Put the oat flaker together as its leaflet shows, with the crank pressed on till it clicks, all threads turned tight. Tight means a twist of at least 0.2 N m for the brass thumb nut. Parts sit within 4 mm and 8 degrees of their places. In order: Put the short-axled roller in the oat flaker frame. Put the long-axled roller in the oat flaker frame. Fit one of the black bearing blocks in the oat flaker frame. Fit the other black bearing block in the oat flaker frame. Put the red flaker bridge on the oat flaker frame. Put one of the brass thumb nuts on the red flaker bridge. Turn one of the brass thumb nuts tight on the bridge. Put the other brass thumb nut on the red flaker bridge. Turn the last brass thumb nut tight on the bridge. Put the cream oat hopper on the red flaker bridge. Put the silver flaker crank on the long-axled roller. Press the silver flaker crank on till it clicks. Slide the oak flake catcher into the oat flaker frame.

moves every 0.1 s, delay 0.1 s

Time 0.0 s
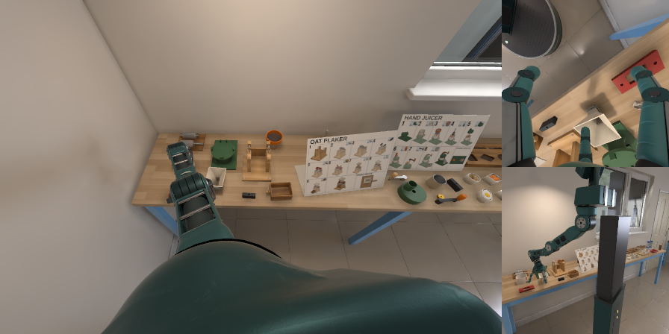C555 R437694342500600500464500593148t500416653i573542653m427542653e459611304 E479555

hold
R499500501502498499500t500506500i495497500m505497500
R498501504505495497500t500512500i490494500m510494500
R496504507510488496500t500511500i490494500m510494500
R496507509515480496500t500509500i491495500m509495500
R500509506516478498500t500506500i491495500m509495500
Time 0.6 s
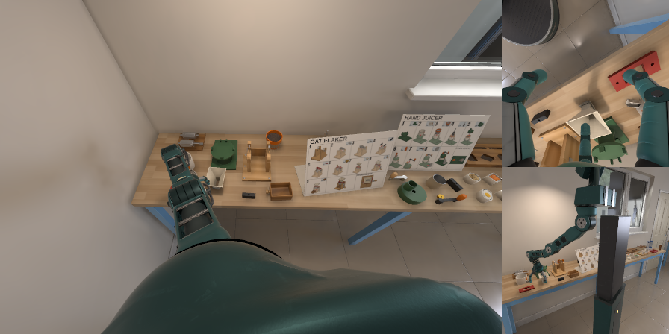C555 R436695345503599511452492587128t500428653i562536653m438536653e457614301 E479555

R502505502510486499500t500505500i491495500m509495500
R502502500503495500500t500505500i491495500m509495500
R500500501t500507500i491495500m509495500
R500500501500500500500t500508500i491495500m509495500
Rt500508500i490494500m510494500
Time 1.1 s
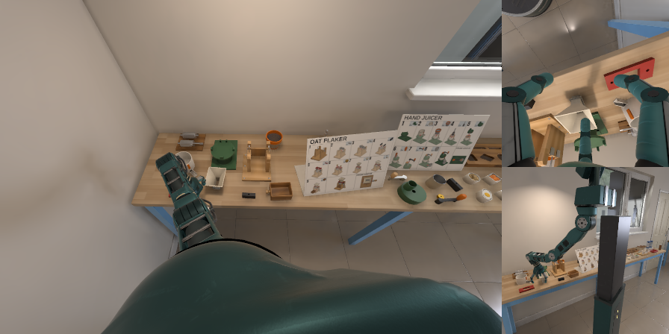C555 R436697346501597523437483576101t500438653i549528653m451528653e459624292 E479555

Rt500508500i491495500m509495500
Rt500508500i496498500m504498500
Rt500508500i496498500m504498500
Rt500509500
Rt500504499i492496498m508496498
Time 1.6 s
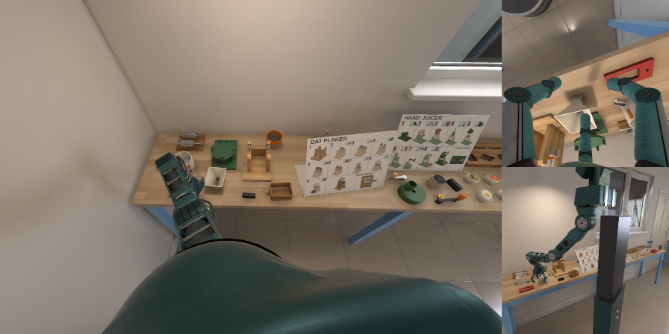C555 R436696346501597523437483576078t500450653i540523653m460523653e459624292 E479555

Rt500516496i478487493m522487493
R499501500501498500500t500503500i498499500m502499500
R496502499504495499500t500499501i507504502m493504502
R495504498507490500500
R496506495511483502500
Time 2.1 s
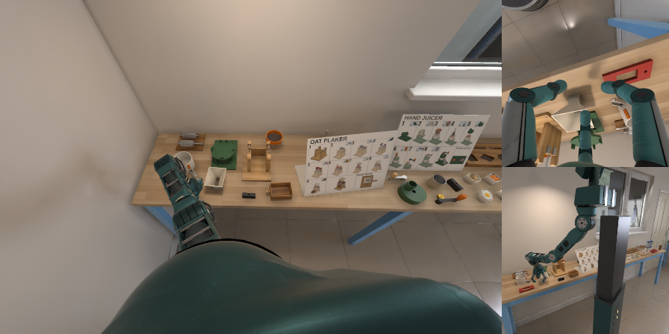C555 R435697346501596527433480572065t500457652i534520652m466520652e459625291 E479555

R501505489513478503500
R512498479512476502500
R521490470510476500500
R529484461509475497500
R533480455508474494500
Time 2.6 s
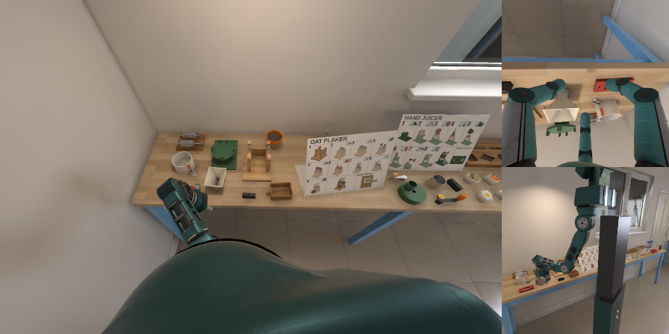C555 R440696336483589542411468533072t500456653i538522653m462522653e472642269 E479555

R533478453506475492500
R531478454504477491500
R527480461502481492500
R521484469501485493500
R515489478500489495500
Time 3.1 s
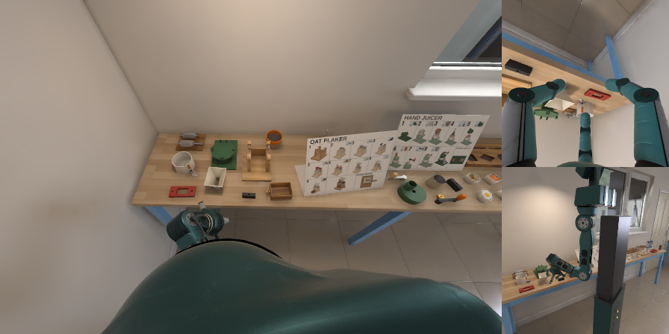C555 R456684314478588541403479491072t500456653i538522653m462522653e492649242 E479555

R509493486500493496500
R504497493
R501499498
hold
hold
R500498500
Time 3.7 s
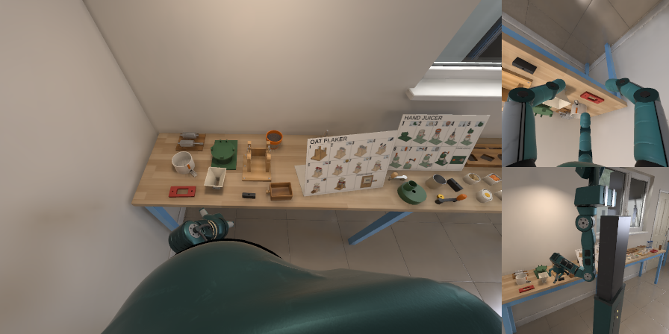C555 R460681308478589539403484483072t500456653i538522653m462522653e497648236 E479555

R500494500e500494500
R500490500e500489500
R500491500e500489500
hold
hold
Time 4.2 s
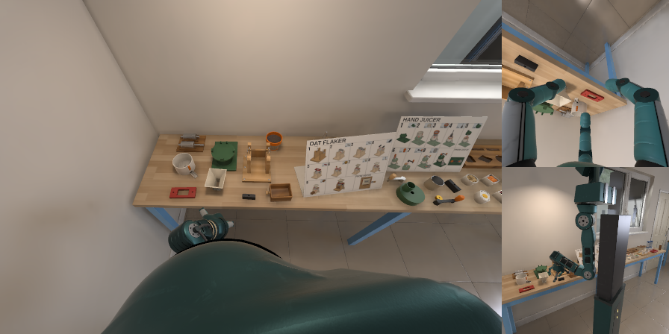C555 R460681308478589539403484483072t500456653i538522653m462522653e497648236 E479555

hold
hold
hold
B503500500
B510500500
B519500499
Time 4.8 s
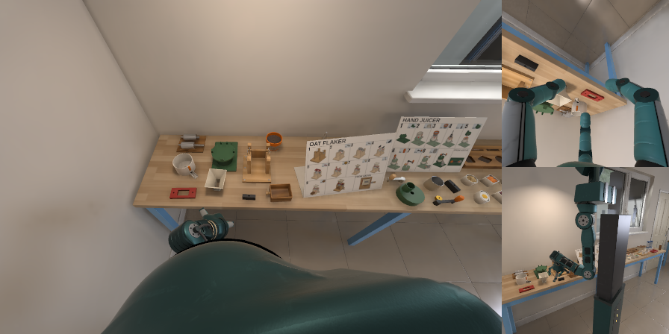C555 R460681308478589539403484483072t500456653i538522653m462522653e497648236 E479555

B528500499
B536500498
B544500498
B551500498
B556500498
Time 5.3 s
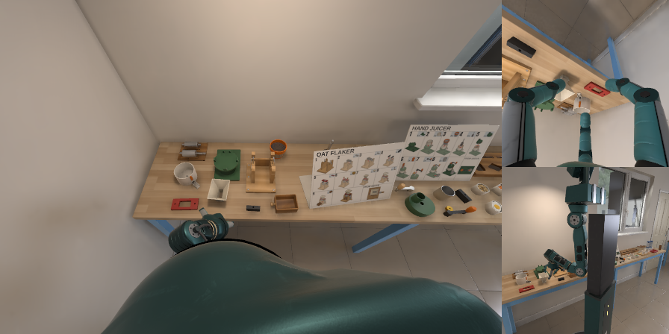C555 R460681308478589540403484483072t500456653i538522653m462522653e498648234 E479555

B561500498
B565500497
B568500497
B570500497
B571500497
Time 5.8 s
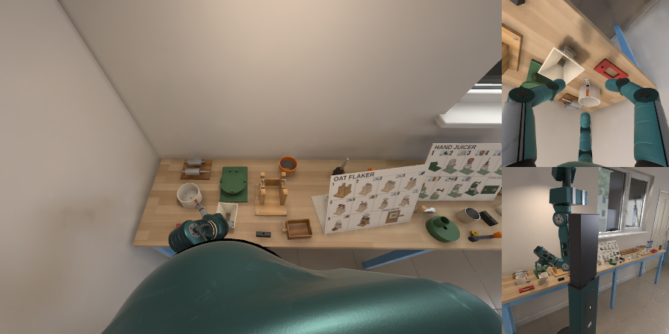C555 R460681308478589539403484483072t500456653i538522653m462522653e498648232 E479555

B571500497
B569500497
B566500497
B562500497
B558500498
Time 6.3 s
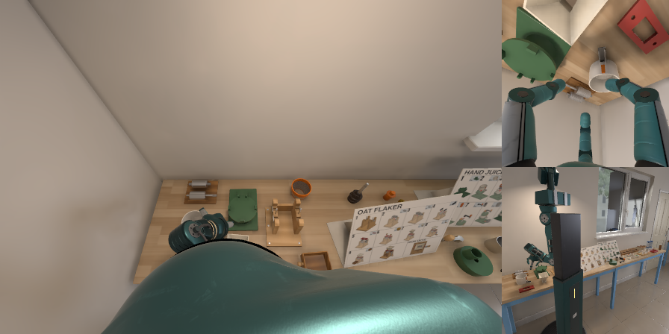C555 R460681308478589539403484483072t500456653i538522653m462522653e498648232 E479555

B553500498
B546500498
B538500498
B530500499
B522500499
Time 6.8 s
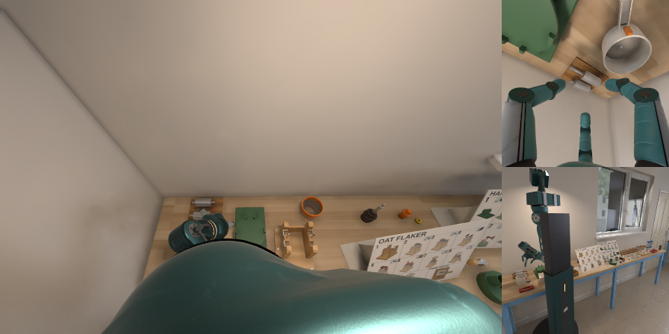C555 R460681307478589539403484483072t500456653i538522653m462522653e498648233 E479555

B514500500
hold
hold
hold
hold
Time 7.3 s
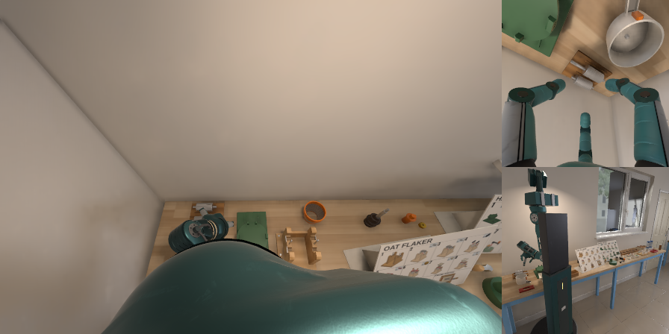C555 R460681308478589539403484483072t500456653i538522653m462522653e497648236 E479555

hold
hold
R498502504500496498500
R495504507500490495500
R490508513501481491500
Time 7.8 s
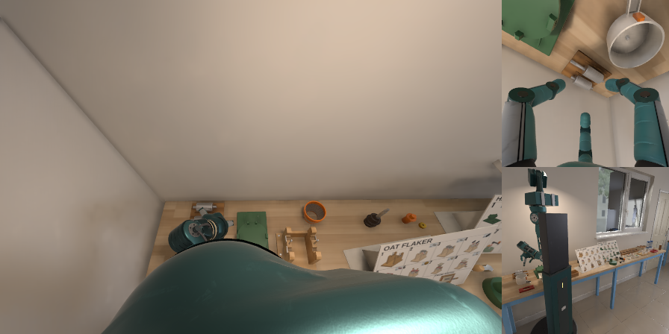C555 R459682309479590538403486479072t500456653i538522653m462522653e497648236 E479555

R486512519502473488500
R483515524502467485500
R481517527502463482500
R479518528503462481500
R479518527503462481500
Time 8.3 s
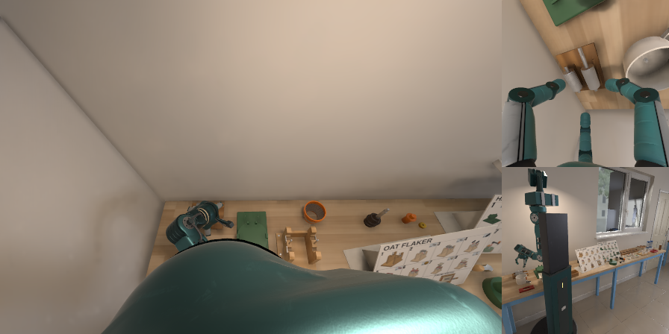C555 R451690320484594530430511430072t500456653i538522653m462522653e492649242 E479555

R480519526503463481500
R481520525504465482500
R483522522503470484500
R486522518502476487500
R492520511502486493500
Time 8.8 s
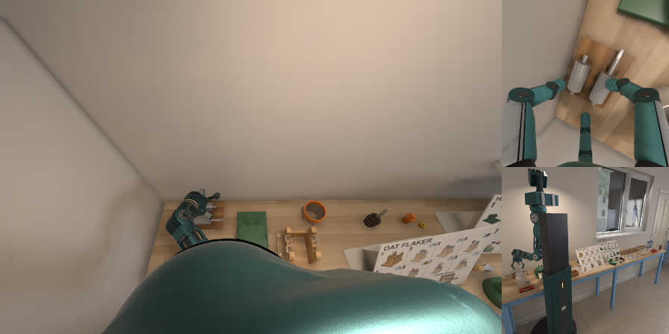C555 R441701333499596528490528404072t500456653i538522653m462522653e484648250 E479555

R497517504501494498500
R500511500
hold
hold
hold
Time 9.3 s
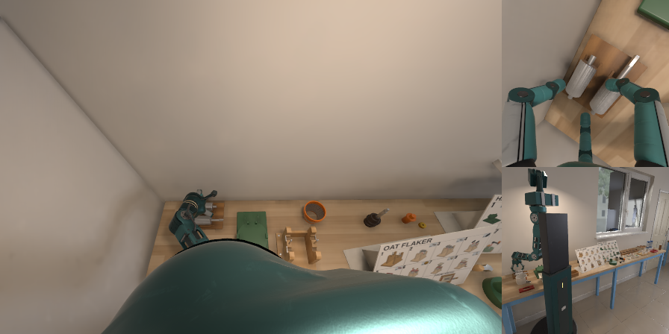C555 R440707335500596529500529404072t500456653i538522653m462522653e482647252 E479555

hold
R501508506500499500500
R502517511
R502522511500499500500
R501522507t500503500i497498500m503498500
R500521503t500509500i492496500m508496500
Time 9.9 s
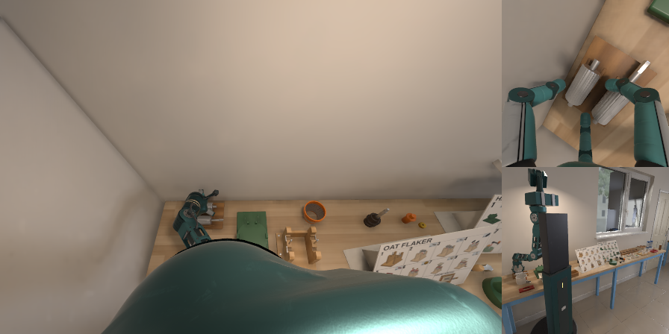C555 R440713339500596529502529404072t500456653i538522653m462522653e481647255 E479555

R499517501t500512500i489494500m511494500
R500509500t500513500i489494500m511494500
Rt500503499i497498499m503498499
Rt500513495i485492494m514492494
Rt500525489i472484484m528484484
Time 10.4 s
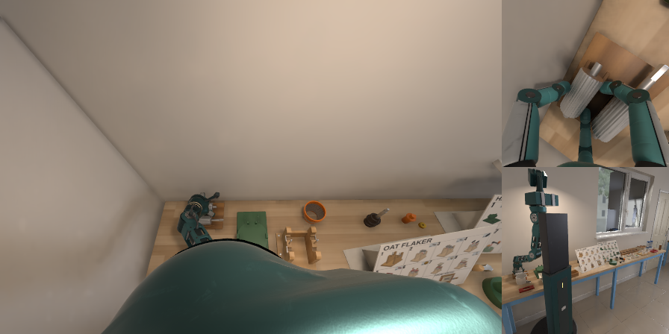C555 R440720340499596529502529404052t500464654i529517653m471517653e479646258 E479555

Rt500533485i465480478m535480478
Ri471483481m529483482
Ri476486485m524486485
Rt500536484i479488486m521488486
R500499503i480488487m520488487
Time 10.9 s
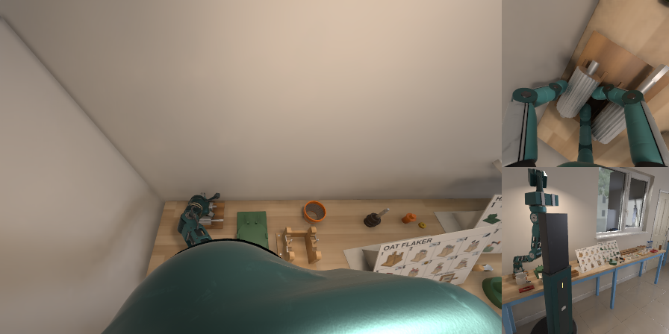C555 R440720339500596529502529404036t500460653i517510648m483510648e479646258 E479555

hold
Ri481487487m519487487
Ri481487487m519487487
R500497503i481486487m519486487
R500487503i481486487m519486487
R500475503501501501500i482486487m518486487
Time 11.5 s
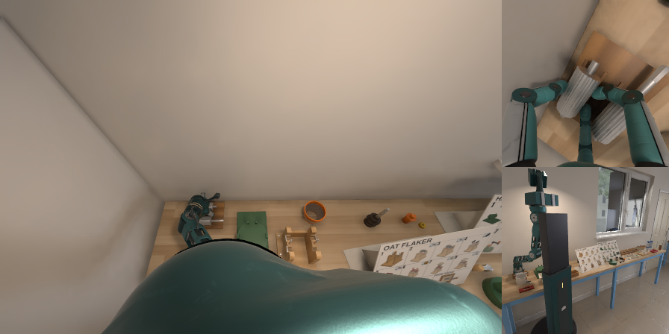C555 R441720339500596528502528404036t500460652i517510648m483510648e479646257 E479555

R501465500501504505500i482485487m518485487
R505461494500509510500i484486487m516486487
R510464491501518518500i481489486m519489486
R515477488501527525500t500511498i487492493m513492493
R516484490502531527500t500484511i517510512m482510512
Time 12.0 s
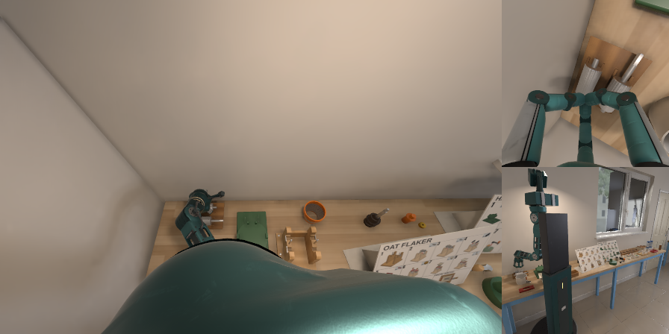C555 R442704338489595530483528406000t500491640i506503641m494503641e485648251 E479555

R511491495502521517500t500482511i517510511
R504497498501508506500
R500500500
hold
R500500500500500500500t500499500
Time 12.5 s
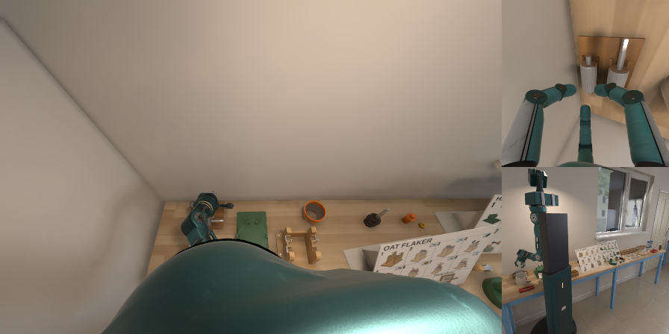C555 R446699335475589538449521416035t500474653i522513652m477513653e490649245 E479555

Rt500501500i499499500m501499500
R499500498499498499500t500496500i504502500m497502500
R496500495498495497500t500490500i509505500m492505500
R492501495497490493500t500485500i513508500m487508500
R489503496496484488500t500486500i513507500m487507500
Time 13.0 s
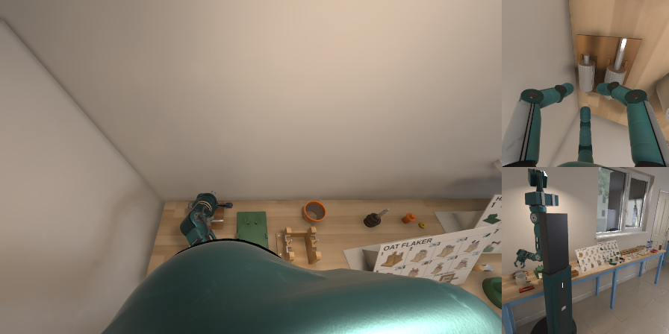C555 R445699334476591535454521414048t500467653i528516652m473516653e489649245 E479555

R489504499497480484500
R490506502499478482500
R492508505500480482500
R495509505500485484500
R497510504500491490500
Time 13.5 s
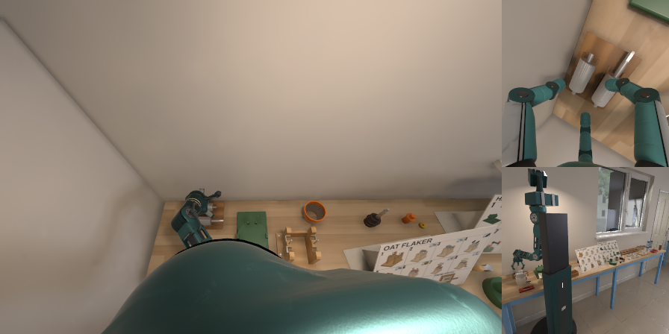C555 R441703334495596526495526404071t500456653i538522652m462522653e485648250 E479555

R498512501
R500510500500499499500
hold
hold
hold
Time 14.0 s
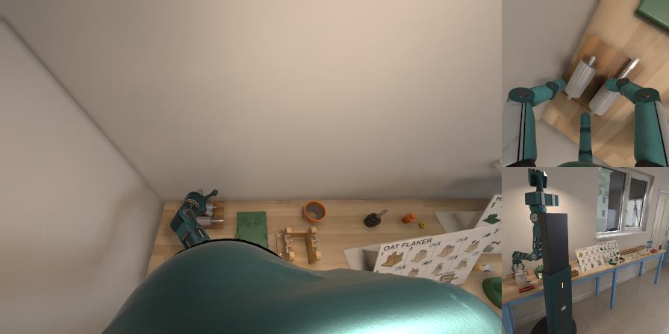C555 R440707335500597526502526403072t500456653i538522652m462522653e483647252 E479555

hold
R500506505498501500500
R501513509497501500500
R500517509497500501500
R500518506498500501500
R501518504
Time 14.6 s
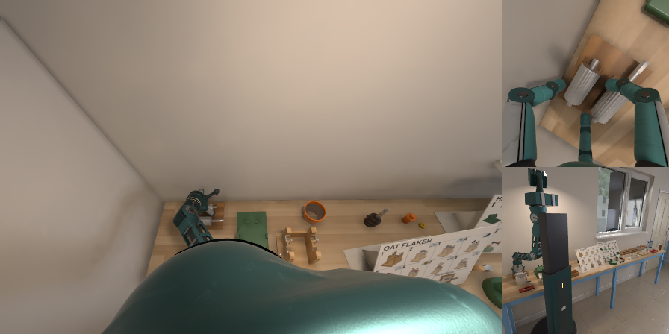C555 R440712337499597523502523403072t500456653i538522652m462522653e481647256 E479555

R500517502t500503500i498499500m503498500
R500515501t500509500i493496500m508496500
R500512501t500512500i490494500m511494500
R500507501t500513500i490494500m511494500
Rt500502500i496498500m503498500
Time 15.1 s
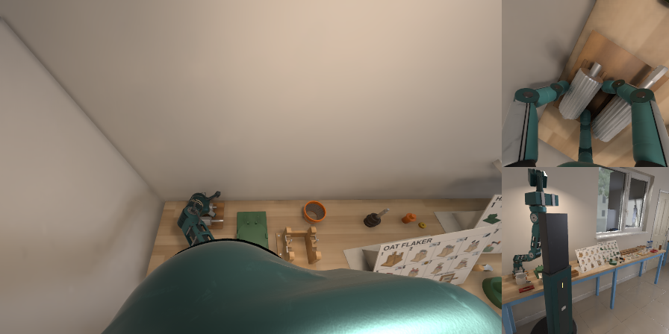C555 R440720339499597522501522403055t500463653i531518653m470517653e479646259 E479555

Rt500510496i491495496m510494495
Rt500523490i477487488m525486487
Rt500534484i466480479m535479477
Rt500535484i470482482m532481480
Rt500537483i478487487m527484483
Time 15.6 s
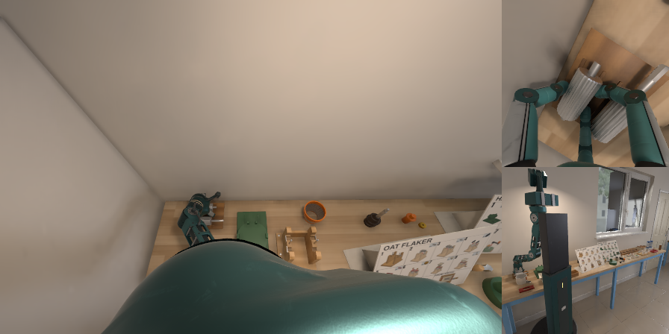C555 R441721339499598522501522402036t500461653i518510648m482510648e479646259 E479555

Rt500537484i485489491m516488490
Ri486489492m514489491
Ri487488492m514488491
Ri487487492m514487491
Ri487487492m513486491
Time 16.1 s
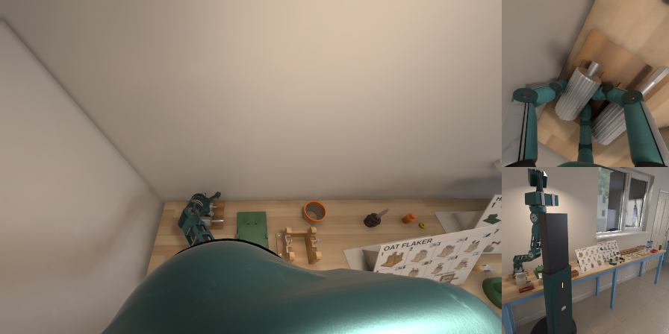C555 R441721339499598522501522402034t500460653i516509647m484509647e478646259 E479555

Rt500538483i488486491m513485490
Ri488485491m512484490
R500497500i489485491m512484491
R500496500i490484492m511483491
R500496500i490484492m511483491
Ri491484492m510483492
Rt500538482i491483492m509482491
Ri492483492m509482492
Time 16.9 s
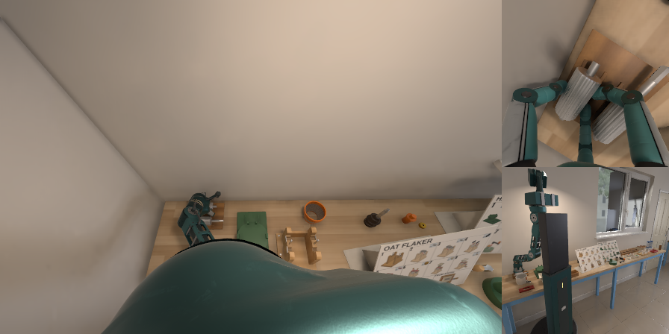C555 R440721339499598522501522402034t500460653i516509647m484509647e478646259 E479555

R500494499i493483492m508482492
R500485498i493482493m508481492
R500476496i494482493m507481492
R500469492i495482493m506481493
R503464490501505503500i495482494m505481493
R509467489502517510500t500539482i496481494m505480493
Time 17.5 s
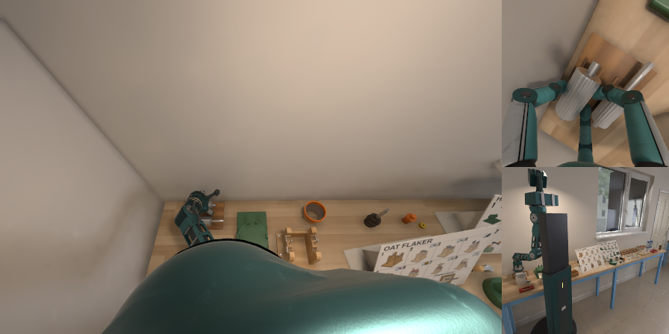C555 R441713337499598522501522402035t500460653i516509647m484509647e481647256 E479555

R515473490503528517500i497481494m504480494
R519479492505535522500i497481494m504480494
R521481494506538523500i497480494m504480494
R522483494506538523500i497480494m504480494
R523484494507538523500i497480494m504480494
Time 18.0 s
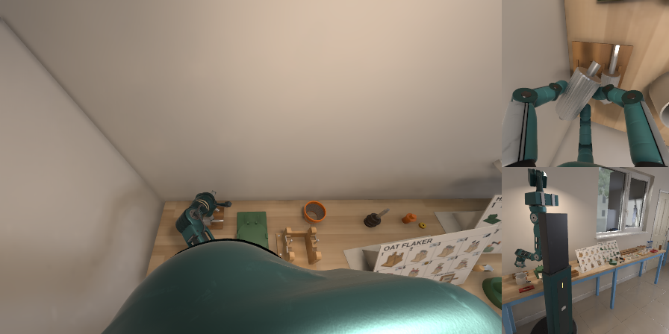C555 R447700333484594531454520413035t500461653i517510647m484509648e488648246 E479555

R524485493507539523500t500539481i497480494m504480493
R524486494508539523500i497480494m504480494
R524487494508538522500i497480494m504480494
R525487493509538522500i497480494m504481494
R525487493510538522500i497480494m503481494
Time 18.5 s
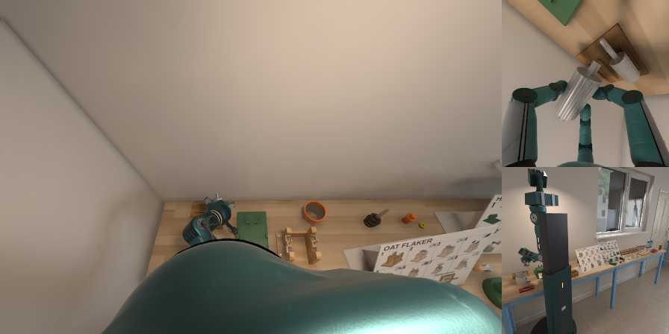C555 R460692330478577560404492475035t500461652i517510647m484509647e495648238 E479555

R526488493510538522500i498481494m503481494
R527489494510538522500i498481494m503481494
R527489494510538522500i498481494m503481494
R527489493510538522500i498481495m503481494
R528489492510539522500i498481495m503481495
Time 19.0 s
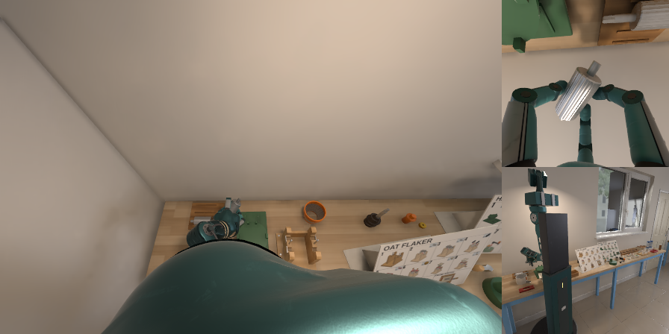C555 R474687328498560580416455531035t500461652i517510647m484509647e498648233 E479555

R528490492509539522500i498481495m503481495
R528490491509538522500i498481495m503481495
R528489491510538522500t500539481i498481496m503481495
R529489490510539521500i498481496m503481495
R529490489510538521500i498481495m503481494
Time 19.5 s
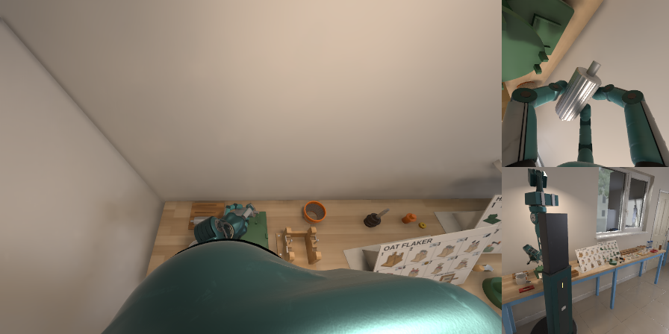C555 R491681323537552577486421560035t500461652i517510647m484509647e497648231 E479555

R529490489510538522500i498481495m503481494
R530490488510538522500i498481495m503481494
R529489488510539521500i498481495m503481495
R529490488510539520500i498481495m503481495
R529491488510539520500i498481495m503481495
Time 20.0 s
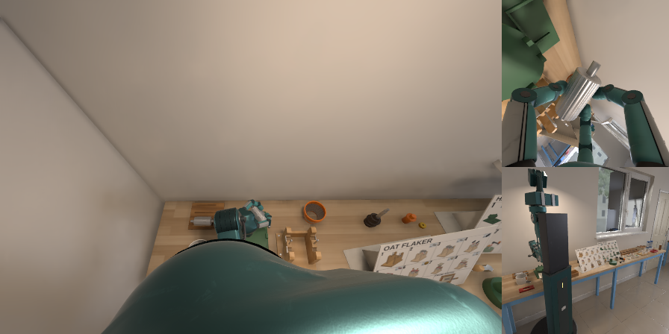C555 R507677318560559553549420534035t500461652i517510647m484509647e494648231 E479555

R529492487510538521500i498481495m503481494
R528492487510538521500i498481495m503481494
R528492487510539520500i498481495m503481494
R528493486509539520500i498481495m503481494
R527495486509539520500i498481495m503481494
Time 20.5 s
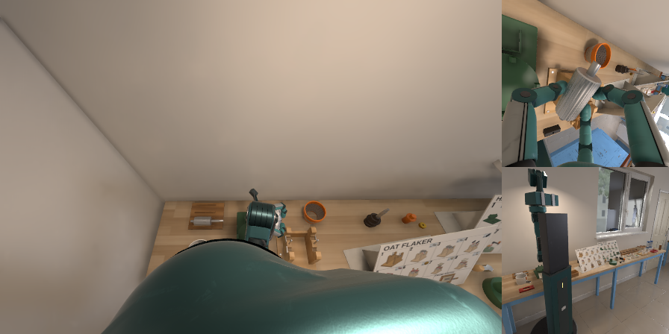C555 R524674309558580516579450464035t500461652i517510647m484509648e490648236 E479555

R526497486509539520500i498481495m503481494
R525498486509539520500i498481495m503481494
R524500485509538520500i498481495m503480494
R522504485508537520500i498481495m503480494
R519507486507534520500i498481495m503480494
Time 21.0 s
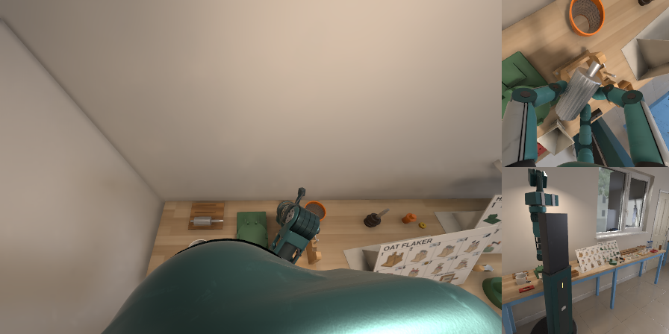C555 R537674301527596498544486411035t500461652i517510647m484509648e492649242 E479555

R515509488505529517500i498481495m503480494
R511511491504521512500i498481495m503480494
R505513496502511506500i498481495m503480494
R501511498501504501500i498481494m503480494
R499505499i498481494m503480494
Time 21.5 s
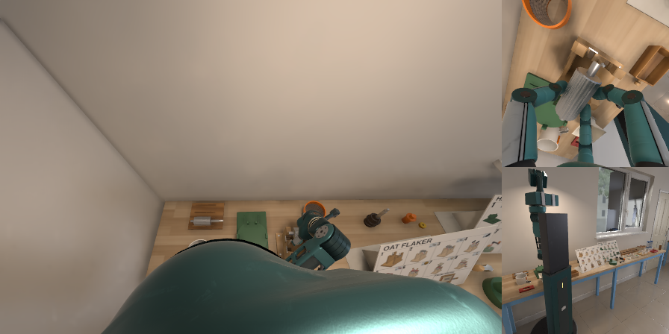C555 R544681296499600500501500400035t500461652i517510648m484509648e494648244 E479555

Ri498481494m503480494
Ri498481495m503480494
Ri498481495m503480494
Ri498481495m503480494
Ri498481495m503480494
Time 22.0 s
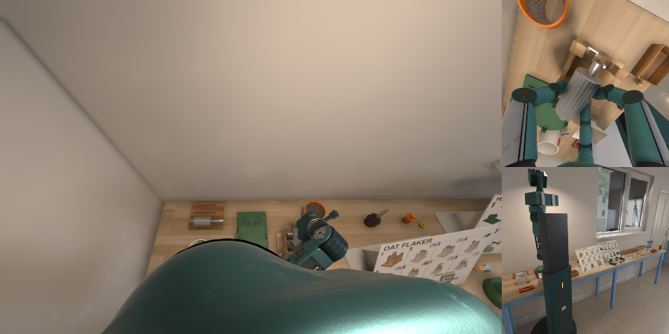C555 R544683296500600500500500400035t500461652i517510647m484509648e494649243 E479555

Ri498481495m503480494
Ri498481495m503480494
Ri498481495m503480494
Ri498481495m503480494
R500499499i498481495m503480494
Ri498481495m503480494
Ri498481495m503480494
R499498500i498481495m503480494
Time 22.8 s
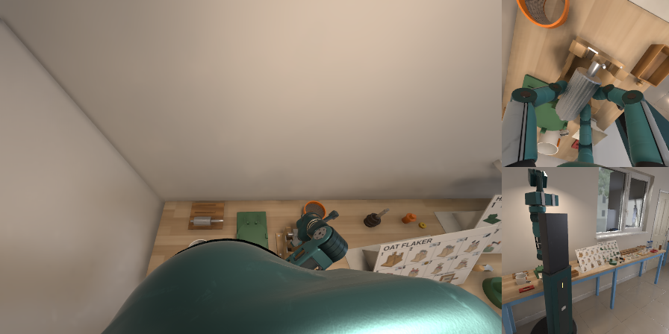C555 R544683296500600500500500400035t500461652i517510647m484509648e493649243 E479555

Ri498481495m503480494
R500498500i498481495m503480494
R502504501501500501500i498481495m503480494
R505512503500499502500i498481495m503480494
R504518503i498481495m503480494
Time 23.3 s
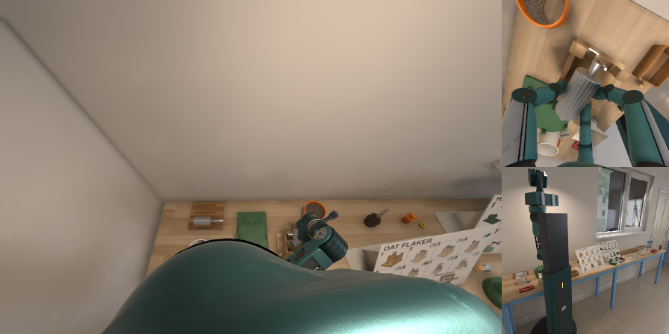C555 R544685297499600500501500400035t500461652i517510647m484509648e493649243 E479555

R502521501i498481495m503480494
R499522499i498481495m503480494
R499520499501500500500i498481495m503480494
R499515500i498481495m503480494
R500511500i498481495m503480494
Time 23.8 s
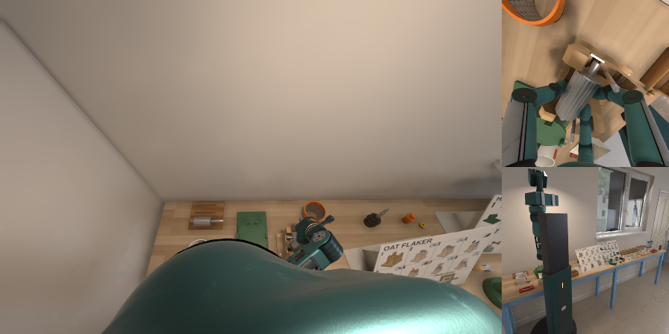C555 R545697297498600500501500400035t500461652i517510647m484509648e493649242 E479555

R500508500i498481495m503480494
R500507499i498481495m503480494
R500503499i498481495m504480494
Ri498481495m503480494
R499501500i498481495m503480494
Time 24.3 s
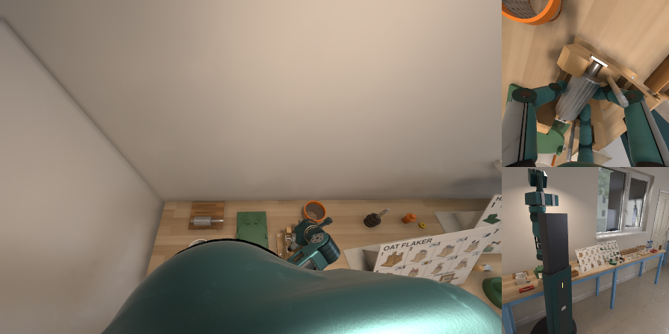C555 R545701297498600500501500400035t500461652i517510647m484509648e493649242 E479555

Ri498481495m503480494
R500498500i498481495m503480494
Ri498481495m503480494
Ri498481495m503480494
Ri498481495m503480494
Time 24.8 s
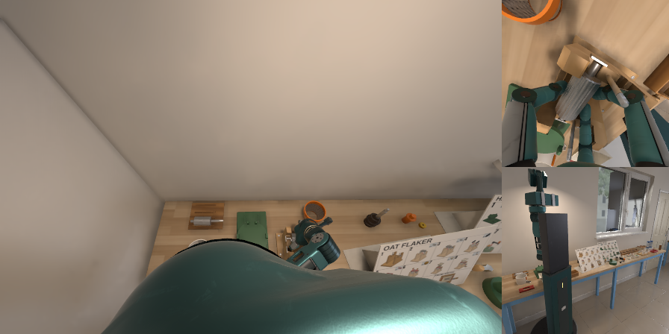C555 R545701297498600500501500400035t500461652i517510647m484509648e493649242 E479555

R500498500i498481495m503480494
Ri498481495m503480494
Ri498481495m503480494
Ri498481495m503480494
Ri498481495m503480494
R500501500500500500500t500523492i499490498m502489497
R500502500t500502500i500499500m500499500
R499502500t500499500i501500500m499500500
R499502500501499500500t500499500i502501500m498501500
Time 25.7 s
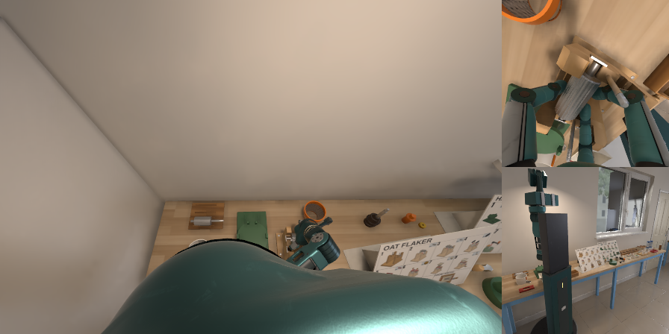C555 R546701298498600500501500400036t500458652i516509647m484509648e493649243 E479555

R499501502
R499498504500500500500
R500489505i502501501
R500476505i502501501m498501501
R499462503504499500500t500497499i508504501m492504501
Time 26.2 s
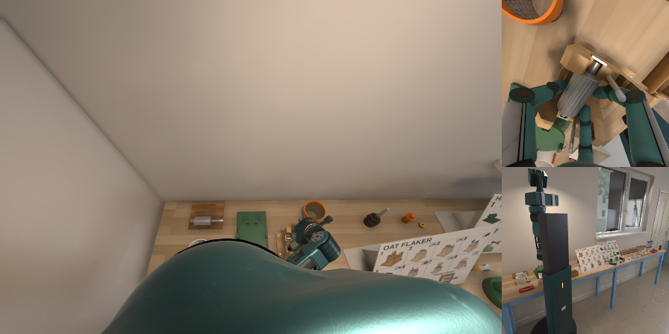C555 R545700298498600500502500400041t500457652i519511648m481511648e493649243 E479555

R497449498511497501500t500492500i518511503m482511503
R491443498522494502500t500494500i517510503m482510503
R482443504537490501500t500498501i512507503m487507503
R474447511548488501500t500502500i506503501
R469452516553489501500t500503500i503502501m497502501
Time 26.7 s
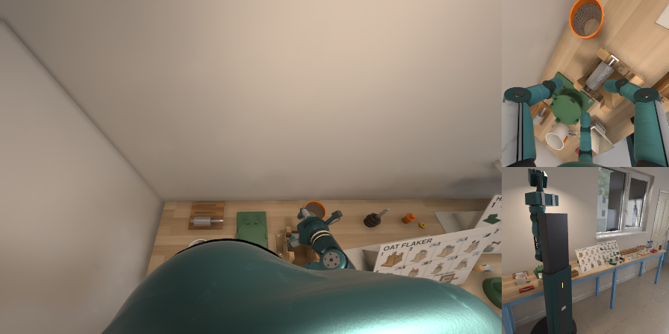C555 R540670301495591541513541410072t500452652i537521652m463521652e489649241 E479555

R466457519554491502500
R462461519555492504500
R460466516553494504500
R459471512548496504500
R459476510543496503500
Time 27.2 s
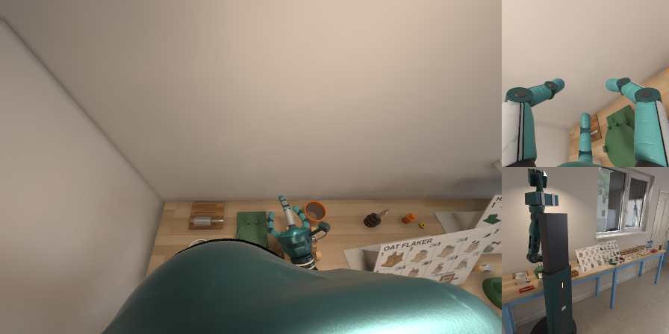C555 R520647311482518597518597485074t500454652i539522652m461522653e471646237 E479555

R458482509538497500500
R458487509532500496500
R456491510529502490500
R450496512529505481500
R446501513529508472500
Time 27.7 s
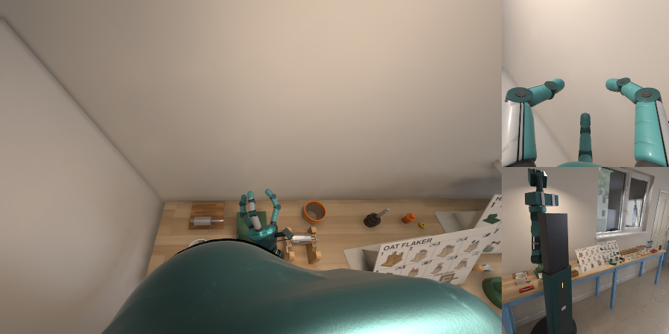C555 R499637316478463590524588542074t500454652i539522652m461523652e478646225 E479555

R445508512528509463500
R447516511527509456500
R453523509527508453500
R459527508527504452500
R466531507527500451500
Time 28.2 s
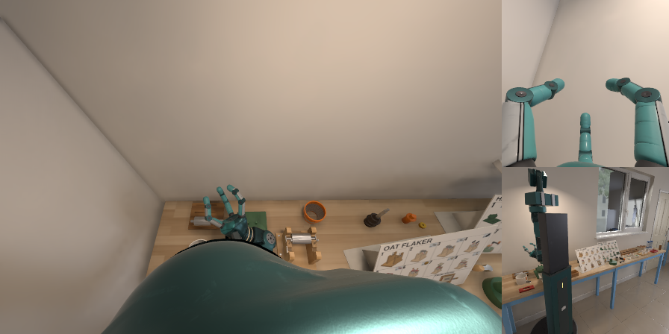C555 R468644321453441566575513565074t500454652i539522652m461523652e491648237 E479555

R472534507527495451500
R477535508527491452500
R479535508526486454500
R482536507525482455500
R484535507524479455500
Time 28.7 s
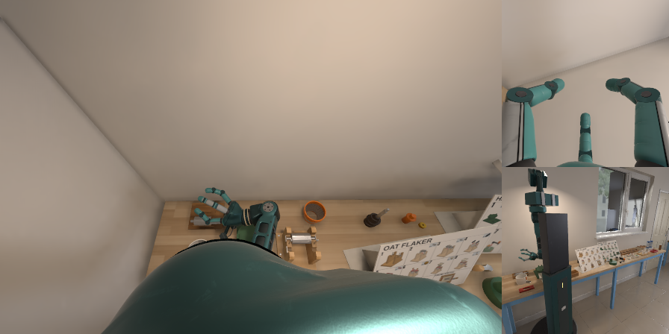C555 R453661323410471534544432558074t500454652i539522652m461523652e495648253 E479555

R485535507523478455500
R486534506521476456500
R488534506520475456500
R488533506519474456500
R488532506518474456500
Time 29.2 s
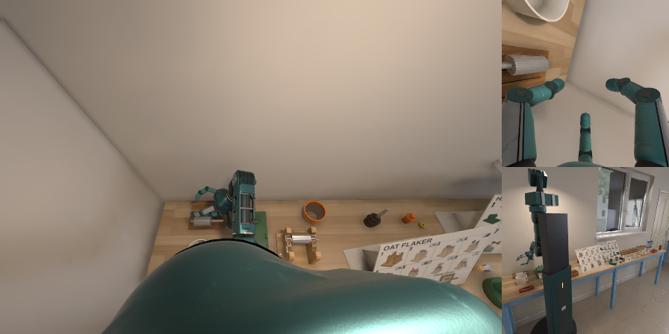C555 R445684325414551492449415515074t500454652i539522652m461523652e491645266 E479555

R489530506517473456500
R491528506515474457500
R492525505513475461500
R494522504511478467500
R497519502508484475500
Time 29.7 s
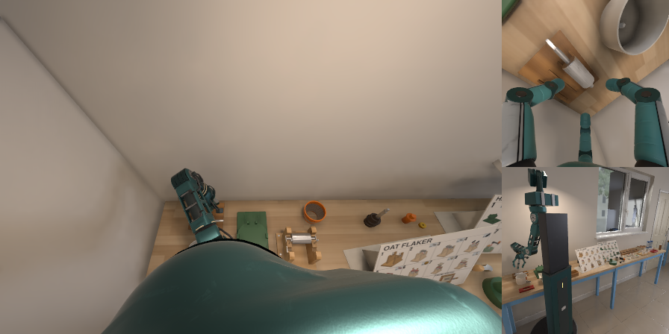C555 R441700328480597486411476460074t500454652i539522652m461523652e474641273 E479555

R499517501505491486500
R500514500503496494500
R501508500
hold
hold
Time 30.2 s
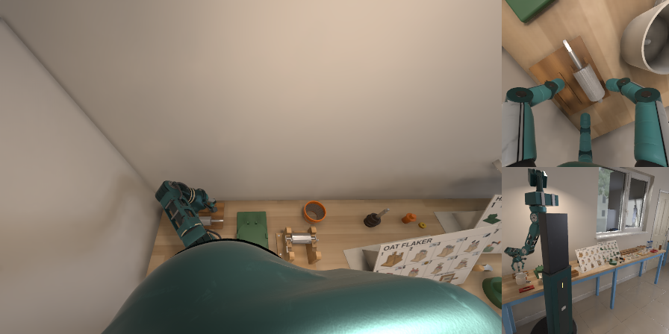C555 R441707329500600492415496448074t500454652i539522652m461523652e466638273 E479555

hold
hold
R501510500
R501519500499501500500
R500523500
R500522500t500503500i498499500m502499500
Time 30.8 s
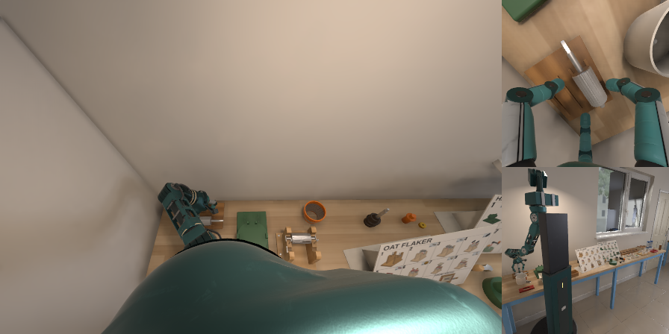C555 R441712329500600491414496449074t500454652i539522652m461523652e466638275 E479555

R500519500t500508500i493496500m507496500
R500515500t500512500i490494500m510494500
R500508500t500512500i490494500m511494500
Rt500512500i501500500m510494500
R500500501t500504498i491495497m507496497
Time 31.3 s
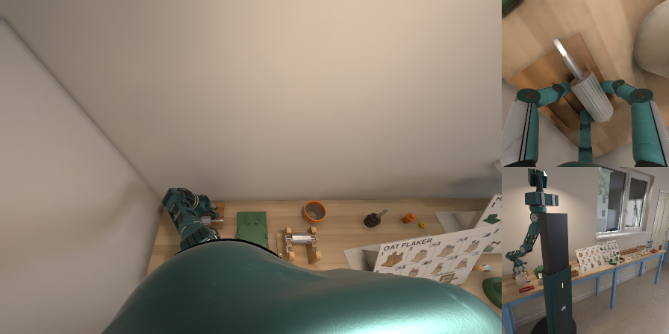C555 R441720329500600491414495449052t500467652i532519653m471517653e464635278 E479555

Rt500514493i476486489m520489489
Rt500523488i462478479m530483480
Rt500524488i461477477m530483480
Rt500518491m526485484
Rm522487487
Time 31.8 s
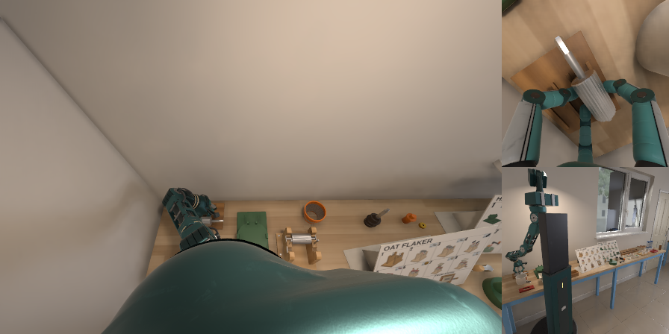C555 R442720329500600491414496449035t500481647i534520653m484509646e464635277 E479555

Rt500512494
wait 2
R500490499
R500480498
R500469499502502502500m520488486
R504462497505507505500
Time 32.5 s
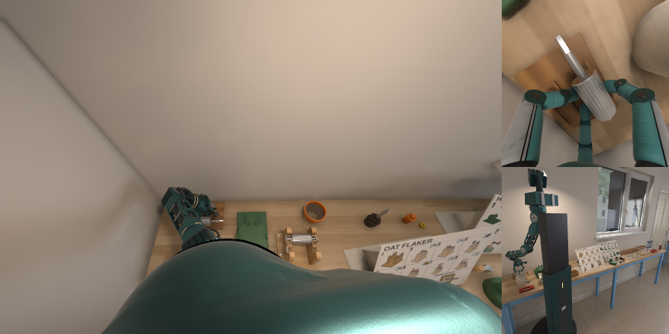C555 R442717328500600491414496449034t500482647i535520653m484509647e465637275 E479555

R510466499512518512500
R516475503518528519500
R521481505520533524500
R523482506520535527500
R525483505518535530500
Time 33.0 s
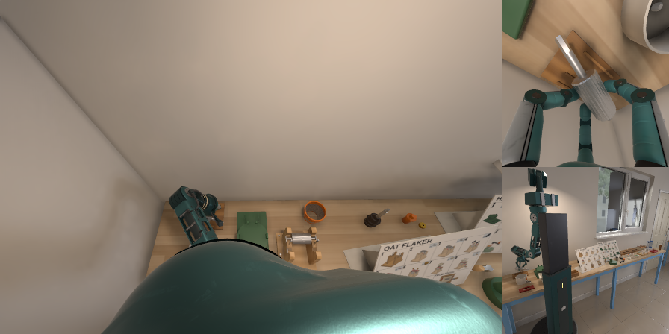C555 R446703329480597515404484476034t500482646i535520653m485509647e480646260 E479555

R526483505516535532500
R527483504512535533500
R528483503509535534500
R530483503505535535500
R532483502501535535500
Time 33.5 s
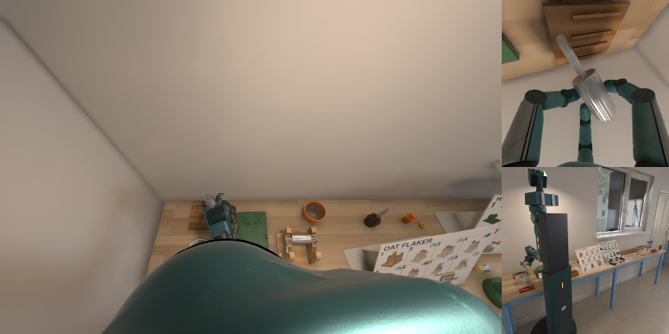C555 R461694334457562566436428527033t500483646i535520653m485509647e493648237 E479555

R534482502497534535500
R535483500494533536500
R537484497492533536500
R538484494490534535500
R539484490488535534500
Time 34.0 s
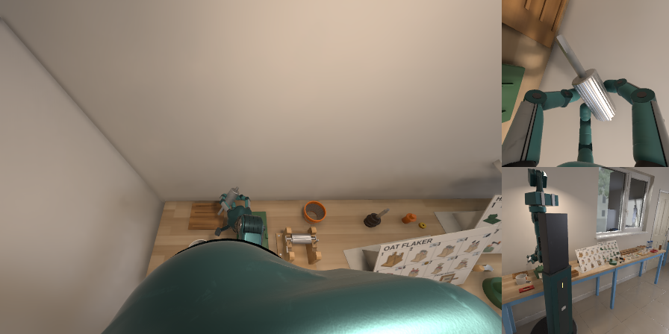C555 R478686335472544585509413548033t500483646i535520653m485509647e490648228 E479555

R540484488488535533500
R540484486488536531500
R539485484487538529500
R538486483487539526500
R537487482488540525500
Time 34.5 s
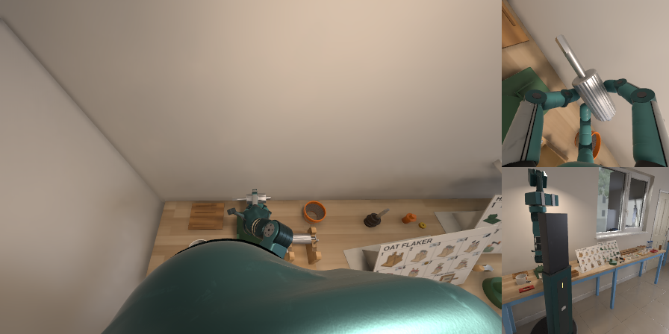C555 R503678328504558581587458526034t500483646i535520653m485509647e485647228 E479555

R535488481489542524500
R533489480490542522500
R531490479492543522500
R529491479494543523500
R527493479497543524500
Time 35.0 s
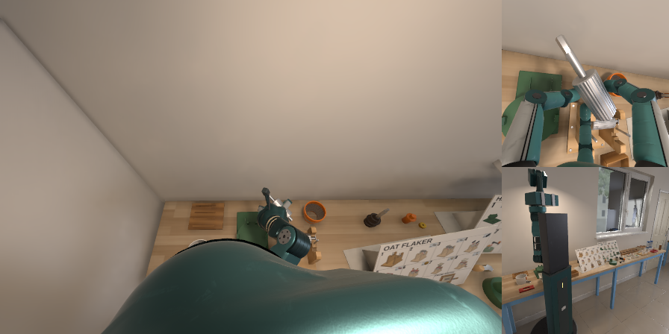C555 R522673317526581553590500457033t500483646i535520653m485509647e483647231 E479555

R526494479500543525500
R524495478504542526500
R522496479507540527500
R519498479510538528500
R517500480513538529500
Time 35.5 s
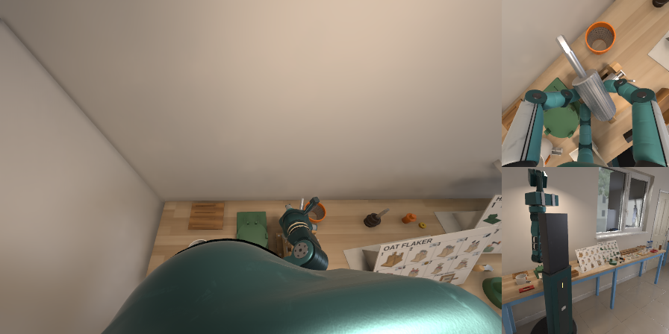C555 R536671306515592537525532409033t500483646i535520653m485509647e480647233 E479555

R515502481516537529500
R514503482517535528500
R512504483518533528500
R510506484519531527500
R508509486517526523500
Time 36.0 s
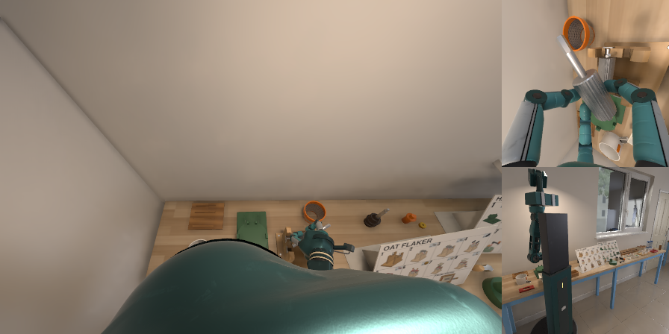C555 R544673297497580560443548433033t500483646i535520653m486508647e472646237 E479555

R505510490514520518500
R502512494508512510500
R500513497503505504500
R500508499500502501500
hold
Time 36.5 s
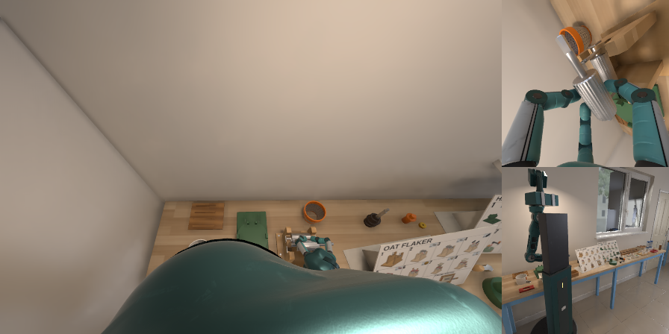C555 R546679293498564577414538466032t500484646i536521653m486508646e467645241 E479555

hold
hold
hold
R499507499
R500516499500499500500
R500522499
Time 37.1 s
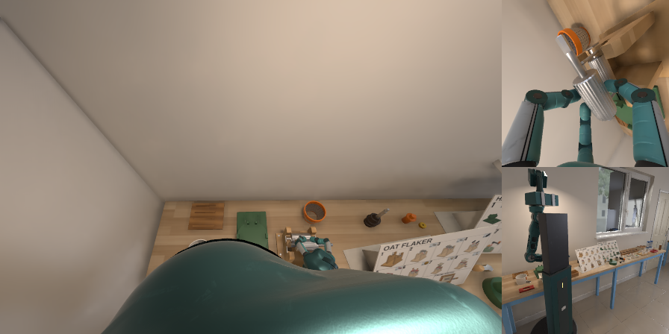C555 R546681293498564577414538466032t500484646i536521653m486508646e466645241 E479555

R500522499
R500520499
R500517499
R499514498
R499510499
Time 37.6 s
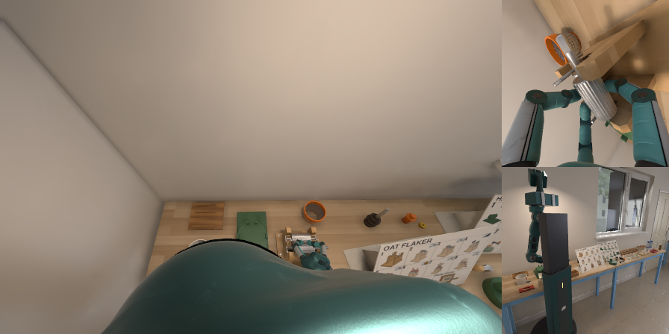C555 R546692293497564577414538465032t500484646i536521653m486508646e469646241 E479555

R500508499
R500506499
R500503499
R500500499
hold
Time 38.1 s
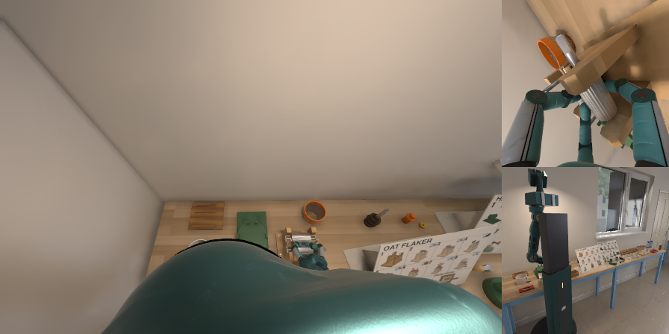C555 R546698293498564577414538465032t500484645i536521653m486508646e470646241 E479555

hold
R500501500t500506497i460477479m515491490
Rt500496502i473484490m503498499
Rt500484506i489494498m488507505
Rt500480506i496497499m483510506
R499501499t500481505i495497499m481511505
R499501497t500491502i494497499m487507503
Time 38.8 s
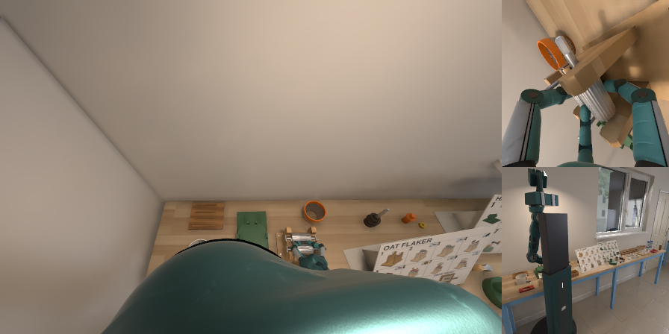C555 R547698293498564576414538465047t500471651i535520653m477513650e470646241 E479555

R499500494t500496501i496498499m494503501
R500497491i497498499m495503501
R500491486m498501500
R500486481499500500500t500503500i497498500m503498500
R501482477495499499500t500506500i496498501m505497500
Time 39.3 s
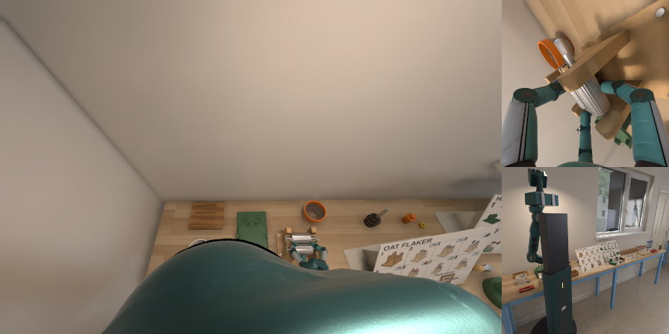C555 R547697289498564577414538465060t500461653i532518652m466520653e470646243 E479555

R503480476489498498500
R504483475478497495500t500506500i496498500m505497500
R503488473468496491500t500504499i496497499m505497499
R495500466466500489500t500513496i484491494m516491494
R486513458469504490500t500503499i496498499m504498499
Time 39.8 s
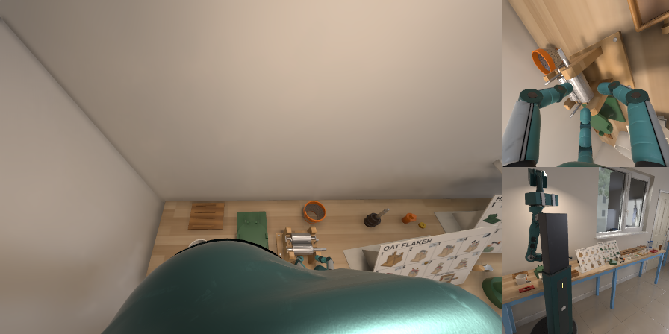C555 R548688274501585553419532451046t500469653i527515653m472516653e467645245 E479555

R477524454473506497500t500498501i503502501m498501501
R473531456476508505500
R476534464480508509500
R483532474485506509500
R491526485491504506500
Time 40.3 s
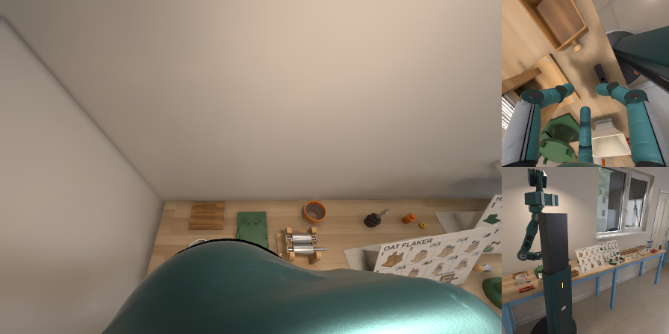C555 R539699253507599511415512449041t500471652i525514652m475514652e455640247 E479555

R497519495
R499511499499500501500
R499504500
hold
hold
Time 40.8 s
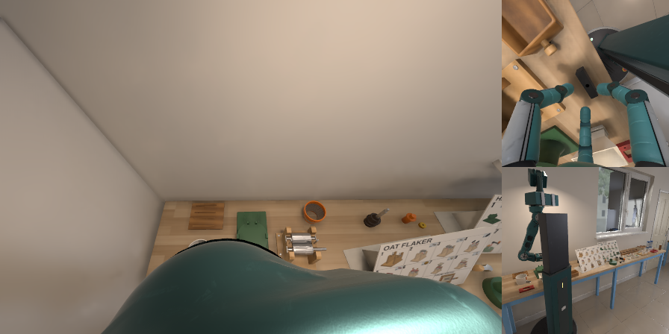C555 R535710247500600500412500452043t500470652i526515652m474515652e455640246 E479555

hold
R500507501500501500500
R500515502
R499519502
R499519501t500503500i498499500m502499500
R500517500t500508500i493496500m507496500
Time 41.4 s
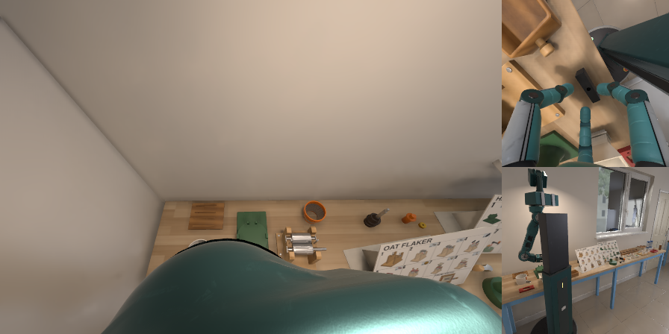C555 R535715248500600500412500453043t500470652i526515652m474515652e456641244 E479555

R500513500t500512500i490494500m510494500
R500507500t500512500i490494500m510494500
Rt500502499i497498499m503498499
Rt500505497i492495496m507496496
Rt500509495i485492492m512493493
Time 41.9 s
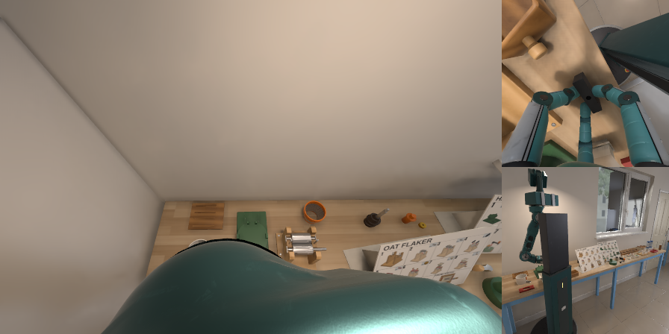C555 R535721248500600500412500453023t500482653i518511653m483510653e457641244 E479555

Rt500511494i483490490m514492492
Rt500511495i483490491m513492493
Rt500509496
hold
hold
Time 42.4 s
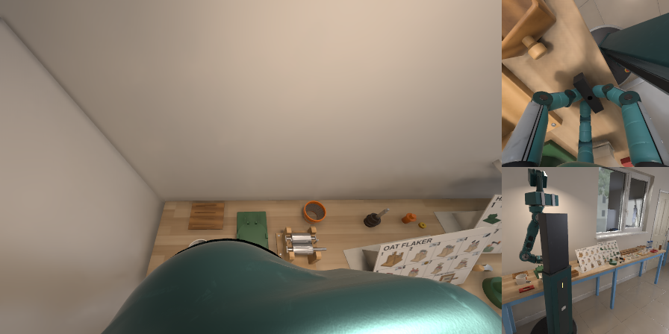C555 R535721248500600500412500453016t500487650i519511653m489507649e457641244 E479555

R500488500
R501475502501499500500
R505463512502490501500
R510454523502480502500
R513450534501469502500
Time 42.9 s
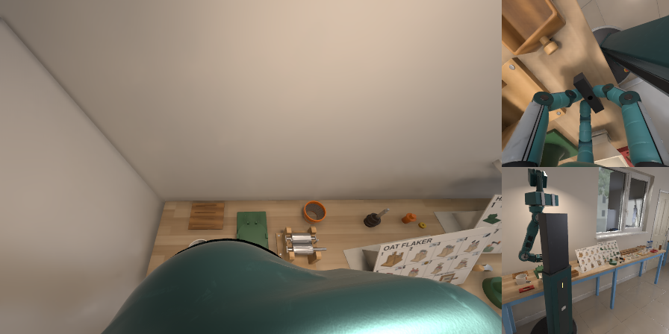C555 R536711250500600501415500448015t500487650i519511653m489506649e456641244 E479555

R513451541500462501500
R510454544498459498500
R505457545496458495500
R498461545497458493500
R492466544498458494500
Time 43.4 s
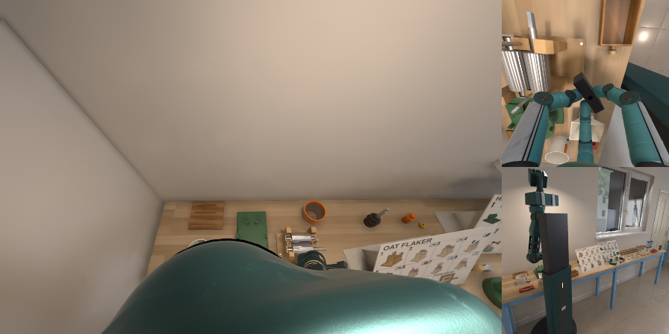C555 R540688268501600498459499409015t500487650i519511653m489506649e473646235 E479555

R487472543499458497500
R484479540500459499500
R483491534500465502500
R484503527499472503500
R490511516499484503500
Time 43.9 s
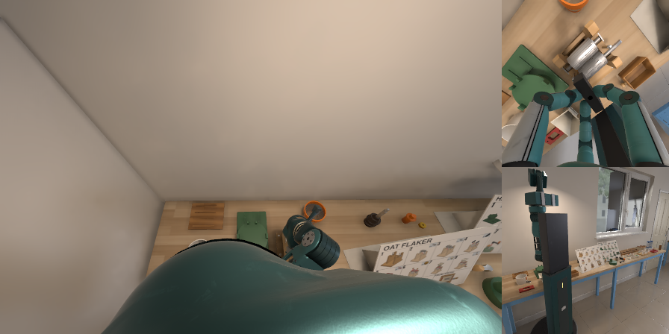C555 R535673290511599500532496405015t500487650i519511653m489506649e490649240 E479555

R496514506500494502500
R498510501
hold
R500500500
hold
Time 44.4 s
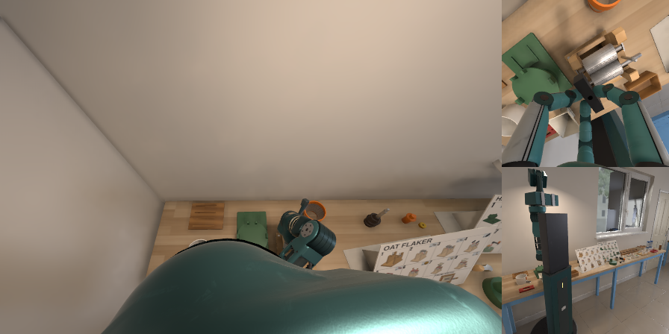C555 R531678296508600500551496414015t500487650i519511653m489506649e491649241 E479555

hold
hold
R500502501500501498500
R500505501499502497500
R500508501499502498500
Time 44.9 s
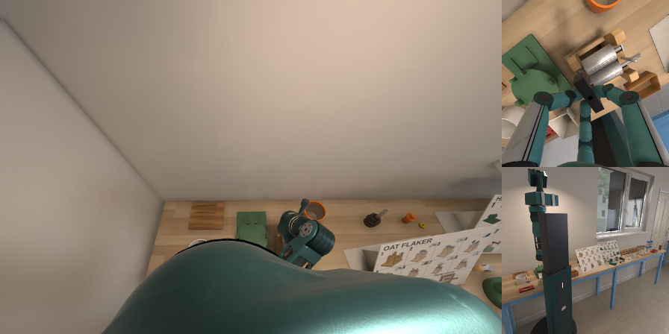C555 R531679296510600500550495413015t500487650i519511653m489506649e491649241 E479555

R500510500
R500512500
R500515500
R500514500
R500515500
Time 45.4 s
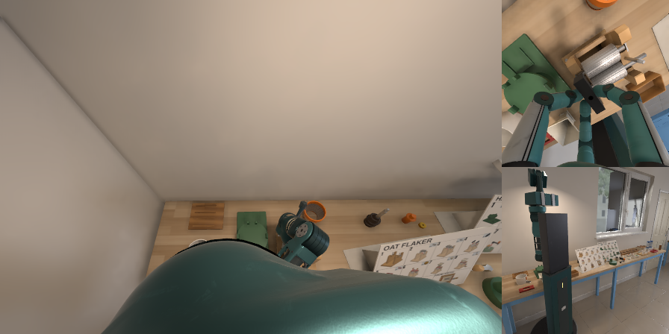C555 R531685296511599499548494413014t500488649i520511653m490506649e489648239 E479555

R500513500
R500514500
R501513500
R500511500
R500507500
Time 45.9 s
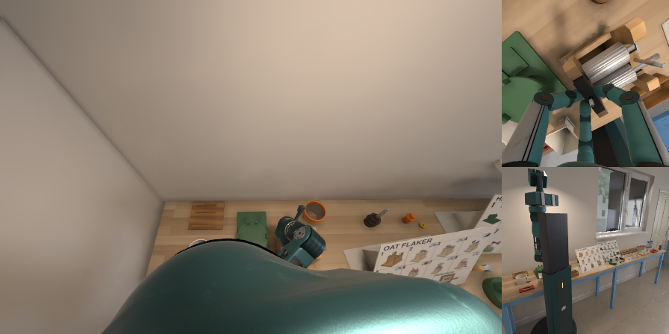C555 R531692296511599499548494413014t500488649i519511653m490506649e487648237 E479555

hold
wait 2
Rt500504498i483490491m506496496
Rt500497501i491495496m499500500
Rt500490503i499500499m491505503
Rt500487503i502501500m488507504
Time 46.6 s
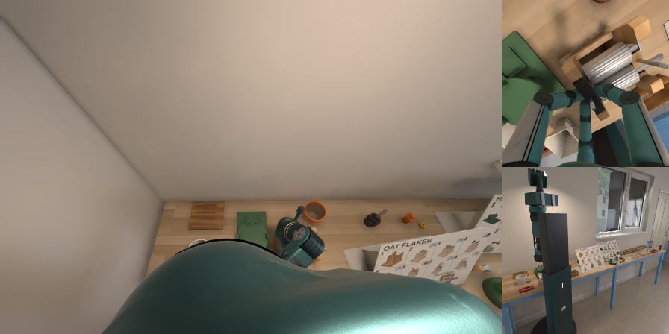C555 R531693296511599499549494413015t500487649i520511653m490506649e487648237 E479555

R500496500t500488502i503501499m488507503
R499490500
R498480501t500499500i501501500m498501500
R496472501t500498500i503502500m498501500
R490469503499498501500t500497500i504502500m497502500
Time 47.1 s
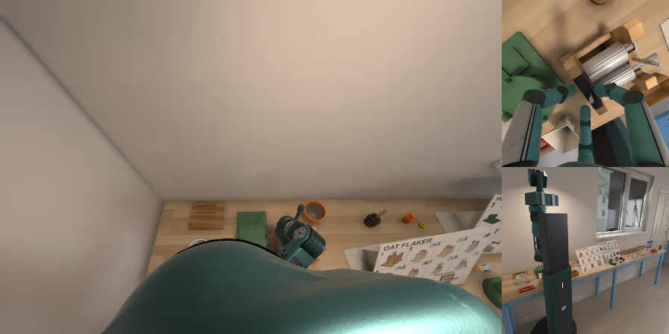C555 R531689296511599499549494413036t500473652i522513652m477513652e487648237 E479555

R482470506499496502500
R471473510499494504500m498501500
R463476513498493505500
R464480512498493504500
R469484510499493504500
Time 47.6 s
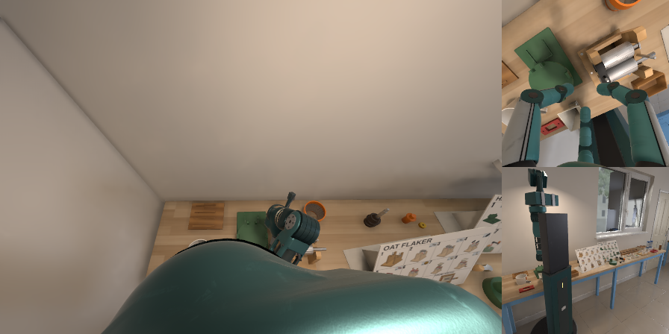C555 R519674300507600498556495417043t500470652i526515652m474515652e491649241 E479555

R478488508500495504500
R486492505500497503500
R493497502
hold
R500500500
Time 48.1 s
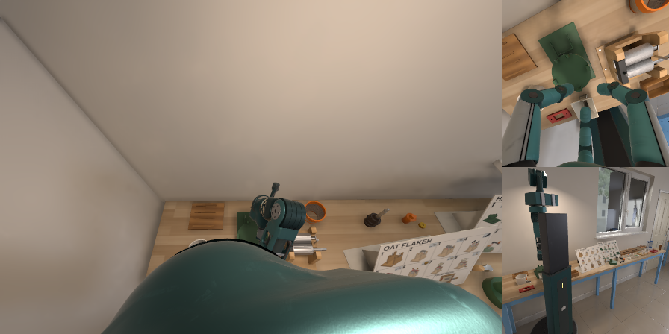C555 R508668303502600498562497422043t500470652i526515652m474515652e493649244 E479555

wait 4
R500501501
hold
R500500500
hold
hold
B497500497
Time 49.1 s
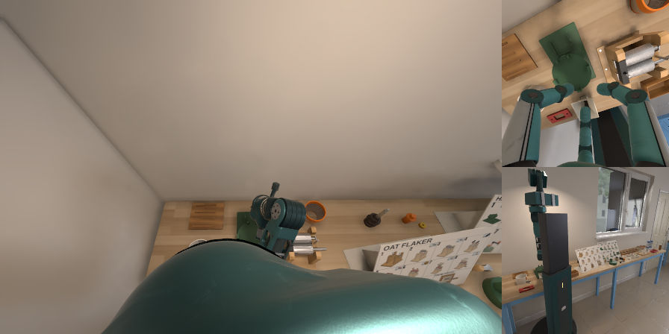C555 R508668304502600498562497422043t500470652i526515652m474515652e493649244 E479555

B489500486
B478501471
R502499497 B466501457
B456502447
B449503437
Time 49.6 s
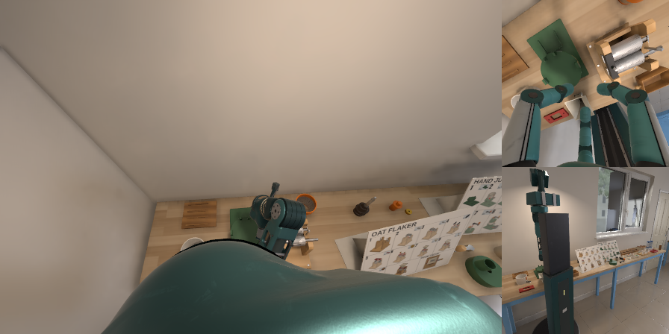C555 R508668303502600497562496422043t500470652i526515652m474515652e494648242 E479555

R502499497 B444504430
B441504428
B442504428
B445503432
B450503439
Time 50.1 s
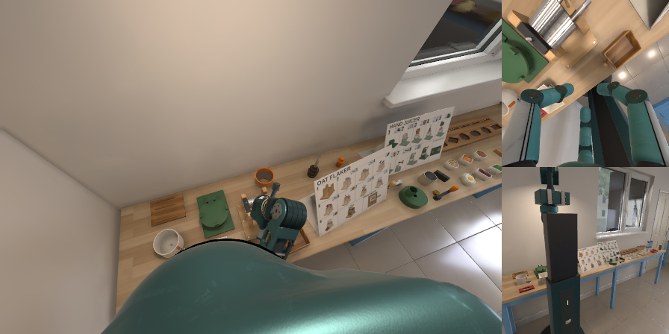C555 R508668304502600498562497422043t500470652i526515652m474515652e494649241 E479555

B458502447
B468502460
R497501503 B479501475
B491501489
R497501503 B499501495
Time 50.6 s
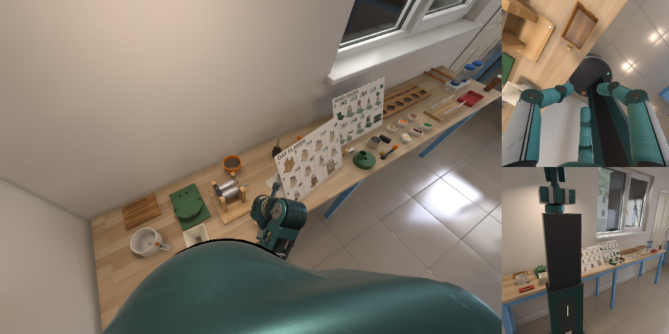C555 R508668304502600498562498422043t500470652i526515652m474515652e492649245 E479555

B501501491
R499500502 B501501482
B502500473
R502499498 B503500466
B503500459
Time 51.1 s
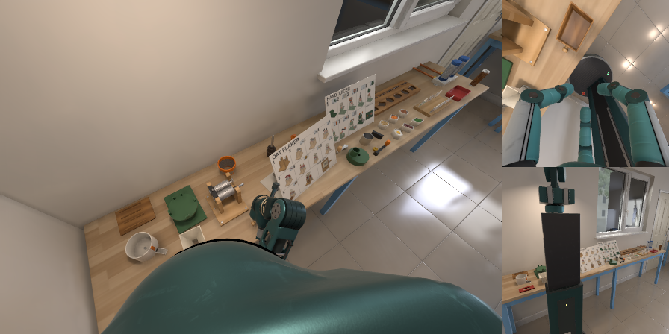C555 R508668304502600498562497422043t500470652i526515652m474515652e493649244 E479555

B503500453
B503500448
B504500442
B504500437
B505500431
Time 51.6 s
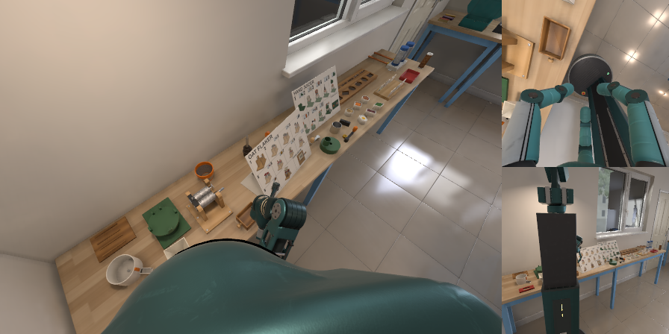C555 R508668304502600498562497422043t500470652i526515652m474515652e494649244 E479555

R501500500 B505500428
B505500424
B505500420
B506500418
B506500416
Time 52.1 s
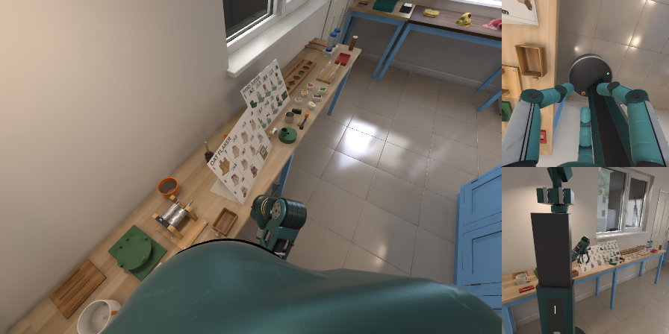C555 R508668304502600498562497422043t500470652i526515652m474515652e493649244 E479555

B506500414
B506500414
B506500414
B506500415
B506500417
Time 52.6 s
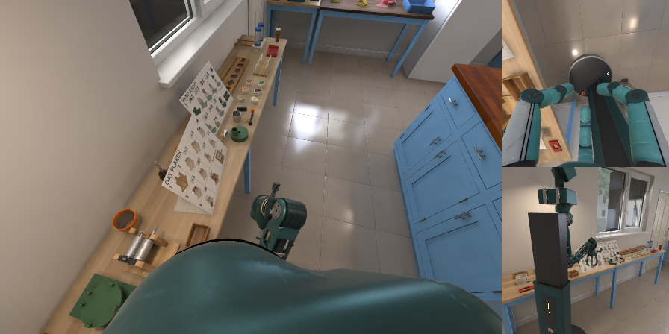C555 R508668304502600498562497422043t500470652i526515652m474515652e493649244 E479555

B506500420
B506500422
B505500425
B505500430
B505500436
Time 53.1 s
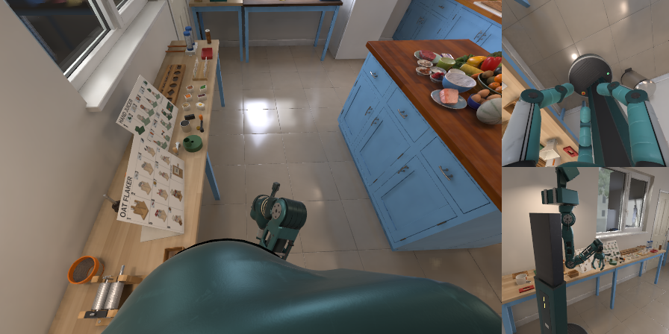C555 R508668304502600498562497422043t500470652i526515652m474515652e494649244 E479555

B505501441
B504501446
B503501453
B503501460
B503501467
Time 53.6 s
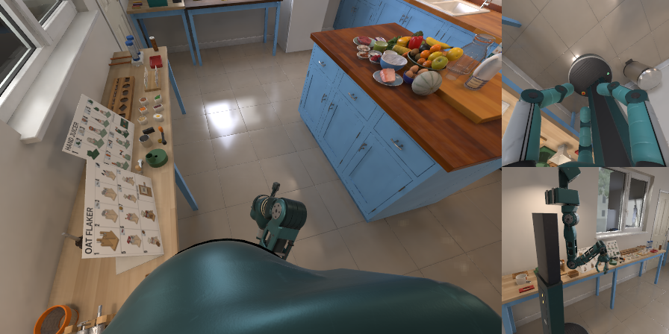C555 R508668304502600498562497422043t500470652i526515652m474515652e493649244 E479555

B502501474
R499500500 B501501482
B501501490
B502501497
R499500500 B505501502
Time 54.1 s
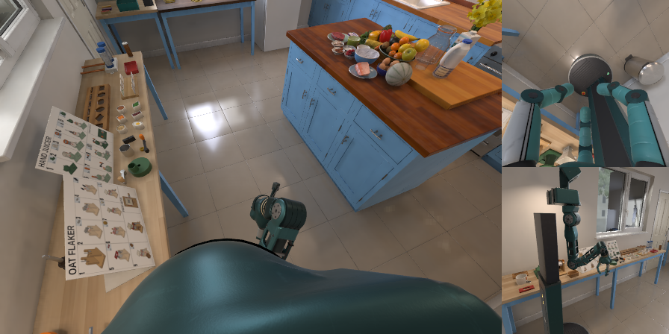C555 R508668304502600498562497422043t500470652i526515652m474515652e493649244 E479555

B512501505
B520501506
B528501504
B535500504
B541500505
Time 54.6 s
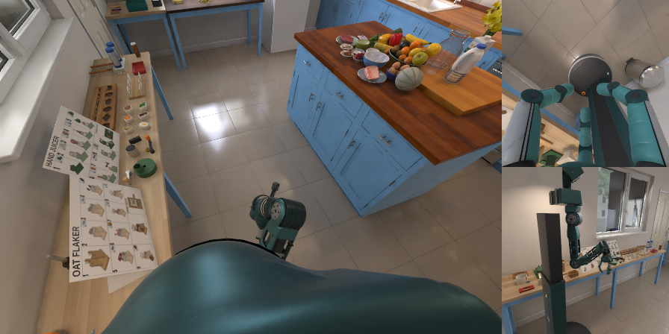C555 R508668304502600498562497422043t500470652i526515652m474515652e492649245 E479555

B547500509
B553500512
B558500514
B562500517
B566500519
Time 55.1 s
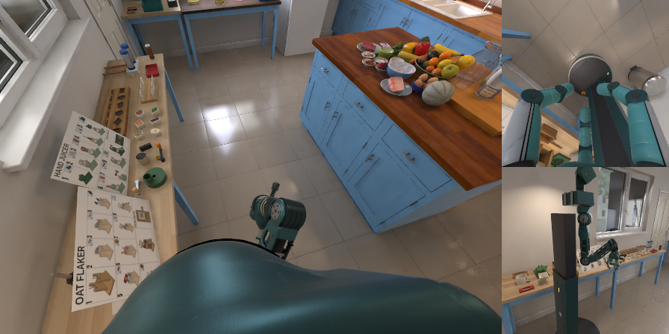C555 R508668304502600498562497422043t500470652i526515652m474515652e492649245 E479555

B569500521
B571500522
B572500524
B572501526
B571501527
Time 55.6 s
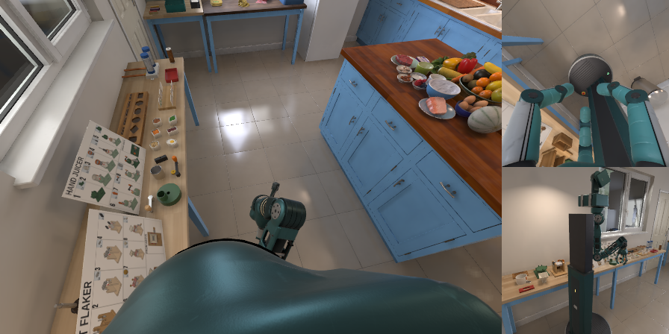C555 R508668304502600498562497422043t500470652i526515652m474515652e493649244 E479555

B569501525
B567501524
B565501523
B561501521
B556501520
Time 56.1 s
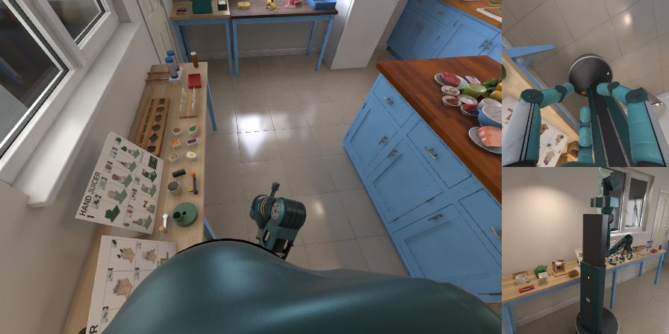C555 R508668304502600498562497422043t500470652i526515652m474515652e493649244 E479555

B551500519
B545500516
B539500515
B532500513
B525500510
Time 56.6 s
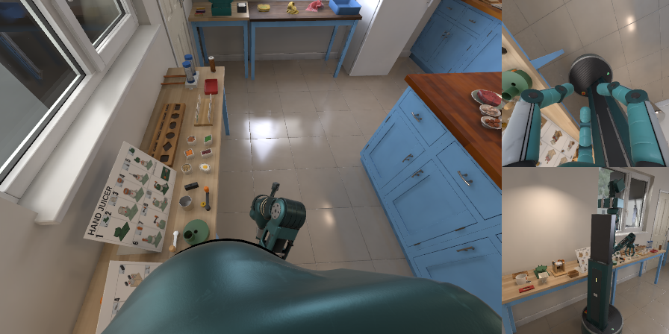C555 R508668303502600497562497422043t500470652i526515652m474515652e493648243 E479555

B517500507
B509500504
hold
hold
hold
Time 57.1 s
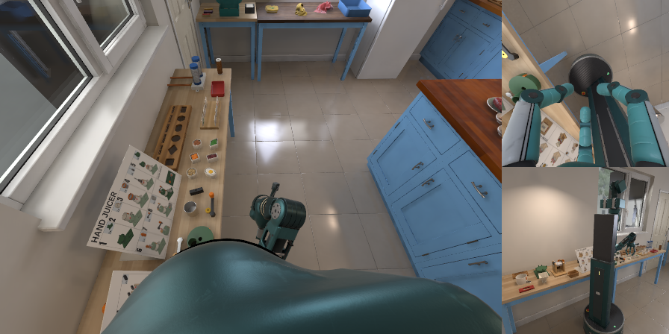C555 R508668303502600497562497422043t500470652i526515652m474515652e493649243 E479555

hold
hold
hold
R500503500e500503500
R500509499e500509500
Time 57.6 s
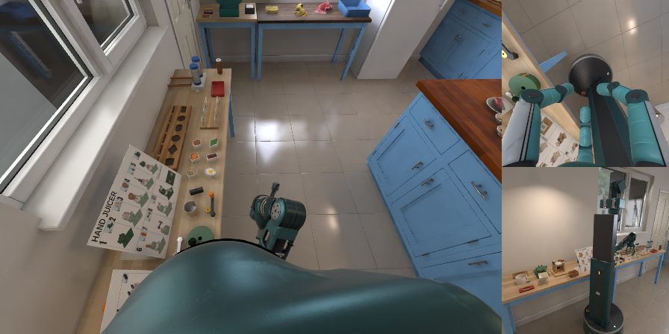C555 R508668304502600498562497422043t500470652i526515652m474515652e493649244 E479555

R500516499e500516500
R500522500e500520499
R500526501e499521497
R500524501e499521498
R500522500e500521499
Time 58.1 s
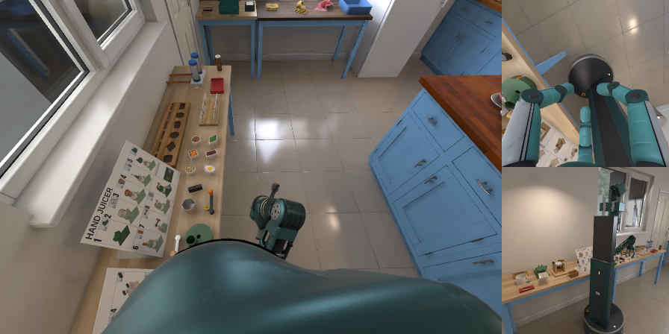C555 R508670304502600498562497422043t500470652i526515652m474515652e492649243 E479555

R500521500e500521500
R500520500e500521500
R500519500e500521501
R500520500e500521500
R500521500e500521500
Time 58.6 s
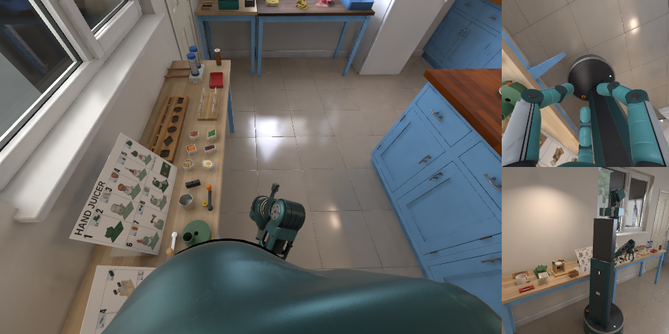C555 R508670304502600498562497422043t500470652i526515652m474515652e492650243 E479555

R500521500e500521500
R500520500e500521500
R500518500e501521502
R500513500e502520504
R500506500
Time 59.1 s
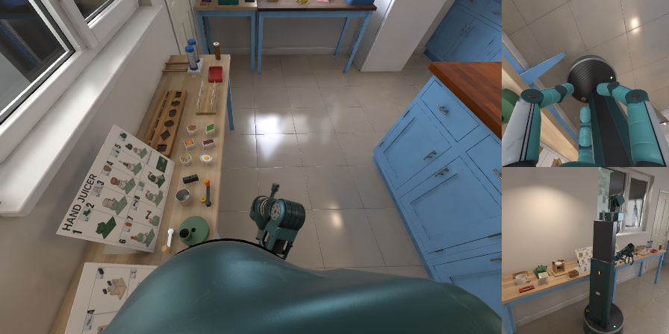C555 R508670304502600498562497422043t500470652i526515652m474515652e492650243 E479555

hold
hold
hold
hold
hold
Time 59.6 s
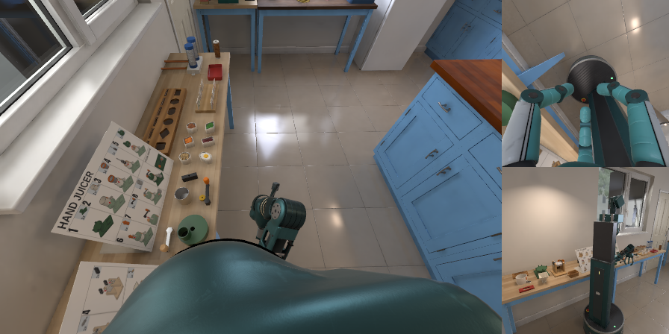C555 R508668304502600498562497422043t500470652i526515652m474515652e493649244 E479555

E511500
E535500
E566500
E598500
E626500
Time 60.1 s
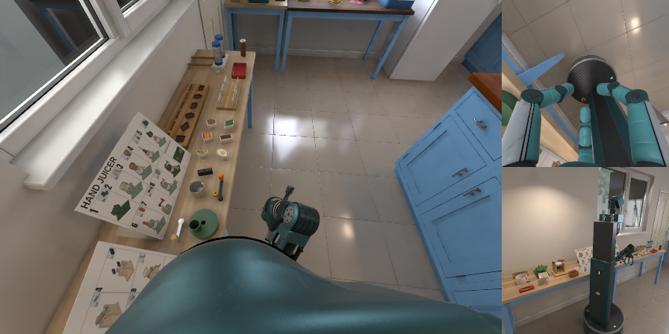C555 R520668301502600497548497412043t500470652i526515652m474515652e495649244 E489555

E645500
E654500
E652500
E639500
E617500
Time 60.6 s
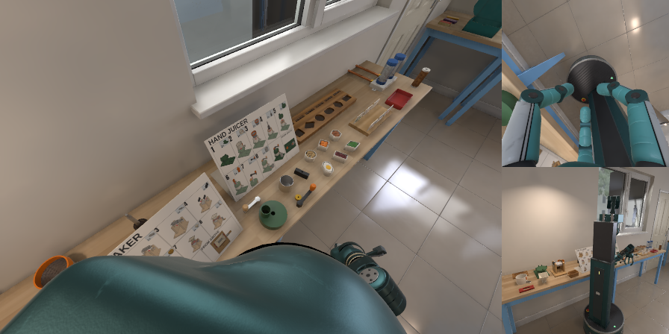C555 R563668264499600497473497404043t500470652i526515652m474515652e506649241 E533555

E586500
E551500
hold
hold
hold
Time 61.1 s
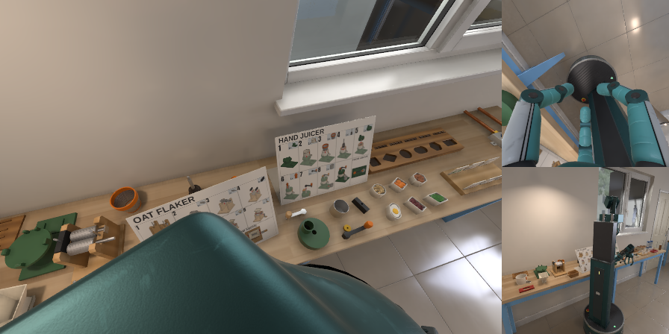C555 R571668237498600497440497420043t500470652i526515652m474515652e509649237 E555555

hold
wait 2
R503500506500498500500
R507499514501496500500
R514498527502493500500
R520498539502490499500
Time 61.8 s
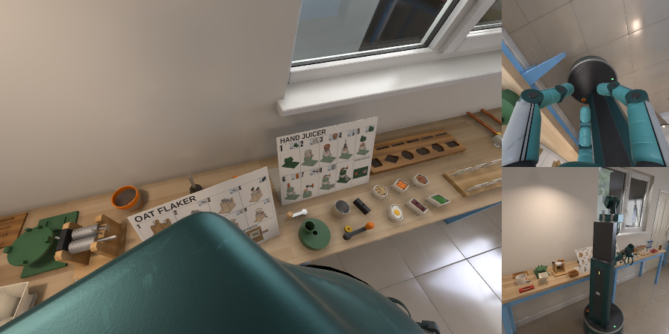C555 R573668241498600498443498418043t500470652i526515652m474515652e510649237 E555555

R524497549502487499500
R527497556502485500500
R528496559502485500500
R528496559502486499500
R528496559502487499500
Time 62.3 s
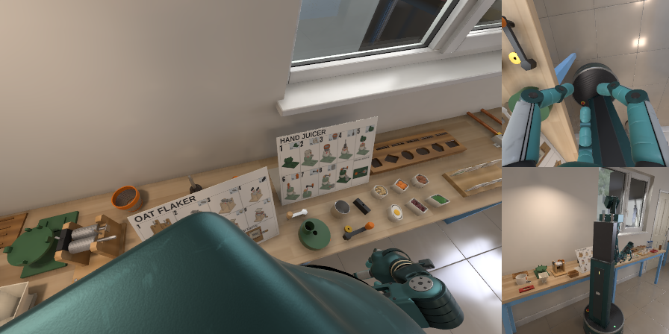C555 R586666269499600500465499406043t500470652i526515652m474515652e525646240 E555555

R528496559502487499500
R528496560501487499500
R527498560501488498500
R527500560501489498500
R527502560500489499500
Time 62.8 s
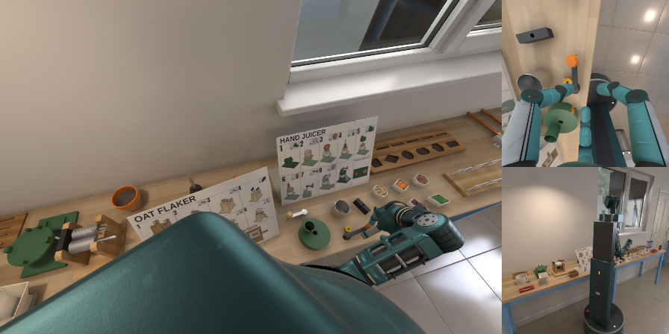C555 R599665298499600500485500401043t500470652i526515652m474515652e544638255 E555555

R524506558500490500500
R521511554501492500500
R516516542501494499500
R511519529501496499500
R506519515501498499500
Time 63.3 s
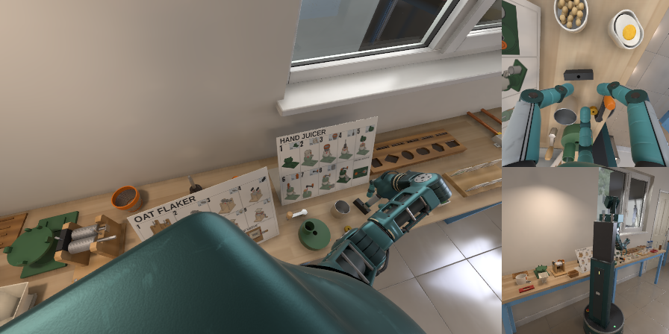C555 R611671328499600499503499400043t500470652i526515652m474515652e557622272 E555555

R502516505
R500510500
hold
hold
hold
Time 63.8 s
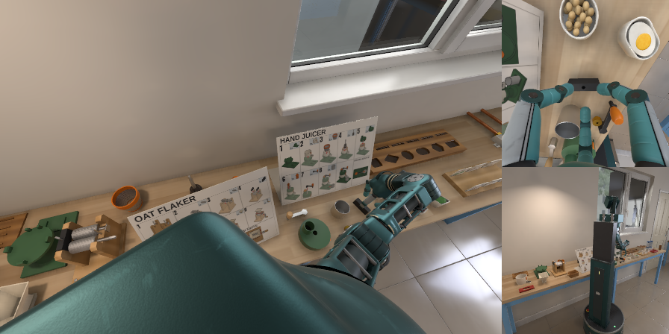C555 R612676331500600500504500400043t500470652i526515652m474515652e559619275 E555555

hold
R502507502500499500500
R503514505
R502518504
R500519502501499499500t500502500i498499500m502499500
R500518500t500508500i493496500m507496500
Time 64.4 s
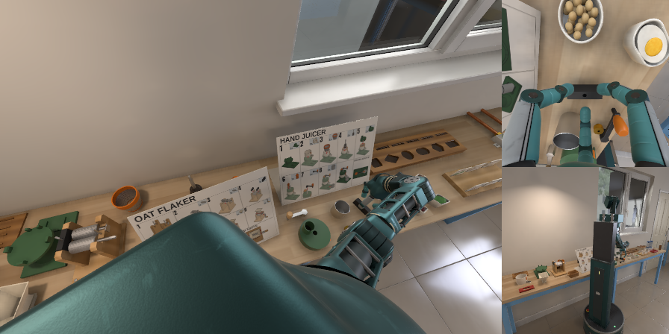C555 R613682332500600500505500400043t500470652i526515652m474515652e560617276 E555555

R500515500t500512500i490494500m510494500
R500508500t500512500i490494500m511494500
R500502500500500500500t500502499i498499499m503498499
R500500500t500504497i494497496m508495495
Rt500508495i489494493m514492491
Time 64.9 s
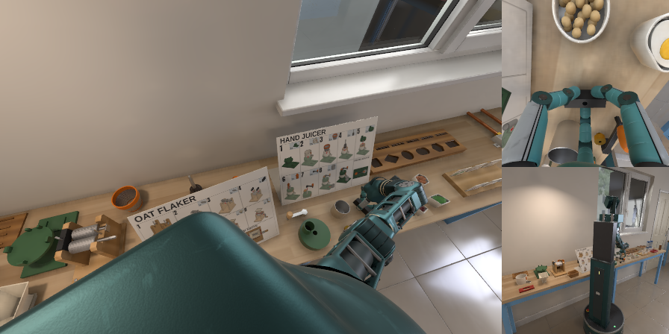C555 R613687332500600500505500400023t500481653i517510653m482511654e561616277 E555555

Rt500511495i486492493m517490491
Rm516491492
hold
hold
R500488500
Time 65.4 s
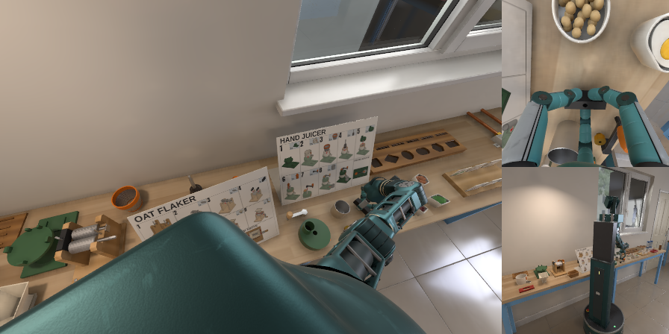C555 R612688332500600500505500400017t500485650i512507649m482511652e561616277 E555555

R500477501500498499500
R499473506503488496500
R498474511505476492500
R497475515507467489500
R496477517509463488500
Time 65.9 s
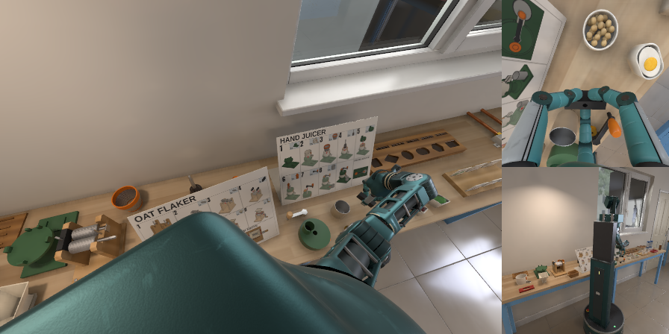C555 R612676336508599507530504405016t500485650i512507649m482511652e560618276 E555555

R494478517509462488500
R493479517509462488500
R492480516510462488500
R491481516511462488500
R493481516511462486500
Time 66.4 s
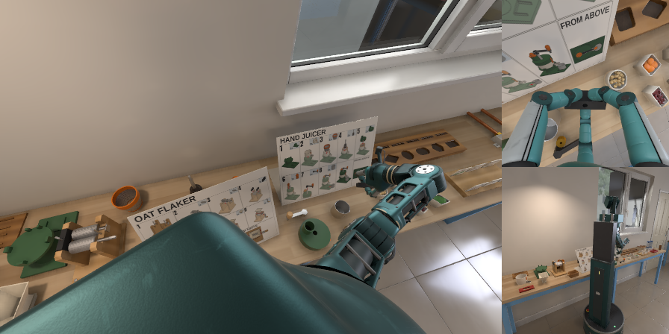C555 R609664345517592534586503448016t500486650i512507649m482511652e561616277 E555555

R494482517511463484500
R496482518512465483500
R497481519513465482500
R499480520513465480500
R499479521512466479500
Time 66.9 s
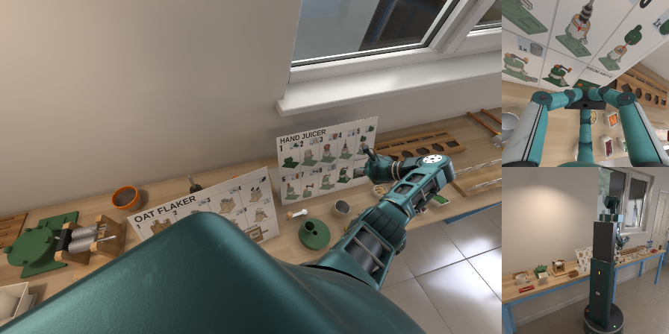C555 R606654356511576564597477511016t500486650i512507649m481511652e564609281 E555555

R499475521511467479500
R500470519510467478500
R501457514507468480500
R500446511503471482500
R494442516499478485500
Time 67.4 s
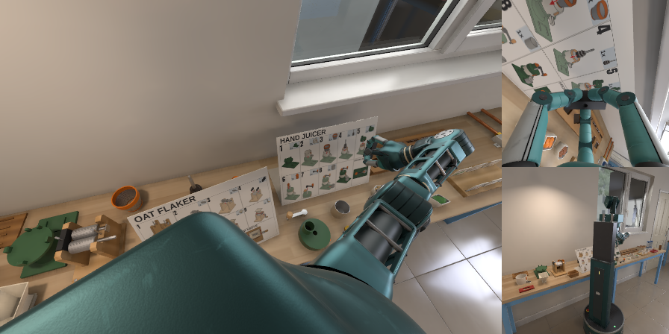C555 R606635366493563578560440554016t500486650i512507649m481511653e569593288 E555555

R486446524494487486500
R476453536492497486500
R469459545492505487500
R470458546498512491500
R475452541505516496500
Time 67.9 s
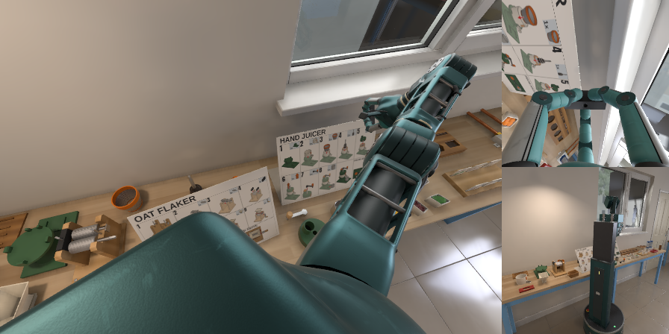C555 R596612380498571570537436567016t500486650i512507649m481511653e562570302 E555555

R476455535514517504500
R475460531522516510500
R475470519523514511500
R475477506520513509500
R471482498519511507500
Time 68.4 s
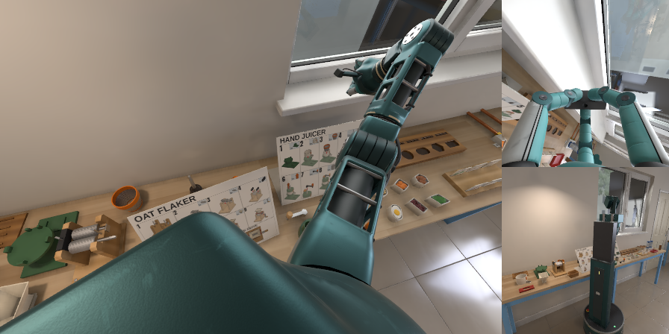C555 R582588399518550585560426531016t500486650i512507649m481511653e552578308 E555555

R463483492520507505500
R456484488521505503500
R448486485521500498500
R440489483520494492500
R439492479516491487500
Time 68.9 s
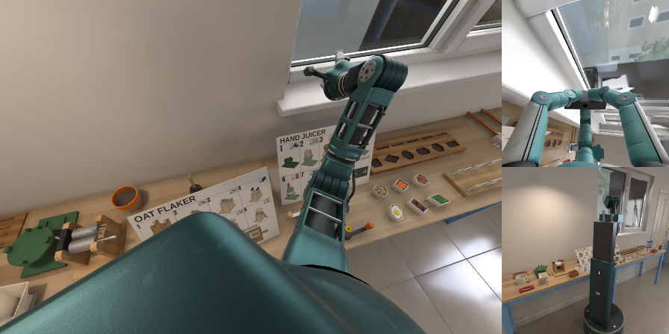C555 R559578393524517596564424498016t500486650i512507649m481511653e541605303 E555555

R441494475512491484500
R450496474509492485500
R461498475507493487500
R473499481505494490500
R482499487503495493500
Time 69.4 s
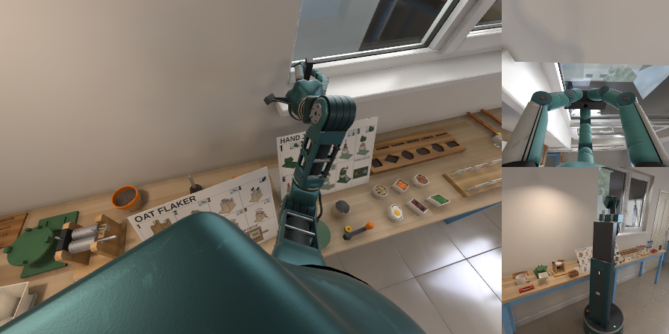C555 R532575380511494599545411490016t500486650i512507649m481511653e526622296 E555555

R491500494502498496500
R496500498501499498500
R499500500
hold
hold
R494500495501498497500
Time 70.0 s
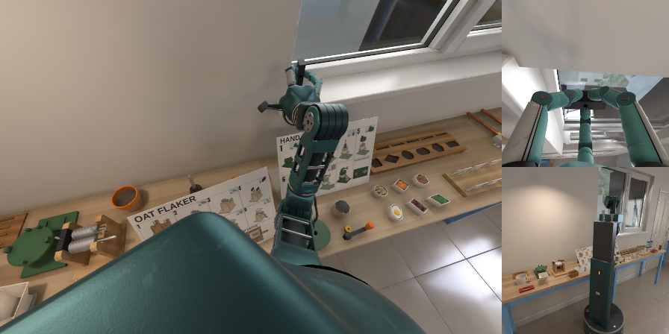C555 R528575378507492599540409489016t500486650i512507649m481511653e524625294 E555555

R484500488503496493500
R471501478505493489500
R459501470507489485500
R450503467509482482500
R446504468510476480500
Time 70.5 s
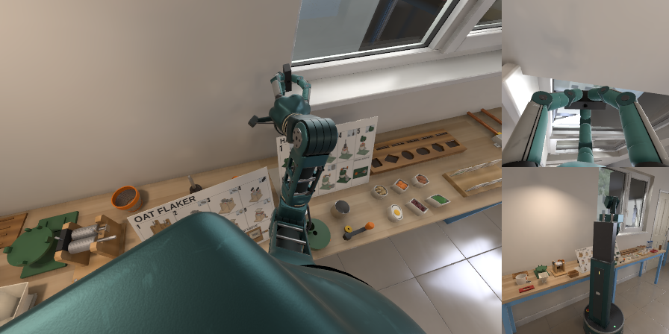C555 R516575369495484599527405486016t500486650i512507649m481511653e519630289 E555555

R445506471510472479500
R443507473510470478500
R442509474511470477500
R441510474511471476500
R442511473512472476500
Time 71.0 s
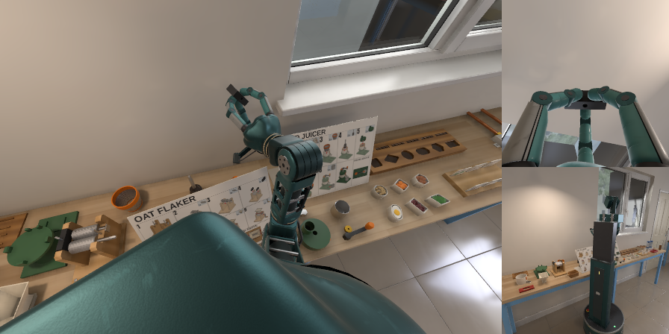C555 R484579353441480578498404474016t500486650i512507649m481511653e514636282 E555555

R443512472513474476500
R444514472514476477500
R443515472515477477500
R442517475516479477500
R441520478516480478500
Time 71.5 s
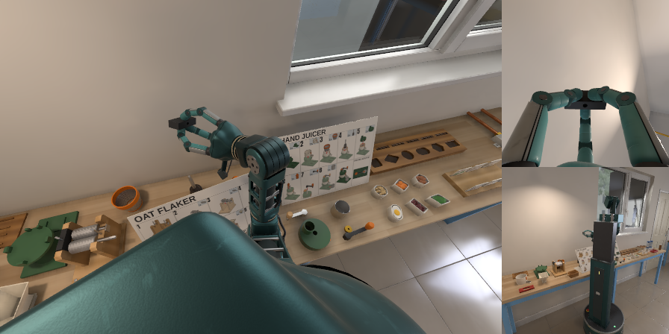C555 R452586336408499539477420445016t500486650i512507649m481511653e503635283 E555555

R442523479515480478500
R444526479514481477500
R446529478511482476500
R447532478508483476500
R447534478506484476500
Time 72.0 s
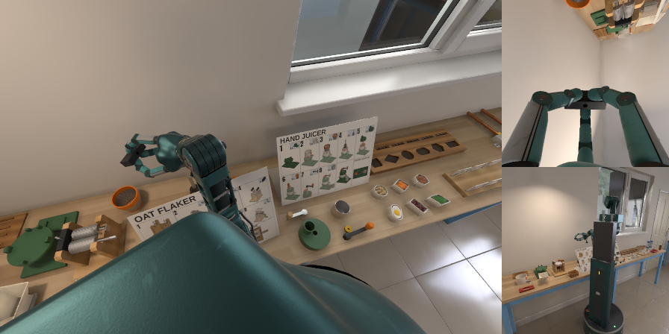C555 R421601323406534508475449418016t500486650i512507649m481511653e483633281 E555555

R448536477504486476500
R449536477503488474500
R448535478502489471500
R452532479501491470500
R458529481500495470500
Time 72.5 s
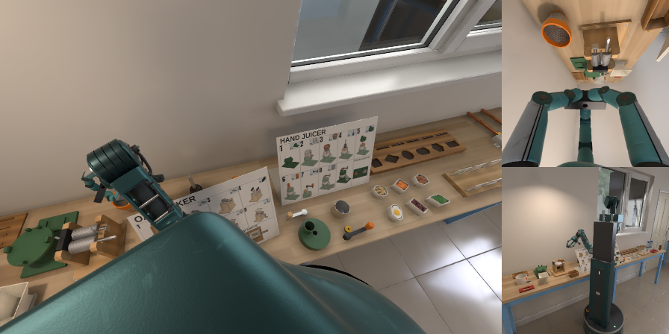C555 R396619312429570490478466409016t500486650i512507649m481511653e460624275 E555555

R464526482502497472500
R469523483504498475500
R473522483506498478500
R478520485508498482500
R484519488509498487500
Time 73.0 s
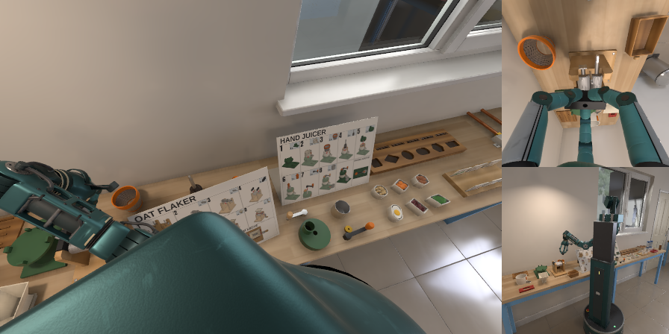C555 R376636301479597490473484405016t500486650i512507649m481511653e438605266 E555555

R492518494506499494500
R498515498
R500509500500500500500
hold
hold
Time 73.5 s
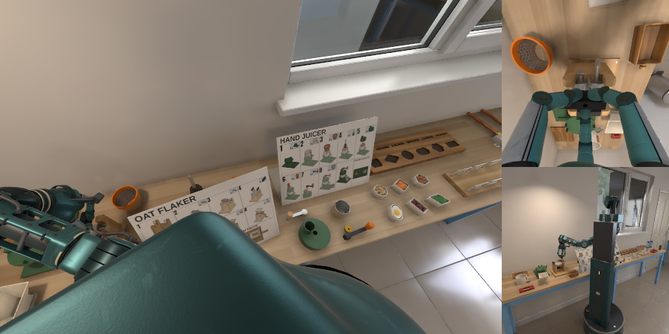C555 R372645297492600498474496403016t500486650i512507649m481511653e433600261 E555555

R500499500
hold
hold
R501500500
R502500498
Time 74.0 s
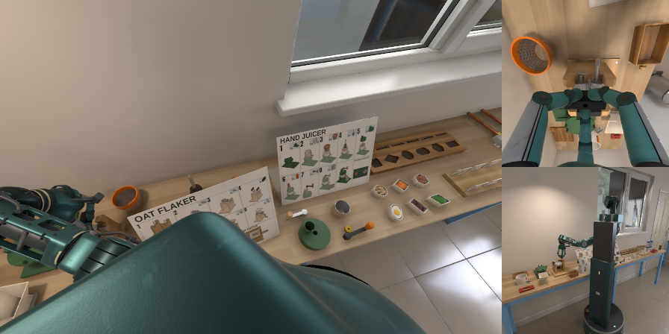C555 R372645297492600498474496403016t500486650i512507649m481511653e433600261 E555555

R503501496501499501500
R504502495501498501500
R504504495500498500500
R502506497
R501510499
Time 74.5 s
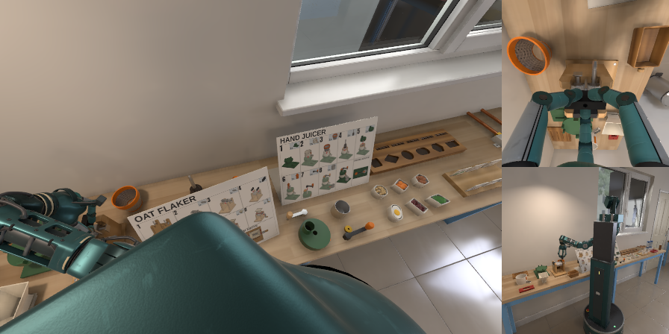C555 R373646296491600498476496403016t500486650i512507649m481511653e435604260 E555555

R500513500
R500515500
R500513500
R501513500
R501513500
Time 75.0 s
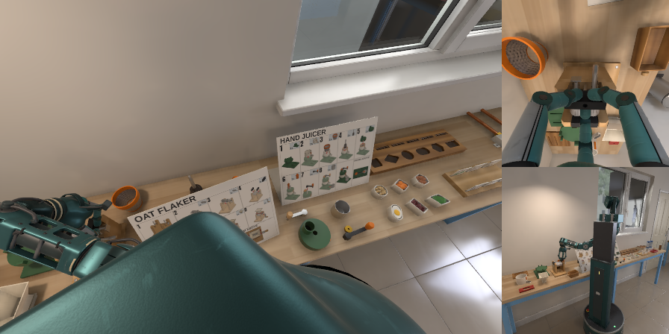C555 R373652295491600498477496403016t500486650i511507649m481511653e436606260 E555555

R500514500
R500513500m517490491
R501511500
R501506500
hold
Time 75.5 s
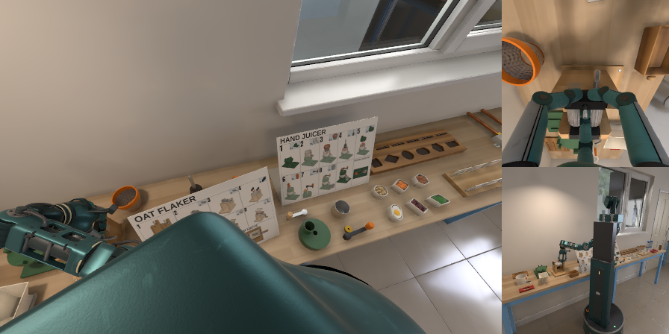C555 R373660295491600498477496403016t500486650i511506649m481511653e437608259 E555555

hold
Rt500505497
R500500500500499500500t500501499i496498498m512493494
Rt500494501i504503501m504498497
R500499500t500489503i510506503m498501500
R501495500t500489503i511506503m497502500
R502489500t500492502i509505503
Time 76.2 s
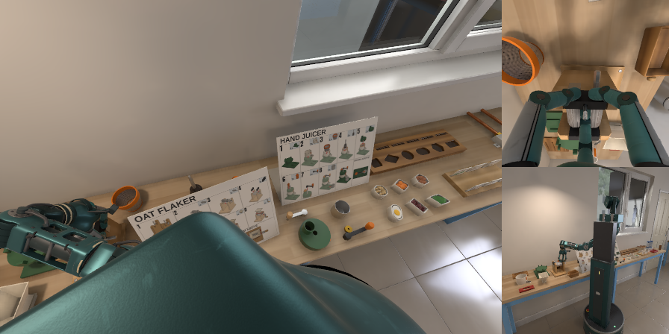C555 R373660295491600498477496403020t500483650i513507650m480511652e437608259 E555555

R503478501t500498501i504502501m498501500
R503469503500501500500t500498500i503502500m497501500
R505467511499505500500t500493500i507504500m493504500
R508468521497510501500t500487500i511506500m489506500
R512470534494516502500t500484500i514508500m486508500
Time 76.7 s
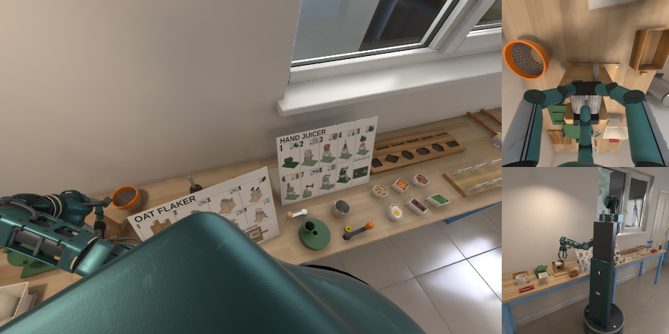C555 R374650297491600498476496403037t500473653i523514652m477514653e436606261 E555555

R514472544493520503500t500483500i515509500m484509500
R514477543494519503500t500483500i516509500m484509500
R512482534496516502500t500486500i513508500m487508500
R508487523497511502500
R505491514498507501500
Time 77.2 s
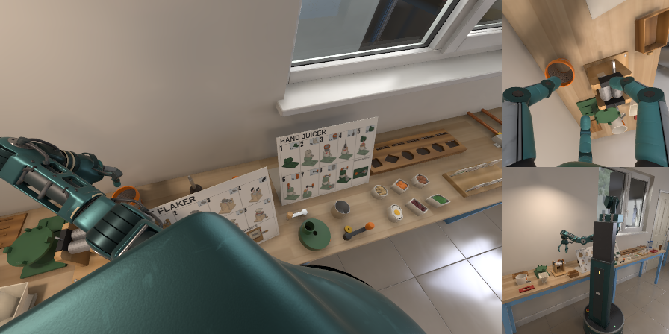C555 R381634317484598491446484417090t500446653i546527653m454527653e436592276 E555555

R502496507499504501500
R501498503
hold
hold
hold
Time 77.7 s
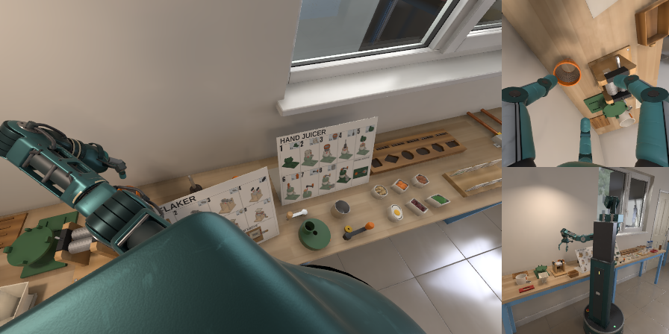C555 R382632321482598491441482422098t500443653i550529653m450529653e437589280 E555555

B496500500
B488500500
B479500500
B472500500
B464500499
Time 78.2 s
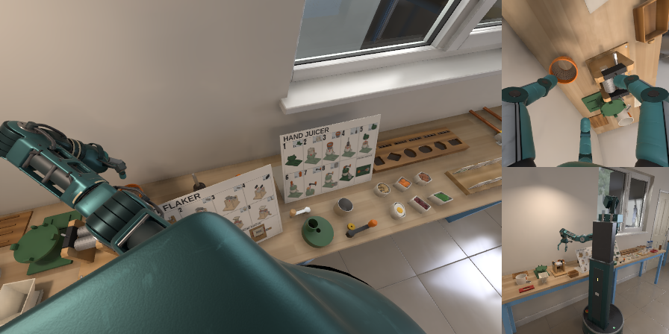C555 R382632321482598491441481422098t500443653i550529653m450529653e437589280 E555555

B456500499
B450500499
B444500500
B439500500
B435500500
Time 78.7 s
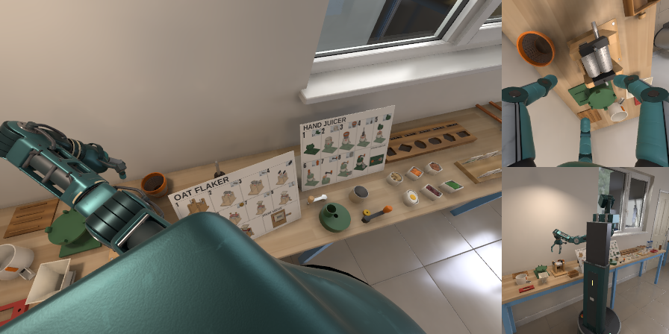C555 R382632321482598491441482422098t500443653i550529653m450529653e439589281 E555555

B432500500
B430500500
B429500500
B429500500
B430500500
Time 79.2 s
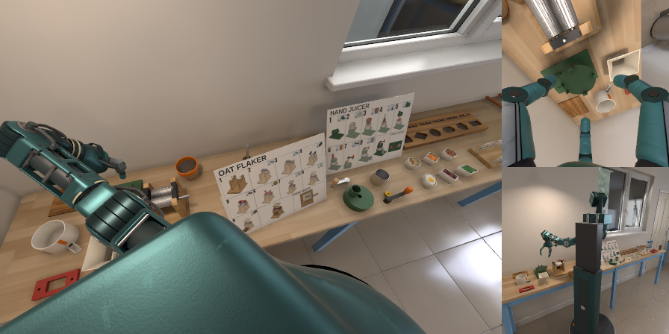C555 R382632321482598491441482422098t500443653i550529653m450529653e437589279 E555555

B433500500
B435500500
B439500500
B444500500
B450500500
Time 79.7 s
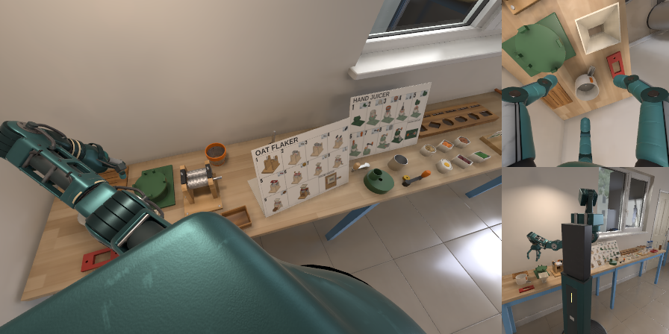C555 R383632321482598491441482422098t500443653i550529653m450529653e440589282 E555555

B457500500
R501499501500500500500 B464500500
R502499501 B471500500
B479500500
B488500500
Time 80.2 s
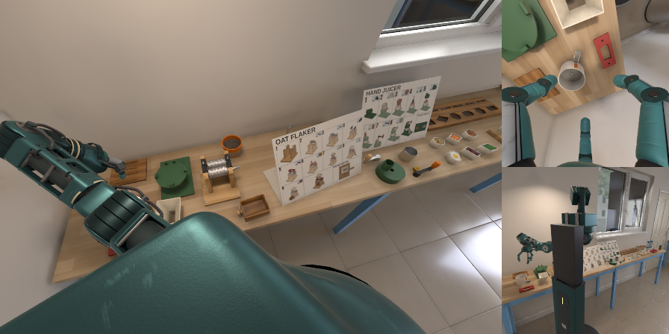C555 R382632321482598491441482422098t500443653i550529653m450529653e437589280 E555555

hold
hold
R503505499498496502500 B500500500
R503513495496491504500
R503527486495482506500
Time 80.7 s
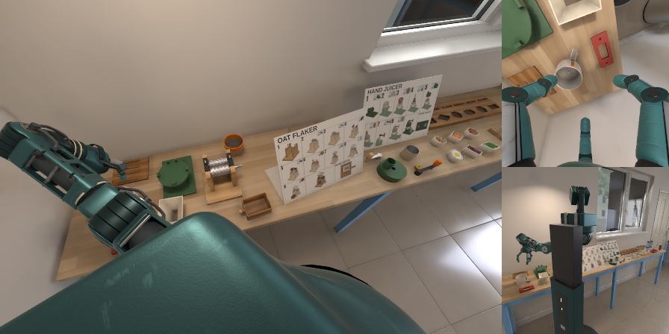C555 R382633321482598489443481420098t500443653i550529653m450529653e437590279 E555555

R503539478496473507500
R503549469502467504500
R501552461510464500500
R498553457515464495500
R497552458516467493500
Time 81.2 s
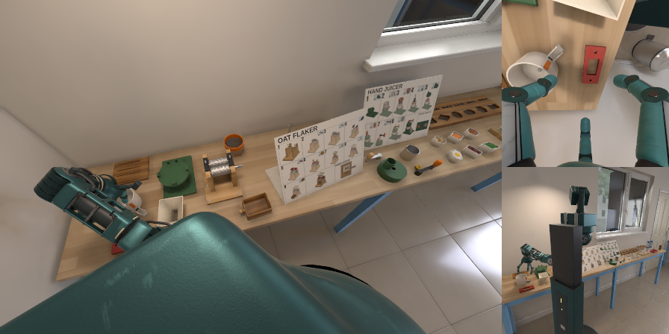C555 R384657305486598483496482402098t500442653i550529653m450529653e446614270 E555555

R497547466514474493500
R498540477511482494500
R499530489506491497500
R500521496502497499500
R500510499
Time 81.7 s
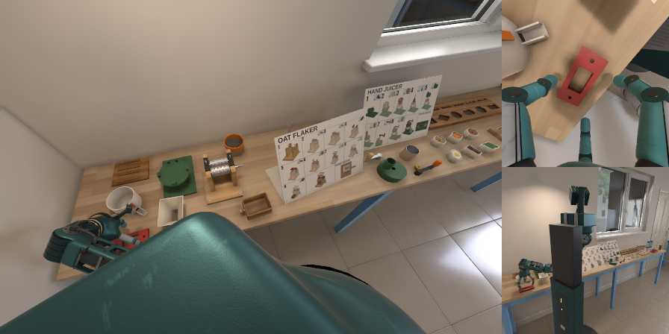C555 R383678292500600500531500405098t500442653i550529653m450529653e451626255 E555555

hold
hold
hold
hold
R500507500
R500514499
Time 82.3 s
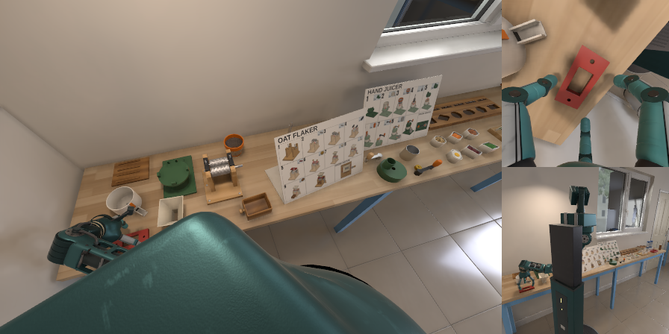C555 R383680292500600500531500405098t500442653i550529653m450529653e451626255 E555555

R500518499499501500500
R500517500t500503500i498499500m502499500
R500514500t500508500i493496500m507496500
R500511500t500512500i490494500m510494500
R500507500t500511500i490494500m510494500
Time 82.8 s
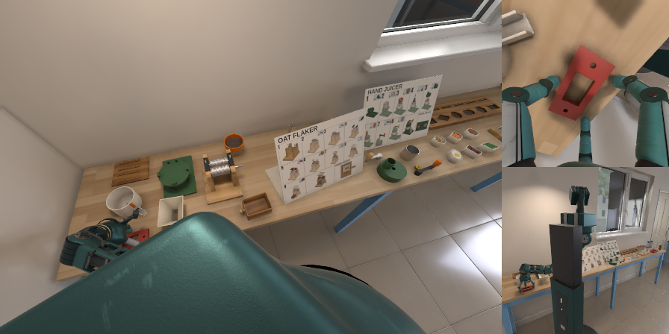C555 R383688292500600499530499405093t500446653i548528653m452528653e451626255 E555555

Rt500500499i494497500m506497500
Rt500502499i496498499m504498499
Rt500509498i490494497m511494497
Rt500517497i484490496m517490496
Rm514491496
Rt500522496i485490497m515490496
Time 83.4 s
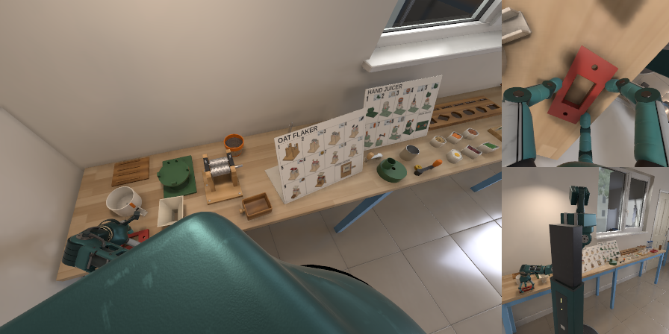C555 R383690292500600499530499405072t500451652i536521651m464521652e451626255 E555555

Rt500521497i488491497m512492497
Ri489491497m511492497
Ri489491497m510491497
R500498500t500521496i490490497m509491497
R500491500i490490497m509490497
R500481501i491489497m509490497
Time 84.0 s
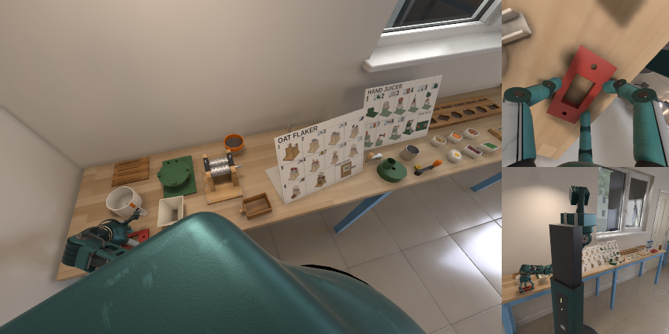C555 R383690292500600499530499405068t500450653i533519651m467519651e451626255 E555555

R502470509500502501500i491489497m508489497
R504463519500505501500i491488497m508489497
R507458529501508500500i492487497m508488497
R510457535503511499500i492487497m507488497
R517461536503513498500i493487497m507487497
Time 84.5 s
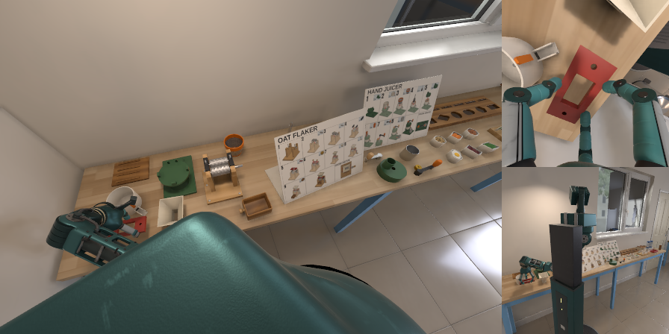C555 R385671301499600501521501402068t500450652i533519651m467519651e451624259 E555555

R522466534502515498500i493487497m506487497
R523473528500515500500i493486497m506487498
R521480521498513501500i494486497m506487498
R517487514498510500500i494486497m505487498
R511491508499507500500i494486497m505487497
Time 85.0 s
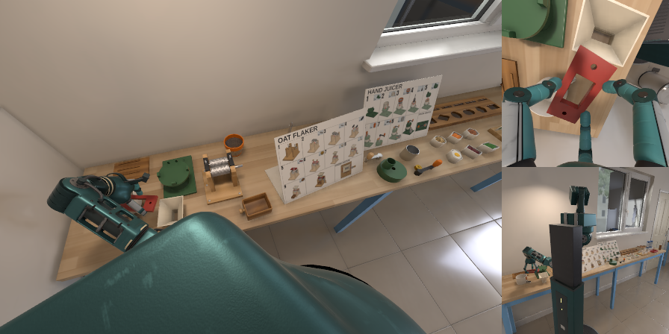C555 R396657317500600501496501400068t500450652i533519651m467519652e450620267 E555555

R505495504i495486497m505486497
Ri495486497m505486497
Ri495486497m504486497
Ri495486497m504486497
Ri495486497m504486497
R500496500i495486497m504486498e500496500
R501489500i495486497m504486498e500490500
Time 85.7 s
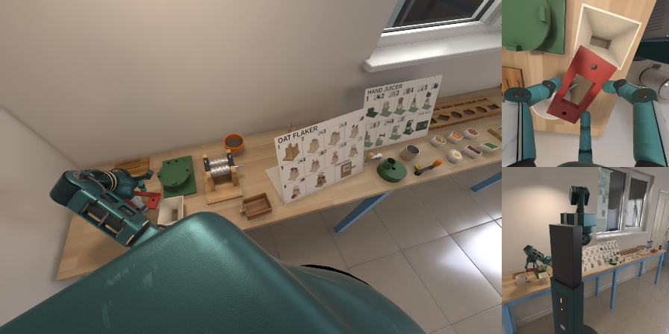C555 R398655318500600500492500400068t500450652i534519651m467519651e451619269 E555555

R501482499i495486497m504486498e500483500
R500477499i495486497m505486497e499478500
R500473500i495486497m505486497e498476501
R500474500i495486497m505486497e498477501
R501477500i495486497m504486498e499478500
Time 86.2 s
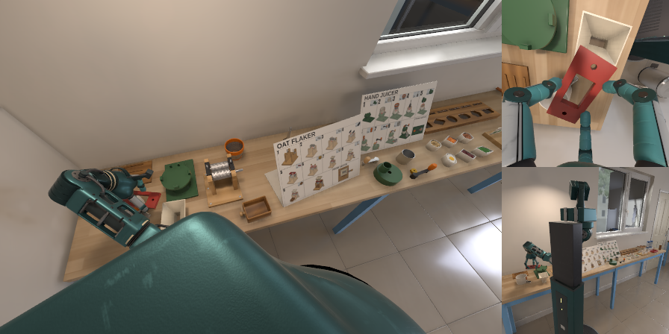C555 R398654318500600500492500400068t500450652i534519651m467519651e450619269 E555555

R500478500i495486497m504486498e500478500
R500479500i495486497m504486498e500478500
R500478499i495486497m504486497e499478500
R501478499i495486497m505486497e499478500
R501477500i495486497m505486498e500478500
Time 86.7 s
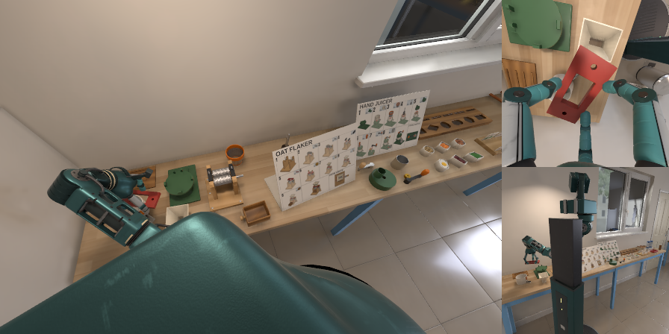C555 R398654318500600500492500400068t500450652i534519651m466519651e450618269 E555555

R500478500i495486497m504486498e500478500
R500479500i495486497m504486498e500478500
R500483499i495486497m504486497e501479499
R500490499i495486497m504486497e501487499
Ri495486497m504486497
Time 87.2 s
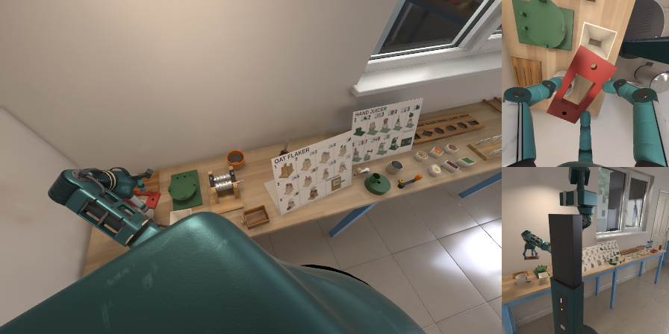C555 R398655318500600500492500400068t500450652i534519651m467519651e451619269 E555555

Ri495486497m504486498
Ri495486497m504486498
Ri495486497m504486498
R501499500i495486498m504486498
R501499500i495486497m504486497 B503500499
Ri495486497m504486497 B512500494
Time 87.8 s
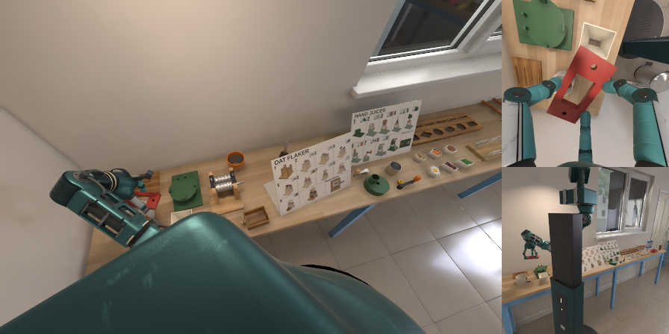C555 R398655318500600500492500400068t500450652i534519651m466519651e451620269 E555555

Ri495486497m504486498 B525500488
Ri495486497m504486498 B539499482
Ri495486497m504486498 B550499476
Ri495486498m504486498 B557499473
R504498502i495486498m504486498 B561498472
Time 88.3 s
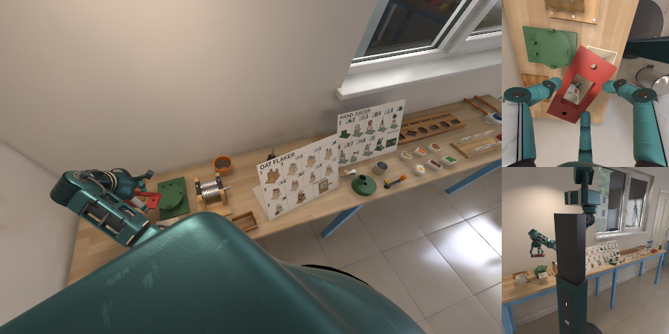C555 R399655318501600501492501400068t500450652i534519651m466519651e452620270 E555555

Ri495486497m504486497 B561498471
R499499498i494486497m504486498 B557499474
Ri494486497m504486498 B550499478
Rt500522496i495486497m504486498 B540499482
Ri495486497m504486497 B527500487
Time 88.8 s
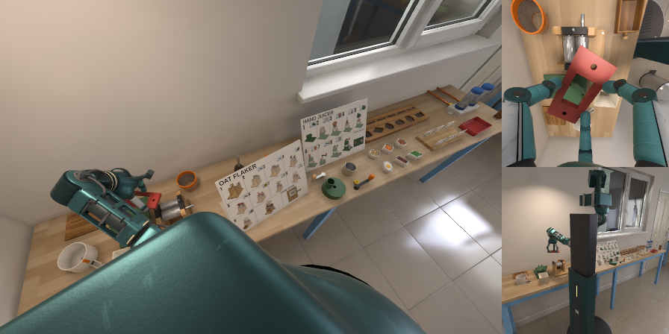C555 R398655318500600500492500400068t500450652i534519651m466519651e450620269 E555555

Ri495486497m504486497 B513500495
Ri495486497m504486497 B505500503
Ri495486497m504486498 B506500513
Ri495486497m504487498 B513500525
R501499501i495486497m504487498 B520501535
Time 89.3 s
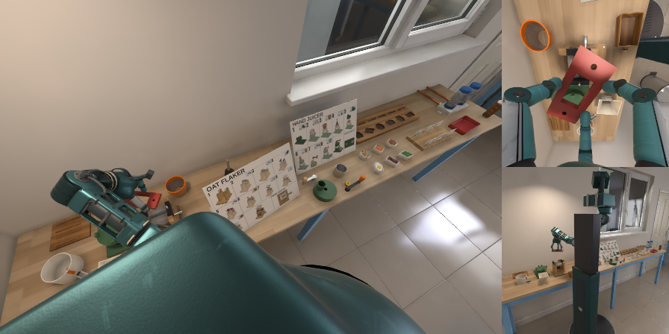C555 R399655318500600500492500400068t500450653i534519651m467519651e452620270 E555555

Ri495486497m504486497 B526501545
R504499502i495486497m504486497 B531501553
R501499500i495486498m504486498 B536502561
Ri495486497m504487498 B540502570
Ri495486497m504487498 B543503574
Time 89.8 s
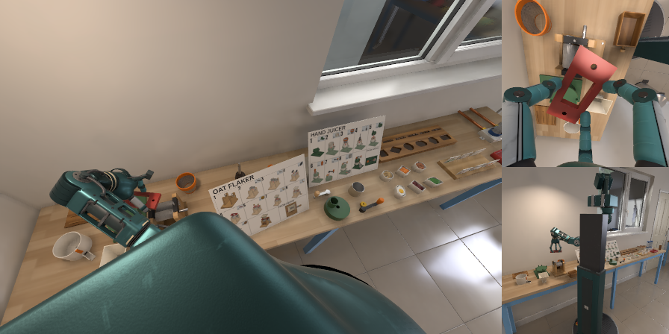C555 R398655318500600500492500400068t500450653i534519651m467519651e450619269 E555555

R500500500i494486497m504487498 B545503577
Ri495486497m504487498 B546503579
Ri495486497m504487498 B547503579
Ri495486497m504487498 B546504579
Ri495486497m504487498 B545503577
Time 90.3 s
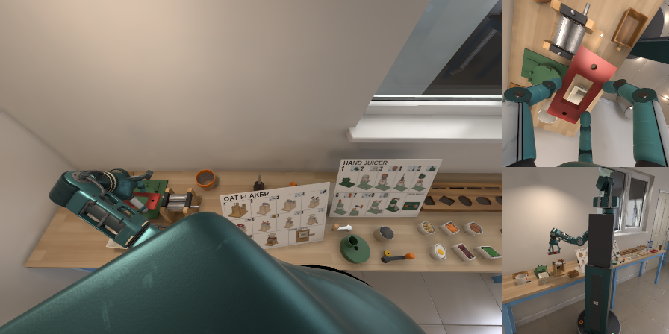C555 R398655318500600500492500400068t500450653i534519651m466519651e450619269 E555555

Ri495486497m504487498 B543503572
Ri495486497m504487498 B539503567
R500499500i495486497m504487498 B535503561
Ri495486497m504487498 B531502551
Rt500522495i495486497m504487498 B526502541
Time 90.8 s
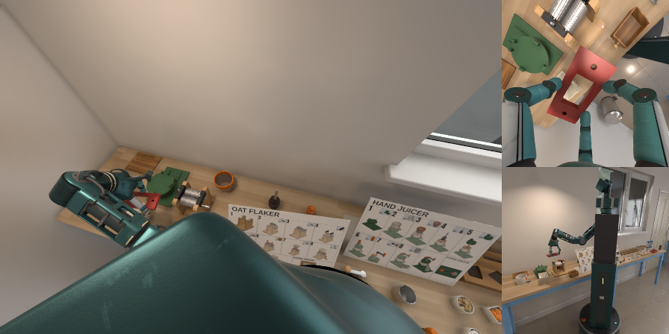C555 R398655318500600500492500400068t500450653i534519651m466519651e451619269 E555555

R500499500i495486497m504487498 B520501533
Ri495486497m504487498 B513501522
Ri495486498m504487498 B507501511
R499500499i495486498m504487498
Ri495486498m504487498
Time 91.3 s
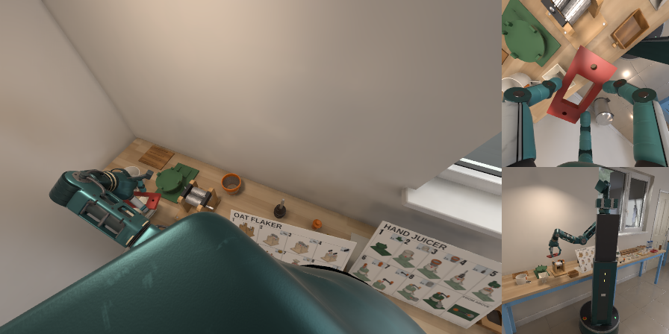C555 R398655318500600500492500400068t500451652i534519651m466519651e450620269 E555555

Ri494486497m504487498
Ri494486497m504487498
R501499501i494486497m504487498
Ri494486497m504487498
Ri494486497m504487498
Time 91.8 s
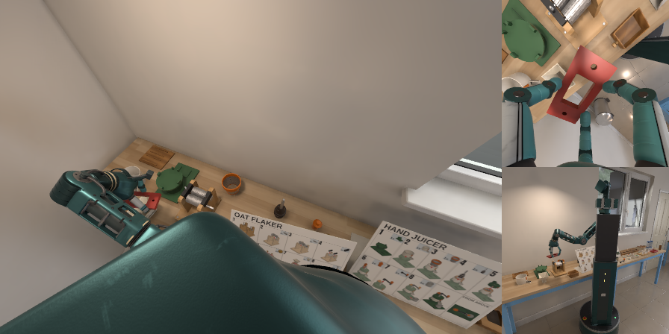C555 R398655318500600500492500400068t500451652i534519652m466519651e451620269 E555555

Ri494486497m504487498
Ri494486497m504487498
Ri494486497m504487498
R503501502500501500500i494486497m504487498 B500500500
R508503505500502500500i494486497m504487498
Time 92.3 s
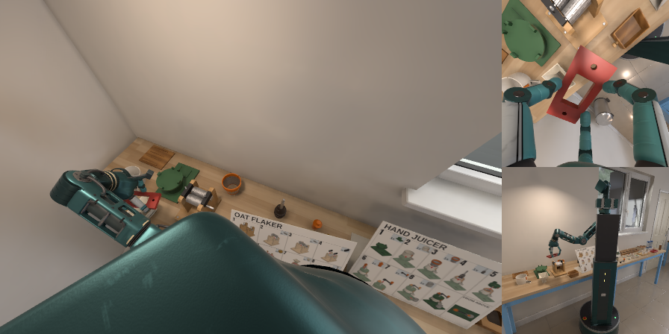C555 R398655318500600500492500400068t500451652i534519652m466519651e451620269 E555555

R518507512500505500500i494486497m504487498
R529512520500508499500i494486497m504487498
R539518526499510499500i494486497m504487498
R545522531500512500500i494486497m504487498
R548524533500513500500i494486497m504487498
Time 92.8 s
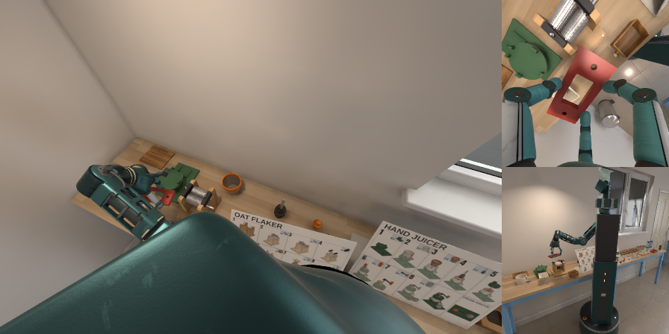C555 R410661326501600500481500402068t500451652i534519652m466519651e457623273 E555555

R547524531500513500500i494486497m504487498
R540525526501511500500i494486497m504487498
R529526518501508500500i494486497m504487498
R517524511501504500500i494486497m504487498
R507519504501502500500i494486497m504487498
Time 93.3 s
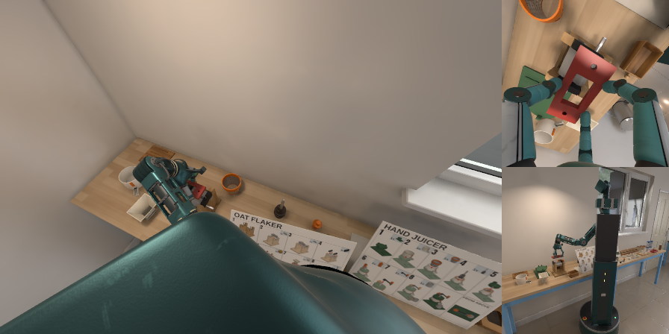C555 R432675341500600499460499408068t500451652i534519652m466519651e469628278 E555555

R502512500i494486497m504487498
Ri494486497m504487498
R500500500i494486497m504487498
Ri494486497m504487498
Ri494486497m504487498
Ri494486497m504487498
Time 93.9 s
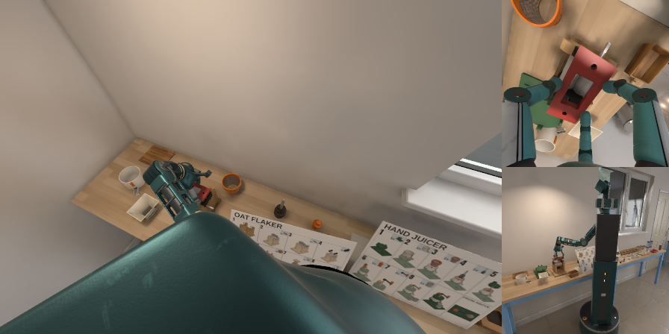C555 R434681343500600500459500409068t500451652i534519652m466519651e470629277 E555555

Ri494486497m504487498
Ri494486497m504487498
Ri494486497m504487498
R500501500500499499500i494486497m504487498
R499504500500498498500i494486497m504487498
R499507500i494486497m504487498
R499508500i494486497m504487498
R500509500i494486497m504487498
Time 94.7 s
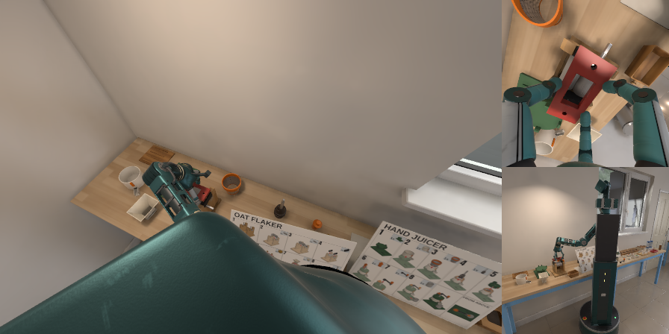C555 R434682343502600500461501408068t500451652i534519652m466519651e470629278 E555555

R500509500i494486497m504487498
R500509500i494486497m504487498
R500509499i494486497m504487498
R500507499i494486497m504487498
R500503500i494486497m504487498
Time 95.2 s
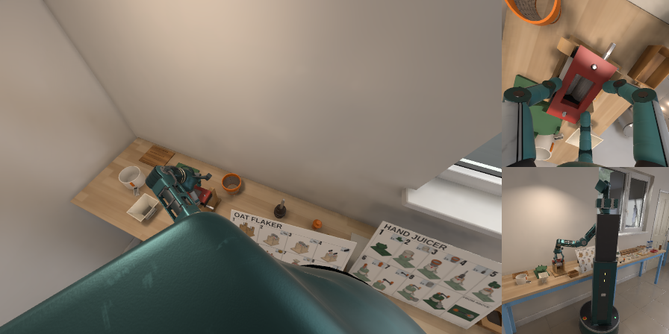C555 R434687343502600500460501408068t500451652i534519652m466519651e470629278 E555555

Ri494486497m504487498
R500500500i494486497m504487498
Ri494486497m504487498
Rt500511498i496494499m503495499
Rt500499500i499500500m500500501
Ri501500500m499501500
Rt500499500i502501500m498501500
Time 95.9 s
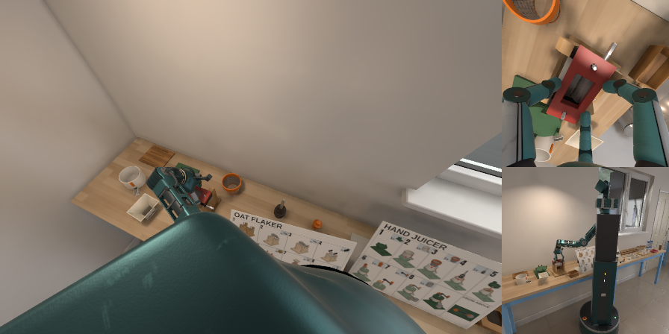C555 R434688343502600500460501408069t500449652i534520652m466520651e470629278 E555555

R500500500500499499500t500499500i502501500m498501500
Rt500498500i503502500m497502500
R500497500t500495500i510506500m490506500
R501492500t500496500i512507500
R502483500500502500500t500507500i495497501m506497501
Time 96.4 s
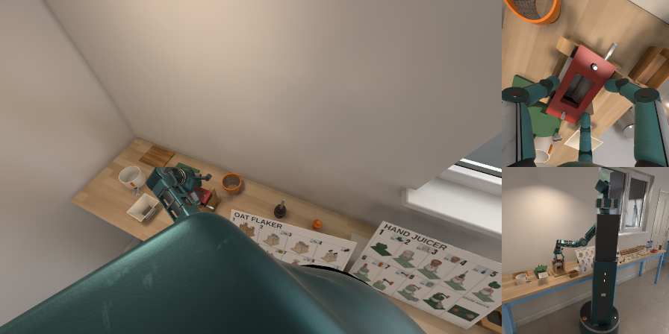C555 R434688343503600500461501408079t500445652i538522652m462522652e470629278 E555555

R505475500500503500500t500512500
R517473500499507500500t500512500
R537477501498514500500t500512500i491495500m510494500
R554483502497520500500t500512500i490494500m509495500
R565489502496523499500t500512500i495497500m505497500
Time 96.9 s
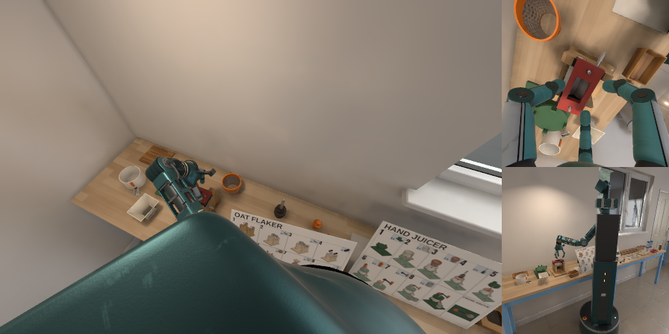C555 R442676343502600499451500413062t500457653i533519653m468518653e473630278 E555555

R569494502496524499500t500507500i495497500m504498500
R570496501496524500500t500505500
R570498500497524500500t500503499i495497498m505497498
R570499498497524500500t500509497i488493495m512493495
R570500496498523501500t500502499i497498499m503499499
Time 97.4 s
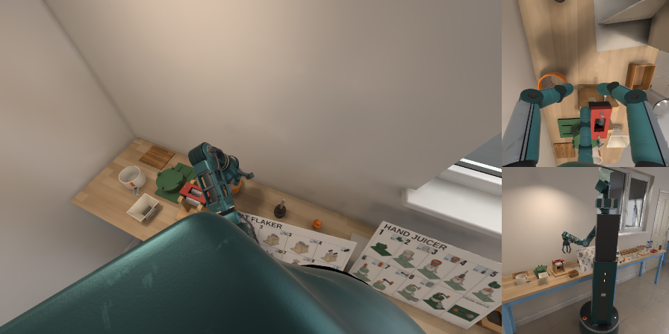C555 R478673344499600493418495443042t500470652i525514652m475514652e488635280 E555555

R570502495498522501500t500506499i493496498m506496498
R570504493498522502500t500497502i506503503m494504503
R569506491498522502500
R568508489498521502500
R567511487498520502500
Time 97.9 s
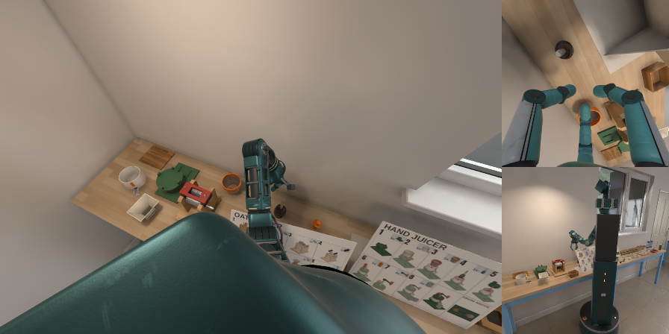C555 R515674341491599491402490482035t500473652i522513652m478513652e505637281 E555555

R565517485500519502500
R562523483502517500500
R560528480503516498500
R558530479505515496500
R555532477504516495500
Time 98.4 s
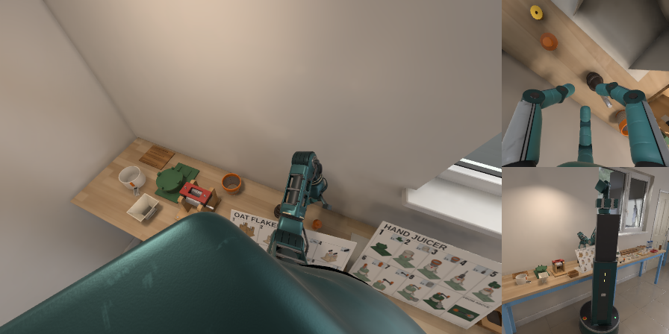C555 R550684333486599496402487516039t500472653i524514653m476514652e520638277 E555555

R553531475502519494500
R549528475498524493500
R541523476495528492500
R530518478494529493500
R518514481496528494500
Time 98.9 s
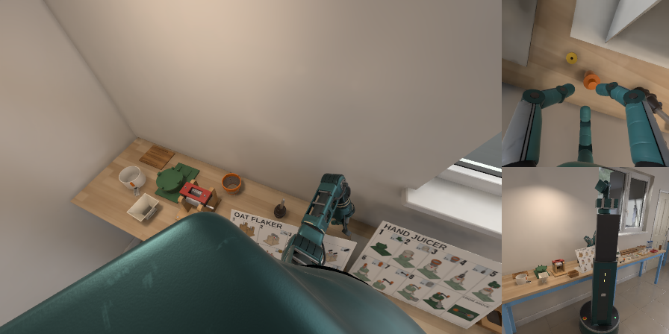C555 R577700320495600499415496553039t500472653i524514653m476514652e530637274 E555555

R508512483498527495500
R501512484499525497500
R497511486501523499500
R495509488503521500500
R496511491503516501500
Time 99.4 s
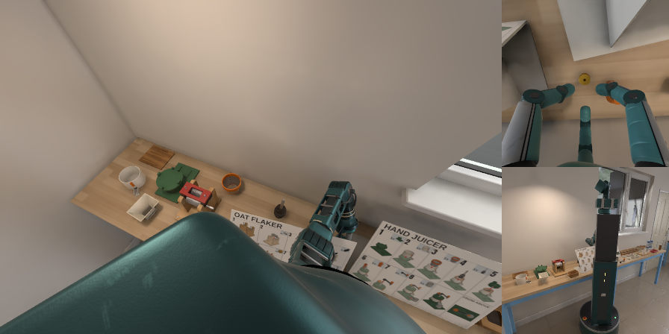C555 R582707310501600497451503587039t500472653i524514653m476514652e535634276 E555555

R498514496
R499512499
R499506500
R500501501
hold
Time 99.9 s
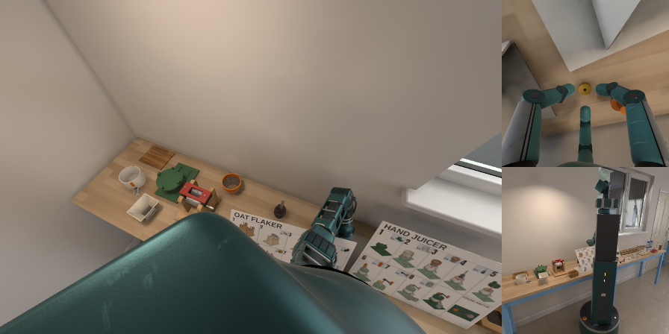C555 R581713308500600500463500593039t500472653i524514653m476514652e536634275 E555555

hold
hold
R502506502500499500500
R504511503500497499500
R504513504500496499500
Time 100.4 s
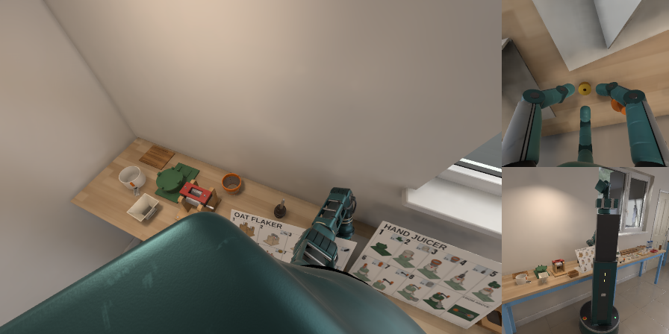C555 R581714309500600500462500593039t500472653i524514653m476514652e537633276 E555555

R503512503500495500500
R502511501500495500500
R501511500500496500500
R500510500500496500500
R500508501500495500500t500503500i497498500m502499500
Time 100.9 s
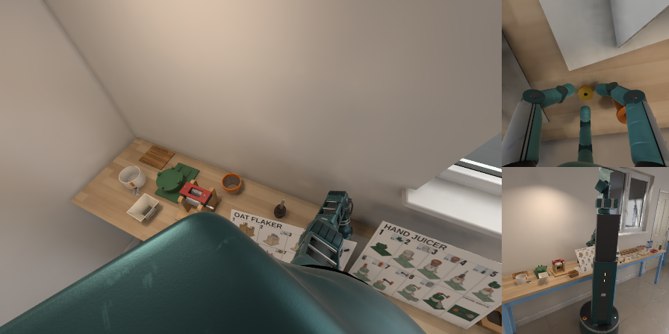C555 R582720309500600500455500589039t500472653i524514653m476514652e540629280 E555555

R499507500500495500500t500505500i495497500m504498500
R500506500500496499500t500505500m504497500
Rt500505500i495497500m504497500
Rt500505500i495497500m504497500
Rt500505500i495497500m504497500
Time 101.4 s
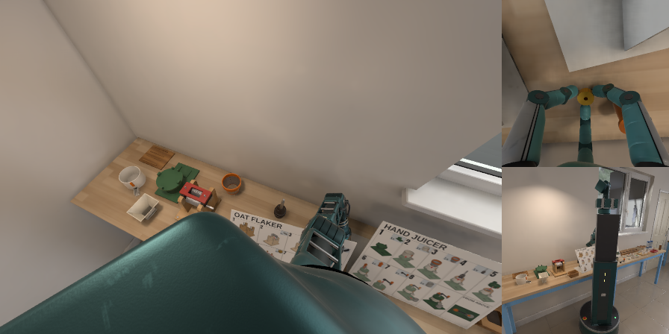C555 R582724309501600499449501586027t500478653i519511653m481511653e541627282 E555555

Rt500503500i499499500m505497500
Rt500501500i498499499m501499500
Rt500506497i491495495m506496496
Rt500510495i486492493m511494494
Rt500510495m512493494
hold
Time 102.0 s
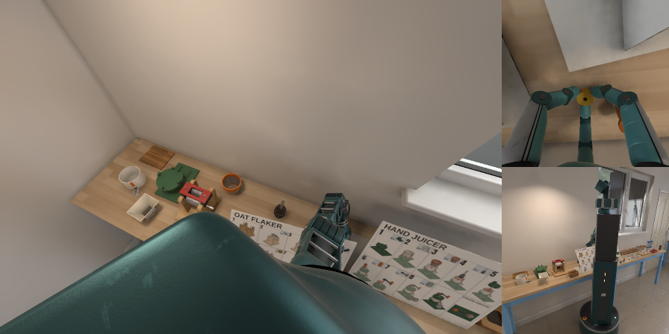C555 R582724309501600499449501586022t500481652i516509653m483510652e541627282 E555555

R500497501501502501500
R500493501501504501500
R500491500500505500500
R500489500500505500500
R500485500500506500500
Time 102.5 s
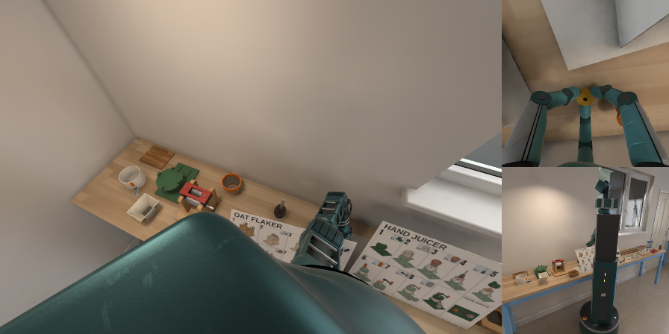C555 R582721310500600500453500588021t500481652i516509653m484509652e540629281 E555555

R501481500500506500500
R501477503501503500500
R503473507502499500500
R503475514504490500500t500510496i487492493m512493494
R502479522506481500500t500511495i485491492m513492493
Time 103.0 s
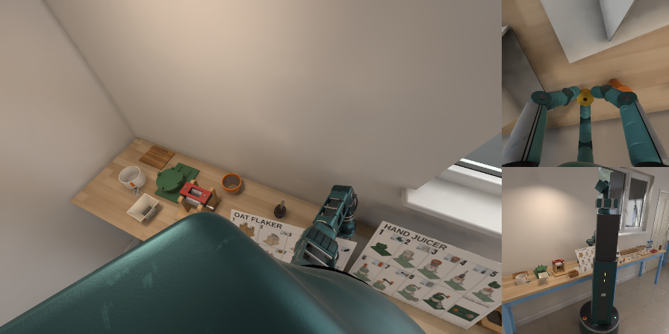C555 R583710311500600502459498591021t500481652i516509653m484509652e537633276 E555555

R495482524507475501500t500513494i484490491m515491491
R488483523508473501500i483490490m516491491
R480482522509472501500t500511495i485491492m513492493
R472481521510471502500t500509496i488492494m510494495
R463477522509468503500
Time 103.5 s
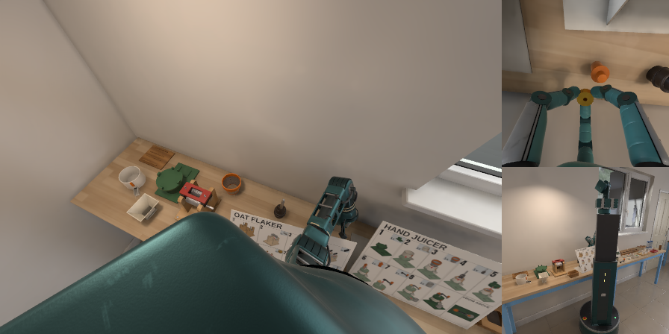C555 R578700323495599514424487564021t500481652i516509652m484509652e530637272 E555555

R456474523507467503500t500510496i487492494m511493495
R450470523505468501500t500511495i485491492m513492493
R447469520503469500500t500513494i484490491m515491492
R445470518502471500500i483489490m516491491
R443472516501472499500
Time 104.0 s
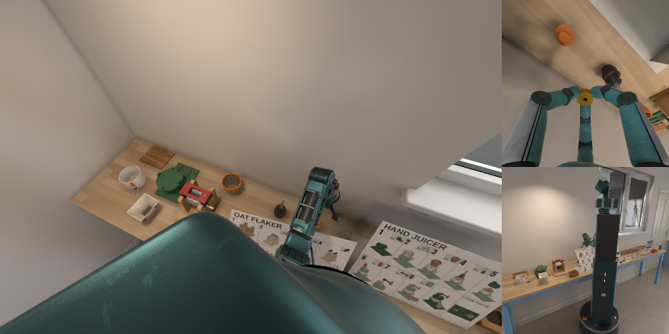C555 R554685335482597518402480508021t500481652i516509653m484509652e520642268 E555555

R440476514501472498500
R438481512500473497500
R436486509499472497500
R435490508500472497500
R435493506500471496500
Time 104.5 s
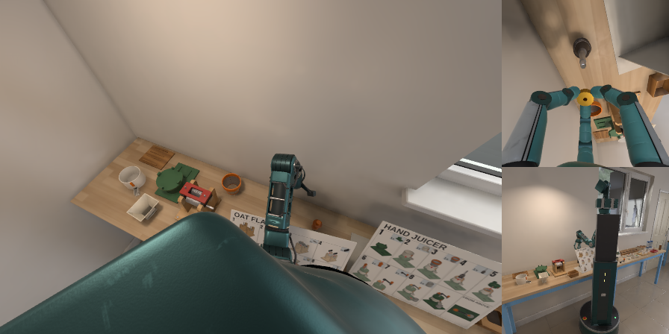C555 R521673342480598508411485458021t500481652i516509653m484509652e510642270 E555555

R435495504500471496500
R434498503501470496500
R433500501501469496500
R433502499501469495500
R434503499502468495500
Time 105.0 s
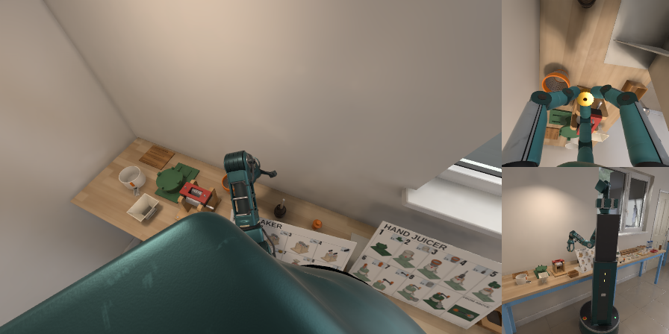C555 R485671343488599499446492416021t500481652i516509653m484509652e498641271 E555555

R437506498502468496500
R440508497502469496500
R450511497502474496500
R462513497502480497500i484489491
R478514498502488499500i484489491
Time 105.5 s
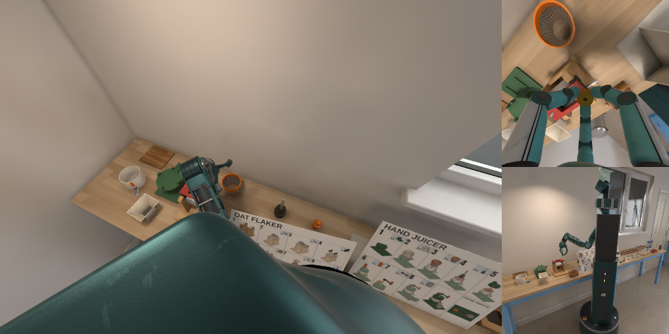C555 R453675342499600498499498400021t500481652i516509653m484509652e486638272 E555555

R491513499501494501500i484489491m515491492
R498509500t500511495i486490492m513492493
Rt500509496i488492494m510494495
Ri488492494
Ri488492494
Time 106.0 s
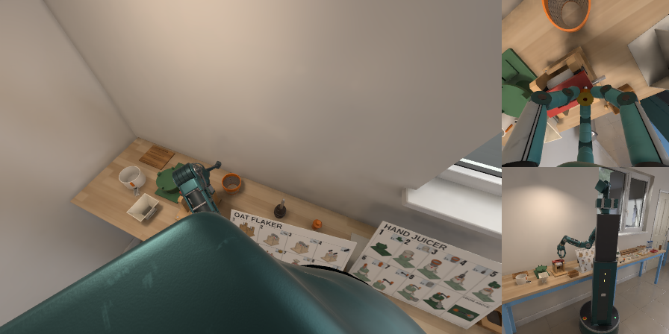C555 R446680342500600499511499401021t500481652i516509653m484509652e484638271 E555555

Ri488491494
Ri488491494
Ri488491494
Ri488491494
Ri488491493
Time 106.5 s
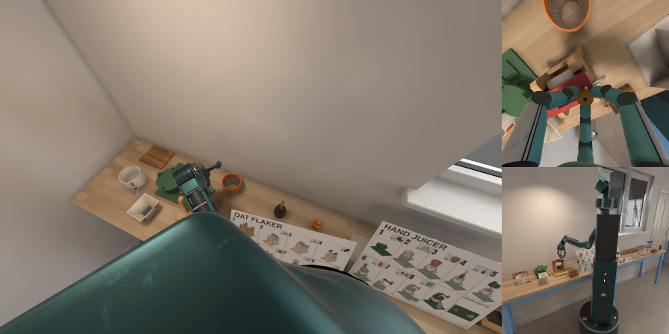C555 R447680342500600499511499401021t500481652i516509653m484509652e484638271 E555555

R500501499501500498500i488491493
R500502499502500497500i488491493
R500503499i488491494
R501503499i488491494
R501503500i488491494
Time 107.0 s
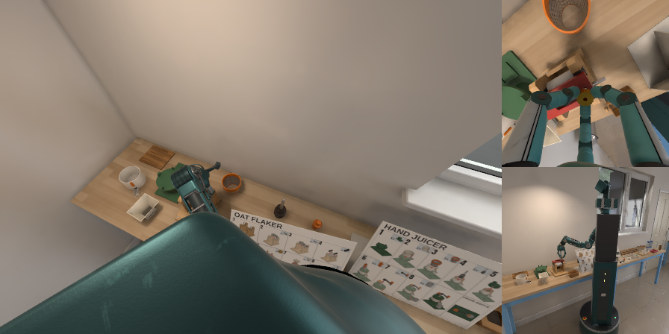C555 R447681341502600501511501401021t500481652i516509653m484509652e484639270 E555555

R501503500i488491493
R500504500i488491493
R500505500i488491493
R500504500i488491493
R500504499i488491493
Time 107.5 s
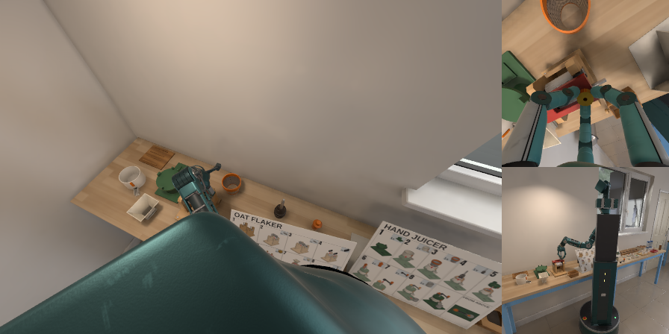C555 R447684341502600501511501401021t500481652i516509653m484509652e484639270 E555555

Ri488491493
R500501500i488491494
Ri489491494
Ri489491494
R500500500501503500500t500512495i486489492m513492493
R500500500501518500500t500519491i477485485m522487487
R500500500501535500500t500522488i473482481m526485483
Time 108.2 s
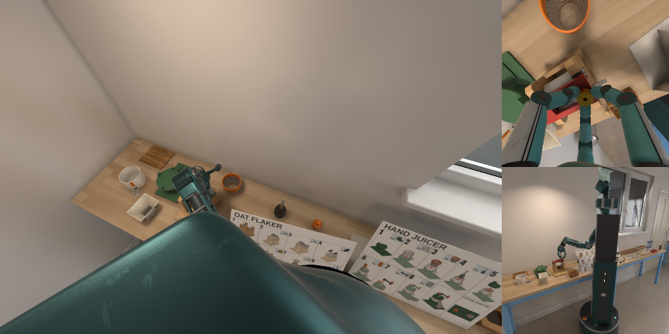C555 R447684341502600502510501400021t500481652i516509653m484509652e484639270 E555555

R500500500501543500500i473482480
R500500500501544500500t500523487i472482479m528484481
R500500500501543500500t500526485i469480475m531482477
R500499500501543500500t500529482i466478471m534480473
R500499500501544500500t500530481i465478469m535479471
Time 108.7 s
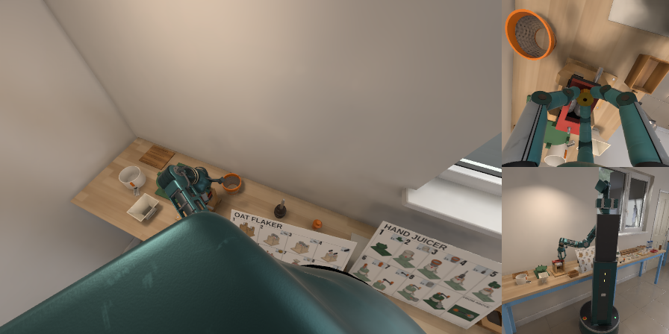C555 R447685341503600501447502415020t500482652i515509652m484509652e476633275 E555555

R500500500501541500500t500523487i472482479m528484480
R501499500500525500500t500508497i490493495m510494495
R501499500500509500500t500499500i500500501m499500500
Rt500498500i501500500
R500500500500496500500t500498500i501501500m499501500
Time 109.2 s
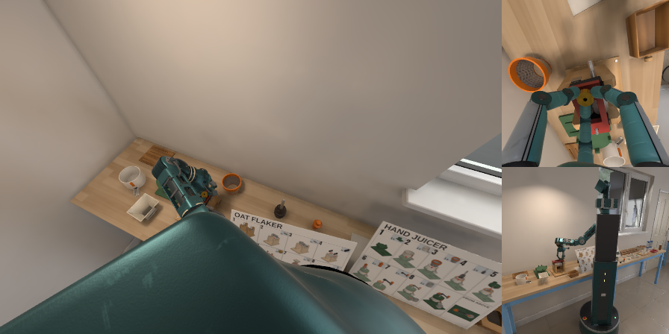C555 R447685341503600501407503463021t500481652i516509653m483510652e470626283 E555555

R500500500499481500500t500498500i501501499m499501500
R500500500499466500500t500495500i506503499m496502500
R501500500499458500500t500489500i511507499m490506500
R501500500499456500500t500488500i513508500m489506500
R500500499500456500500t500491500i509505500
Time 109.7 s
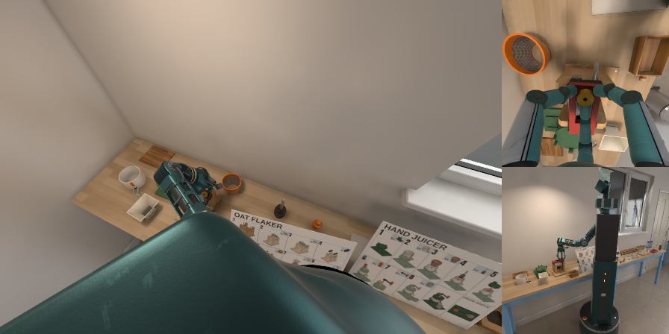C555 R447684341503600500430502428035t500474652i522513652m478513652e474631277 E555555

R500500499500457500500
R501500500499457500500m498501500
R500500500499460500500
R497501498500474501500
R493501496
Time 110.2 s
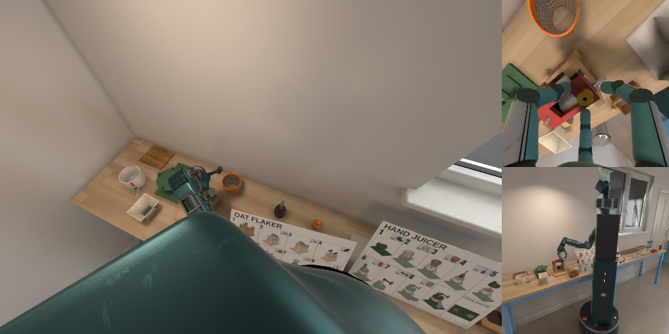C555 R447684341503600501496501400054t500465652i531518652m470517652e483639270 E555555

R489502493499499501500
R488502491499500502500
R494501486
R503500482
R522500488
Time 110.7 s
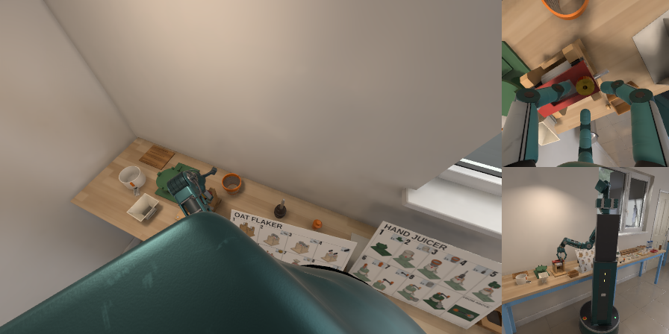C555 R442685337500600501511501401054t500465652i531518652m470518652e484640267 E555555

R536500499
R532502511
R511501515t500511498
R482499511t500504499
R464500500t500501500
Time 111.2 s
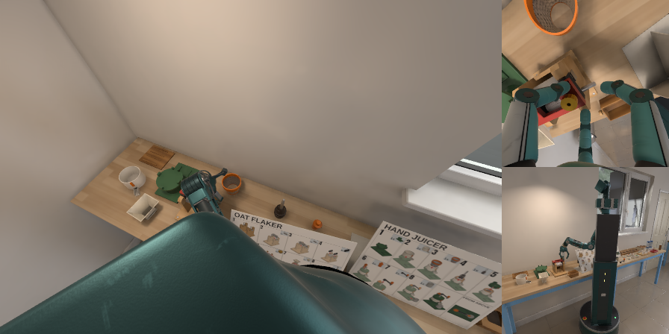C555 R451685338500600500511500401054t500465652i531518652m470518652e488642266 E555555

R471500488t500499500
R494500482
R522500488
R539499499
R534501511
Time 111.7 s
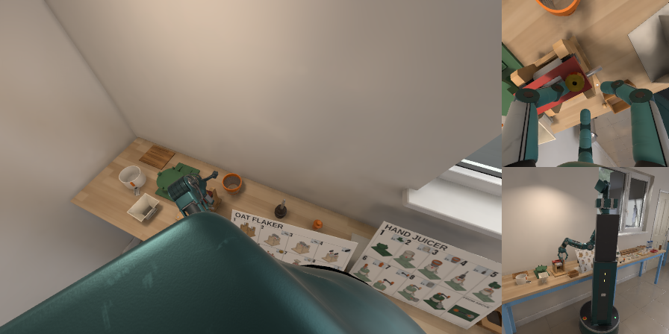C555 R444685334500600501511500401054t500465652i531518652m470518652e487642264 E555555

R511502515t500511498
R481499512t500504500
R463499501t500501500
R471500488
R494500482t500499500
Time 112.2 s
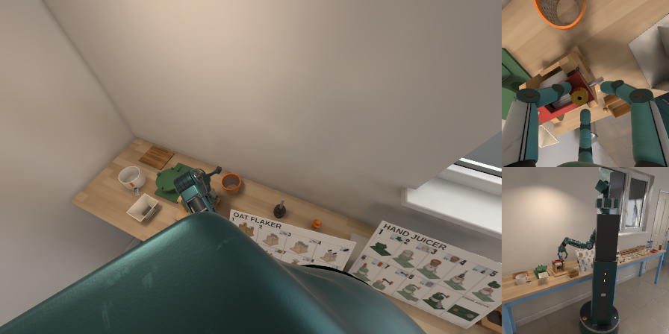C555 R444685339500600500511500401054t500466652i531518652m470518652e484640268 E555555

R522500487
R539499499
R534501511
R511502515t500511498
R481499511
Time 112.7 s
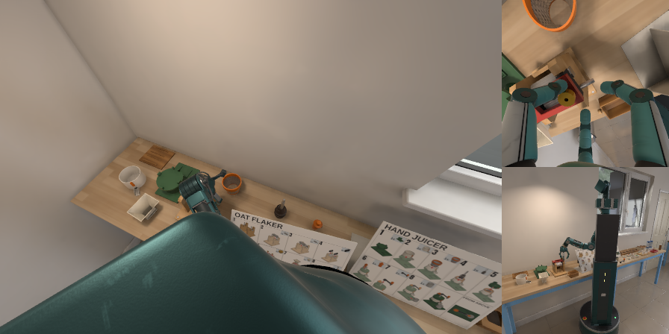C555 R452685336500600500511500401056t500462653i531518652m470518652e489642264 E555555

R463499502t500501500
R470500498
hold
Rt500499500
hold
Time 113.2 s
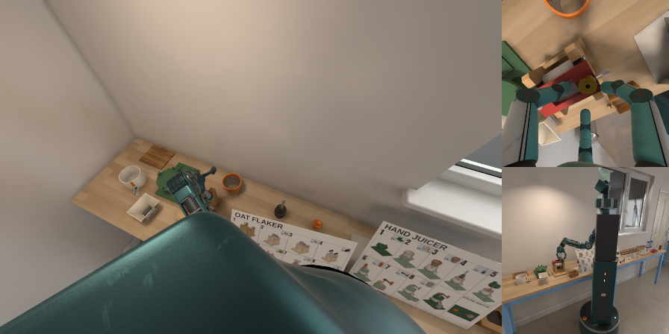C555 R442685338501600500511500401054t500465652i531518652m470518652e484639269 E555555

hold
R499500500
hold
R497500500
R499500500
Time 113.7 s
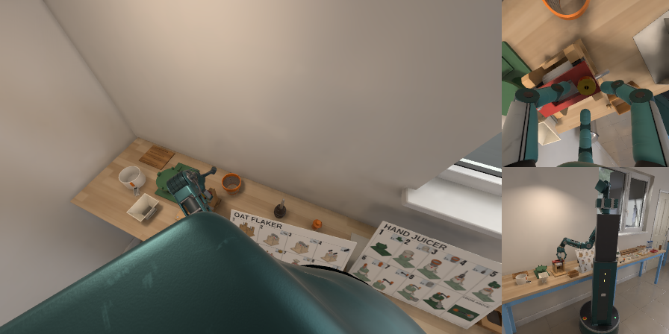C555 R442685338500600500511500401054t500464652i531518652m470518652e483639269 E555555

hold
hold
hold
R501500491
R505500483
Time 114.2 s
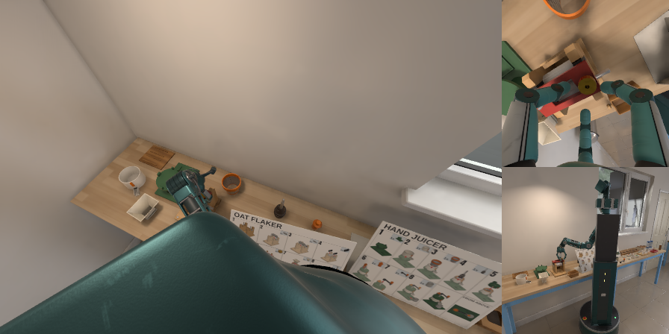C555 R441685339500600500511500401054t500464652i531518652m470518652e482639269 E555555

R522500487
R536500499
R532501511
R511501515t500511498
R482499511
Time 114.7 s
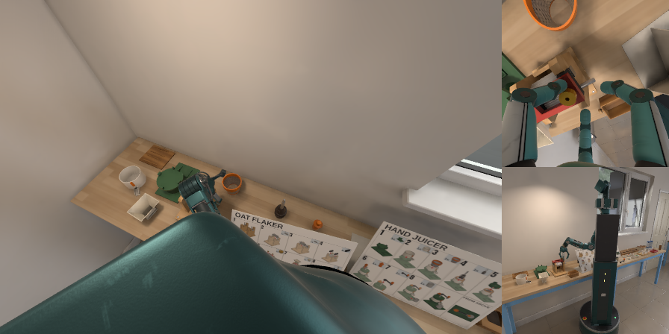C555 R452685336500600500511500401056t500461653i531518652m470518652e490642264 E555555

R464500501t500501500
R471500489
R493500482
R521500487
R539499499
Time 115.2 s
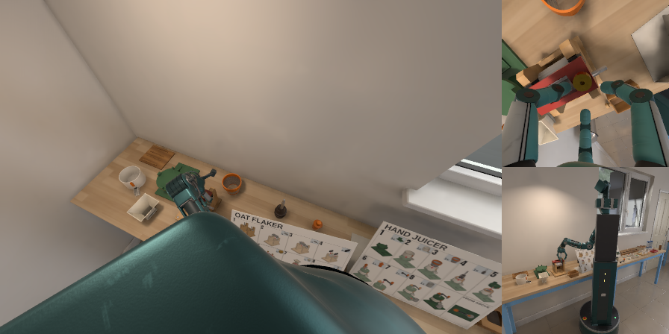C555 R443685335501600500511500401054t500465652i531518652m470518652e485640266 E555555

R533500512t500502500
R512502515t500510498
R481500511t500504499
R463500500t500501500
R471500488
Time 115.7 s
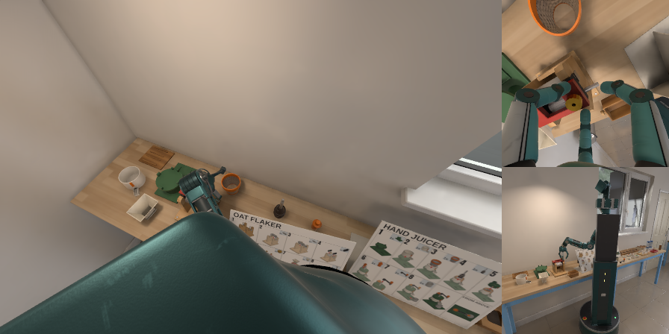C555 R448685339500600500511500401054t500465652i531518652m470518652e485640267 E555555

R494500482
R522499488
R539499499
R533501512t500502499
R511502515t500510498
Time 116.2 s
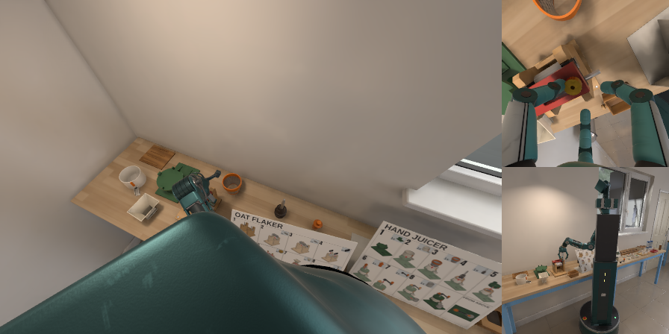C555 R449685335500600502512502401060t500456654i531518652m470518652e489642264 E555555

R481499511
R464500500t500501500
R471500488
R494500482t500499500
R522499488
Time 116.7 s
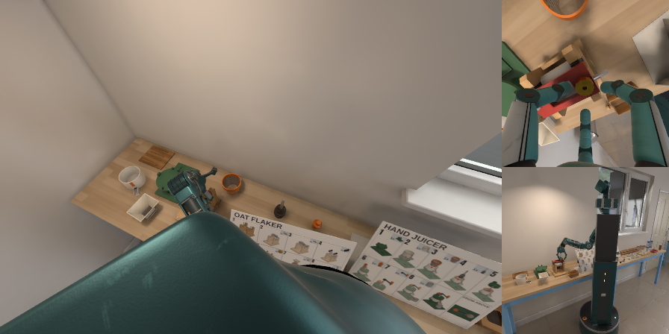C555 R442686337500600500511500401054t500465652i531518652m470518652e484640267 E555555

R539499499
R533501512
R511502515t500511498
R481499511t500504499
R463500500t500501500
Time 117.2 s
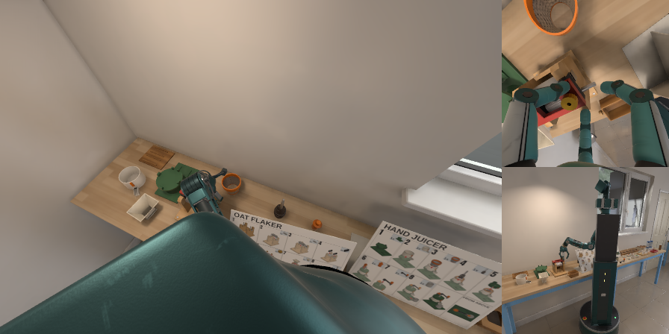C555 R451685338500600500511500401055t500464652i531518652m470518652e487642266 E555555

R471500488
R494500482
R522499488
R539499499
R533501512
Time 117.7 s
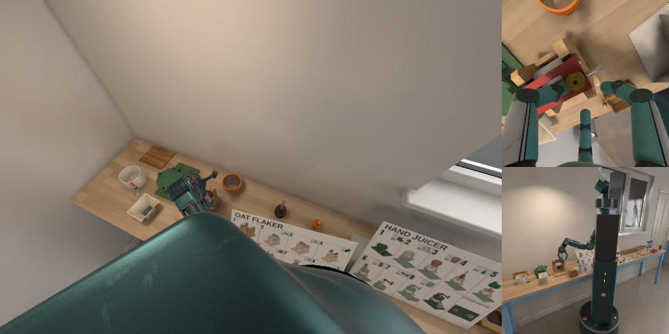C555 R444686334500600501511500401054t500465652i531518652m470518652e487642264 E555555

R511502515t500510498
R481499511
R463500500t500501500
R471500488
R494500482
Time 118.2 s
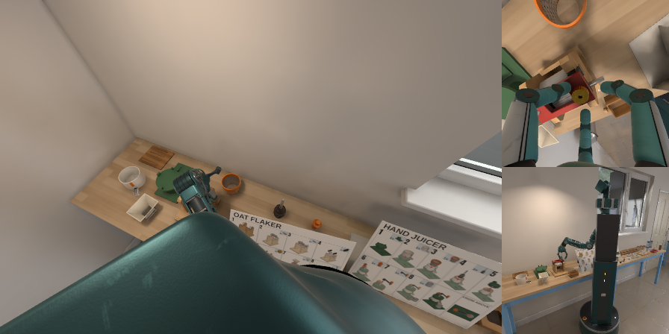C555 R444685339500600500511500401054t500465652i531518652m470518652e483640268 E555555

R522500488t500499500
R539499499
R533500512
R512502516t500511498
R481499511
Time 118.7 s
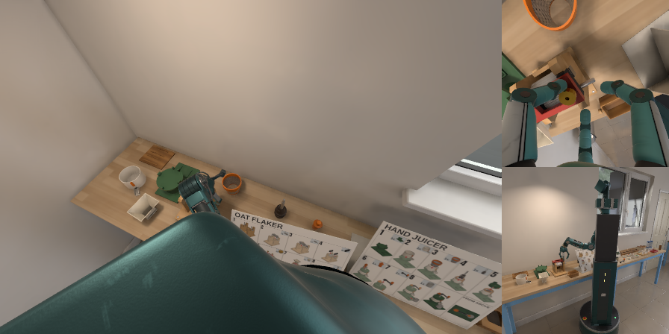C555 R452685336500600500511500401056t500461653i531518652m470518652e489642264 E555555

R463499501t500501500
R470499498
R489500499
hold
hold
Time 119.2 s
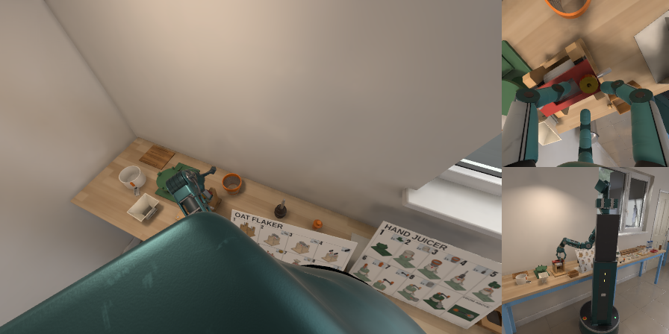C555 R442685339501600500511500401054t500465652i531518652m470518652e484639269 E555555

hold
hold
R500500490
R504501482
R522501487
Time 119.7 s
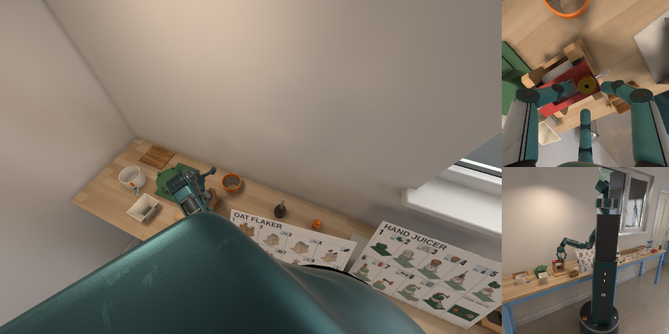C555 R442685337500600500511500401054t500465652i531518652m470518652e483639267 E555555

R537500499
R533501512
R512501516t500511498
R482499511
R464499500t500501500
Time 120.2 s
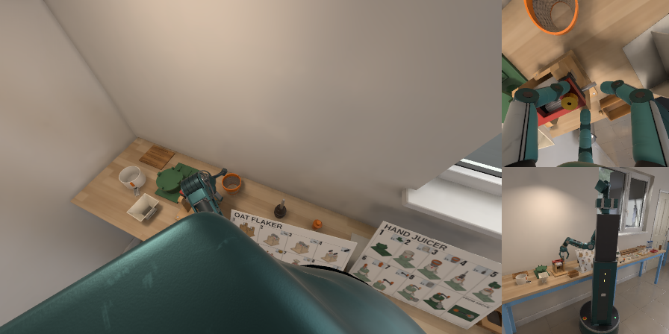C555 R451686338500600500511500401054t500464652i531518652m470518652e488641266 E555555

R471500488
R493500482t500499500
R521500488t500499500
R539499499
R533501512t500502500
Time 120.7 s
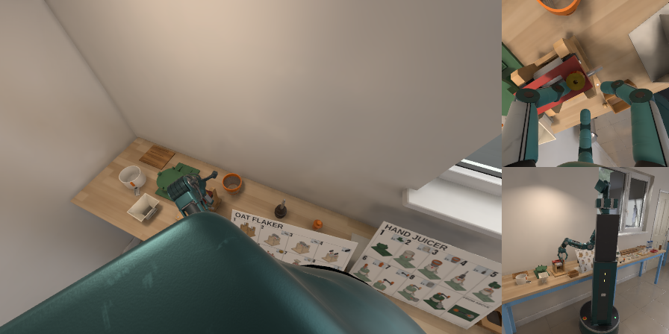C555 R445685334499600501512501401055t500463653i531518652m470518652e487641264 E555555

R512502515t500510499
R481499511
R463499500t500501500
R471500488
R494500482
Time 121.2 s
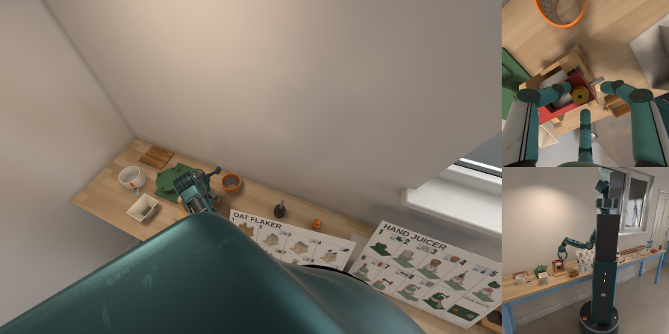C555 R444685339500600500511500401054t500465653i531518652m470518652e483640268 E555555

R522500488
R539499499
R533501512
R512502515t500510498
R481499511
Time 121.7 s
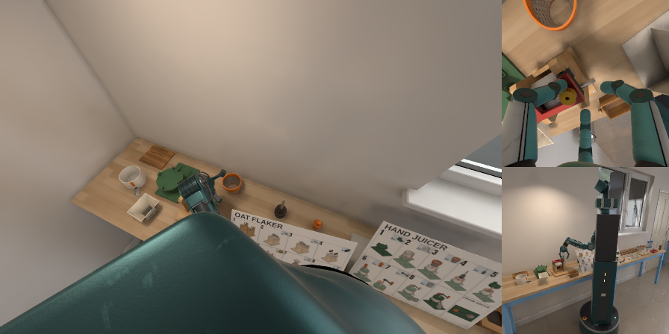C555 R452686336500600500511500401056t500462653i531518652m470518652e489642264 E555555

R463500500t500501500
R471500488
R494500482t500499500
R522500488
R539499499
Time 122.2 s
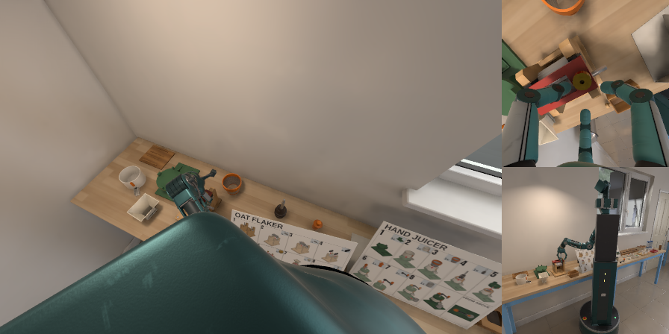C555 R443686335501600500511500401054t500465653i531518652m470518652e485640266 E555555

R533500512
R511502516t500511498
R481500511t500504499
R463500500t500501500
R471500488
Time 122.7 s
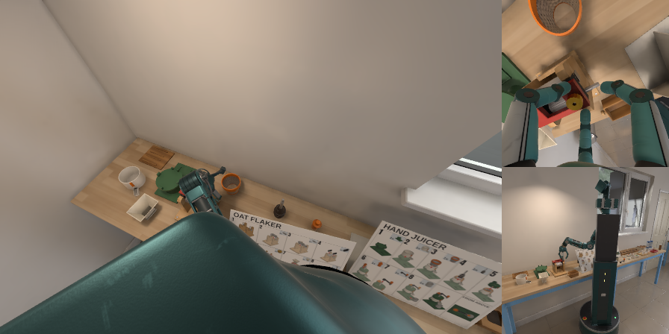C555 R448686339500600500511500401054t500465652i531518652m470518652e485640267 E555555

R494500482
R522499488
R539499499
R533501511
R512502515t500510498
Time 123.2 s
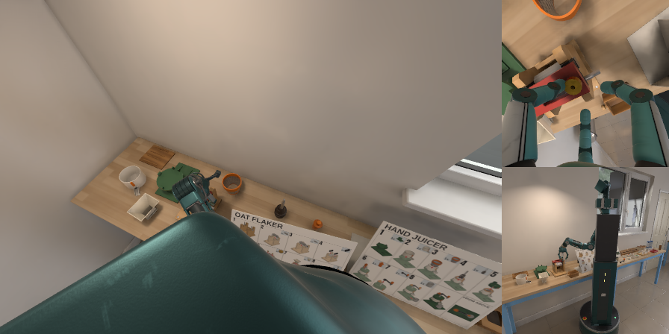C555 R449685335500600502512502401060t500456654i531518652m470518652e489642264 E555555

R481499511
R463499500t500501500
R471500488t500499500
R494500482
R522500488
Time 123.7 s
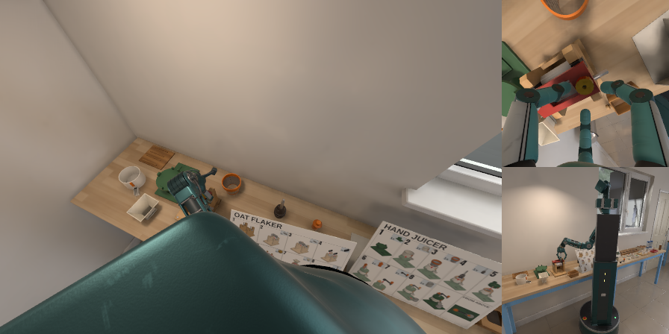C555 R442686337500600500511500401054t500465652i531518652m470518652e484640267 E555555

R539499500
R533501512t500503500
R511502515t500511499
R481499511t500504500
R463498502t500501500
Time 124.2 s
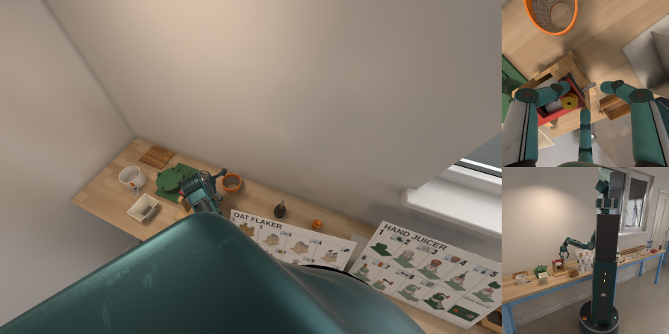C555 R451686338500600500511500401054t500464653i531518652m470518652e487642266 E555555

R470499498t500499500
hold
R500500499
hold
hold
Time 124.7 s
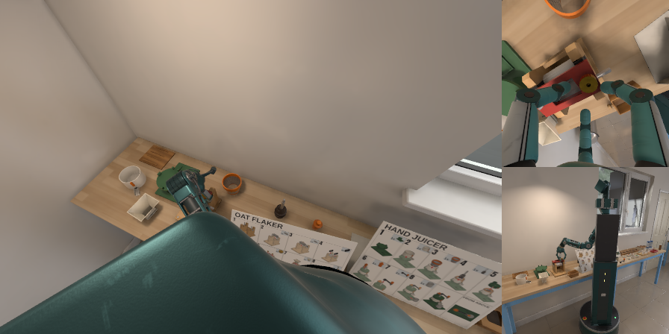C555 R442685339500600500511500401054t500465653i531518652m470518652e483639269 E555555

hold
R500501491
R505501483
R522501487
R537500499
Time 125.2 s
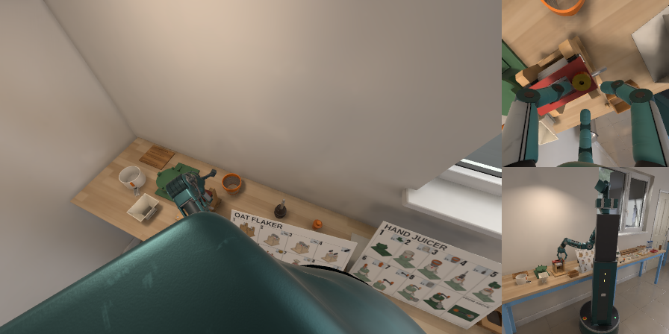C555 R443686335500600500511500401054t500465653i531518652m470518652e485641266 E555555

R532501511
R512501515t500511498
R482499511
R464500500t500501500
R471500489t500499500
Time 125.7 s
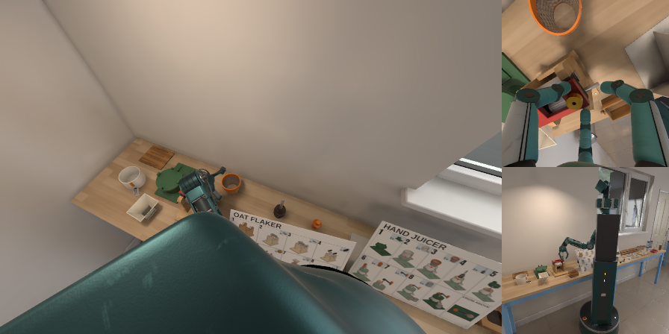C555 R448686339500600500511500401054t500466652i531518652m470518652e485640267 E555555

R493500483
R521499488
R539499498
R534501511
R515502516t500510498
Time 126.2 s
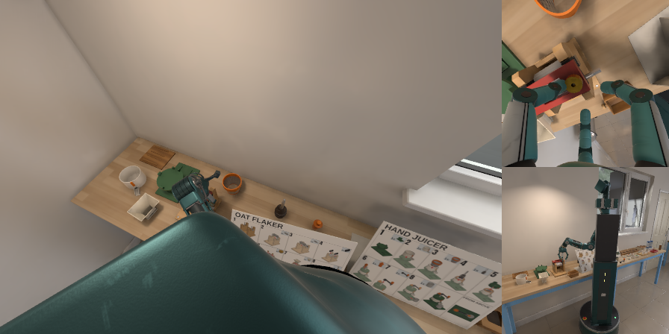C555 R449685335499600502512502401060t500456654i531518652m470518652e489642264 E555555

R482499512t500505499
R463500500t500501500
R471500488
R493500482
R522500488
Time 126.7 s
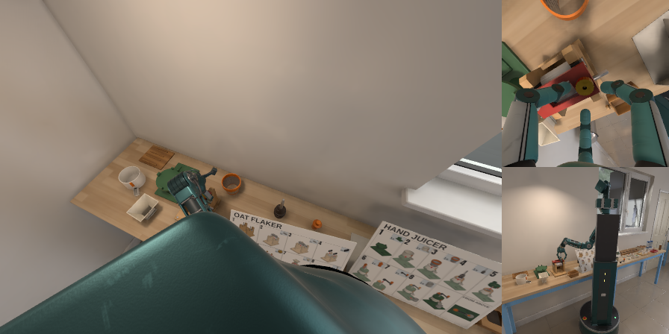C555 R442686337500600500511500401054t500465652i531518652m470518652e484640267 E555555

R539499499
R534500512
R521502517
R500499515500497500500t500506499
R489500508500491500500t500501500
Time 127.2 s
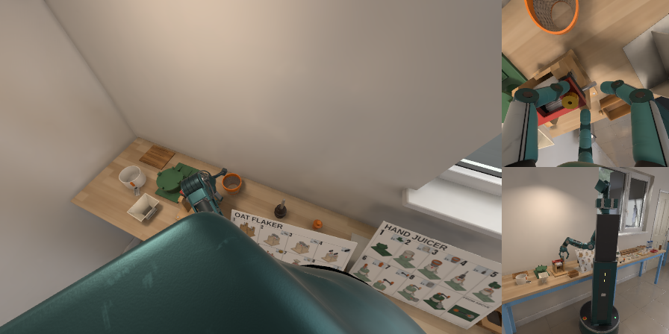C555 R452686338500600500512500401055t500464652i531518652m470518652e488642266 E555555

R484500504500488500500
R485500504500489500500t500502500i498499500m502499500
R493500503501493500500t500505500i496498500m504498500
hold
Rt500505500i496498500m504498500
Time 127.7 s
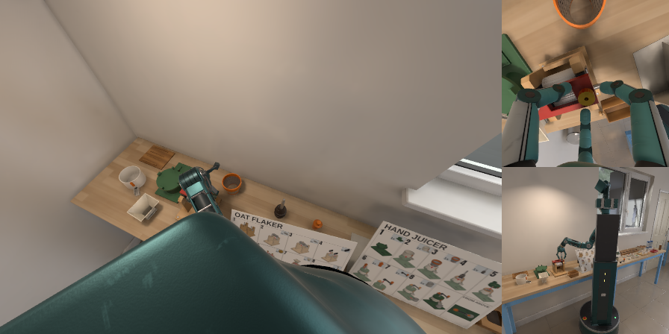C555 R447686341500600500528500404050t500467652i530517652m471517652e487640269 E555555

Rt500505500i496498500m504498500
Rt500505500m504498500
Rt500505500i496498500m504498500
R499500500499499500500t500505500i496498500m504498500
Rt500505500m504498500
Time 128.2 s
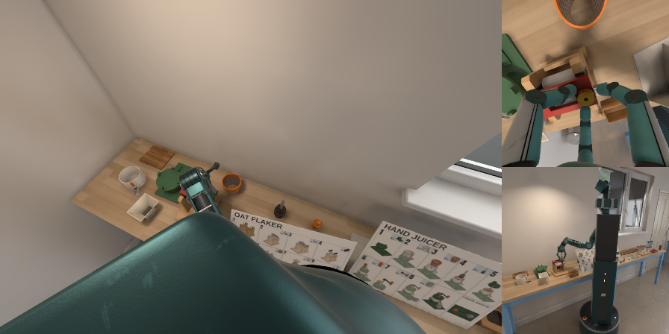C555 R447686342500600501528501404038t500475652i525514652m476514652e486640269 E555555

Rt500505500i496498500m504498500
Rt500505500i496498500m504498500
Rt500499500m504498500
Rt500499500i496498500m504498500
Ri501500500m504498500
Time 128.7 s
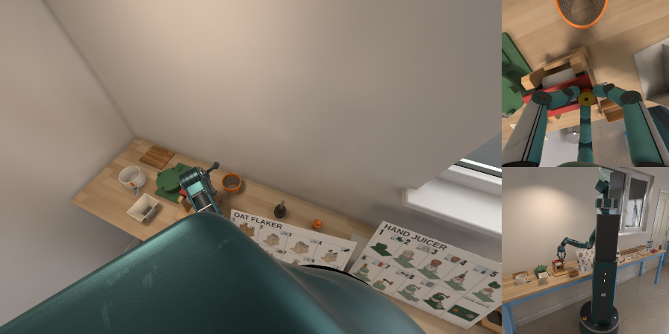C555 R446686342500600500529500404025t500481653i520511652m482510652e486640269 E555555

Rt500501500i499500500m501499500
Rt500513494i485491492m515491491
Rt500522489i474485484m525485483
Rt500519490i476486486m523487485
Rt500521489i474485483m525485483
R502499500t500523486i470483479m528484479
R502498500t500526484i467481475m531482475
Rt500529482i465480472m534480472
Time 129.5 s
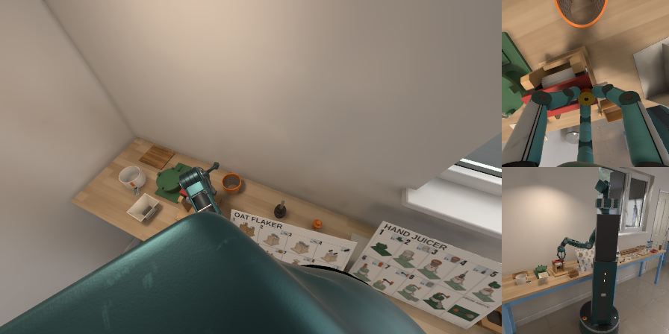C555 R446686341500600500529500404020t500482652i517510652m485508651e486640269 E555555

hold
hold
R502498500501518500500
R502498500500536499500
R502498500500544499500
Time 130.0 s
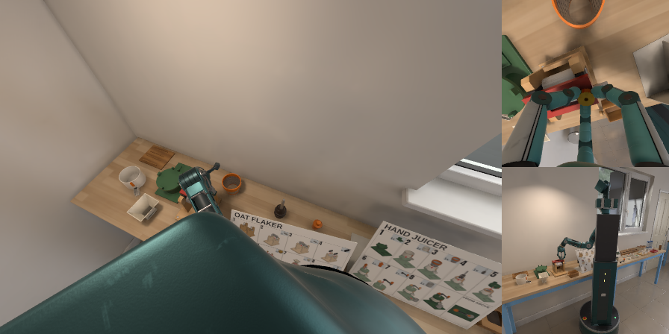C555 R447686341500600500519500402019t500483651i517510651m485508651e486640269 E555555

R501498500500543500500
R501498500501533500500
R501498499500522499500
R501498499500516499500
R501500500500495500500
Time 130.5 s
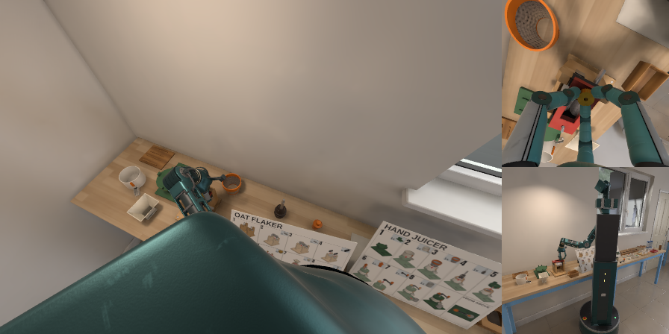C555 R447686341500600500457500410019t500482652i517510651m485509651e479636273 E555555

hold
hold
hold
hold
R501499499500507500500
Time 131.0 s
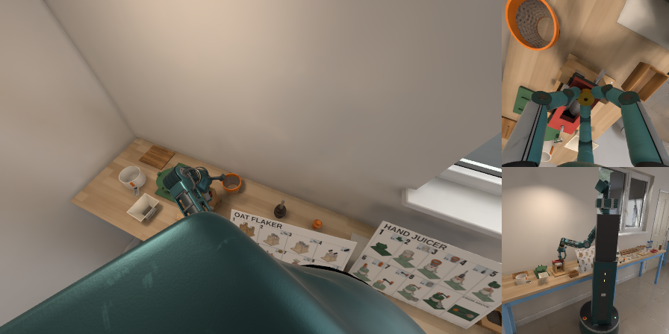C555 R447686342500600501461501408019t500483651i517510651m485509651e479636273 E555555

R501499499500514500500
R501499500500516500500i466481473
R501499500500516500500
R501499499500511500500
hold
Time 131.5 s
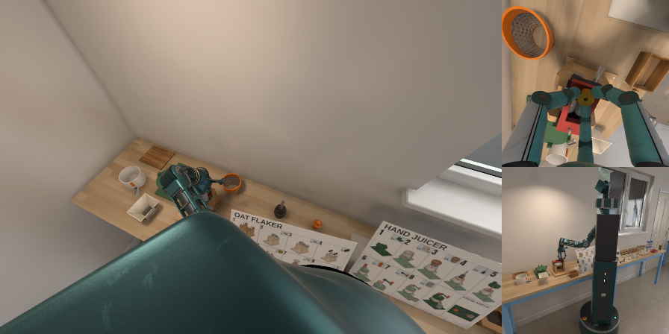C555 R447686341500600501445501416019t500482651i517510651m485509651e477634275 E555555

hold
Rt500522488i473485482m527484481
Rt500508496i490495495m510494495
Rt500499500i500500501m500500501
R501499500500501500500t500499500i501501500m499500500
R501497500500498500500t500499500i502501500m499500500
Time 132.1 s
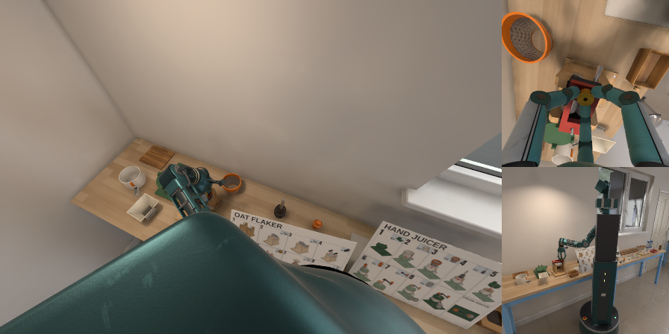C555 R447686341500600501440500420023t500480652i518510652m483510653e477634275 E555555

R500493500500495500500t500499499i502501499m499500498
R500488500500488500500t500495500i505503500m495503499
R502483500500482501500t500497500i502501500m497502499
R511480502498485503500t500493501i506504501m493504501
R522479504497492505500t500489501i510506501m490506501
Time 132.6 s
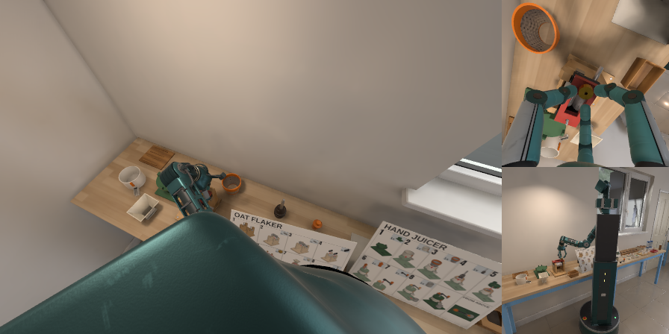C555 R448680342499600500458500409032t500476652i521512652m479512652e479635274 E555555

R540479507495503507500t500484501i515508501m486508501
R556481508494512508500t500482500i516510500m484509500
R566484509494518509500t500485500i513507500m487507500
R568487507495520508500
R569489505496521507500i503502500
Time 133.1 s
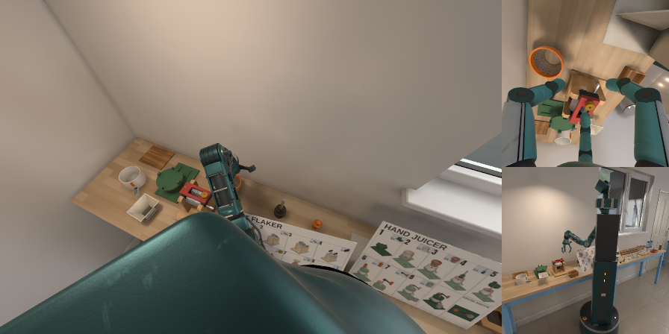C555 R474670345484598493445485418076t500453653i540523653m460523653e491637277 E555555

R569491504497522507500
R569491502499523506500
R568491500500523505500
R568492496502523505500
R568492493504524505500
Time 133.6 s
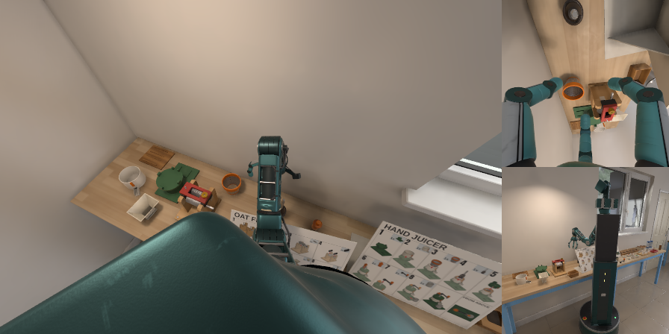C555 R510664347470595500419474447080t500451653i542524653m458524653e508637280 E555555

R568492489505525504500
R567492486506524503500
R566493484508521502500
R565493483509518501500
R565492480510513498500
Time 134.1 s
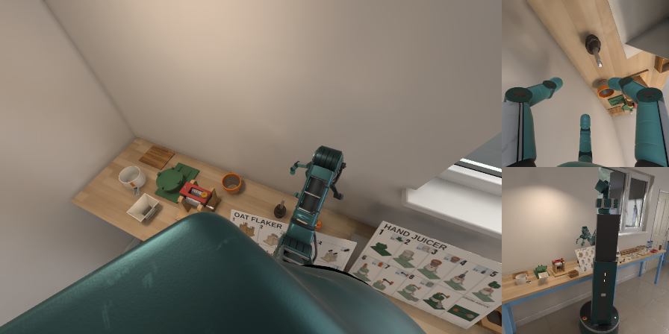C555 R547660341468591526406472482080t500451653i542524653m458524653e523638274 E555555

R564491477511508496500
R562490475511501492500
R560488472510496487500
R555486464508495484500
R548485456507497483500
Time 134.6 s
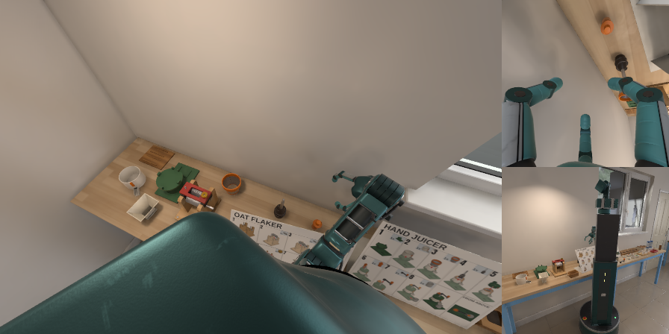C555 R581654328481587545402488483080t500451653i542524653m458524653e534639264 E555555

R537486448505503485500
R527490441502508488500
R520497436498510492500
R516505435494510495500
R516513436492511498500
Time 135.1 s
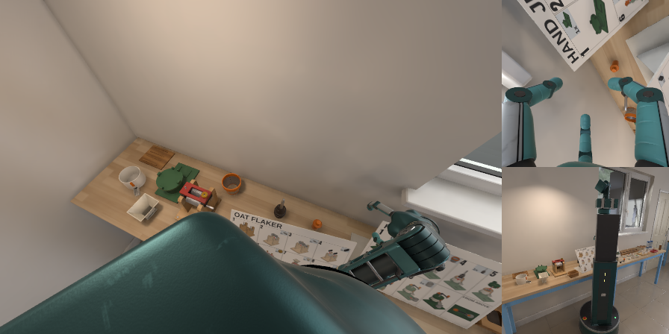C555 R599650298505587548401510492081t500451653i542524653m458524653e533643250 E555555

R516518438491512501500
R516523439490514503500
R516526440490515504500
R516528441490515505500
R516529441490516506500
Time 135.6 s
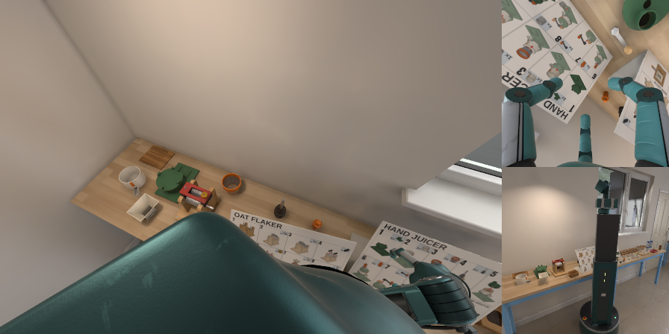C555 R608661264512594532401508515081t500451653i542524653m458524653e530645241 E555555

R515530441489516506500
R515531442489516506500
R514531443490516507500
R514529445490515507500
R511524453491513506500
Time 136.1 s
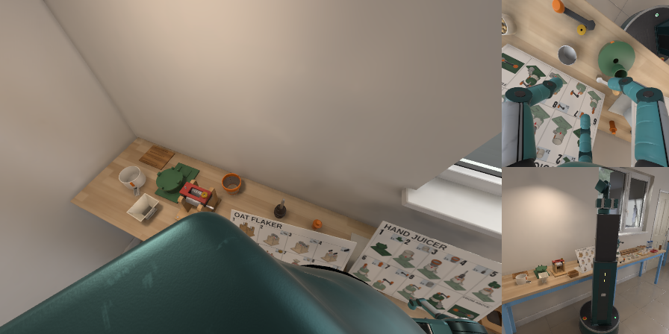C555 R615676234507599513408501539081t500451653i542524653m458524653e534644236 E555555

R509520462492511504500
R507514473494507503500
R504509483496505502500
R502504492
hold
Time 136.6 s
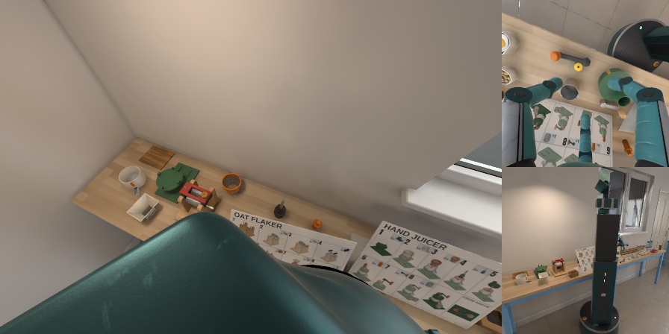C555 R619686215500600501417499555081t500451653i542524653m458524653e541641233 E555555

R500500500
hold
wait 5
R500502500
R500508500e500507500
R500516500e500516500
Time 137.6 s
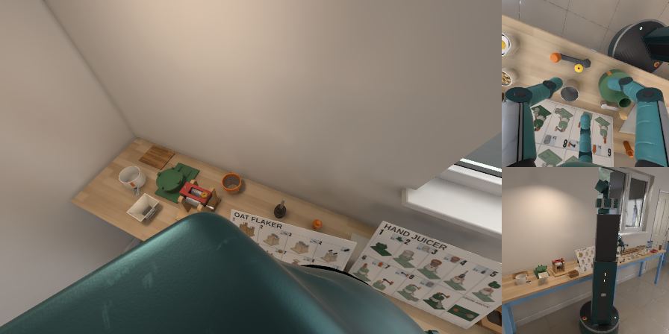C555 R620686215500600500417500555081t500451653i542524653m458524653e541641233 E555555

R500522500e500521500
R500526500e499521500
R500524500e499520500
R500520500e500520500
R500518500e501520500
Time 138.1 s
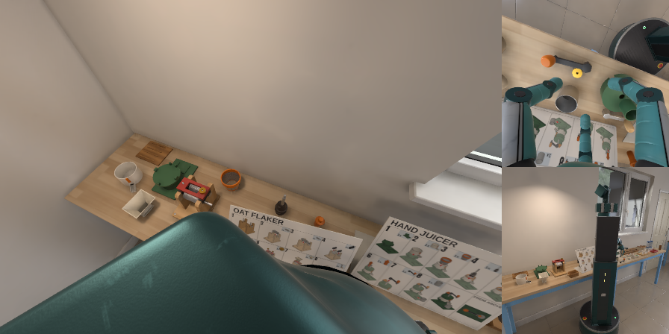C555 R620688215500600500417500555081t500451653i542524653m458524653e540640233 E555555

R500519500e500520500
R500520500e500520500
R500519500e500520500
R500518500e500520500
R500514500e501520500
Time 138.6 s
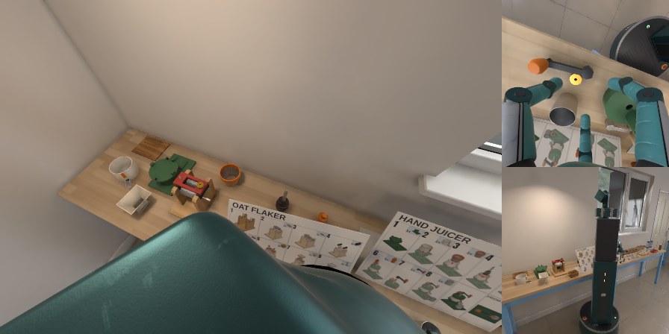C555 R620688215500600500417500555081t500451653i542524653m458524653e540640233 E555555

R500507500e501513500
hold
hold
hold
hold
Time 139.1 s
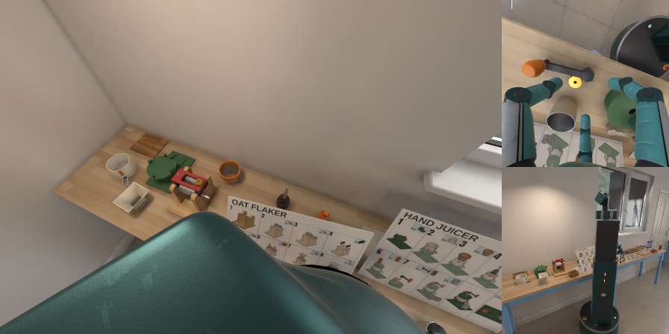C555 R620686215500600500417500555081t500451653i542524653m458524653e541641233 E555555

R499508503500498501500
R499515504499496501500
R500517504499496500500
R500516502
R500515501
R499514500
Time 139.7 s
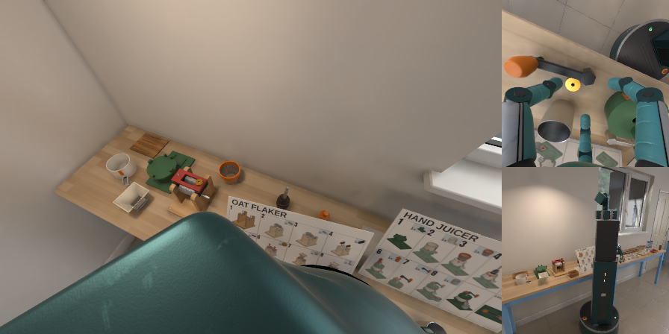C555 R619692216499600499414500551081t500451653i542524653m458524653e539642233 E555555

R499511500
R499508501
R496504502
R493502503500501500500
R492501504500502500500
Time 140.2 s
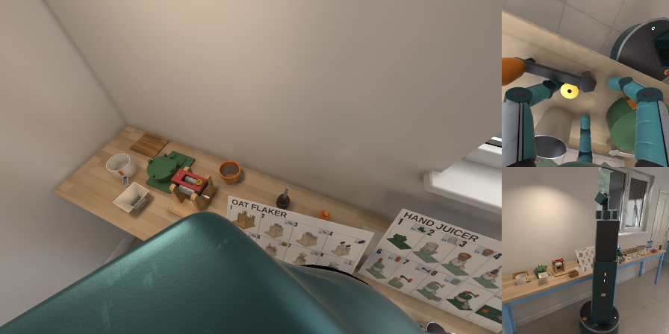C555 R619698217500600499414500551081t500451653i542524653m458524653e538642234 E555555

R492500504500502500500
R492500504500502500500
R492500504
R493500504500501500500
R494500503500502500500
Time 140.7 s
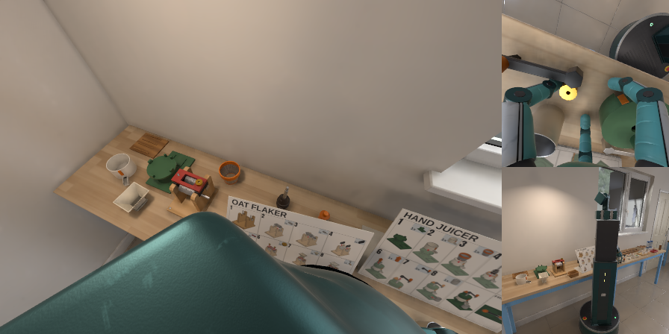C555 R615698218500600500416500554081t500450653i542524653m458524653e534644235 E555555

R496500502
hold
hold
hold
R503500499500499500500
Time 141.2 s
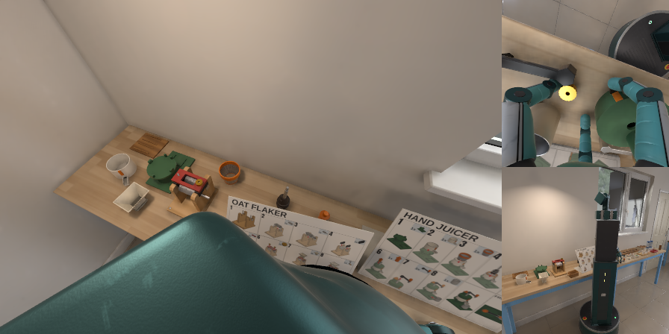C555 R613698219500600500417500556081t500450653i542524653m458524653e532645235 E555555

R505500497t500503500i498499500m503499500
R506500496501499500500t500505500i496497500m504497500
R505500497501499500500t500505500
R505499498t500505500i496497500m505497500
R504499498t500506500i496497500m505497500
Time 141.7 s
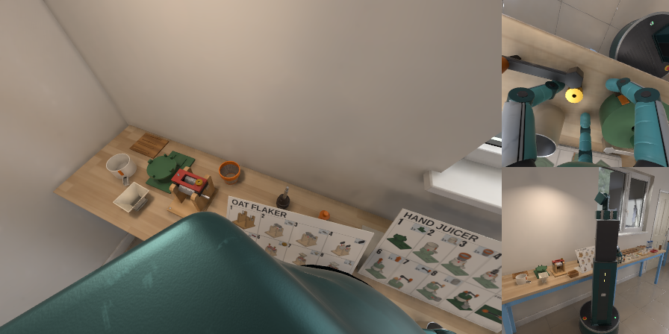C555 R615698218500600500416500554072t500455653i539522653m462522653e534644234 E555555

R503500498t500506500i496497500m505497500
R503500499t500506500i495497500m505497500
R503500499t500506500i495497500m505497500
R503500499500501500500t500506500i495497500m505497500
R503500498t500506500i495497500m505497500
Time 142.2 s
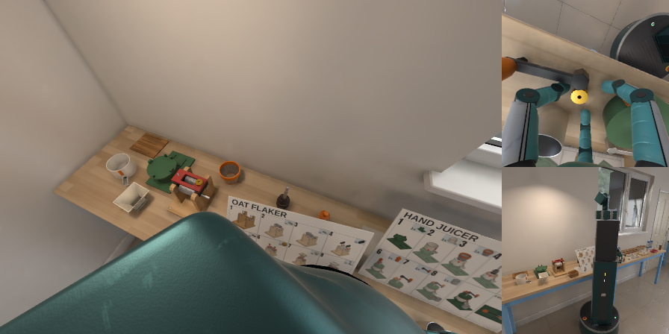C555 R617698217500600500416500554055t500465653i532518653m469518653e536643234 E555555

R503499498500501500500t500506500i495497500m505497500
R503499498500502500500t500506500i495497500m505497500
R503500498500503500500t500506500i495497500m505497500
R503500499499504500500t500506500i495497500m505497500
R503500499499505500500t500506500i495497500m505497500
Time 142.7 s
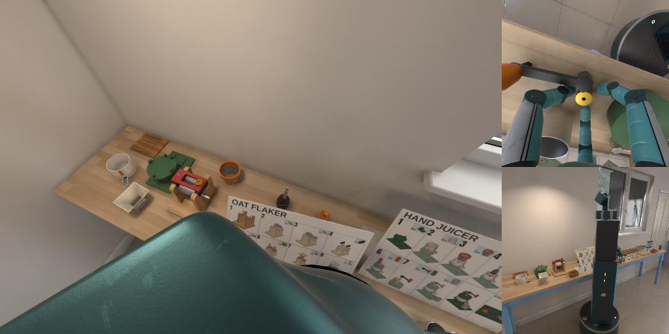C555 R619697216500600500418500558038t500474653i525514653m476514653e539642234 E555555

R502500500500505500500t500506500i495497500m505497500
R500500500500504500500t500506500i495497500m505497500
R499500500500503500500t500506500i495497500m505497500
Rt500506500i495497500m505497500
R500500500t500504498i496498498m505497498
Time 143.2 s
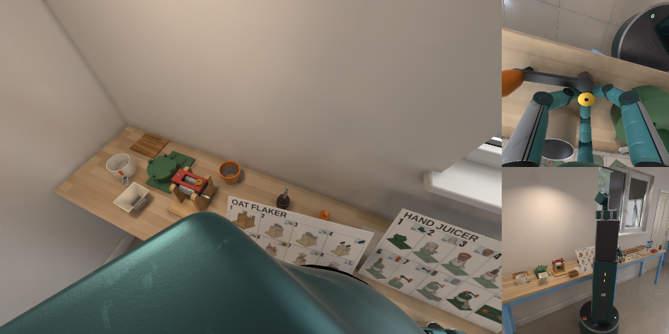C555 R619697216500600500423500563024t500481653i519511653m482510653e540642234 E555555

Rt500509495i490494494m511494494
Rt500513493i484491491m517490490
Rt500514493i483490491m517490490
hold
hold
R500491501
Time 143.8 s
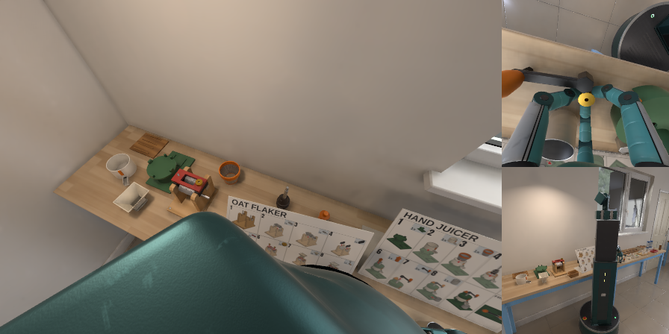C555 R619698216500600500423500563021t500483653i518510652m484509653e540642234 E555555

R500482503
R498471507503500500500
R494461512506498501500
R489453525512495502500
R486450540519491503500
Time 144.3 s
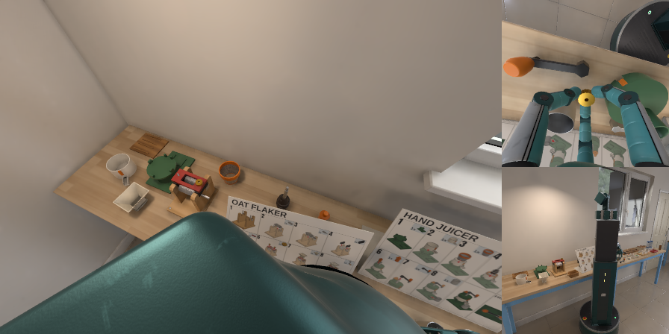C555 R618686219500600504422497563021t500483653i518510652m484509653e540642234 E555555

R485451550522489503500
R486453554522487502500
R487454557521486501500
R487456560520486501500
R486458561518486501500
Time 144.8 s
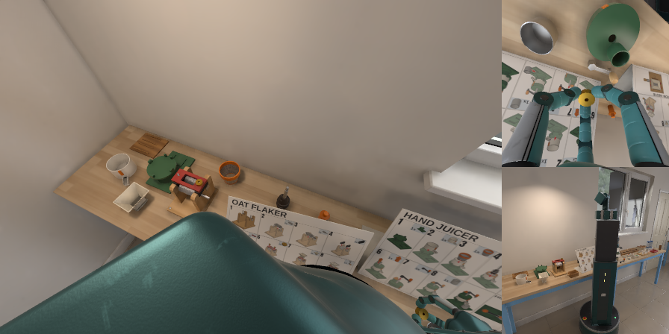C555 R610660246493592538412476541020t500483653i518510652m484509653e544640235 E555555

R486459562516485500500
R485461563514485498500
R482463564512486496500
R479465565510487494500
R474468565508488493500
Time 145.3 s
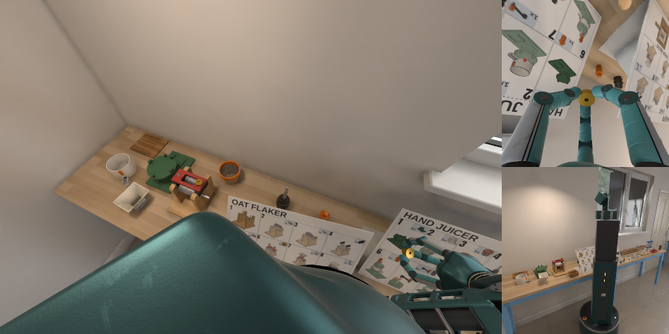C555 R603640276483581556405471512020t500483653i518510652m484509653e551636243 E555555

R467473563505489491500
R460479560503490490500
R451487555502491490500
R444495550500491490500
R438501543499490490500
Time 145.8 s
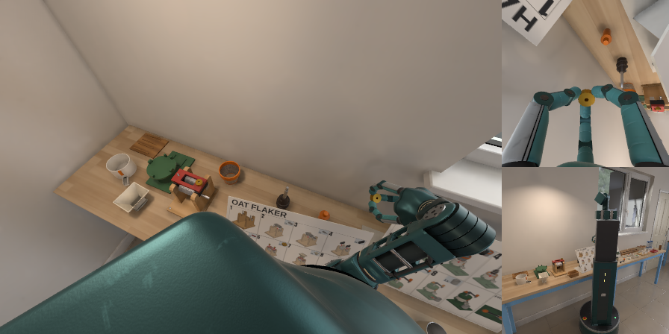C555 R582626312484579560401489488020t500483653i518510652m484509653e546636259 E555555

R435505537498489490500
R432507532497487490500
R431508528497485491500
R429509523497483491500
R428510520496481491500
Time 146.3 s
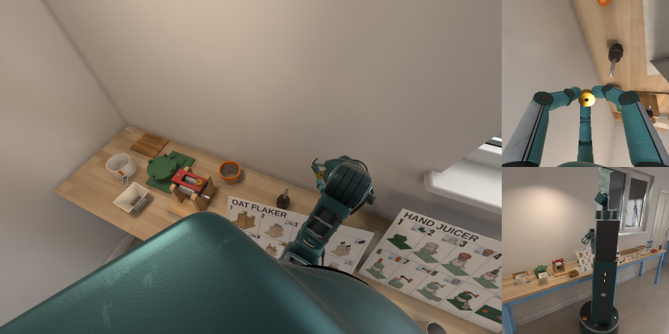C555 R547628331487584553406507466020t500483653i518510652m484509653e524640269 E555555

R427509517496478491500
R426509515495476491500
R426508514494475491500
R426508513494475491500
R426508512493474492500
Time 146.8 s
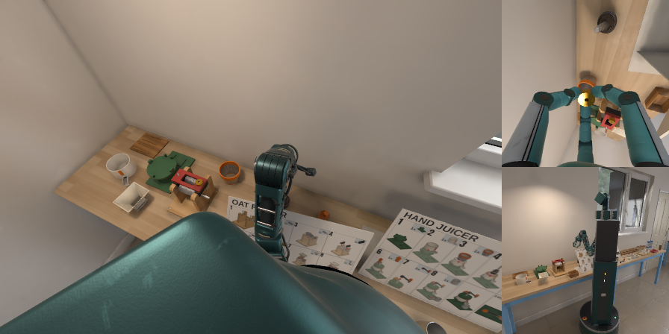C555 R511633339485590541426517435020t500483653i518510652m484509653e505641272 E555555

R426508512492473492500
R426509512492473492500
R426510512492474492500
R425510513492474492500
R425511513493473492500
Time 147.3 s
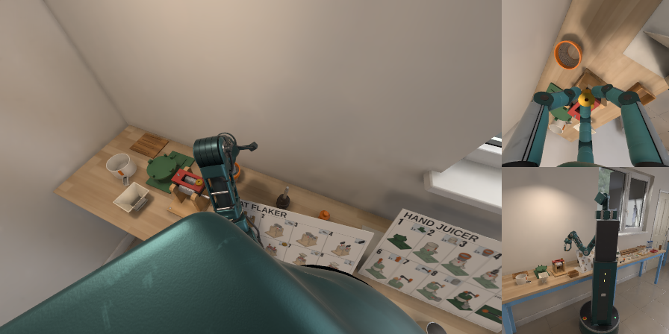C555 R467639346487598517473513405021t500483653i518510652m484509653e488635279 E555555

R428513512494474492500
R433516511494476493500
R444518509495480495500
R457520506497485497500
R475519504499491499500
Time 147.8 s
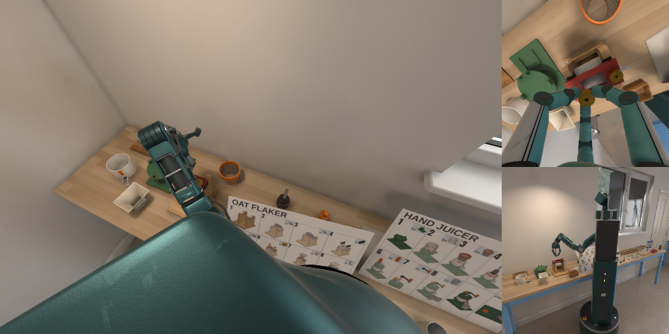C555 R431647351499600501519501402021t500483653i518510652m484509653e470622287 E555555

R490516502500496501500
R498509502
R501503501500500501500
hold
hold
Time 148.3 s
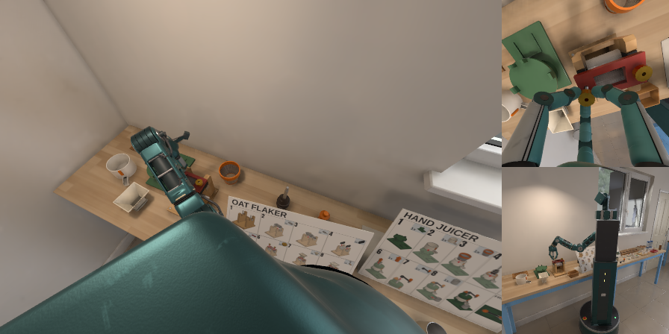C555 R424654352500600500527500404021t500483653i518510652m484509653e467621287 E555555

hold
R501500500
R502502501501499500500
R502503501501499499500
R501503500
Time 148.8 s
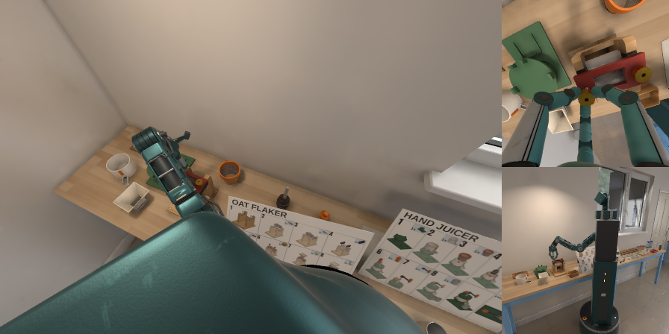C555 R424654352500600500528500404021t500483653i518510652m484509653e467621286 E555555

R500503500
R500503500
R500504500
R500504500
R500504499
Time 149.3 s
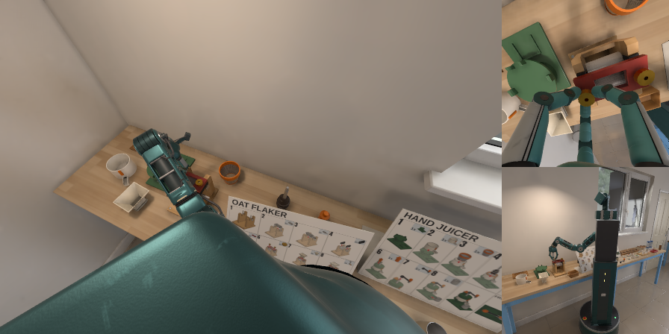C555 R424656352501600501528500404020t500483653i518510652m484509653e468621286 E555555

R500506499
R501506500
R501504501
Rt500513494m517491490
hold
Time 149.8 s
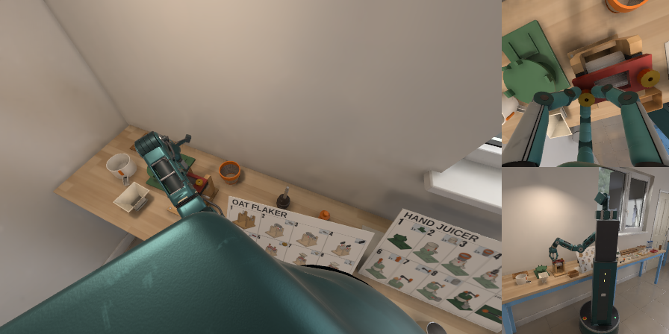C555 R424658352501600500528500404020t500483652i517510652m483510652e468622286 E555555

hold
R501499501500518500500t500520489i475485484m527486483
R501499501500536500500t500529482i465480472m536480471
R501499501501544500500t500530481i465480471m537480470
R501499501501544500500t500529481i464480471m537480469
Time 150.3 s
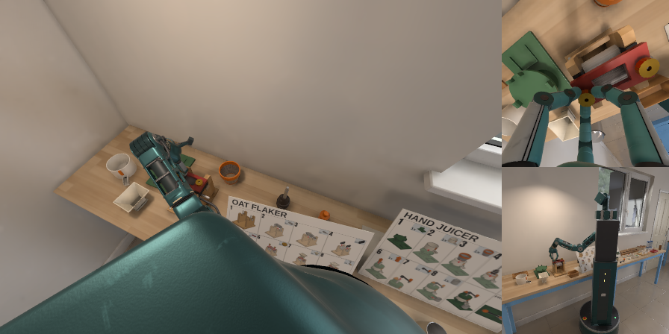C555 R424659352501600500503500400020t500484652i517510652m484509652e465620286 E555555

R501499501501544500500
R500499501501544500500m537480470
R500499501500544500500
R500499501500541500500t500522487i472484480m529484479
R500499501500525500500t500508496i489494495m511494495
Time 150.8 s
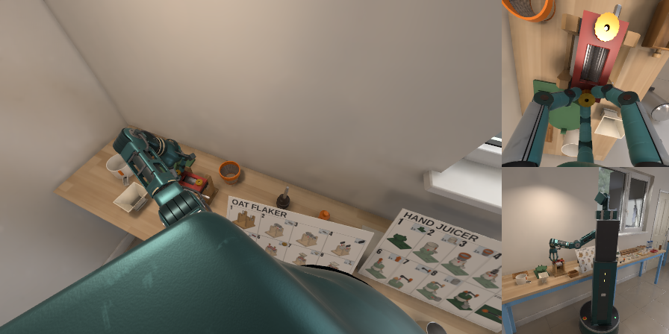C555 R424659352501600501435501424019t500484652i517510652m484509652e456607291 E555555

R499499501500509500500t500499500i500500501m499500500
Rt500499500i501500500
R500499501500496500500t500499500m499501500
R500500501500481500500t500498500i501500499m498501500
R499500500499466500500t500493500i503502499m495503500
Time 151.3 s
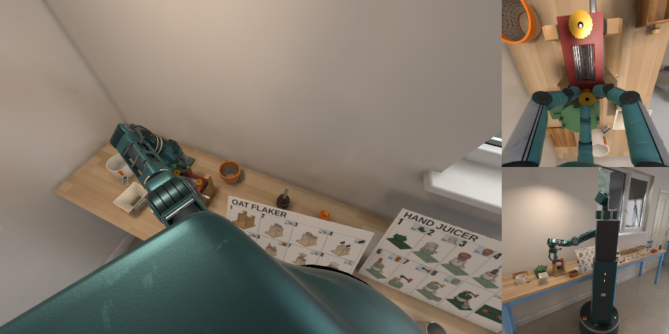C555 R424658352501600501416501446024t500482652i520512653m482510652e454600294 E555555

R500500499499458500500t500488500i509505499m490506500
R501500500500456500500t500486500i514508499m489506500
R501501500500456500500t500490500i509505500
R500501499500456500500i503502500
R500500499499456500500t500498500m498501500
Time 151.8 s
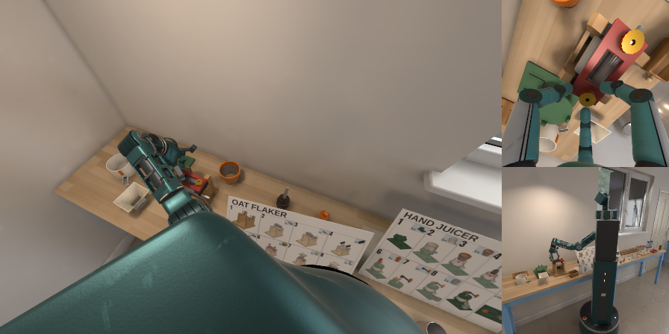C555 R424658352501600500473501404052t500467652i532518652m472516652e462616287 E555555

R500500500499459500500
R497500497500475501500
R495501494
R491502490500499501500
R490502488
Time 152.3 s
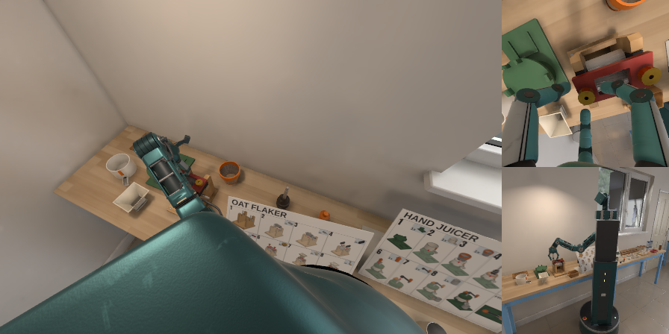C555 R423658351501600500528500404054t500465652i531518652m470517652e467622285 E555555

R495501483
R505500482
R524500492499500500500i500500501
R536500506
R531502517
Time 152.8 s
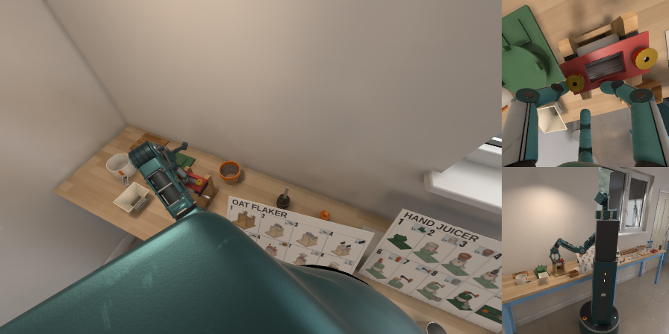C555 R424659344499600501529501404057t500460653i531518652m470517652e470627281 E555555

R509501517t500511498
R480498508t500504499
R463500493t500501500
R473500483t500499500
R497500481
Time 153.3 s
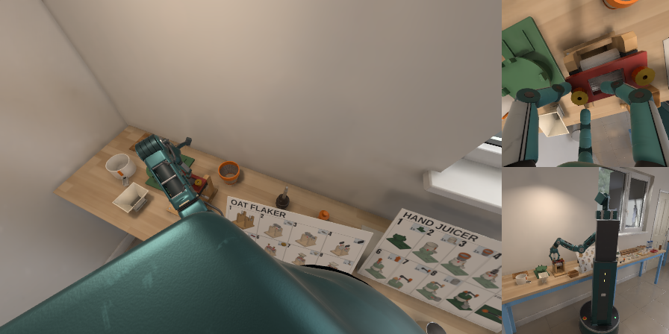C555 R422659348500600499528499404053t500466652i531518653m470518652e467623284 E555555

R524500492
R538499506
R532501518
R508501517t500511499
R479498508t500503500
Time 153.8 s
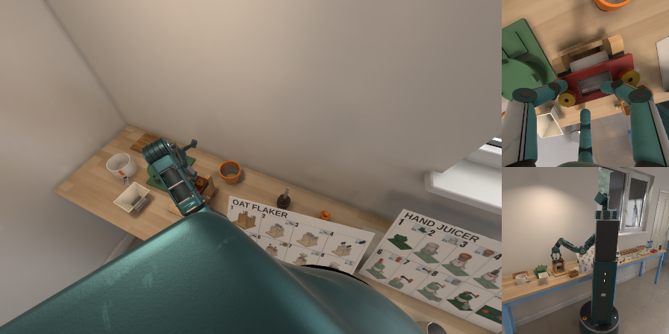C555 R431659347500600500529500404056t500462653i531518653m470518652e473628282 E555555

R463500493
R475501483t500499500
R498500481
R524500492
R538499506
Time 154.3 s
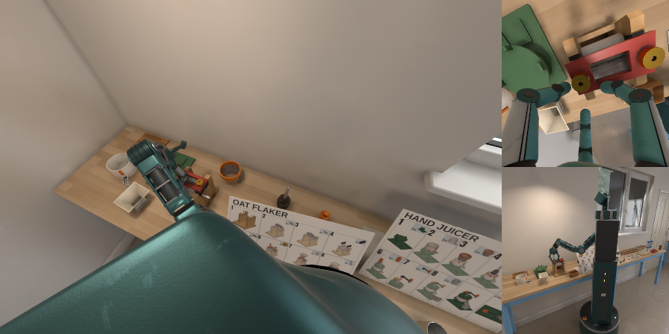C555 R422659344500600500528500404054t500465653i531518653m470518652e469625281 E555555

R531501518t500504499
R508501518t500511498
R480498508t500504499
R463500494t500501500
R471500492t500499500
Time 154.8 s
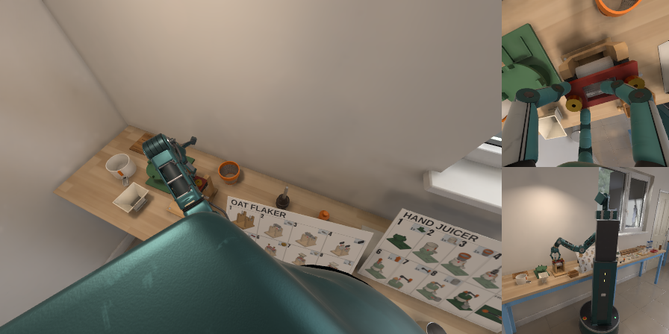C555 R426659349500600499528499404054t500466652i531518653m470518652e469624284 E555555

hold
hold
hold
hold
R502501491
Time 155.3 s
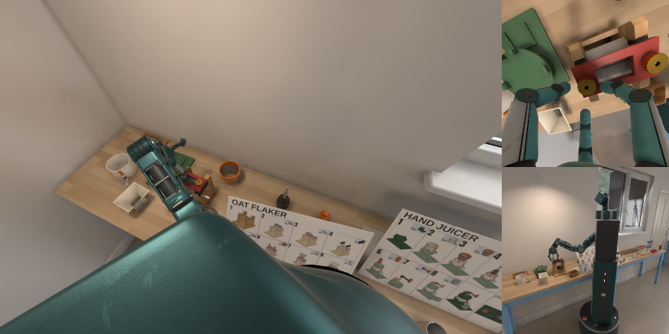C555 R420659348500600500528500404054t500465652i531518653m470518652e466622284 E555555

R507501483
R523500491
R536499506
R531501517
R508501517t500511499
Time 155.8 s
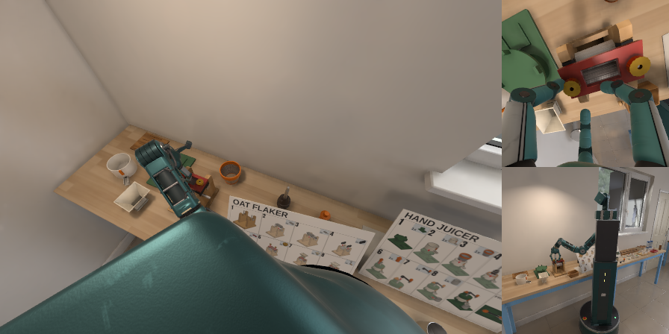C555 R426659345499600501529501404060t500456654i531518653m470518652e472628281 E555555

R480499508t500504500
R463500493t500501500
R473500483t500499500
R497500481
R525500492
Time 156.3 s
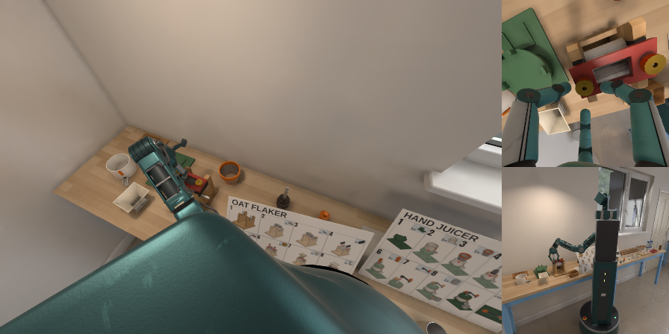C555 R421659346500600500528500404054t500465652i531518653m470518652e467624283 E555555

R539499506
R531501518
R508501518t500511498
R479498508t500504499
R463500493t500501500
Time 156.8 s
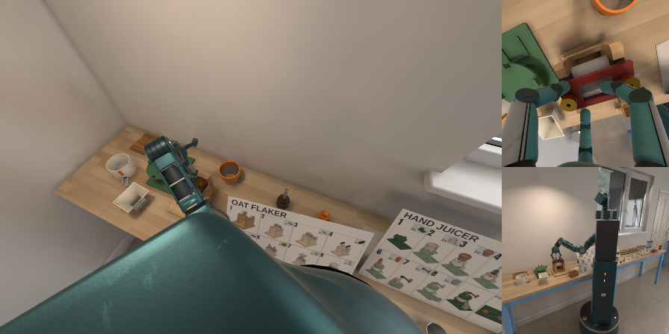C555 R430659349500600500528500404054t500464652i531518653m470518652e471626283 E555555

R474500483t500499500
R498500481
R524500492
R538499506
R531501517
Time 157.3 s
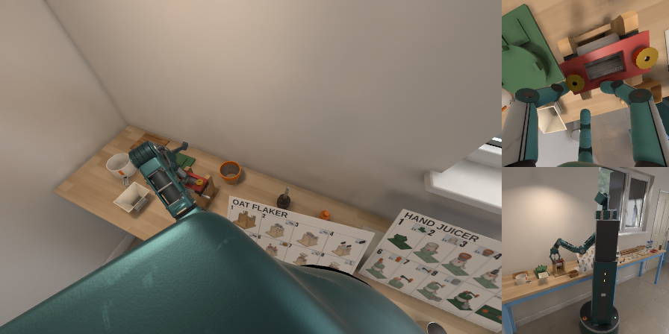C555 R424659344499600500529501404057t500461653i531518653m470518652e470627281 E555555

R508501517t500511499
R480499508t500504500
R463500493t500501500
R474500483t500499500
R497500482
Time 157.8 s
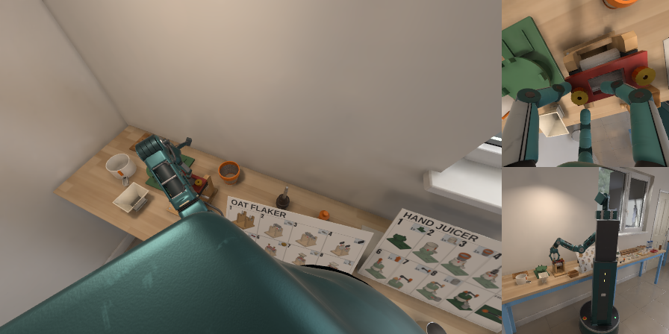C555 R424659349500600499528499404053t500466652i531518653m470518652e467623284 E555555

R524500492
R538499506
R531501517
R508501517t500511498
R480498508t500503499
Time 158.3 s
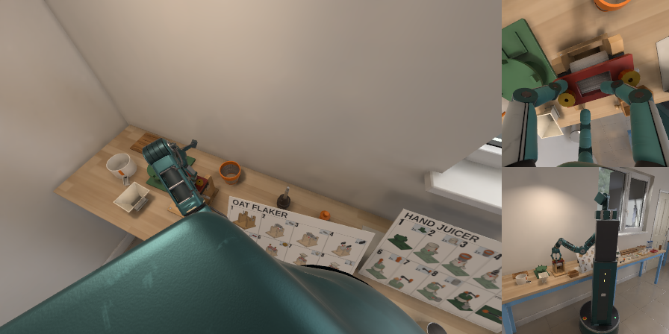C555 R430659346500600500529500404058t500459653i531518653m470518652e473628282 E555555

R464500493
R474501483t500499500
R497500481
R524500492
R538499506
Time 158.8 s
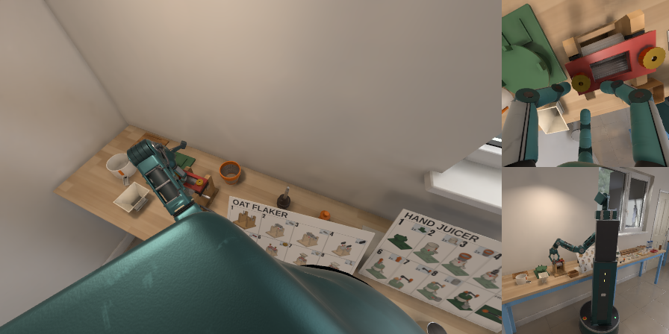C555 R422659344500600500528500404054t500465652i531518653m470518652e469625281 E555555

R531501518
R508501518t500511499
R480499508t500504500
R464500493t500501500
R474500483
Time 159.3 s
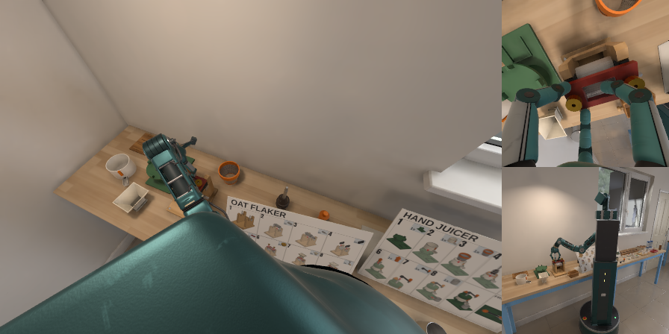C555 R426659349500600499528499404054t500465652i531518653m470518652e469625284 E555555

R497500481t500499500
R524500492
R538499506
R531501518
R508501517t500511498
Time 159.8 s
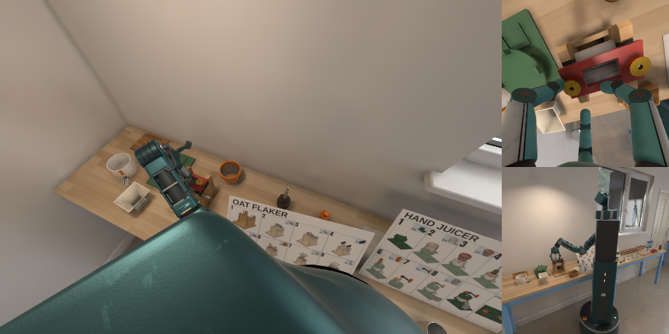C555 R426659345499600501529501404060t500456654i531518653m470518652e472628281 E555555

R480498508t500504499
R463499495t500501500
R471500492t500499500
hold
R501499500
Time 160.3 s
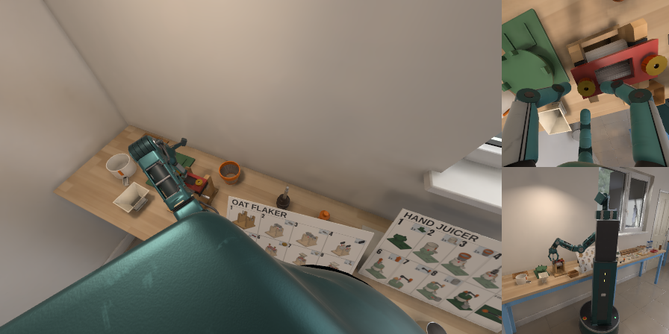C555 R421659348500600499528499404054t500466652i531518653m470518652e466622284 E555555

hold
hold
hold
R498501499
hold
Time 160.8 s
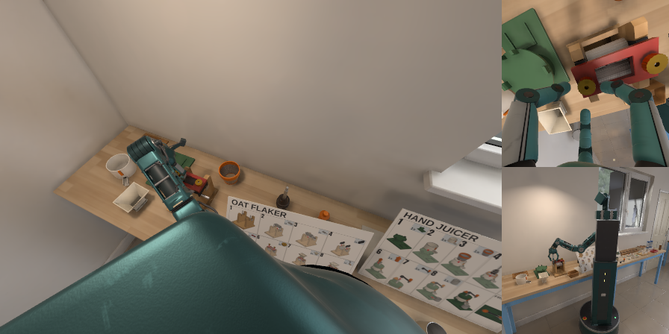C555 R420659348500600500528500404054t500465652i531518653m470518652e466622284 E555555

R500500500
hold
hold
hold
R503500490
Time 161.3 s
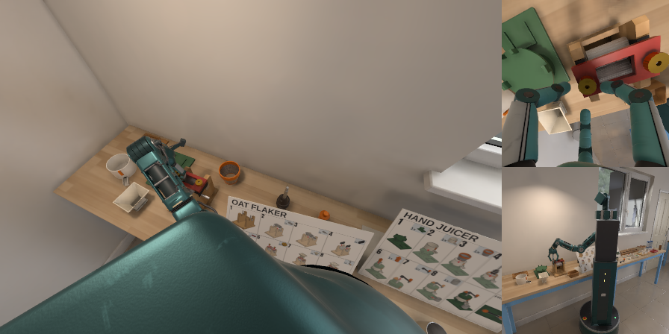C555 R420659348500600500528500404054t500465652i531518653m470518652e466622284 E555555

R509500483
R524501491
R535500505
R530502517
R509502518t500511499
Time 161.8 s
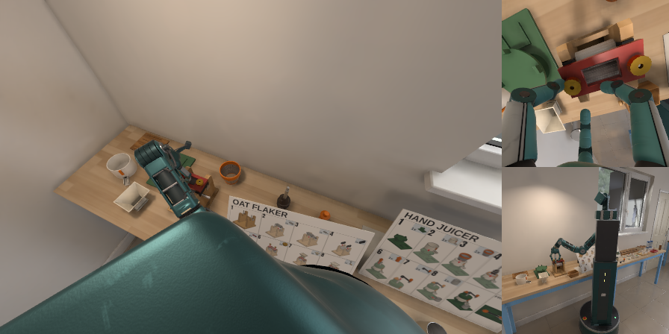C555 R428659345500600501529501404060t500455654i531518653m470518652e472628281 E555555

R481498508
R464499493t500501500
R473500483
R496500481t500499500
R524500492
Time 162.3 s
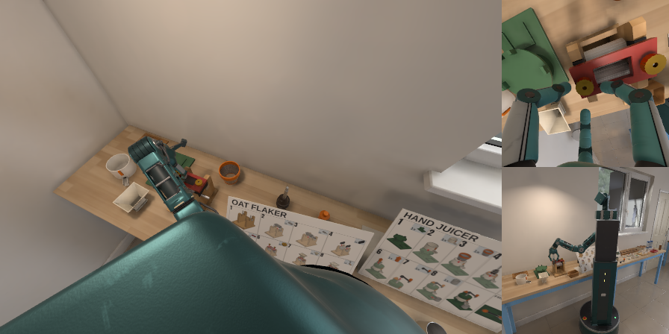C555 R421659346500600500528500404054t500465652i531518653m470518652e467623283 E555555

R539500506
R531501518
R509502517t500511498
R480499508t500504499
R463500493t500501500
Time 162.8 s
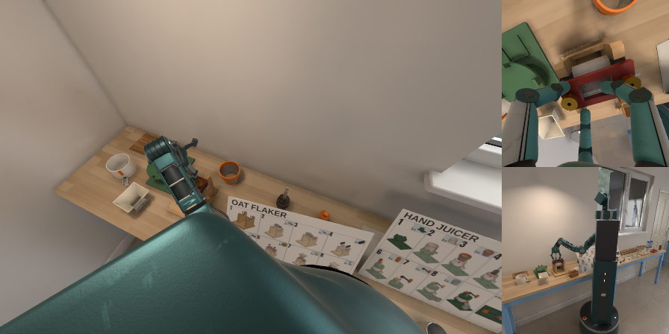C555 R429659349500600500528500404054t500464653i531518653m470518652e471626283 E555555

R474500483t500499500
R498500481
R524500492
R538499506
R531500518
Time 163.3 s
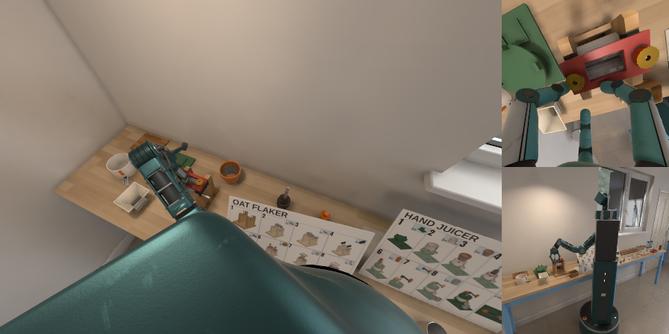C555 R423659343499600500529500404056t500462653i531518653m470518652e470627281 E555555

R509501518t500511499
R480499508
R464500493t500501500
R473500483
R497500481t500499500
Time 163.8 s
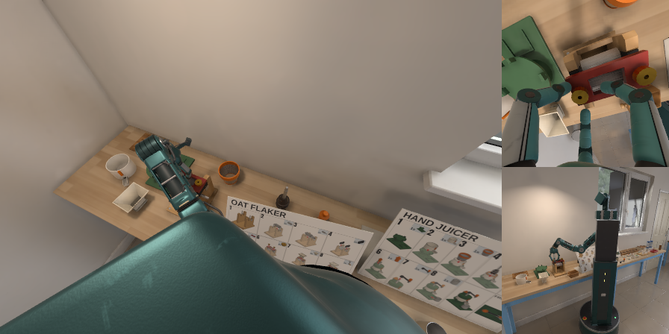C555 R422659348500600499528499404053t500466653i531518653m470518652e467623284 E555555

R524500492
R538499506
R531501518
R509502517t500511498
R480499507
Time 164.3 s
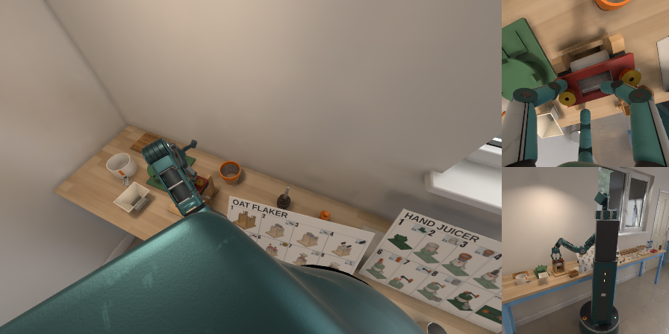C555 R430659346500600500529500404058t500459654i531518653m470518652e473628282 E555555

R464499493t500501500
R474500484t500499500
R497500482
R524500492
R538499506
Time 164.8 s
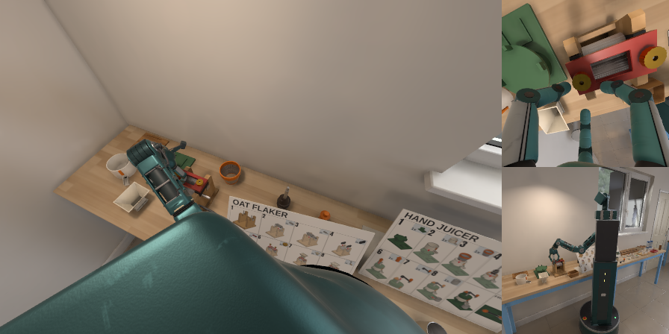C555 R422659344501600500528500404054t500465652i531518653m470518652e468625281 E555555

R531501517
R508502517t500511499
R479499508
R464499493t500501500
R474500483t500499500
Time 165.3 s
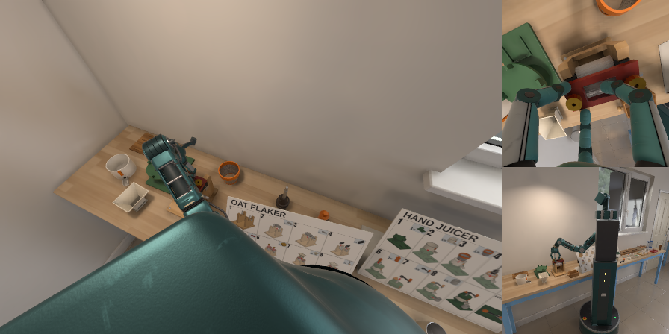C555 R426659349500600499528499404053t500466653i531518653m470518652e469624284 E555555

R497500481
R524500492
R538499506
R531501518
R509502518t500511498
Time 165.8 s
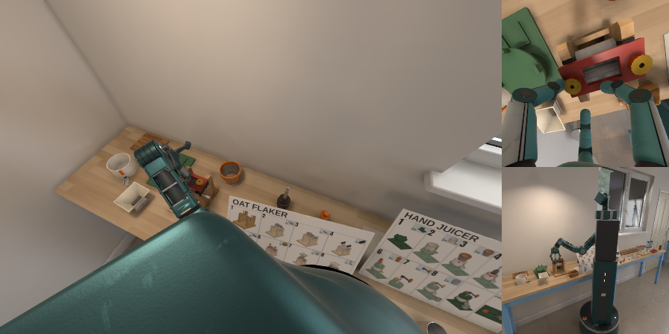C555 R428659345500600501529501404060t500455654i531518653m470518652e472628281 E555555

R481498508
R463498494t500501500
R471499492t500499500
R489500497
hold
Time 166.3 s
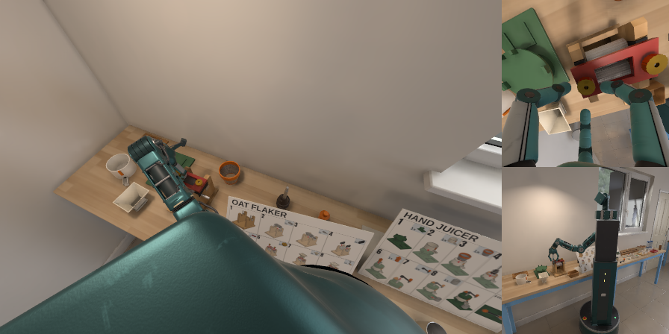C555 R420659348500600499528499404054t500466652i531518653m470518652e466622284 E555555

hold
hold
hold
R502501490
R508501483
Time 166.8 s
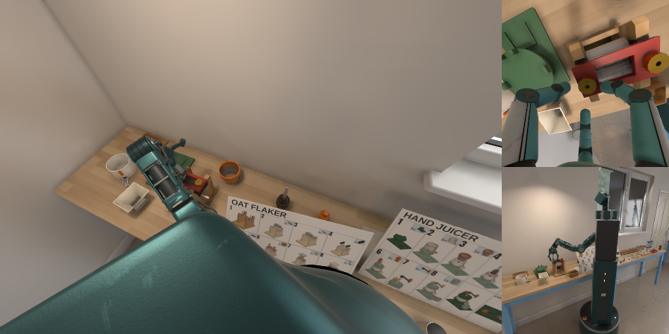C555 R420659348500600500528500404054t500465652i531518653m470518652e466622284 E555555

R525501491
R536500506
R530501518
R509501517t500511498
R481499507t500505499
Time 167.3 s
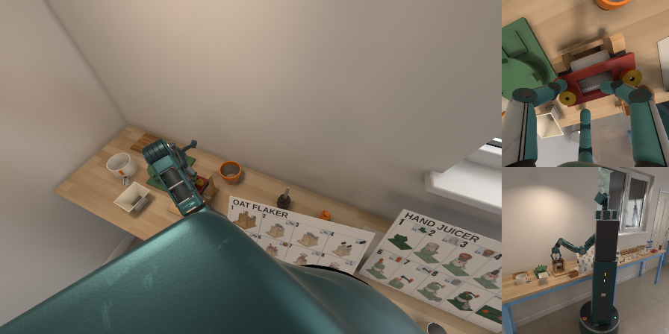C555 R430660347500600500529500404056t500462653i531518653m470518652e473628282 E555555

R464500493t500501500
R473500484
R497500481
R524500492
R538499506
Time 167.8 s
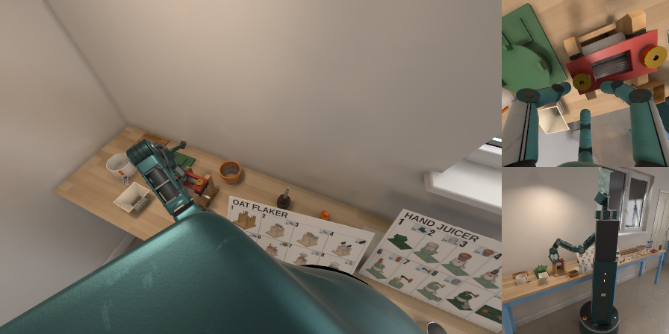C555 R422660344501600500528500404054t500465652i531518653m470518652e469625281 E555555

R531501518
R513502519t500510498
R482499508t500506499
R464500493t500501500
R473500483
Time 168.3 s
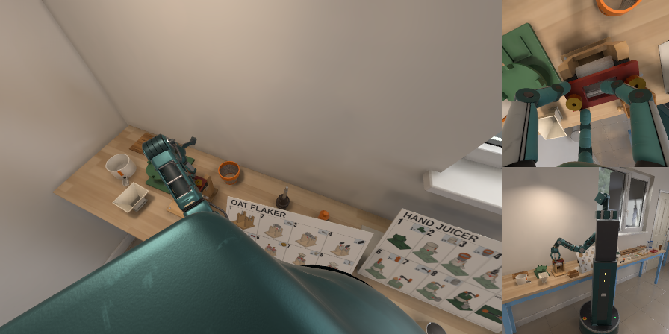C555 R426659349500600499528499404054t500465652i531518653m470518652e469625284 E555555

R497499481
R524500492t500499500
R538500506
R532501518
R520502523t500509499
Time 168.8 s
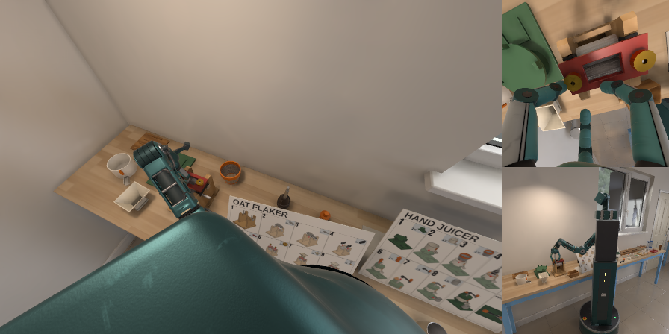C555 R426659345498600501530501405060t500457654i531518653m470518652e472628281 E555555

R499499515500499500500t500507499
R488499506500496500500t500502500
R483500501500494500500t500499500
R485500501501495500500t500503500i497498500m502499500
R492500501501497500500t500505500i495497500m504498500
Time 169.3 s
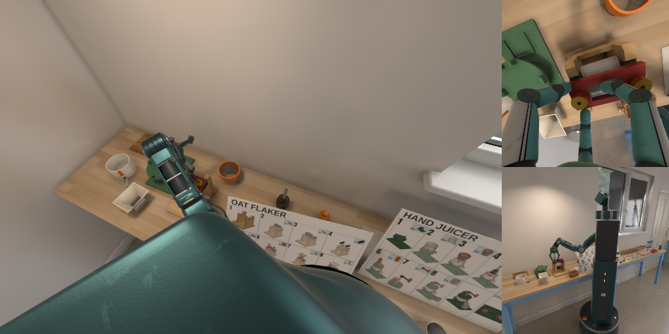C555 R426659351500600499534499406054t500466652i531518653m470518652e470624285 E555555

Rm504498500
R502500500500499501500t500505500i495497500m504498500
Rt500505500i495497500m504498500
R500500500t500505500i495497500m504498500
Rt500505500i495497500m504498500
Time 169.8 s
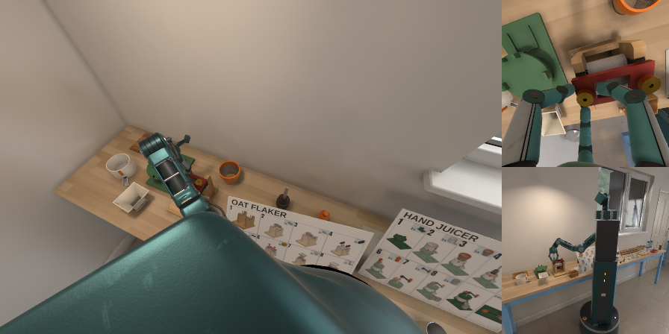C555 R424659351499600500537500407040t500473652i524514653m474515652e469623285 E555555

Rt500505500i495497500m504498500
Rt500505500i495497500m504498500
R500499500500499500500t500505500i495497500m504498500
Rt500505500i495497500m504497500
Rt500500499i499499499m504497500
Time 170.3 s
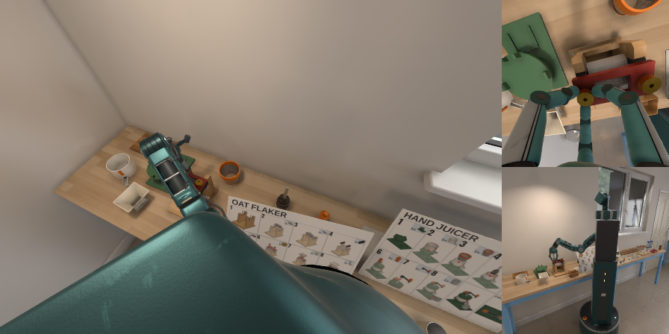C555 R424659351499600500538500407026t500480653i518510653m480512652e469623285 E555555

Rt500499499m504497500
Rt500507497i490495495m506496497
Rt500519492i476486487m519489489
Rt500525487i469482479m526485481
R500500500
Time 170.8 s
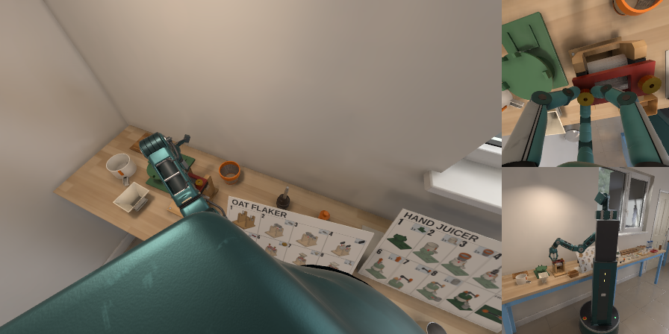C555 R424659351500600500538500407020t500482652i516509653m484509652e469623285 E555555

Rt500526485i468481476m529483478
Rt500528483i465479472m532482475
Rt500531481i462478469m534480472
R501499500
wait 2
R501499499500518500500
R501499499500536500500
R500499499499543500500
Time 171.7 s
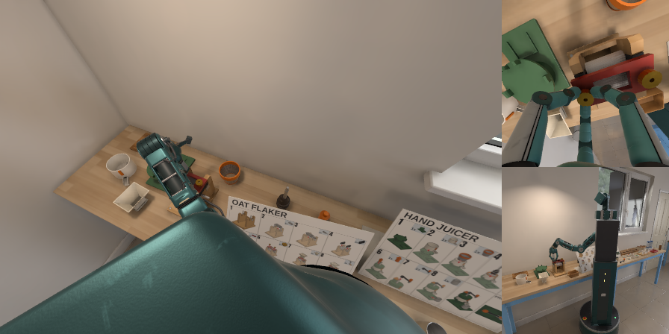C555 R424659351500600500528500404019t500483652i516509652m484509652e469623285 E555555

R500499499499544500500
R500499499500544500500
R500499499500543499500
R500499499500533499500
R500500500500495500500
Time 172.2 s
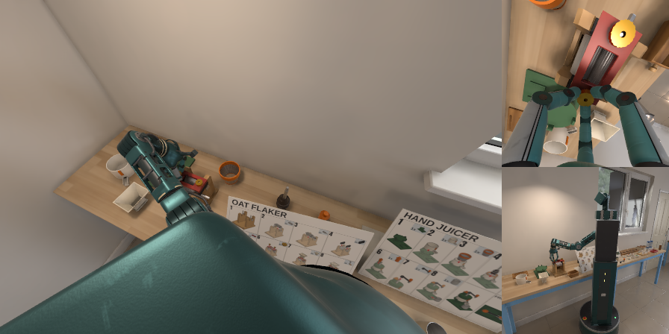C555 R424659351499600500452499412019t500483652i515509652m484509652e460614288 E555555

hold
hold
hold
hold
R500500500500507500500t500528483i465479472m532481474
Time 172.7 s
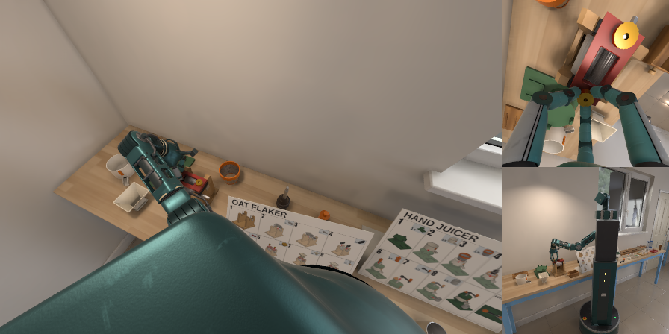C555 R424660351499600500456499410019t500483652i516509652m484509652e461615288 E555555

R500500499500513500500t500523488i472482480m526484482
R500500500500516500500t500523487i471482479m527484480
R500500500500516500500t500527485i468480475m531482477
R500500500500510500500t500529482i464478471m534480473
R500500500500504500500t500531481i463477469m536479471
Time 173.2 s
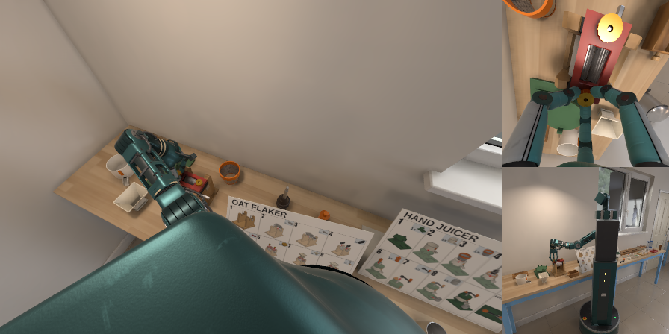C555 R424659351500600500437500422020t500483652i516509653m483510652e458611289 E555555

Rt500530481i463477469m536479470
Ri463477469
Rt500522488i470481479m529483480
Rt500507497i488493495m511494495
Rt500499500i499500500m499500500
Rt500499500i500500499
R499500498500497500500t500498500i501500500m499501500
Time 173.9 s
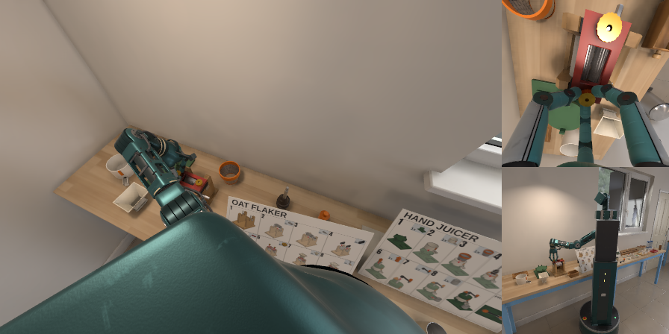C555 R424659352500600500436500423021t500484652i518510654m483510652e458610290 E555555

R499501498500479500500t500498499i501501499m499501499
R500501499500460501500t500495499i505503499m496502499
R501500500500451501500t500495499m496502500
R501500500501450500500t500498501i497498500m502499501
R501500501501450500500t500498501i496498500m503498501
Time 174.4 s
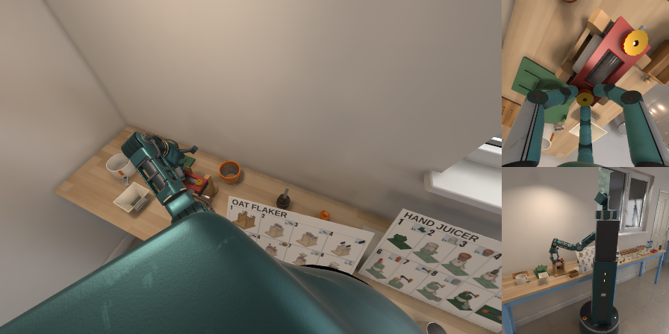C555 R424660351499600499480499402032t500477652i522513652m479512652e463618286 E555555

R501500501501453500500t500498501
R501499501501470501500i495497500m505497500
Rt500499500m505497500
R500500500t500502499i499499499m502499499
Rt500513495i485491491m515491491
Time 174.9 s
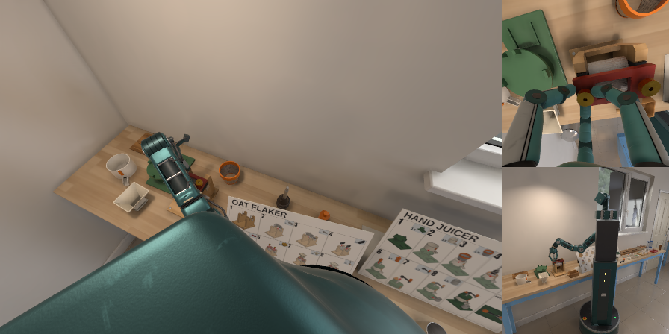C555 R424659351499600500542500409028t500474653i517510653m482510653e470624285 E555555

Rt500524488i472484479m528484479
Rt500529484i464479470m536479470
R500499501500500500500t500526485
Ri465480472
R500498501500504500500
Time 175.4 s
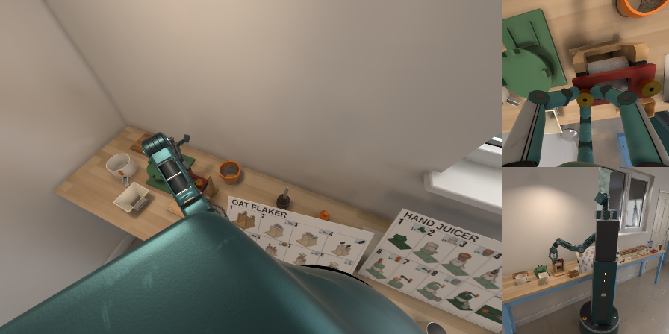C555 R424660351499600500542500409020t500481650i515509651m484509651e470624285 E555555

R500499500500520500500
R500499500500537500500
R500499501500546500500
R499499501500548500500i467482473
R499499501500548500500
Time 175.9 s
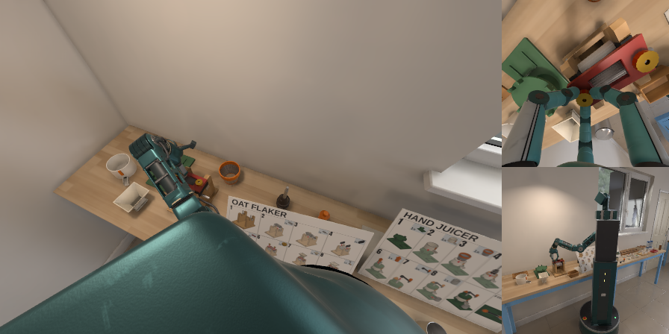C555 R424660351499600499490499400019t500481650i514508651m484509651e466621286 E555555

R499499501500548500500
R499499504500549499500t500528484i470484476m534480472
R500499504499546499500
R501499504501529499500
R502499504501512499500
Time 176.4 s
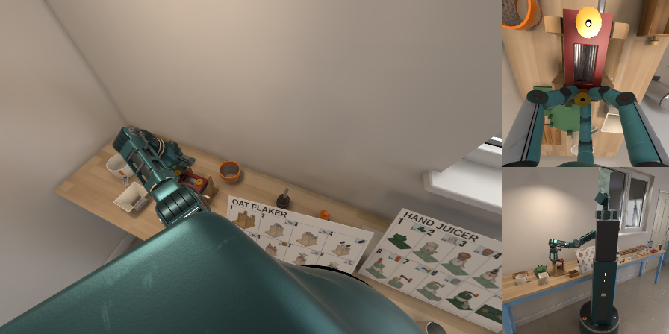C555 R424660351499600499424498435019t500478651i512507650m485508651e456606292 E555555

R503499503
R503499503t500529483m533480473
hold
R501500501500500500500
Rm533479473
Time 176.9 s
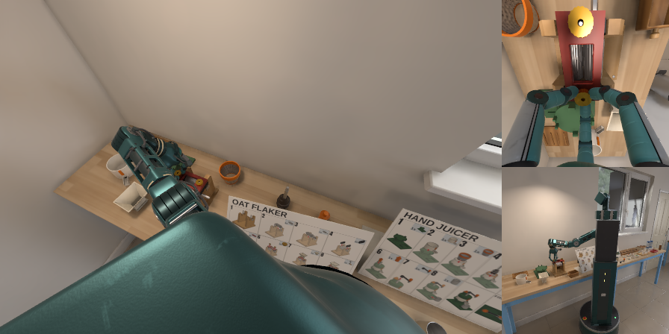C555 R424660351499600500419499442019t500479651i513508650m485509651e455604293 E555555

R501500501i470483477m533479473
Rt500529482m533479473
R500500500500500500500m532479473
Rm532479473
Rm532479473
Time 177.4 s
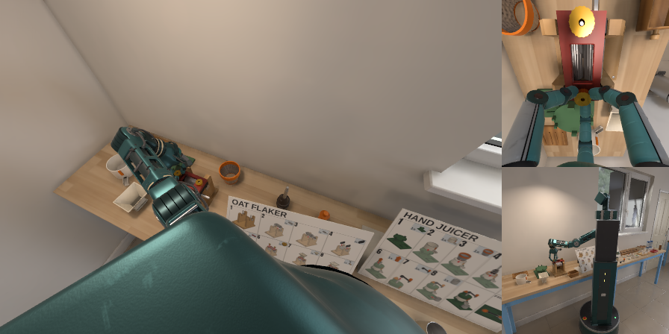C555 R424660350499600500420499440019t500478651i513507650m485508651e455604292 E555555

Rm532479473
R500500500500500500500m532478473
Ri471482478m532478473
Ri471482478m532478473
Ri472482478m531478473
Ri472482478m531478473
R500500501500502500500t500517492i483489490m519486488
R502499502500503500500t500502499i498499499m502498499
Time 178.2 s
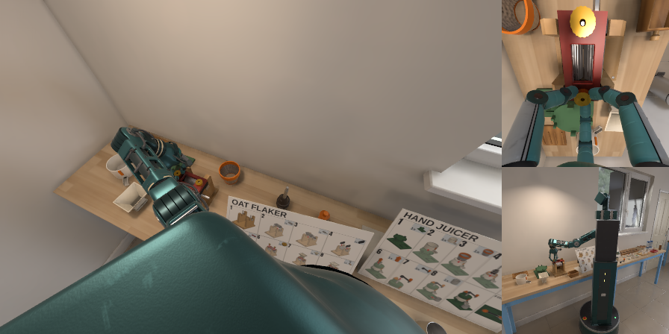C555 R424660350499600500420499439019t500478651i513507650m485508651e455605292 E555555

R503499503500504500500t500499500i501500500m499500500
Rt500499500m499501500
Rt500498500i500500499m499500499
Rt500497500i500500499m499501499
R501501501500492500500t500491501i509505500m491505500
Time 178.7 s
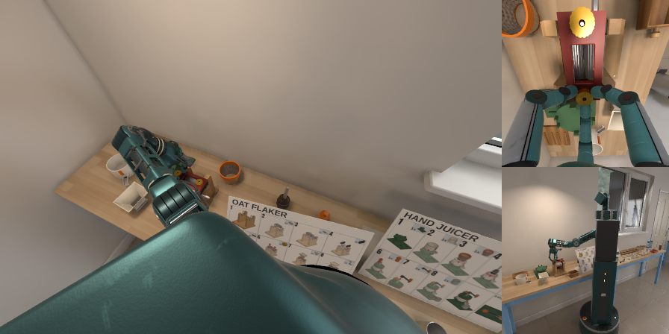C555 R424659351499600500418499443025t500477651i517510652m483510652e455604293 E555555

R500501500500476500500t500488501i515509500m485509500
R500500499500464500500t500491501i515509501m488507501
R500500499500460500500t500496501i508504501m494504501
R501500500501459500500i502501501
R501500500501459500500
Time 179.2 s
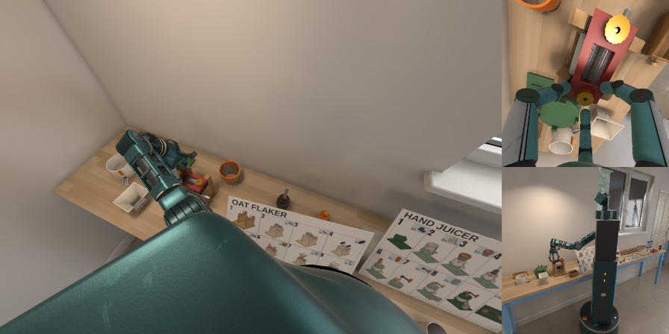C555 R424659351499600499452499412055t500464653i531518652m469518652e460614288 E555555

R501500500500459500500
R501500500500459500500
R499500499501467500500
R496500497501483500500
R492499494500495500500
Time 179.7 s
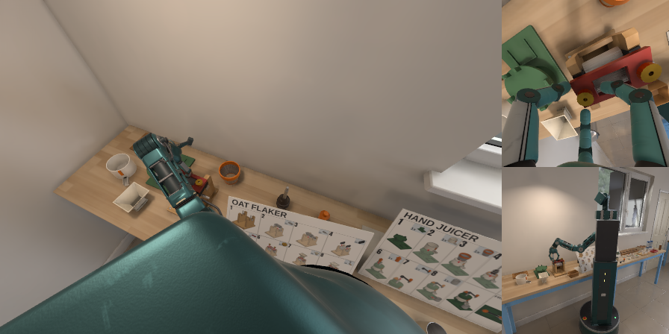C555 R424659351500600500523500403054t500465653i531518653m469518653e468622285 E555555

R490499492
R493499489
R499500483
R512501485
R531500497
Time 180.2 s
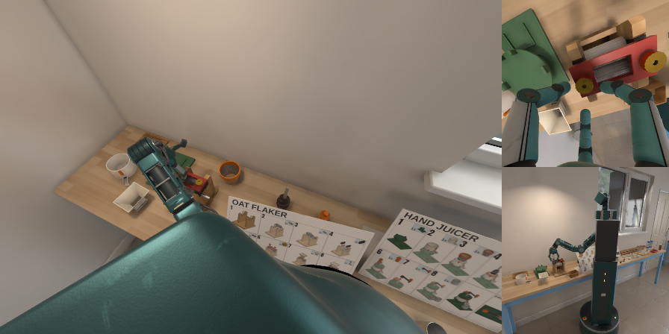C555 R421659346500600500527500404054t500465653i531518653m469518653e467624282 E555555

R535500511t500501499
R524503519t500509498
R496500515
R470499502t500501500
R465500488
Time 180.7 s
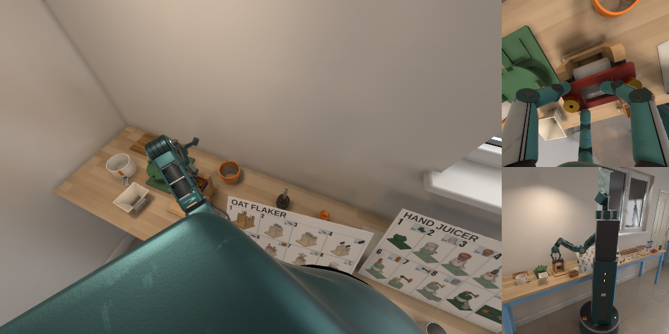C555 R429659350499600500527500404054t500465652i531518653m469518653e470625284 E555555

R482500480
R508500485
R532499498500500500500
R536499511
R524502518t500508498
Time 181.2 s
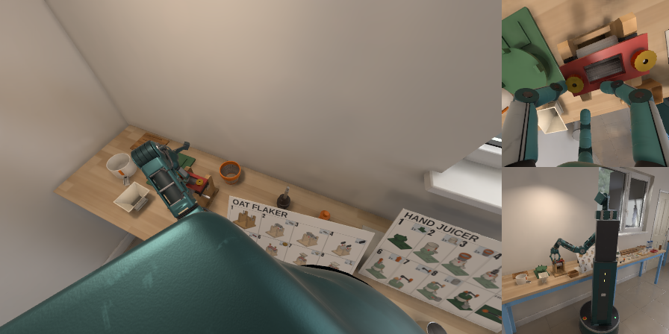C555 R425659345499600501528501404059t500457654i531518653m469518653e471627281 E555555

R495500515t500506499
R470499502t500501500
R465500489
R483500481
R509500484
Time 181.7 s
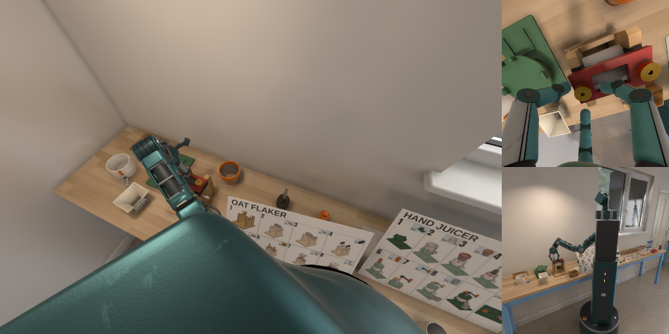C555 R423659349500600500527499404054t500465652i531518653m469518653e466623283 E555555

R532499497
R536500511
R524502519t500509498
R495499515
R470498502t500501500
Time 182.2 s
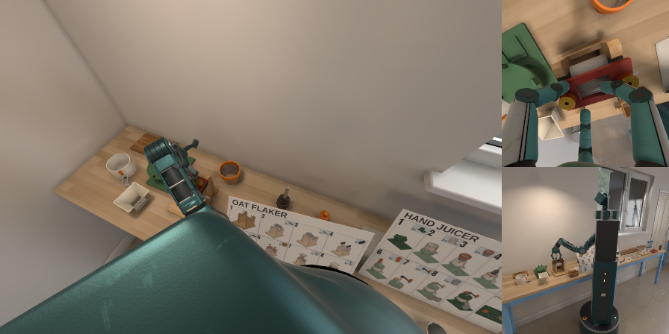C555 R431659348500600500527500404055t500464653i531518653m469518653e472627282 E555555

R464499493
R479499494
hold
R502499500
hold
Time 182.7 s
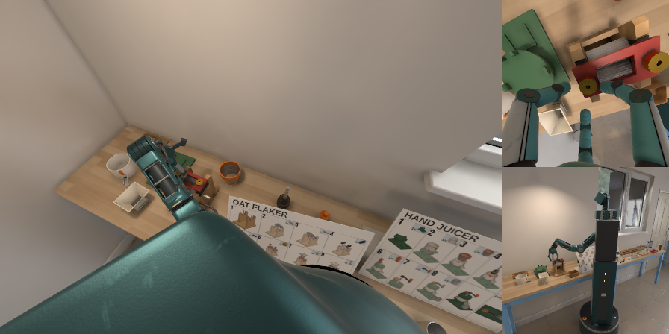C555 R421659348501600500527500404054t500465653i531518653m469518653e467622284 E555555

hold
hold
R498501500
hold
hold
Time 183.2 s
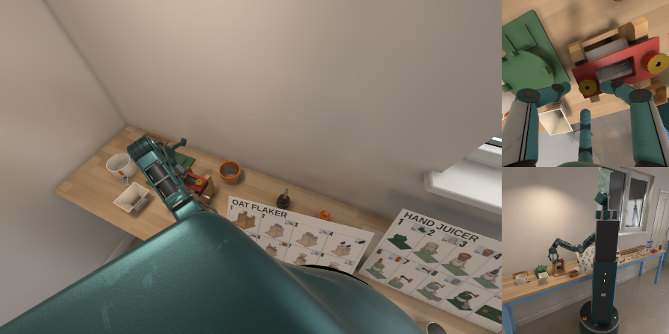C555 R420659348500600500527500404054t500465653i531518653m469518653e466622284 E555555

hold
hold
R503500491
R508501484
R524501491
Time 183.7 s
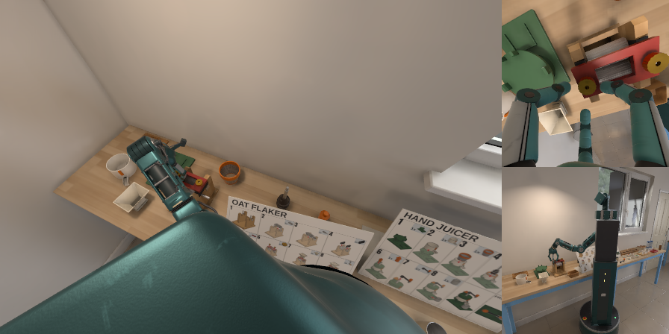C555 R421659347500600500527500404054t500465653i531518653m469518653e466623283 E555555

R536500505
R530502516
R510501519t500509498
R494499515500498500500t500503499
R487500506500495500500t500501500
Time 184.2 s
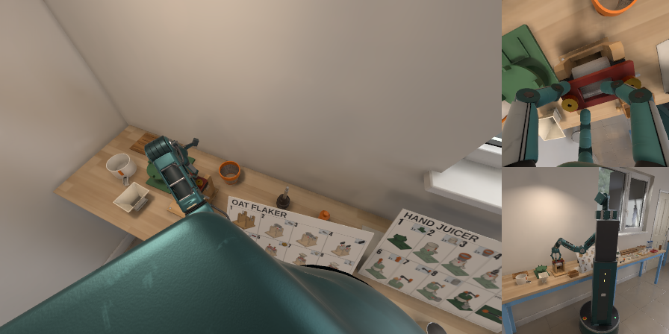C555 R430659350500600500527500404054t500465653i531518653m469518653e471626284 E555555

R485501501500494500500t500499500
R486500501500495500500t500502500i497498500m503498500
R493499501500497500500t500505500i495497500m505497500
hold
Rt500504500i495497500m505497500
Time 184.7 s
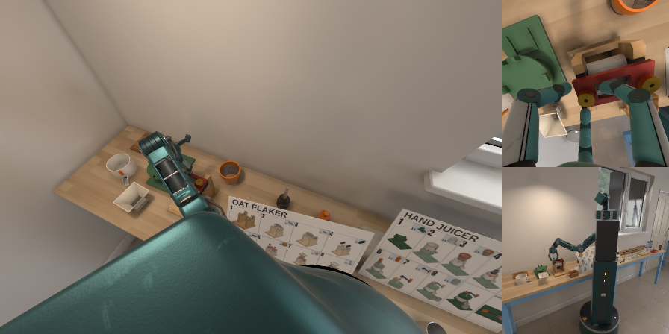C555 R424660352500600499535499406049t500468652i529517653m472516653e469622286 E555555

Rt500505500i495497500m505497500
R500500500500499500500i495497500m505497500
R500500500t500504500i495497500m505497500
Rt500504500i495497500m505497500
Rt500504500i495497500m505497500
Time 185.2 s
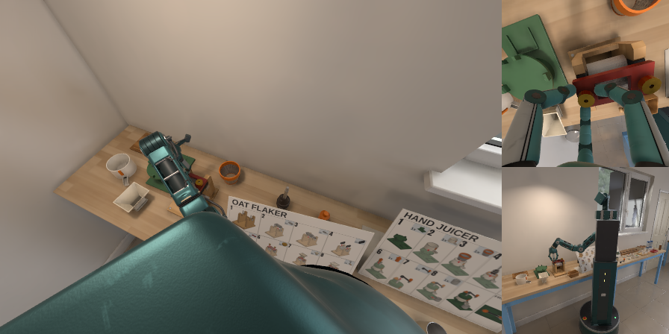C555 R425659352500600499536499407033t500475652i521512653m479512653e469622286 E555555

Rt500504500i495497500m501500500
Rt500504500i495497500m500500499
Rt500504500i499500499
R500500500500499500500t500504500i500500499
Rt500505500
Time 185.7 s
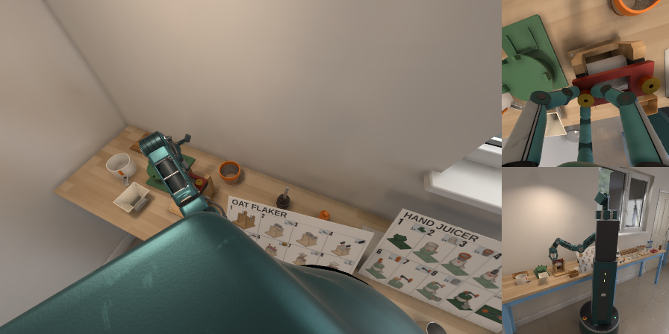C555 R425659352500600499536499407025t500481652i517510653m480512653e469622286 E555555

R500500500t500510495i484491492m515491493
Rt500520488i471483481m528484483
Rt500520488i471483481m528484482
Rm528484482
Rt500521487i470483478m532482478
R500498499t500524485i467481475m535480475
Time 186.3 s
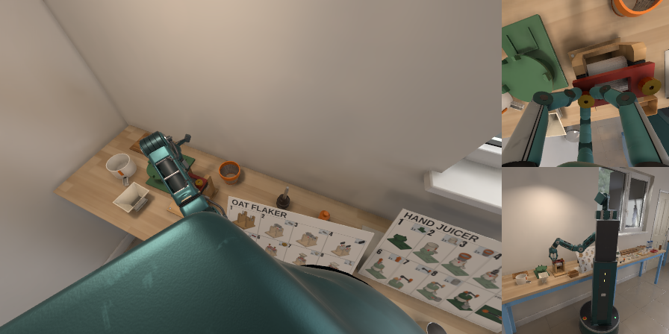C555 R425660352500600499537499407020t500485651i515508652m481511652e469622286 E555555

R500498498t500526483i464480471m537479471
Rm537479471
Ri464480471
Ri465480471
hold
R500498498501509500500
R500498498501525500500
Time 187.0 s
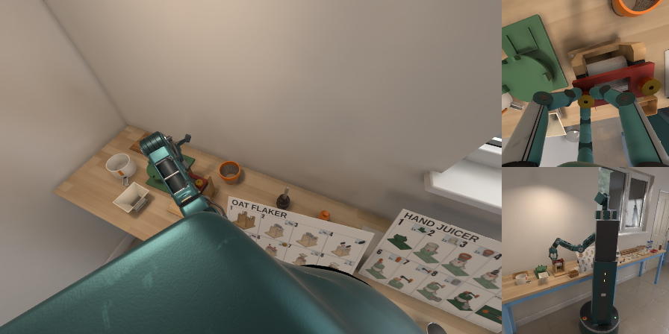C555 R425660352500600499537499407019t500485651i514508651m481511652e469623286 E555555

R500498498500537500500
R499498498500541500500i465481472m538479471
R498498497500542499500i465481472m538479471
R497498499501542499500i466482473m538479471
R496498502501537500500i468484474m538479470
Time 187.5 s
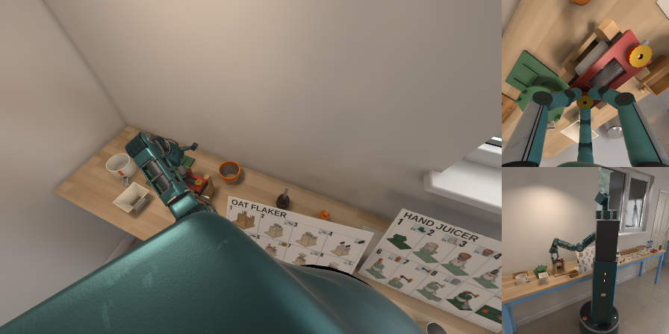C555 R425660351501600499477499403018t500484651i512507651m480512652e463618287 E555555

R496499501501526500500i467483473m539479470
R495498501501518500500t500523486i467484474m540478470
R494498502501516500500t500522486i467484473
R495499503501515500500i467484473m540478469
R496499503501515500500t499524484i467485474m540478469
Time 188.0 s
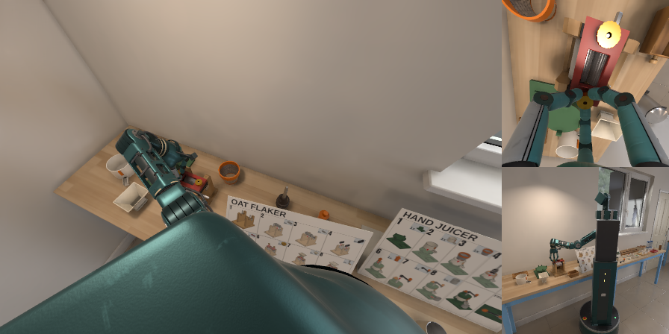C555 R425659352501600499437500423018t500486650i512507651m479512653e457610291 E555555

R496499503501512500500t499525484i467485474m540478468
Rt499523486i465484473m541477468
R495498502501503500500t499522486i464484472m540478468
Rt499522486i464484472m540478469
Rt499522486i464485472m540478468
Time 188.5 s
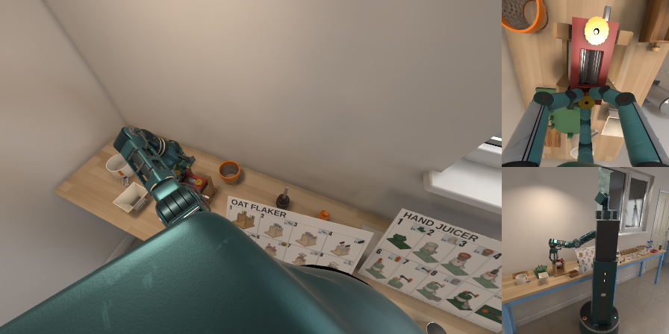C555 R425659351501600499426500433018t500487650i513508651m479512652e456606292 E555555

Rt499522486i464485472m540478468
R499501501500500500500t499521487i464485472m540478468
Rt499521487i464485472m540478468
Rt499521487i464485472m540478469
Rt499521487i464486472m540479469
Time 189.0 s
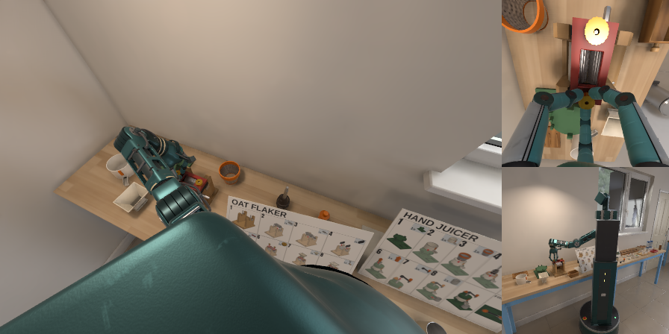C555 R426660352502600499426500433018t500487649i513508651m479512652e456606292 E555555

R500500500500500500500t499521487i464486472m540479469
Rt499520488i464486473m540479469
Rt499520488i464486473m540479469
Rt499520488i464486473m540479469
R500500500500500500500t499520488i464486473m540479469
Rt499520488i464487473m541479468
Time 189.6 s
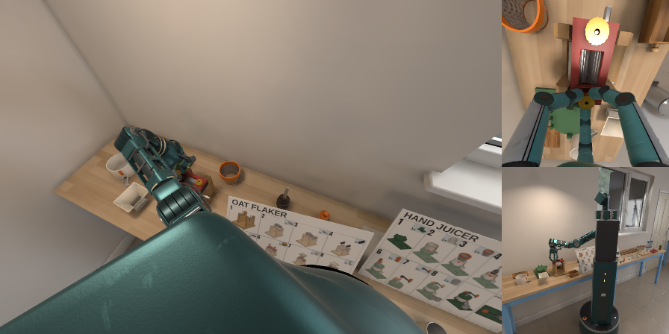C555 R426659351501600499427500432018t500487650i513508651m479512652e457606292 E555555

Rt499520488i464487473m541479468
Rt499519489i464487473m541479468
Rt499516491i470487479m535482476
R498499501501502500500t500506497i487496494m515492494
R496499501t500499500i500500501m500500501
R496499502501502501500i501500500m499501500
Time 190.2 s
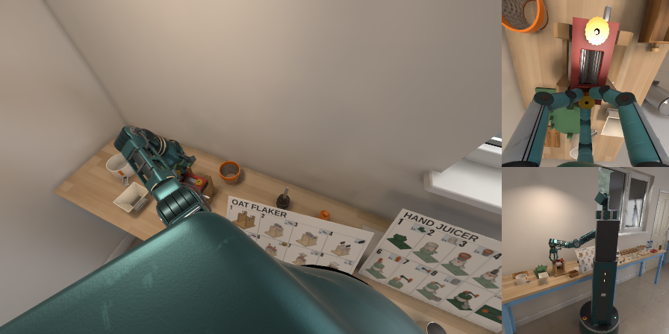C555 R426659352501600499426500433019t500487650i514508652m479512653e456606292 E555555

R496500502501499501500t500499499i500500499m498501499
R497500501500485500500t500499499i500500498m498501499
R497500500500469500500t500497500i501500499m497502500
R498500500500461501500t500497500i500500499m499501501
R500500500499460501500m501500500
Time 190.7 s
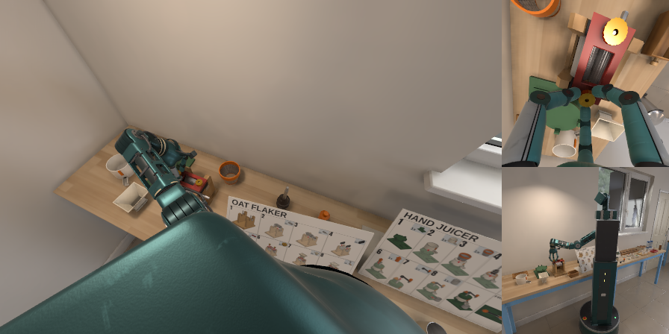C555 R425659352501600499449500414028t500482650i519511652m476514652e458611289 E555555

R501500500499460501500i499499498m502499500
R501500500500459501500t500497502i501500500m502499500
R501500500500459501500t500495503m505497500
R500500500500461500500t500496502i502501501
R501500501500475500500m505497500
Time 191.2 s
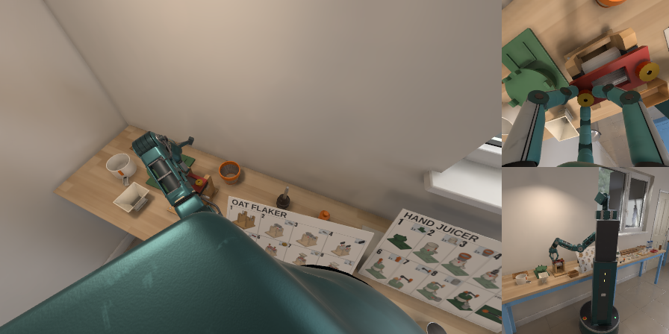C555 R425659352501600499522499402029t500477652i519511652m479512653e467621286 E555555

R501500500t500501500m501499500
R501500500t500512496i487492494m514492493
Rt500523488i473485483m528484481
R501500501500500500500t500529482i465480473m537479470
Rt500522487i472484480m531482477
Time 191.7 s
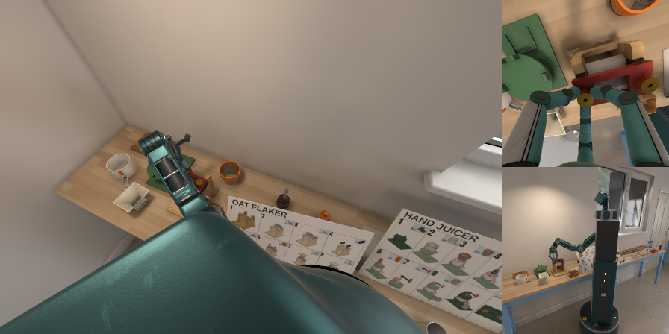C555 R425659352501600499536498407020t500483651i515509650m482510652e469622286 E555555

Rt500516491i478488486m527484482
Rt500519489i476486483m531482478
R500499500500502500500t500524486i471483478m535480473
R500499500500515500500t500525485i469483476m536479471
R500499500500531500500
R500499500500539499500
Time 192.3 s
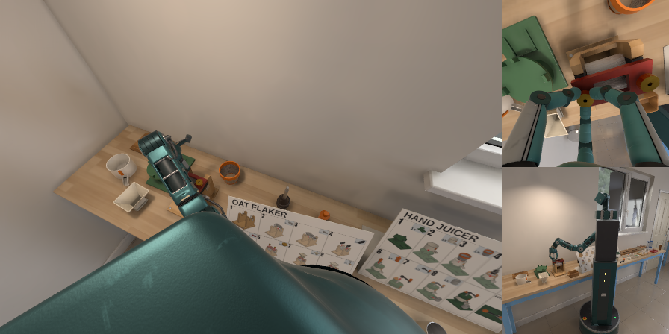C555 R425659352501600498528498404020t500483650i514508650m482511652e468622286 E555555

R500499499501541499500
R500499500501542499500i468483475
R499499501501541499500
R498499501500532499500t500522486i469484475
R497499500500521499500t500519488i469484475
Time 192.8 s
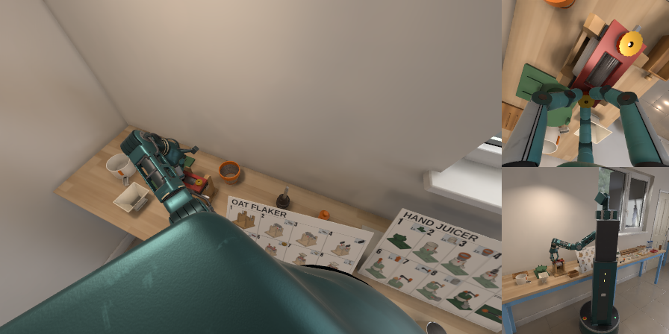C555 R425659352500600498456499410019t500486649i514508650m480512652e460614289 E555555

R499500500500499500500i468484475
Rt500516490i466483474m539478469
Rt500514491i466484474m538479470
Ri466484474m539479470
Ri466484474m539479470
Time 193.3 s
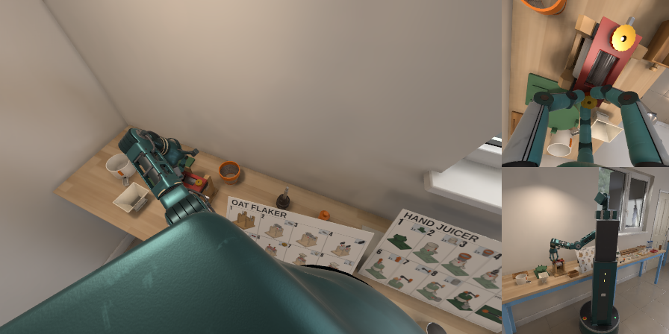C555 R426659352500600499448499414018t500490647i516509650m480511652e460612289 E555555

Rt499514492i465485474m539480470
R498500496500504500500i465485474m539480470
R498500497500511500500i465486474m539480470
R498500497499515499500i465486474m540480470
R497500497499516499500t499513492i464486474m540481470
R497500498500512500500t499513492i464487473m540481469
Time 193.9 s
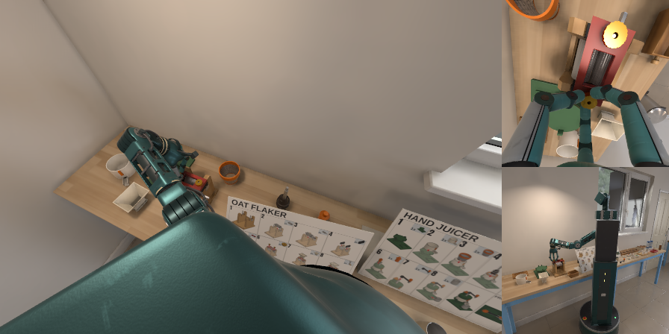C555 R426659352501600498437499422018t500490648i515509650m480512652e458609291 E555555

Rt499514492i463486472m541480468
Rt499514492i464486472m542480467
Rt499514492i464487473m541481468
Rt499512493i468485476m537482473
Rt500506497i483494492m519491491
Rt500499500i500500501m500500501
Ri501500500m499500500
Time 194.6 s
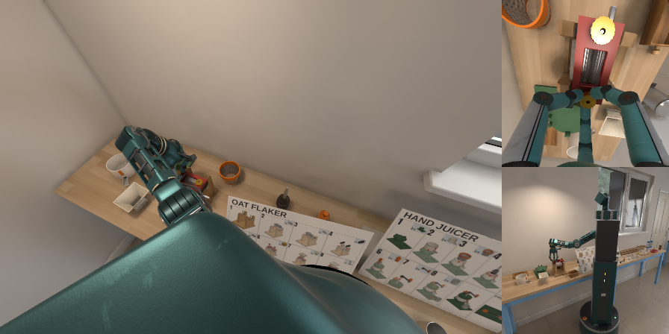C555 R426659352500600499430499429019t500487649i516509651m480512652e457607292 E555555

Rt500499499i501500499m499501499
R498501499499499500500t500498500i501500499m499501499
Rt500497500i502501499m497502500
R499500499500485500500t500485502i509505500m492505500
R500500499500467501500t500478503i514508501m491505500
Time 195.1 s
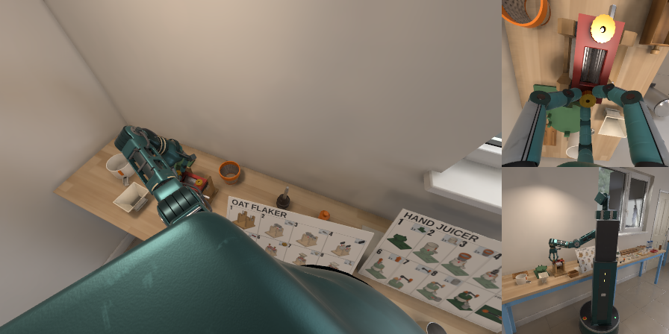C555 R425659352500600498432499427027t500483649i519511651m477513652e457607292 E555555

R501501499499456501500t500484503i511506502m494504500
R501500500500453501500t500493501i505503501
R501500500500453501500
R501501500500453501500
R497500498501467500500
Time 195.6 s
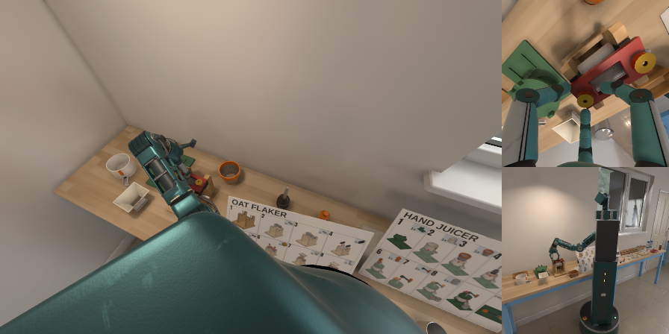C555 R425659352501600498498498400054t500465652i531518652m470517652e465619287 E555555

R493499494501486500500
R487500490
R484500488501500501500
R490500485
R501501481
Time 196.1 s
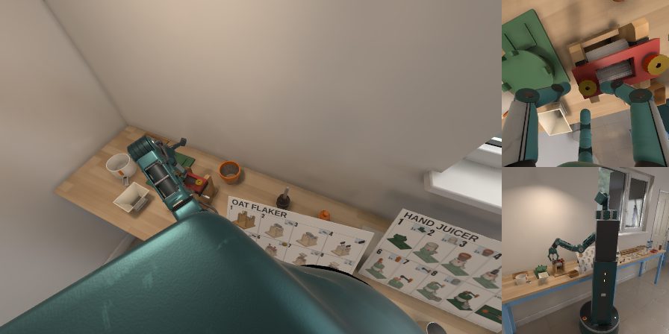C555 R420659347501600500528500404054t500465652i531518652m470518652e466622284 E555555

R519501488
R535500502
R531500514
R523502523t500507499
R493500512t500510499
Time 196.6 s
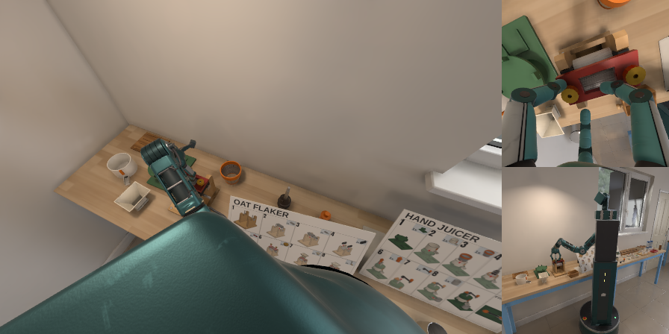C555 R430660347500600500529500404057t500461653i531518652m470518652e473628281 E555555

R469499498t500503500
R467499485t500500501
R486500479t500498500
R515501487
R537500502
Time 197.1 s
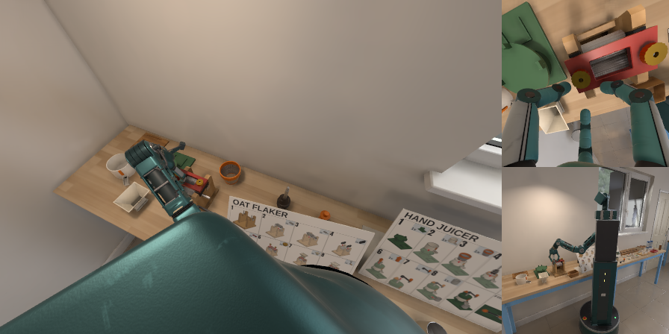C555 R422660343501600500528500404054t500465653i531518652m470518652e468625281 E555555

R532499515
R524501525t500504499
R494500513t500510498
R470499498
R468499484t500501500
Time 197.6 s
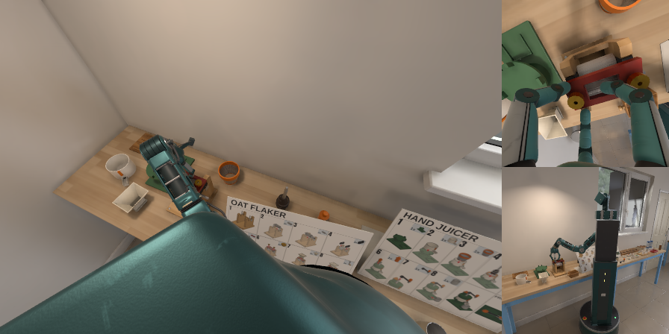C555 R425659349500600500528500404053t500465652i531518652m470518652e469625283 E555555

R486500479t500499501
R515501488
R537500503
R533500514
R525501524t500504499
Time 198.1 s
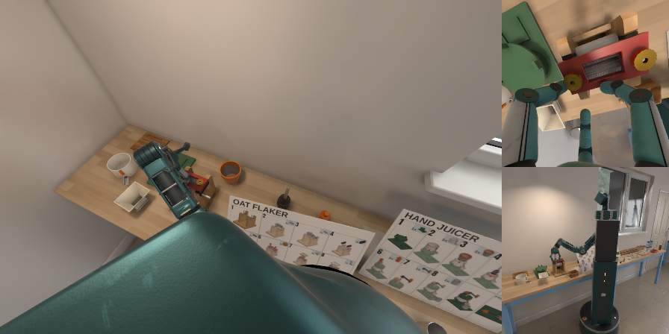C555 R424659343498600500530501405056t500461654i531518652m470518652e471627280 E555555

R493500512t500509498
R469500498t500504499
R467499485t500501500
R486499479t500499500
R515500488
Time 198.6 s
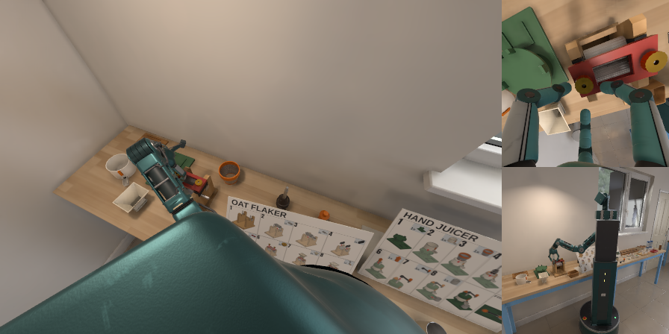C555 R420659346500600500528500404053t500466652i531518652m470518652e466623283 E555555

R537500503
R532500515
R525501525
R499500514t500510498
R472498499t500504500
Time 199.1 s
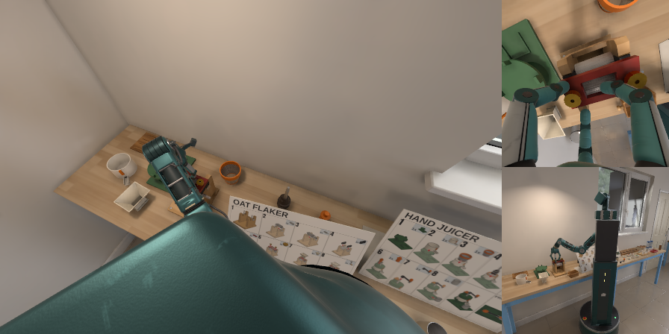C555 R429660349500600500529500404055t500464652i531518652m470518652e472626283 E555555

R467498492t500501500
R480499494t500499500
R494500498
Rt500499500
hold
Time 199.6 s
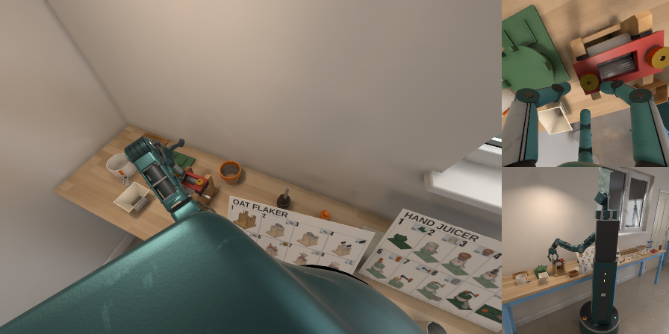C555 R419659347501600500528500404054t500465652i531518652m470518652e466622284 E555555

hold
hold
R499501500
hold
R502500501
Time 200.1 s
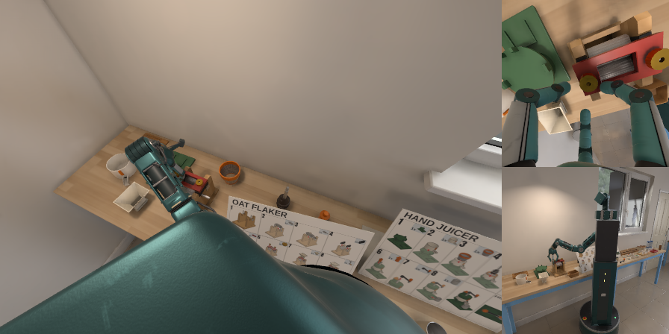C555 R419659347501600500528500404054t500465652i531518652m470518652e466622284 E555555

hold
hold
R503500503500497500500
R508501507500495500500
R511501509500494500500
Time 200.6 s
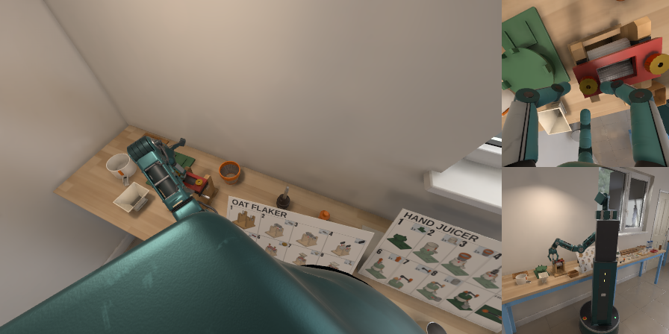C555 R420659349500600500531500405054t500465652i531518652m470518652e466622284 E555555

R510501508500495500500t500502500i498499500m502499500
R507500505500497500500t500504500i496498500m504498500
Rt500504500m504498500
R500500499500499500500t500504500i496498500m504498500
Rt500504500i496498500m504498500
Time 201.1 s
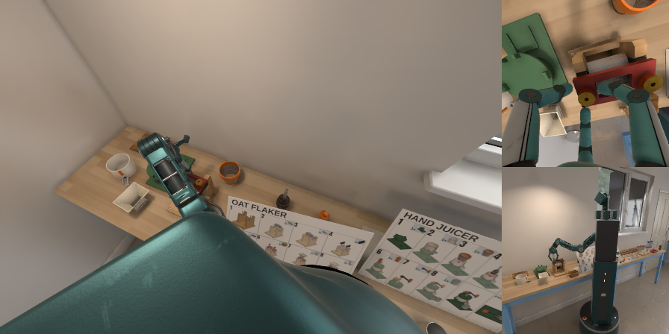C555 R424660351500600500536500407046t500469652i527516652m473516652e468623285 E555555

R500500500t500504500i496498500m504498500
Rt500504500i496498500m501500500
Rt500504500i496498500
Rt500504500i496498500
R500500500500499500500t500504500i496498500
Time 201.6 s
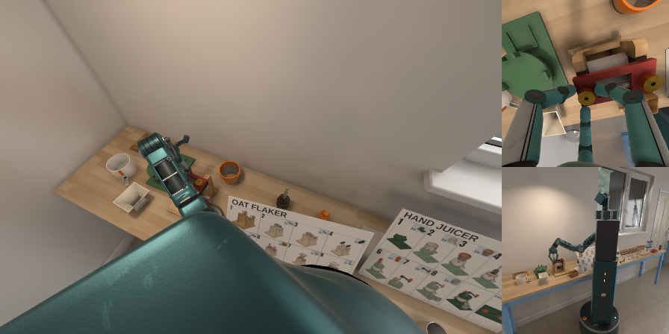C555 R424660351500600500537500407037t500475652i522513652m474515653e468623286 E555555

Rt500504500i496498500
Rt500504500i501500500
Rt500504501i501500500
Rt500504501
Rt500505498i491495497m508495497
Rt500516491i477487487m523487489
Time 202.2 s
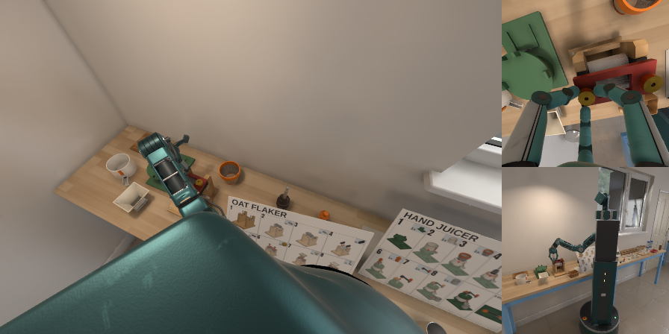C555 R423659351500600500538500407032t500481653i521512653m475515653e469623286 E555555

Rt500526483i465480475m534481478
R499500499500503500500t500526482i466480474
R500499499500517500500t500526483i465480473m527485481
R500499498500532500500i465479472
R500499498500540500500m526485481
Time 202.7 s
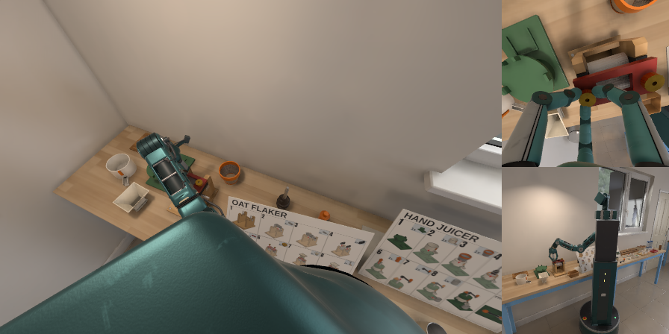C555 R424660351501600500533500406019t500484650i518511651m485509648e468622285 E555555

R500499498500540500500m525486482
R499499498501531500500
R499499497500521500500i465479473m526485481
R499499496500516500500t500523486i465479473m527484480
R497499496500515500500
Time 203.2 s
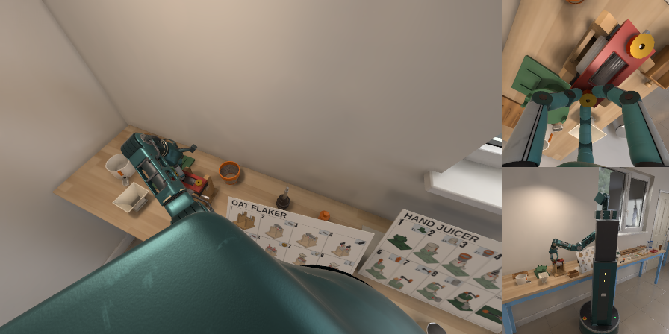C555 R424660351500600500471500404019t500486650i518510651m484509649e462617286 E555555

R496499496500515500500t500522487m531482478
R495499497500515500500
R496499498500515500500
R497500498500515500500
R497500498500515500500t500525484i467480474m528484478
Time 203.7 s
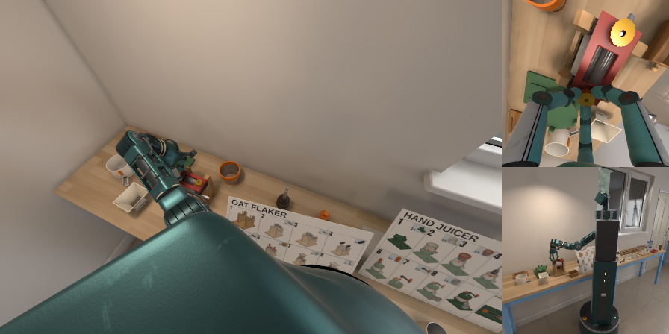C555 R424660351501600500448500415019t500484651i517510651m484509649e459612288 E555555

R497500498500515501500
R499500499500495500500
hold
Rt500523486i466479473m528483478
R499500498
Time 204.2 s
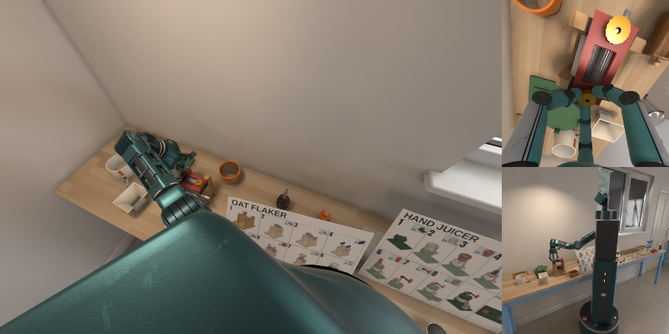C555 R424660352501600500444501417019t500485650i517510651m484509649e458611289 E555555

hold
R499500498500504500500
R499500498500510500500
R499500498500515500500
R499500498500516500500t500522487i466479473m528483478
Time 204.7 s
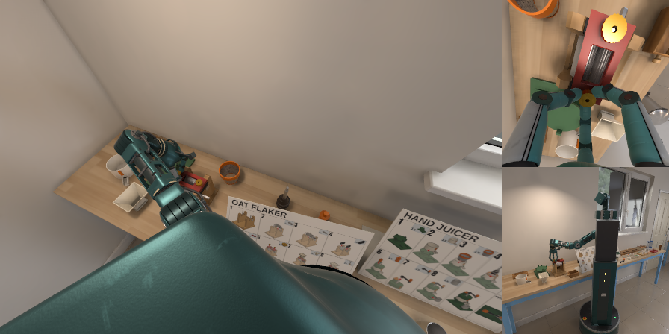C555 R424660352501600500438501422019t500485650i517510651m484509649e457609290 E555555

R498499498501513500500
R498499498501507501500i466479473m529482477
Rt500521488i467480473m530482476
Ri468480474m531481476
R496500499500501500500
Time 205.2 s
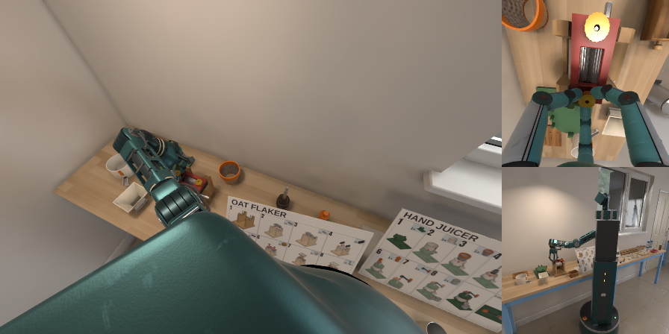C555 R425660352501600500426501433019t500486650i516509651m482510649e456606291 E555555

Ri468481474m532481475
hold
hold
R499500500500500500500
hold
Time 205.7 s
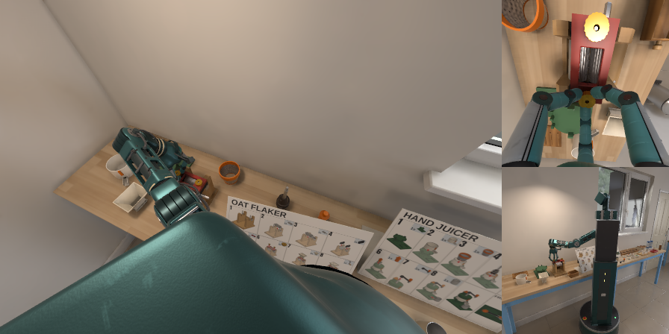C555 R425660352501600500426501433019t500486650i516509651m482510649e455606291 E555555

Rt500520489m532480474
hold
R500500500500500500500
hold
Ri467481474m531480475
Ri467482474m532480474
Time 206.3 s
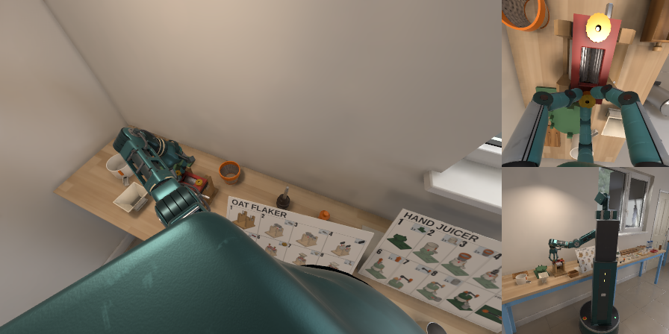C555 R425660352502600500427501432019t500486650i516509651m482510649e456606291 E555555

R499500500t500514492i475486483m524485483
R497500499t500504498i492496496m508495496
R496500499500502501500t500499500i501500500m500500501
Rt500499500m499500500
R497500500500497500500t500499500i501500500m499501500
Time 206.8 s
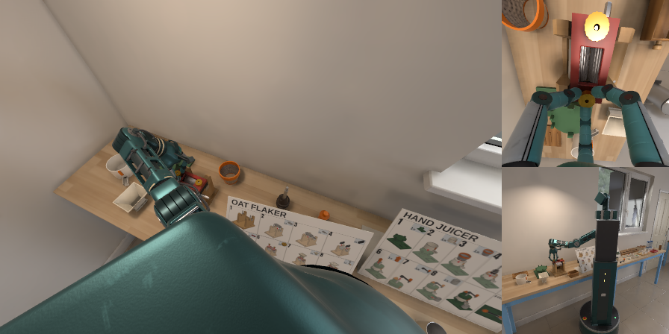C555 R424660352501600500426501433023t500483651i518510651m481511650e455606292 E555555

R498501500500482500500t500499500i501500500m498501500
R498501499500467500500t500498499i502501499m497502500
R500500499499460500500m499501500
R501500500499459500500m501500500
R501500500500459501500m503498500
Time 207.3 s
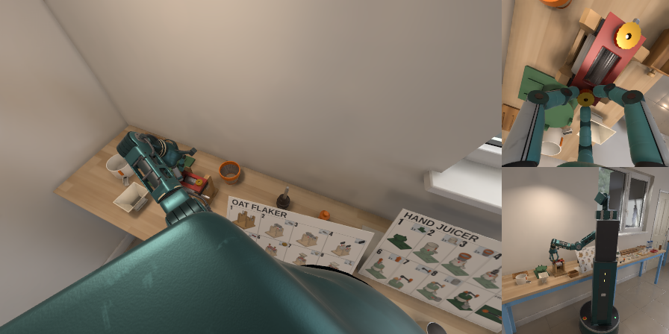C555 R424660351502600499465500406029t500480651i520512651m479512650e460614288 E555555

R500500500500459501500t500496502i500500502m498501503
R500500500499460500500i499499502m500500503
R500500500499464500500t500496502m501500502
R501500500500478500500i496498500m504498500
Ri495497500m504497500
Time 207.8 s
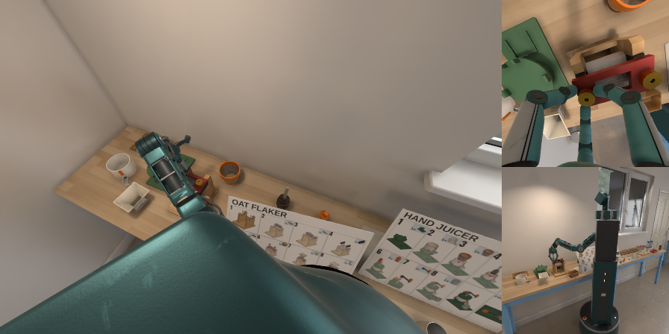C555 R424660352501600499534499406030t500476652i520512653m480512652e468622286 E555555

Ri495497500m504498500
Rt500501500i499499500m501500500
Rt500509497i489493494m511494495
Rt500520491i476486484m523486485
Rt500528484i465480472m534480473
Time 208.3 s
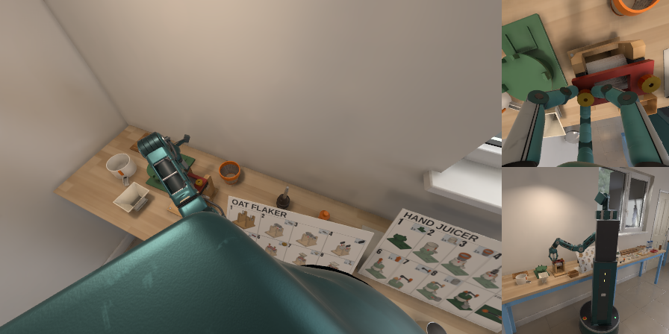C555 R424660351502600500536499407023t500480651i517510652m483510652e468622286 E555555

Rt500526484i464479470m535480471
Ri465480471
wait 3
R500498500500517500500
R500499500501534500500
R499499500501541500500
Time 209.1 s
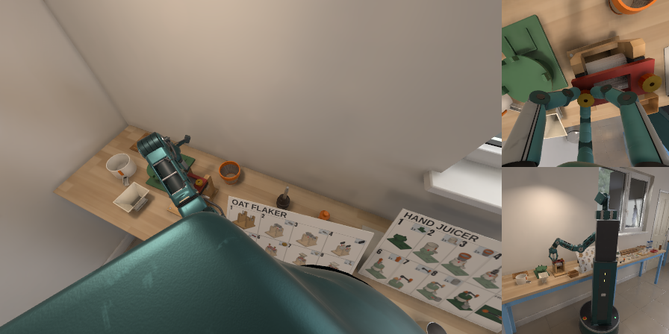C555 R424660351501600499528499404020t500482650i516509652m484509651e468622286 E555555

R499498500501541500500
R499499500501542500500
R499499501501541499500
R499499499501531499500t500522487i464480472m535481473
R499499500501520499500i464480471m534481473
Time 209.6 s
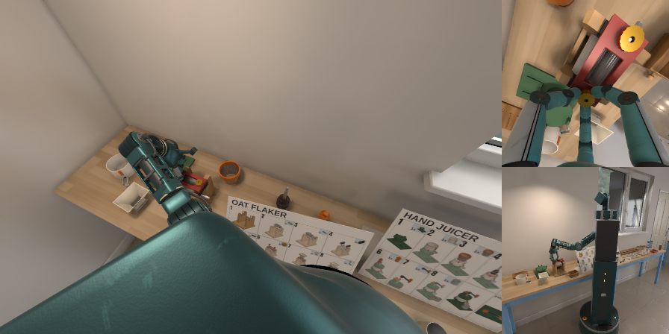C555 R424660351501600499455500410019t500483650i516509651m484509651e459614288 E555555

R499499500500516500500
R500499500500515500500
R500499500500515500500t500524486i464481472m534482474
R500500500500497500500i464481472m534482473
Ri463480471m534482474
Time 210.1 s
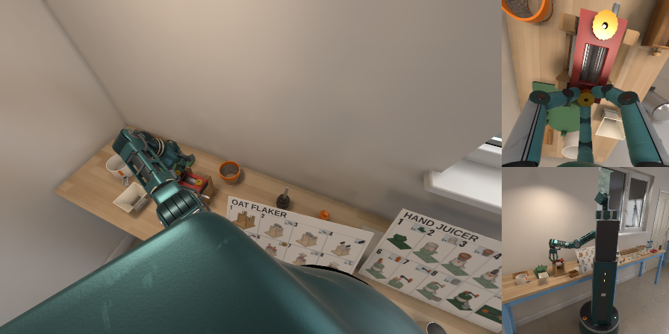C555 R424660351501600500431501427020t500483650i517510652m485509651e456607291 E555555

Ri463480470m532483475
Ri462480470m533483474
Ri462480469m533483474
R500500499500502500500i463480470m533483474
R501500499500508500500i463480470m533484474
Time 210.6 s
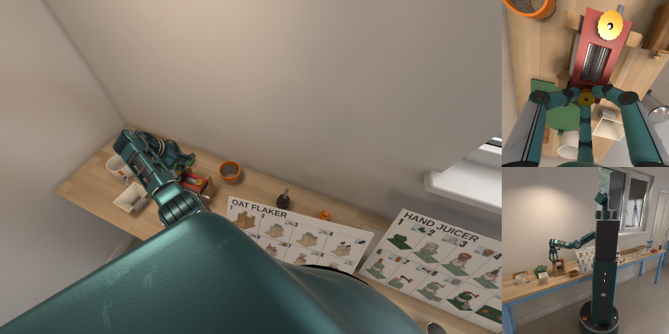C555 R424660351501600500437501422020t500483650i517510652m485508651e457609290 E555555

R501500499500514500500i463480470m533484474
R501500499500517500500i463480470m533484474
R501500499500515499500i462480469m533485475
R502500498500509499500i462480470m531485476
Ri462480470m531486477
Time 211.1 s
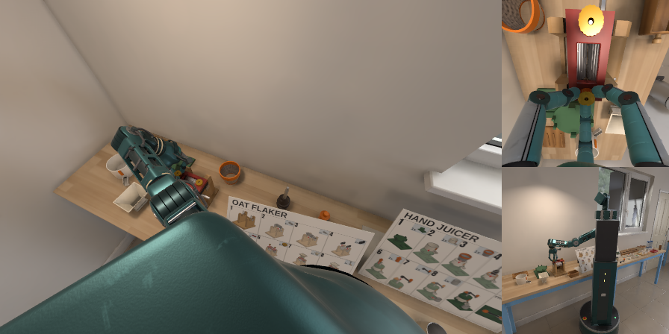C555 R424660352502600499421501438019t500482650i518510652m487508650e455602292 E555555

Ri462479469m532486477
R501500499i462479468m532486476
Ri462479469m532486476
Ri462479469m533486476
Rt500516491i473485482m523490486
Rt500504498i493496497m506497497
Rt500499500i501500500m499500500
Rt500499500
Rt500499500i501501500m499500500
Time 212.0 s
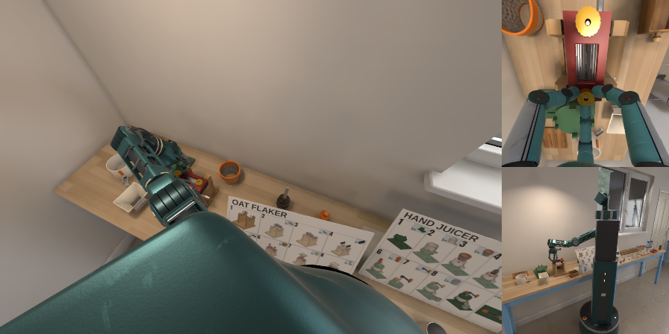C555 R424660352502600499421501439021t500481650i518510652m485509651e454602293 E555555

Rt500498500i502501500m499500500
R500501500500495501500t500492501i507504500m493504500
R500500500500480501500t500486501i514508499m486508500
R500500499500466500500t500489501i515509500m487508501
R500500499500461500500t500493501i513507500m492505501
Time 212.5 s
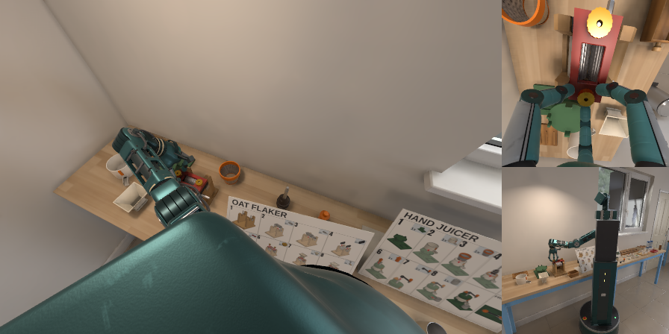C555 R424660351501600499434500425044t500469652i527516652m475515651e456606291 E555555

R500500500499460500500i503501501
R501500501499460500500i498499501
R500500500499460501500i496498500
R500500500499460501500i497498500
R500499499500465501500
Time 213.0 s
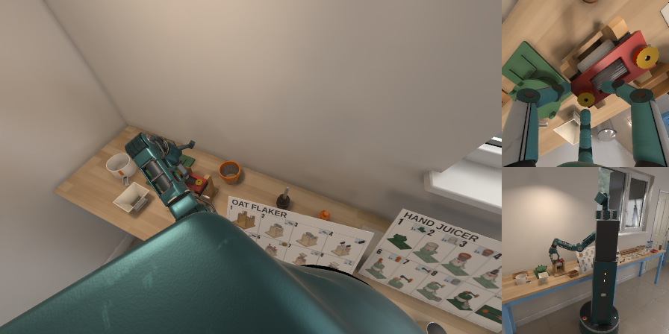C555 R424660351502600499503499400054t500465652i532518652m470518652e464619286 E555555

R497499496501480501500
R494499493500494501500
R490498490500499501500
R490498487500500502500
R497500482
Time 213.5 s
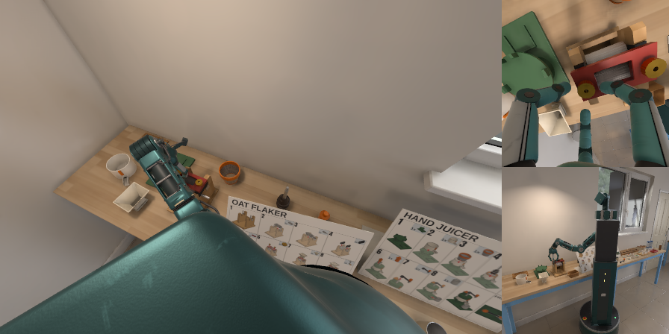C555 R421659348500600500528500404053t500465652i531518652m470518652e467622284 E555555

R509501483
R528501495
R535501508
R530502520
R520502524t500506499
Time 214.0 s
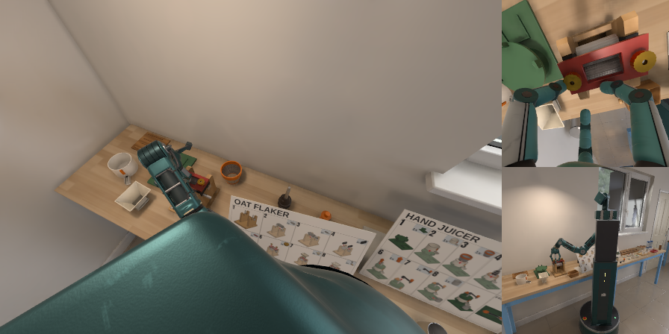C555 R429659346499600501530501405060t500456654i530518652m470518652e474628281 E555555

R487499507t500509498
R468499492t500503499
R474500481t500500499
R497501481t500498500
R525500494t500498501
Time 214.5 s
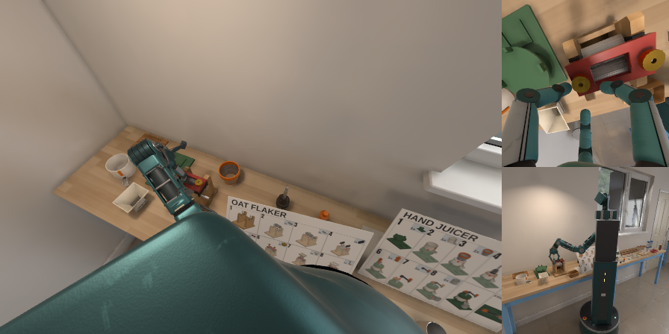C555 R421660344500600499528499404053t500466652i530518652m470518652e468624282 E555555

R538499509
R531501521
R520501526t500504499
R494501511t500508498
R473500493
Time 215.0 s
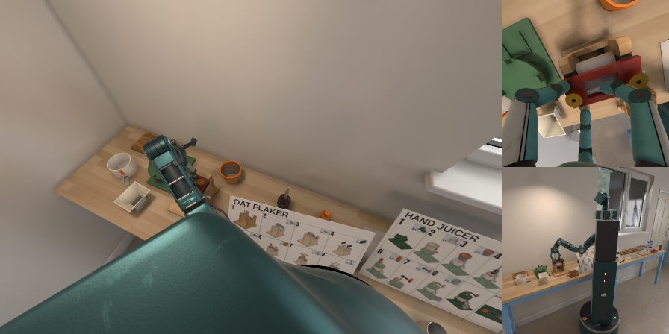C555 R428660349499600499529499404054t500464653i530518652m469518652e472626283 E555555

R476499480t500501500
R495500480t500499500
R523500493
R537500509
R531501522t500502500
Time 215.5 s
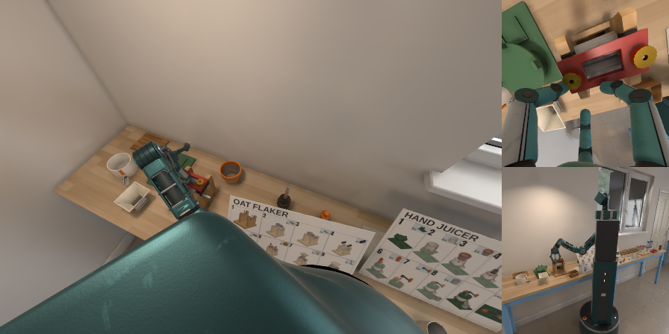C555 R425659343497600499530500405056t500461653i530517652m469518652e472627281 E555555

R520500526t500504500
R495500511t500508499
R472498496t500503499
R472498491501501499500t500500499
Rt500499500
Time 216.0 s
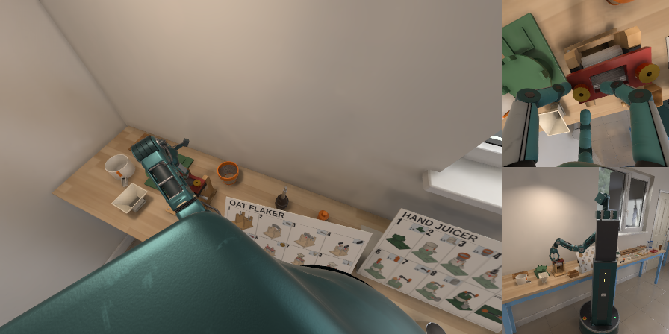C555 R421659348499600499528499404053t500466652i530517652m469518652e465623283 E555555

R497501499
R503500501
hold
R502500501
R500501500
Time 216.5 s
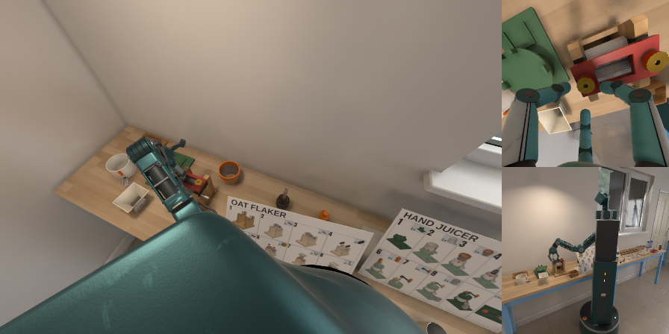C555 R419659347500600500528500404054t500465652i530517652m469518652e465623283 E555555

R500500500
R501500500
hold
hold
R503500490
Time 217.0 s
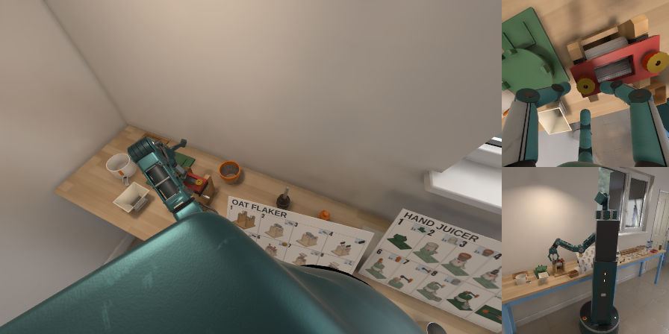C555 R420659347500600500528500404054t500465652i530517652m469518652e466623283 E555555

R508501483
R523501491
R535500506
R532501517
R515502519t500513498
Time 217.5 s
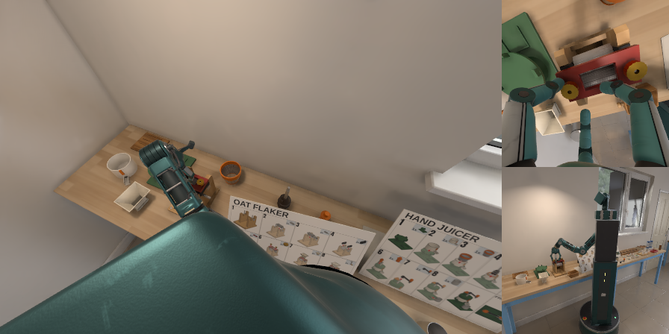C555 R431660346500600500528500404059t500457654i530517652m469518652e473628280 E555555

R497500514500499500500t500507499
R486499506500496500500t500501500
R483500502500494500500t500499500
R486500501500494500500t500502500i498499500m502499500
R493499501t500504500i496498500m504498500
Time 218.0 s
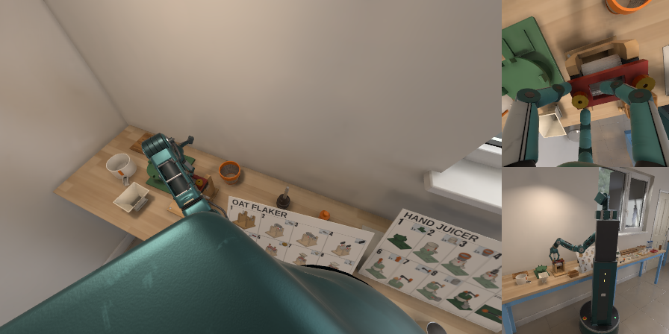C555 R427660351500600499533499406053t500466652i530517652m469518652e471624285 E555555

R499499501500499500500i496498500
Rt500504500i496498500m504498500
Rt500504500i496498500m504498500
R500500500500499500500t500504500i496498500m504498500
Rt500504500i496498500m504498500
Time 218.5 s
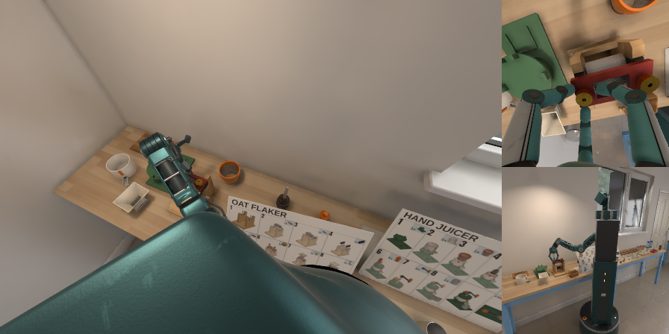C555 R425659351500600499536499407040t500473652i525514652m475515652e469623285 E555555

R501500500t500504500i496498500m504498500
Rt500504500i496498500m504498500
R500500499t500504500i496498500m504498500
Rt500504500i496498500m504498500
Rt500499500i496498500m504498500
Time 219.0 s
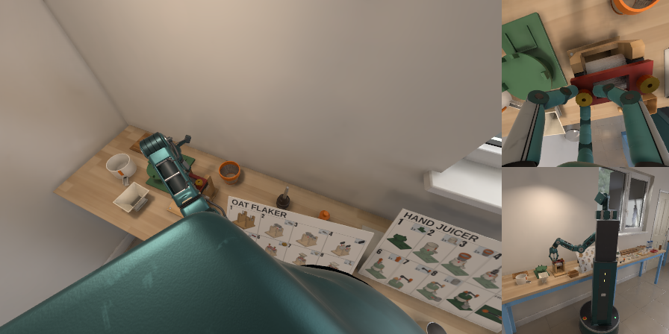C555 R425659351500600499537499407028t500478652i519511652m480511652e469623285 E555555

R500500500500499500500i496497500m504498500
Ri496497500m504498500
Rt500506498i494496497m506497497
R500500500t500518492i480488487m520488487
Rt500528485i468481474m532481475
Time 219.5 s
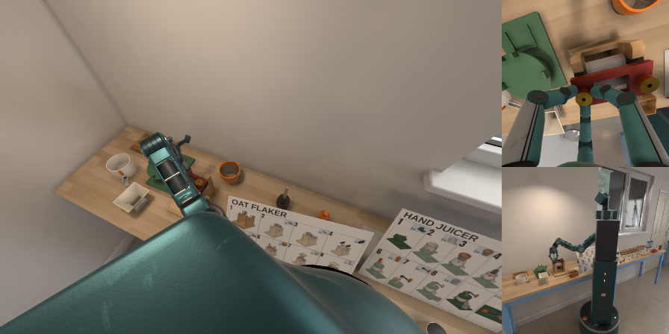C555 R425660351500600499538499407023t500478652i515509653m484509652e469623286 E555555

Rt500530482i465480470m535480471
Ri466480471
R500499500500510500500
R500499500500528500500m534481473
R500499500500540500500i466481472
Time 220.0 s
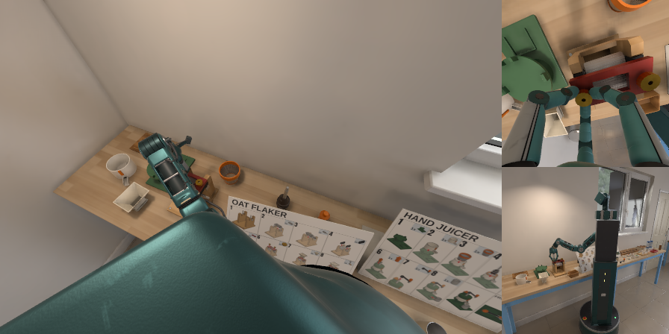C555 R425660351500600499532499405020t500479651i514508651m485509651e469623285 E555555

R499499501501544500500i469482474
R499499502500545499500i470483476
R499499502500545499500
R499499503501539499500
R500499504501527499500i472484477m535479471
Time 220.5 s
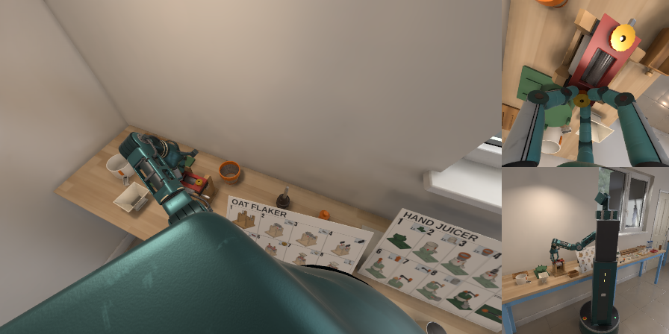C555 R425660350500600499452499413019t500478652i511506650m484509652e461616288 E555555

R499499506501519500500i475486479m535479471
R499499507500517500500t500531482i476487481m535479471
R500499508500517500500
R501499507501516500500i477487482m534478471
R502499506501513500500t500532481i475486481m534478471
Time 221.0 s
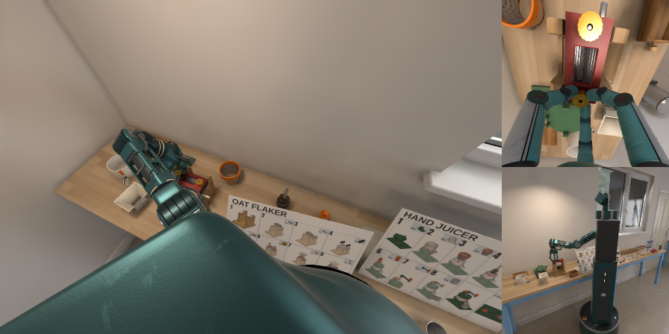C555 R424660350500600499426499433018t500478652i509505649m484509651e457608291 E555555

Rm534478471
Rm533478472
Rm533478472
Rm533477471
R501501502500500500500m533477471
Rt499533480m533477471
Rt499532481i475486481m532477472
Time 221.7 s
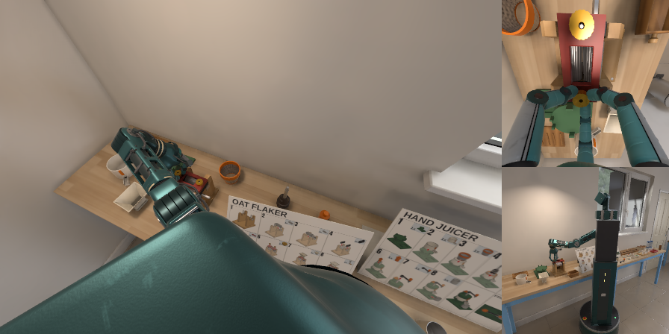C555 R424660350500600500421500439018t500478652i510506650m484509651e456606292 E555555

Rt499532481m532477472
R500500501500500500500t499532480m532476471
Rt499533481i476486482m532476472
Rt499533480m533476471
Rt499533480m532476471
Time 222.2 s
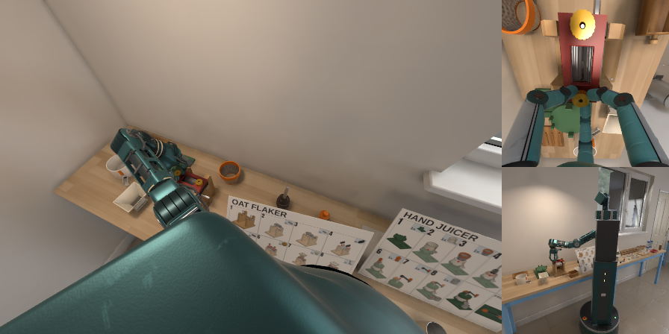C555 R424660350500600500422500437018t500477652i510506650m485509651e455606291 E555555

R500500500500500500500t499533480m532476471
Rt499533480i477487483m532476471
Rt499533480m532475471
Rt499533480i478487484m532475471
R500500501t499527485i482489488m528481479
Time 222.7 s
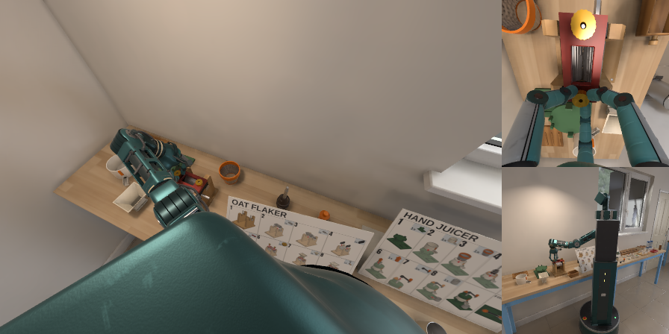C555 R424660349500600500423500437018t500477652i510506650m485509651e455606291 E555555

R501500503500502500500t500511495i493496496m511491493
R502499505500504500500t500499500i500500501m500500501
R503499505t500499500i501500500m499501500
R503500504500499500500t500498500i500500499m499501500
R502501503500482500500t500498500i500500499m499501499
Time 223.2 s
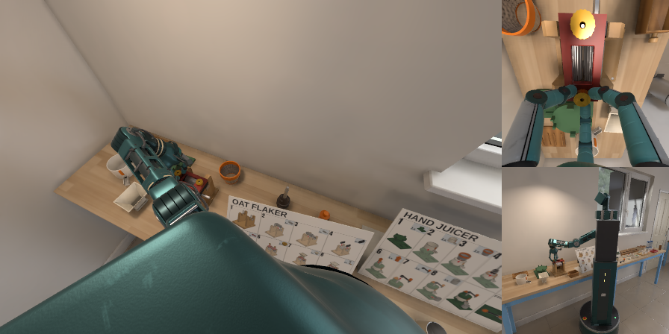C555 R424659351500600499421500439023t500476652i513507651m483510652e455605292 E555555

R502501502500462500500t500497500i500500499m499501499
R502501501500452500500t500499500i499499498
R502500501500449501500t500502501i501501501m500500501
R501500500500449501500t500504500i502501501m502499501
R500500500501452501500t500505500i502501501
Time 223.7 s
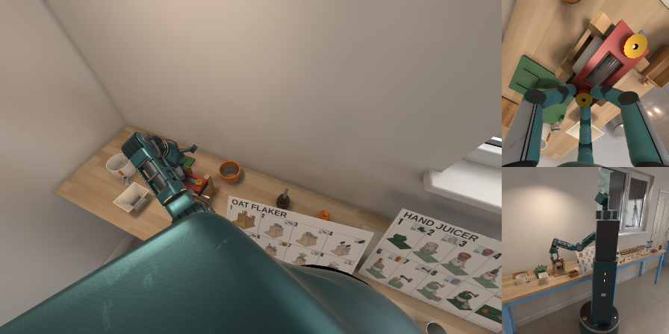C555 R424659351500600499484499401028t500475653i516509652m481511652e462617287 E555555

R500500500501469500500t500505500m504498500
R501500500501488500500t500505500m504497500
Rt500503498i495497498m505497497
Rt500513493i483490491m518490489
Rt500523487i472484481m529483479
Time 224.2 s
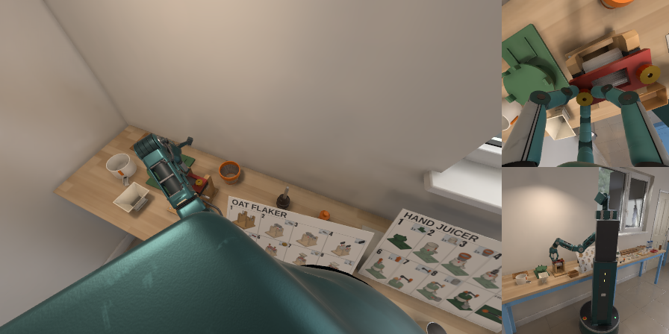C555 R425659351500600500521500402023t500479652i516509652m483510653e468623285 E555555

Rt500521489i475486484m527485482
Rt500522488i475486483m528484481
Rt500521489i477487485m526485482
hold
hold
R499499500
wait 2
R499499500499521500500
R499500500499542500500
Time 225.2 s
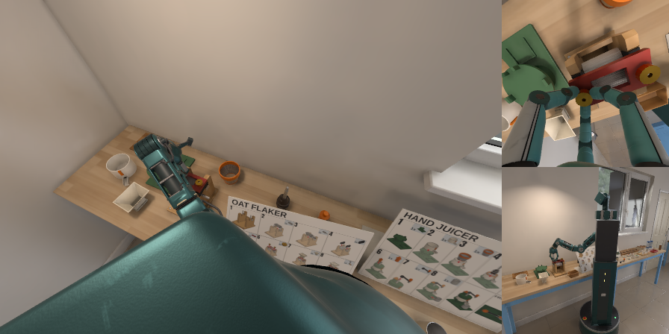C555 R424660351500600500517500401020t500480652i514508651m484509652e468623285 E555555

R499500500500550500500t500522488i476486483m527483481
R499499499501551500500t500525486i472484479m530481477
R500499500501552500500t500528483i469482475m532480474
R500499501500548499500t500530482i469482475m533479473
R501499500500531499500m533479473
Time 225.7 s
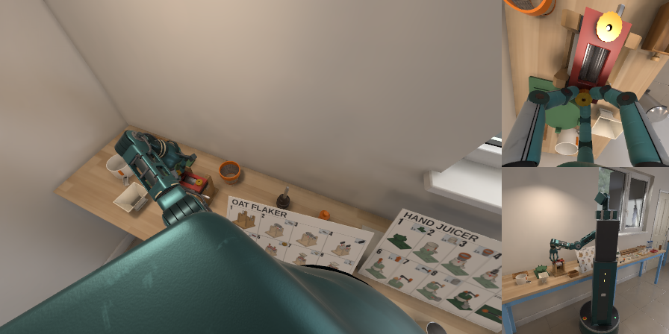C555 R424660351499600500433499426019t500479652i514508651m486508651e459612289 E555555

Rm530481475
R503499501i470482476m531480474
Ri471482476m531480474
R503499502500503500500i471482476m531479474
R503499502500508500500i471482476m530479474
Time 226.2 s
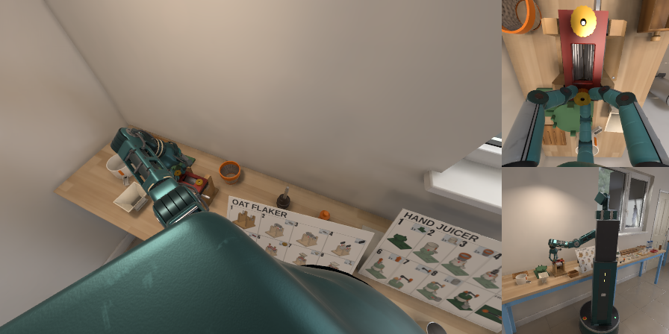C555 R424660351500600501421500439019t500478652i513507650m486508651e456605291 E555555

R503499502499514500500i471482476m530479474
R504499502499517500500i472482476m530479474
R504499501500517500500i472481476m530478474
R503499500500511500500i470480476m531478474
Ri469480475m530478474
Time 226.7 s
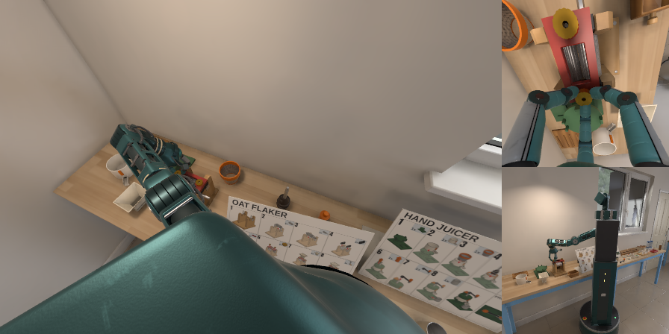C555 R424660351500600501410500457019t500479651i514508651m486508651e454598294 E555555

Rt500530482i469480475m530478474
R503500499i469479474m530478474
Rt500524487i475484482m524483482
Rt500508496i491494495m509493495
Rt500499500i500500501m500500501
Rt500499500i501500500m499500500
R502500500499498500500t500498500i501501500m500500499
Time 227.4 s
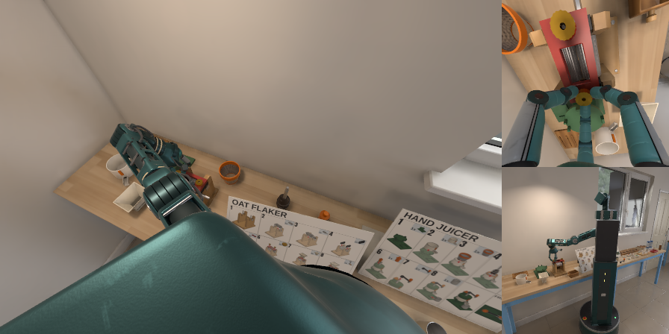C555 R424659351500600501408500460023t500478652i516509652m483510652e453597295 E555555

R501501500499484500500t500498500i502501500m500500499
R501501500500470500500t500497500i502501500m499500499
R501501499500461500500t500499500i502501499
R501500499500454499500t500501500
R500500499501451499500t500503501i498499501m498501501
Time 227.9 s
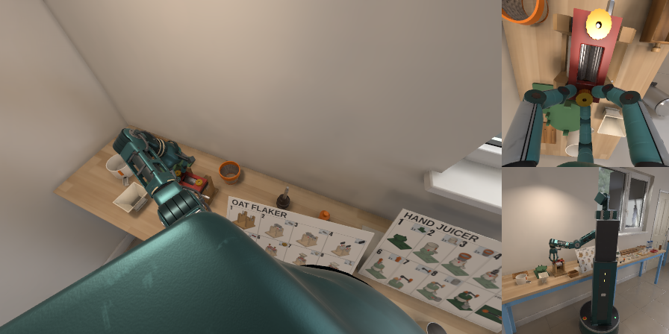C555 R424660351500600500436499423028t500475652i518511651m482511651e457608290 E555555

R500500499501450500500t500503501i499499502
R501500500501459500500t500504500i498499501
R501500500500479500500t500500499i496498500
R500500500500494500500t500499500i495497500
hold
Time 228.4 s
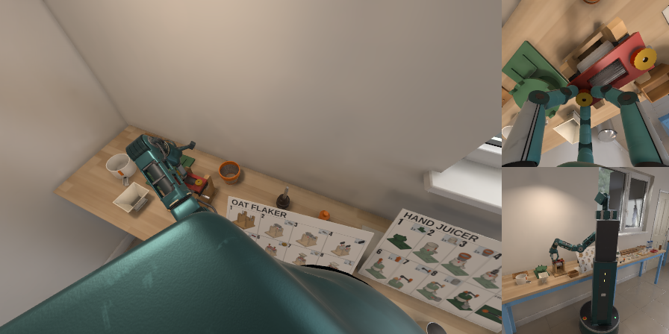C555 R424660351500600501496501400026t500478653i517510653m480511652e465621285 E555555

Rt500508497i490494495m510494496
Rt500518492i480488486m521488488
Rt500526486i470483476m530483479
Rt500527485i468481474m529483478
hold
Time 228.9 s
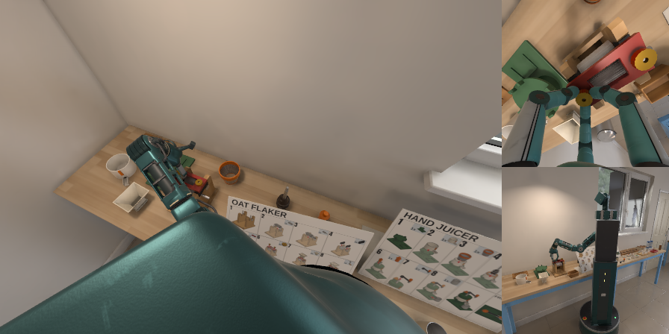C555 R424660351500600501497501400020t500480651i514508652m484509650e465621285 E555555

R499499500500509500500t500529483i466480470m532482475
R499499500500527501500
R499499500500542501500
R499499500500548501500i466480471
R499499502501542500500t500530482i470482475
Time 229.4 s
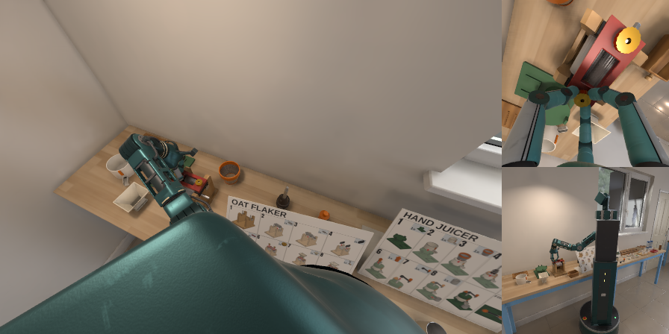C555 R424660350500600500456500410018t500478652i511506650m484509650e461617287 E555555

R499499504501530499500i472483477
R498499507501521500500i476486480
R500499508500518500500t500533481i477486482m531481475
R501499506500517501500
R502499505501517501500t500533480i475485480m531481475
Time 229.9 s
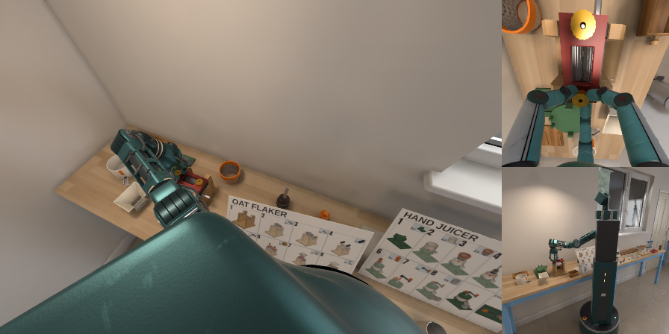C555 R424660350501600501423501437018t500477652i509505649m485509650e456606291 E555555

R502499505501515500500i475484479m530481475
R503499505500510500500i475484479m530480475
Ri476484480m530480475
R502499507i478485482m531479474
Ri479485483m531478474
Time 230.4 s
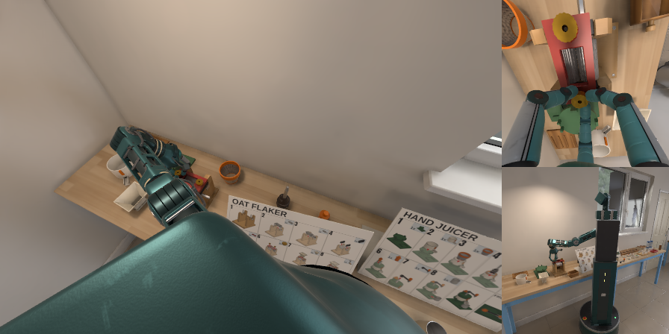C555 R424660350500600500412500452017t500478652i508505649m484509650e454601294 E555555

Ri479485483m531478474
R500501502500500500500i479485483m531478474
Ri479485484m531477474
Ri480486484m531477474
R501501503i481486485m531477474
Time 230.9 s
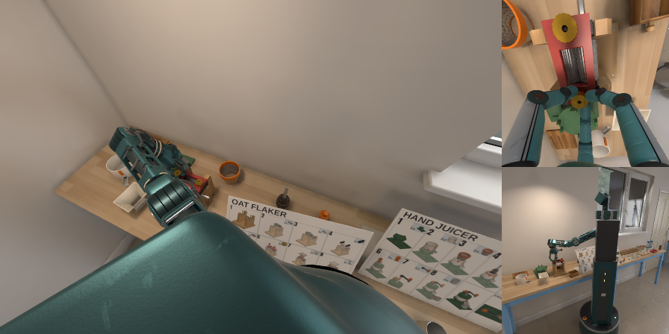C555 R423660349500600500413500452016t500478652i507504649m484509650e453601293 E555555

R500501501500500500500i481486484m530476473
Ri481486485m530476473
Rt499533480i482486486m530476473
Rt499533480i482487486m530476473
R500500501500500500500t499533480i483487487m530475473
Rt499533480i483487487m530475473
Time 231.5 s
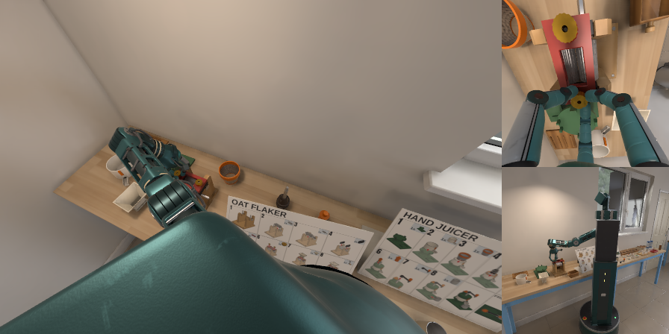C555 R424660349500600500413500451016t500478652i507504649m484509650e453602293 E555555

Rt499533479i484487487m530475472
Ri484487488m530475473
Rt499532481i485488489m530477474
R500500503500501500500t500516492i493494495m516487490
R501499506501502500500t500499500i499500500m501500500
R502499507t500499500i501500500m499500500
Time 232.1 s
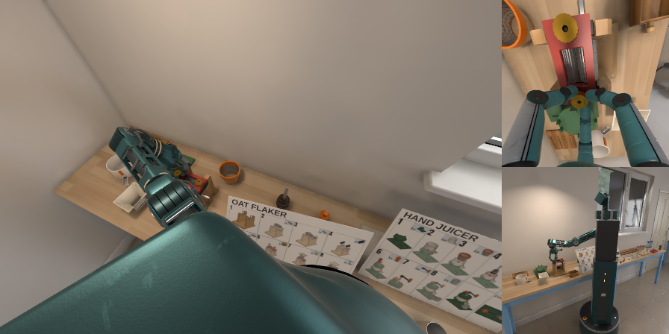C555 R424660349500600500413500451018t500477652i508505649m483510651e453601293 E555555

R502499507t500499500i500500499
R502500506501489500500t500499500i500500499m499501500
R502500504500471500500t500497499i500500498m498501499
R502501502500458500500t500498500
R502501501500453500500t500499500i497498497m499501500
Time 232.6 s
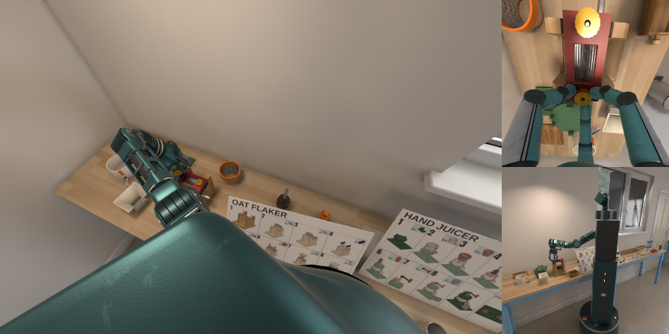C555 R424659350500600501423500436026t500474652i514508651m481511651e456606291 E555555

R503500501501451500500t500502500
R502500502501450500500i495497497
R501500502500450500500t500503501i504502502m501500502
R500500502500450500500t500503501
R500500502501459501500t500498500i504502502m502499501
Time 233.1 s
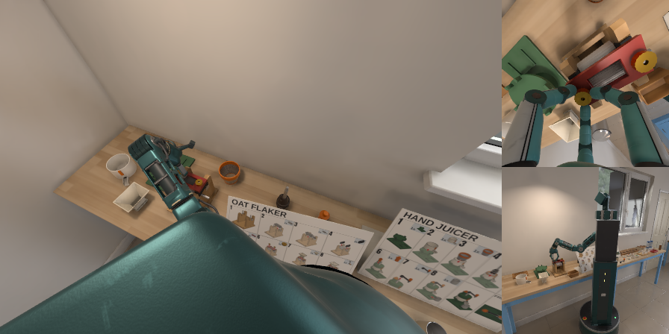C555 R424659351500600500512500401028t500476652i516509651m480512652e465621285 E555555

R500500501501479501500m504498500
R500500500500494501500t500497500m505497500
hold
Rm504497500
Rt500510496i488493494m512493493
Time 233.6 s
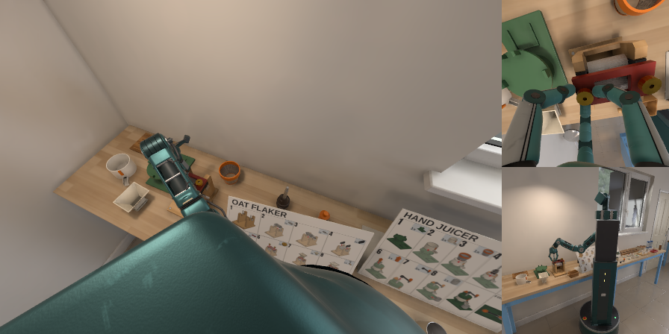C555 R424659351499600500539501408028t500473653i519511652m484509653e470624285 E555555

Rt500522490i474485484m525485482
Rt500530483i464479471m535480469
Rt500525486i466480473
R500499501500509500500m533481472
R500498501500527500500
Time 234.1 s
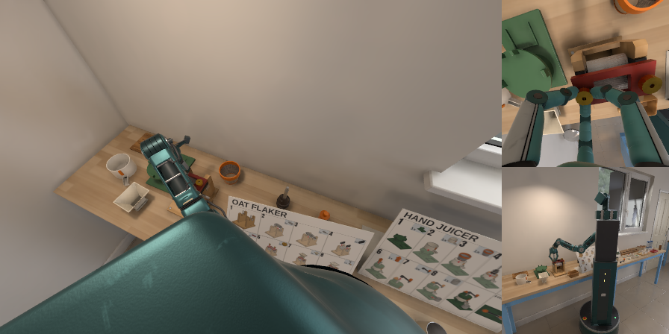C555 R424660350499600500538500407019t500479650i516509651m487507651e470624285 E555555

R501498502500541500500t500525485m532482473
R501499502500547499500t500526485m531482474
R503499503499549499500m529483475
R505499503500549499500m528484477
R506499502500549499500
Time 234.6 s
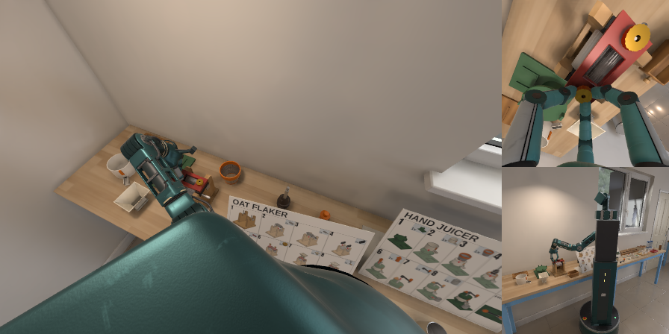C555 R423660351498600499464499407018t500477651i515509651m491505649e463618286 E555555

R509499502499549498500i469481474m524486480
R511499500499541498500t500528484i468480473m521487483
R515499497499523498500t500528485i469482475m521488480
hold
hold
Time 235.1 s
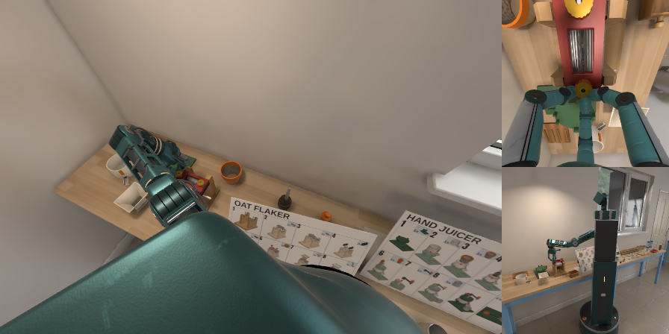C555 R423660351498600501417499444007t500478650i511506648m499500644e457602291 E555555

hold
R508496495501500501500i473484478m518490484
hold
Rt500519489i476486482m519489483
R509500493
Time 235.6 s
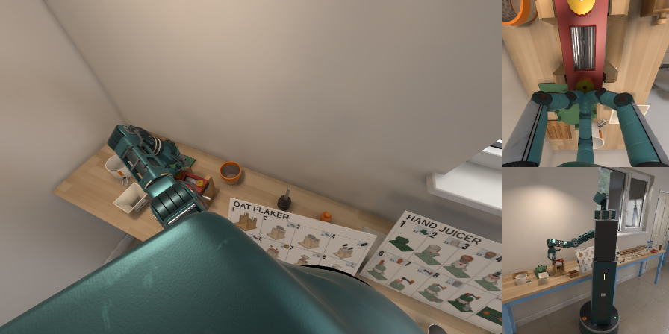C555 R421659351495600503418498443000t500489646i506504645m501500644e456603290 E555555

R508501493t500517490i475486480m520489482
Rt500518489i474485479m521488481
hold
R502498498500500500500t500517488m520488480
Ri474485478
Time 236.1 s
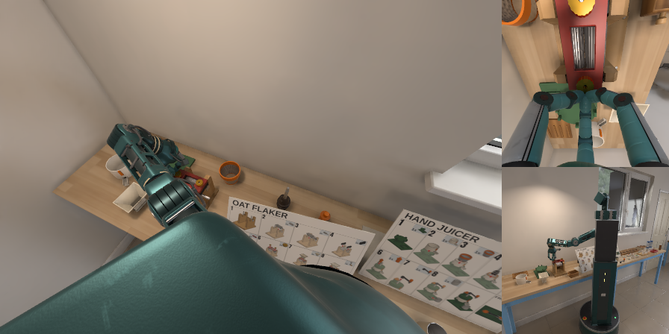C555 R420658352495600503417498444000t500490647i507504647m500500645e455601292 E555555

Rt500516488
R502501498500500500500i474485477m519489479
Rt500515488
R500500500i475486477
Rt500514489i476486478m518490480
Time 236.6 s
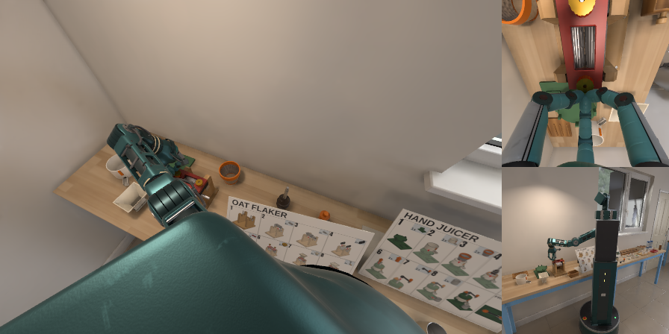C555 R420658353495600504418498443000t500489646i508505647m500500644e454601293 E555555

Rt500513489
Ri477487479m517490481
R503501498t500511491i479488481m515492483
R511504494498502497500t500499498i492495493m501499495
R517506491495503495500t500480505i514508505m478513507
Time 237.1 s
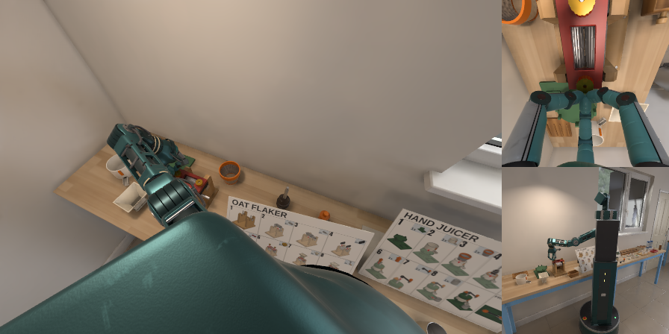C555 R420658353495600504418498443000t500489645i509505645m500500642e454601293 E555555

R517506490495502495500t500469508i527516509m465520510
R518505490t500466509i528516509m467519510
Rt500471507i529517509m481511504
R509499496501495501500t500495501i513507503m494504501
R501500498501479500500t500505499i502501500m499500500
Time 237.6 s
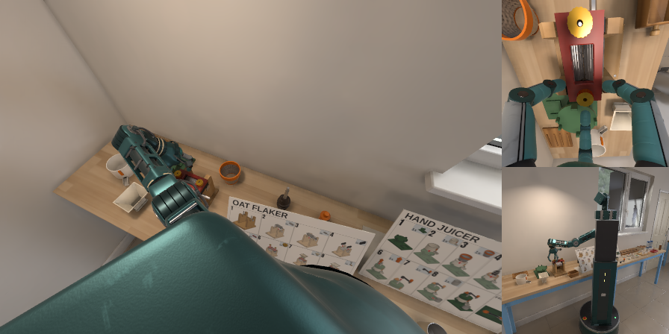C555 R424659351499600500417499445068t500455653i536521654m466519652e455603293 E555555

R495502501500465499500t500507499i496498499m501499500
R495502502501459499500t500505500i495497499m502499500
R500500500501458500500i496498499
R505499500502458500500i492495499
R508498504502458500500t500501500i489494498m501499500
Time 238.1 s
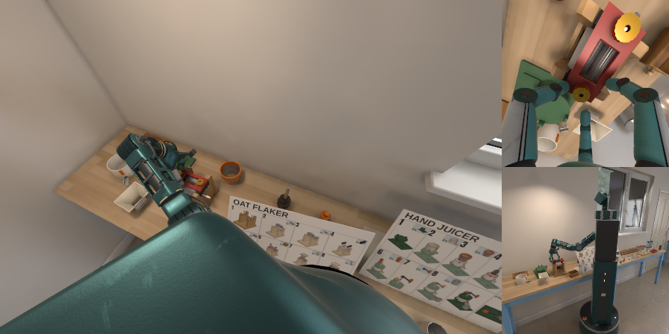C555 R423660349499600500468499405065t500460653i539523654m468519652e462616287 E555555

R511499510503456499500t500510498i490494497m507496499
R513499515504460498500t500527492i476486490m522487491
R514498518504475498500t500531487i463479480m535480480
R503503508499500500500t500529488i462478479m531482481 B500500500
Ri464479480m517490490
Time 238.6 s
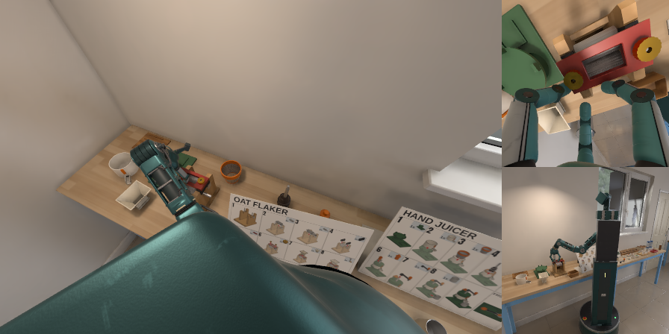C555 R423660348499600501521501402017t500478647i519511647m494503640e469625286 E555555

Rt500509497i487492495m503499502
Rt500502500m504498500
R505502500t500501500i490494495m505497498
R504504502i490494493m505497496
R503504503
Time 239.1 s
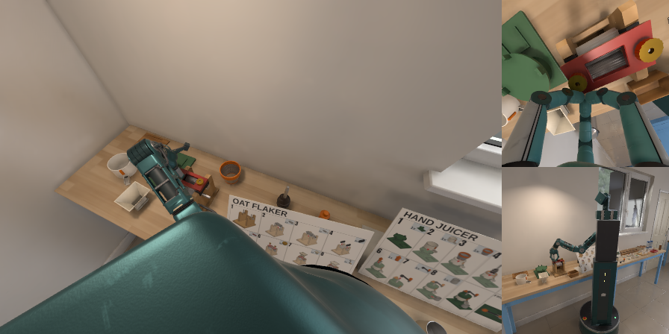C555 R421660346499600499517499401000t500489643i508504643m497502641e467624284 E555555

R502503501t500501499m505497496
R501502500499501500500i491495493m505497496
R501501500
Rt500483510i517510510m480512512
Rt500479509i522513510m475514512
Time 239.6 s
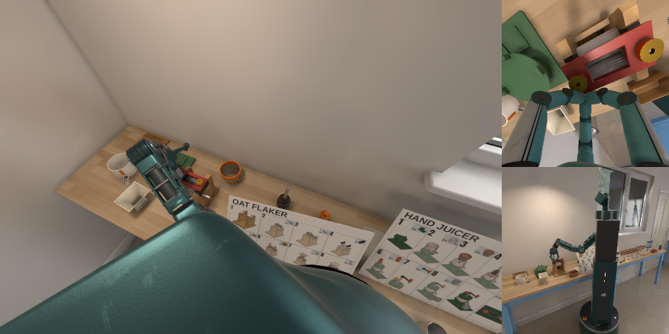C555 R421660345499600498517498401000t500490643i508504643m496502641e466624283 E555555

Rt500472509i524514509m473516510
R502502501t500478503m485509503
Rt500485500i508505501
Rt500499499m498501500
Rt500505500i505503501
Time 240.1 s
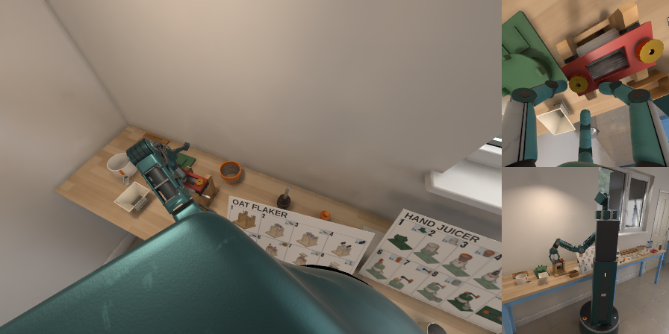C555 R421660345499600498517498401057t500459652i529516652m469518653e466624283 E555555

hold
Rm501500500
R500501500500499500500
R500497500501494500500t500501500
R500492499501490499500
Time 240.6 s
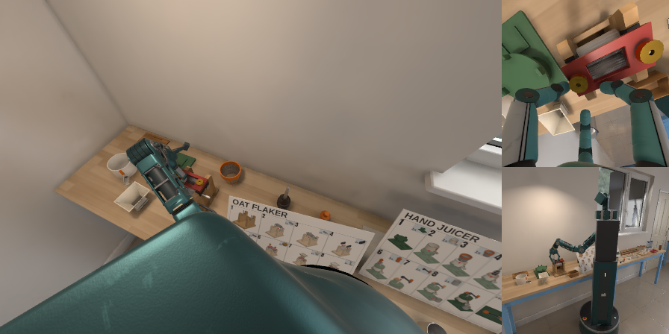C555 R421660346499600498519498402056t500464653i531518652m469518652e466623283 E555555

R500487499501492499500i500500501
R500484500i498499500
R499488502
R499494505i498499499
R498499506
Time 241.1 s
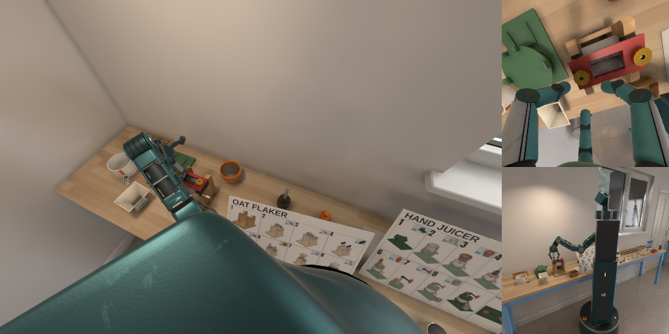C555 R421654346500600500528500404055t500465652i532518653m469518652e466623283 E555555

R498503505
R499512503
R500519501
R500515499
hold
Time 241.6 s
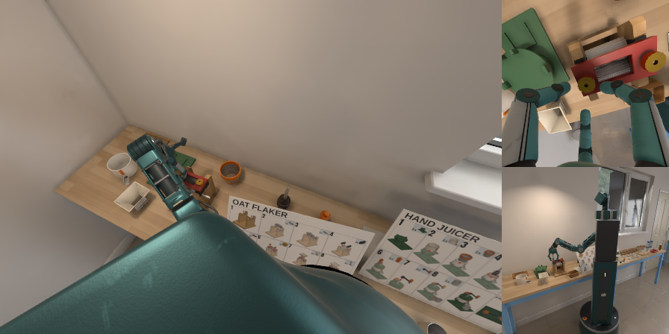C555 R421659348501600499527499404055t500465652i531518652m469518652e466622284 E555555

hold
R500500500
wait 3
R500501500
hold
R500500500
hold
hold
R503501490
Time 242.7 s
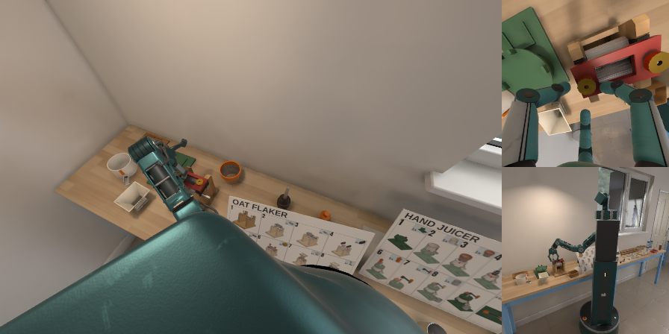C555 R421660348500600499527499404054t500465652i531518652m469518652e466623284 E555555

R508501483
R524501491
R536501505
R532502518
R514502519t500512498
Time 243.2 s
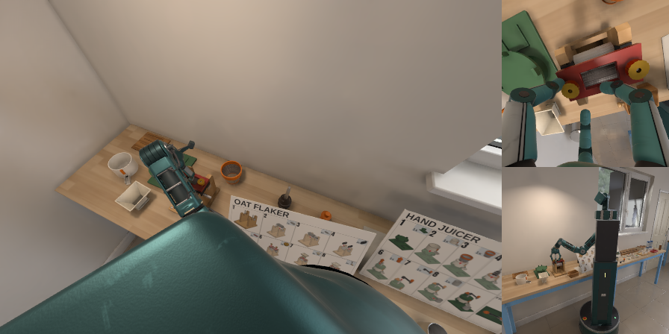C555 R428660345499600501529501404061t500454654i530517652m469518652e473628281 E555555

R485502508t500507499
R465501494t500504499
R471501483t500501500
R494501481500500500500
R523501491t500498501
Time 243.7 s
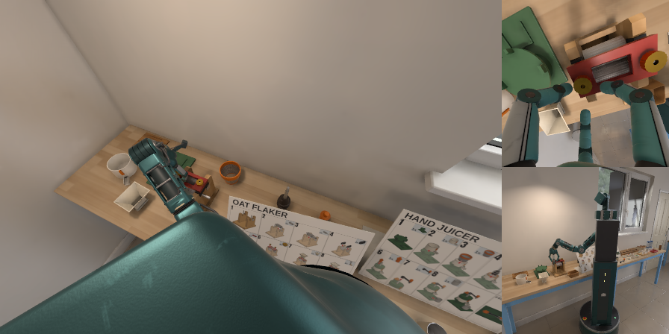C555 R421660346501600500528499404052t500468652i531518652m469518652e467624283 E555555

R539501505t500497501
R533502518
R524502526
R501502514t500507498
R475502496t500503499
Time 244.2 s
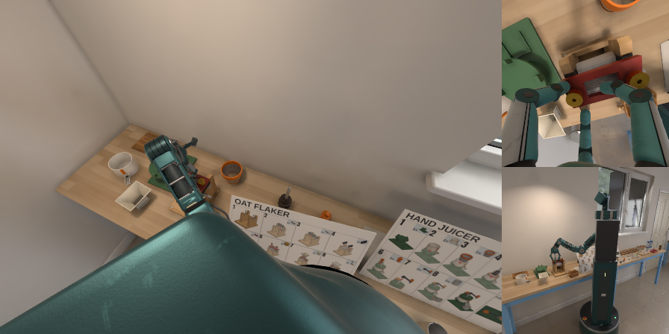C555 R429660350500600500529500404054t500465652i530518652m469518652e473626284 E555555

R474501482
R491501479
R517501489t500499500
R537501505t500499501
R533501518
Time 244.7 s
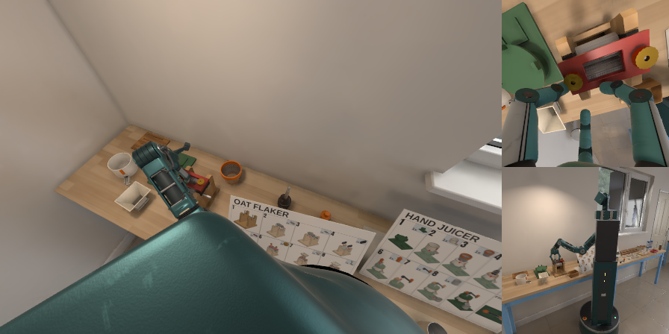C555 R425660344498600500529500404055t500463653i530517652m469518652e471627281 E555555

R526502527
R520502524500503498500t500504499
R501502510499498500500t500503499
R488501503500496499500
R483501502501495499500t500503500i498499501m501500500
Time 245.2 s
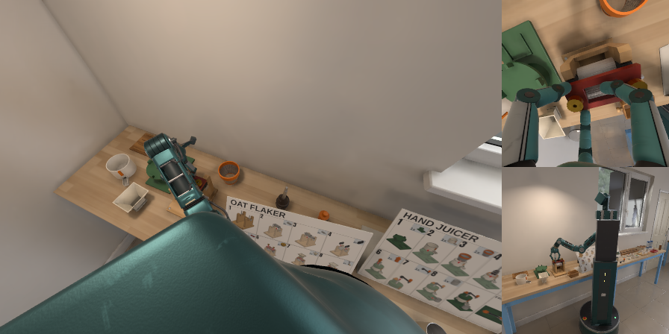C555 R427660351500600499532499405055t500466652i530518652m467519653e469625285 E555555

R487501501500496500500t500499501i496498501
Ri496498500
Rt500498500i495497500
Ri495497500
R501500500i495497500
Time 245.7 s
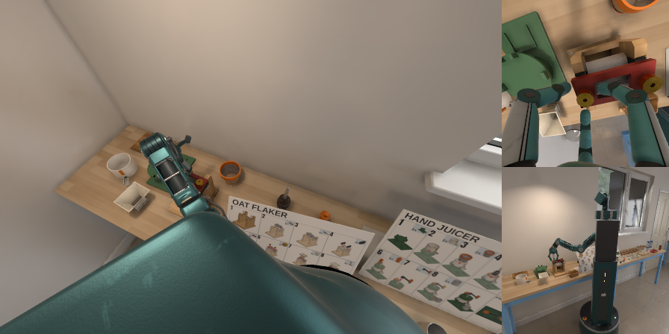C555 R424660351500600499536499407051t500465653i526515653m468518653e469623285 E555555

R499501501501499500500i495497500
Ri495497500
R501500500i495497500
Rt500501500i498499499m502499500
Rt500507498i491495495m510494497
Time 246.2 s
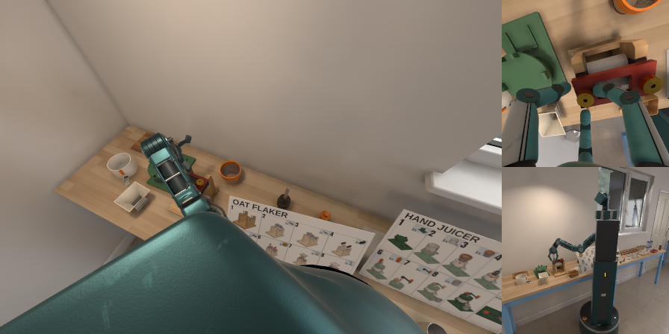C555 R425660351500600500537500407046t500465652i519511653m468518653e470623285 E555555

Rt500509498i491495495m511494497
R499500500500499500500t500508498i490494495m510494497
Rt500505499i490494495m509495497
R499499501500500500500i488493494m509495496
Rt500505498i487493494m510494496
Rt500506497i486492493m511493495
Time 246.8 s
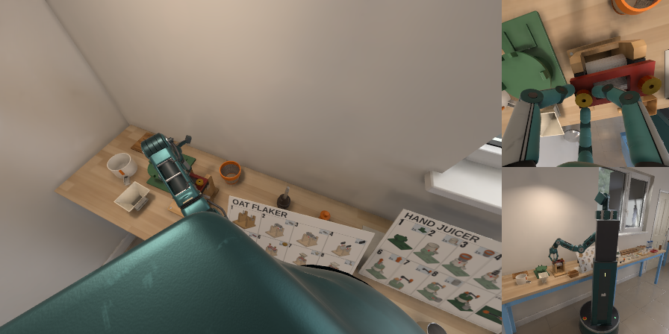C555 R425660351500600500538500407036t500472651i518510652m474515652e470624285 E555555

Rt500507497i485491492m513493495
Rt500508497m514492494
Rt500509497i483490491
Rt500510496i482490490m515491493
Ri481489489m516490493
Rt500511496i480488489m518490492
Rt500512495i479488487m519489491
Rt500513495i478487487
Rt500514495i477487486m520488490
Rt500514494i476486485m521488489
Rt500515493i475486484m522487488
Rt500516493i474485483m523487488
Ri473484482m524486487
Rt500518492i472484481m525486486
hold
Rt500512495i480489488m519489491
Rt500501500i497498497m506496498
Rt500494502i510506500m497502501
Rt500492502i512507500m495503501
R500499502500500500500i512507501m494503501
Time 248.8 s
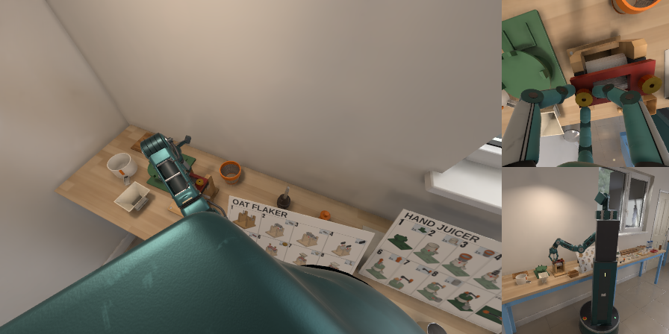C555 R425660351500600499538499407036t500472651i519511651m475515651e470623286 E555555

Rt500502501i498499501m501499501
Rt500505500i497498500
Rt500506500i496498500
R500500500500501500500t500506500i496498500m505497500
Rt500506500i496498500m505497500
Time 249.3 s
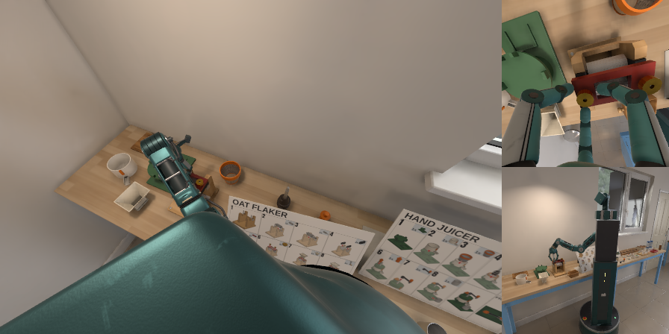C555 R425660351500600499538499407044t500470653i526515652m473516653e469623286 E555555

Rt500506499i496498500m501499499
Rt500506500i496498500
Rt500501499i496498500
Ri496498500
Rt500507497i493496497m508495497
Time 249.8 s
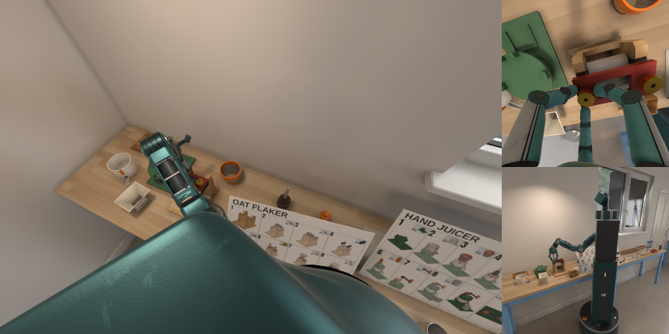C555 R425660351500600499537499407035t500477653i521512653m473515653e469623286 E555555

Rt500520492i479488488m523487489
R501500500t500531484i467481476m535480478
Rt500534480i463479470m539477473
Rt500533481i463479471m538478474
R502499501t500524487i471483480m530483482
R503498501t500507496i489493493m513492494
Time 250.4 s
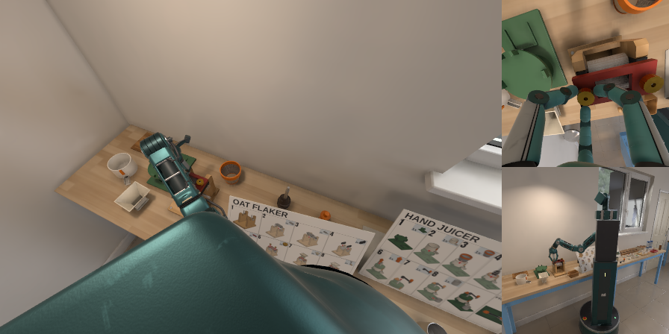C555 R425660351500600499538499408033t500478652i521512653m476514652e470623286 E555555

R503497502t500495500i503502499m501500500
R503496502501501501500t500493500i505503499m499501500
Rt500492500
Rt500496501i504502501
R500500500500500500500t500499500
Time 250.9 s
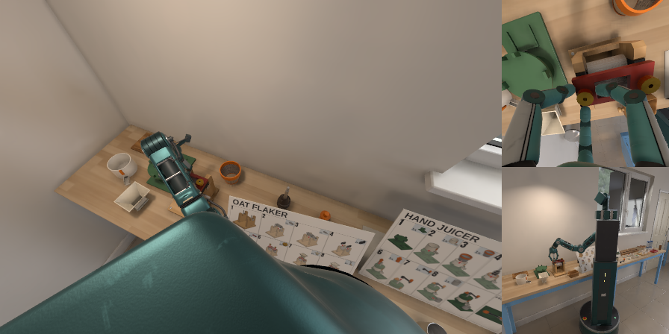C555 R425659352500600500538500407041t500471652i524514652m475514652e470623286 E555555

Rt500502500i499499500m502499500
Rt500505500i496498500m504498500
hold
R500500500500501500500t500505500i496498500m504498500
R500500500t500505500i496498500m504498500
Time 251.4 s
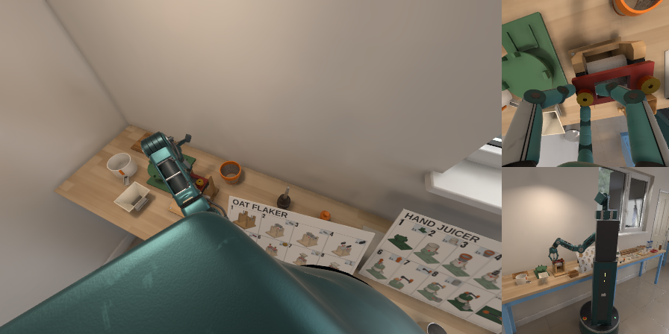C555 R425659351500600500538500407037t500473652i524514652m477513652e470623286 E555555

Rt500505500i496498500m504498500
Rt500505500i496498500m504498500
Rt500505500i496498500m504498500
Rt500500499i496498500m504498500
Rt500499500i498499500m500500499
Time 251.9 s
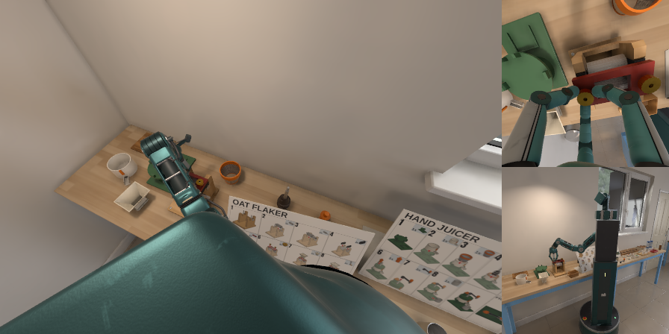C555 R425659352500600500537500407025t500480653i518511652m482510653e470623286 E555555

Rt500513494i486492492m515491492
Rt500525487i473484481m528484481
Rt500527485i472483479m530483479
R500499500500502500500i471483479
R501499499500511500500t500528484i469482476m532481475
R501499499500520500500t500530481i466480472m535479471
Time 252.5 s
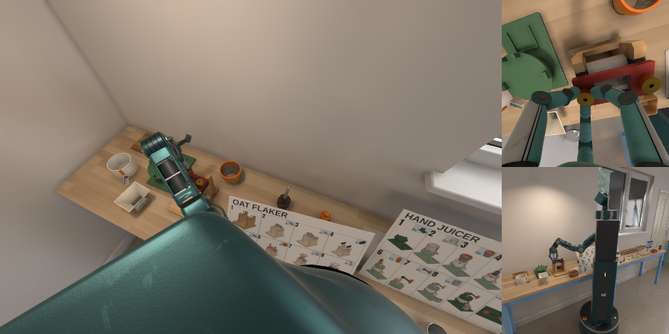C555 R425659351500600500536500407020t500482652i516509651m484509652e470623285 E555555

R500499500500525500500
R500499500500525500500i466480473
R500499499500519499500m535479471
R500499499500513499500
R500499499500510500500
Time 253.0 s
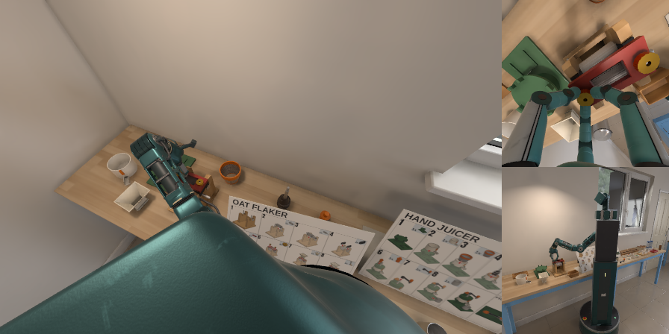C555 R425659352499600500499500400019t500482651i515509651m484509652e466621285 E555555

R501499499500509500500
R500499499500509500500
R500499499500510499500
R500499499500510500500
R500500499500499500500
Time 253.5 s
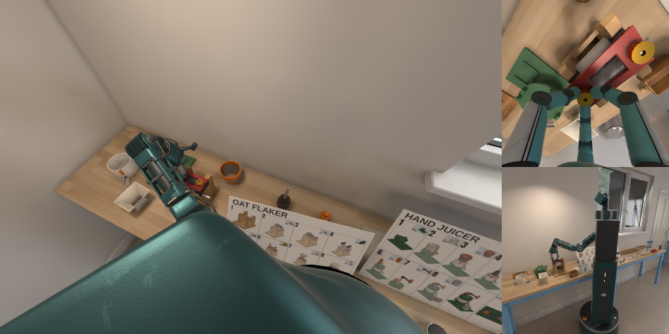C555 R425659351500600500483500401019t500482651i516509651m484509652e464619286 E555555

hold
hold
hold
hold
R500499500500507500500
R500499500500511500500
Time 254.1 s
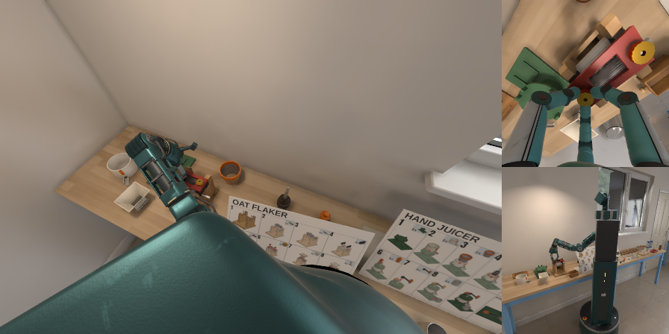C555 R425659351500600500485500401019t500482651i516509651m484509652e464619286 E555555

R500500499500513500500
R500500499500513500500
R500499499500509500500
Rt500527484i465480472m536478471
hold
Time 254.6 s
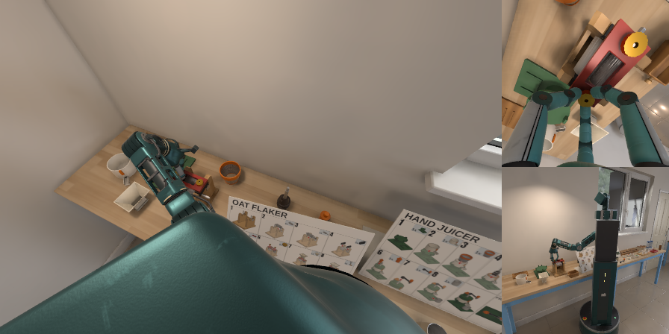C555 R425659352500600500469500405019t500484651i516509651m483510652e462617287 E555555

hold
R498500497500502500500
R498500497500504500500
R497500497500505500500
R497500496500505500500
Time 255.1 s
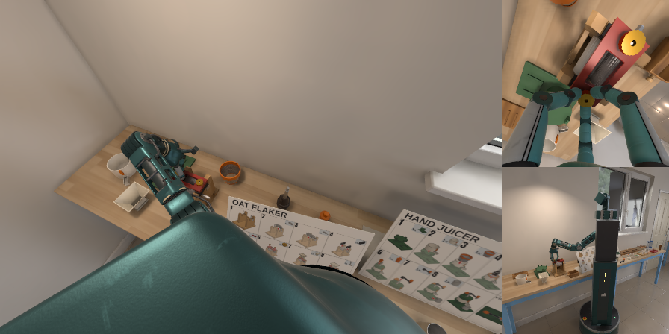C555 R425659352500600500464500407019t500485651i516509651m482510652e462616287 E555555

R497500496500505500500i465481472m537478470
R497500497500505500500
R497500497500506500500i465481472m538478469
R497500497499505500500i465481472
R498500498499505500500i465482472
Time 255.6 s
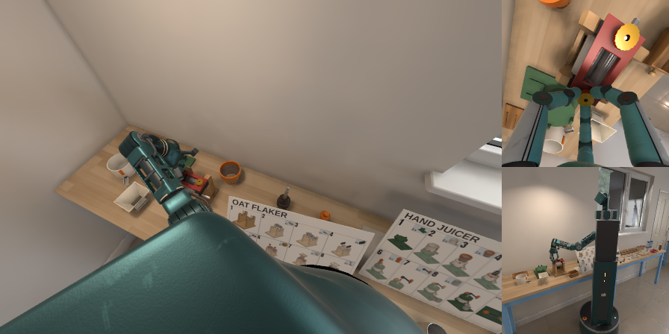C555 R425659352500600501456500410019t500483652i516509651m484509652e461615287 E555555

R498500498500505500500i465482472
R498500498500505500500i465482472
R498500498500504500500i465482472m536479470
R498500498499504500500i465482472
R498500498499504500500i464482472
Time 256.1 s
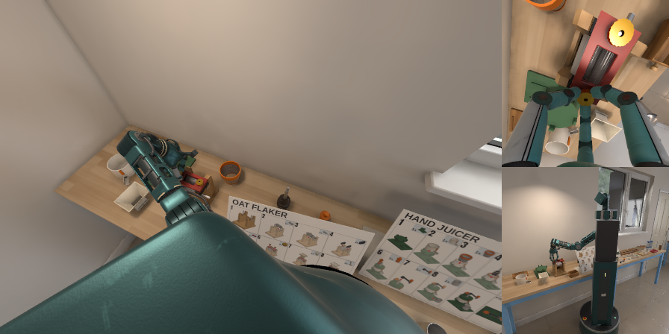C555 R425659352500600500449500414019t500483652i516509651m484509652e460614288 E555555

Ri464482472
Ri464482472
Ri464482472
Ri464482472
R500500499500500500500i464482472
Ri464482472
Ri464482472
Ri464482472
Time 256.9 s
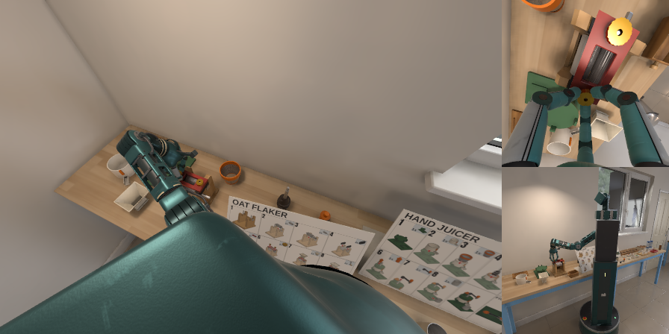C555 R425659352500600500448500415019t500483652i516509651m484509652e459613288 E555555

R500500500500500500500i464482472
Ri464482472
Ri464482472
Ri464482472
Rt499527484i465482473m534480472
R500500499t500514494i481491490m519489489
R499500498500502501500t500499500i499500500m501500500
Ri501500500m499500500
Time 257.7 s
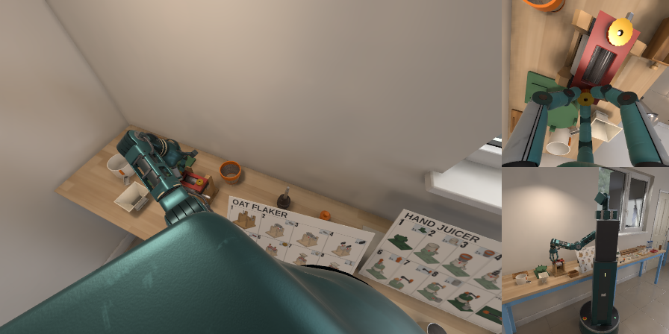C555 R425659352500600500448500414019t500483652i516509652m484509652e460613288 E555555

R499500498t500499500i501501500m499501500
R499498499500499500500t500500499i501501499m499501499
R500494499500496500500t500499499i502501500m498501500
R500489499500489500500t500494499i506503500m494503500
R500483500500481500500t500496499i502501500m497501500
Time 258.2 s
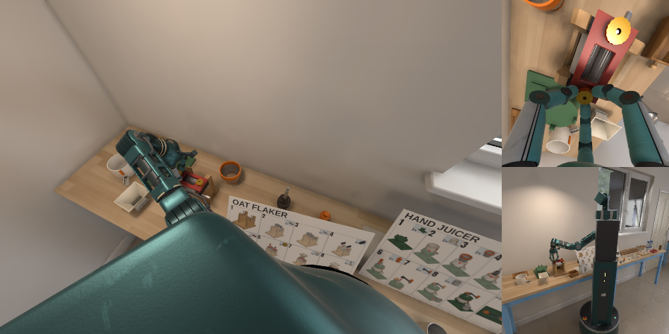C555 R425658351500600500449500414026t500478652i518511652m482510652e460614288 E555555

R498481499499487507500t500497500i502501500m498501500
R494483496496504518500t500500501
R491486494494519526500
R489488492492528529500m499500500
R488490491491533528500
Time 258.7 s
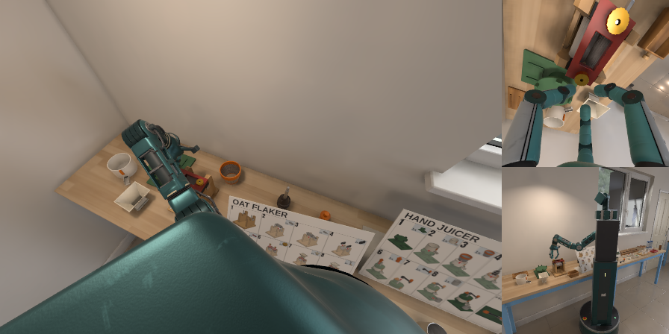C555 R421649349477597497454486412033t500474653i521512652m479512652e465617289 E555555

R486491490490534528500
R485494490489534527500
R486496490488535526500
R487498490486535525500
R486501490486535525500
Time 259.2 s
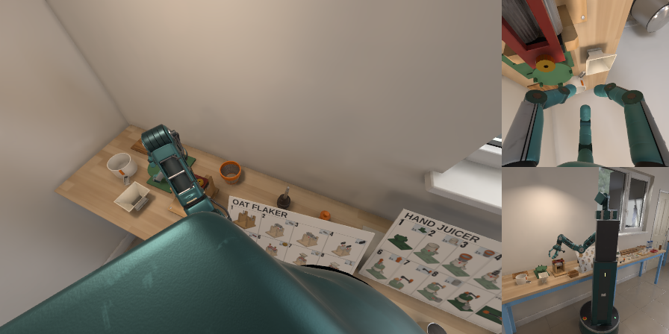C555 R413645345433573511430442458034t500474653i521512652m478513652e472626285 E555555

R486504491485535524500
R487506491484535524500
R487507491482535523500
R488509491481535523500
R489509492481534522500
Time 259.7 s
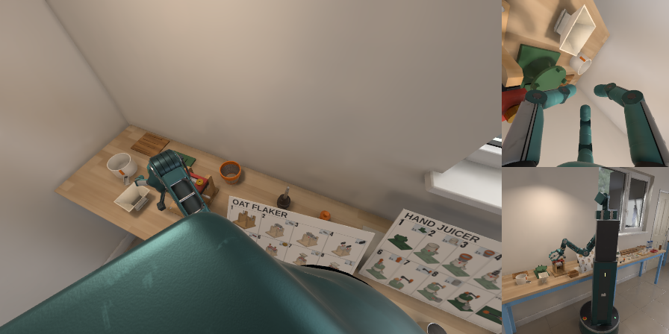C555 R405646340423548543456412520034t500474653i521512652m478513652e477635274 E555555

R489510492480534522500
R490510491479534522500
R491511491477533522500
R491510492476532521500
R492509492476531521500
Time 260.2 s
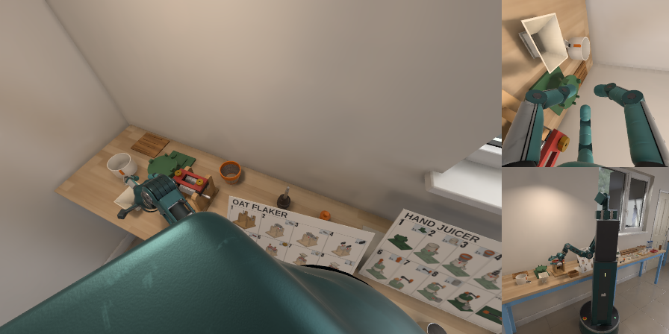C555 R400651336442543570520424562034t500474653i521512652m478513652e479640264 E555555

R492509492475531521500
R493510492474530521500
R494510493473529521500
R494510493473528521500
R494509494472528522500
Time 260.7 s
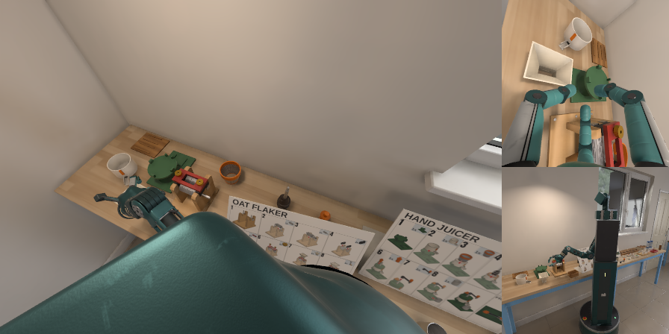C555 R396657332465560572577475559034t500474653i521512652m478513652e478640261 E555555

R495510495472528522500
R495510495471527522500
R496511495471526522500
R496512497471524523500
R496514498471523522500
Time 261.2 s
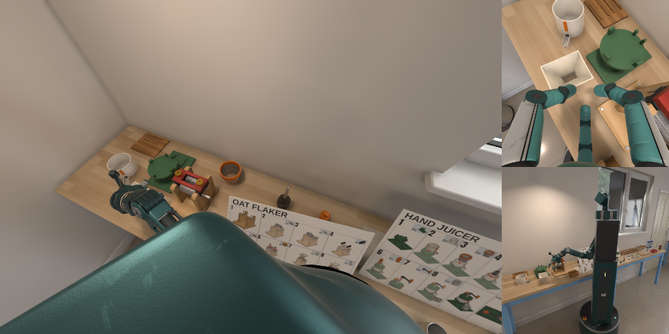C555 R393663329468581550595531510034t500474653i521512652m478513652e477640261 E555555

R496514499475520520500
R496514500479516517500
R495515502485511512500
R494514503493505506500
R495510503498502502500
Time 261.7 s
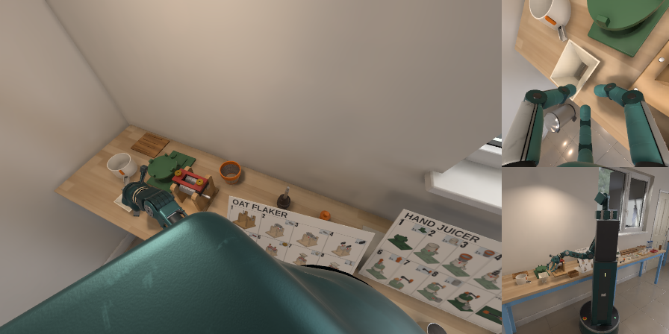C555 R390671328453584526575554462034t500474653i521512652m478513652e479640262 E555555

hold
R499501500
hold
hold
R500500500
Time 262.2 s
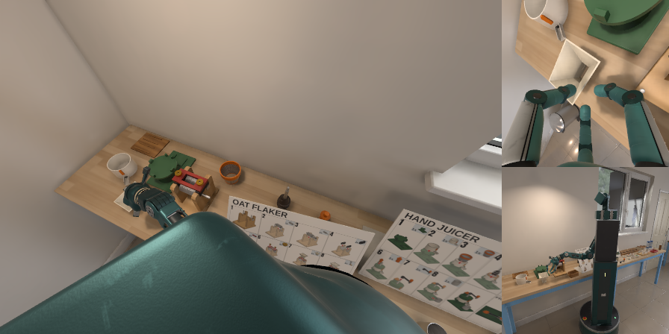C555 R389674329452584525573554459034t500474653i521512652m478513652e478640263 E555555

R496506503
R493513506501500499500
R491516506
R491517505t500504500i499499501m502499501
R492514505t500506500i497498501m504498501
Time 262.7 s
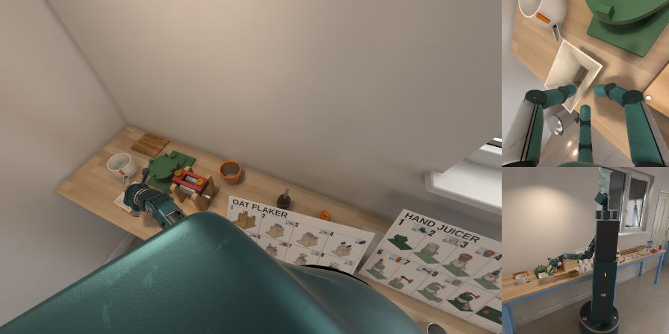C555 R386679331453584526574554460034t500475653i521512652m478513652e476638264 E555555

R494511504i496498500m504498500
R497505502t500506500i495497500m505497500
Rt500506500i495497500m505497500
Rt500506500i495497500m505497500
R500500500t500506500i495497500m505497500
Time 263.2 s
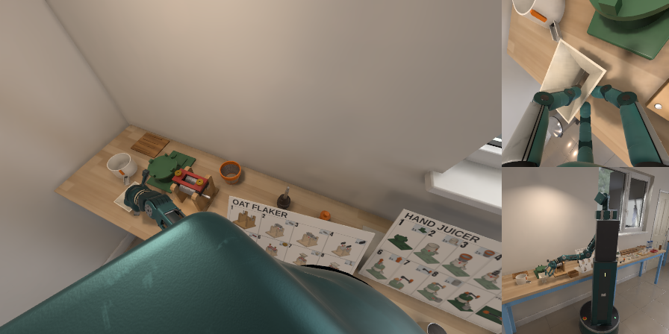C555 R383683332453584526574554460018t500484653i516509653m484509653e473636267 E555555

Rt500506500i495497500m505497500
Rt500506500i495497500m505497500
Rt500506499i495497499m506497499
Rt500501499i494497499m501499499
Ri494496499
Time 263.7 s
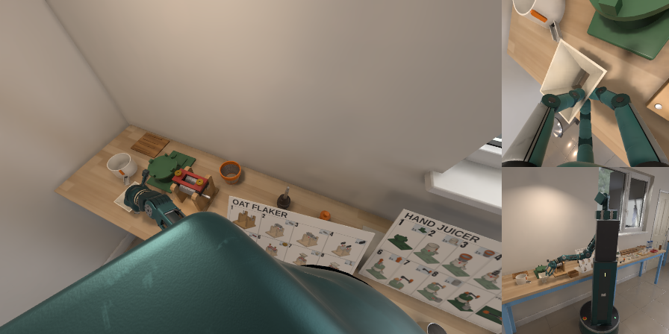C555 R383683332453584526574554460006t500490654i510506653m490506654e473636267 E555555

hold
Rt500513494i488493492m514492492
Rt500523487i478487482m525485483
Rt500530481i471483473m531482475
Rm528483477
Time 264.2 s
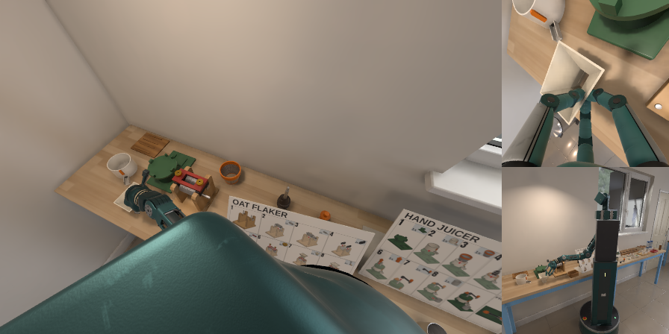C555 R383683332453584526574554460000t500490653i506503652m494504651e473636267 E555555

R500498500t500529481i473484476m527484478
R500488500t500528482i473484476m526484478
R500478500502498499500i473483476m526483478
R502473499509492492500i473483476m526483478
R503473498517486484500i473483476m526483478
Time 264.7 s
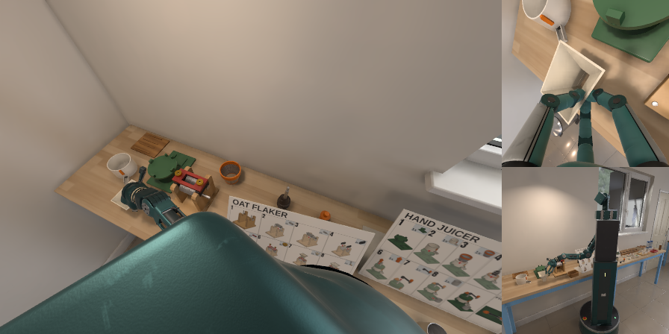C555 R383678332453584527575554461000t500490653i505503652m494503651e473636266 E555555

R504475497523482479500t500528481i474483476m526483478
R505479497525479477500i474483476m526483478
R505481498525477477500i474483476m525483478
R506481498525477477500i474482476m525482478
R507482498525476477500i474482476m525482478
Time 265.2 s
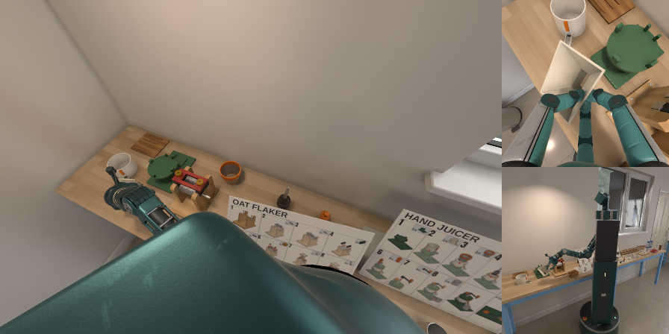C555 R387665332473581551596523514000t500490653i505503652m494503651e471636265 E555555

R508483498524476477500i474482476m525482478
R508483498524475477500i474482476m525482479
R509483499524475477500i474482476m524482479
R510484500523475477500t500529481i474482476m524482479
R510484500523475477500i475481476m524481479
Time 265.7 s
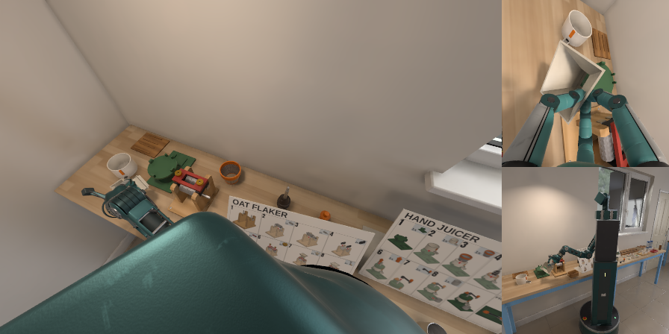C555 R391656331475565572581473552000t500490653i505503652m494503651e470636263 E555555

R510484499522474476500i475481476m524481479
R510485499522474476500i475481476m524481479
R511485501522474476500i475481476m524481479
R511484501522475476500i475481476m523481479
R512484501521475476500t500529480i475481476m523481479
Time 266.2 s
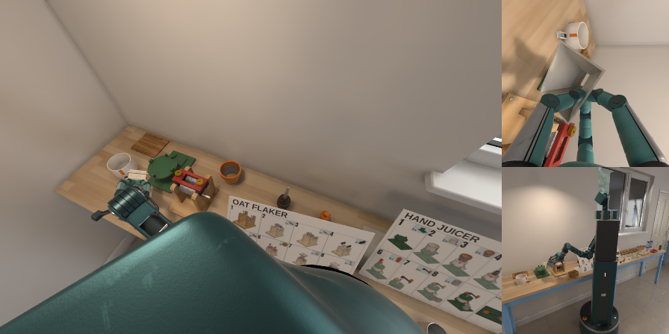C555 R396647332461545580529423557000t500490653i505503652m494503651e472637262 E555555

R512486501521475475500i475481476m523481479
R513486502521475474500i475481476m523481479
R514486502520475473500i475481476m523481479
R515487503518475472500i476481476m523481479
R515488503517475471500i476481476m523481480
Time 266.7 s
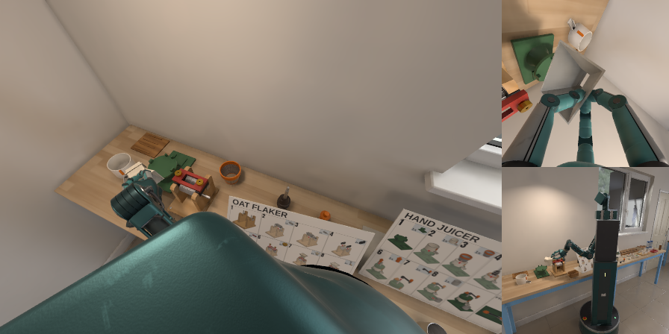C555 R404638332441538571462409517000t500491653i505503652m494503651e474638262 E555555

R516489503516476470500i476480476m522481480
R517490503515476469500i476480477m522481480
R517490503514477468500i476480477m522481480
R517490503512478467500i476480477m522481480
R517492503510480465500i476480477m522480481
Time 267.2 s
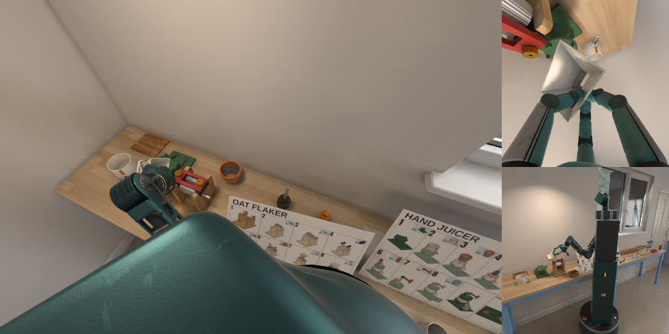C555 R413633334439555556422446468000t500491653i505503652m494503651e472636265 E555555

R517493502508481464500i477480477m522480481
R517495501506482463500i477480477m521480481
R516496502505483462500i477480477m521480480
R516498502504484461500t500530479i477480477m521480480
R515501502503486461500i477480477m521480480
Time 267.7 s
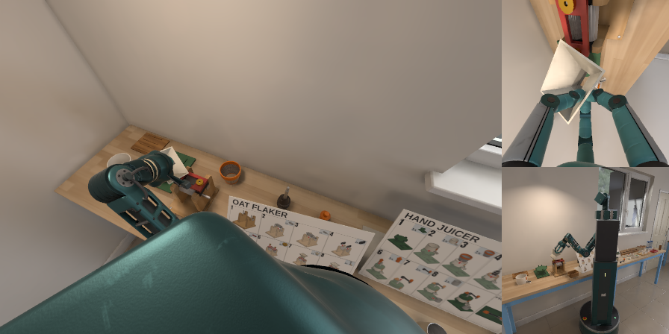C555 R423631335469582548423508437000t500491653i505503652m494503651e465631268 E555555

R514505503502487462500i477480477m521480481
R513508503502488463500i477480477m521480481
R511511503502490468500i477480477m520480481
R508514502501492475500i478480478m520480481
R505516501500495485500i478480478m520480481
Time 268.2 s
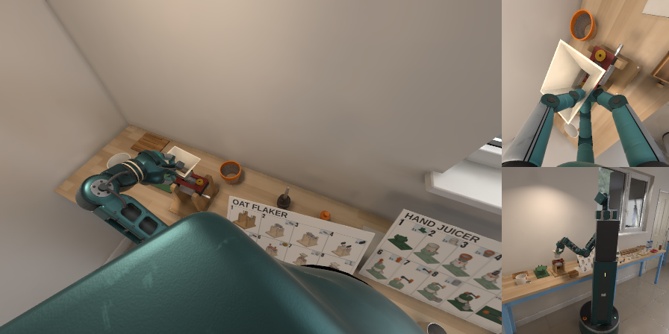C555 R431635337516586549459551424000t500491653i505503652m494503651e462630266 E555555

R502515500i478480478m520480482
R501510499i478480478m520480482
R500503500501500500500i478479478m520480482
R500500500i478479478m519480482
Ri478479478m519480482
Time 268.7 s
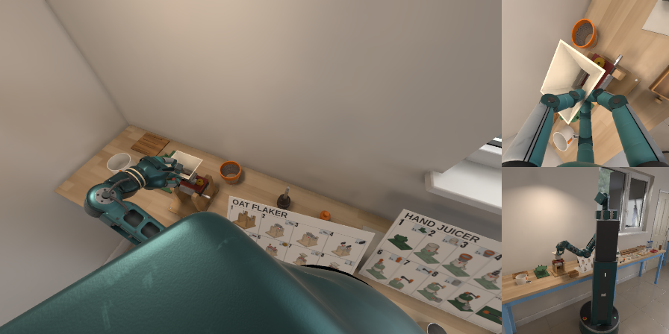C555 R432640337522584550466555423000t500491653i505503652m494503651e463632264 E555555

Ri478479478m519480482
Ri479479478m519480482
Ri479479478m519480482
Ri479479479m519480483
R500501500i479479479m518480483
R500505500i479479479m518479483
R499509500501500500500t500531478i479479479m518479483
R499511500502501499500i479479479m518479483
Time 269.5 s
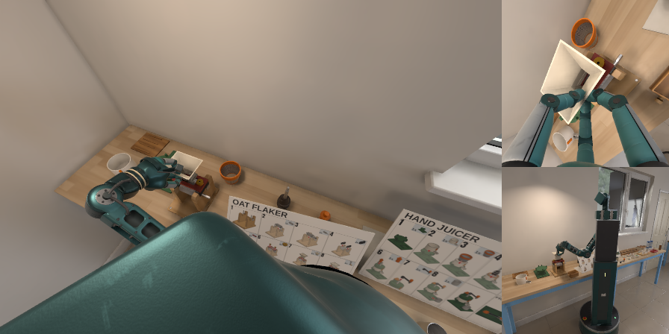C555 R432641337522584550466555424000t500491653i505503652m494503651e463632264 E555555

R499511499i480479479m518479483
R500509500i480479479m518479483
R500508500i480479479m517479483
R500508500i480479479m517479483
R500508500i480479479m517479483
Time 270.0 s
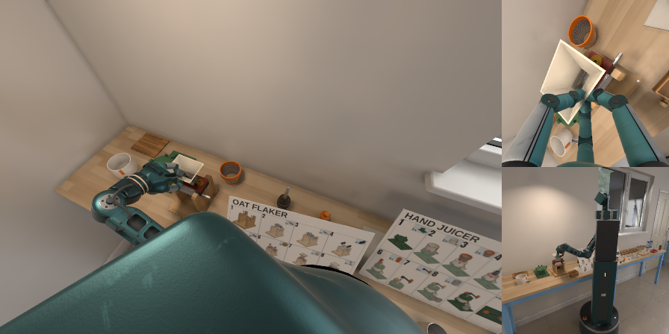C555 R432647337523583551466556425000t500491653i506503652m494503651e465633262 E555555

Ri480479480m517479484
Ri480478480m517479484
Ri480478480m516479484
Ri481478480m516479484
Rt500524485i483487486m515487489
Rt500509496i495494496m504494497
Rt500499500i501500500m499500500
Rt500499500
R500501500500499500500t500499499i501501499m499501499
Rt500499499i502501500m498501500
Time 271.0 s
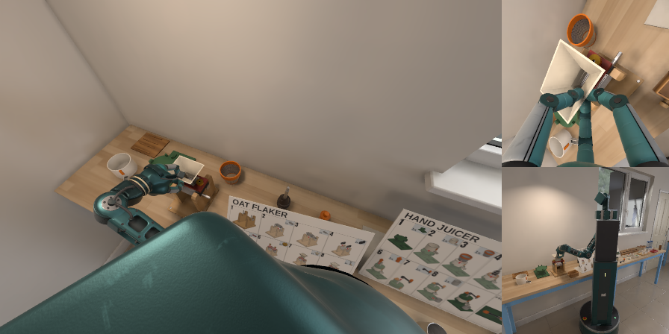C555 R432648337523583551466556425003t500488654i507504652m493504652e465634262 E555555

R500500499t500496499i505503500m495503500
R499495497t500491499i510506500m490506501
R498489493500501500500t500497500i504502501m497502501
R497480489500501501500t500496500i506503501m494503501
R500474487499501501500t500493500i508505500m492505500
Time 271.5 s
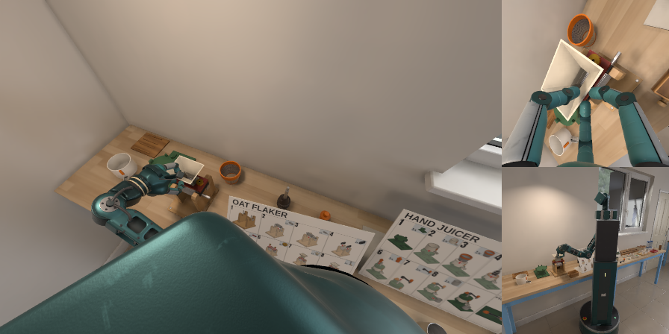C555 R431646336523583552466556425019t500481652i515508652m485508652e465634262 E555555

R518471490495503504500t500490500i510506500m490506500
R539472497492505507500t500493500
R558477504491506508500
R568484508490506508500
R573490508491507507500
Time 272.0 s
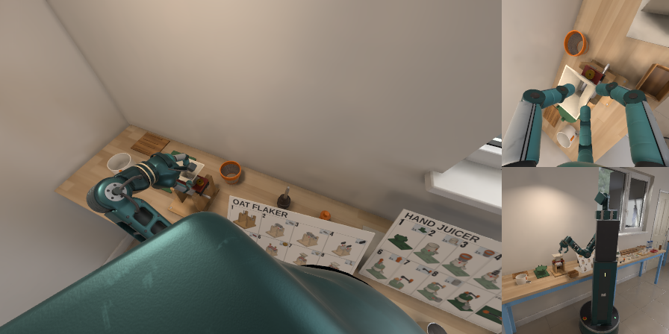C555 R445632332518589542457546422039t500472653i524514653m476514652e467633266 E555555

R574494507493507505500
R573498504494507504500
R573500501495507504500
R573501499497507503500
R574503496499507502500
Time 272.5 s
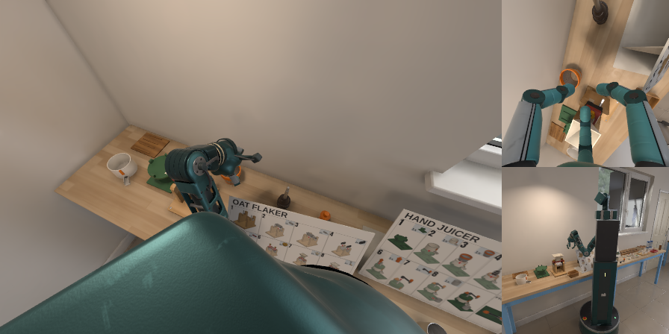C555 R485630335511595528443529423040t500472653i525514653m476514652e485636276 E555555

R573503493500507502500
R573502491500507501500
R572502489501507501500
R572501486502507500500
R571499483502508500500
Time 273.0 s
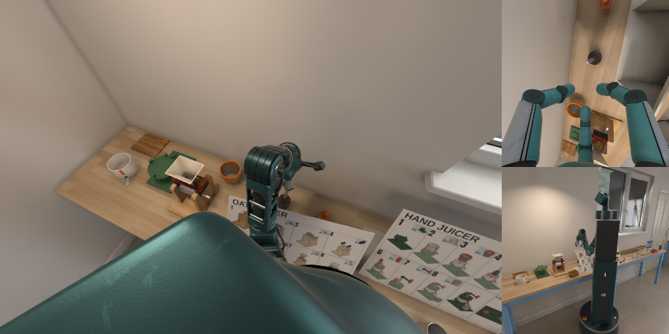C555 R524631331510596526433526431040t500472653i525514653m476514652e506640275 E555555

R571498480502508500500
R570496476502507501500
R568495472502507502500
R566495469501508503500
R564497465500510504500
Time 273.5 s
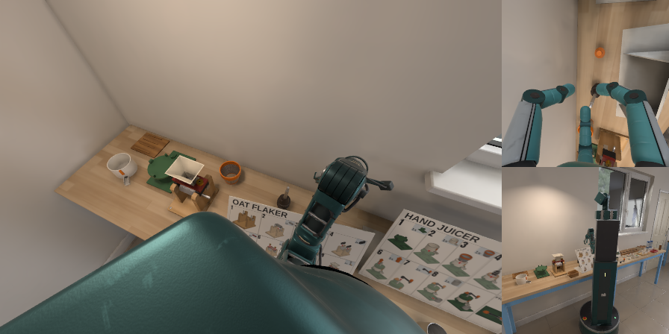C555 R562630320511595528424526441040t500472653i525514653m476514652e527639270 E555555

R560502459499512507500
R555508453498513510500
R547517448497516513500
R538527444496520516500
R528535444495522518500
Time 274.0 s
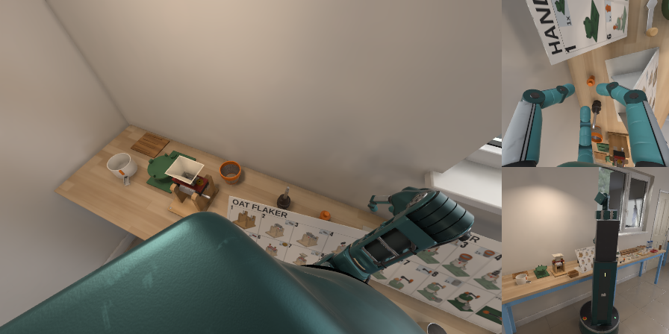C555 R592633297501597524409511460040t500472653i525514653m476514652e546635259 E555555

R521541444494523519500
R515546446492524519500
R512549447491524519500
R509550450491522518500
R506549454491521517500
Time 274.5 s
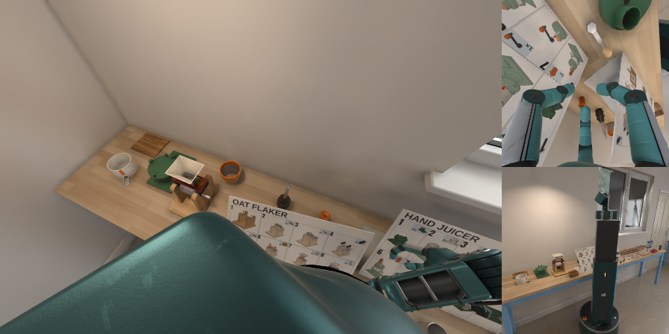C555 R603656267474595518404473502040t500472653i525514653m475514652e550636246 E555555

R504544464492517514500
R503538474494512509500
R501529486496507504500
R500519496
R500510500
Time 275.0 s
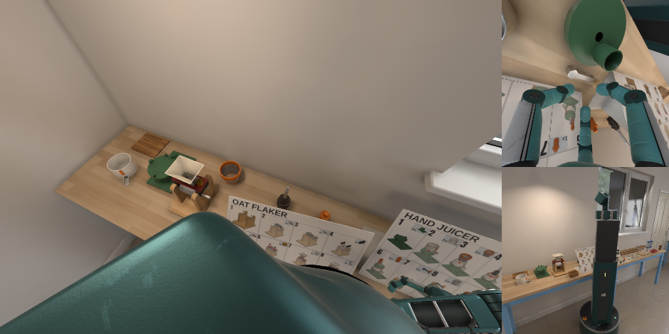C555 R605677250457589517417454531040t500472653i525514653m475514652e551636241 E555555

R500503501499500500500
hold
hold
hold
R499509502496500501500t500501500i498499500m501499500
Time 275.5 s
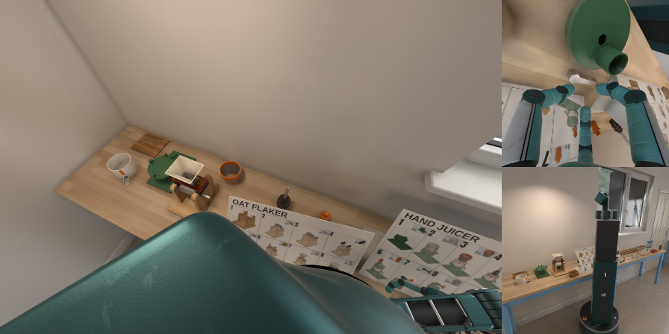C555 R605680250457589517417454532040t500472653i525514653m475514652e551636241 E555555

R499518503492500503500t500508497i490494496m510495496
R500522504492500503500t500502500i498499500m502499500
R501521503494500502500t500506498i493496497m507496497
R500519501497500501500t500512495i485491493m515492493
R500517500t500500501i500500501m499500501
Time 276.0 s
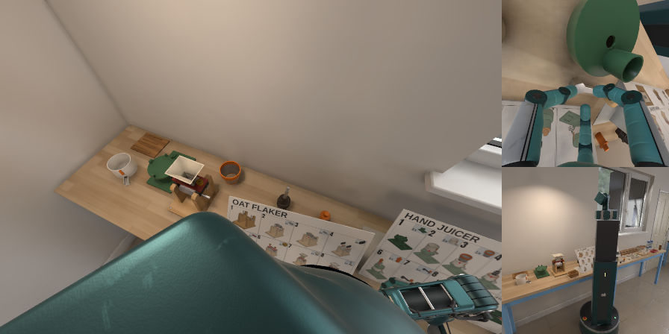C555 R605689251453588507419454537026t500478651i518510650m482510650e552635243 E555555

R500514500t500499503i502501504m498501504
R499511500t500496504i504502505m496502505
R499507500t500496501i499499502
Ri495497500m504498500
R501501500i499500499m505497500
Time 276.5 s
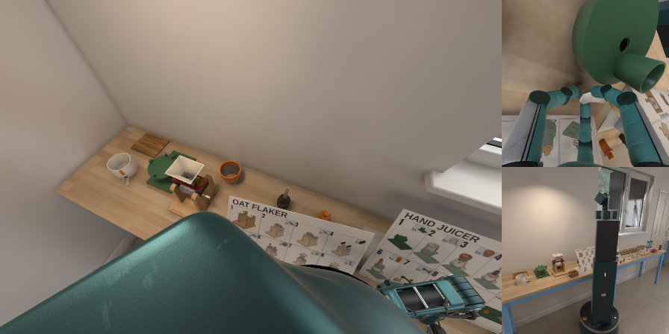C555 R604695251453588507419454537023t500479652i517510653m484509653e552635244 E555555

R501501500t500507498i491495495m508496496
Rt500520492i476486485m522488486
Rt500529485i465480473m532481473
Rt500529482i463479468m535480469
Rt500528483
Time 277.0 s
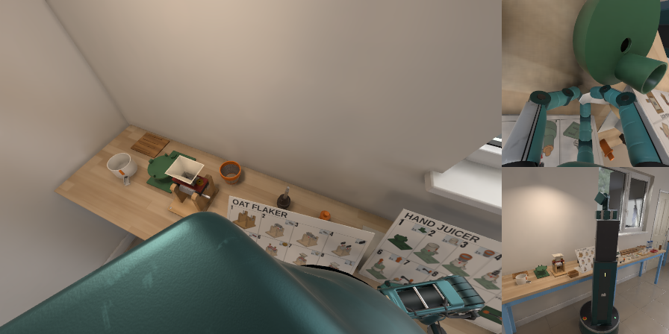C555 R605695251454588507419455537018t500481651i515509652m486508652e552635244 E555555

Ri463479469m534481471
Rt500527484
R500499501
R500494501
R501487501
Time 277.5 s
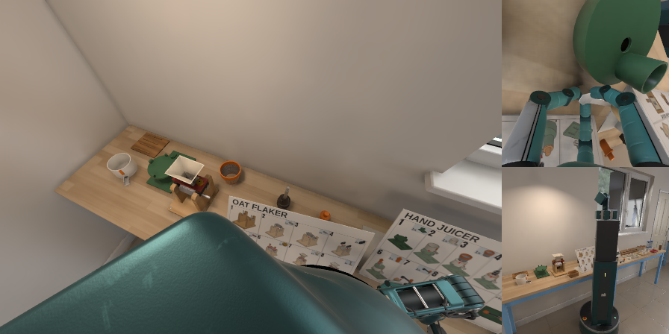C555 R605695251454588507419455537017t500482651i514508652m487508651e552635244 E555555

R502478501
R503471502500499500500
R500464504504493501500
R493459505508486501500
R478461501511483497500
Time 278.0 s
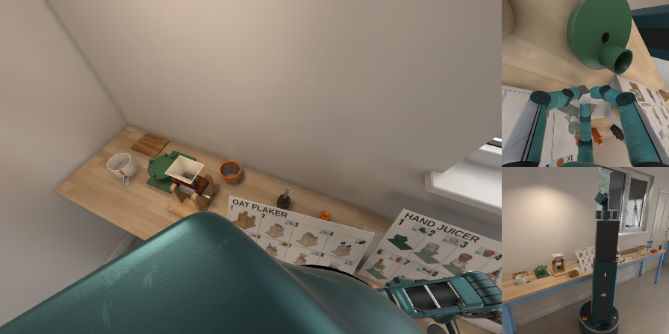C555 R605680252453588507417453530017t500482651i514508652m487508651e553634244 E555555

R462466497512484493500i463480469m534481471
R449478492508492489500i463480469m534482471
R441490489503503487500i463480469m534482471
R439501486499511488500i463481469m534482471
R442507483497515491500t500527483i463481469m534482471
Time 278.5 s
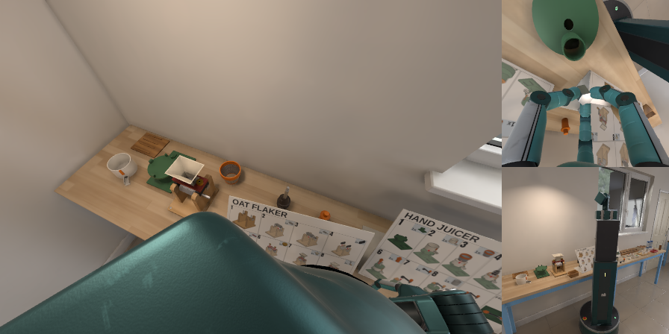C555 R582668249470595512406469513017t500482651i514508652m487508651e532645240 E555555

R450509483496515494500i463481469m534482471
R459508485496513495500i463481469m534482471
R471506489497509497500i463481469m534482471
R481505493498506499500i463481469m534482472
R491503497499503500500i463481469m534482472
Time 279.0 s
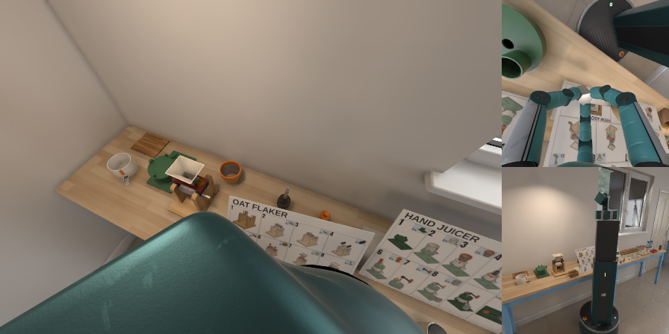C555 R561672242484598512408481535017t500482651i514508652m487508651e499648237 E555555

Ri463481469m535482472
R500500500i462481469m535482472
Ri462481469m535482472
Ri462481469m535483472
R500495500i462482469m535483472e500496500
R500487500i462482469m535483472e500488500
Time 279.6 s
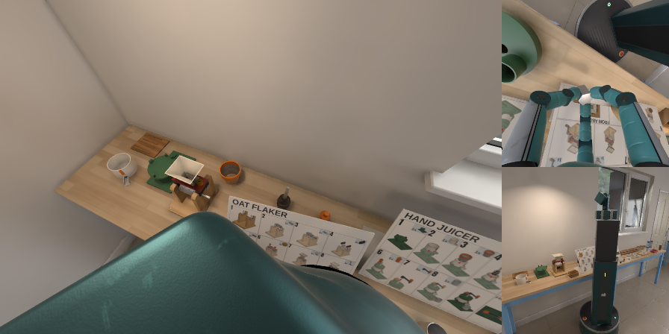C555 R559673241484598512409481537017t500482651i514508652m487508651e496648236 E555555

R500480500i462482469m535483472e500481500
R500476500i462482469m535483472e502479500
R500474500i462482469m535483472e503479500
R500475500i462482469m535483472e502479500
R500480500i462482469m535483472e498478500
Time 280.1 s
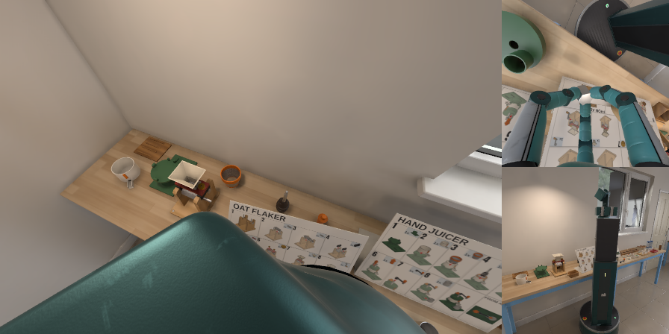C555 R559671241485598512409481537017t500482651i514508652m487508651e497647236 E555555

R500489500i462482468m535483472e496482500
Ri462482468m535483472
Ri462482468m535483472
R500499500i462482469m535483472
Ri462482469m535483472
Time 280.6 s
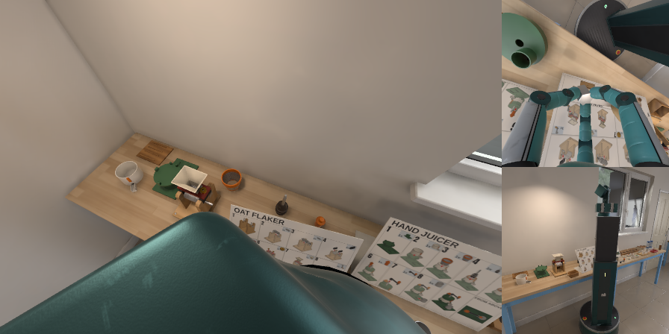C555 R558673241484598512409481537017t500482651i514508652m487508651e496648236 E555555

Ri462482469m535483472
Ri462482469m535483472 B500500498
Ri462482469m535484472 B499500492
Ri461483469m535484472 B497500482
Ri461483469m535484472 B495500472
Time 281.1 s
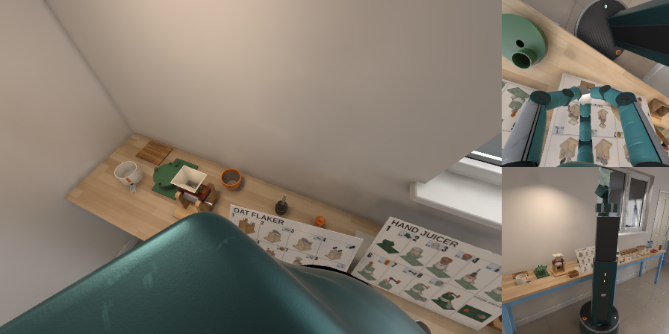C555 R558673241484598512409481537017t500482651i514508652m487508651e496648236 E555555

Ri461483468m535484472 B493500462
Ri461483468m535484472 B492500454
R500499499500501500500i461483468m535484472 B491500447
Rt500526484i461483468m535484472 B489501440
Ri461483468m535484472 B488501433
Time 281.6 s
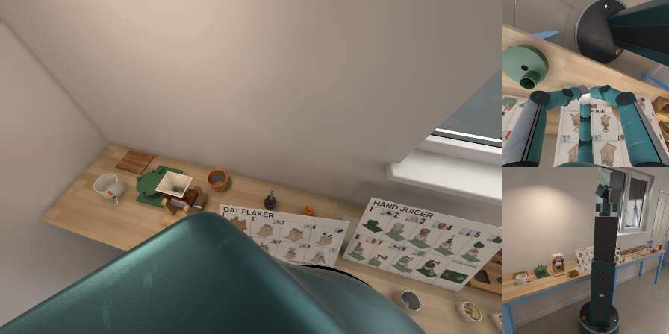C555 R559673241484598512409481538017t500482651i514508652m487508651e496648236 E555555

R499500499i461483468m536484472 B488501429
Ri461483468m536484472 B487501425
Ri461483468m536484472 B486501421
Ri461483468m536484472 B486501419
Ri461483468m536484472 B486501418
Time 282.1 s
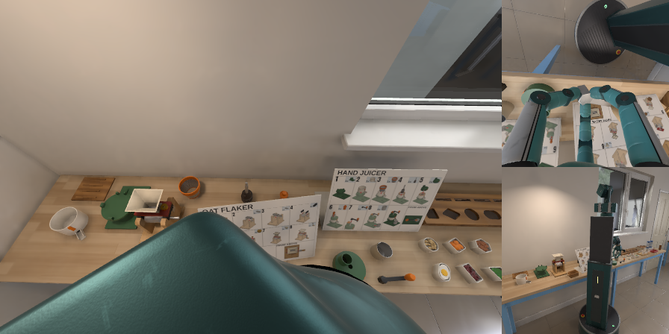C555 R558673241485598512410481538017t500482651i514508652m487508651e496648236 E555555

Ri461483468m536484472 B486501419
Ri461483468m536484472 B486501420
Ri461483468m536484472 B486501422
Ri461483468m536484472 B487501425
Ri461483468m536484472 B488501431
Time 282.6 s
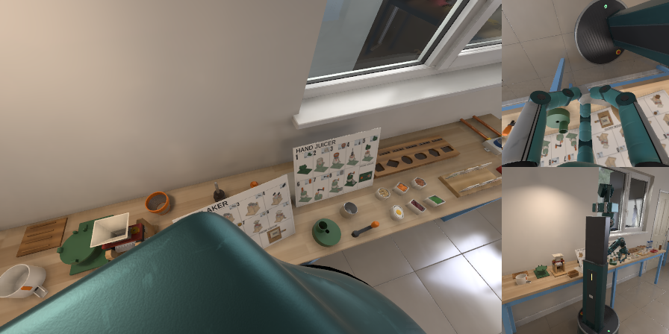C555 R558673241484598512410481538017t500482651i514508652m487508651e496648236 E555555

Ri461483467m536484471 B489501437
Ri461483467m536484471 B490501443
Ri461483467m536484471 B491501450
Ri461483468m536484471 B492500458
Ri461483468m536484471 B494500467
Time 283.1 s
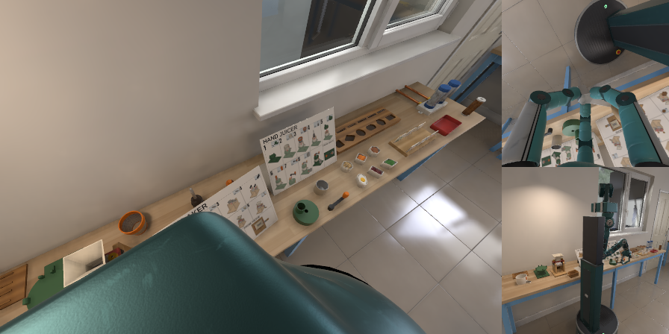C555 R559673241485598512410481538017t500482651i514508652m487508651e496648237 E555555

Ri461483467m536484471 B496500476
Ri461483467m536484471 B498500486
R501500502i461483467m536484471 B498500494
Ri461483467m536484471 B493500501
R500499500500499500500i460483467m536484471 B484500505
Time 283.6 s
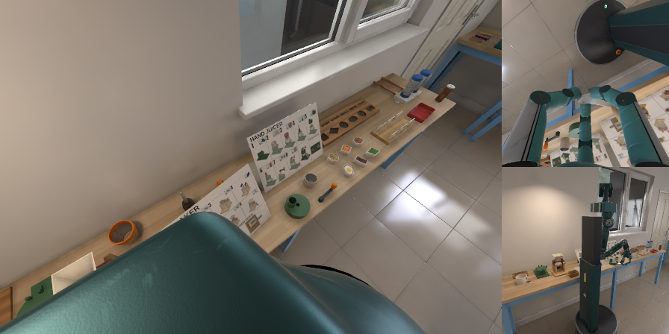C555 R559673241485598512410481538017t500482651i514508652m487508651e496648236 E555555

Ri460484467m536484471 B472500508
Ri460484467m536484471 B461500510
Ri460484467m536484471 B452500512
Ri460484467m536484471 B445499514
Ri460484467m536484471 B439499516
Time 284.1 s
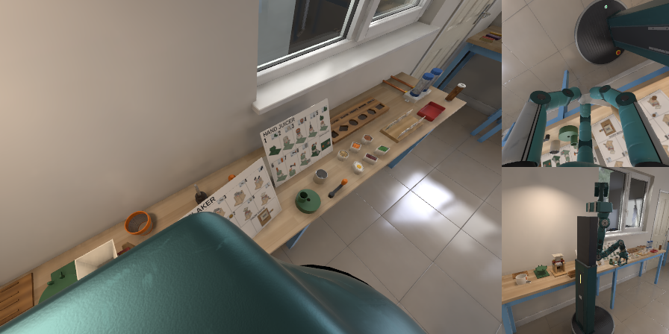C555 R558673241484598511409481537017t500482651i514508652m487508651e496648236 E555555

Ri460484467m536484471 B435499515
Ri460484467m536484471 B433499515
Ri460484467m536484471 B434499515
Rt500525485i460484468m536484472 B436499515
Ri460484468m536484472 B440499514
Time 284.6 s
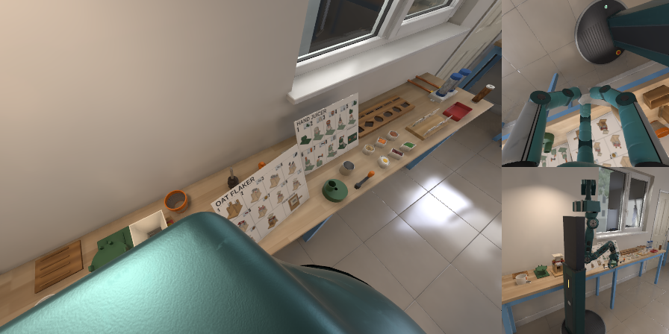C555 R559672241485598512409481537017t500482651i514508652m487508651e496648237 E555555

Ri460484467m537484471 B446499512
Ri460484467m537484471 B454500510
Ri460484467m536484471 B463500508
Ri460484468m536485472 B474500507
Ri460484467m536485471 B485500504
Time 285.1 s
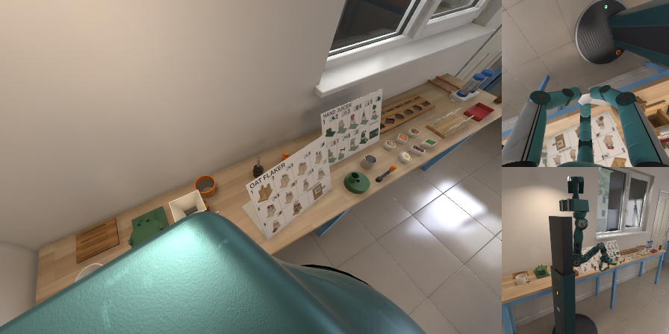C555 R559672241485598512409482537017t500482651i514508652m487508651e495648236 E555555

R502501502i460484467m537484471
Ri460484467m537484471
Ri460484468m536485472
Ri460484467m536485472
Ri460484467m537485472
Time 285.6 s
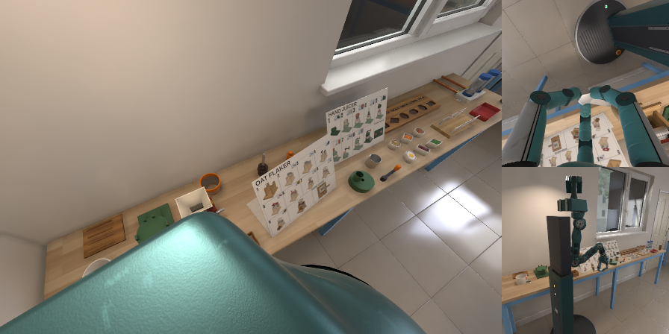C555 R558673241485598512409481538017t500482651i514508652m487508651e495648236 E555555

Ri460484467m537485471
Ri460484467m537485471
Ri460484467m536485472
Ri460484467m536485472
Ri460484467m537485472
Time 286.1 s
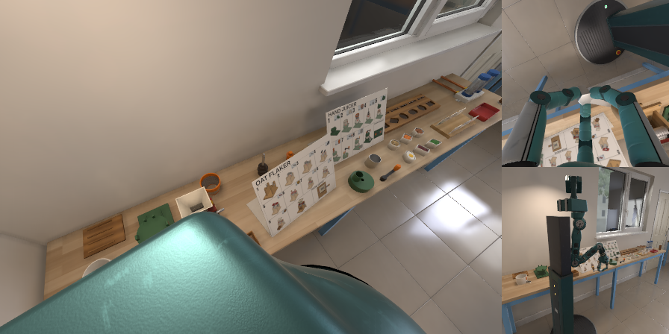C555 R559673241485598512409481537017t500482651i514508652m487508651e496648236 E555555

R498500501500499501500i460484467m537485471
R495503506500497503500i460485467m537485472
R489507514499495506500i460485467m536485472
R481512525498491510500i460485467m537485472
R472517534497486513500i460485467m537485472
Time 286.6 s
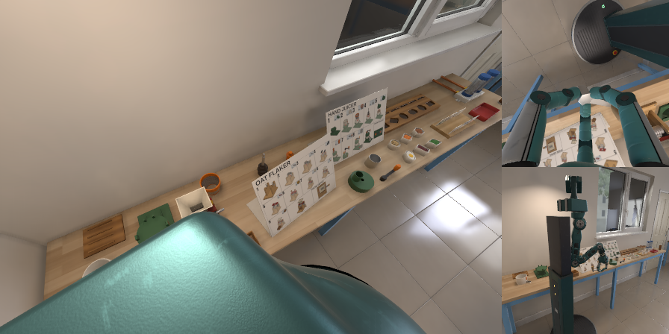C555 R556674244480597510409477534017t500482651i514508652m487508651e496648236 E555555

R464520540497483515500i460485468m537485472
R458522542497482515500i460485468m537485472
R454521540498481514500i460485467m537485472
R451520537499482513500i460485467m537485472
R447517533499483511500i460485467m537485472
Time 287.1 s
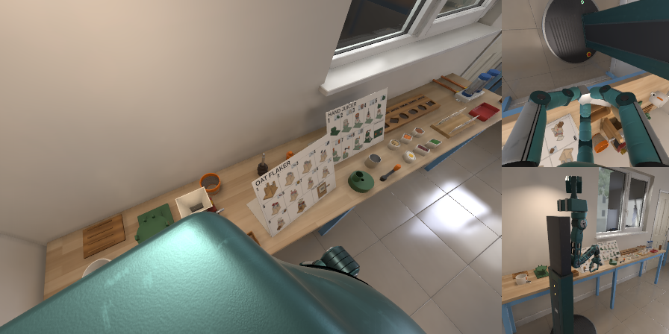C555 R535685263455589493411456508017t500482651i514508652m487508651e497648230 E555555

R443514527500485509500i460485467m537485472
R439510520501488507500i460485467m537485472
R436507514502491506500i460485468m537485472
R435504508503494506500i460485468m537485472
R435501503503496506500i460485467m537485472
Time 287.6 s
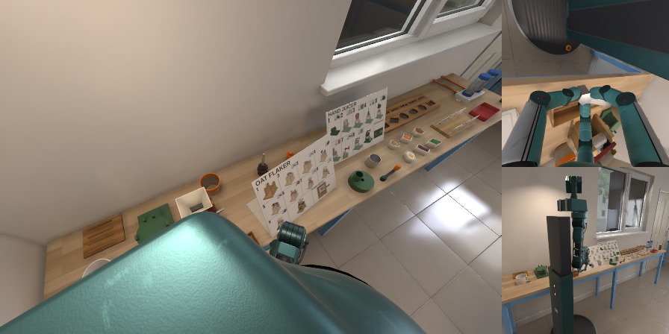C555 R504692276447582479418444486017t500482651i514508651m487508651e503647223 E555555

R435500500502496505500i459485467m537485472
R435501498501496504500i460485467m537485472
R435502496501497503500i460486468m537486472
R435503494502498502500i460486468m537486472
R434505492503498501500i459485467m537486472
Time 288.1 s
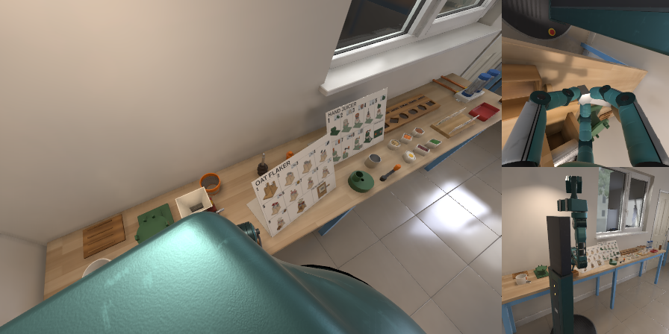C555 R469693275445580476423440477017t500482651i514508651m487508651e511647225 E555555

R436508491504498499500t499524485i459485467m537485472
R439510490505499498500i459486467m537486472
R445512491505500497500i459486468m537486472
R456516492505500496500i459486467m537485471
R469517495504500495500i459485467m537485472
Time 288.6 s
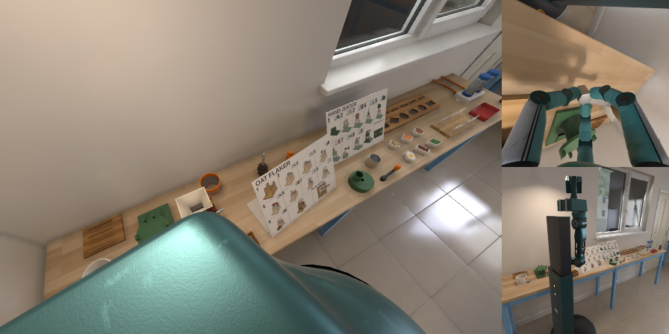C555 R437698270449584481421446470017t500482651i514508651m487508651e506649238 E555555

R485516498501500495500i459486467m537486472
R496512500500500496500i459486467m537486472
R500506500i459486467m537486472
Ri459486467m537485472
Ri459486467m537486472
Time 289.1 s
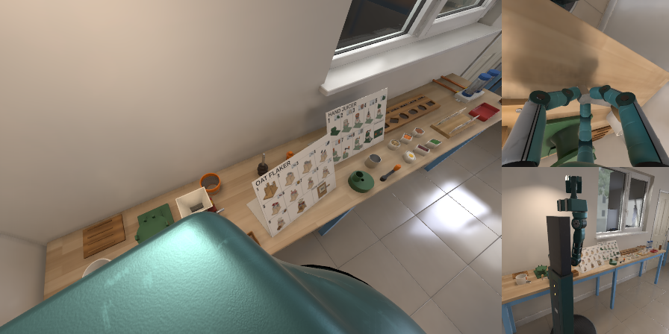C555 R429706269456589484417453469017t500482651i514508651m487508651e498648242 E555555

Ri459486467m537486472
Ri459486467m537486472
Ri459486467m537486472
Ri459486467m537486472
Ri459486467m537486472
R501502499499500499500t499524486i459486467m537486472
R502507498498500495500i459486467m537486472
R502511497498500492500i459486467m537486472
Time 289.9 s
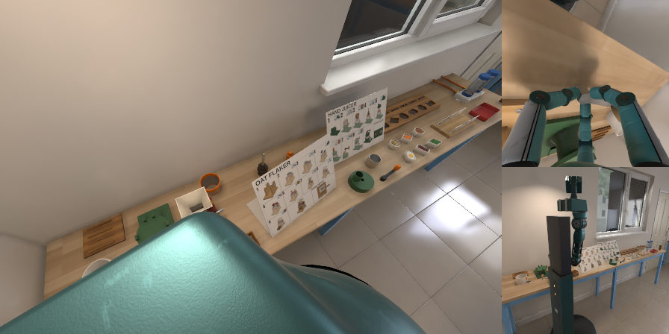C555 R429706269457589484417454469017t500482651i514508651m487508651e498648242 E555555

R501511498498500492500i459486467m537486472
R501509499499500494500i459486467m537486472
R501507499499500496500i459486467m537486472
R500506499i459486467m537486472
Rt499524486i459486467m537486472
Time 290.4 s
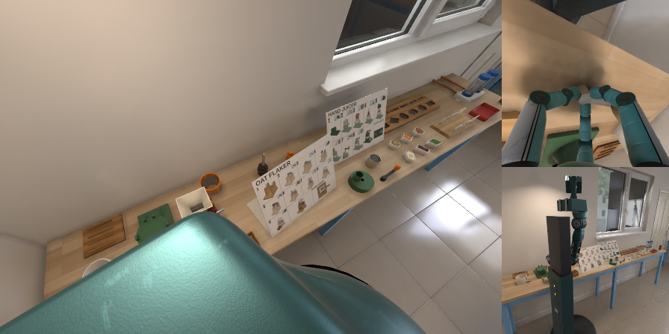C555 R430712267468593481412463470017t500482651i514508651m487508651e492647244 E555555

Rt499524486i459487468m537486472
Rt499524486i459487468m537486473
Rt499524486i459487468m537486473
R500502500500500500500t500515493i474488484m524490486
R500501500t500503499i495498498m505498498
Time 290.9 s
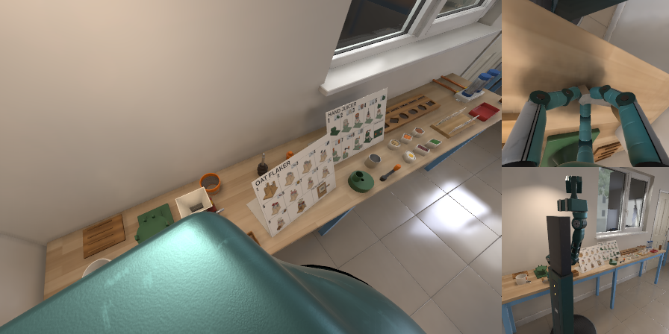C555 R430712268468593481412463470017t500482651i514508652m487508651e492647244 E555555

R500500500t500499500i501500500m499500500
Rt500499500
Rt500498499i501500499m499501499
Ri501501499m499501499
R501500500t500494500i506504500m493504500
R502498501t500493501i507504500m492505500
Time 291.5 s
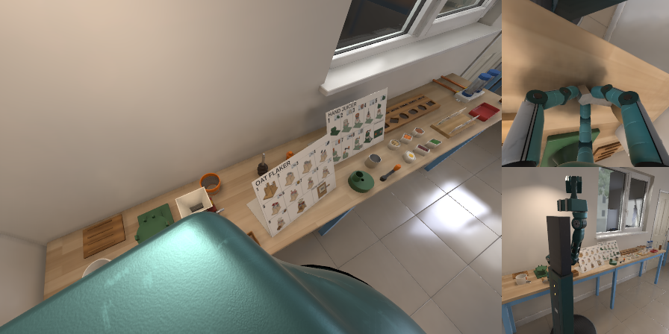C555 R430712268468593481412463470024t500478651i517510652m484509651e492647244 E555555

R504493502500500502500t500495502i505503501m494504501
R507485503501500506500t500499501
R509478504499502509500t500498501i504502501m496502501
R510477504495506512500i503502500
R508480503489511514500
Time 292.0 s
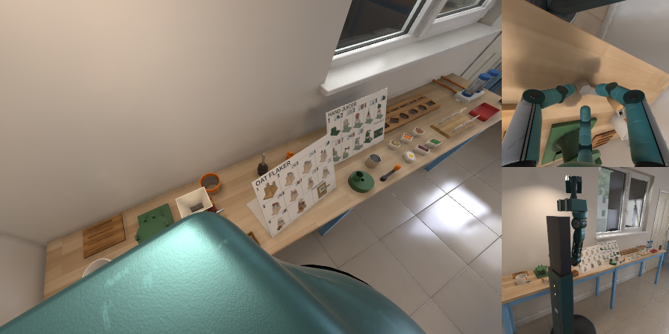C555 R432706269461590481415457471038t500472652i524514652m477514652e498648242 E555555

R505485500480517516500t500499500
R502489498474521516500t500499500
R501492497471523514500
R499494496469523512500
R498496495468523511500
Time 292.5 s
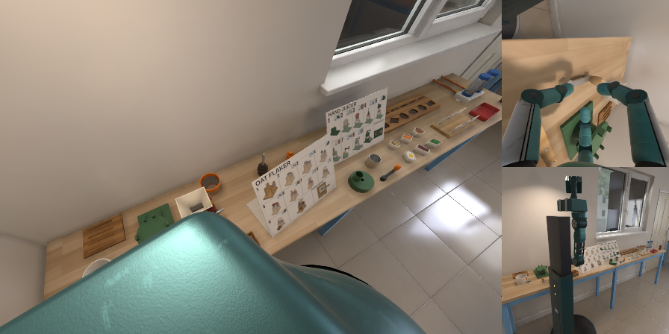C555 R434697268431566470428433519043t500470653i526515652m474515653e505649239 E555555

R497497494468523509500
R496497493467523507500
R496496493467522504500
R497495494466521502500
R497495494465520501500
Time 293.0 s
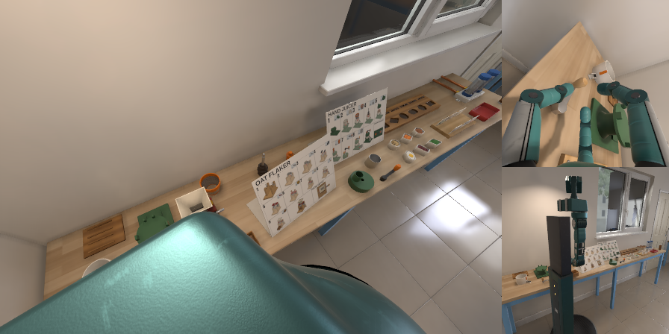C555 R431695265410537474459457580043t500470653i526515652m474515653e506649238 E555555

R497496494465520499500
R498496494465519498500
R499496495465519497500
R499496495464518497500
R499497495464518497500
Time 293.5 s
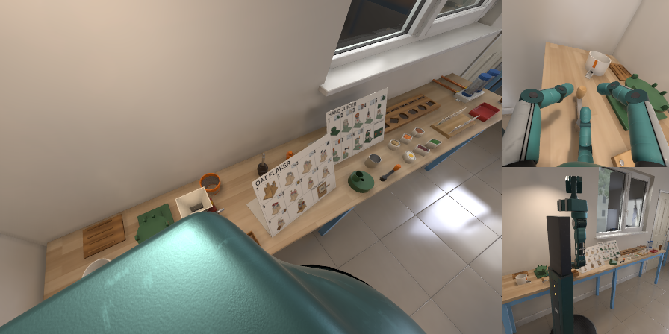C555 R430692263404528491498526597043t500470653i526515652m474515653e508648233 E555555

R499499495465518496500
R499500496464518496500
R498501497464517496500
R498504498464514497500
R496506499467512499500
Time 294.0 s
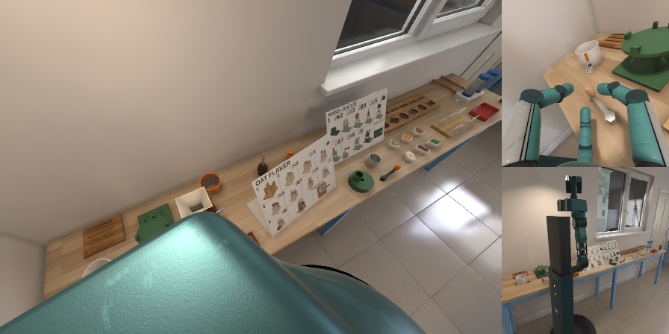C555 R429692261406533501528578555043t500470653i526515652m474515653e513647224 E555555

R494509500471510500500
R491511501479507500500
R489511501489503500500
R490509500
hold
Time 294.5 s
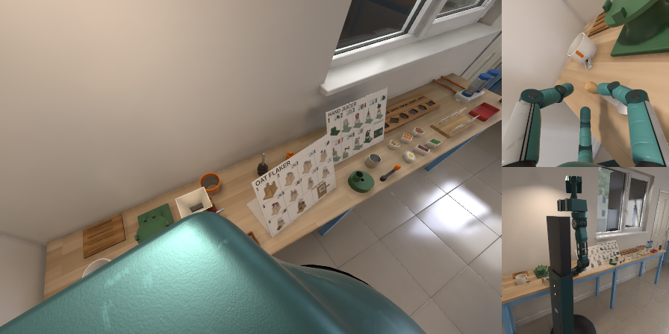C555 R425697261406534499534593517043t500470653i526515652m474515653e515647226 E555555

hold
hold
hold
R500500500
hold
hold
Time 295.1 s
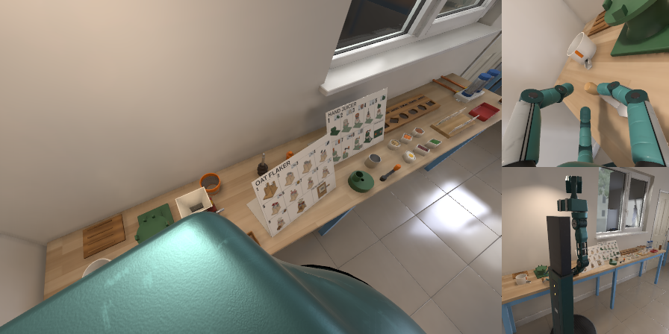C555 R424698261406534500534593517043t500470653i526515652m474515653e514648228 E555555

R492506500
R485512500
R483514500500499500500
R484512501
R485510500
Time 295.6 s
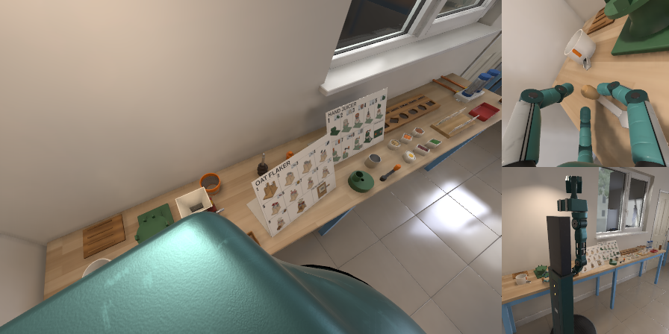C555 R418702261406534499533593517043t500470653i526515652m474515653e510648234 E555555

R488507499
R494504499
hold
R500500500
Rt500503500i498499500m503499500
Rt500505500i496498500m504497500
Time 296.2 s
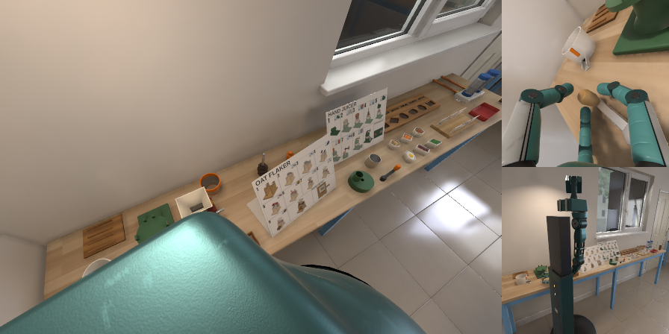C555 R414705261406534499533593518043t500470653i526515652m474515653e504649239 E555555

Rt500505500
Rt500505500i496498500m505497500
Rt500505500i496498500m505497500
Rt500505500i496498500
Rt500505500i496498500m505497500
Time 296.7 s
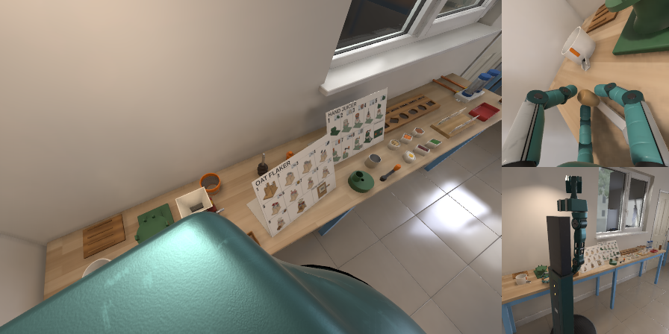C555 R414705261406534499534593518030t500477653i521512652m480512653e504649239 E555555

Rt500505500i496498500m502499500
Rt500506497i493496496m508496496
Rt500517491i478487487m522487486
Rt500527483i467481475m534481474
Rt500529481i464479472m536479471
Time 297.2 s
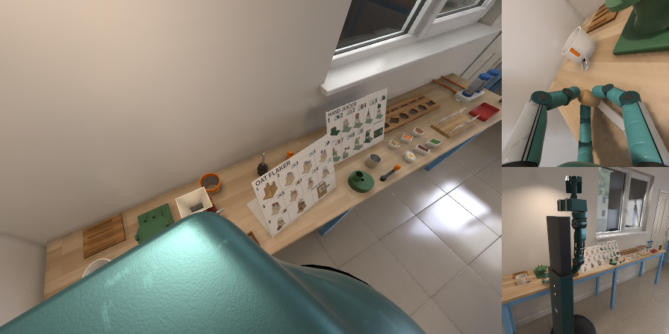C555 R414705261406534499533593518022t500482652i518510652m484509652e505649239 E555555

Rt500528482m535480472
hold
Rt500527483
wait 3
R501496501
R501491501
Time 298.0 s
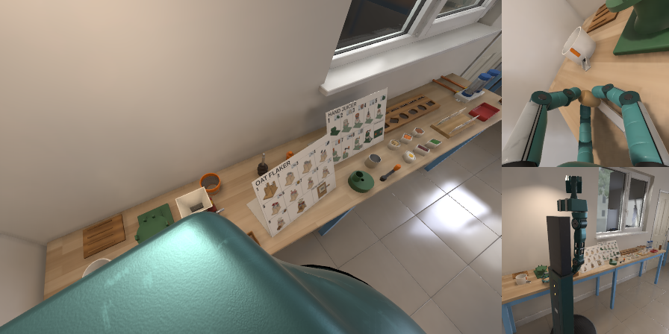C555 R414705261406534499534593517020t500483651i518510651m484509651e505649239 E555555

R500487500
R500486500
R500486500
R500488500
R500493500t500525484i464479471m534481472
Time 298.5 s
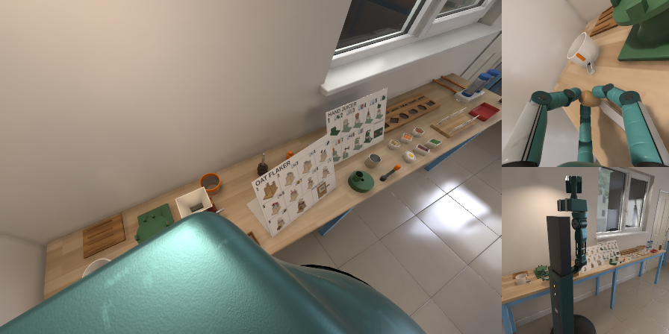C555 R414698261406534499534593517020t500484650i518510651m485509651e510648234 E555555

Rm534482472
Rm535482472
Rt500525485m535482473
Rm535482473
Rm535482473
Rm535482473
Rm535482473
R500499500501500500500t500524486i465481473m534483474
R499494501504498500500t500522488i467482476m532485477
R496488503508496499500t500521489i469483478m530486479
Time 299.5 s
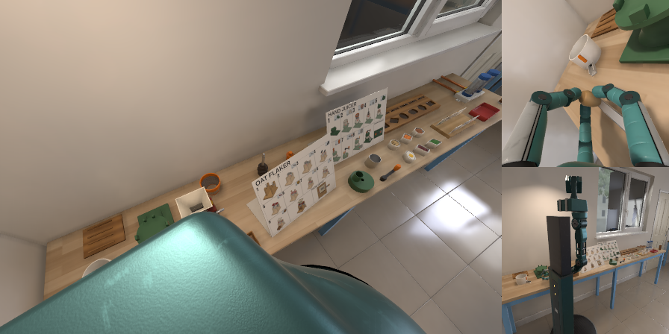C555 R414697261406534499533592519020t500484650i518511651m485509651e511648233 E555555

R492476508516492496500t500520489i470483479m529486480
R489467512524490494500t500519490i470484480m528487481
R487462517528490491500i471484481m528488482
R485460521529491489500t500518490i471485481m528488482
R483462528530493487500i472485481m527488482
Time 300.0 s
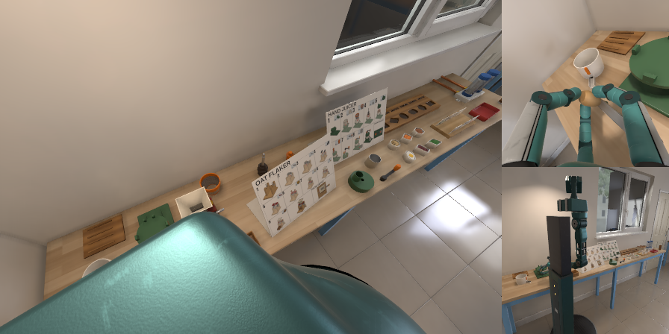C555 R409681267411545500537574557020t500484651i518511652m485509651e511648232 E555555

R481465533531494486500t501518491i472485482m527489483
R481470538530495486500i472485482m527489483
R481474543530495485500i472485482m527489483
R482477547529493485500i472485482m527489483
R483479549527491485500i472485481m527489483
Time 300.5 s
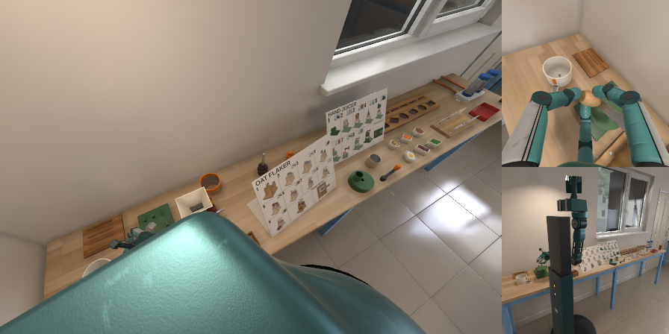C555 R399665287424561521541520589020t500483651i518511652m485509651e499648244 E555555

R486483551526487487500i472485482m527489484
R489486552524483489500t501517491i472485482m527490484
R493490553522479491500i472485481m527490483
R497493551520476493500t501517491i471485481m527490483
R503495546517475496500t501517491i471485481m527490483
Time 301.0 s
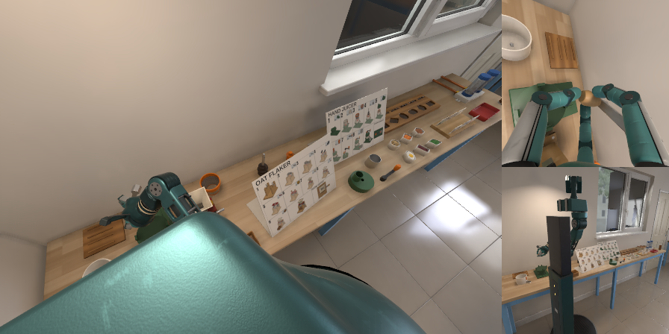C555 R393658316428564527511471595021t500483651i518511652m484509651e479638267 E555555

R507497540514476499500t501517491i472485481m527490483
R511499535512477501500t501517491i472485481m527490483
R515500532511477503500t501517491i472485481m527490483
R519502529511477503500t501517491i472485481m527490483
R523503526511478503500t501517491i472485481m527490483
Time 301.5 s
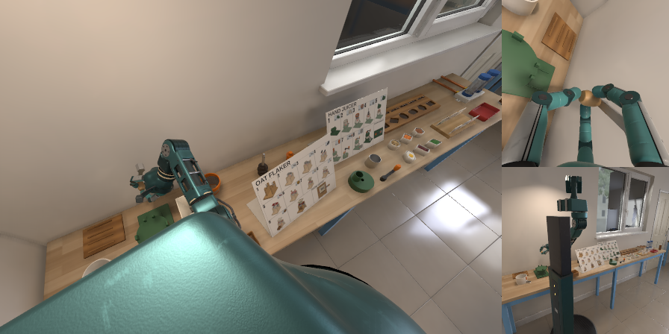C555 R398657336419558508471449581021t500483651i518511652m484509651e474624288 E555555

R529505524511479503500t501517491i472485481m527490483
R534507522511480503500t501517491i472485481m527490483
R541508520512480502500t501517491i472485481m527490483
R547509520513480502500t501517491i472485481m527490483
R550511519514481501500t501517491i472485481m527490483
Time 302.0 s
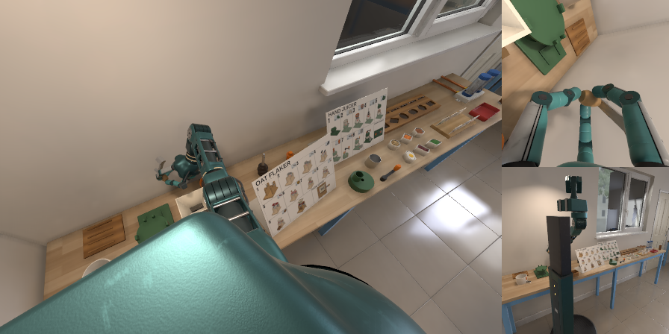C555 R416661347417554487448433553021t500483651i518511652m484509651e479611302 E555555

R551512518515482500500t501517491i472485481m527490483
R551513516516483498500t501517491i472485481m527491483
R550514515516483496500t501517491i472485481m527491483
R550518510516482494500t501517491i472485481m527491483
R549520507516481491500t501517491i472485481m527491483
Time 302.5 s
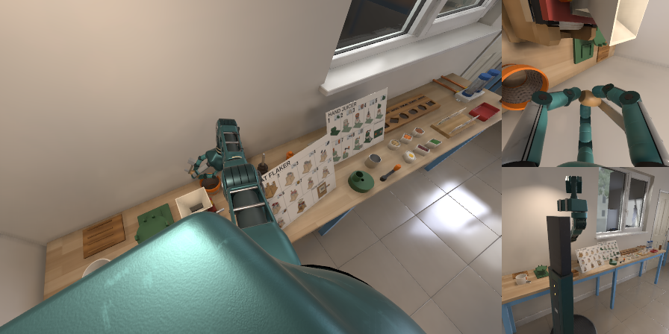C555 R444669356425561476435425512021t500483651i518511652m485509651e489606309 E555555

R547524500514480487500t501516491i472485481m527491483
R544527495512478484500t501516491i472485481m527491483
R539530488508478481500t501516492i471485481m527491484
R532530482506478480500t501516492i471485481m527491484
R521527479503482482500t501516492i471485481m527491484
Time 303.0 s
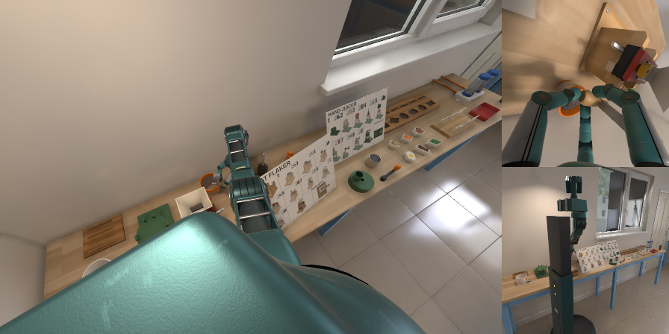C555 R469683354456583466421446469021t500483651i518511652m485509651e493614305 E555555

R511523478501488485500t501516492i471485481m527491484
R506518484500494491500t501516492i471485481m527491484
R505514491t501516492i471485481m527491484
R504508497t501516492i471485481m527491484
R502503499500500500500t501516492i471485481m527492484
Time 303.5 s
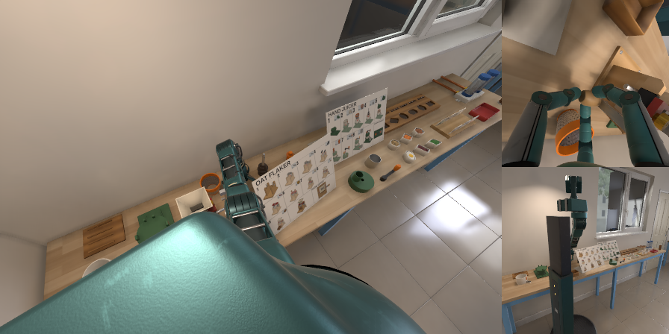C555 R476694346477590462419461456021t500483651i518511652m485509651e491622298 E555555

Rt501516492i471485481m527492484
Rt501516492i471485481m527492484
Rt501516492i471485481m527492484
Rt501516492i471485481m527492484
Rt501516492i471485481m527492484
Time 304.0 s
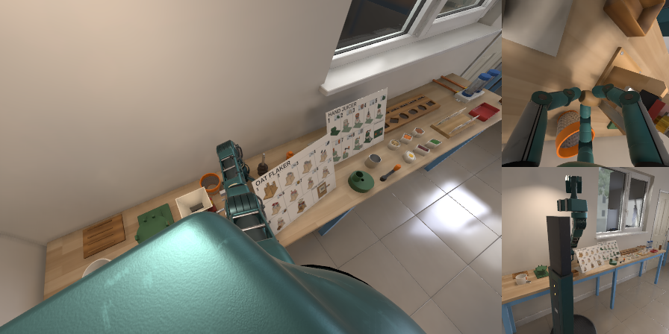C555 R476694346477590463419461456021t500483651i518511652m485509651e491622297 E555555

Rt501516492i471485481m527492484
R500501499t501516492i471485481m527492484
R502506496500499500500t501516492i471485480m527492484
R504512492t501516492i471485480m527492484
R505515490499499500500t501516492i471485480m527492484
R506516490499499499500t501516492i471485480m527492484
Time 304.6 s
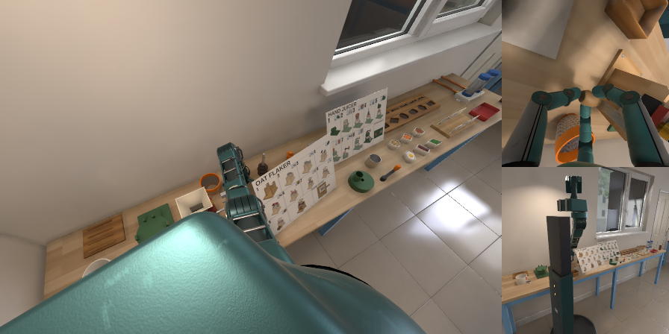C555 R476696345478590462419461455021t500483651i518511652m485509651e491624296 E555555

R506516490499499499500t501516492i471485480m527492484
R505516490t501516492i471485480m527492484
R504513491499499500500t501515492i471485480m527493484
R503510493t501515492i471485480m527493484
R502508493t501515492i471485480m527493484
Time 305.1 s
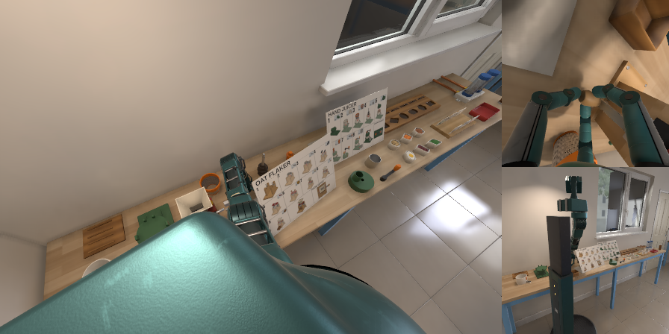C555 R479705339479589460420461454021t500483651i518511652m485509651e492626293 E555555

R502507493t501515492i471485480m527493484
R501504496t501515492i471485480m527493484
Rt501515492i471485480m527493484
R500500500t501515492i471485480m527493484
Rt501515492i471485480m527493484
Rt501515492i471485480m527493484
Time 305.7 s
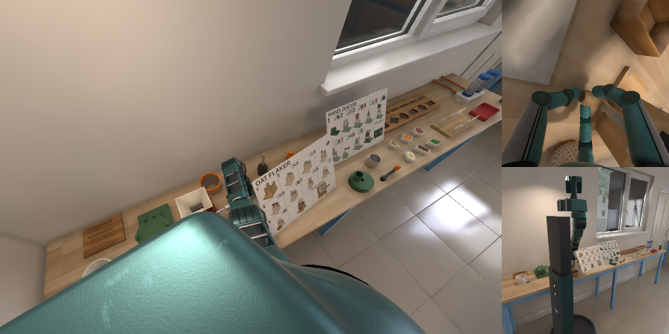C555 R480709336479589460420461454021t500483651i518511652m485509651e493628291 E555555

Rt501515492i471485480m527493484
Rt501515493i471485480m527493485
Rt501515493i471485480m527493485
Rt501515493i471485480m527493485
Rt501515493i471485480m527493485
R499500499t501515493i471485480m527493485
R498500498t501515493i471485480m527493485
R497500498t501515492i471485480m527494485
R497499498t501515492i471485480m527494485
R497499498t501515492i471485480m527494485
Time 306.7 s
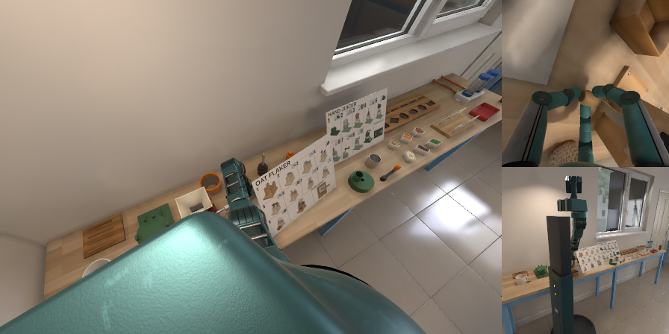C555 R479709336479589460420461454021t500483652i518511652m484509651e493628291 E555555

R498500498t501515493i471485480m527494485
R498500499t501515493i471485480m527494485
R498500499t501515493i471485480m527494485
R498499499t501515493i471485480m527494485
Rt501515492i471485480m527494485
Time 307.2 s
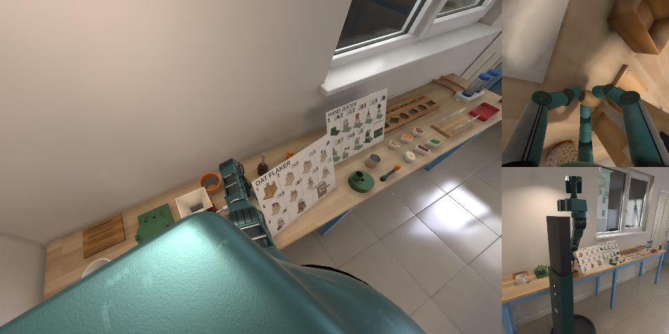C555 R478709335479589460420461454021t500483652i518511652m484509651e492629290 E555555

Rt501515492i471485480m527494485
Rt501515492i471485480m527494485
Rt501515492i471485480m527494485
R499499500t501515492i471485480m527494485
R498499499t501515492i471485480m527494485
R497499498t501515493i471485480m527494485
R497499498t501515493i471485480m527494485
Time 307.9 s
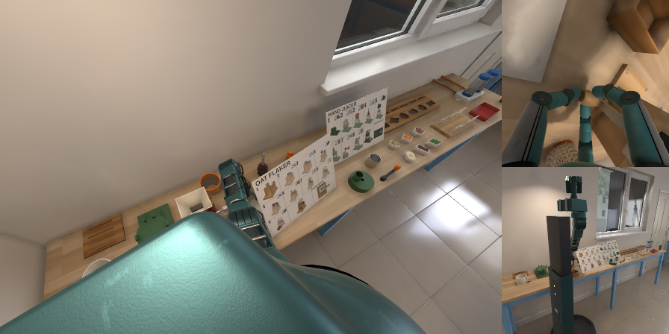C555 R477709335479589460420461454021t500483652i518510652m484509651e492629290 E555555

R497499498t501515492i471485480m527495485
R496499498t501515492i471485480m527495485
R496498498t501515492i471485480m527495485
R496498498t501515492i471485479m527495485
R496498498t501515493i469484478m527494485
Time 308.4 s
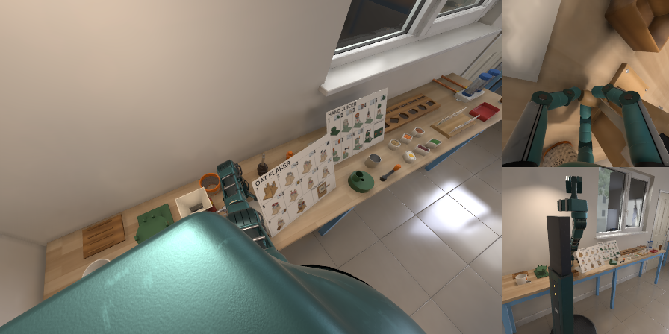C555 R476709334480589460420461454021t500483652i518510651m484509652e491629289 E555555

Rt501515493i470484479m528494485
Rt501515493i471485479m528494485
R498496499t501514493i471485480m528494485
Rt501514492i471485479m528494484
Rt501515492i470484478m528494484
Rt501518490i464481470m532491480
R501497500501501498500t501524486i459478462m538487473
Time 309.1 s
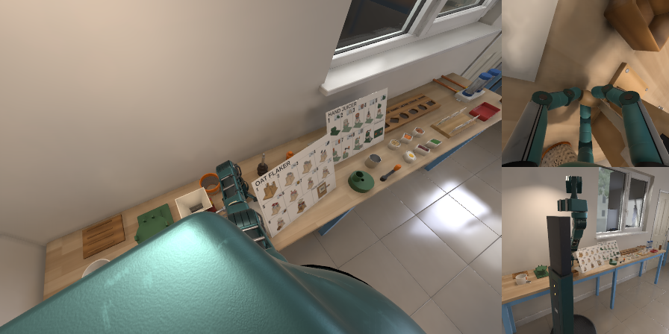C555 R475709333480589460420461454020t500483651i517510651m484509652e491630288 E555555

R503498501502501495500t501525485i459478461m539486471
R503498501502500494500t501524485i459478462m539486471
R503498501502500494500t501524486i461479466m539486471
R503498501502500495500t501523486i462480467m539486471
R503498500501500495500t501523486i461479465m539486471
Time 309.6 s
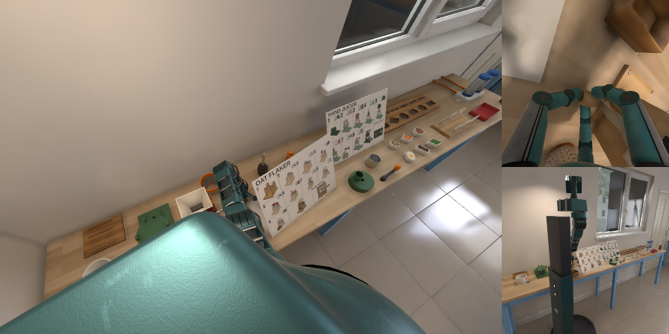C555 R477709335487592463417470454019t500484651i517510651m484509652e490630288 E555555

R503498500501501496500t501523486i460479464m539486470
R502499501501501497500t501523486i460479464m539486470
Rt501523487i461479465m539486471
Rt501523487i461480466m539486471
Rt501523487i461480466m540486471
Rt501523486i461480465m540486470
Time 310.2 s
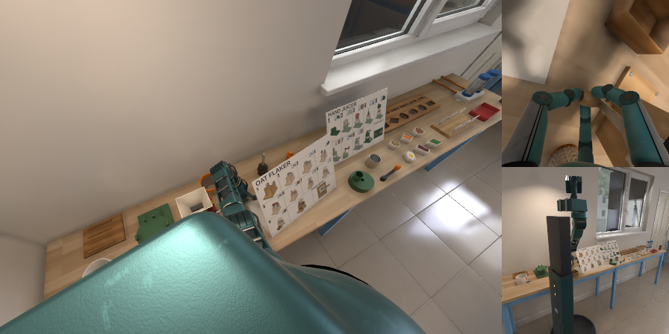C555 R478708335491593465415475454019t500484651i517510651m484509652e489630288 E555555

Rt501522486i460480465m540486470
Rt501522486i461480465m540486470
Rt501522487i461480466m540486470
R500500499t501522487i461480466m540486470
R499500498t501522487i461480466m540486470
R498501497499500501500t501522487i461480465m540486470
R498501497t501522488i461480466m540486470
R498500498t501522487i461480466m540486469
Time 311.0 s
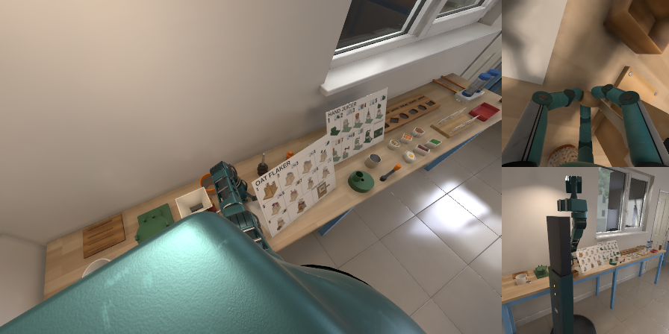C555 R478709334490593464415473454019t500484651i517510651m484509652e489630287 E555555

Rt501522487i461481467m540486470
R498500499t501522487i461481466m540486469
R498500499t501522487i461480466m540486469
Rt501522487i461481466m540486469
Rt501522487i461481467m540486469
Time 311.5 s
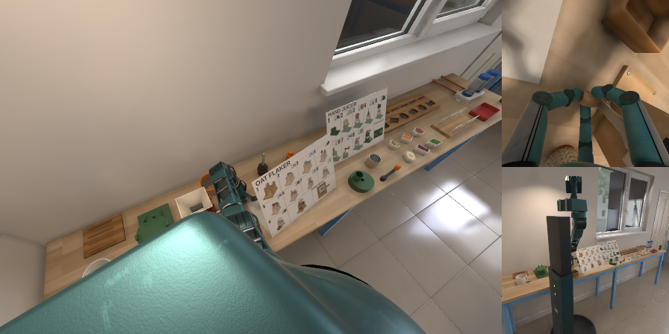C555 R477709333490593464415473454019t500484651i517510651m484509652e489630287 E555555

Rt501522487i461481467m540486469
Rt501522487i461481466m540486469
Rt501522487i461481466m540486469
Rt501522488i461481467m541486469
Rt501522488i461481467m541486469
R499500499t501522488i461481467m541486469
R498500498t501522488i461481467m541486469
Rt501522488i461481467m541486469
R498500499t501522487i461481466m541486468
Rt501521487i461481466m541486468
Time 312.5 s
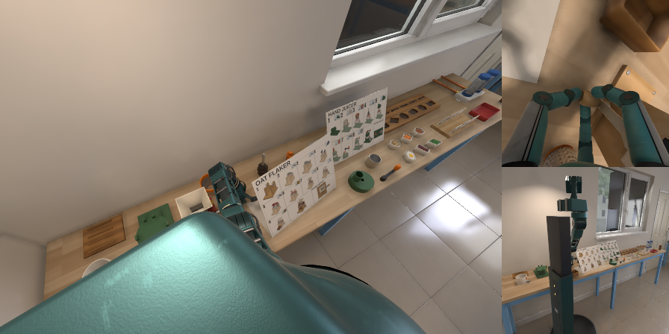C555 R476709333490593464415473454019t500484651i517510651m484509652e488630287 E555555

Rt501517491i468485477m532486478
Rt500506497i488494494m513496494
Rt500499500i500500501m500500501
Rt500499500i501500500m499500500
Rt500498500i501500500m499501500
Rt500498500i501501499m499501499
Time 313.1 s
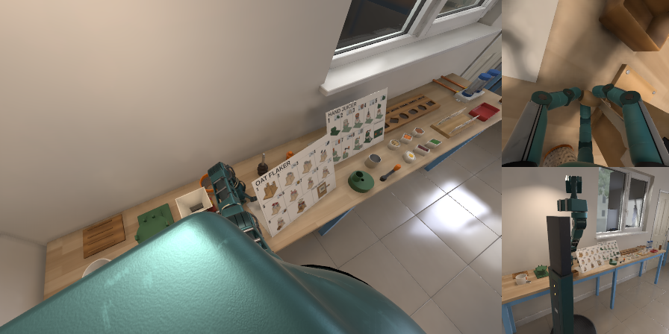C555 R476709333490593464415473454024t500483651i519511652m482510653e488630287 E555555

R500500500t500493500i504502499m496502499
R499497500501500498500t500491500i507504500m493504499
R497495500501501495500t500492501i506504501m494503500
R496494500501501494500i503502501m497502501
R496493500501501493500t500498501i500500501
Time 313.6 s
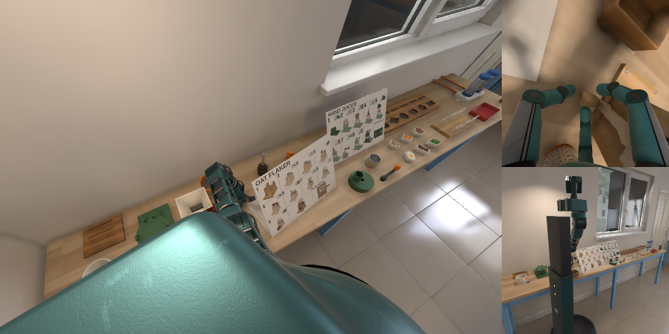C555 R475707333494594465414478455040t500473652i526515652m475514652e487630287 E555555

R497493500501502493500
R498492499502503494500t500499500
R500492499503503495500
R502492497504504496500t500503500i498499500m503498500
R504491497504505497500t500505500i496498500m505497500
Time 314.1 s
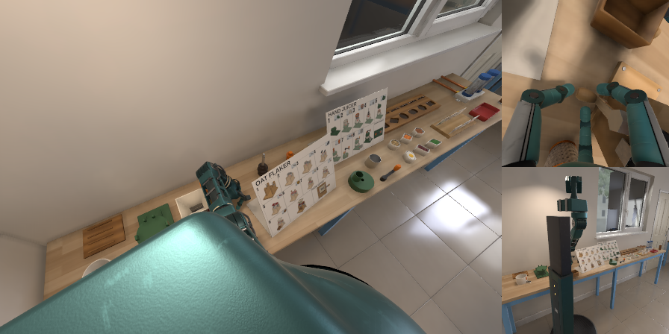C555 R474704333503595468410488457041t500471652i525514652m475514653e484630286 E555555

R505492496504506498500i496498500
R504491497504505498500t500505500i496498500m505497500
R503491497504504499500t500505500i496498500m505497500
R501491498503502501500t500505500i496498500m505497500
R500492498502501503500t500505500i496498500m505497500
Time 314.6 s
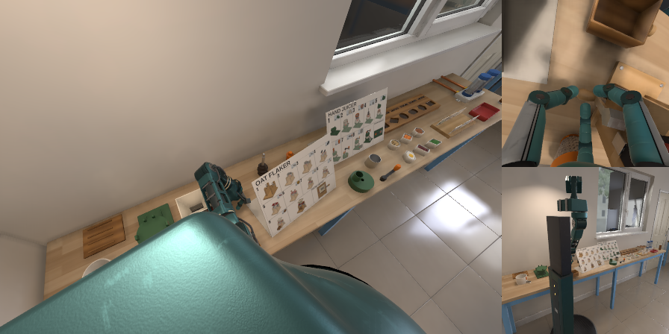C555 R476699331503597477406495466026t500479652i520511652m482510653e486634280 E555555

R499492499501500504500t500505500i496498500m505497500
R499492499501499504500t500505500i496498500m505497500
R498491499501499504500t500505500i496498500m505497500
R498491499501499505500t500505500i496497500m505497500
R499491499501499505500t500505500i496497500m505497499
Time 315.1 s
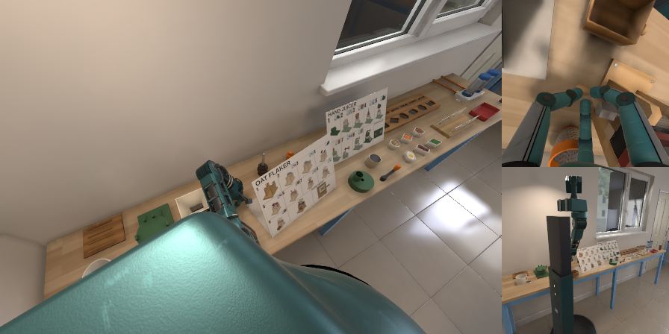C555 R475694331496598479407489465011t500487652i514508653m489506653e488637277 E555555

R499491499501499504500t500505500i495497500m505497499
R499495499500500503500t500505500i495497500m505497500
R500499500500500501500t500505500i495497500
R500500500i495497500
Rt500503498i497498498m505497497
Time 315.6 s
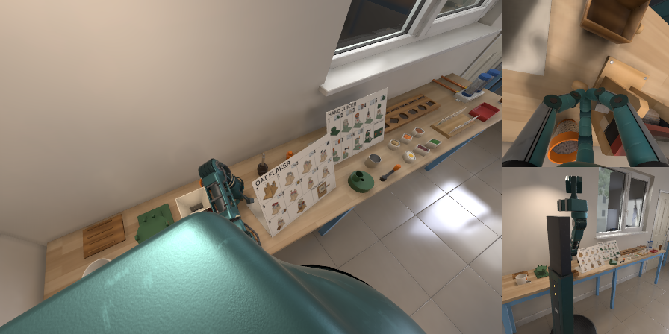C555 R475691331492598480408485464000t500492654i508505653m493504654e490638276 E555555

Rt500506497i494497497m507496496
hold
Rt500507497i494497497m507496496
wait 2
R498500499t500506497
R497500499m506496496
R496500498t500505497
R496500498
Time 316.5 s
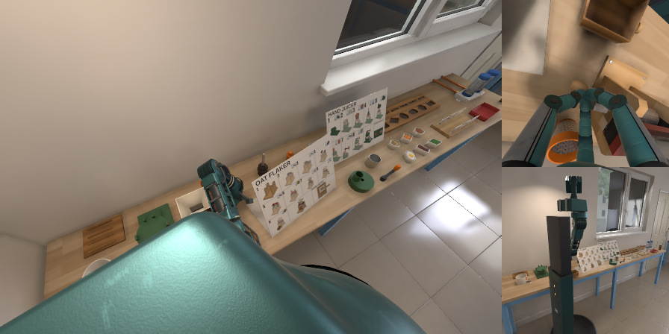C555 R474691330492598480408485464000t500493653i507504653m494504654e489638275 E555555

R496500498
R496500498
R496500498
R497500498m505497496
R496500498
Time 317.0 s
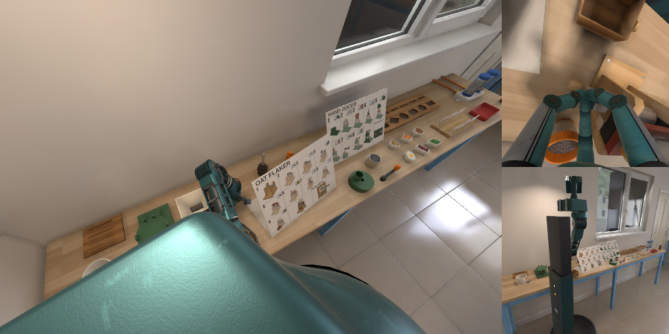C555 R472691330492598480408485464000t500493653i507504653m494504653e489638275 E555555

R495500498t500505497m505497497
R495500498
R494500497499500501500
Rt500504497
hold
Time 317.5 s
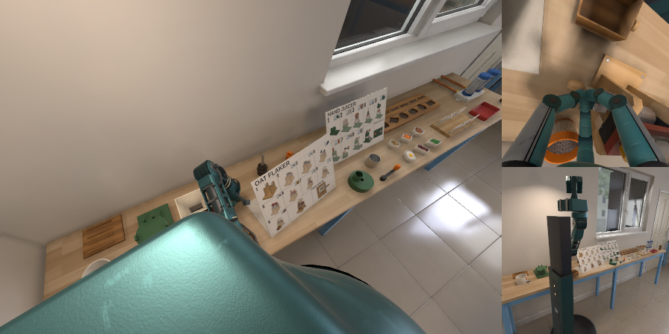C555 R471691329491598480408485464000t500492653i507504653m494504653e488638275 E555555

Rt500504498
hold
R496500498i496498497m504498497
R503500500501500499500t500497499i502501499m498501499
R510497501504501498500t500485500i512507500m487508500
R511490498511502497500t500477500i518511500m480512500
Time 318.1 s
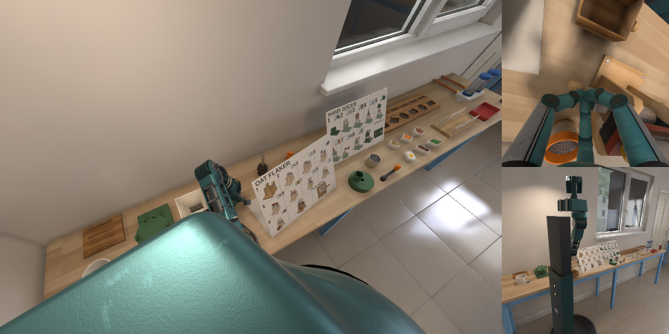C555 R473691329492598481408485465002t500490652i508505652m492504652e489638275 E555555

R509484491517502498500i517510500m481511500
R508483478517502506500i511506500m489506500
R509485466513501513500
R513493456508499508500
R514503450504496499500t500501500
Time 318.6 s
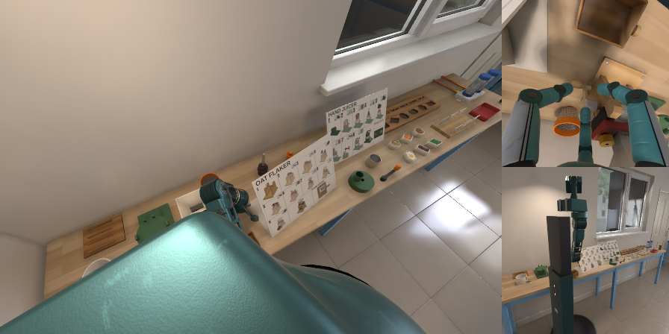C555 R478683319483598506408486464045t500469652i526515652m473516652e497646256 E555555

R507514448503493493500
R498520449502490491500m501500500
R495522455501489491500t500501500
R496522463501491492500
R499519474499494494500
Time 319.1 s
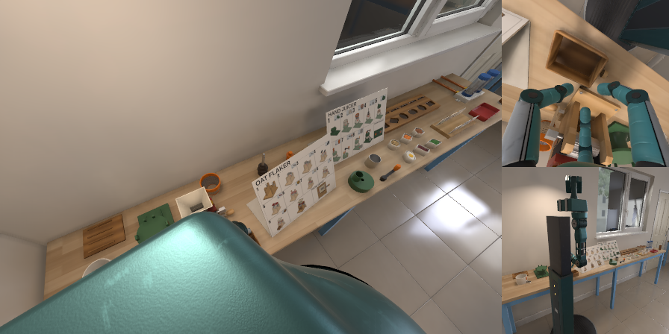C555 R480692294495599510413501450044t500470652i526515652m474515652e511648233 E555555

R501515485498497496500
R501509494
hold
hold
hold
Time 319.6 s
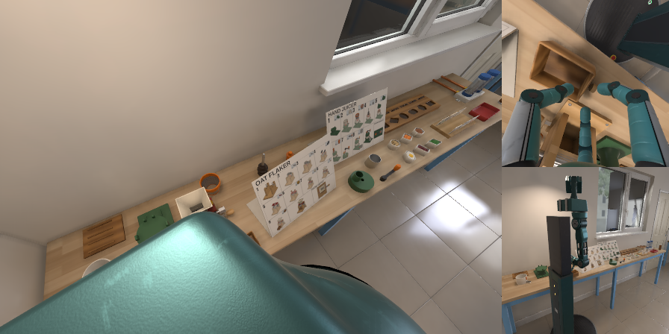C555 R480697288500600509415504447044t500470652i526515652m474515652e515648230 E555555

hold
R499504502497501496500
R498510504495501493500
R498516503496500495500
R499520501498500498500t500502500i498499500m502499500
R500520500t500505500i496498500m504498500
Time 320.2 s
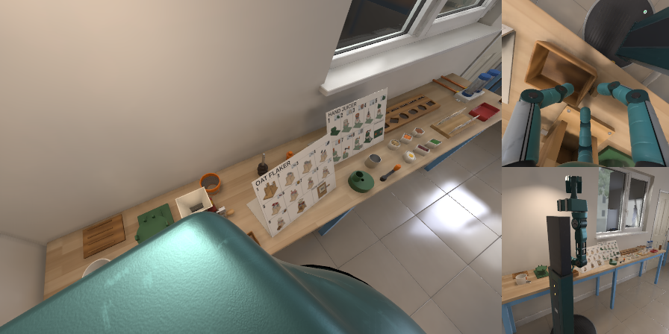C555 R480702288506600504416507447044t500470652i526515652m474515652e511648233 E555555

R500516500m504498500
R500509500t500505500i496498500m504498500
Rt500504500i496498500m504498500
R500500500t500504500m504498500
Rt500504500i496498500m504498500
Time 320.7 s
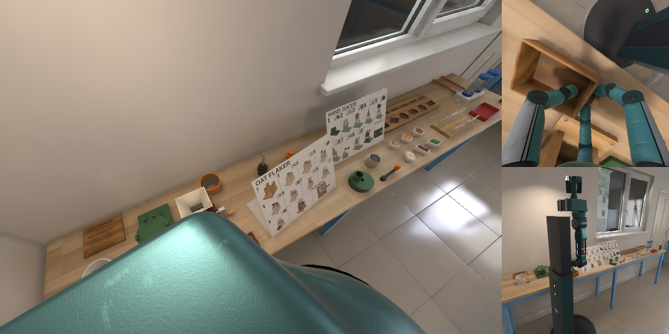C555 R480708289506600503415507447030t500478652i521512652m479512652e510648234 E555555

Rt500504500i496498500m504498500
Rt500504500m504498500
Rt500504500i496498500m504498500
Rt500504500i496498500m504497500
Rt500504500i496498500m505497500
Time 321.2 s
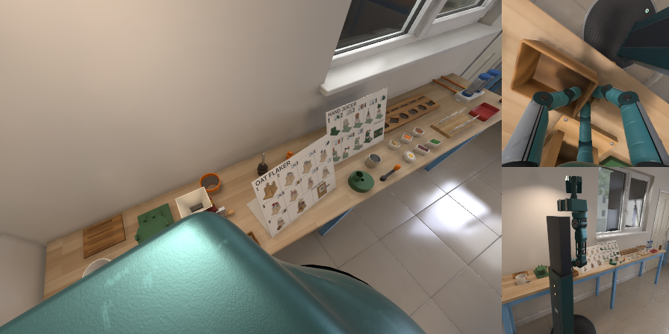C555 R480708289506600503415507447019t500484652i516509652m484509653e510648234 E555555

Rt500504500i501500500m505497500
Rt500504500m506497499
Rt500504500m507496499
Rt500505500m502499499
Rt500500499i498499499m503498498
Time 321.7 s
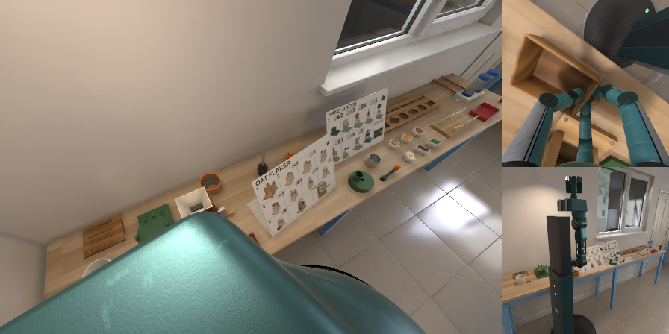C555 R480708289506600503415507447013t500489652i517510653m488507654e511648234 E555555

Rt500507495i488493494m513493492
Rt500515491i479488488m523487485
R500498500t500520488i475485483m528484480
R500489500t500520488i478487486m525486482
R499479499500498500500i479488486
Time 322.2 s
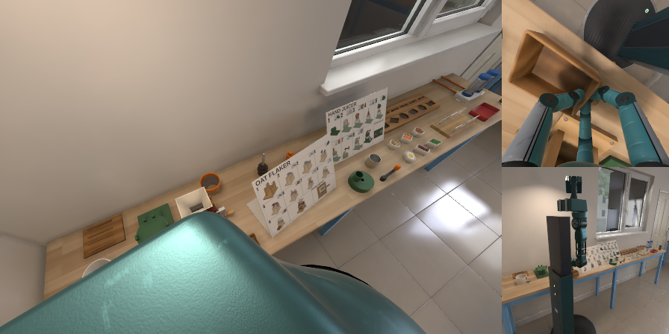C555 R480707289506600503415507447006t500491651i512507651m491505652e511648234 E555555

R496479496502490501500
R493484492504480501500
R490489488505470502500
R488492486505462502500
R488495484503458502500
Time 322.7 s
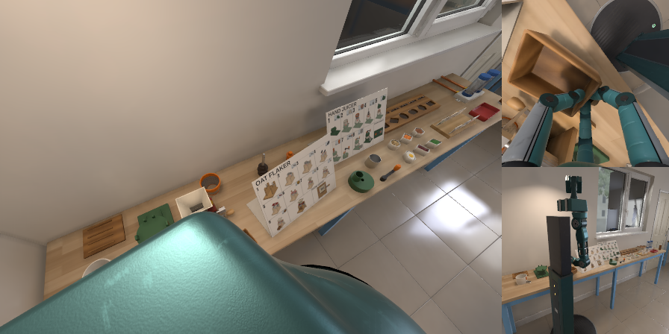C555 R477699286503600509433509426005t500491651i512507651m491505652e517648230 E555555

R488497484500458501500
R485502487498459500500i480487486m523485482
R483506490497461498500i480487486m523485482
R483508493497466496500i480487486m523485482
R485508496498473496500i480487486m523485482
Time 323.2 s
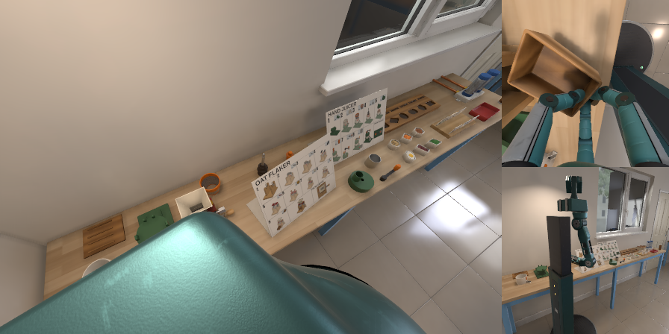C555 R468699278496600507509507401005t500491651i512507651m491505652e530644225 E555555

R488508502499483498500i480487486m523485482
R492508507500492499500t500520487i480487486m522484482
R496505506i480487486m522484482
Ri481486486m522484482
R500500500i481486486m522484482
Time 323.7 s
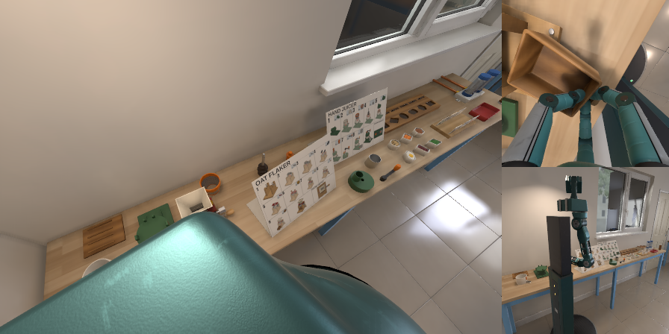C555 R463703279499600505531505405005t500491651i512507651m491505652e526645225 E555555

Ri481486486m522484482
Ri481486486m522484482
Ri481486486m522484482
Ri481486486m522483482
Ri481486486m522483482
R500499499500499500500i481486486m521483482
R502494496500497500500i481486486m521483482
R503489494500495499500i481486487m521483483
R504487492501495499500i481485487m521483483
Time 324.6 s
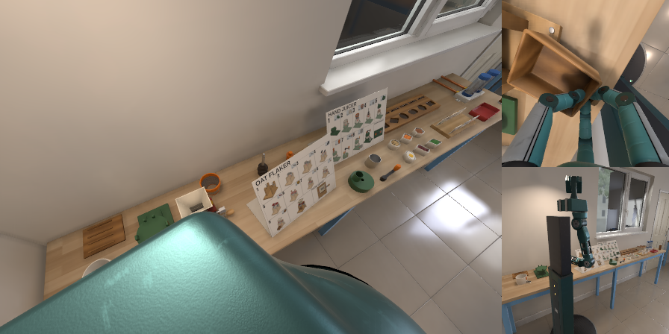C555 R464702278498600505532505406005t500491651i512507651m491505652e527645225 E555555

R503487493501495500500i481485487m521483483
R502492495500497500500t500521487i482485487m521482483
Ri482485487m521482483
Ri482485487m521482483
Ri482485487m521482483
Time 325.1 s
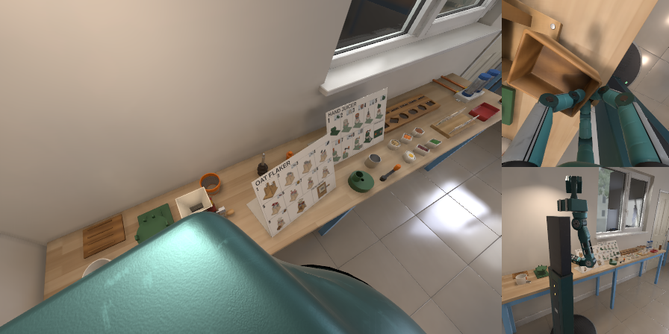C555 R465697275499600506539506408005t500491651i512507651m491505652e530644224 E555555

R500499501i482485487m521482483
R500494500i482485487m521482483e499495500
R500486500t500521486i482485487m520482483e500487500
R500480500i482485487m520482483e500481500
R500479500i482485487m520482483e500479500
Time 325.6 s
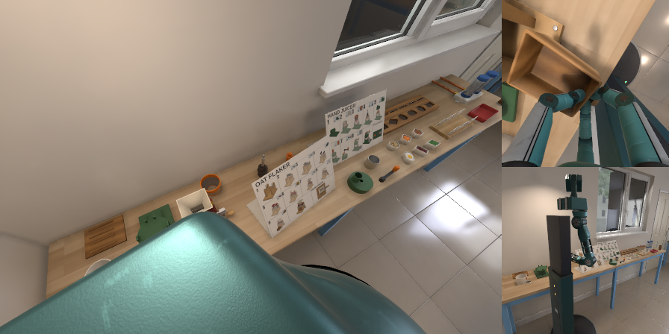C555 R465696276499600506539506408005t500491651i512507651m491505652e530645224 E555555

R500482500i483485487m520482483e500480500
R500489500i483485487m520482483e500486500
Ri483485487m520482483
Ri483485487m520482483
Ri483485487m520482483
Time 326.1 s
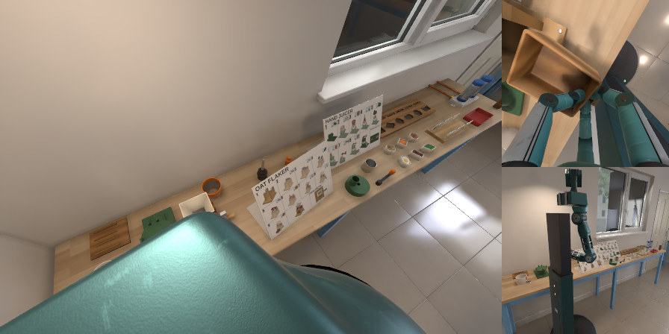C555 R465697276499600506538506408005t500491651i512507651m491505652e530644224 E555555

Ri483485487m520482483
Ri483485487m520482483
R500504500i483485487m520481483
R499512500500499500500i483485487m520481483
R499523501500499499500i483485487m519481483
R498534502500499499500i484485487m519481483
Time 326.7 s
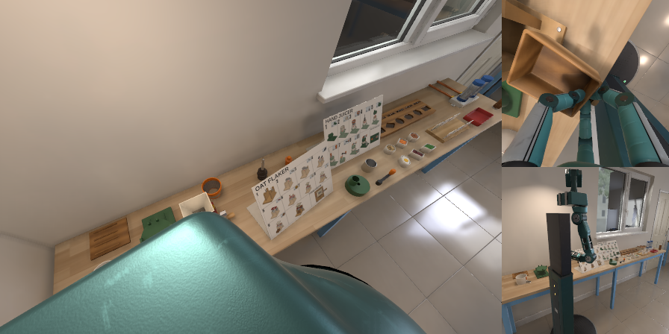C555 R465701276499600505539505408005t500491651i512507651m491505652e530644224 E555555

R497533505500499500500i484485487m519481483
R495523508i484485488m519481484
R495511508i484485488m519481484
R498504504i484485488m519481484
Ri484485488m519481484
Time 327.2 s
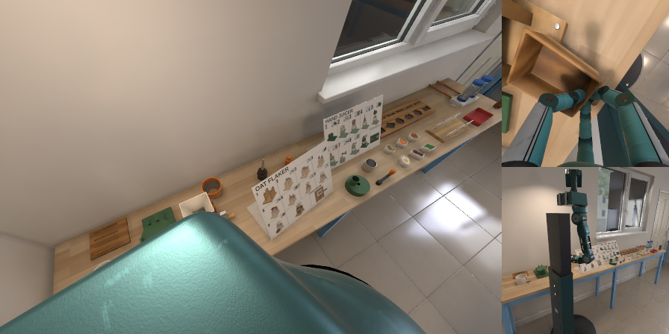C555 R463713279500600505540505409005t500491651i512507651m491505652e526646225 E555555

Ri484485488m519481484
R500499500i484485488m519481484
Ri485485488m519481484
Ri485485488m519481484
Ri485485488m519481484
Ri485485489m518481484
R499500501t499522486i485485489m518481484
R498500503500500499500t499522486i485485489m518481484
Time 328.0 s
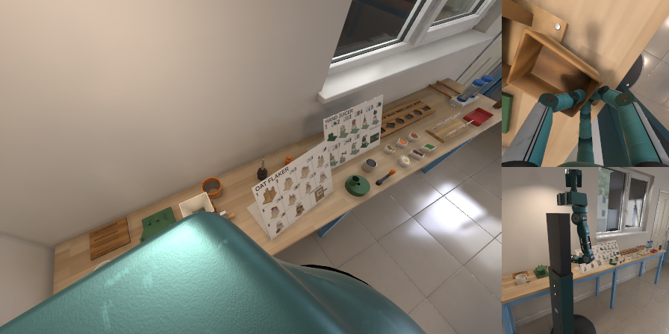C555 R463713279500600505540505409005t500491651i512507651m491505652e526646225 E555555

R497500505t499521486i485485489m518480484
R497500505500500499500t499521486i485485489m518480484
R497501506i485485489m518480484
R497500507t499522486i486485489m518480484
R496500507t499522486i486485489m518480484
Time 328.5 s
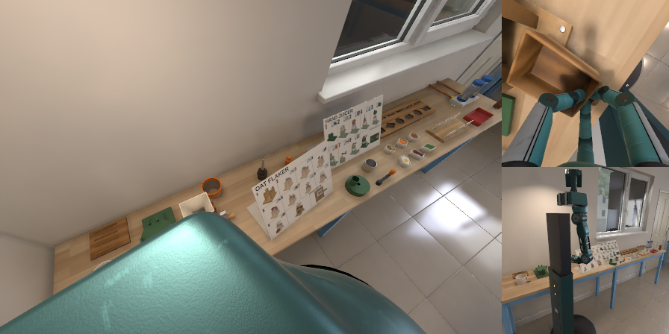C555 R462714281501600505540504409005t500491651i512507651m491505652e523646227 E555555

R495500504t499521486i486485489m518480484
R495500501t499521486i486485489m518480484
R496499500t499522486i486485489m518480484
R497499501500499500500i486485489m517480484
R499499504501497500500t499521486i486485489m517480484
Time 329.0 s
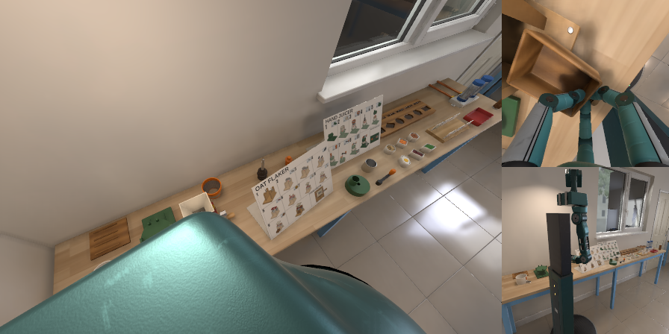C555 R459714283501600505540504409005t500491651i512507651m492505652e520647228 E555555

R500500507501496501500t499521486i486485489m517480485
R500500508500495500500i486485489m517480485
R500500510500494500500t499522486i486485489m517480485
R500501512500494500500t499522486i486484489m516480485
R499501513500494500500t499522486i486484489m516480485
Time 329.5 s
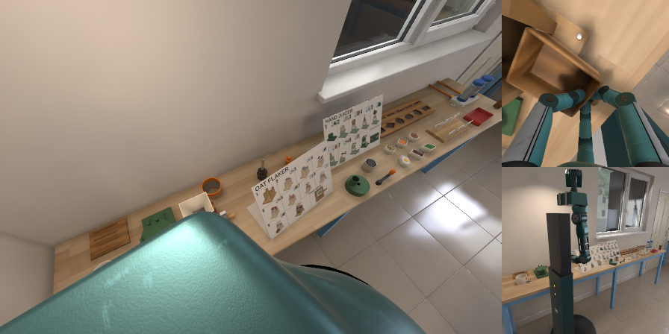C555 R459714287501600505547505412005t500491651i512507651m492505651e518647228 E555555

R498500514500495500500t499522486i487484489m516480485
R498500514500495500500i487484489m516480485
R498501513500496500500t499522486i487484490m516480485
R497501511501497500500t499522486i487484490m516480485
R498502507t499522486i487484490m516480485
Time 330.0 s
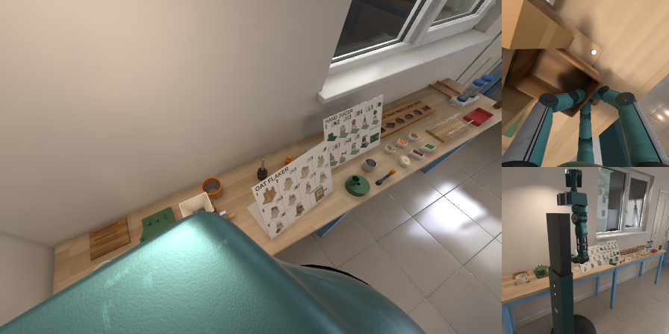C555 R458714294500600505554504416005t500491651i512507651m492505652e514648230 E555555

Ri487484489m516480485
R500500501t499522486i487484490m516480486
Ri487484490m516480486
Rt499522485i488484490m516480485
Rt499522485i488484490m516480485
Rt500512494i493492496m509491494
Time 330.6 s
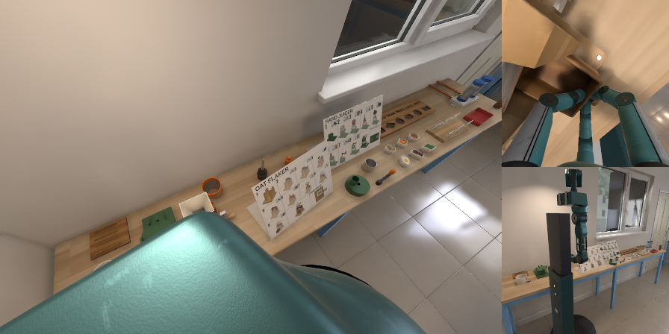C555 R458715296500600505556504417005t500491651i512507651m492505652e512648231 E555555

R500501500500500500500t500500501i499500500m501500500
Rt500499500i501500500m499500500
Rt500499500i501501500m499501500
Rt500498499i502501500m498501500
Rt500498499i503502500m497502500
R500499499t500489500i510506501m489506501
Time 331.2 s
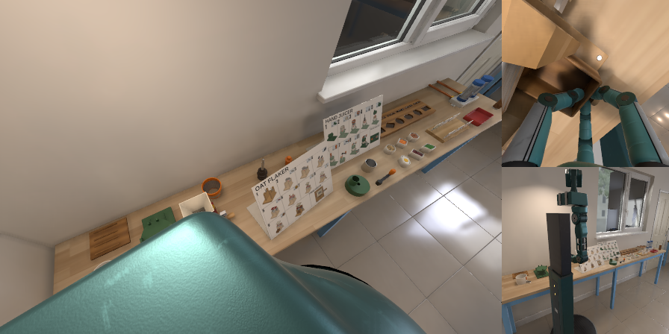C555 R458715296500600506556505417009t500488652i514508651m490506652e512648231 E555555

R501496499t500488501i514508501m485509501
R502490498502500502500t500490501i514508501m485509500
R502481496506500503500i505503500m494503500
R507480488507500503500t500498500i498499500m500500501
R514489477505500503500i494497500m503498500
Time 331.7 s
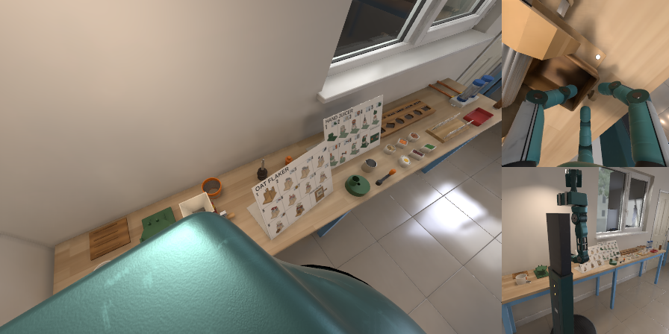C555 R458712295498600508555507417039t500476652i527516652m476514652e515648228 E555555

R518501472504500502500
R518510473m501499500
R512516483501500501500
R503523496
R495520509
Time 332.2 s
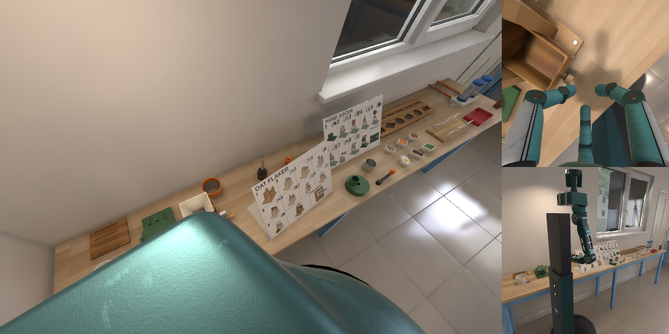C555 R465711284494599516555516418035t500475652i522513652m478513653e528644219 E555555

R490511518
R488503522
R488500522
R490499520
R492499516
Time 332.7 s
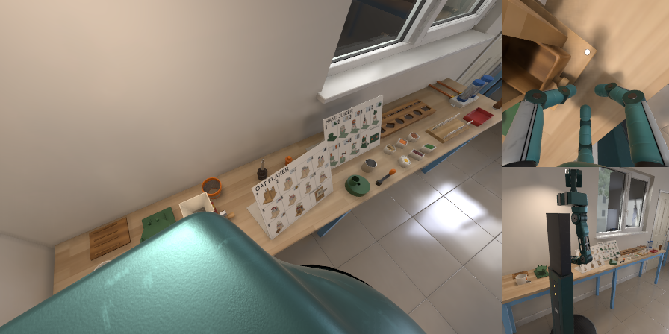C555 R461717292494599516555516418034t500475652i522513652m478513653e520646224 E555555

R494500511
R496500508
R497500506
Rt500497501
Rt500495502
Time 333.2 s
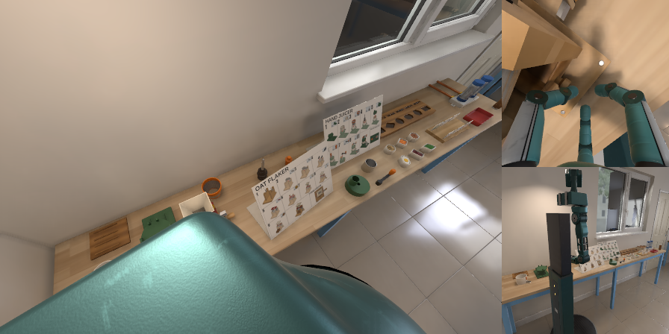C555 R458717298494599516555516418032t500479651i522513652m478513653e516648228 E555555

Rt500494503
Rt500493503
R502498498t500491503
R506496490t500490503
R509487484t500487502i504502501m496502500
R510473481t500489499i509505500m491505500
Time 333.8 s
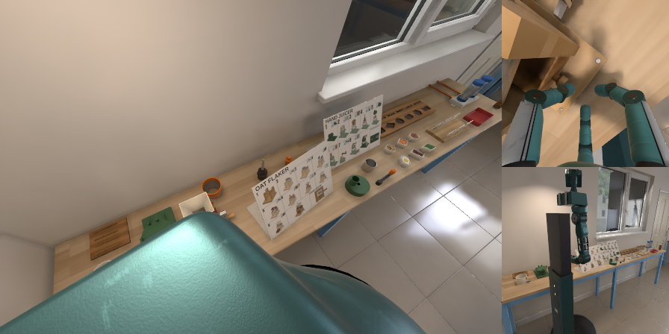C555 R459716296494599516555517418036t500472654i522513652m478513653e517647226 E555555

R509459482t500489498i513508500m487508500
R508451484t500488499i515509500m485509500
R507451486t500490499i512507500m488507499
R506456488m492504500
R505466491
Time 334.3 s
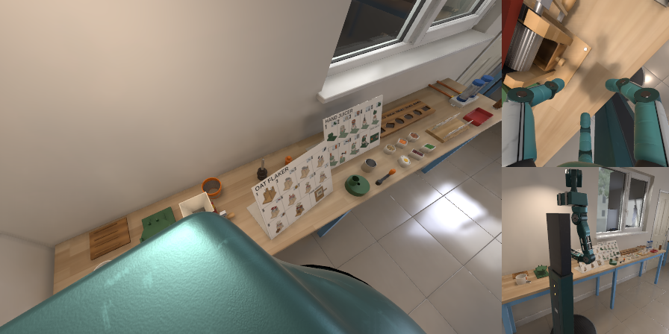C555 R464692286494598516555517418075t500453652i540523652m460523652e526644220 E555555

R503476494t500499500
R502486496
hold
R500499500
hold
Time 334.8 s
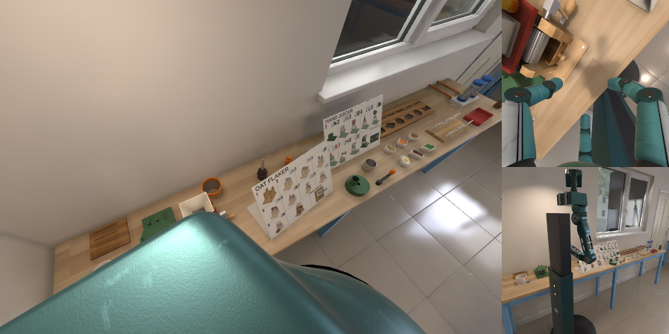C555 R466683284494599516555517418080t500451652i541524652m458524653e528644219 E555555

hold
hold
hold
hold
hold
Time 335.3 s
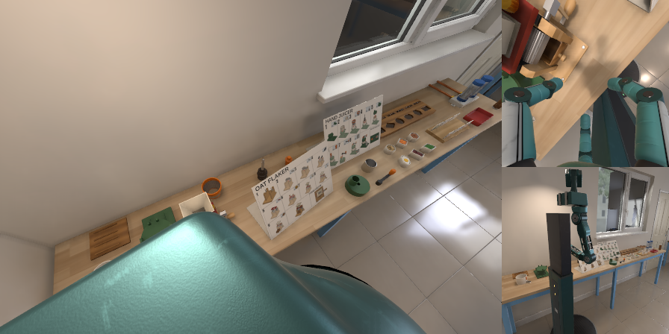C555 R466683284494599516555516418080t500451652i541524652m458524653e528644219 E555555

hold
hold
hold
hold
hold
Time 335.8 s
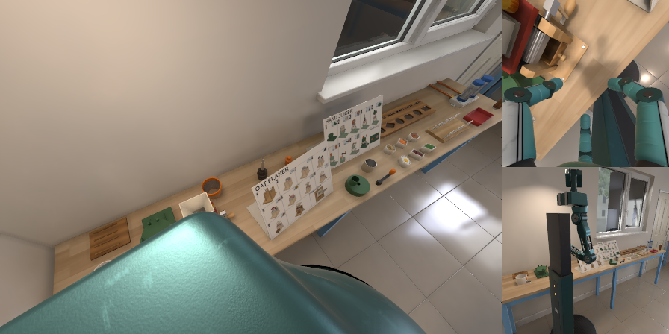C555 R466683284494599516555516418080t500451652i541524652m458524653e528644219 E555555

done
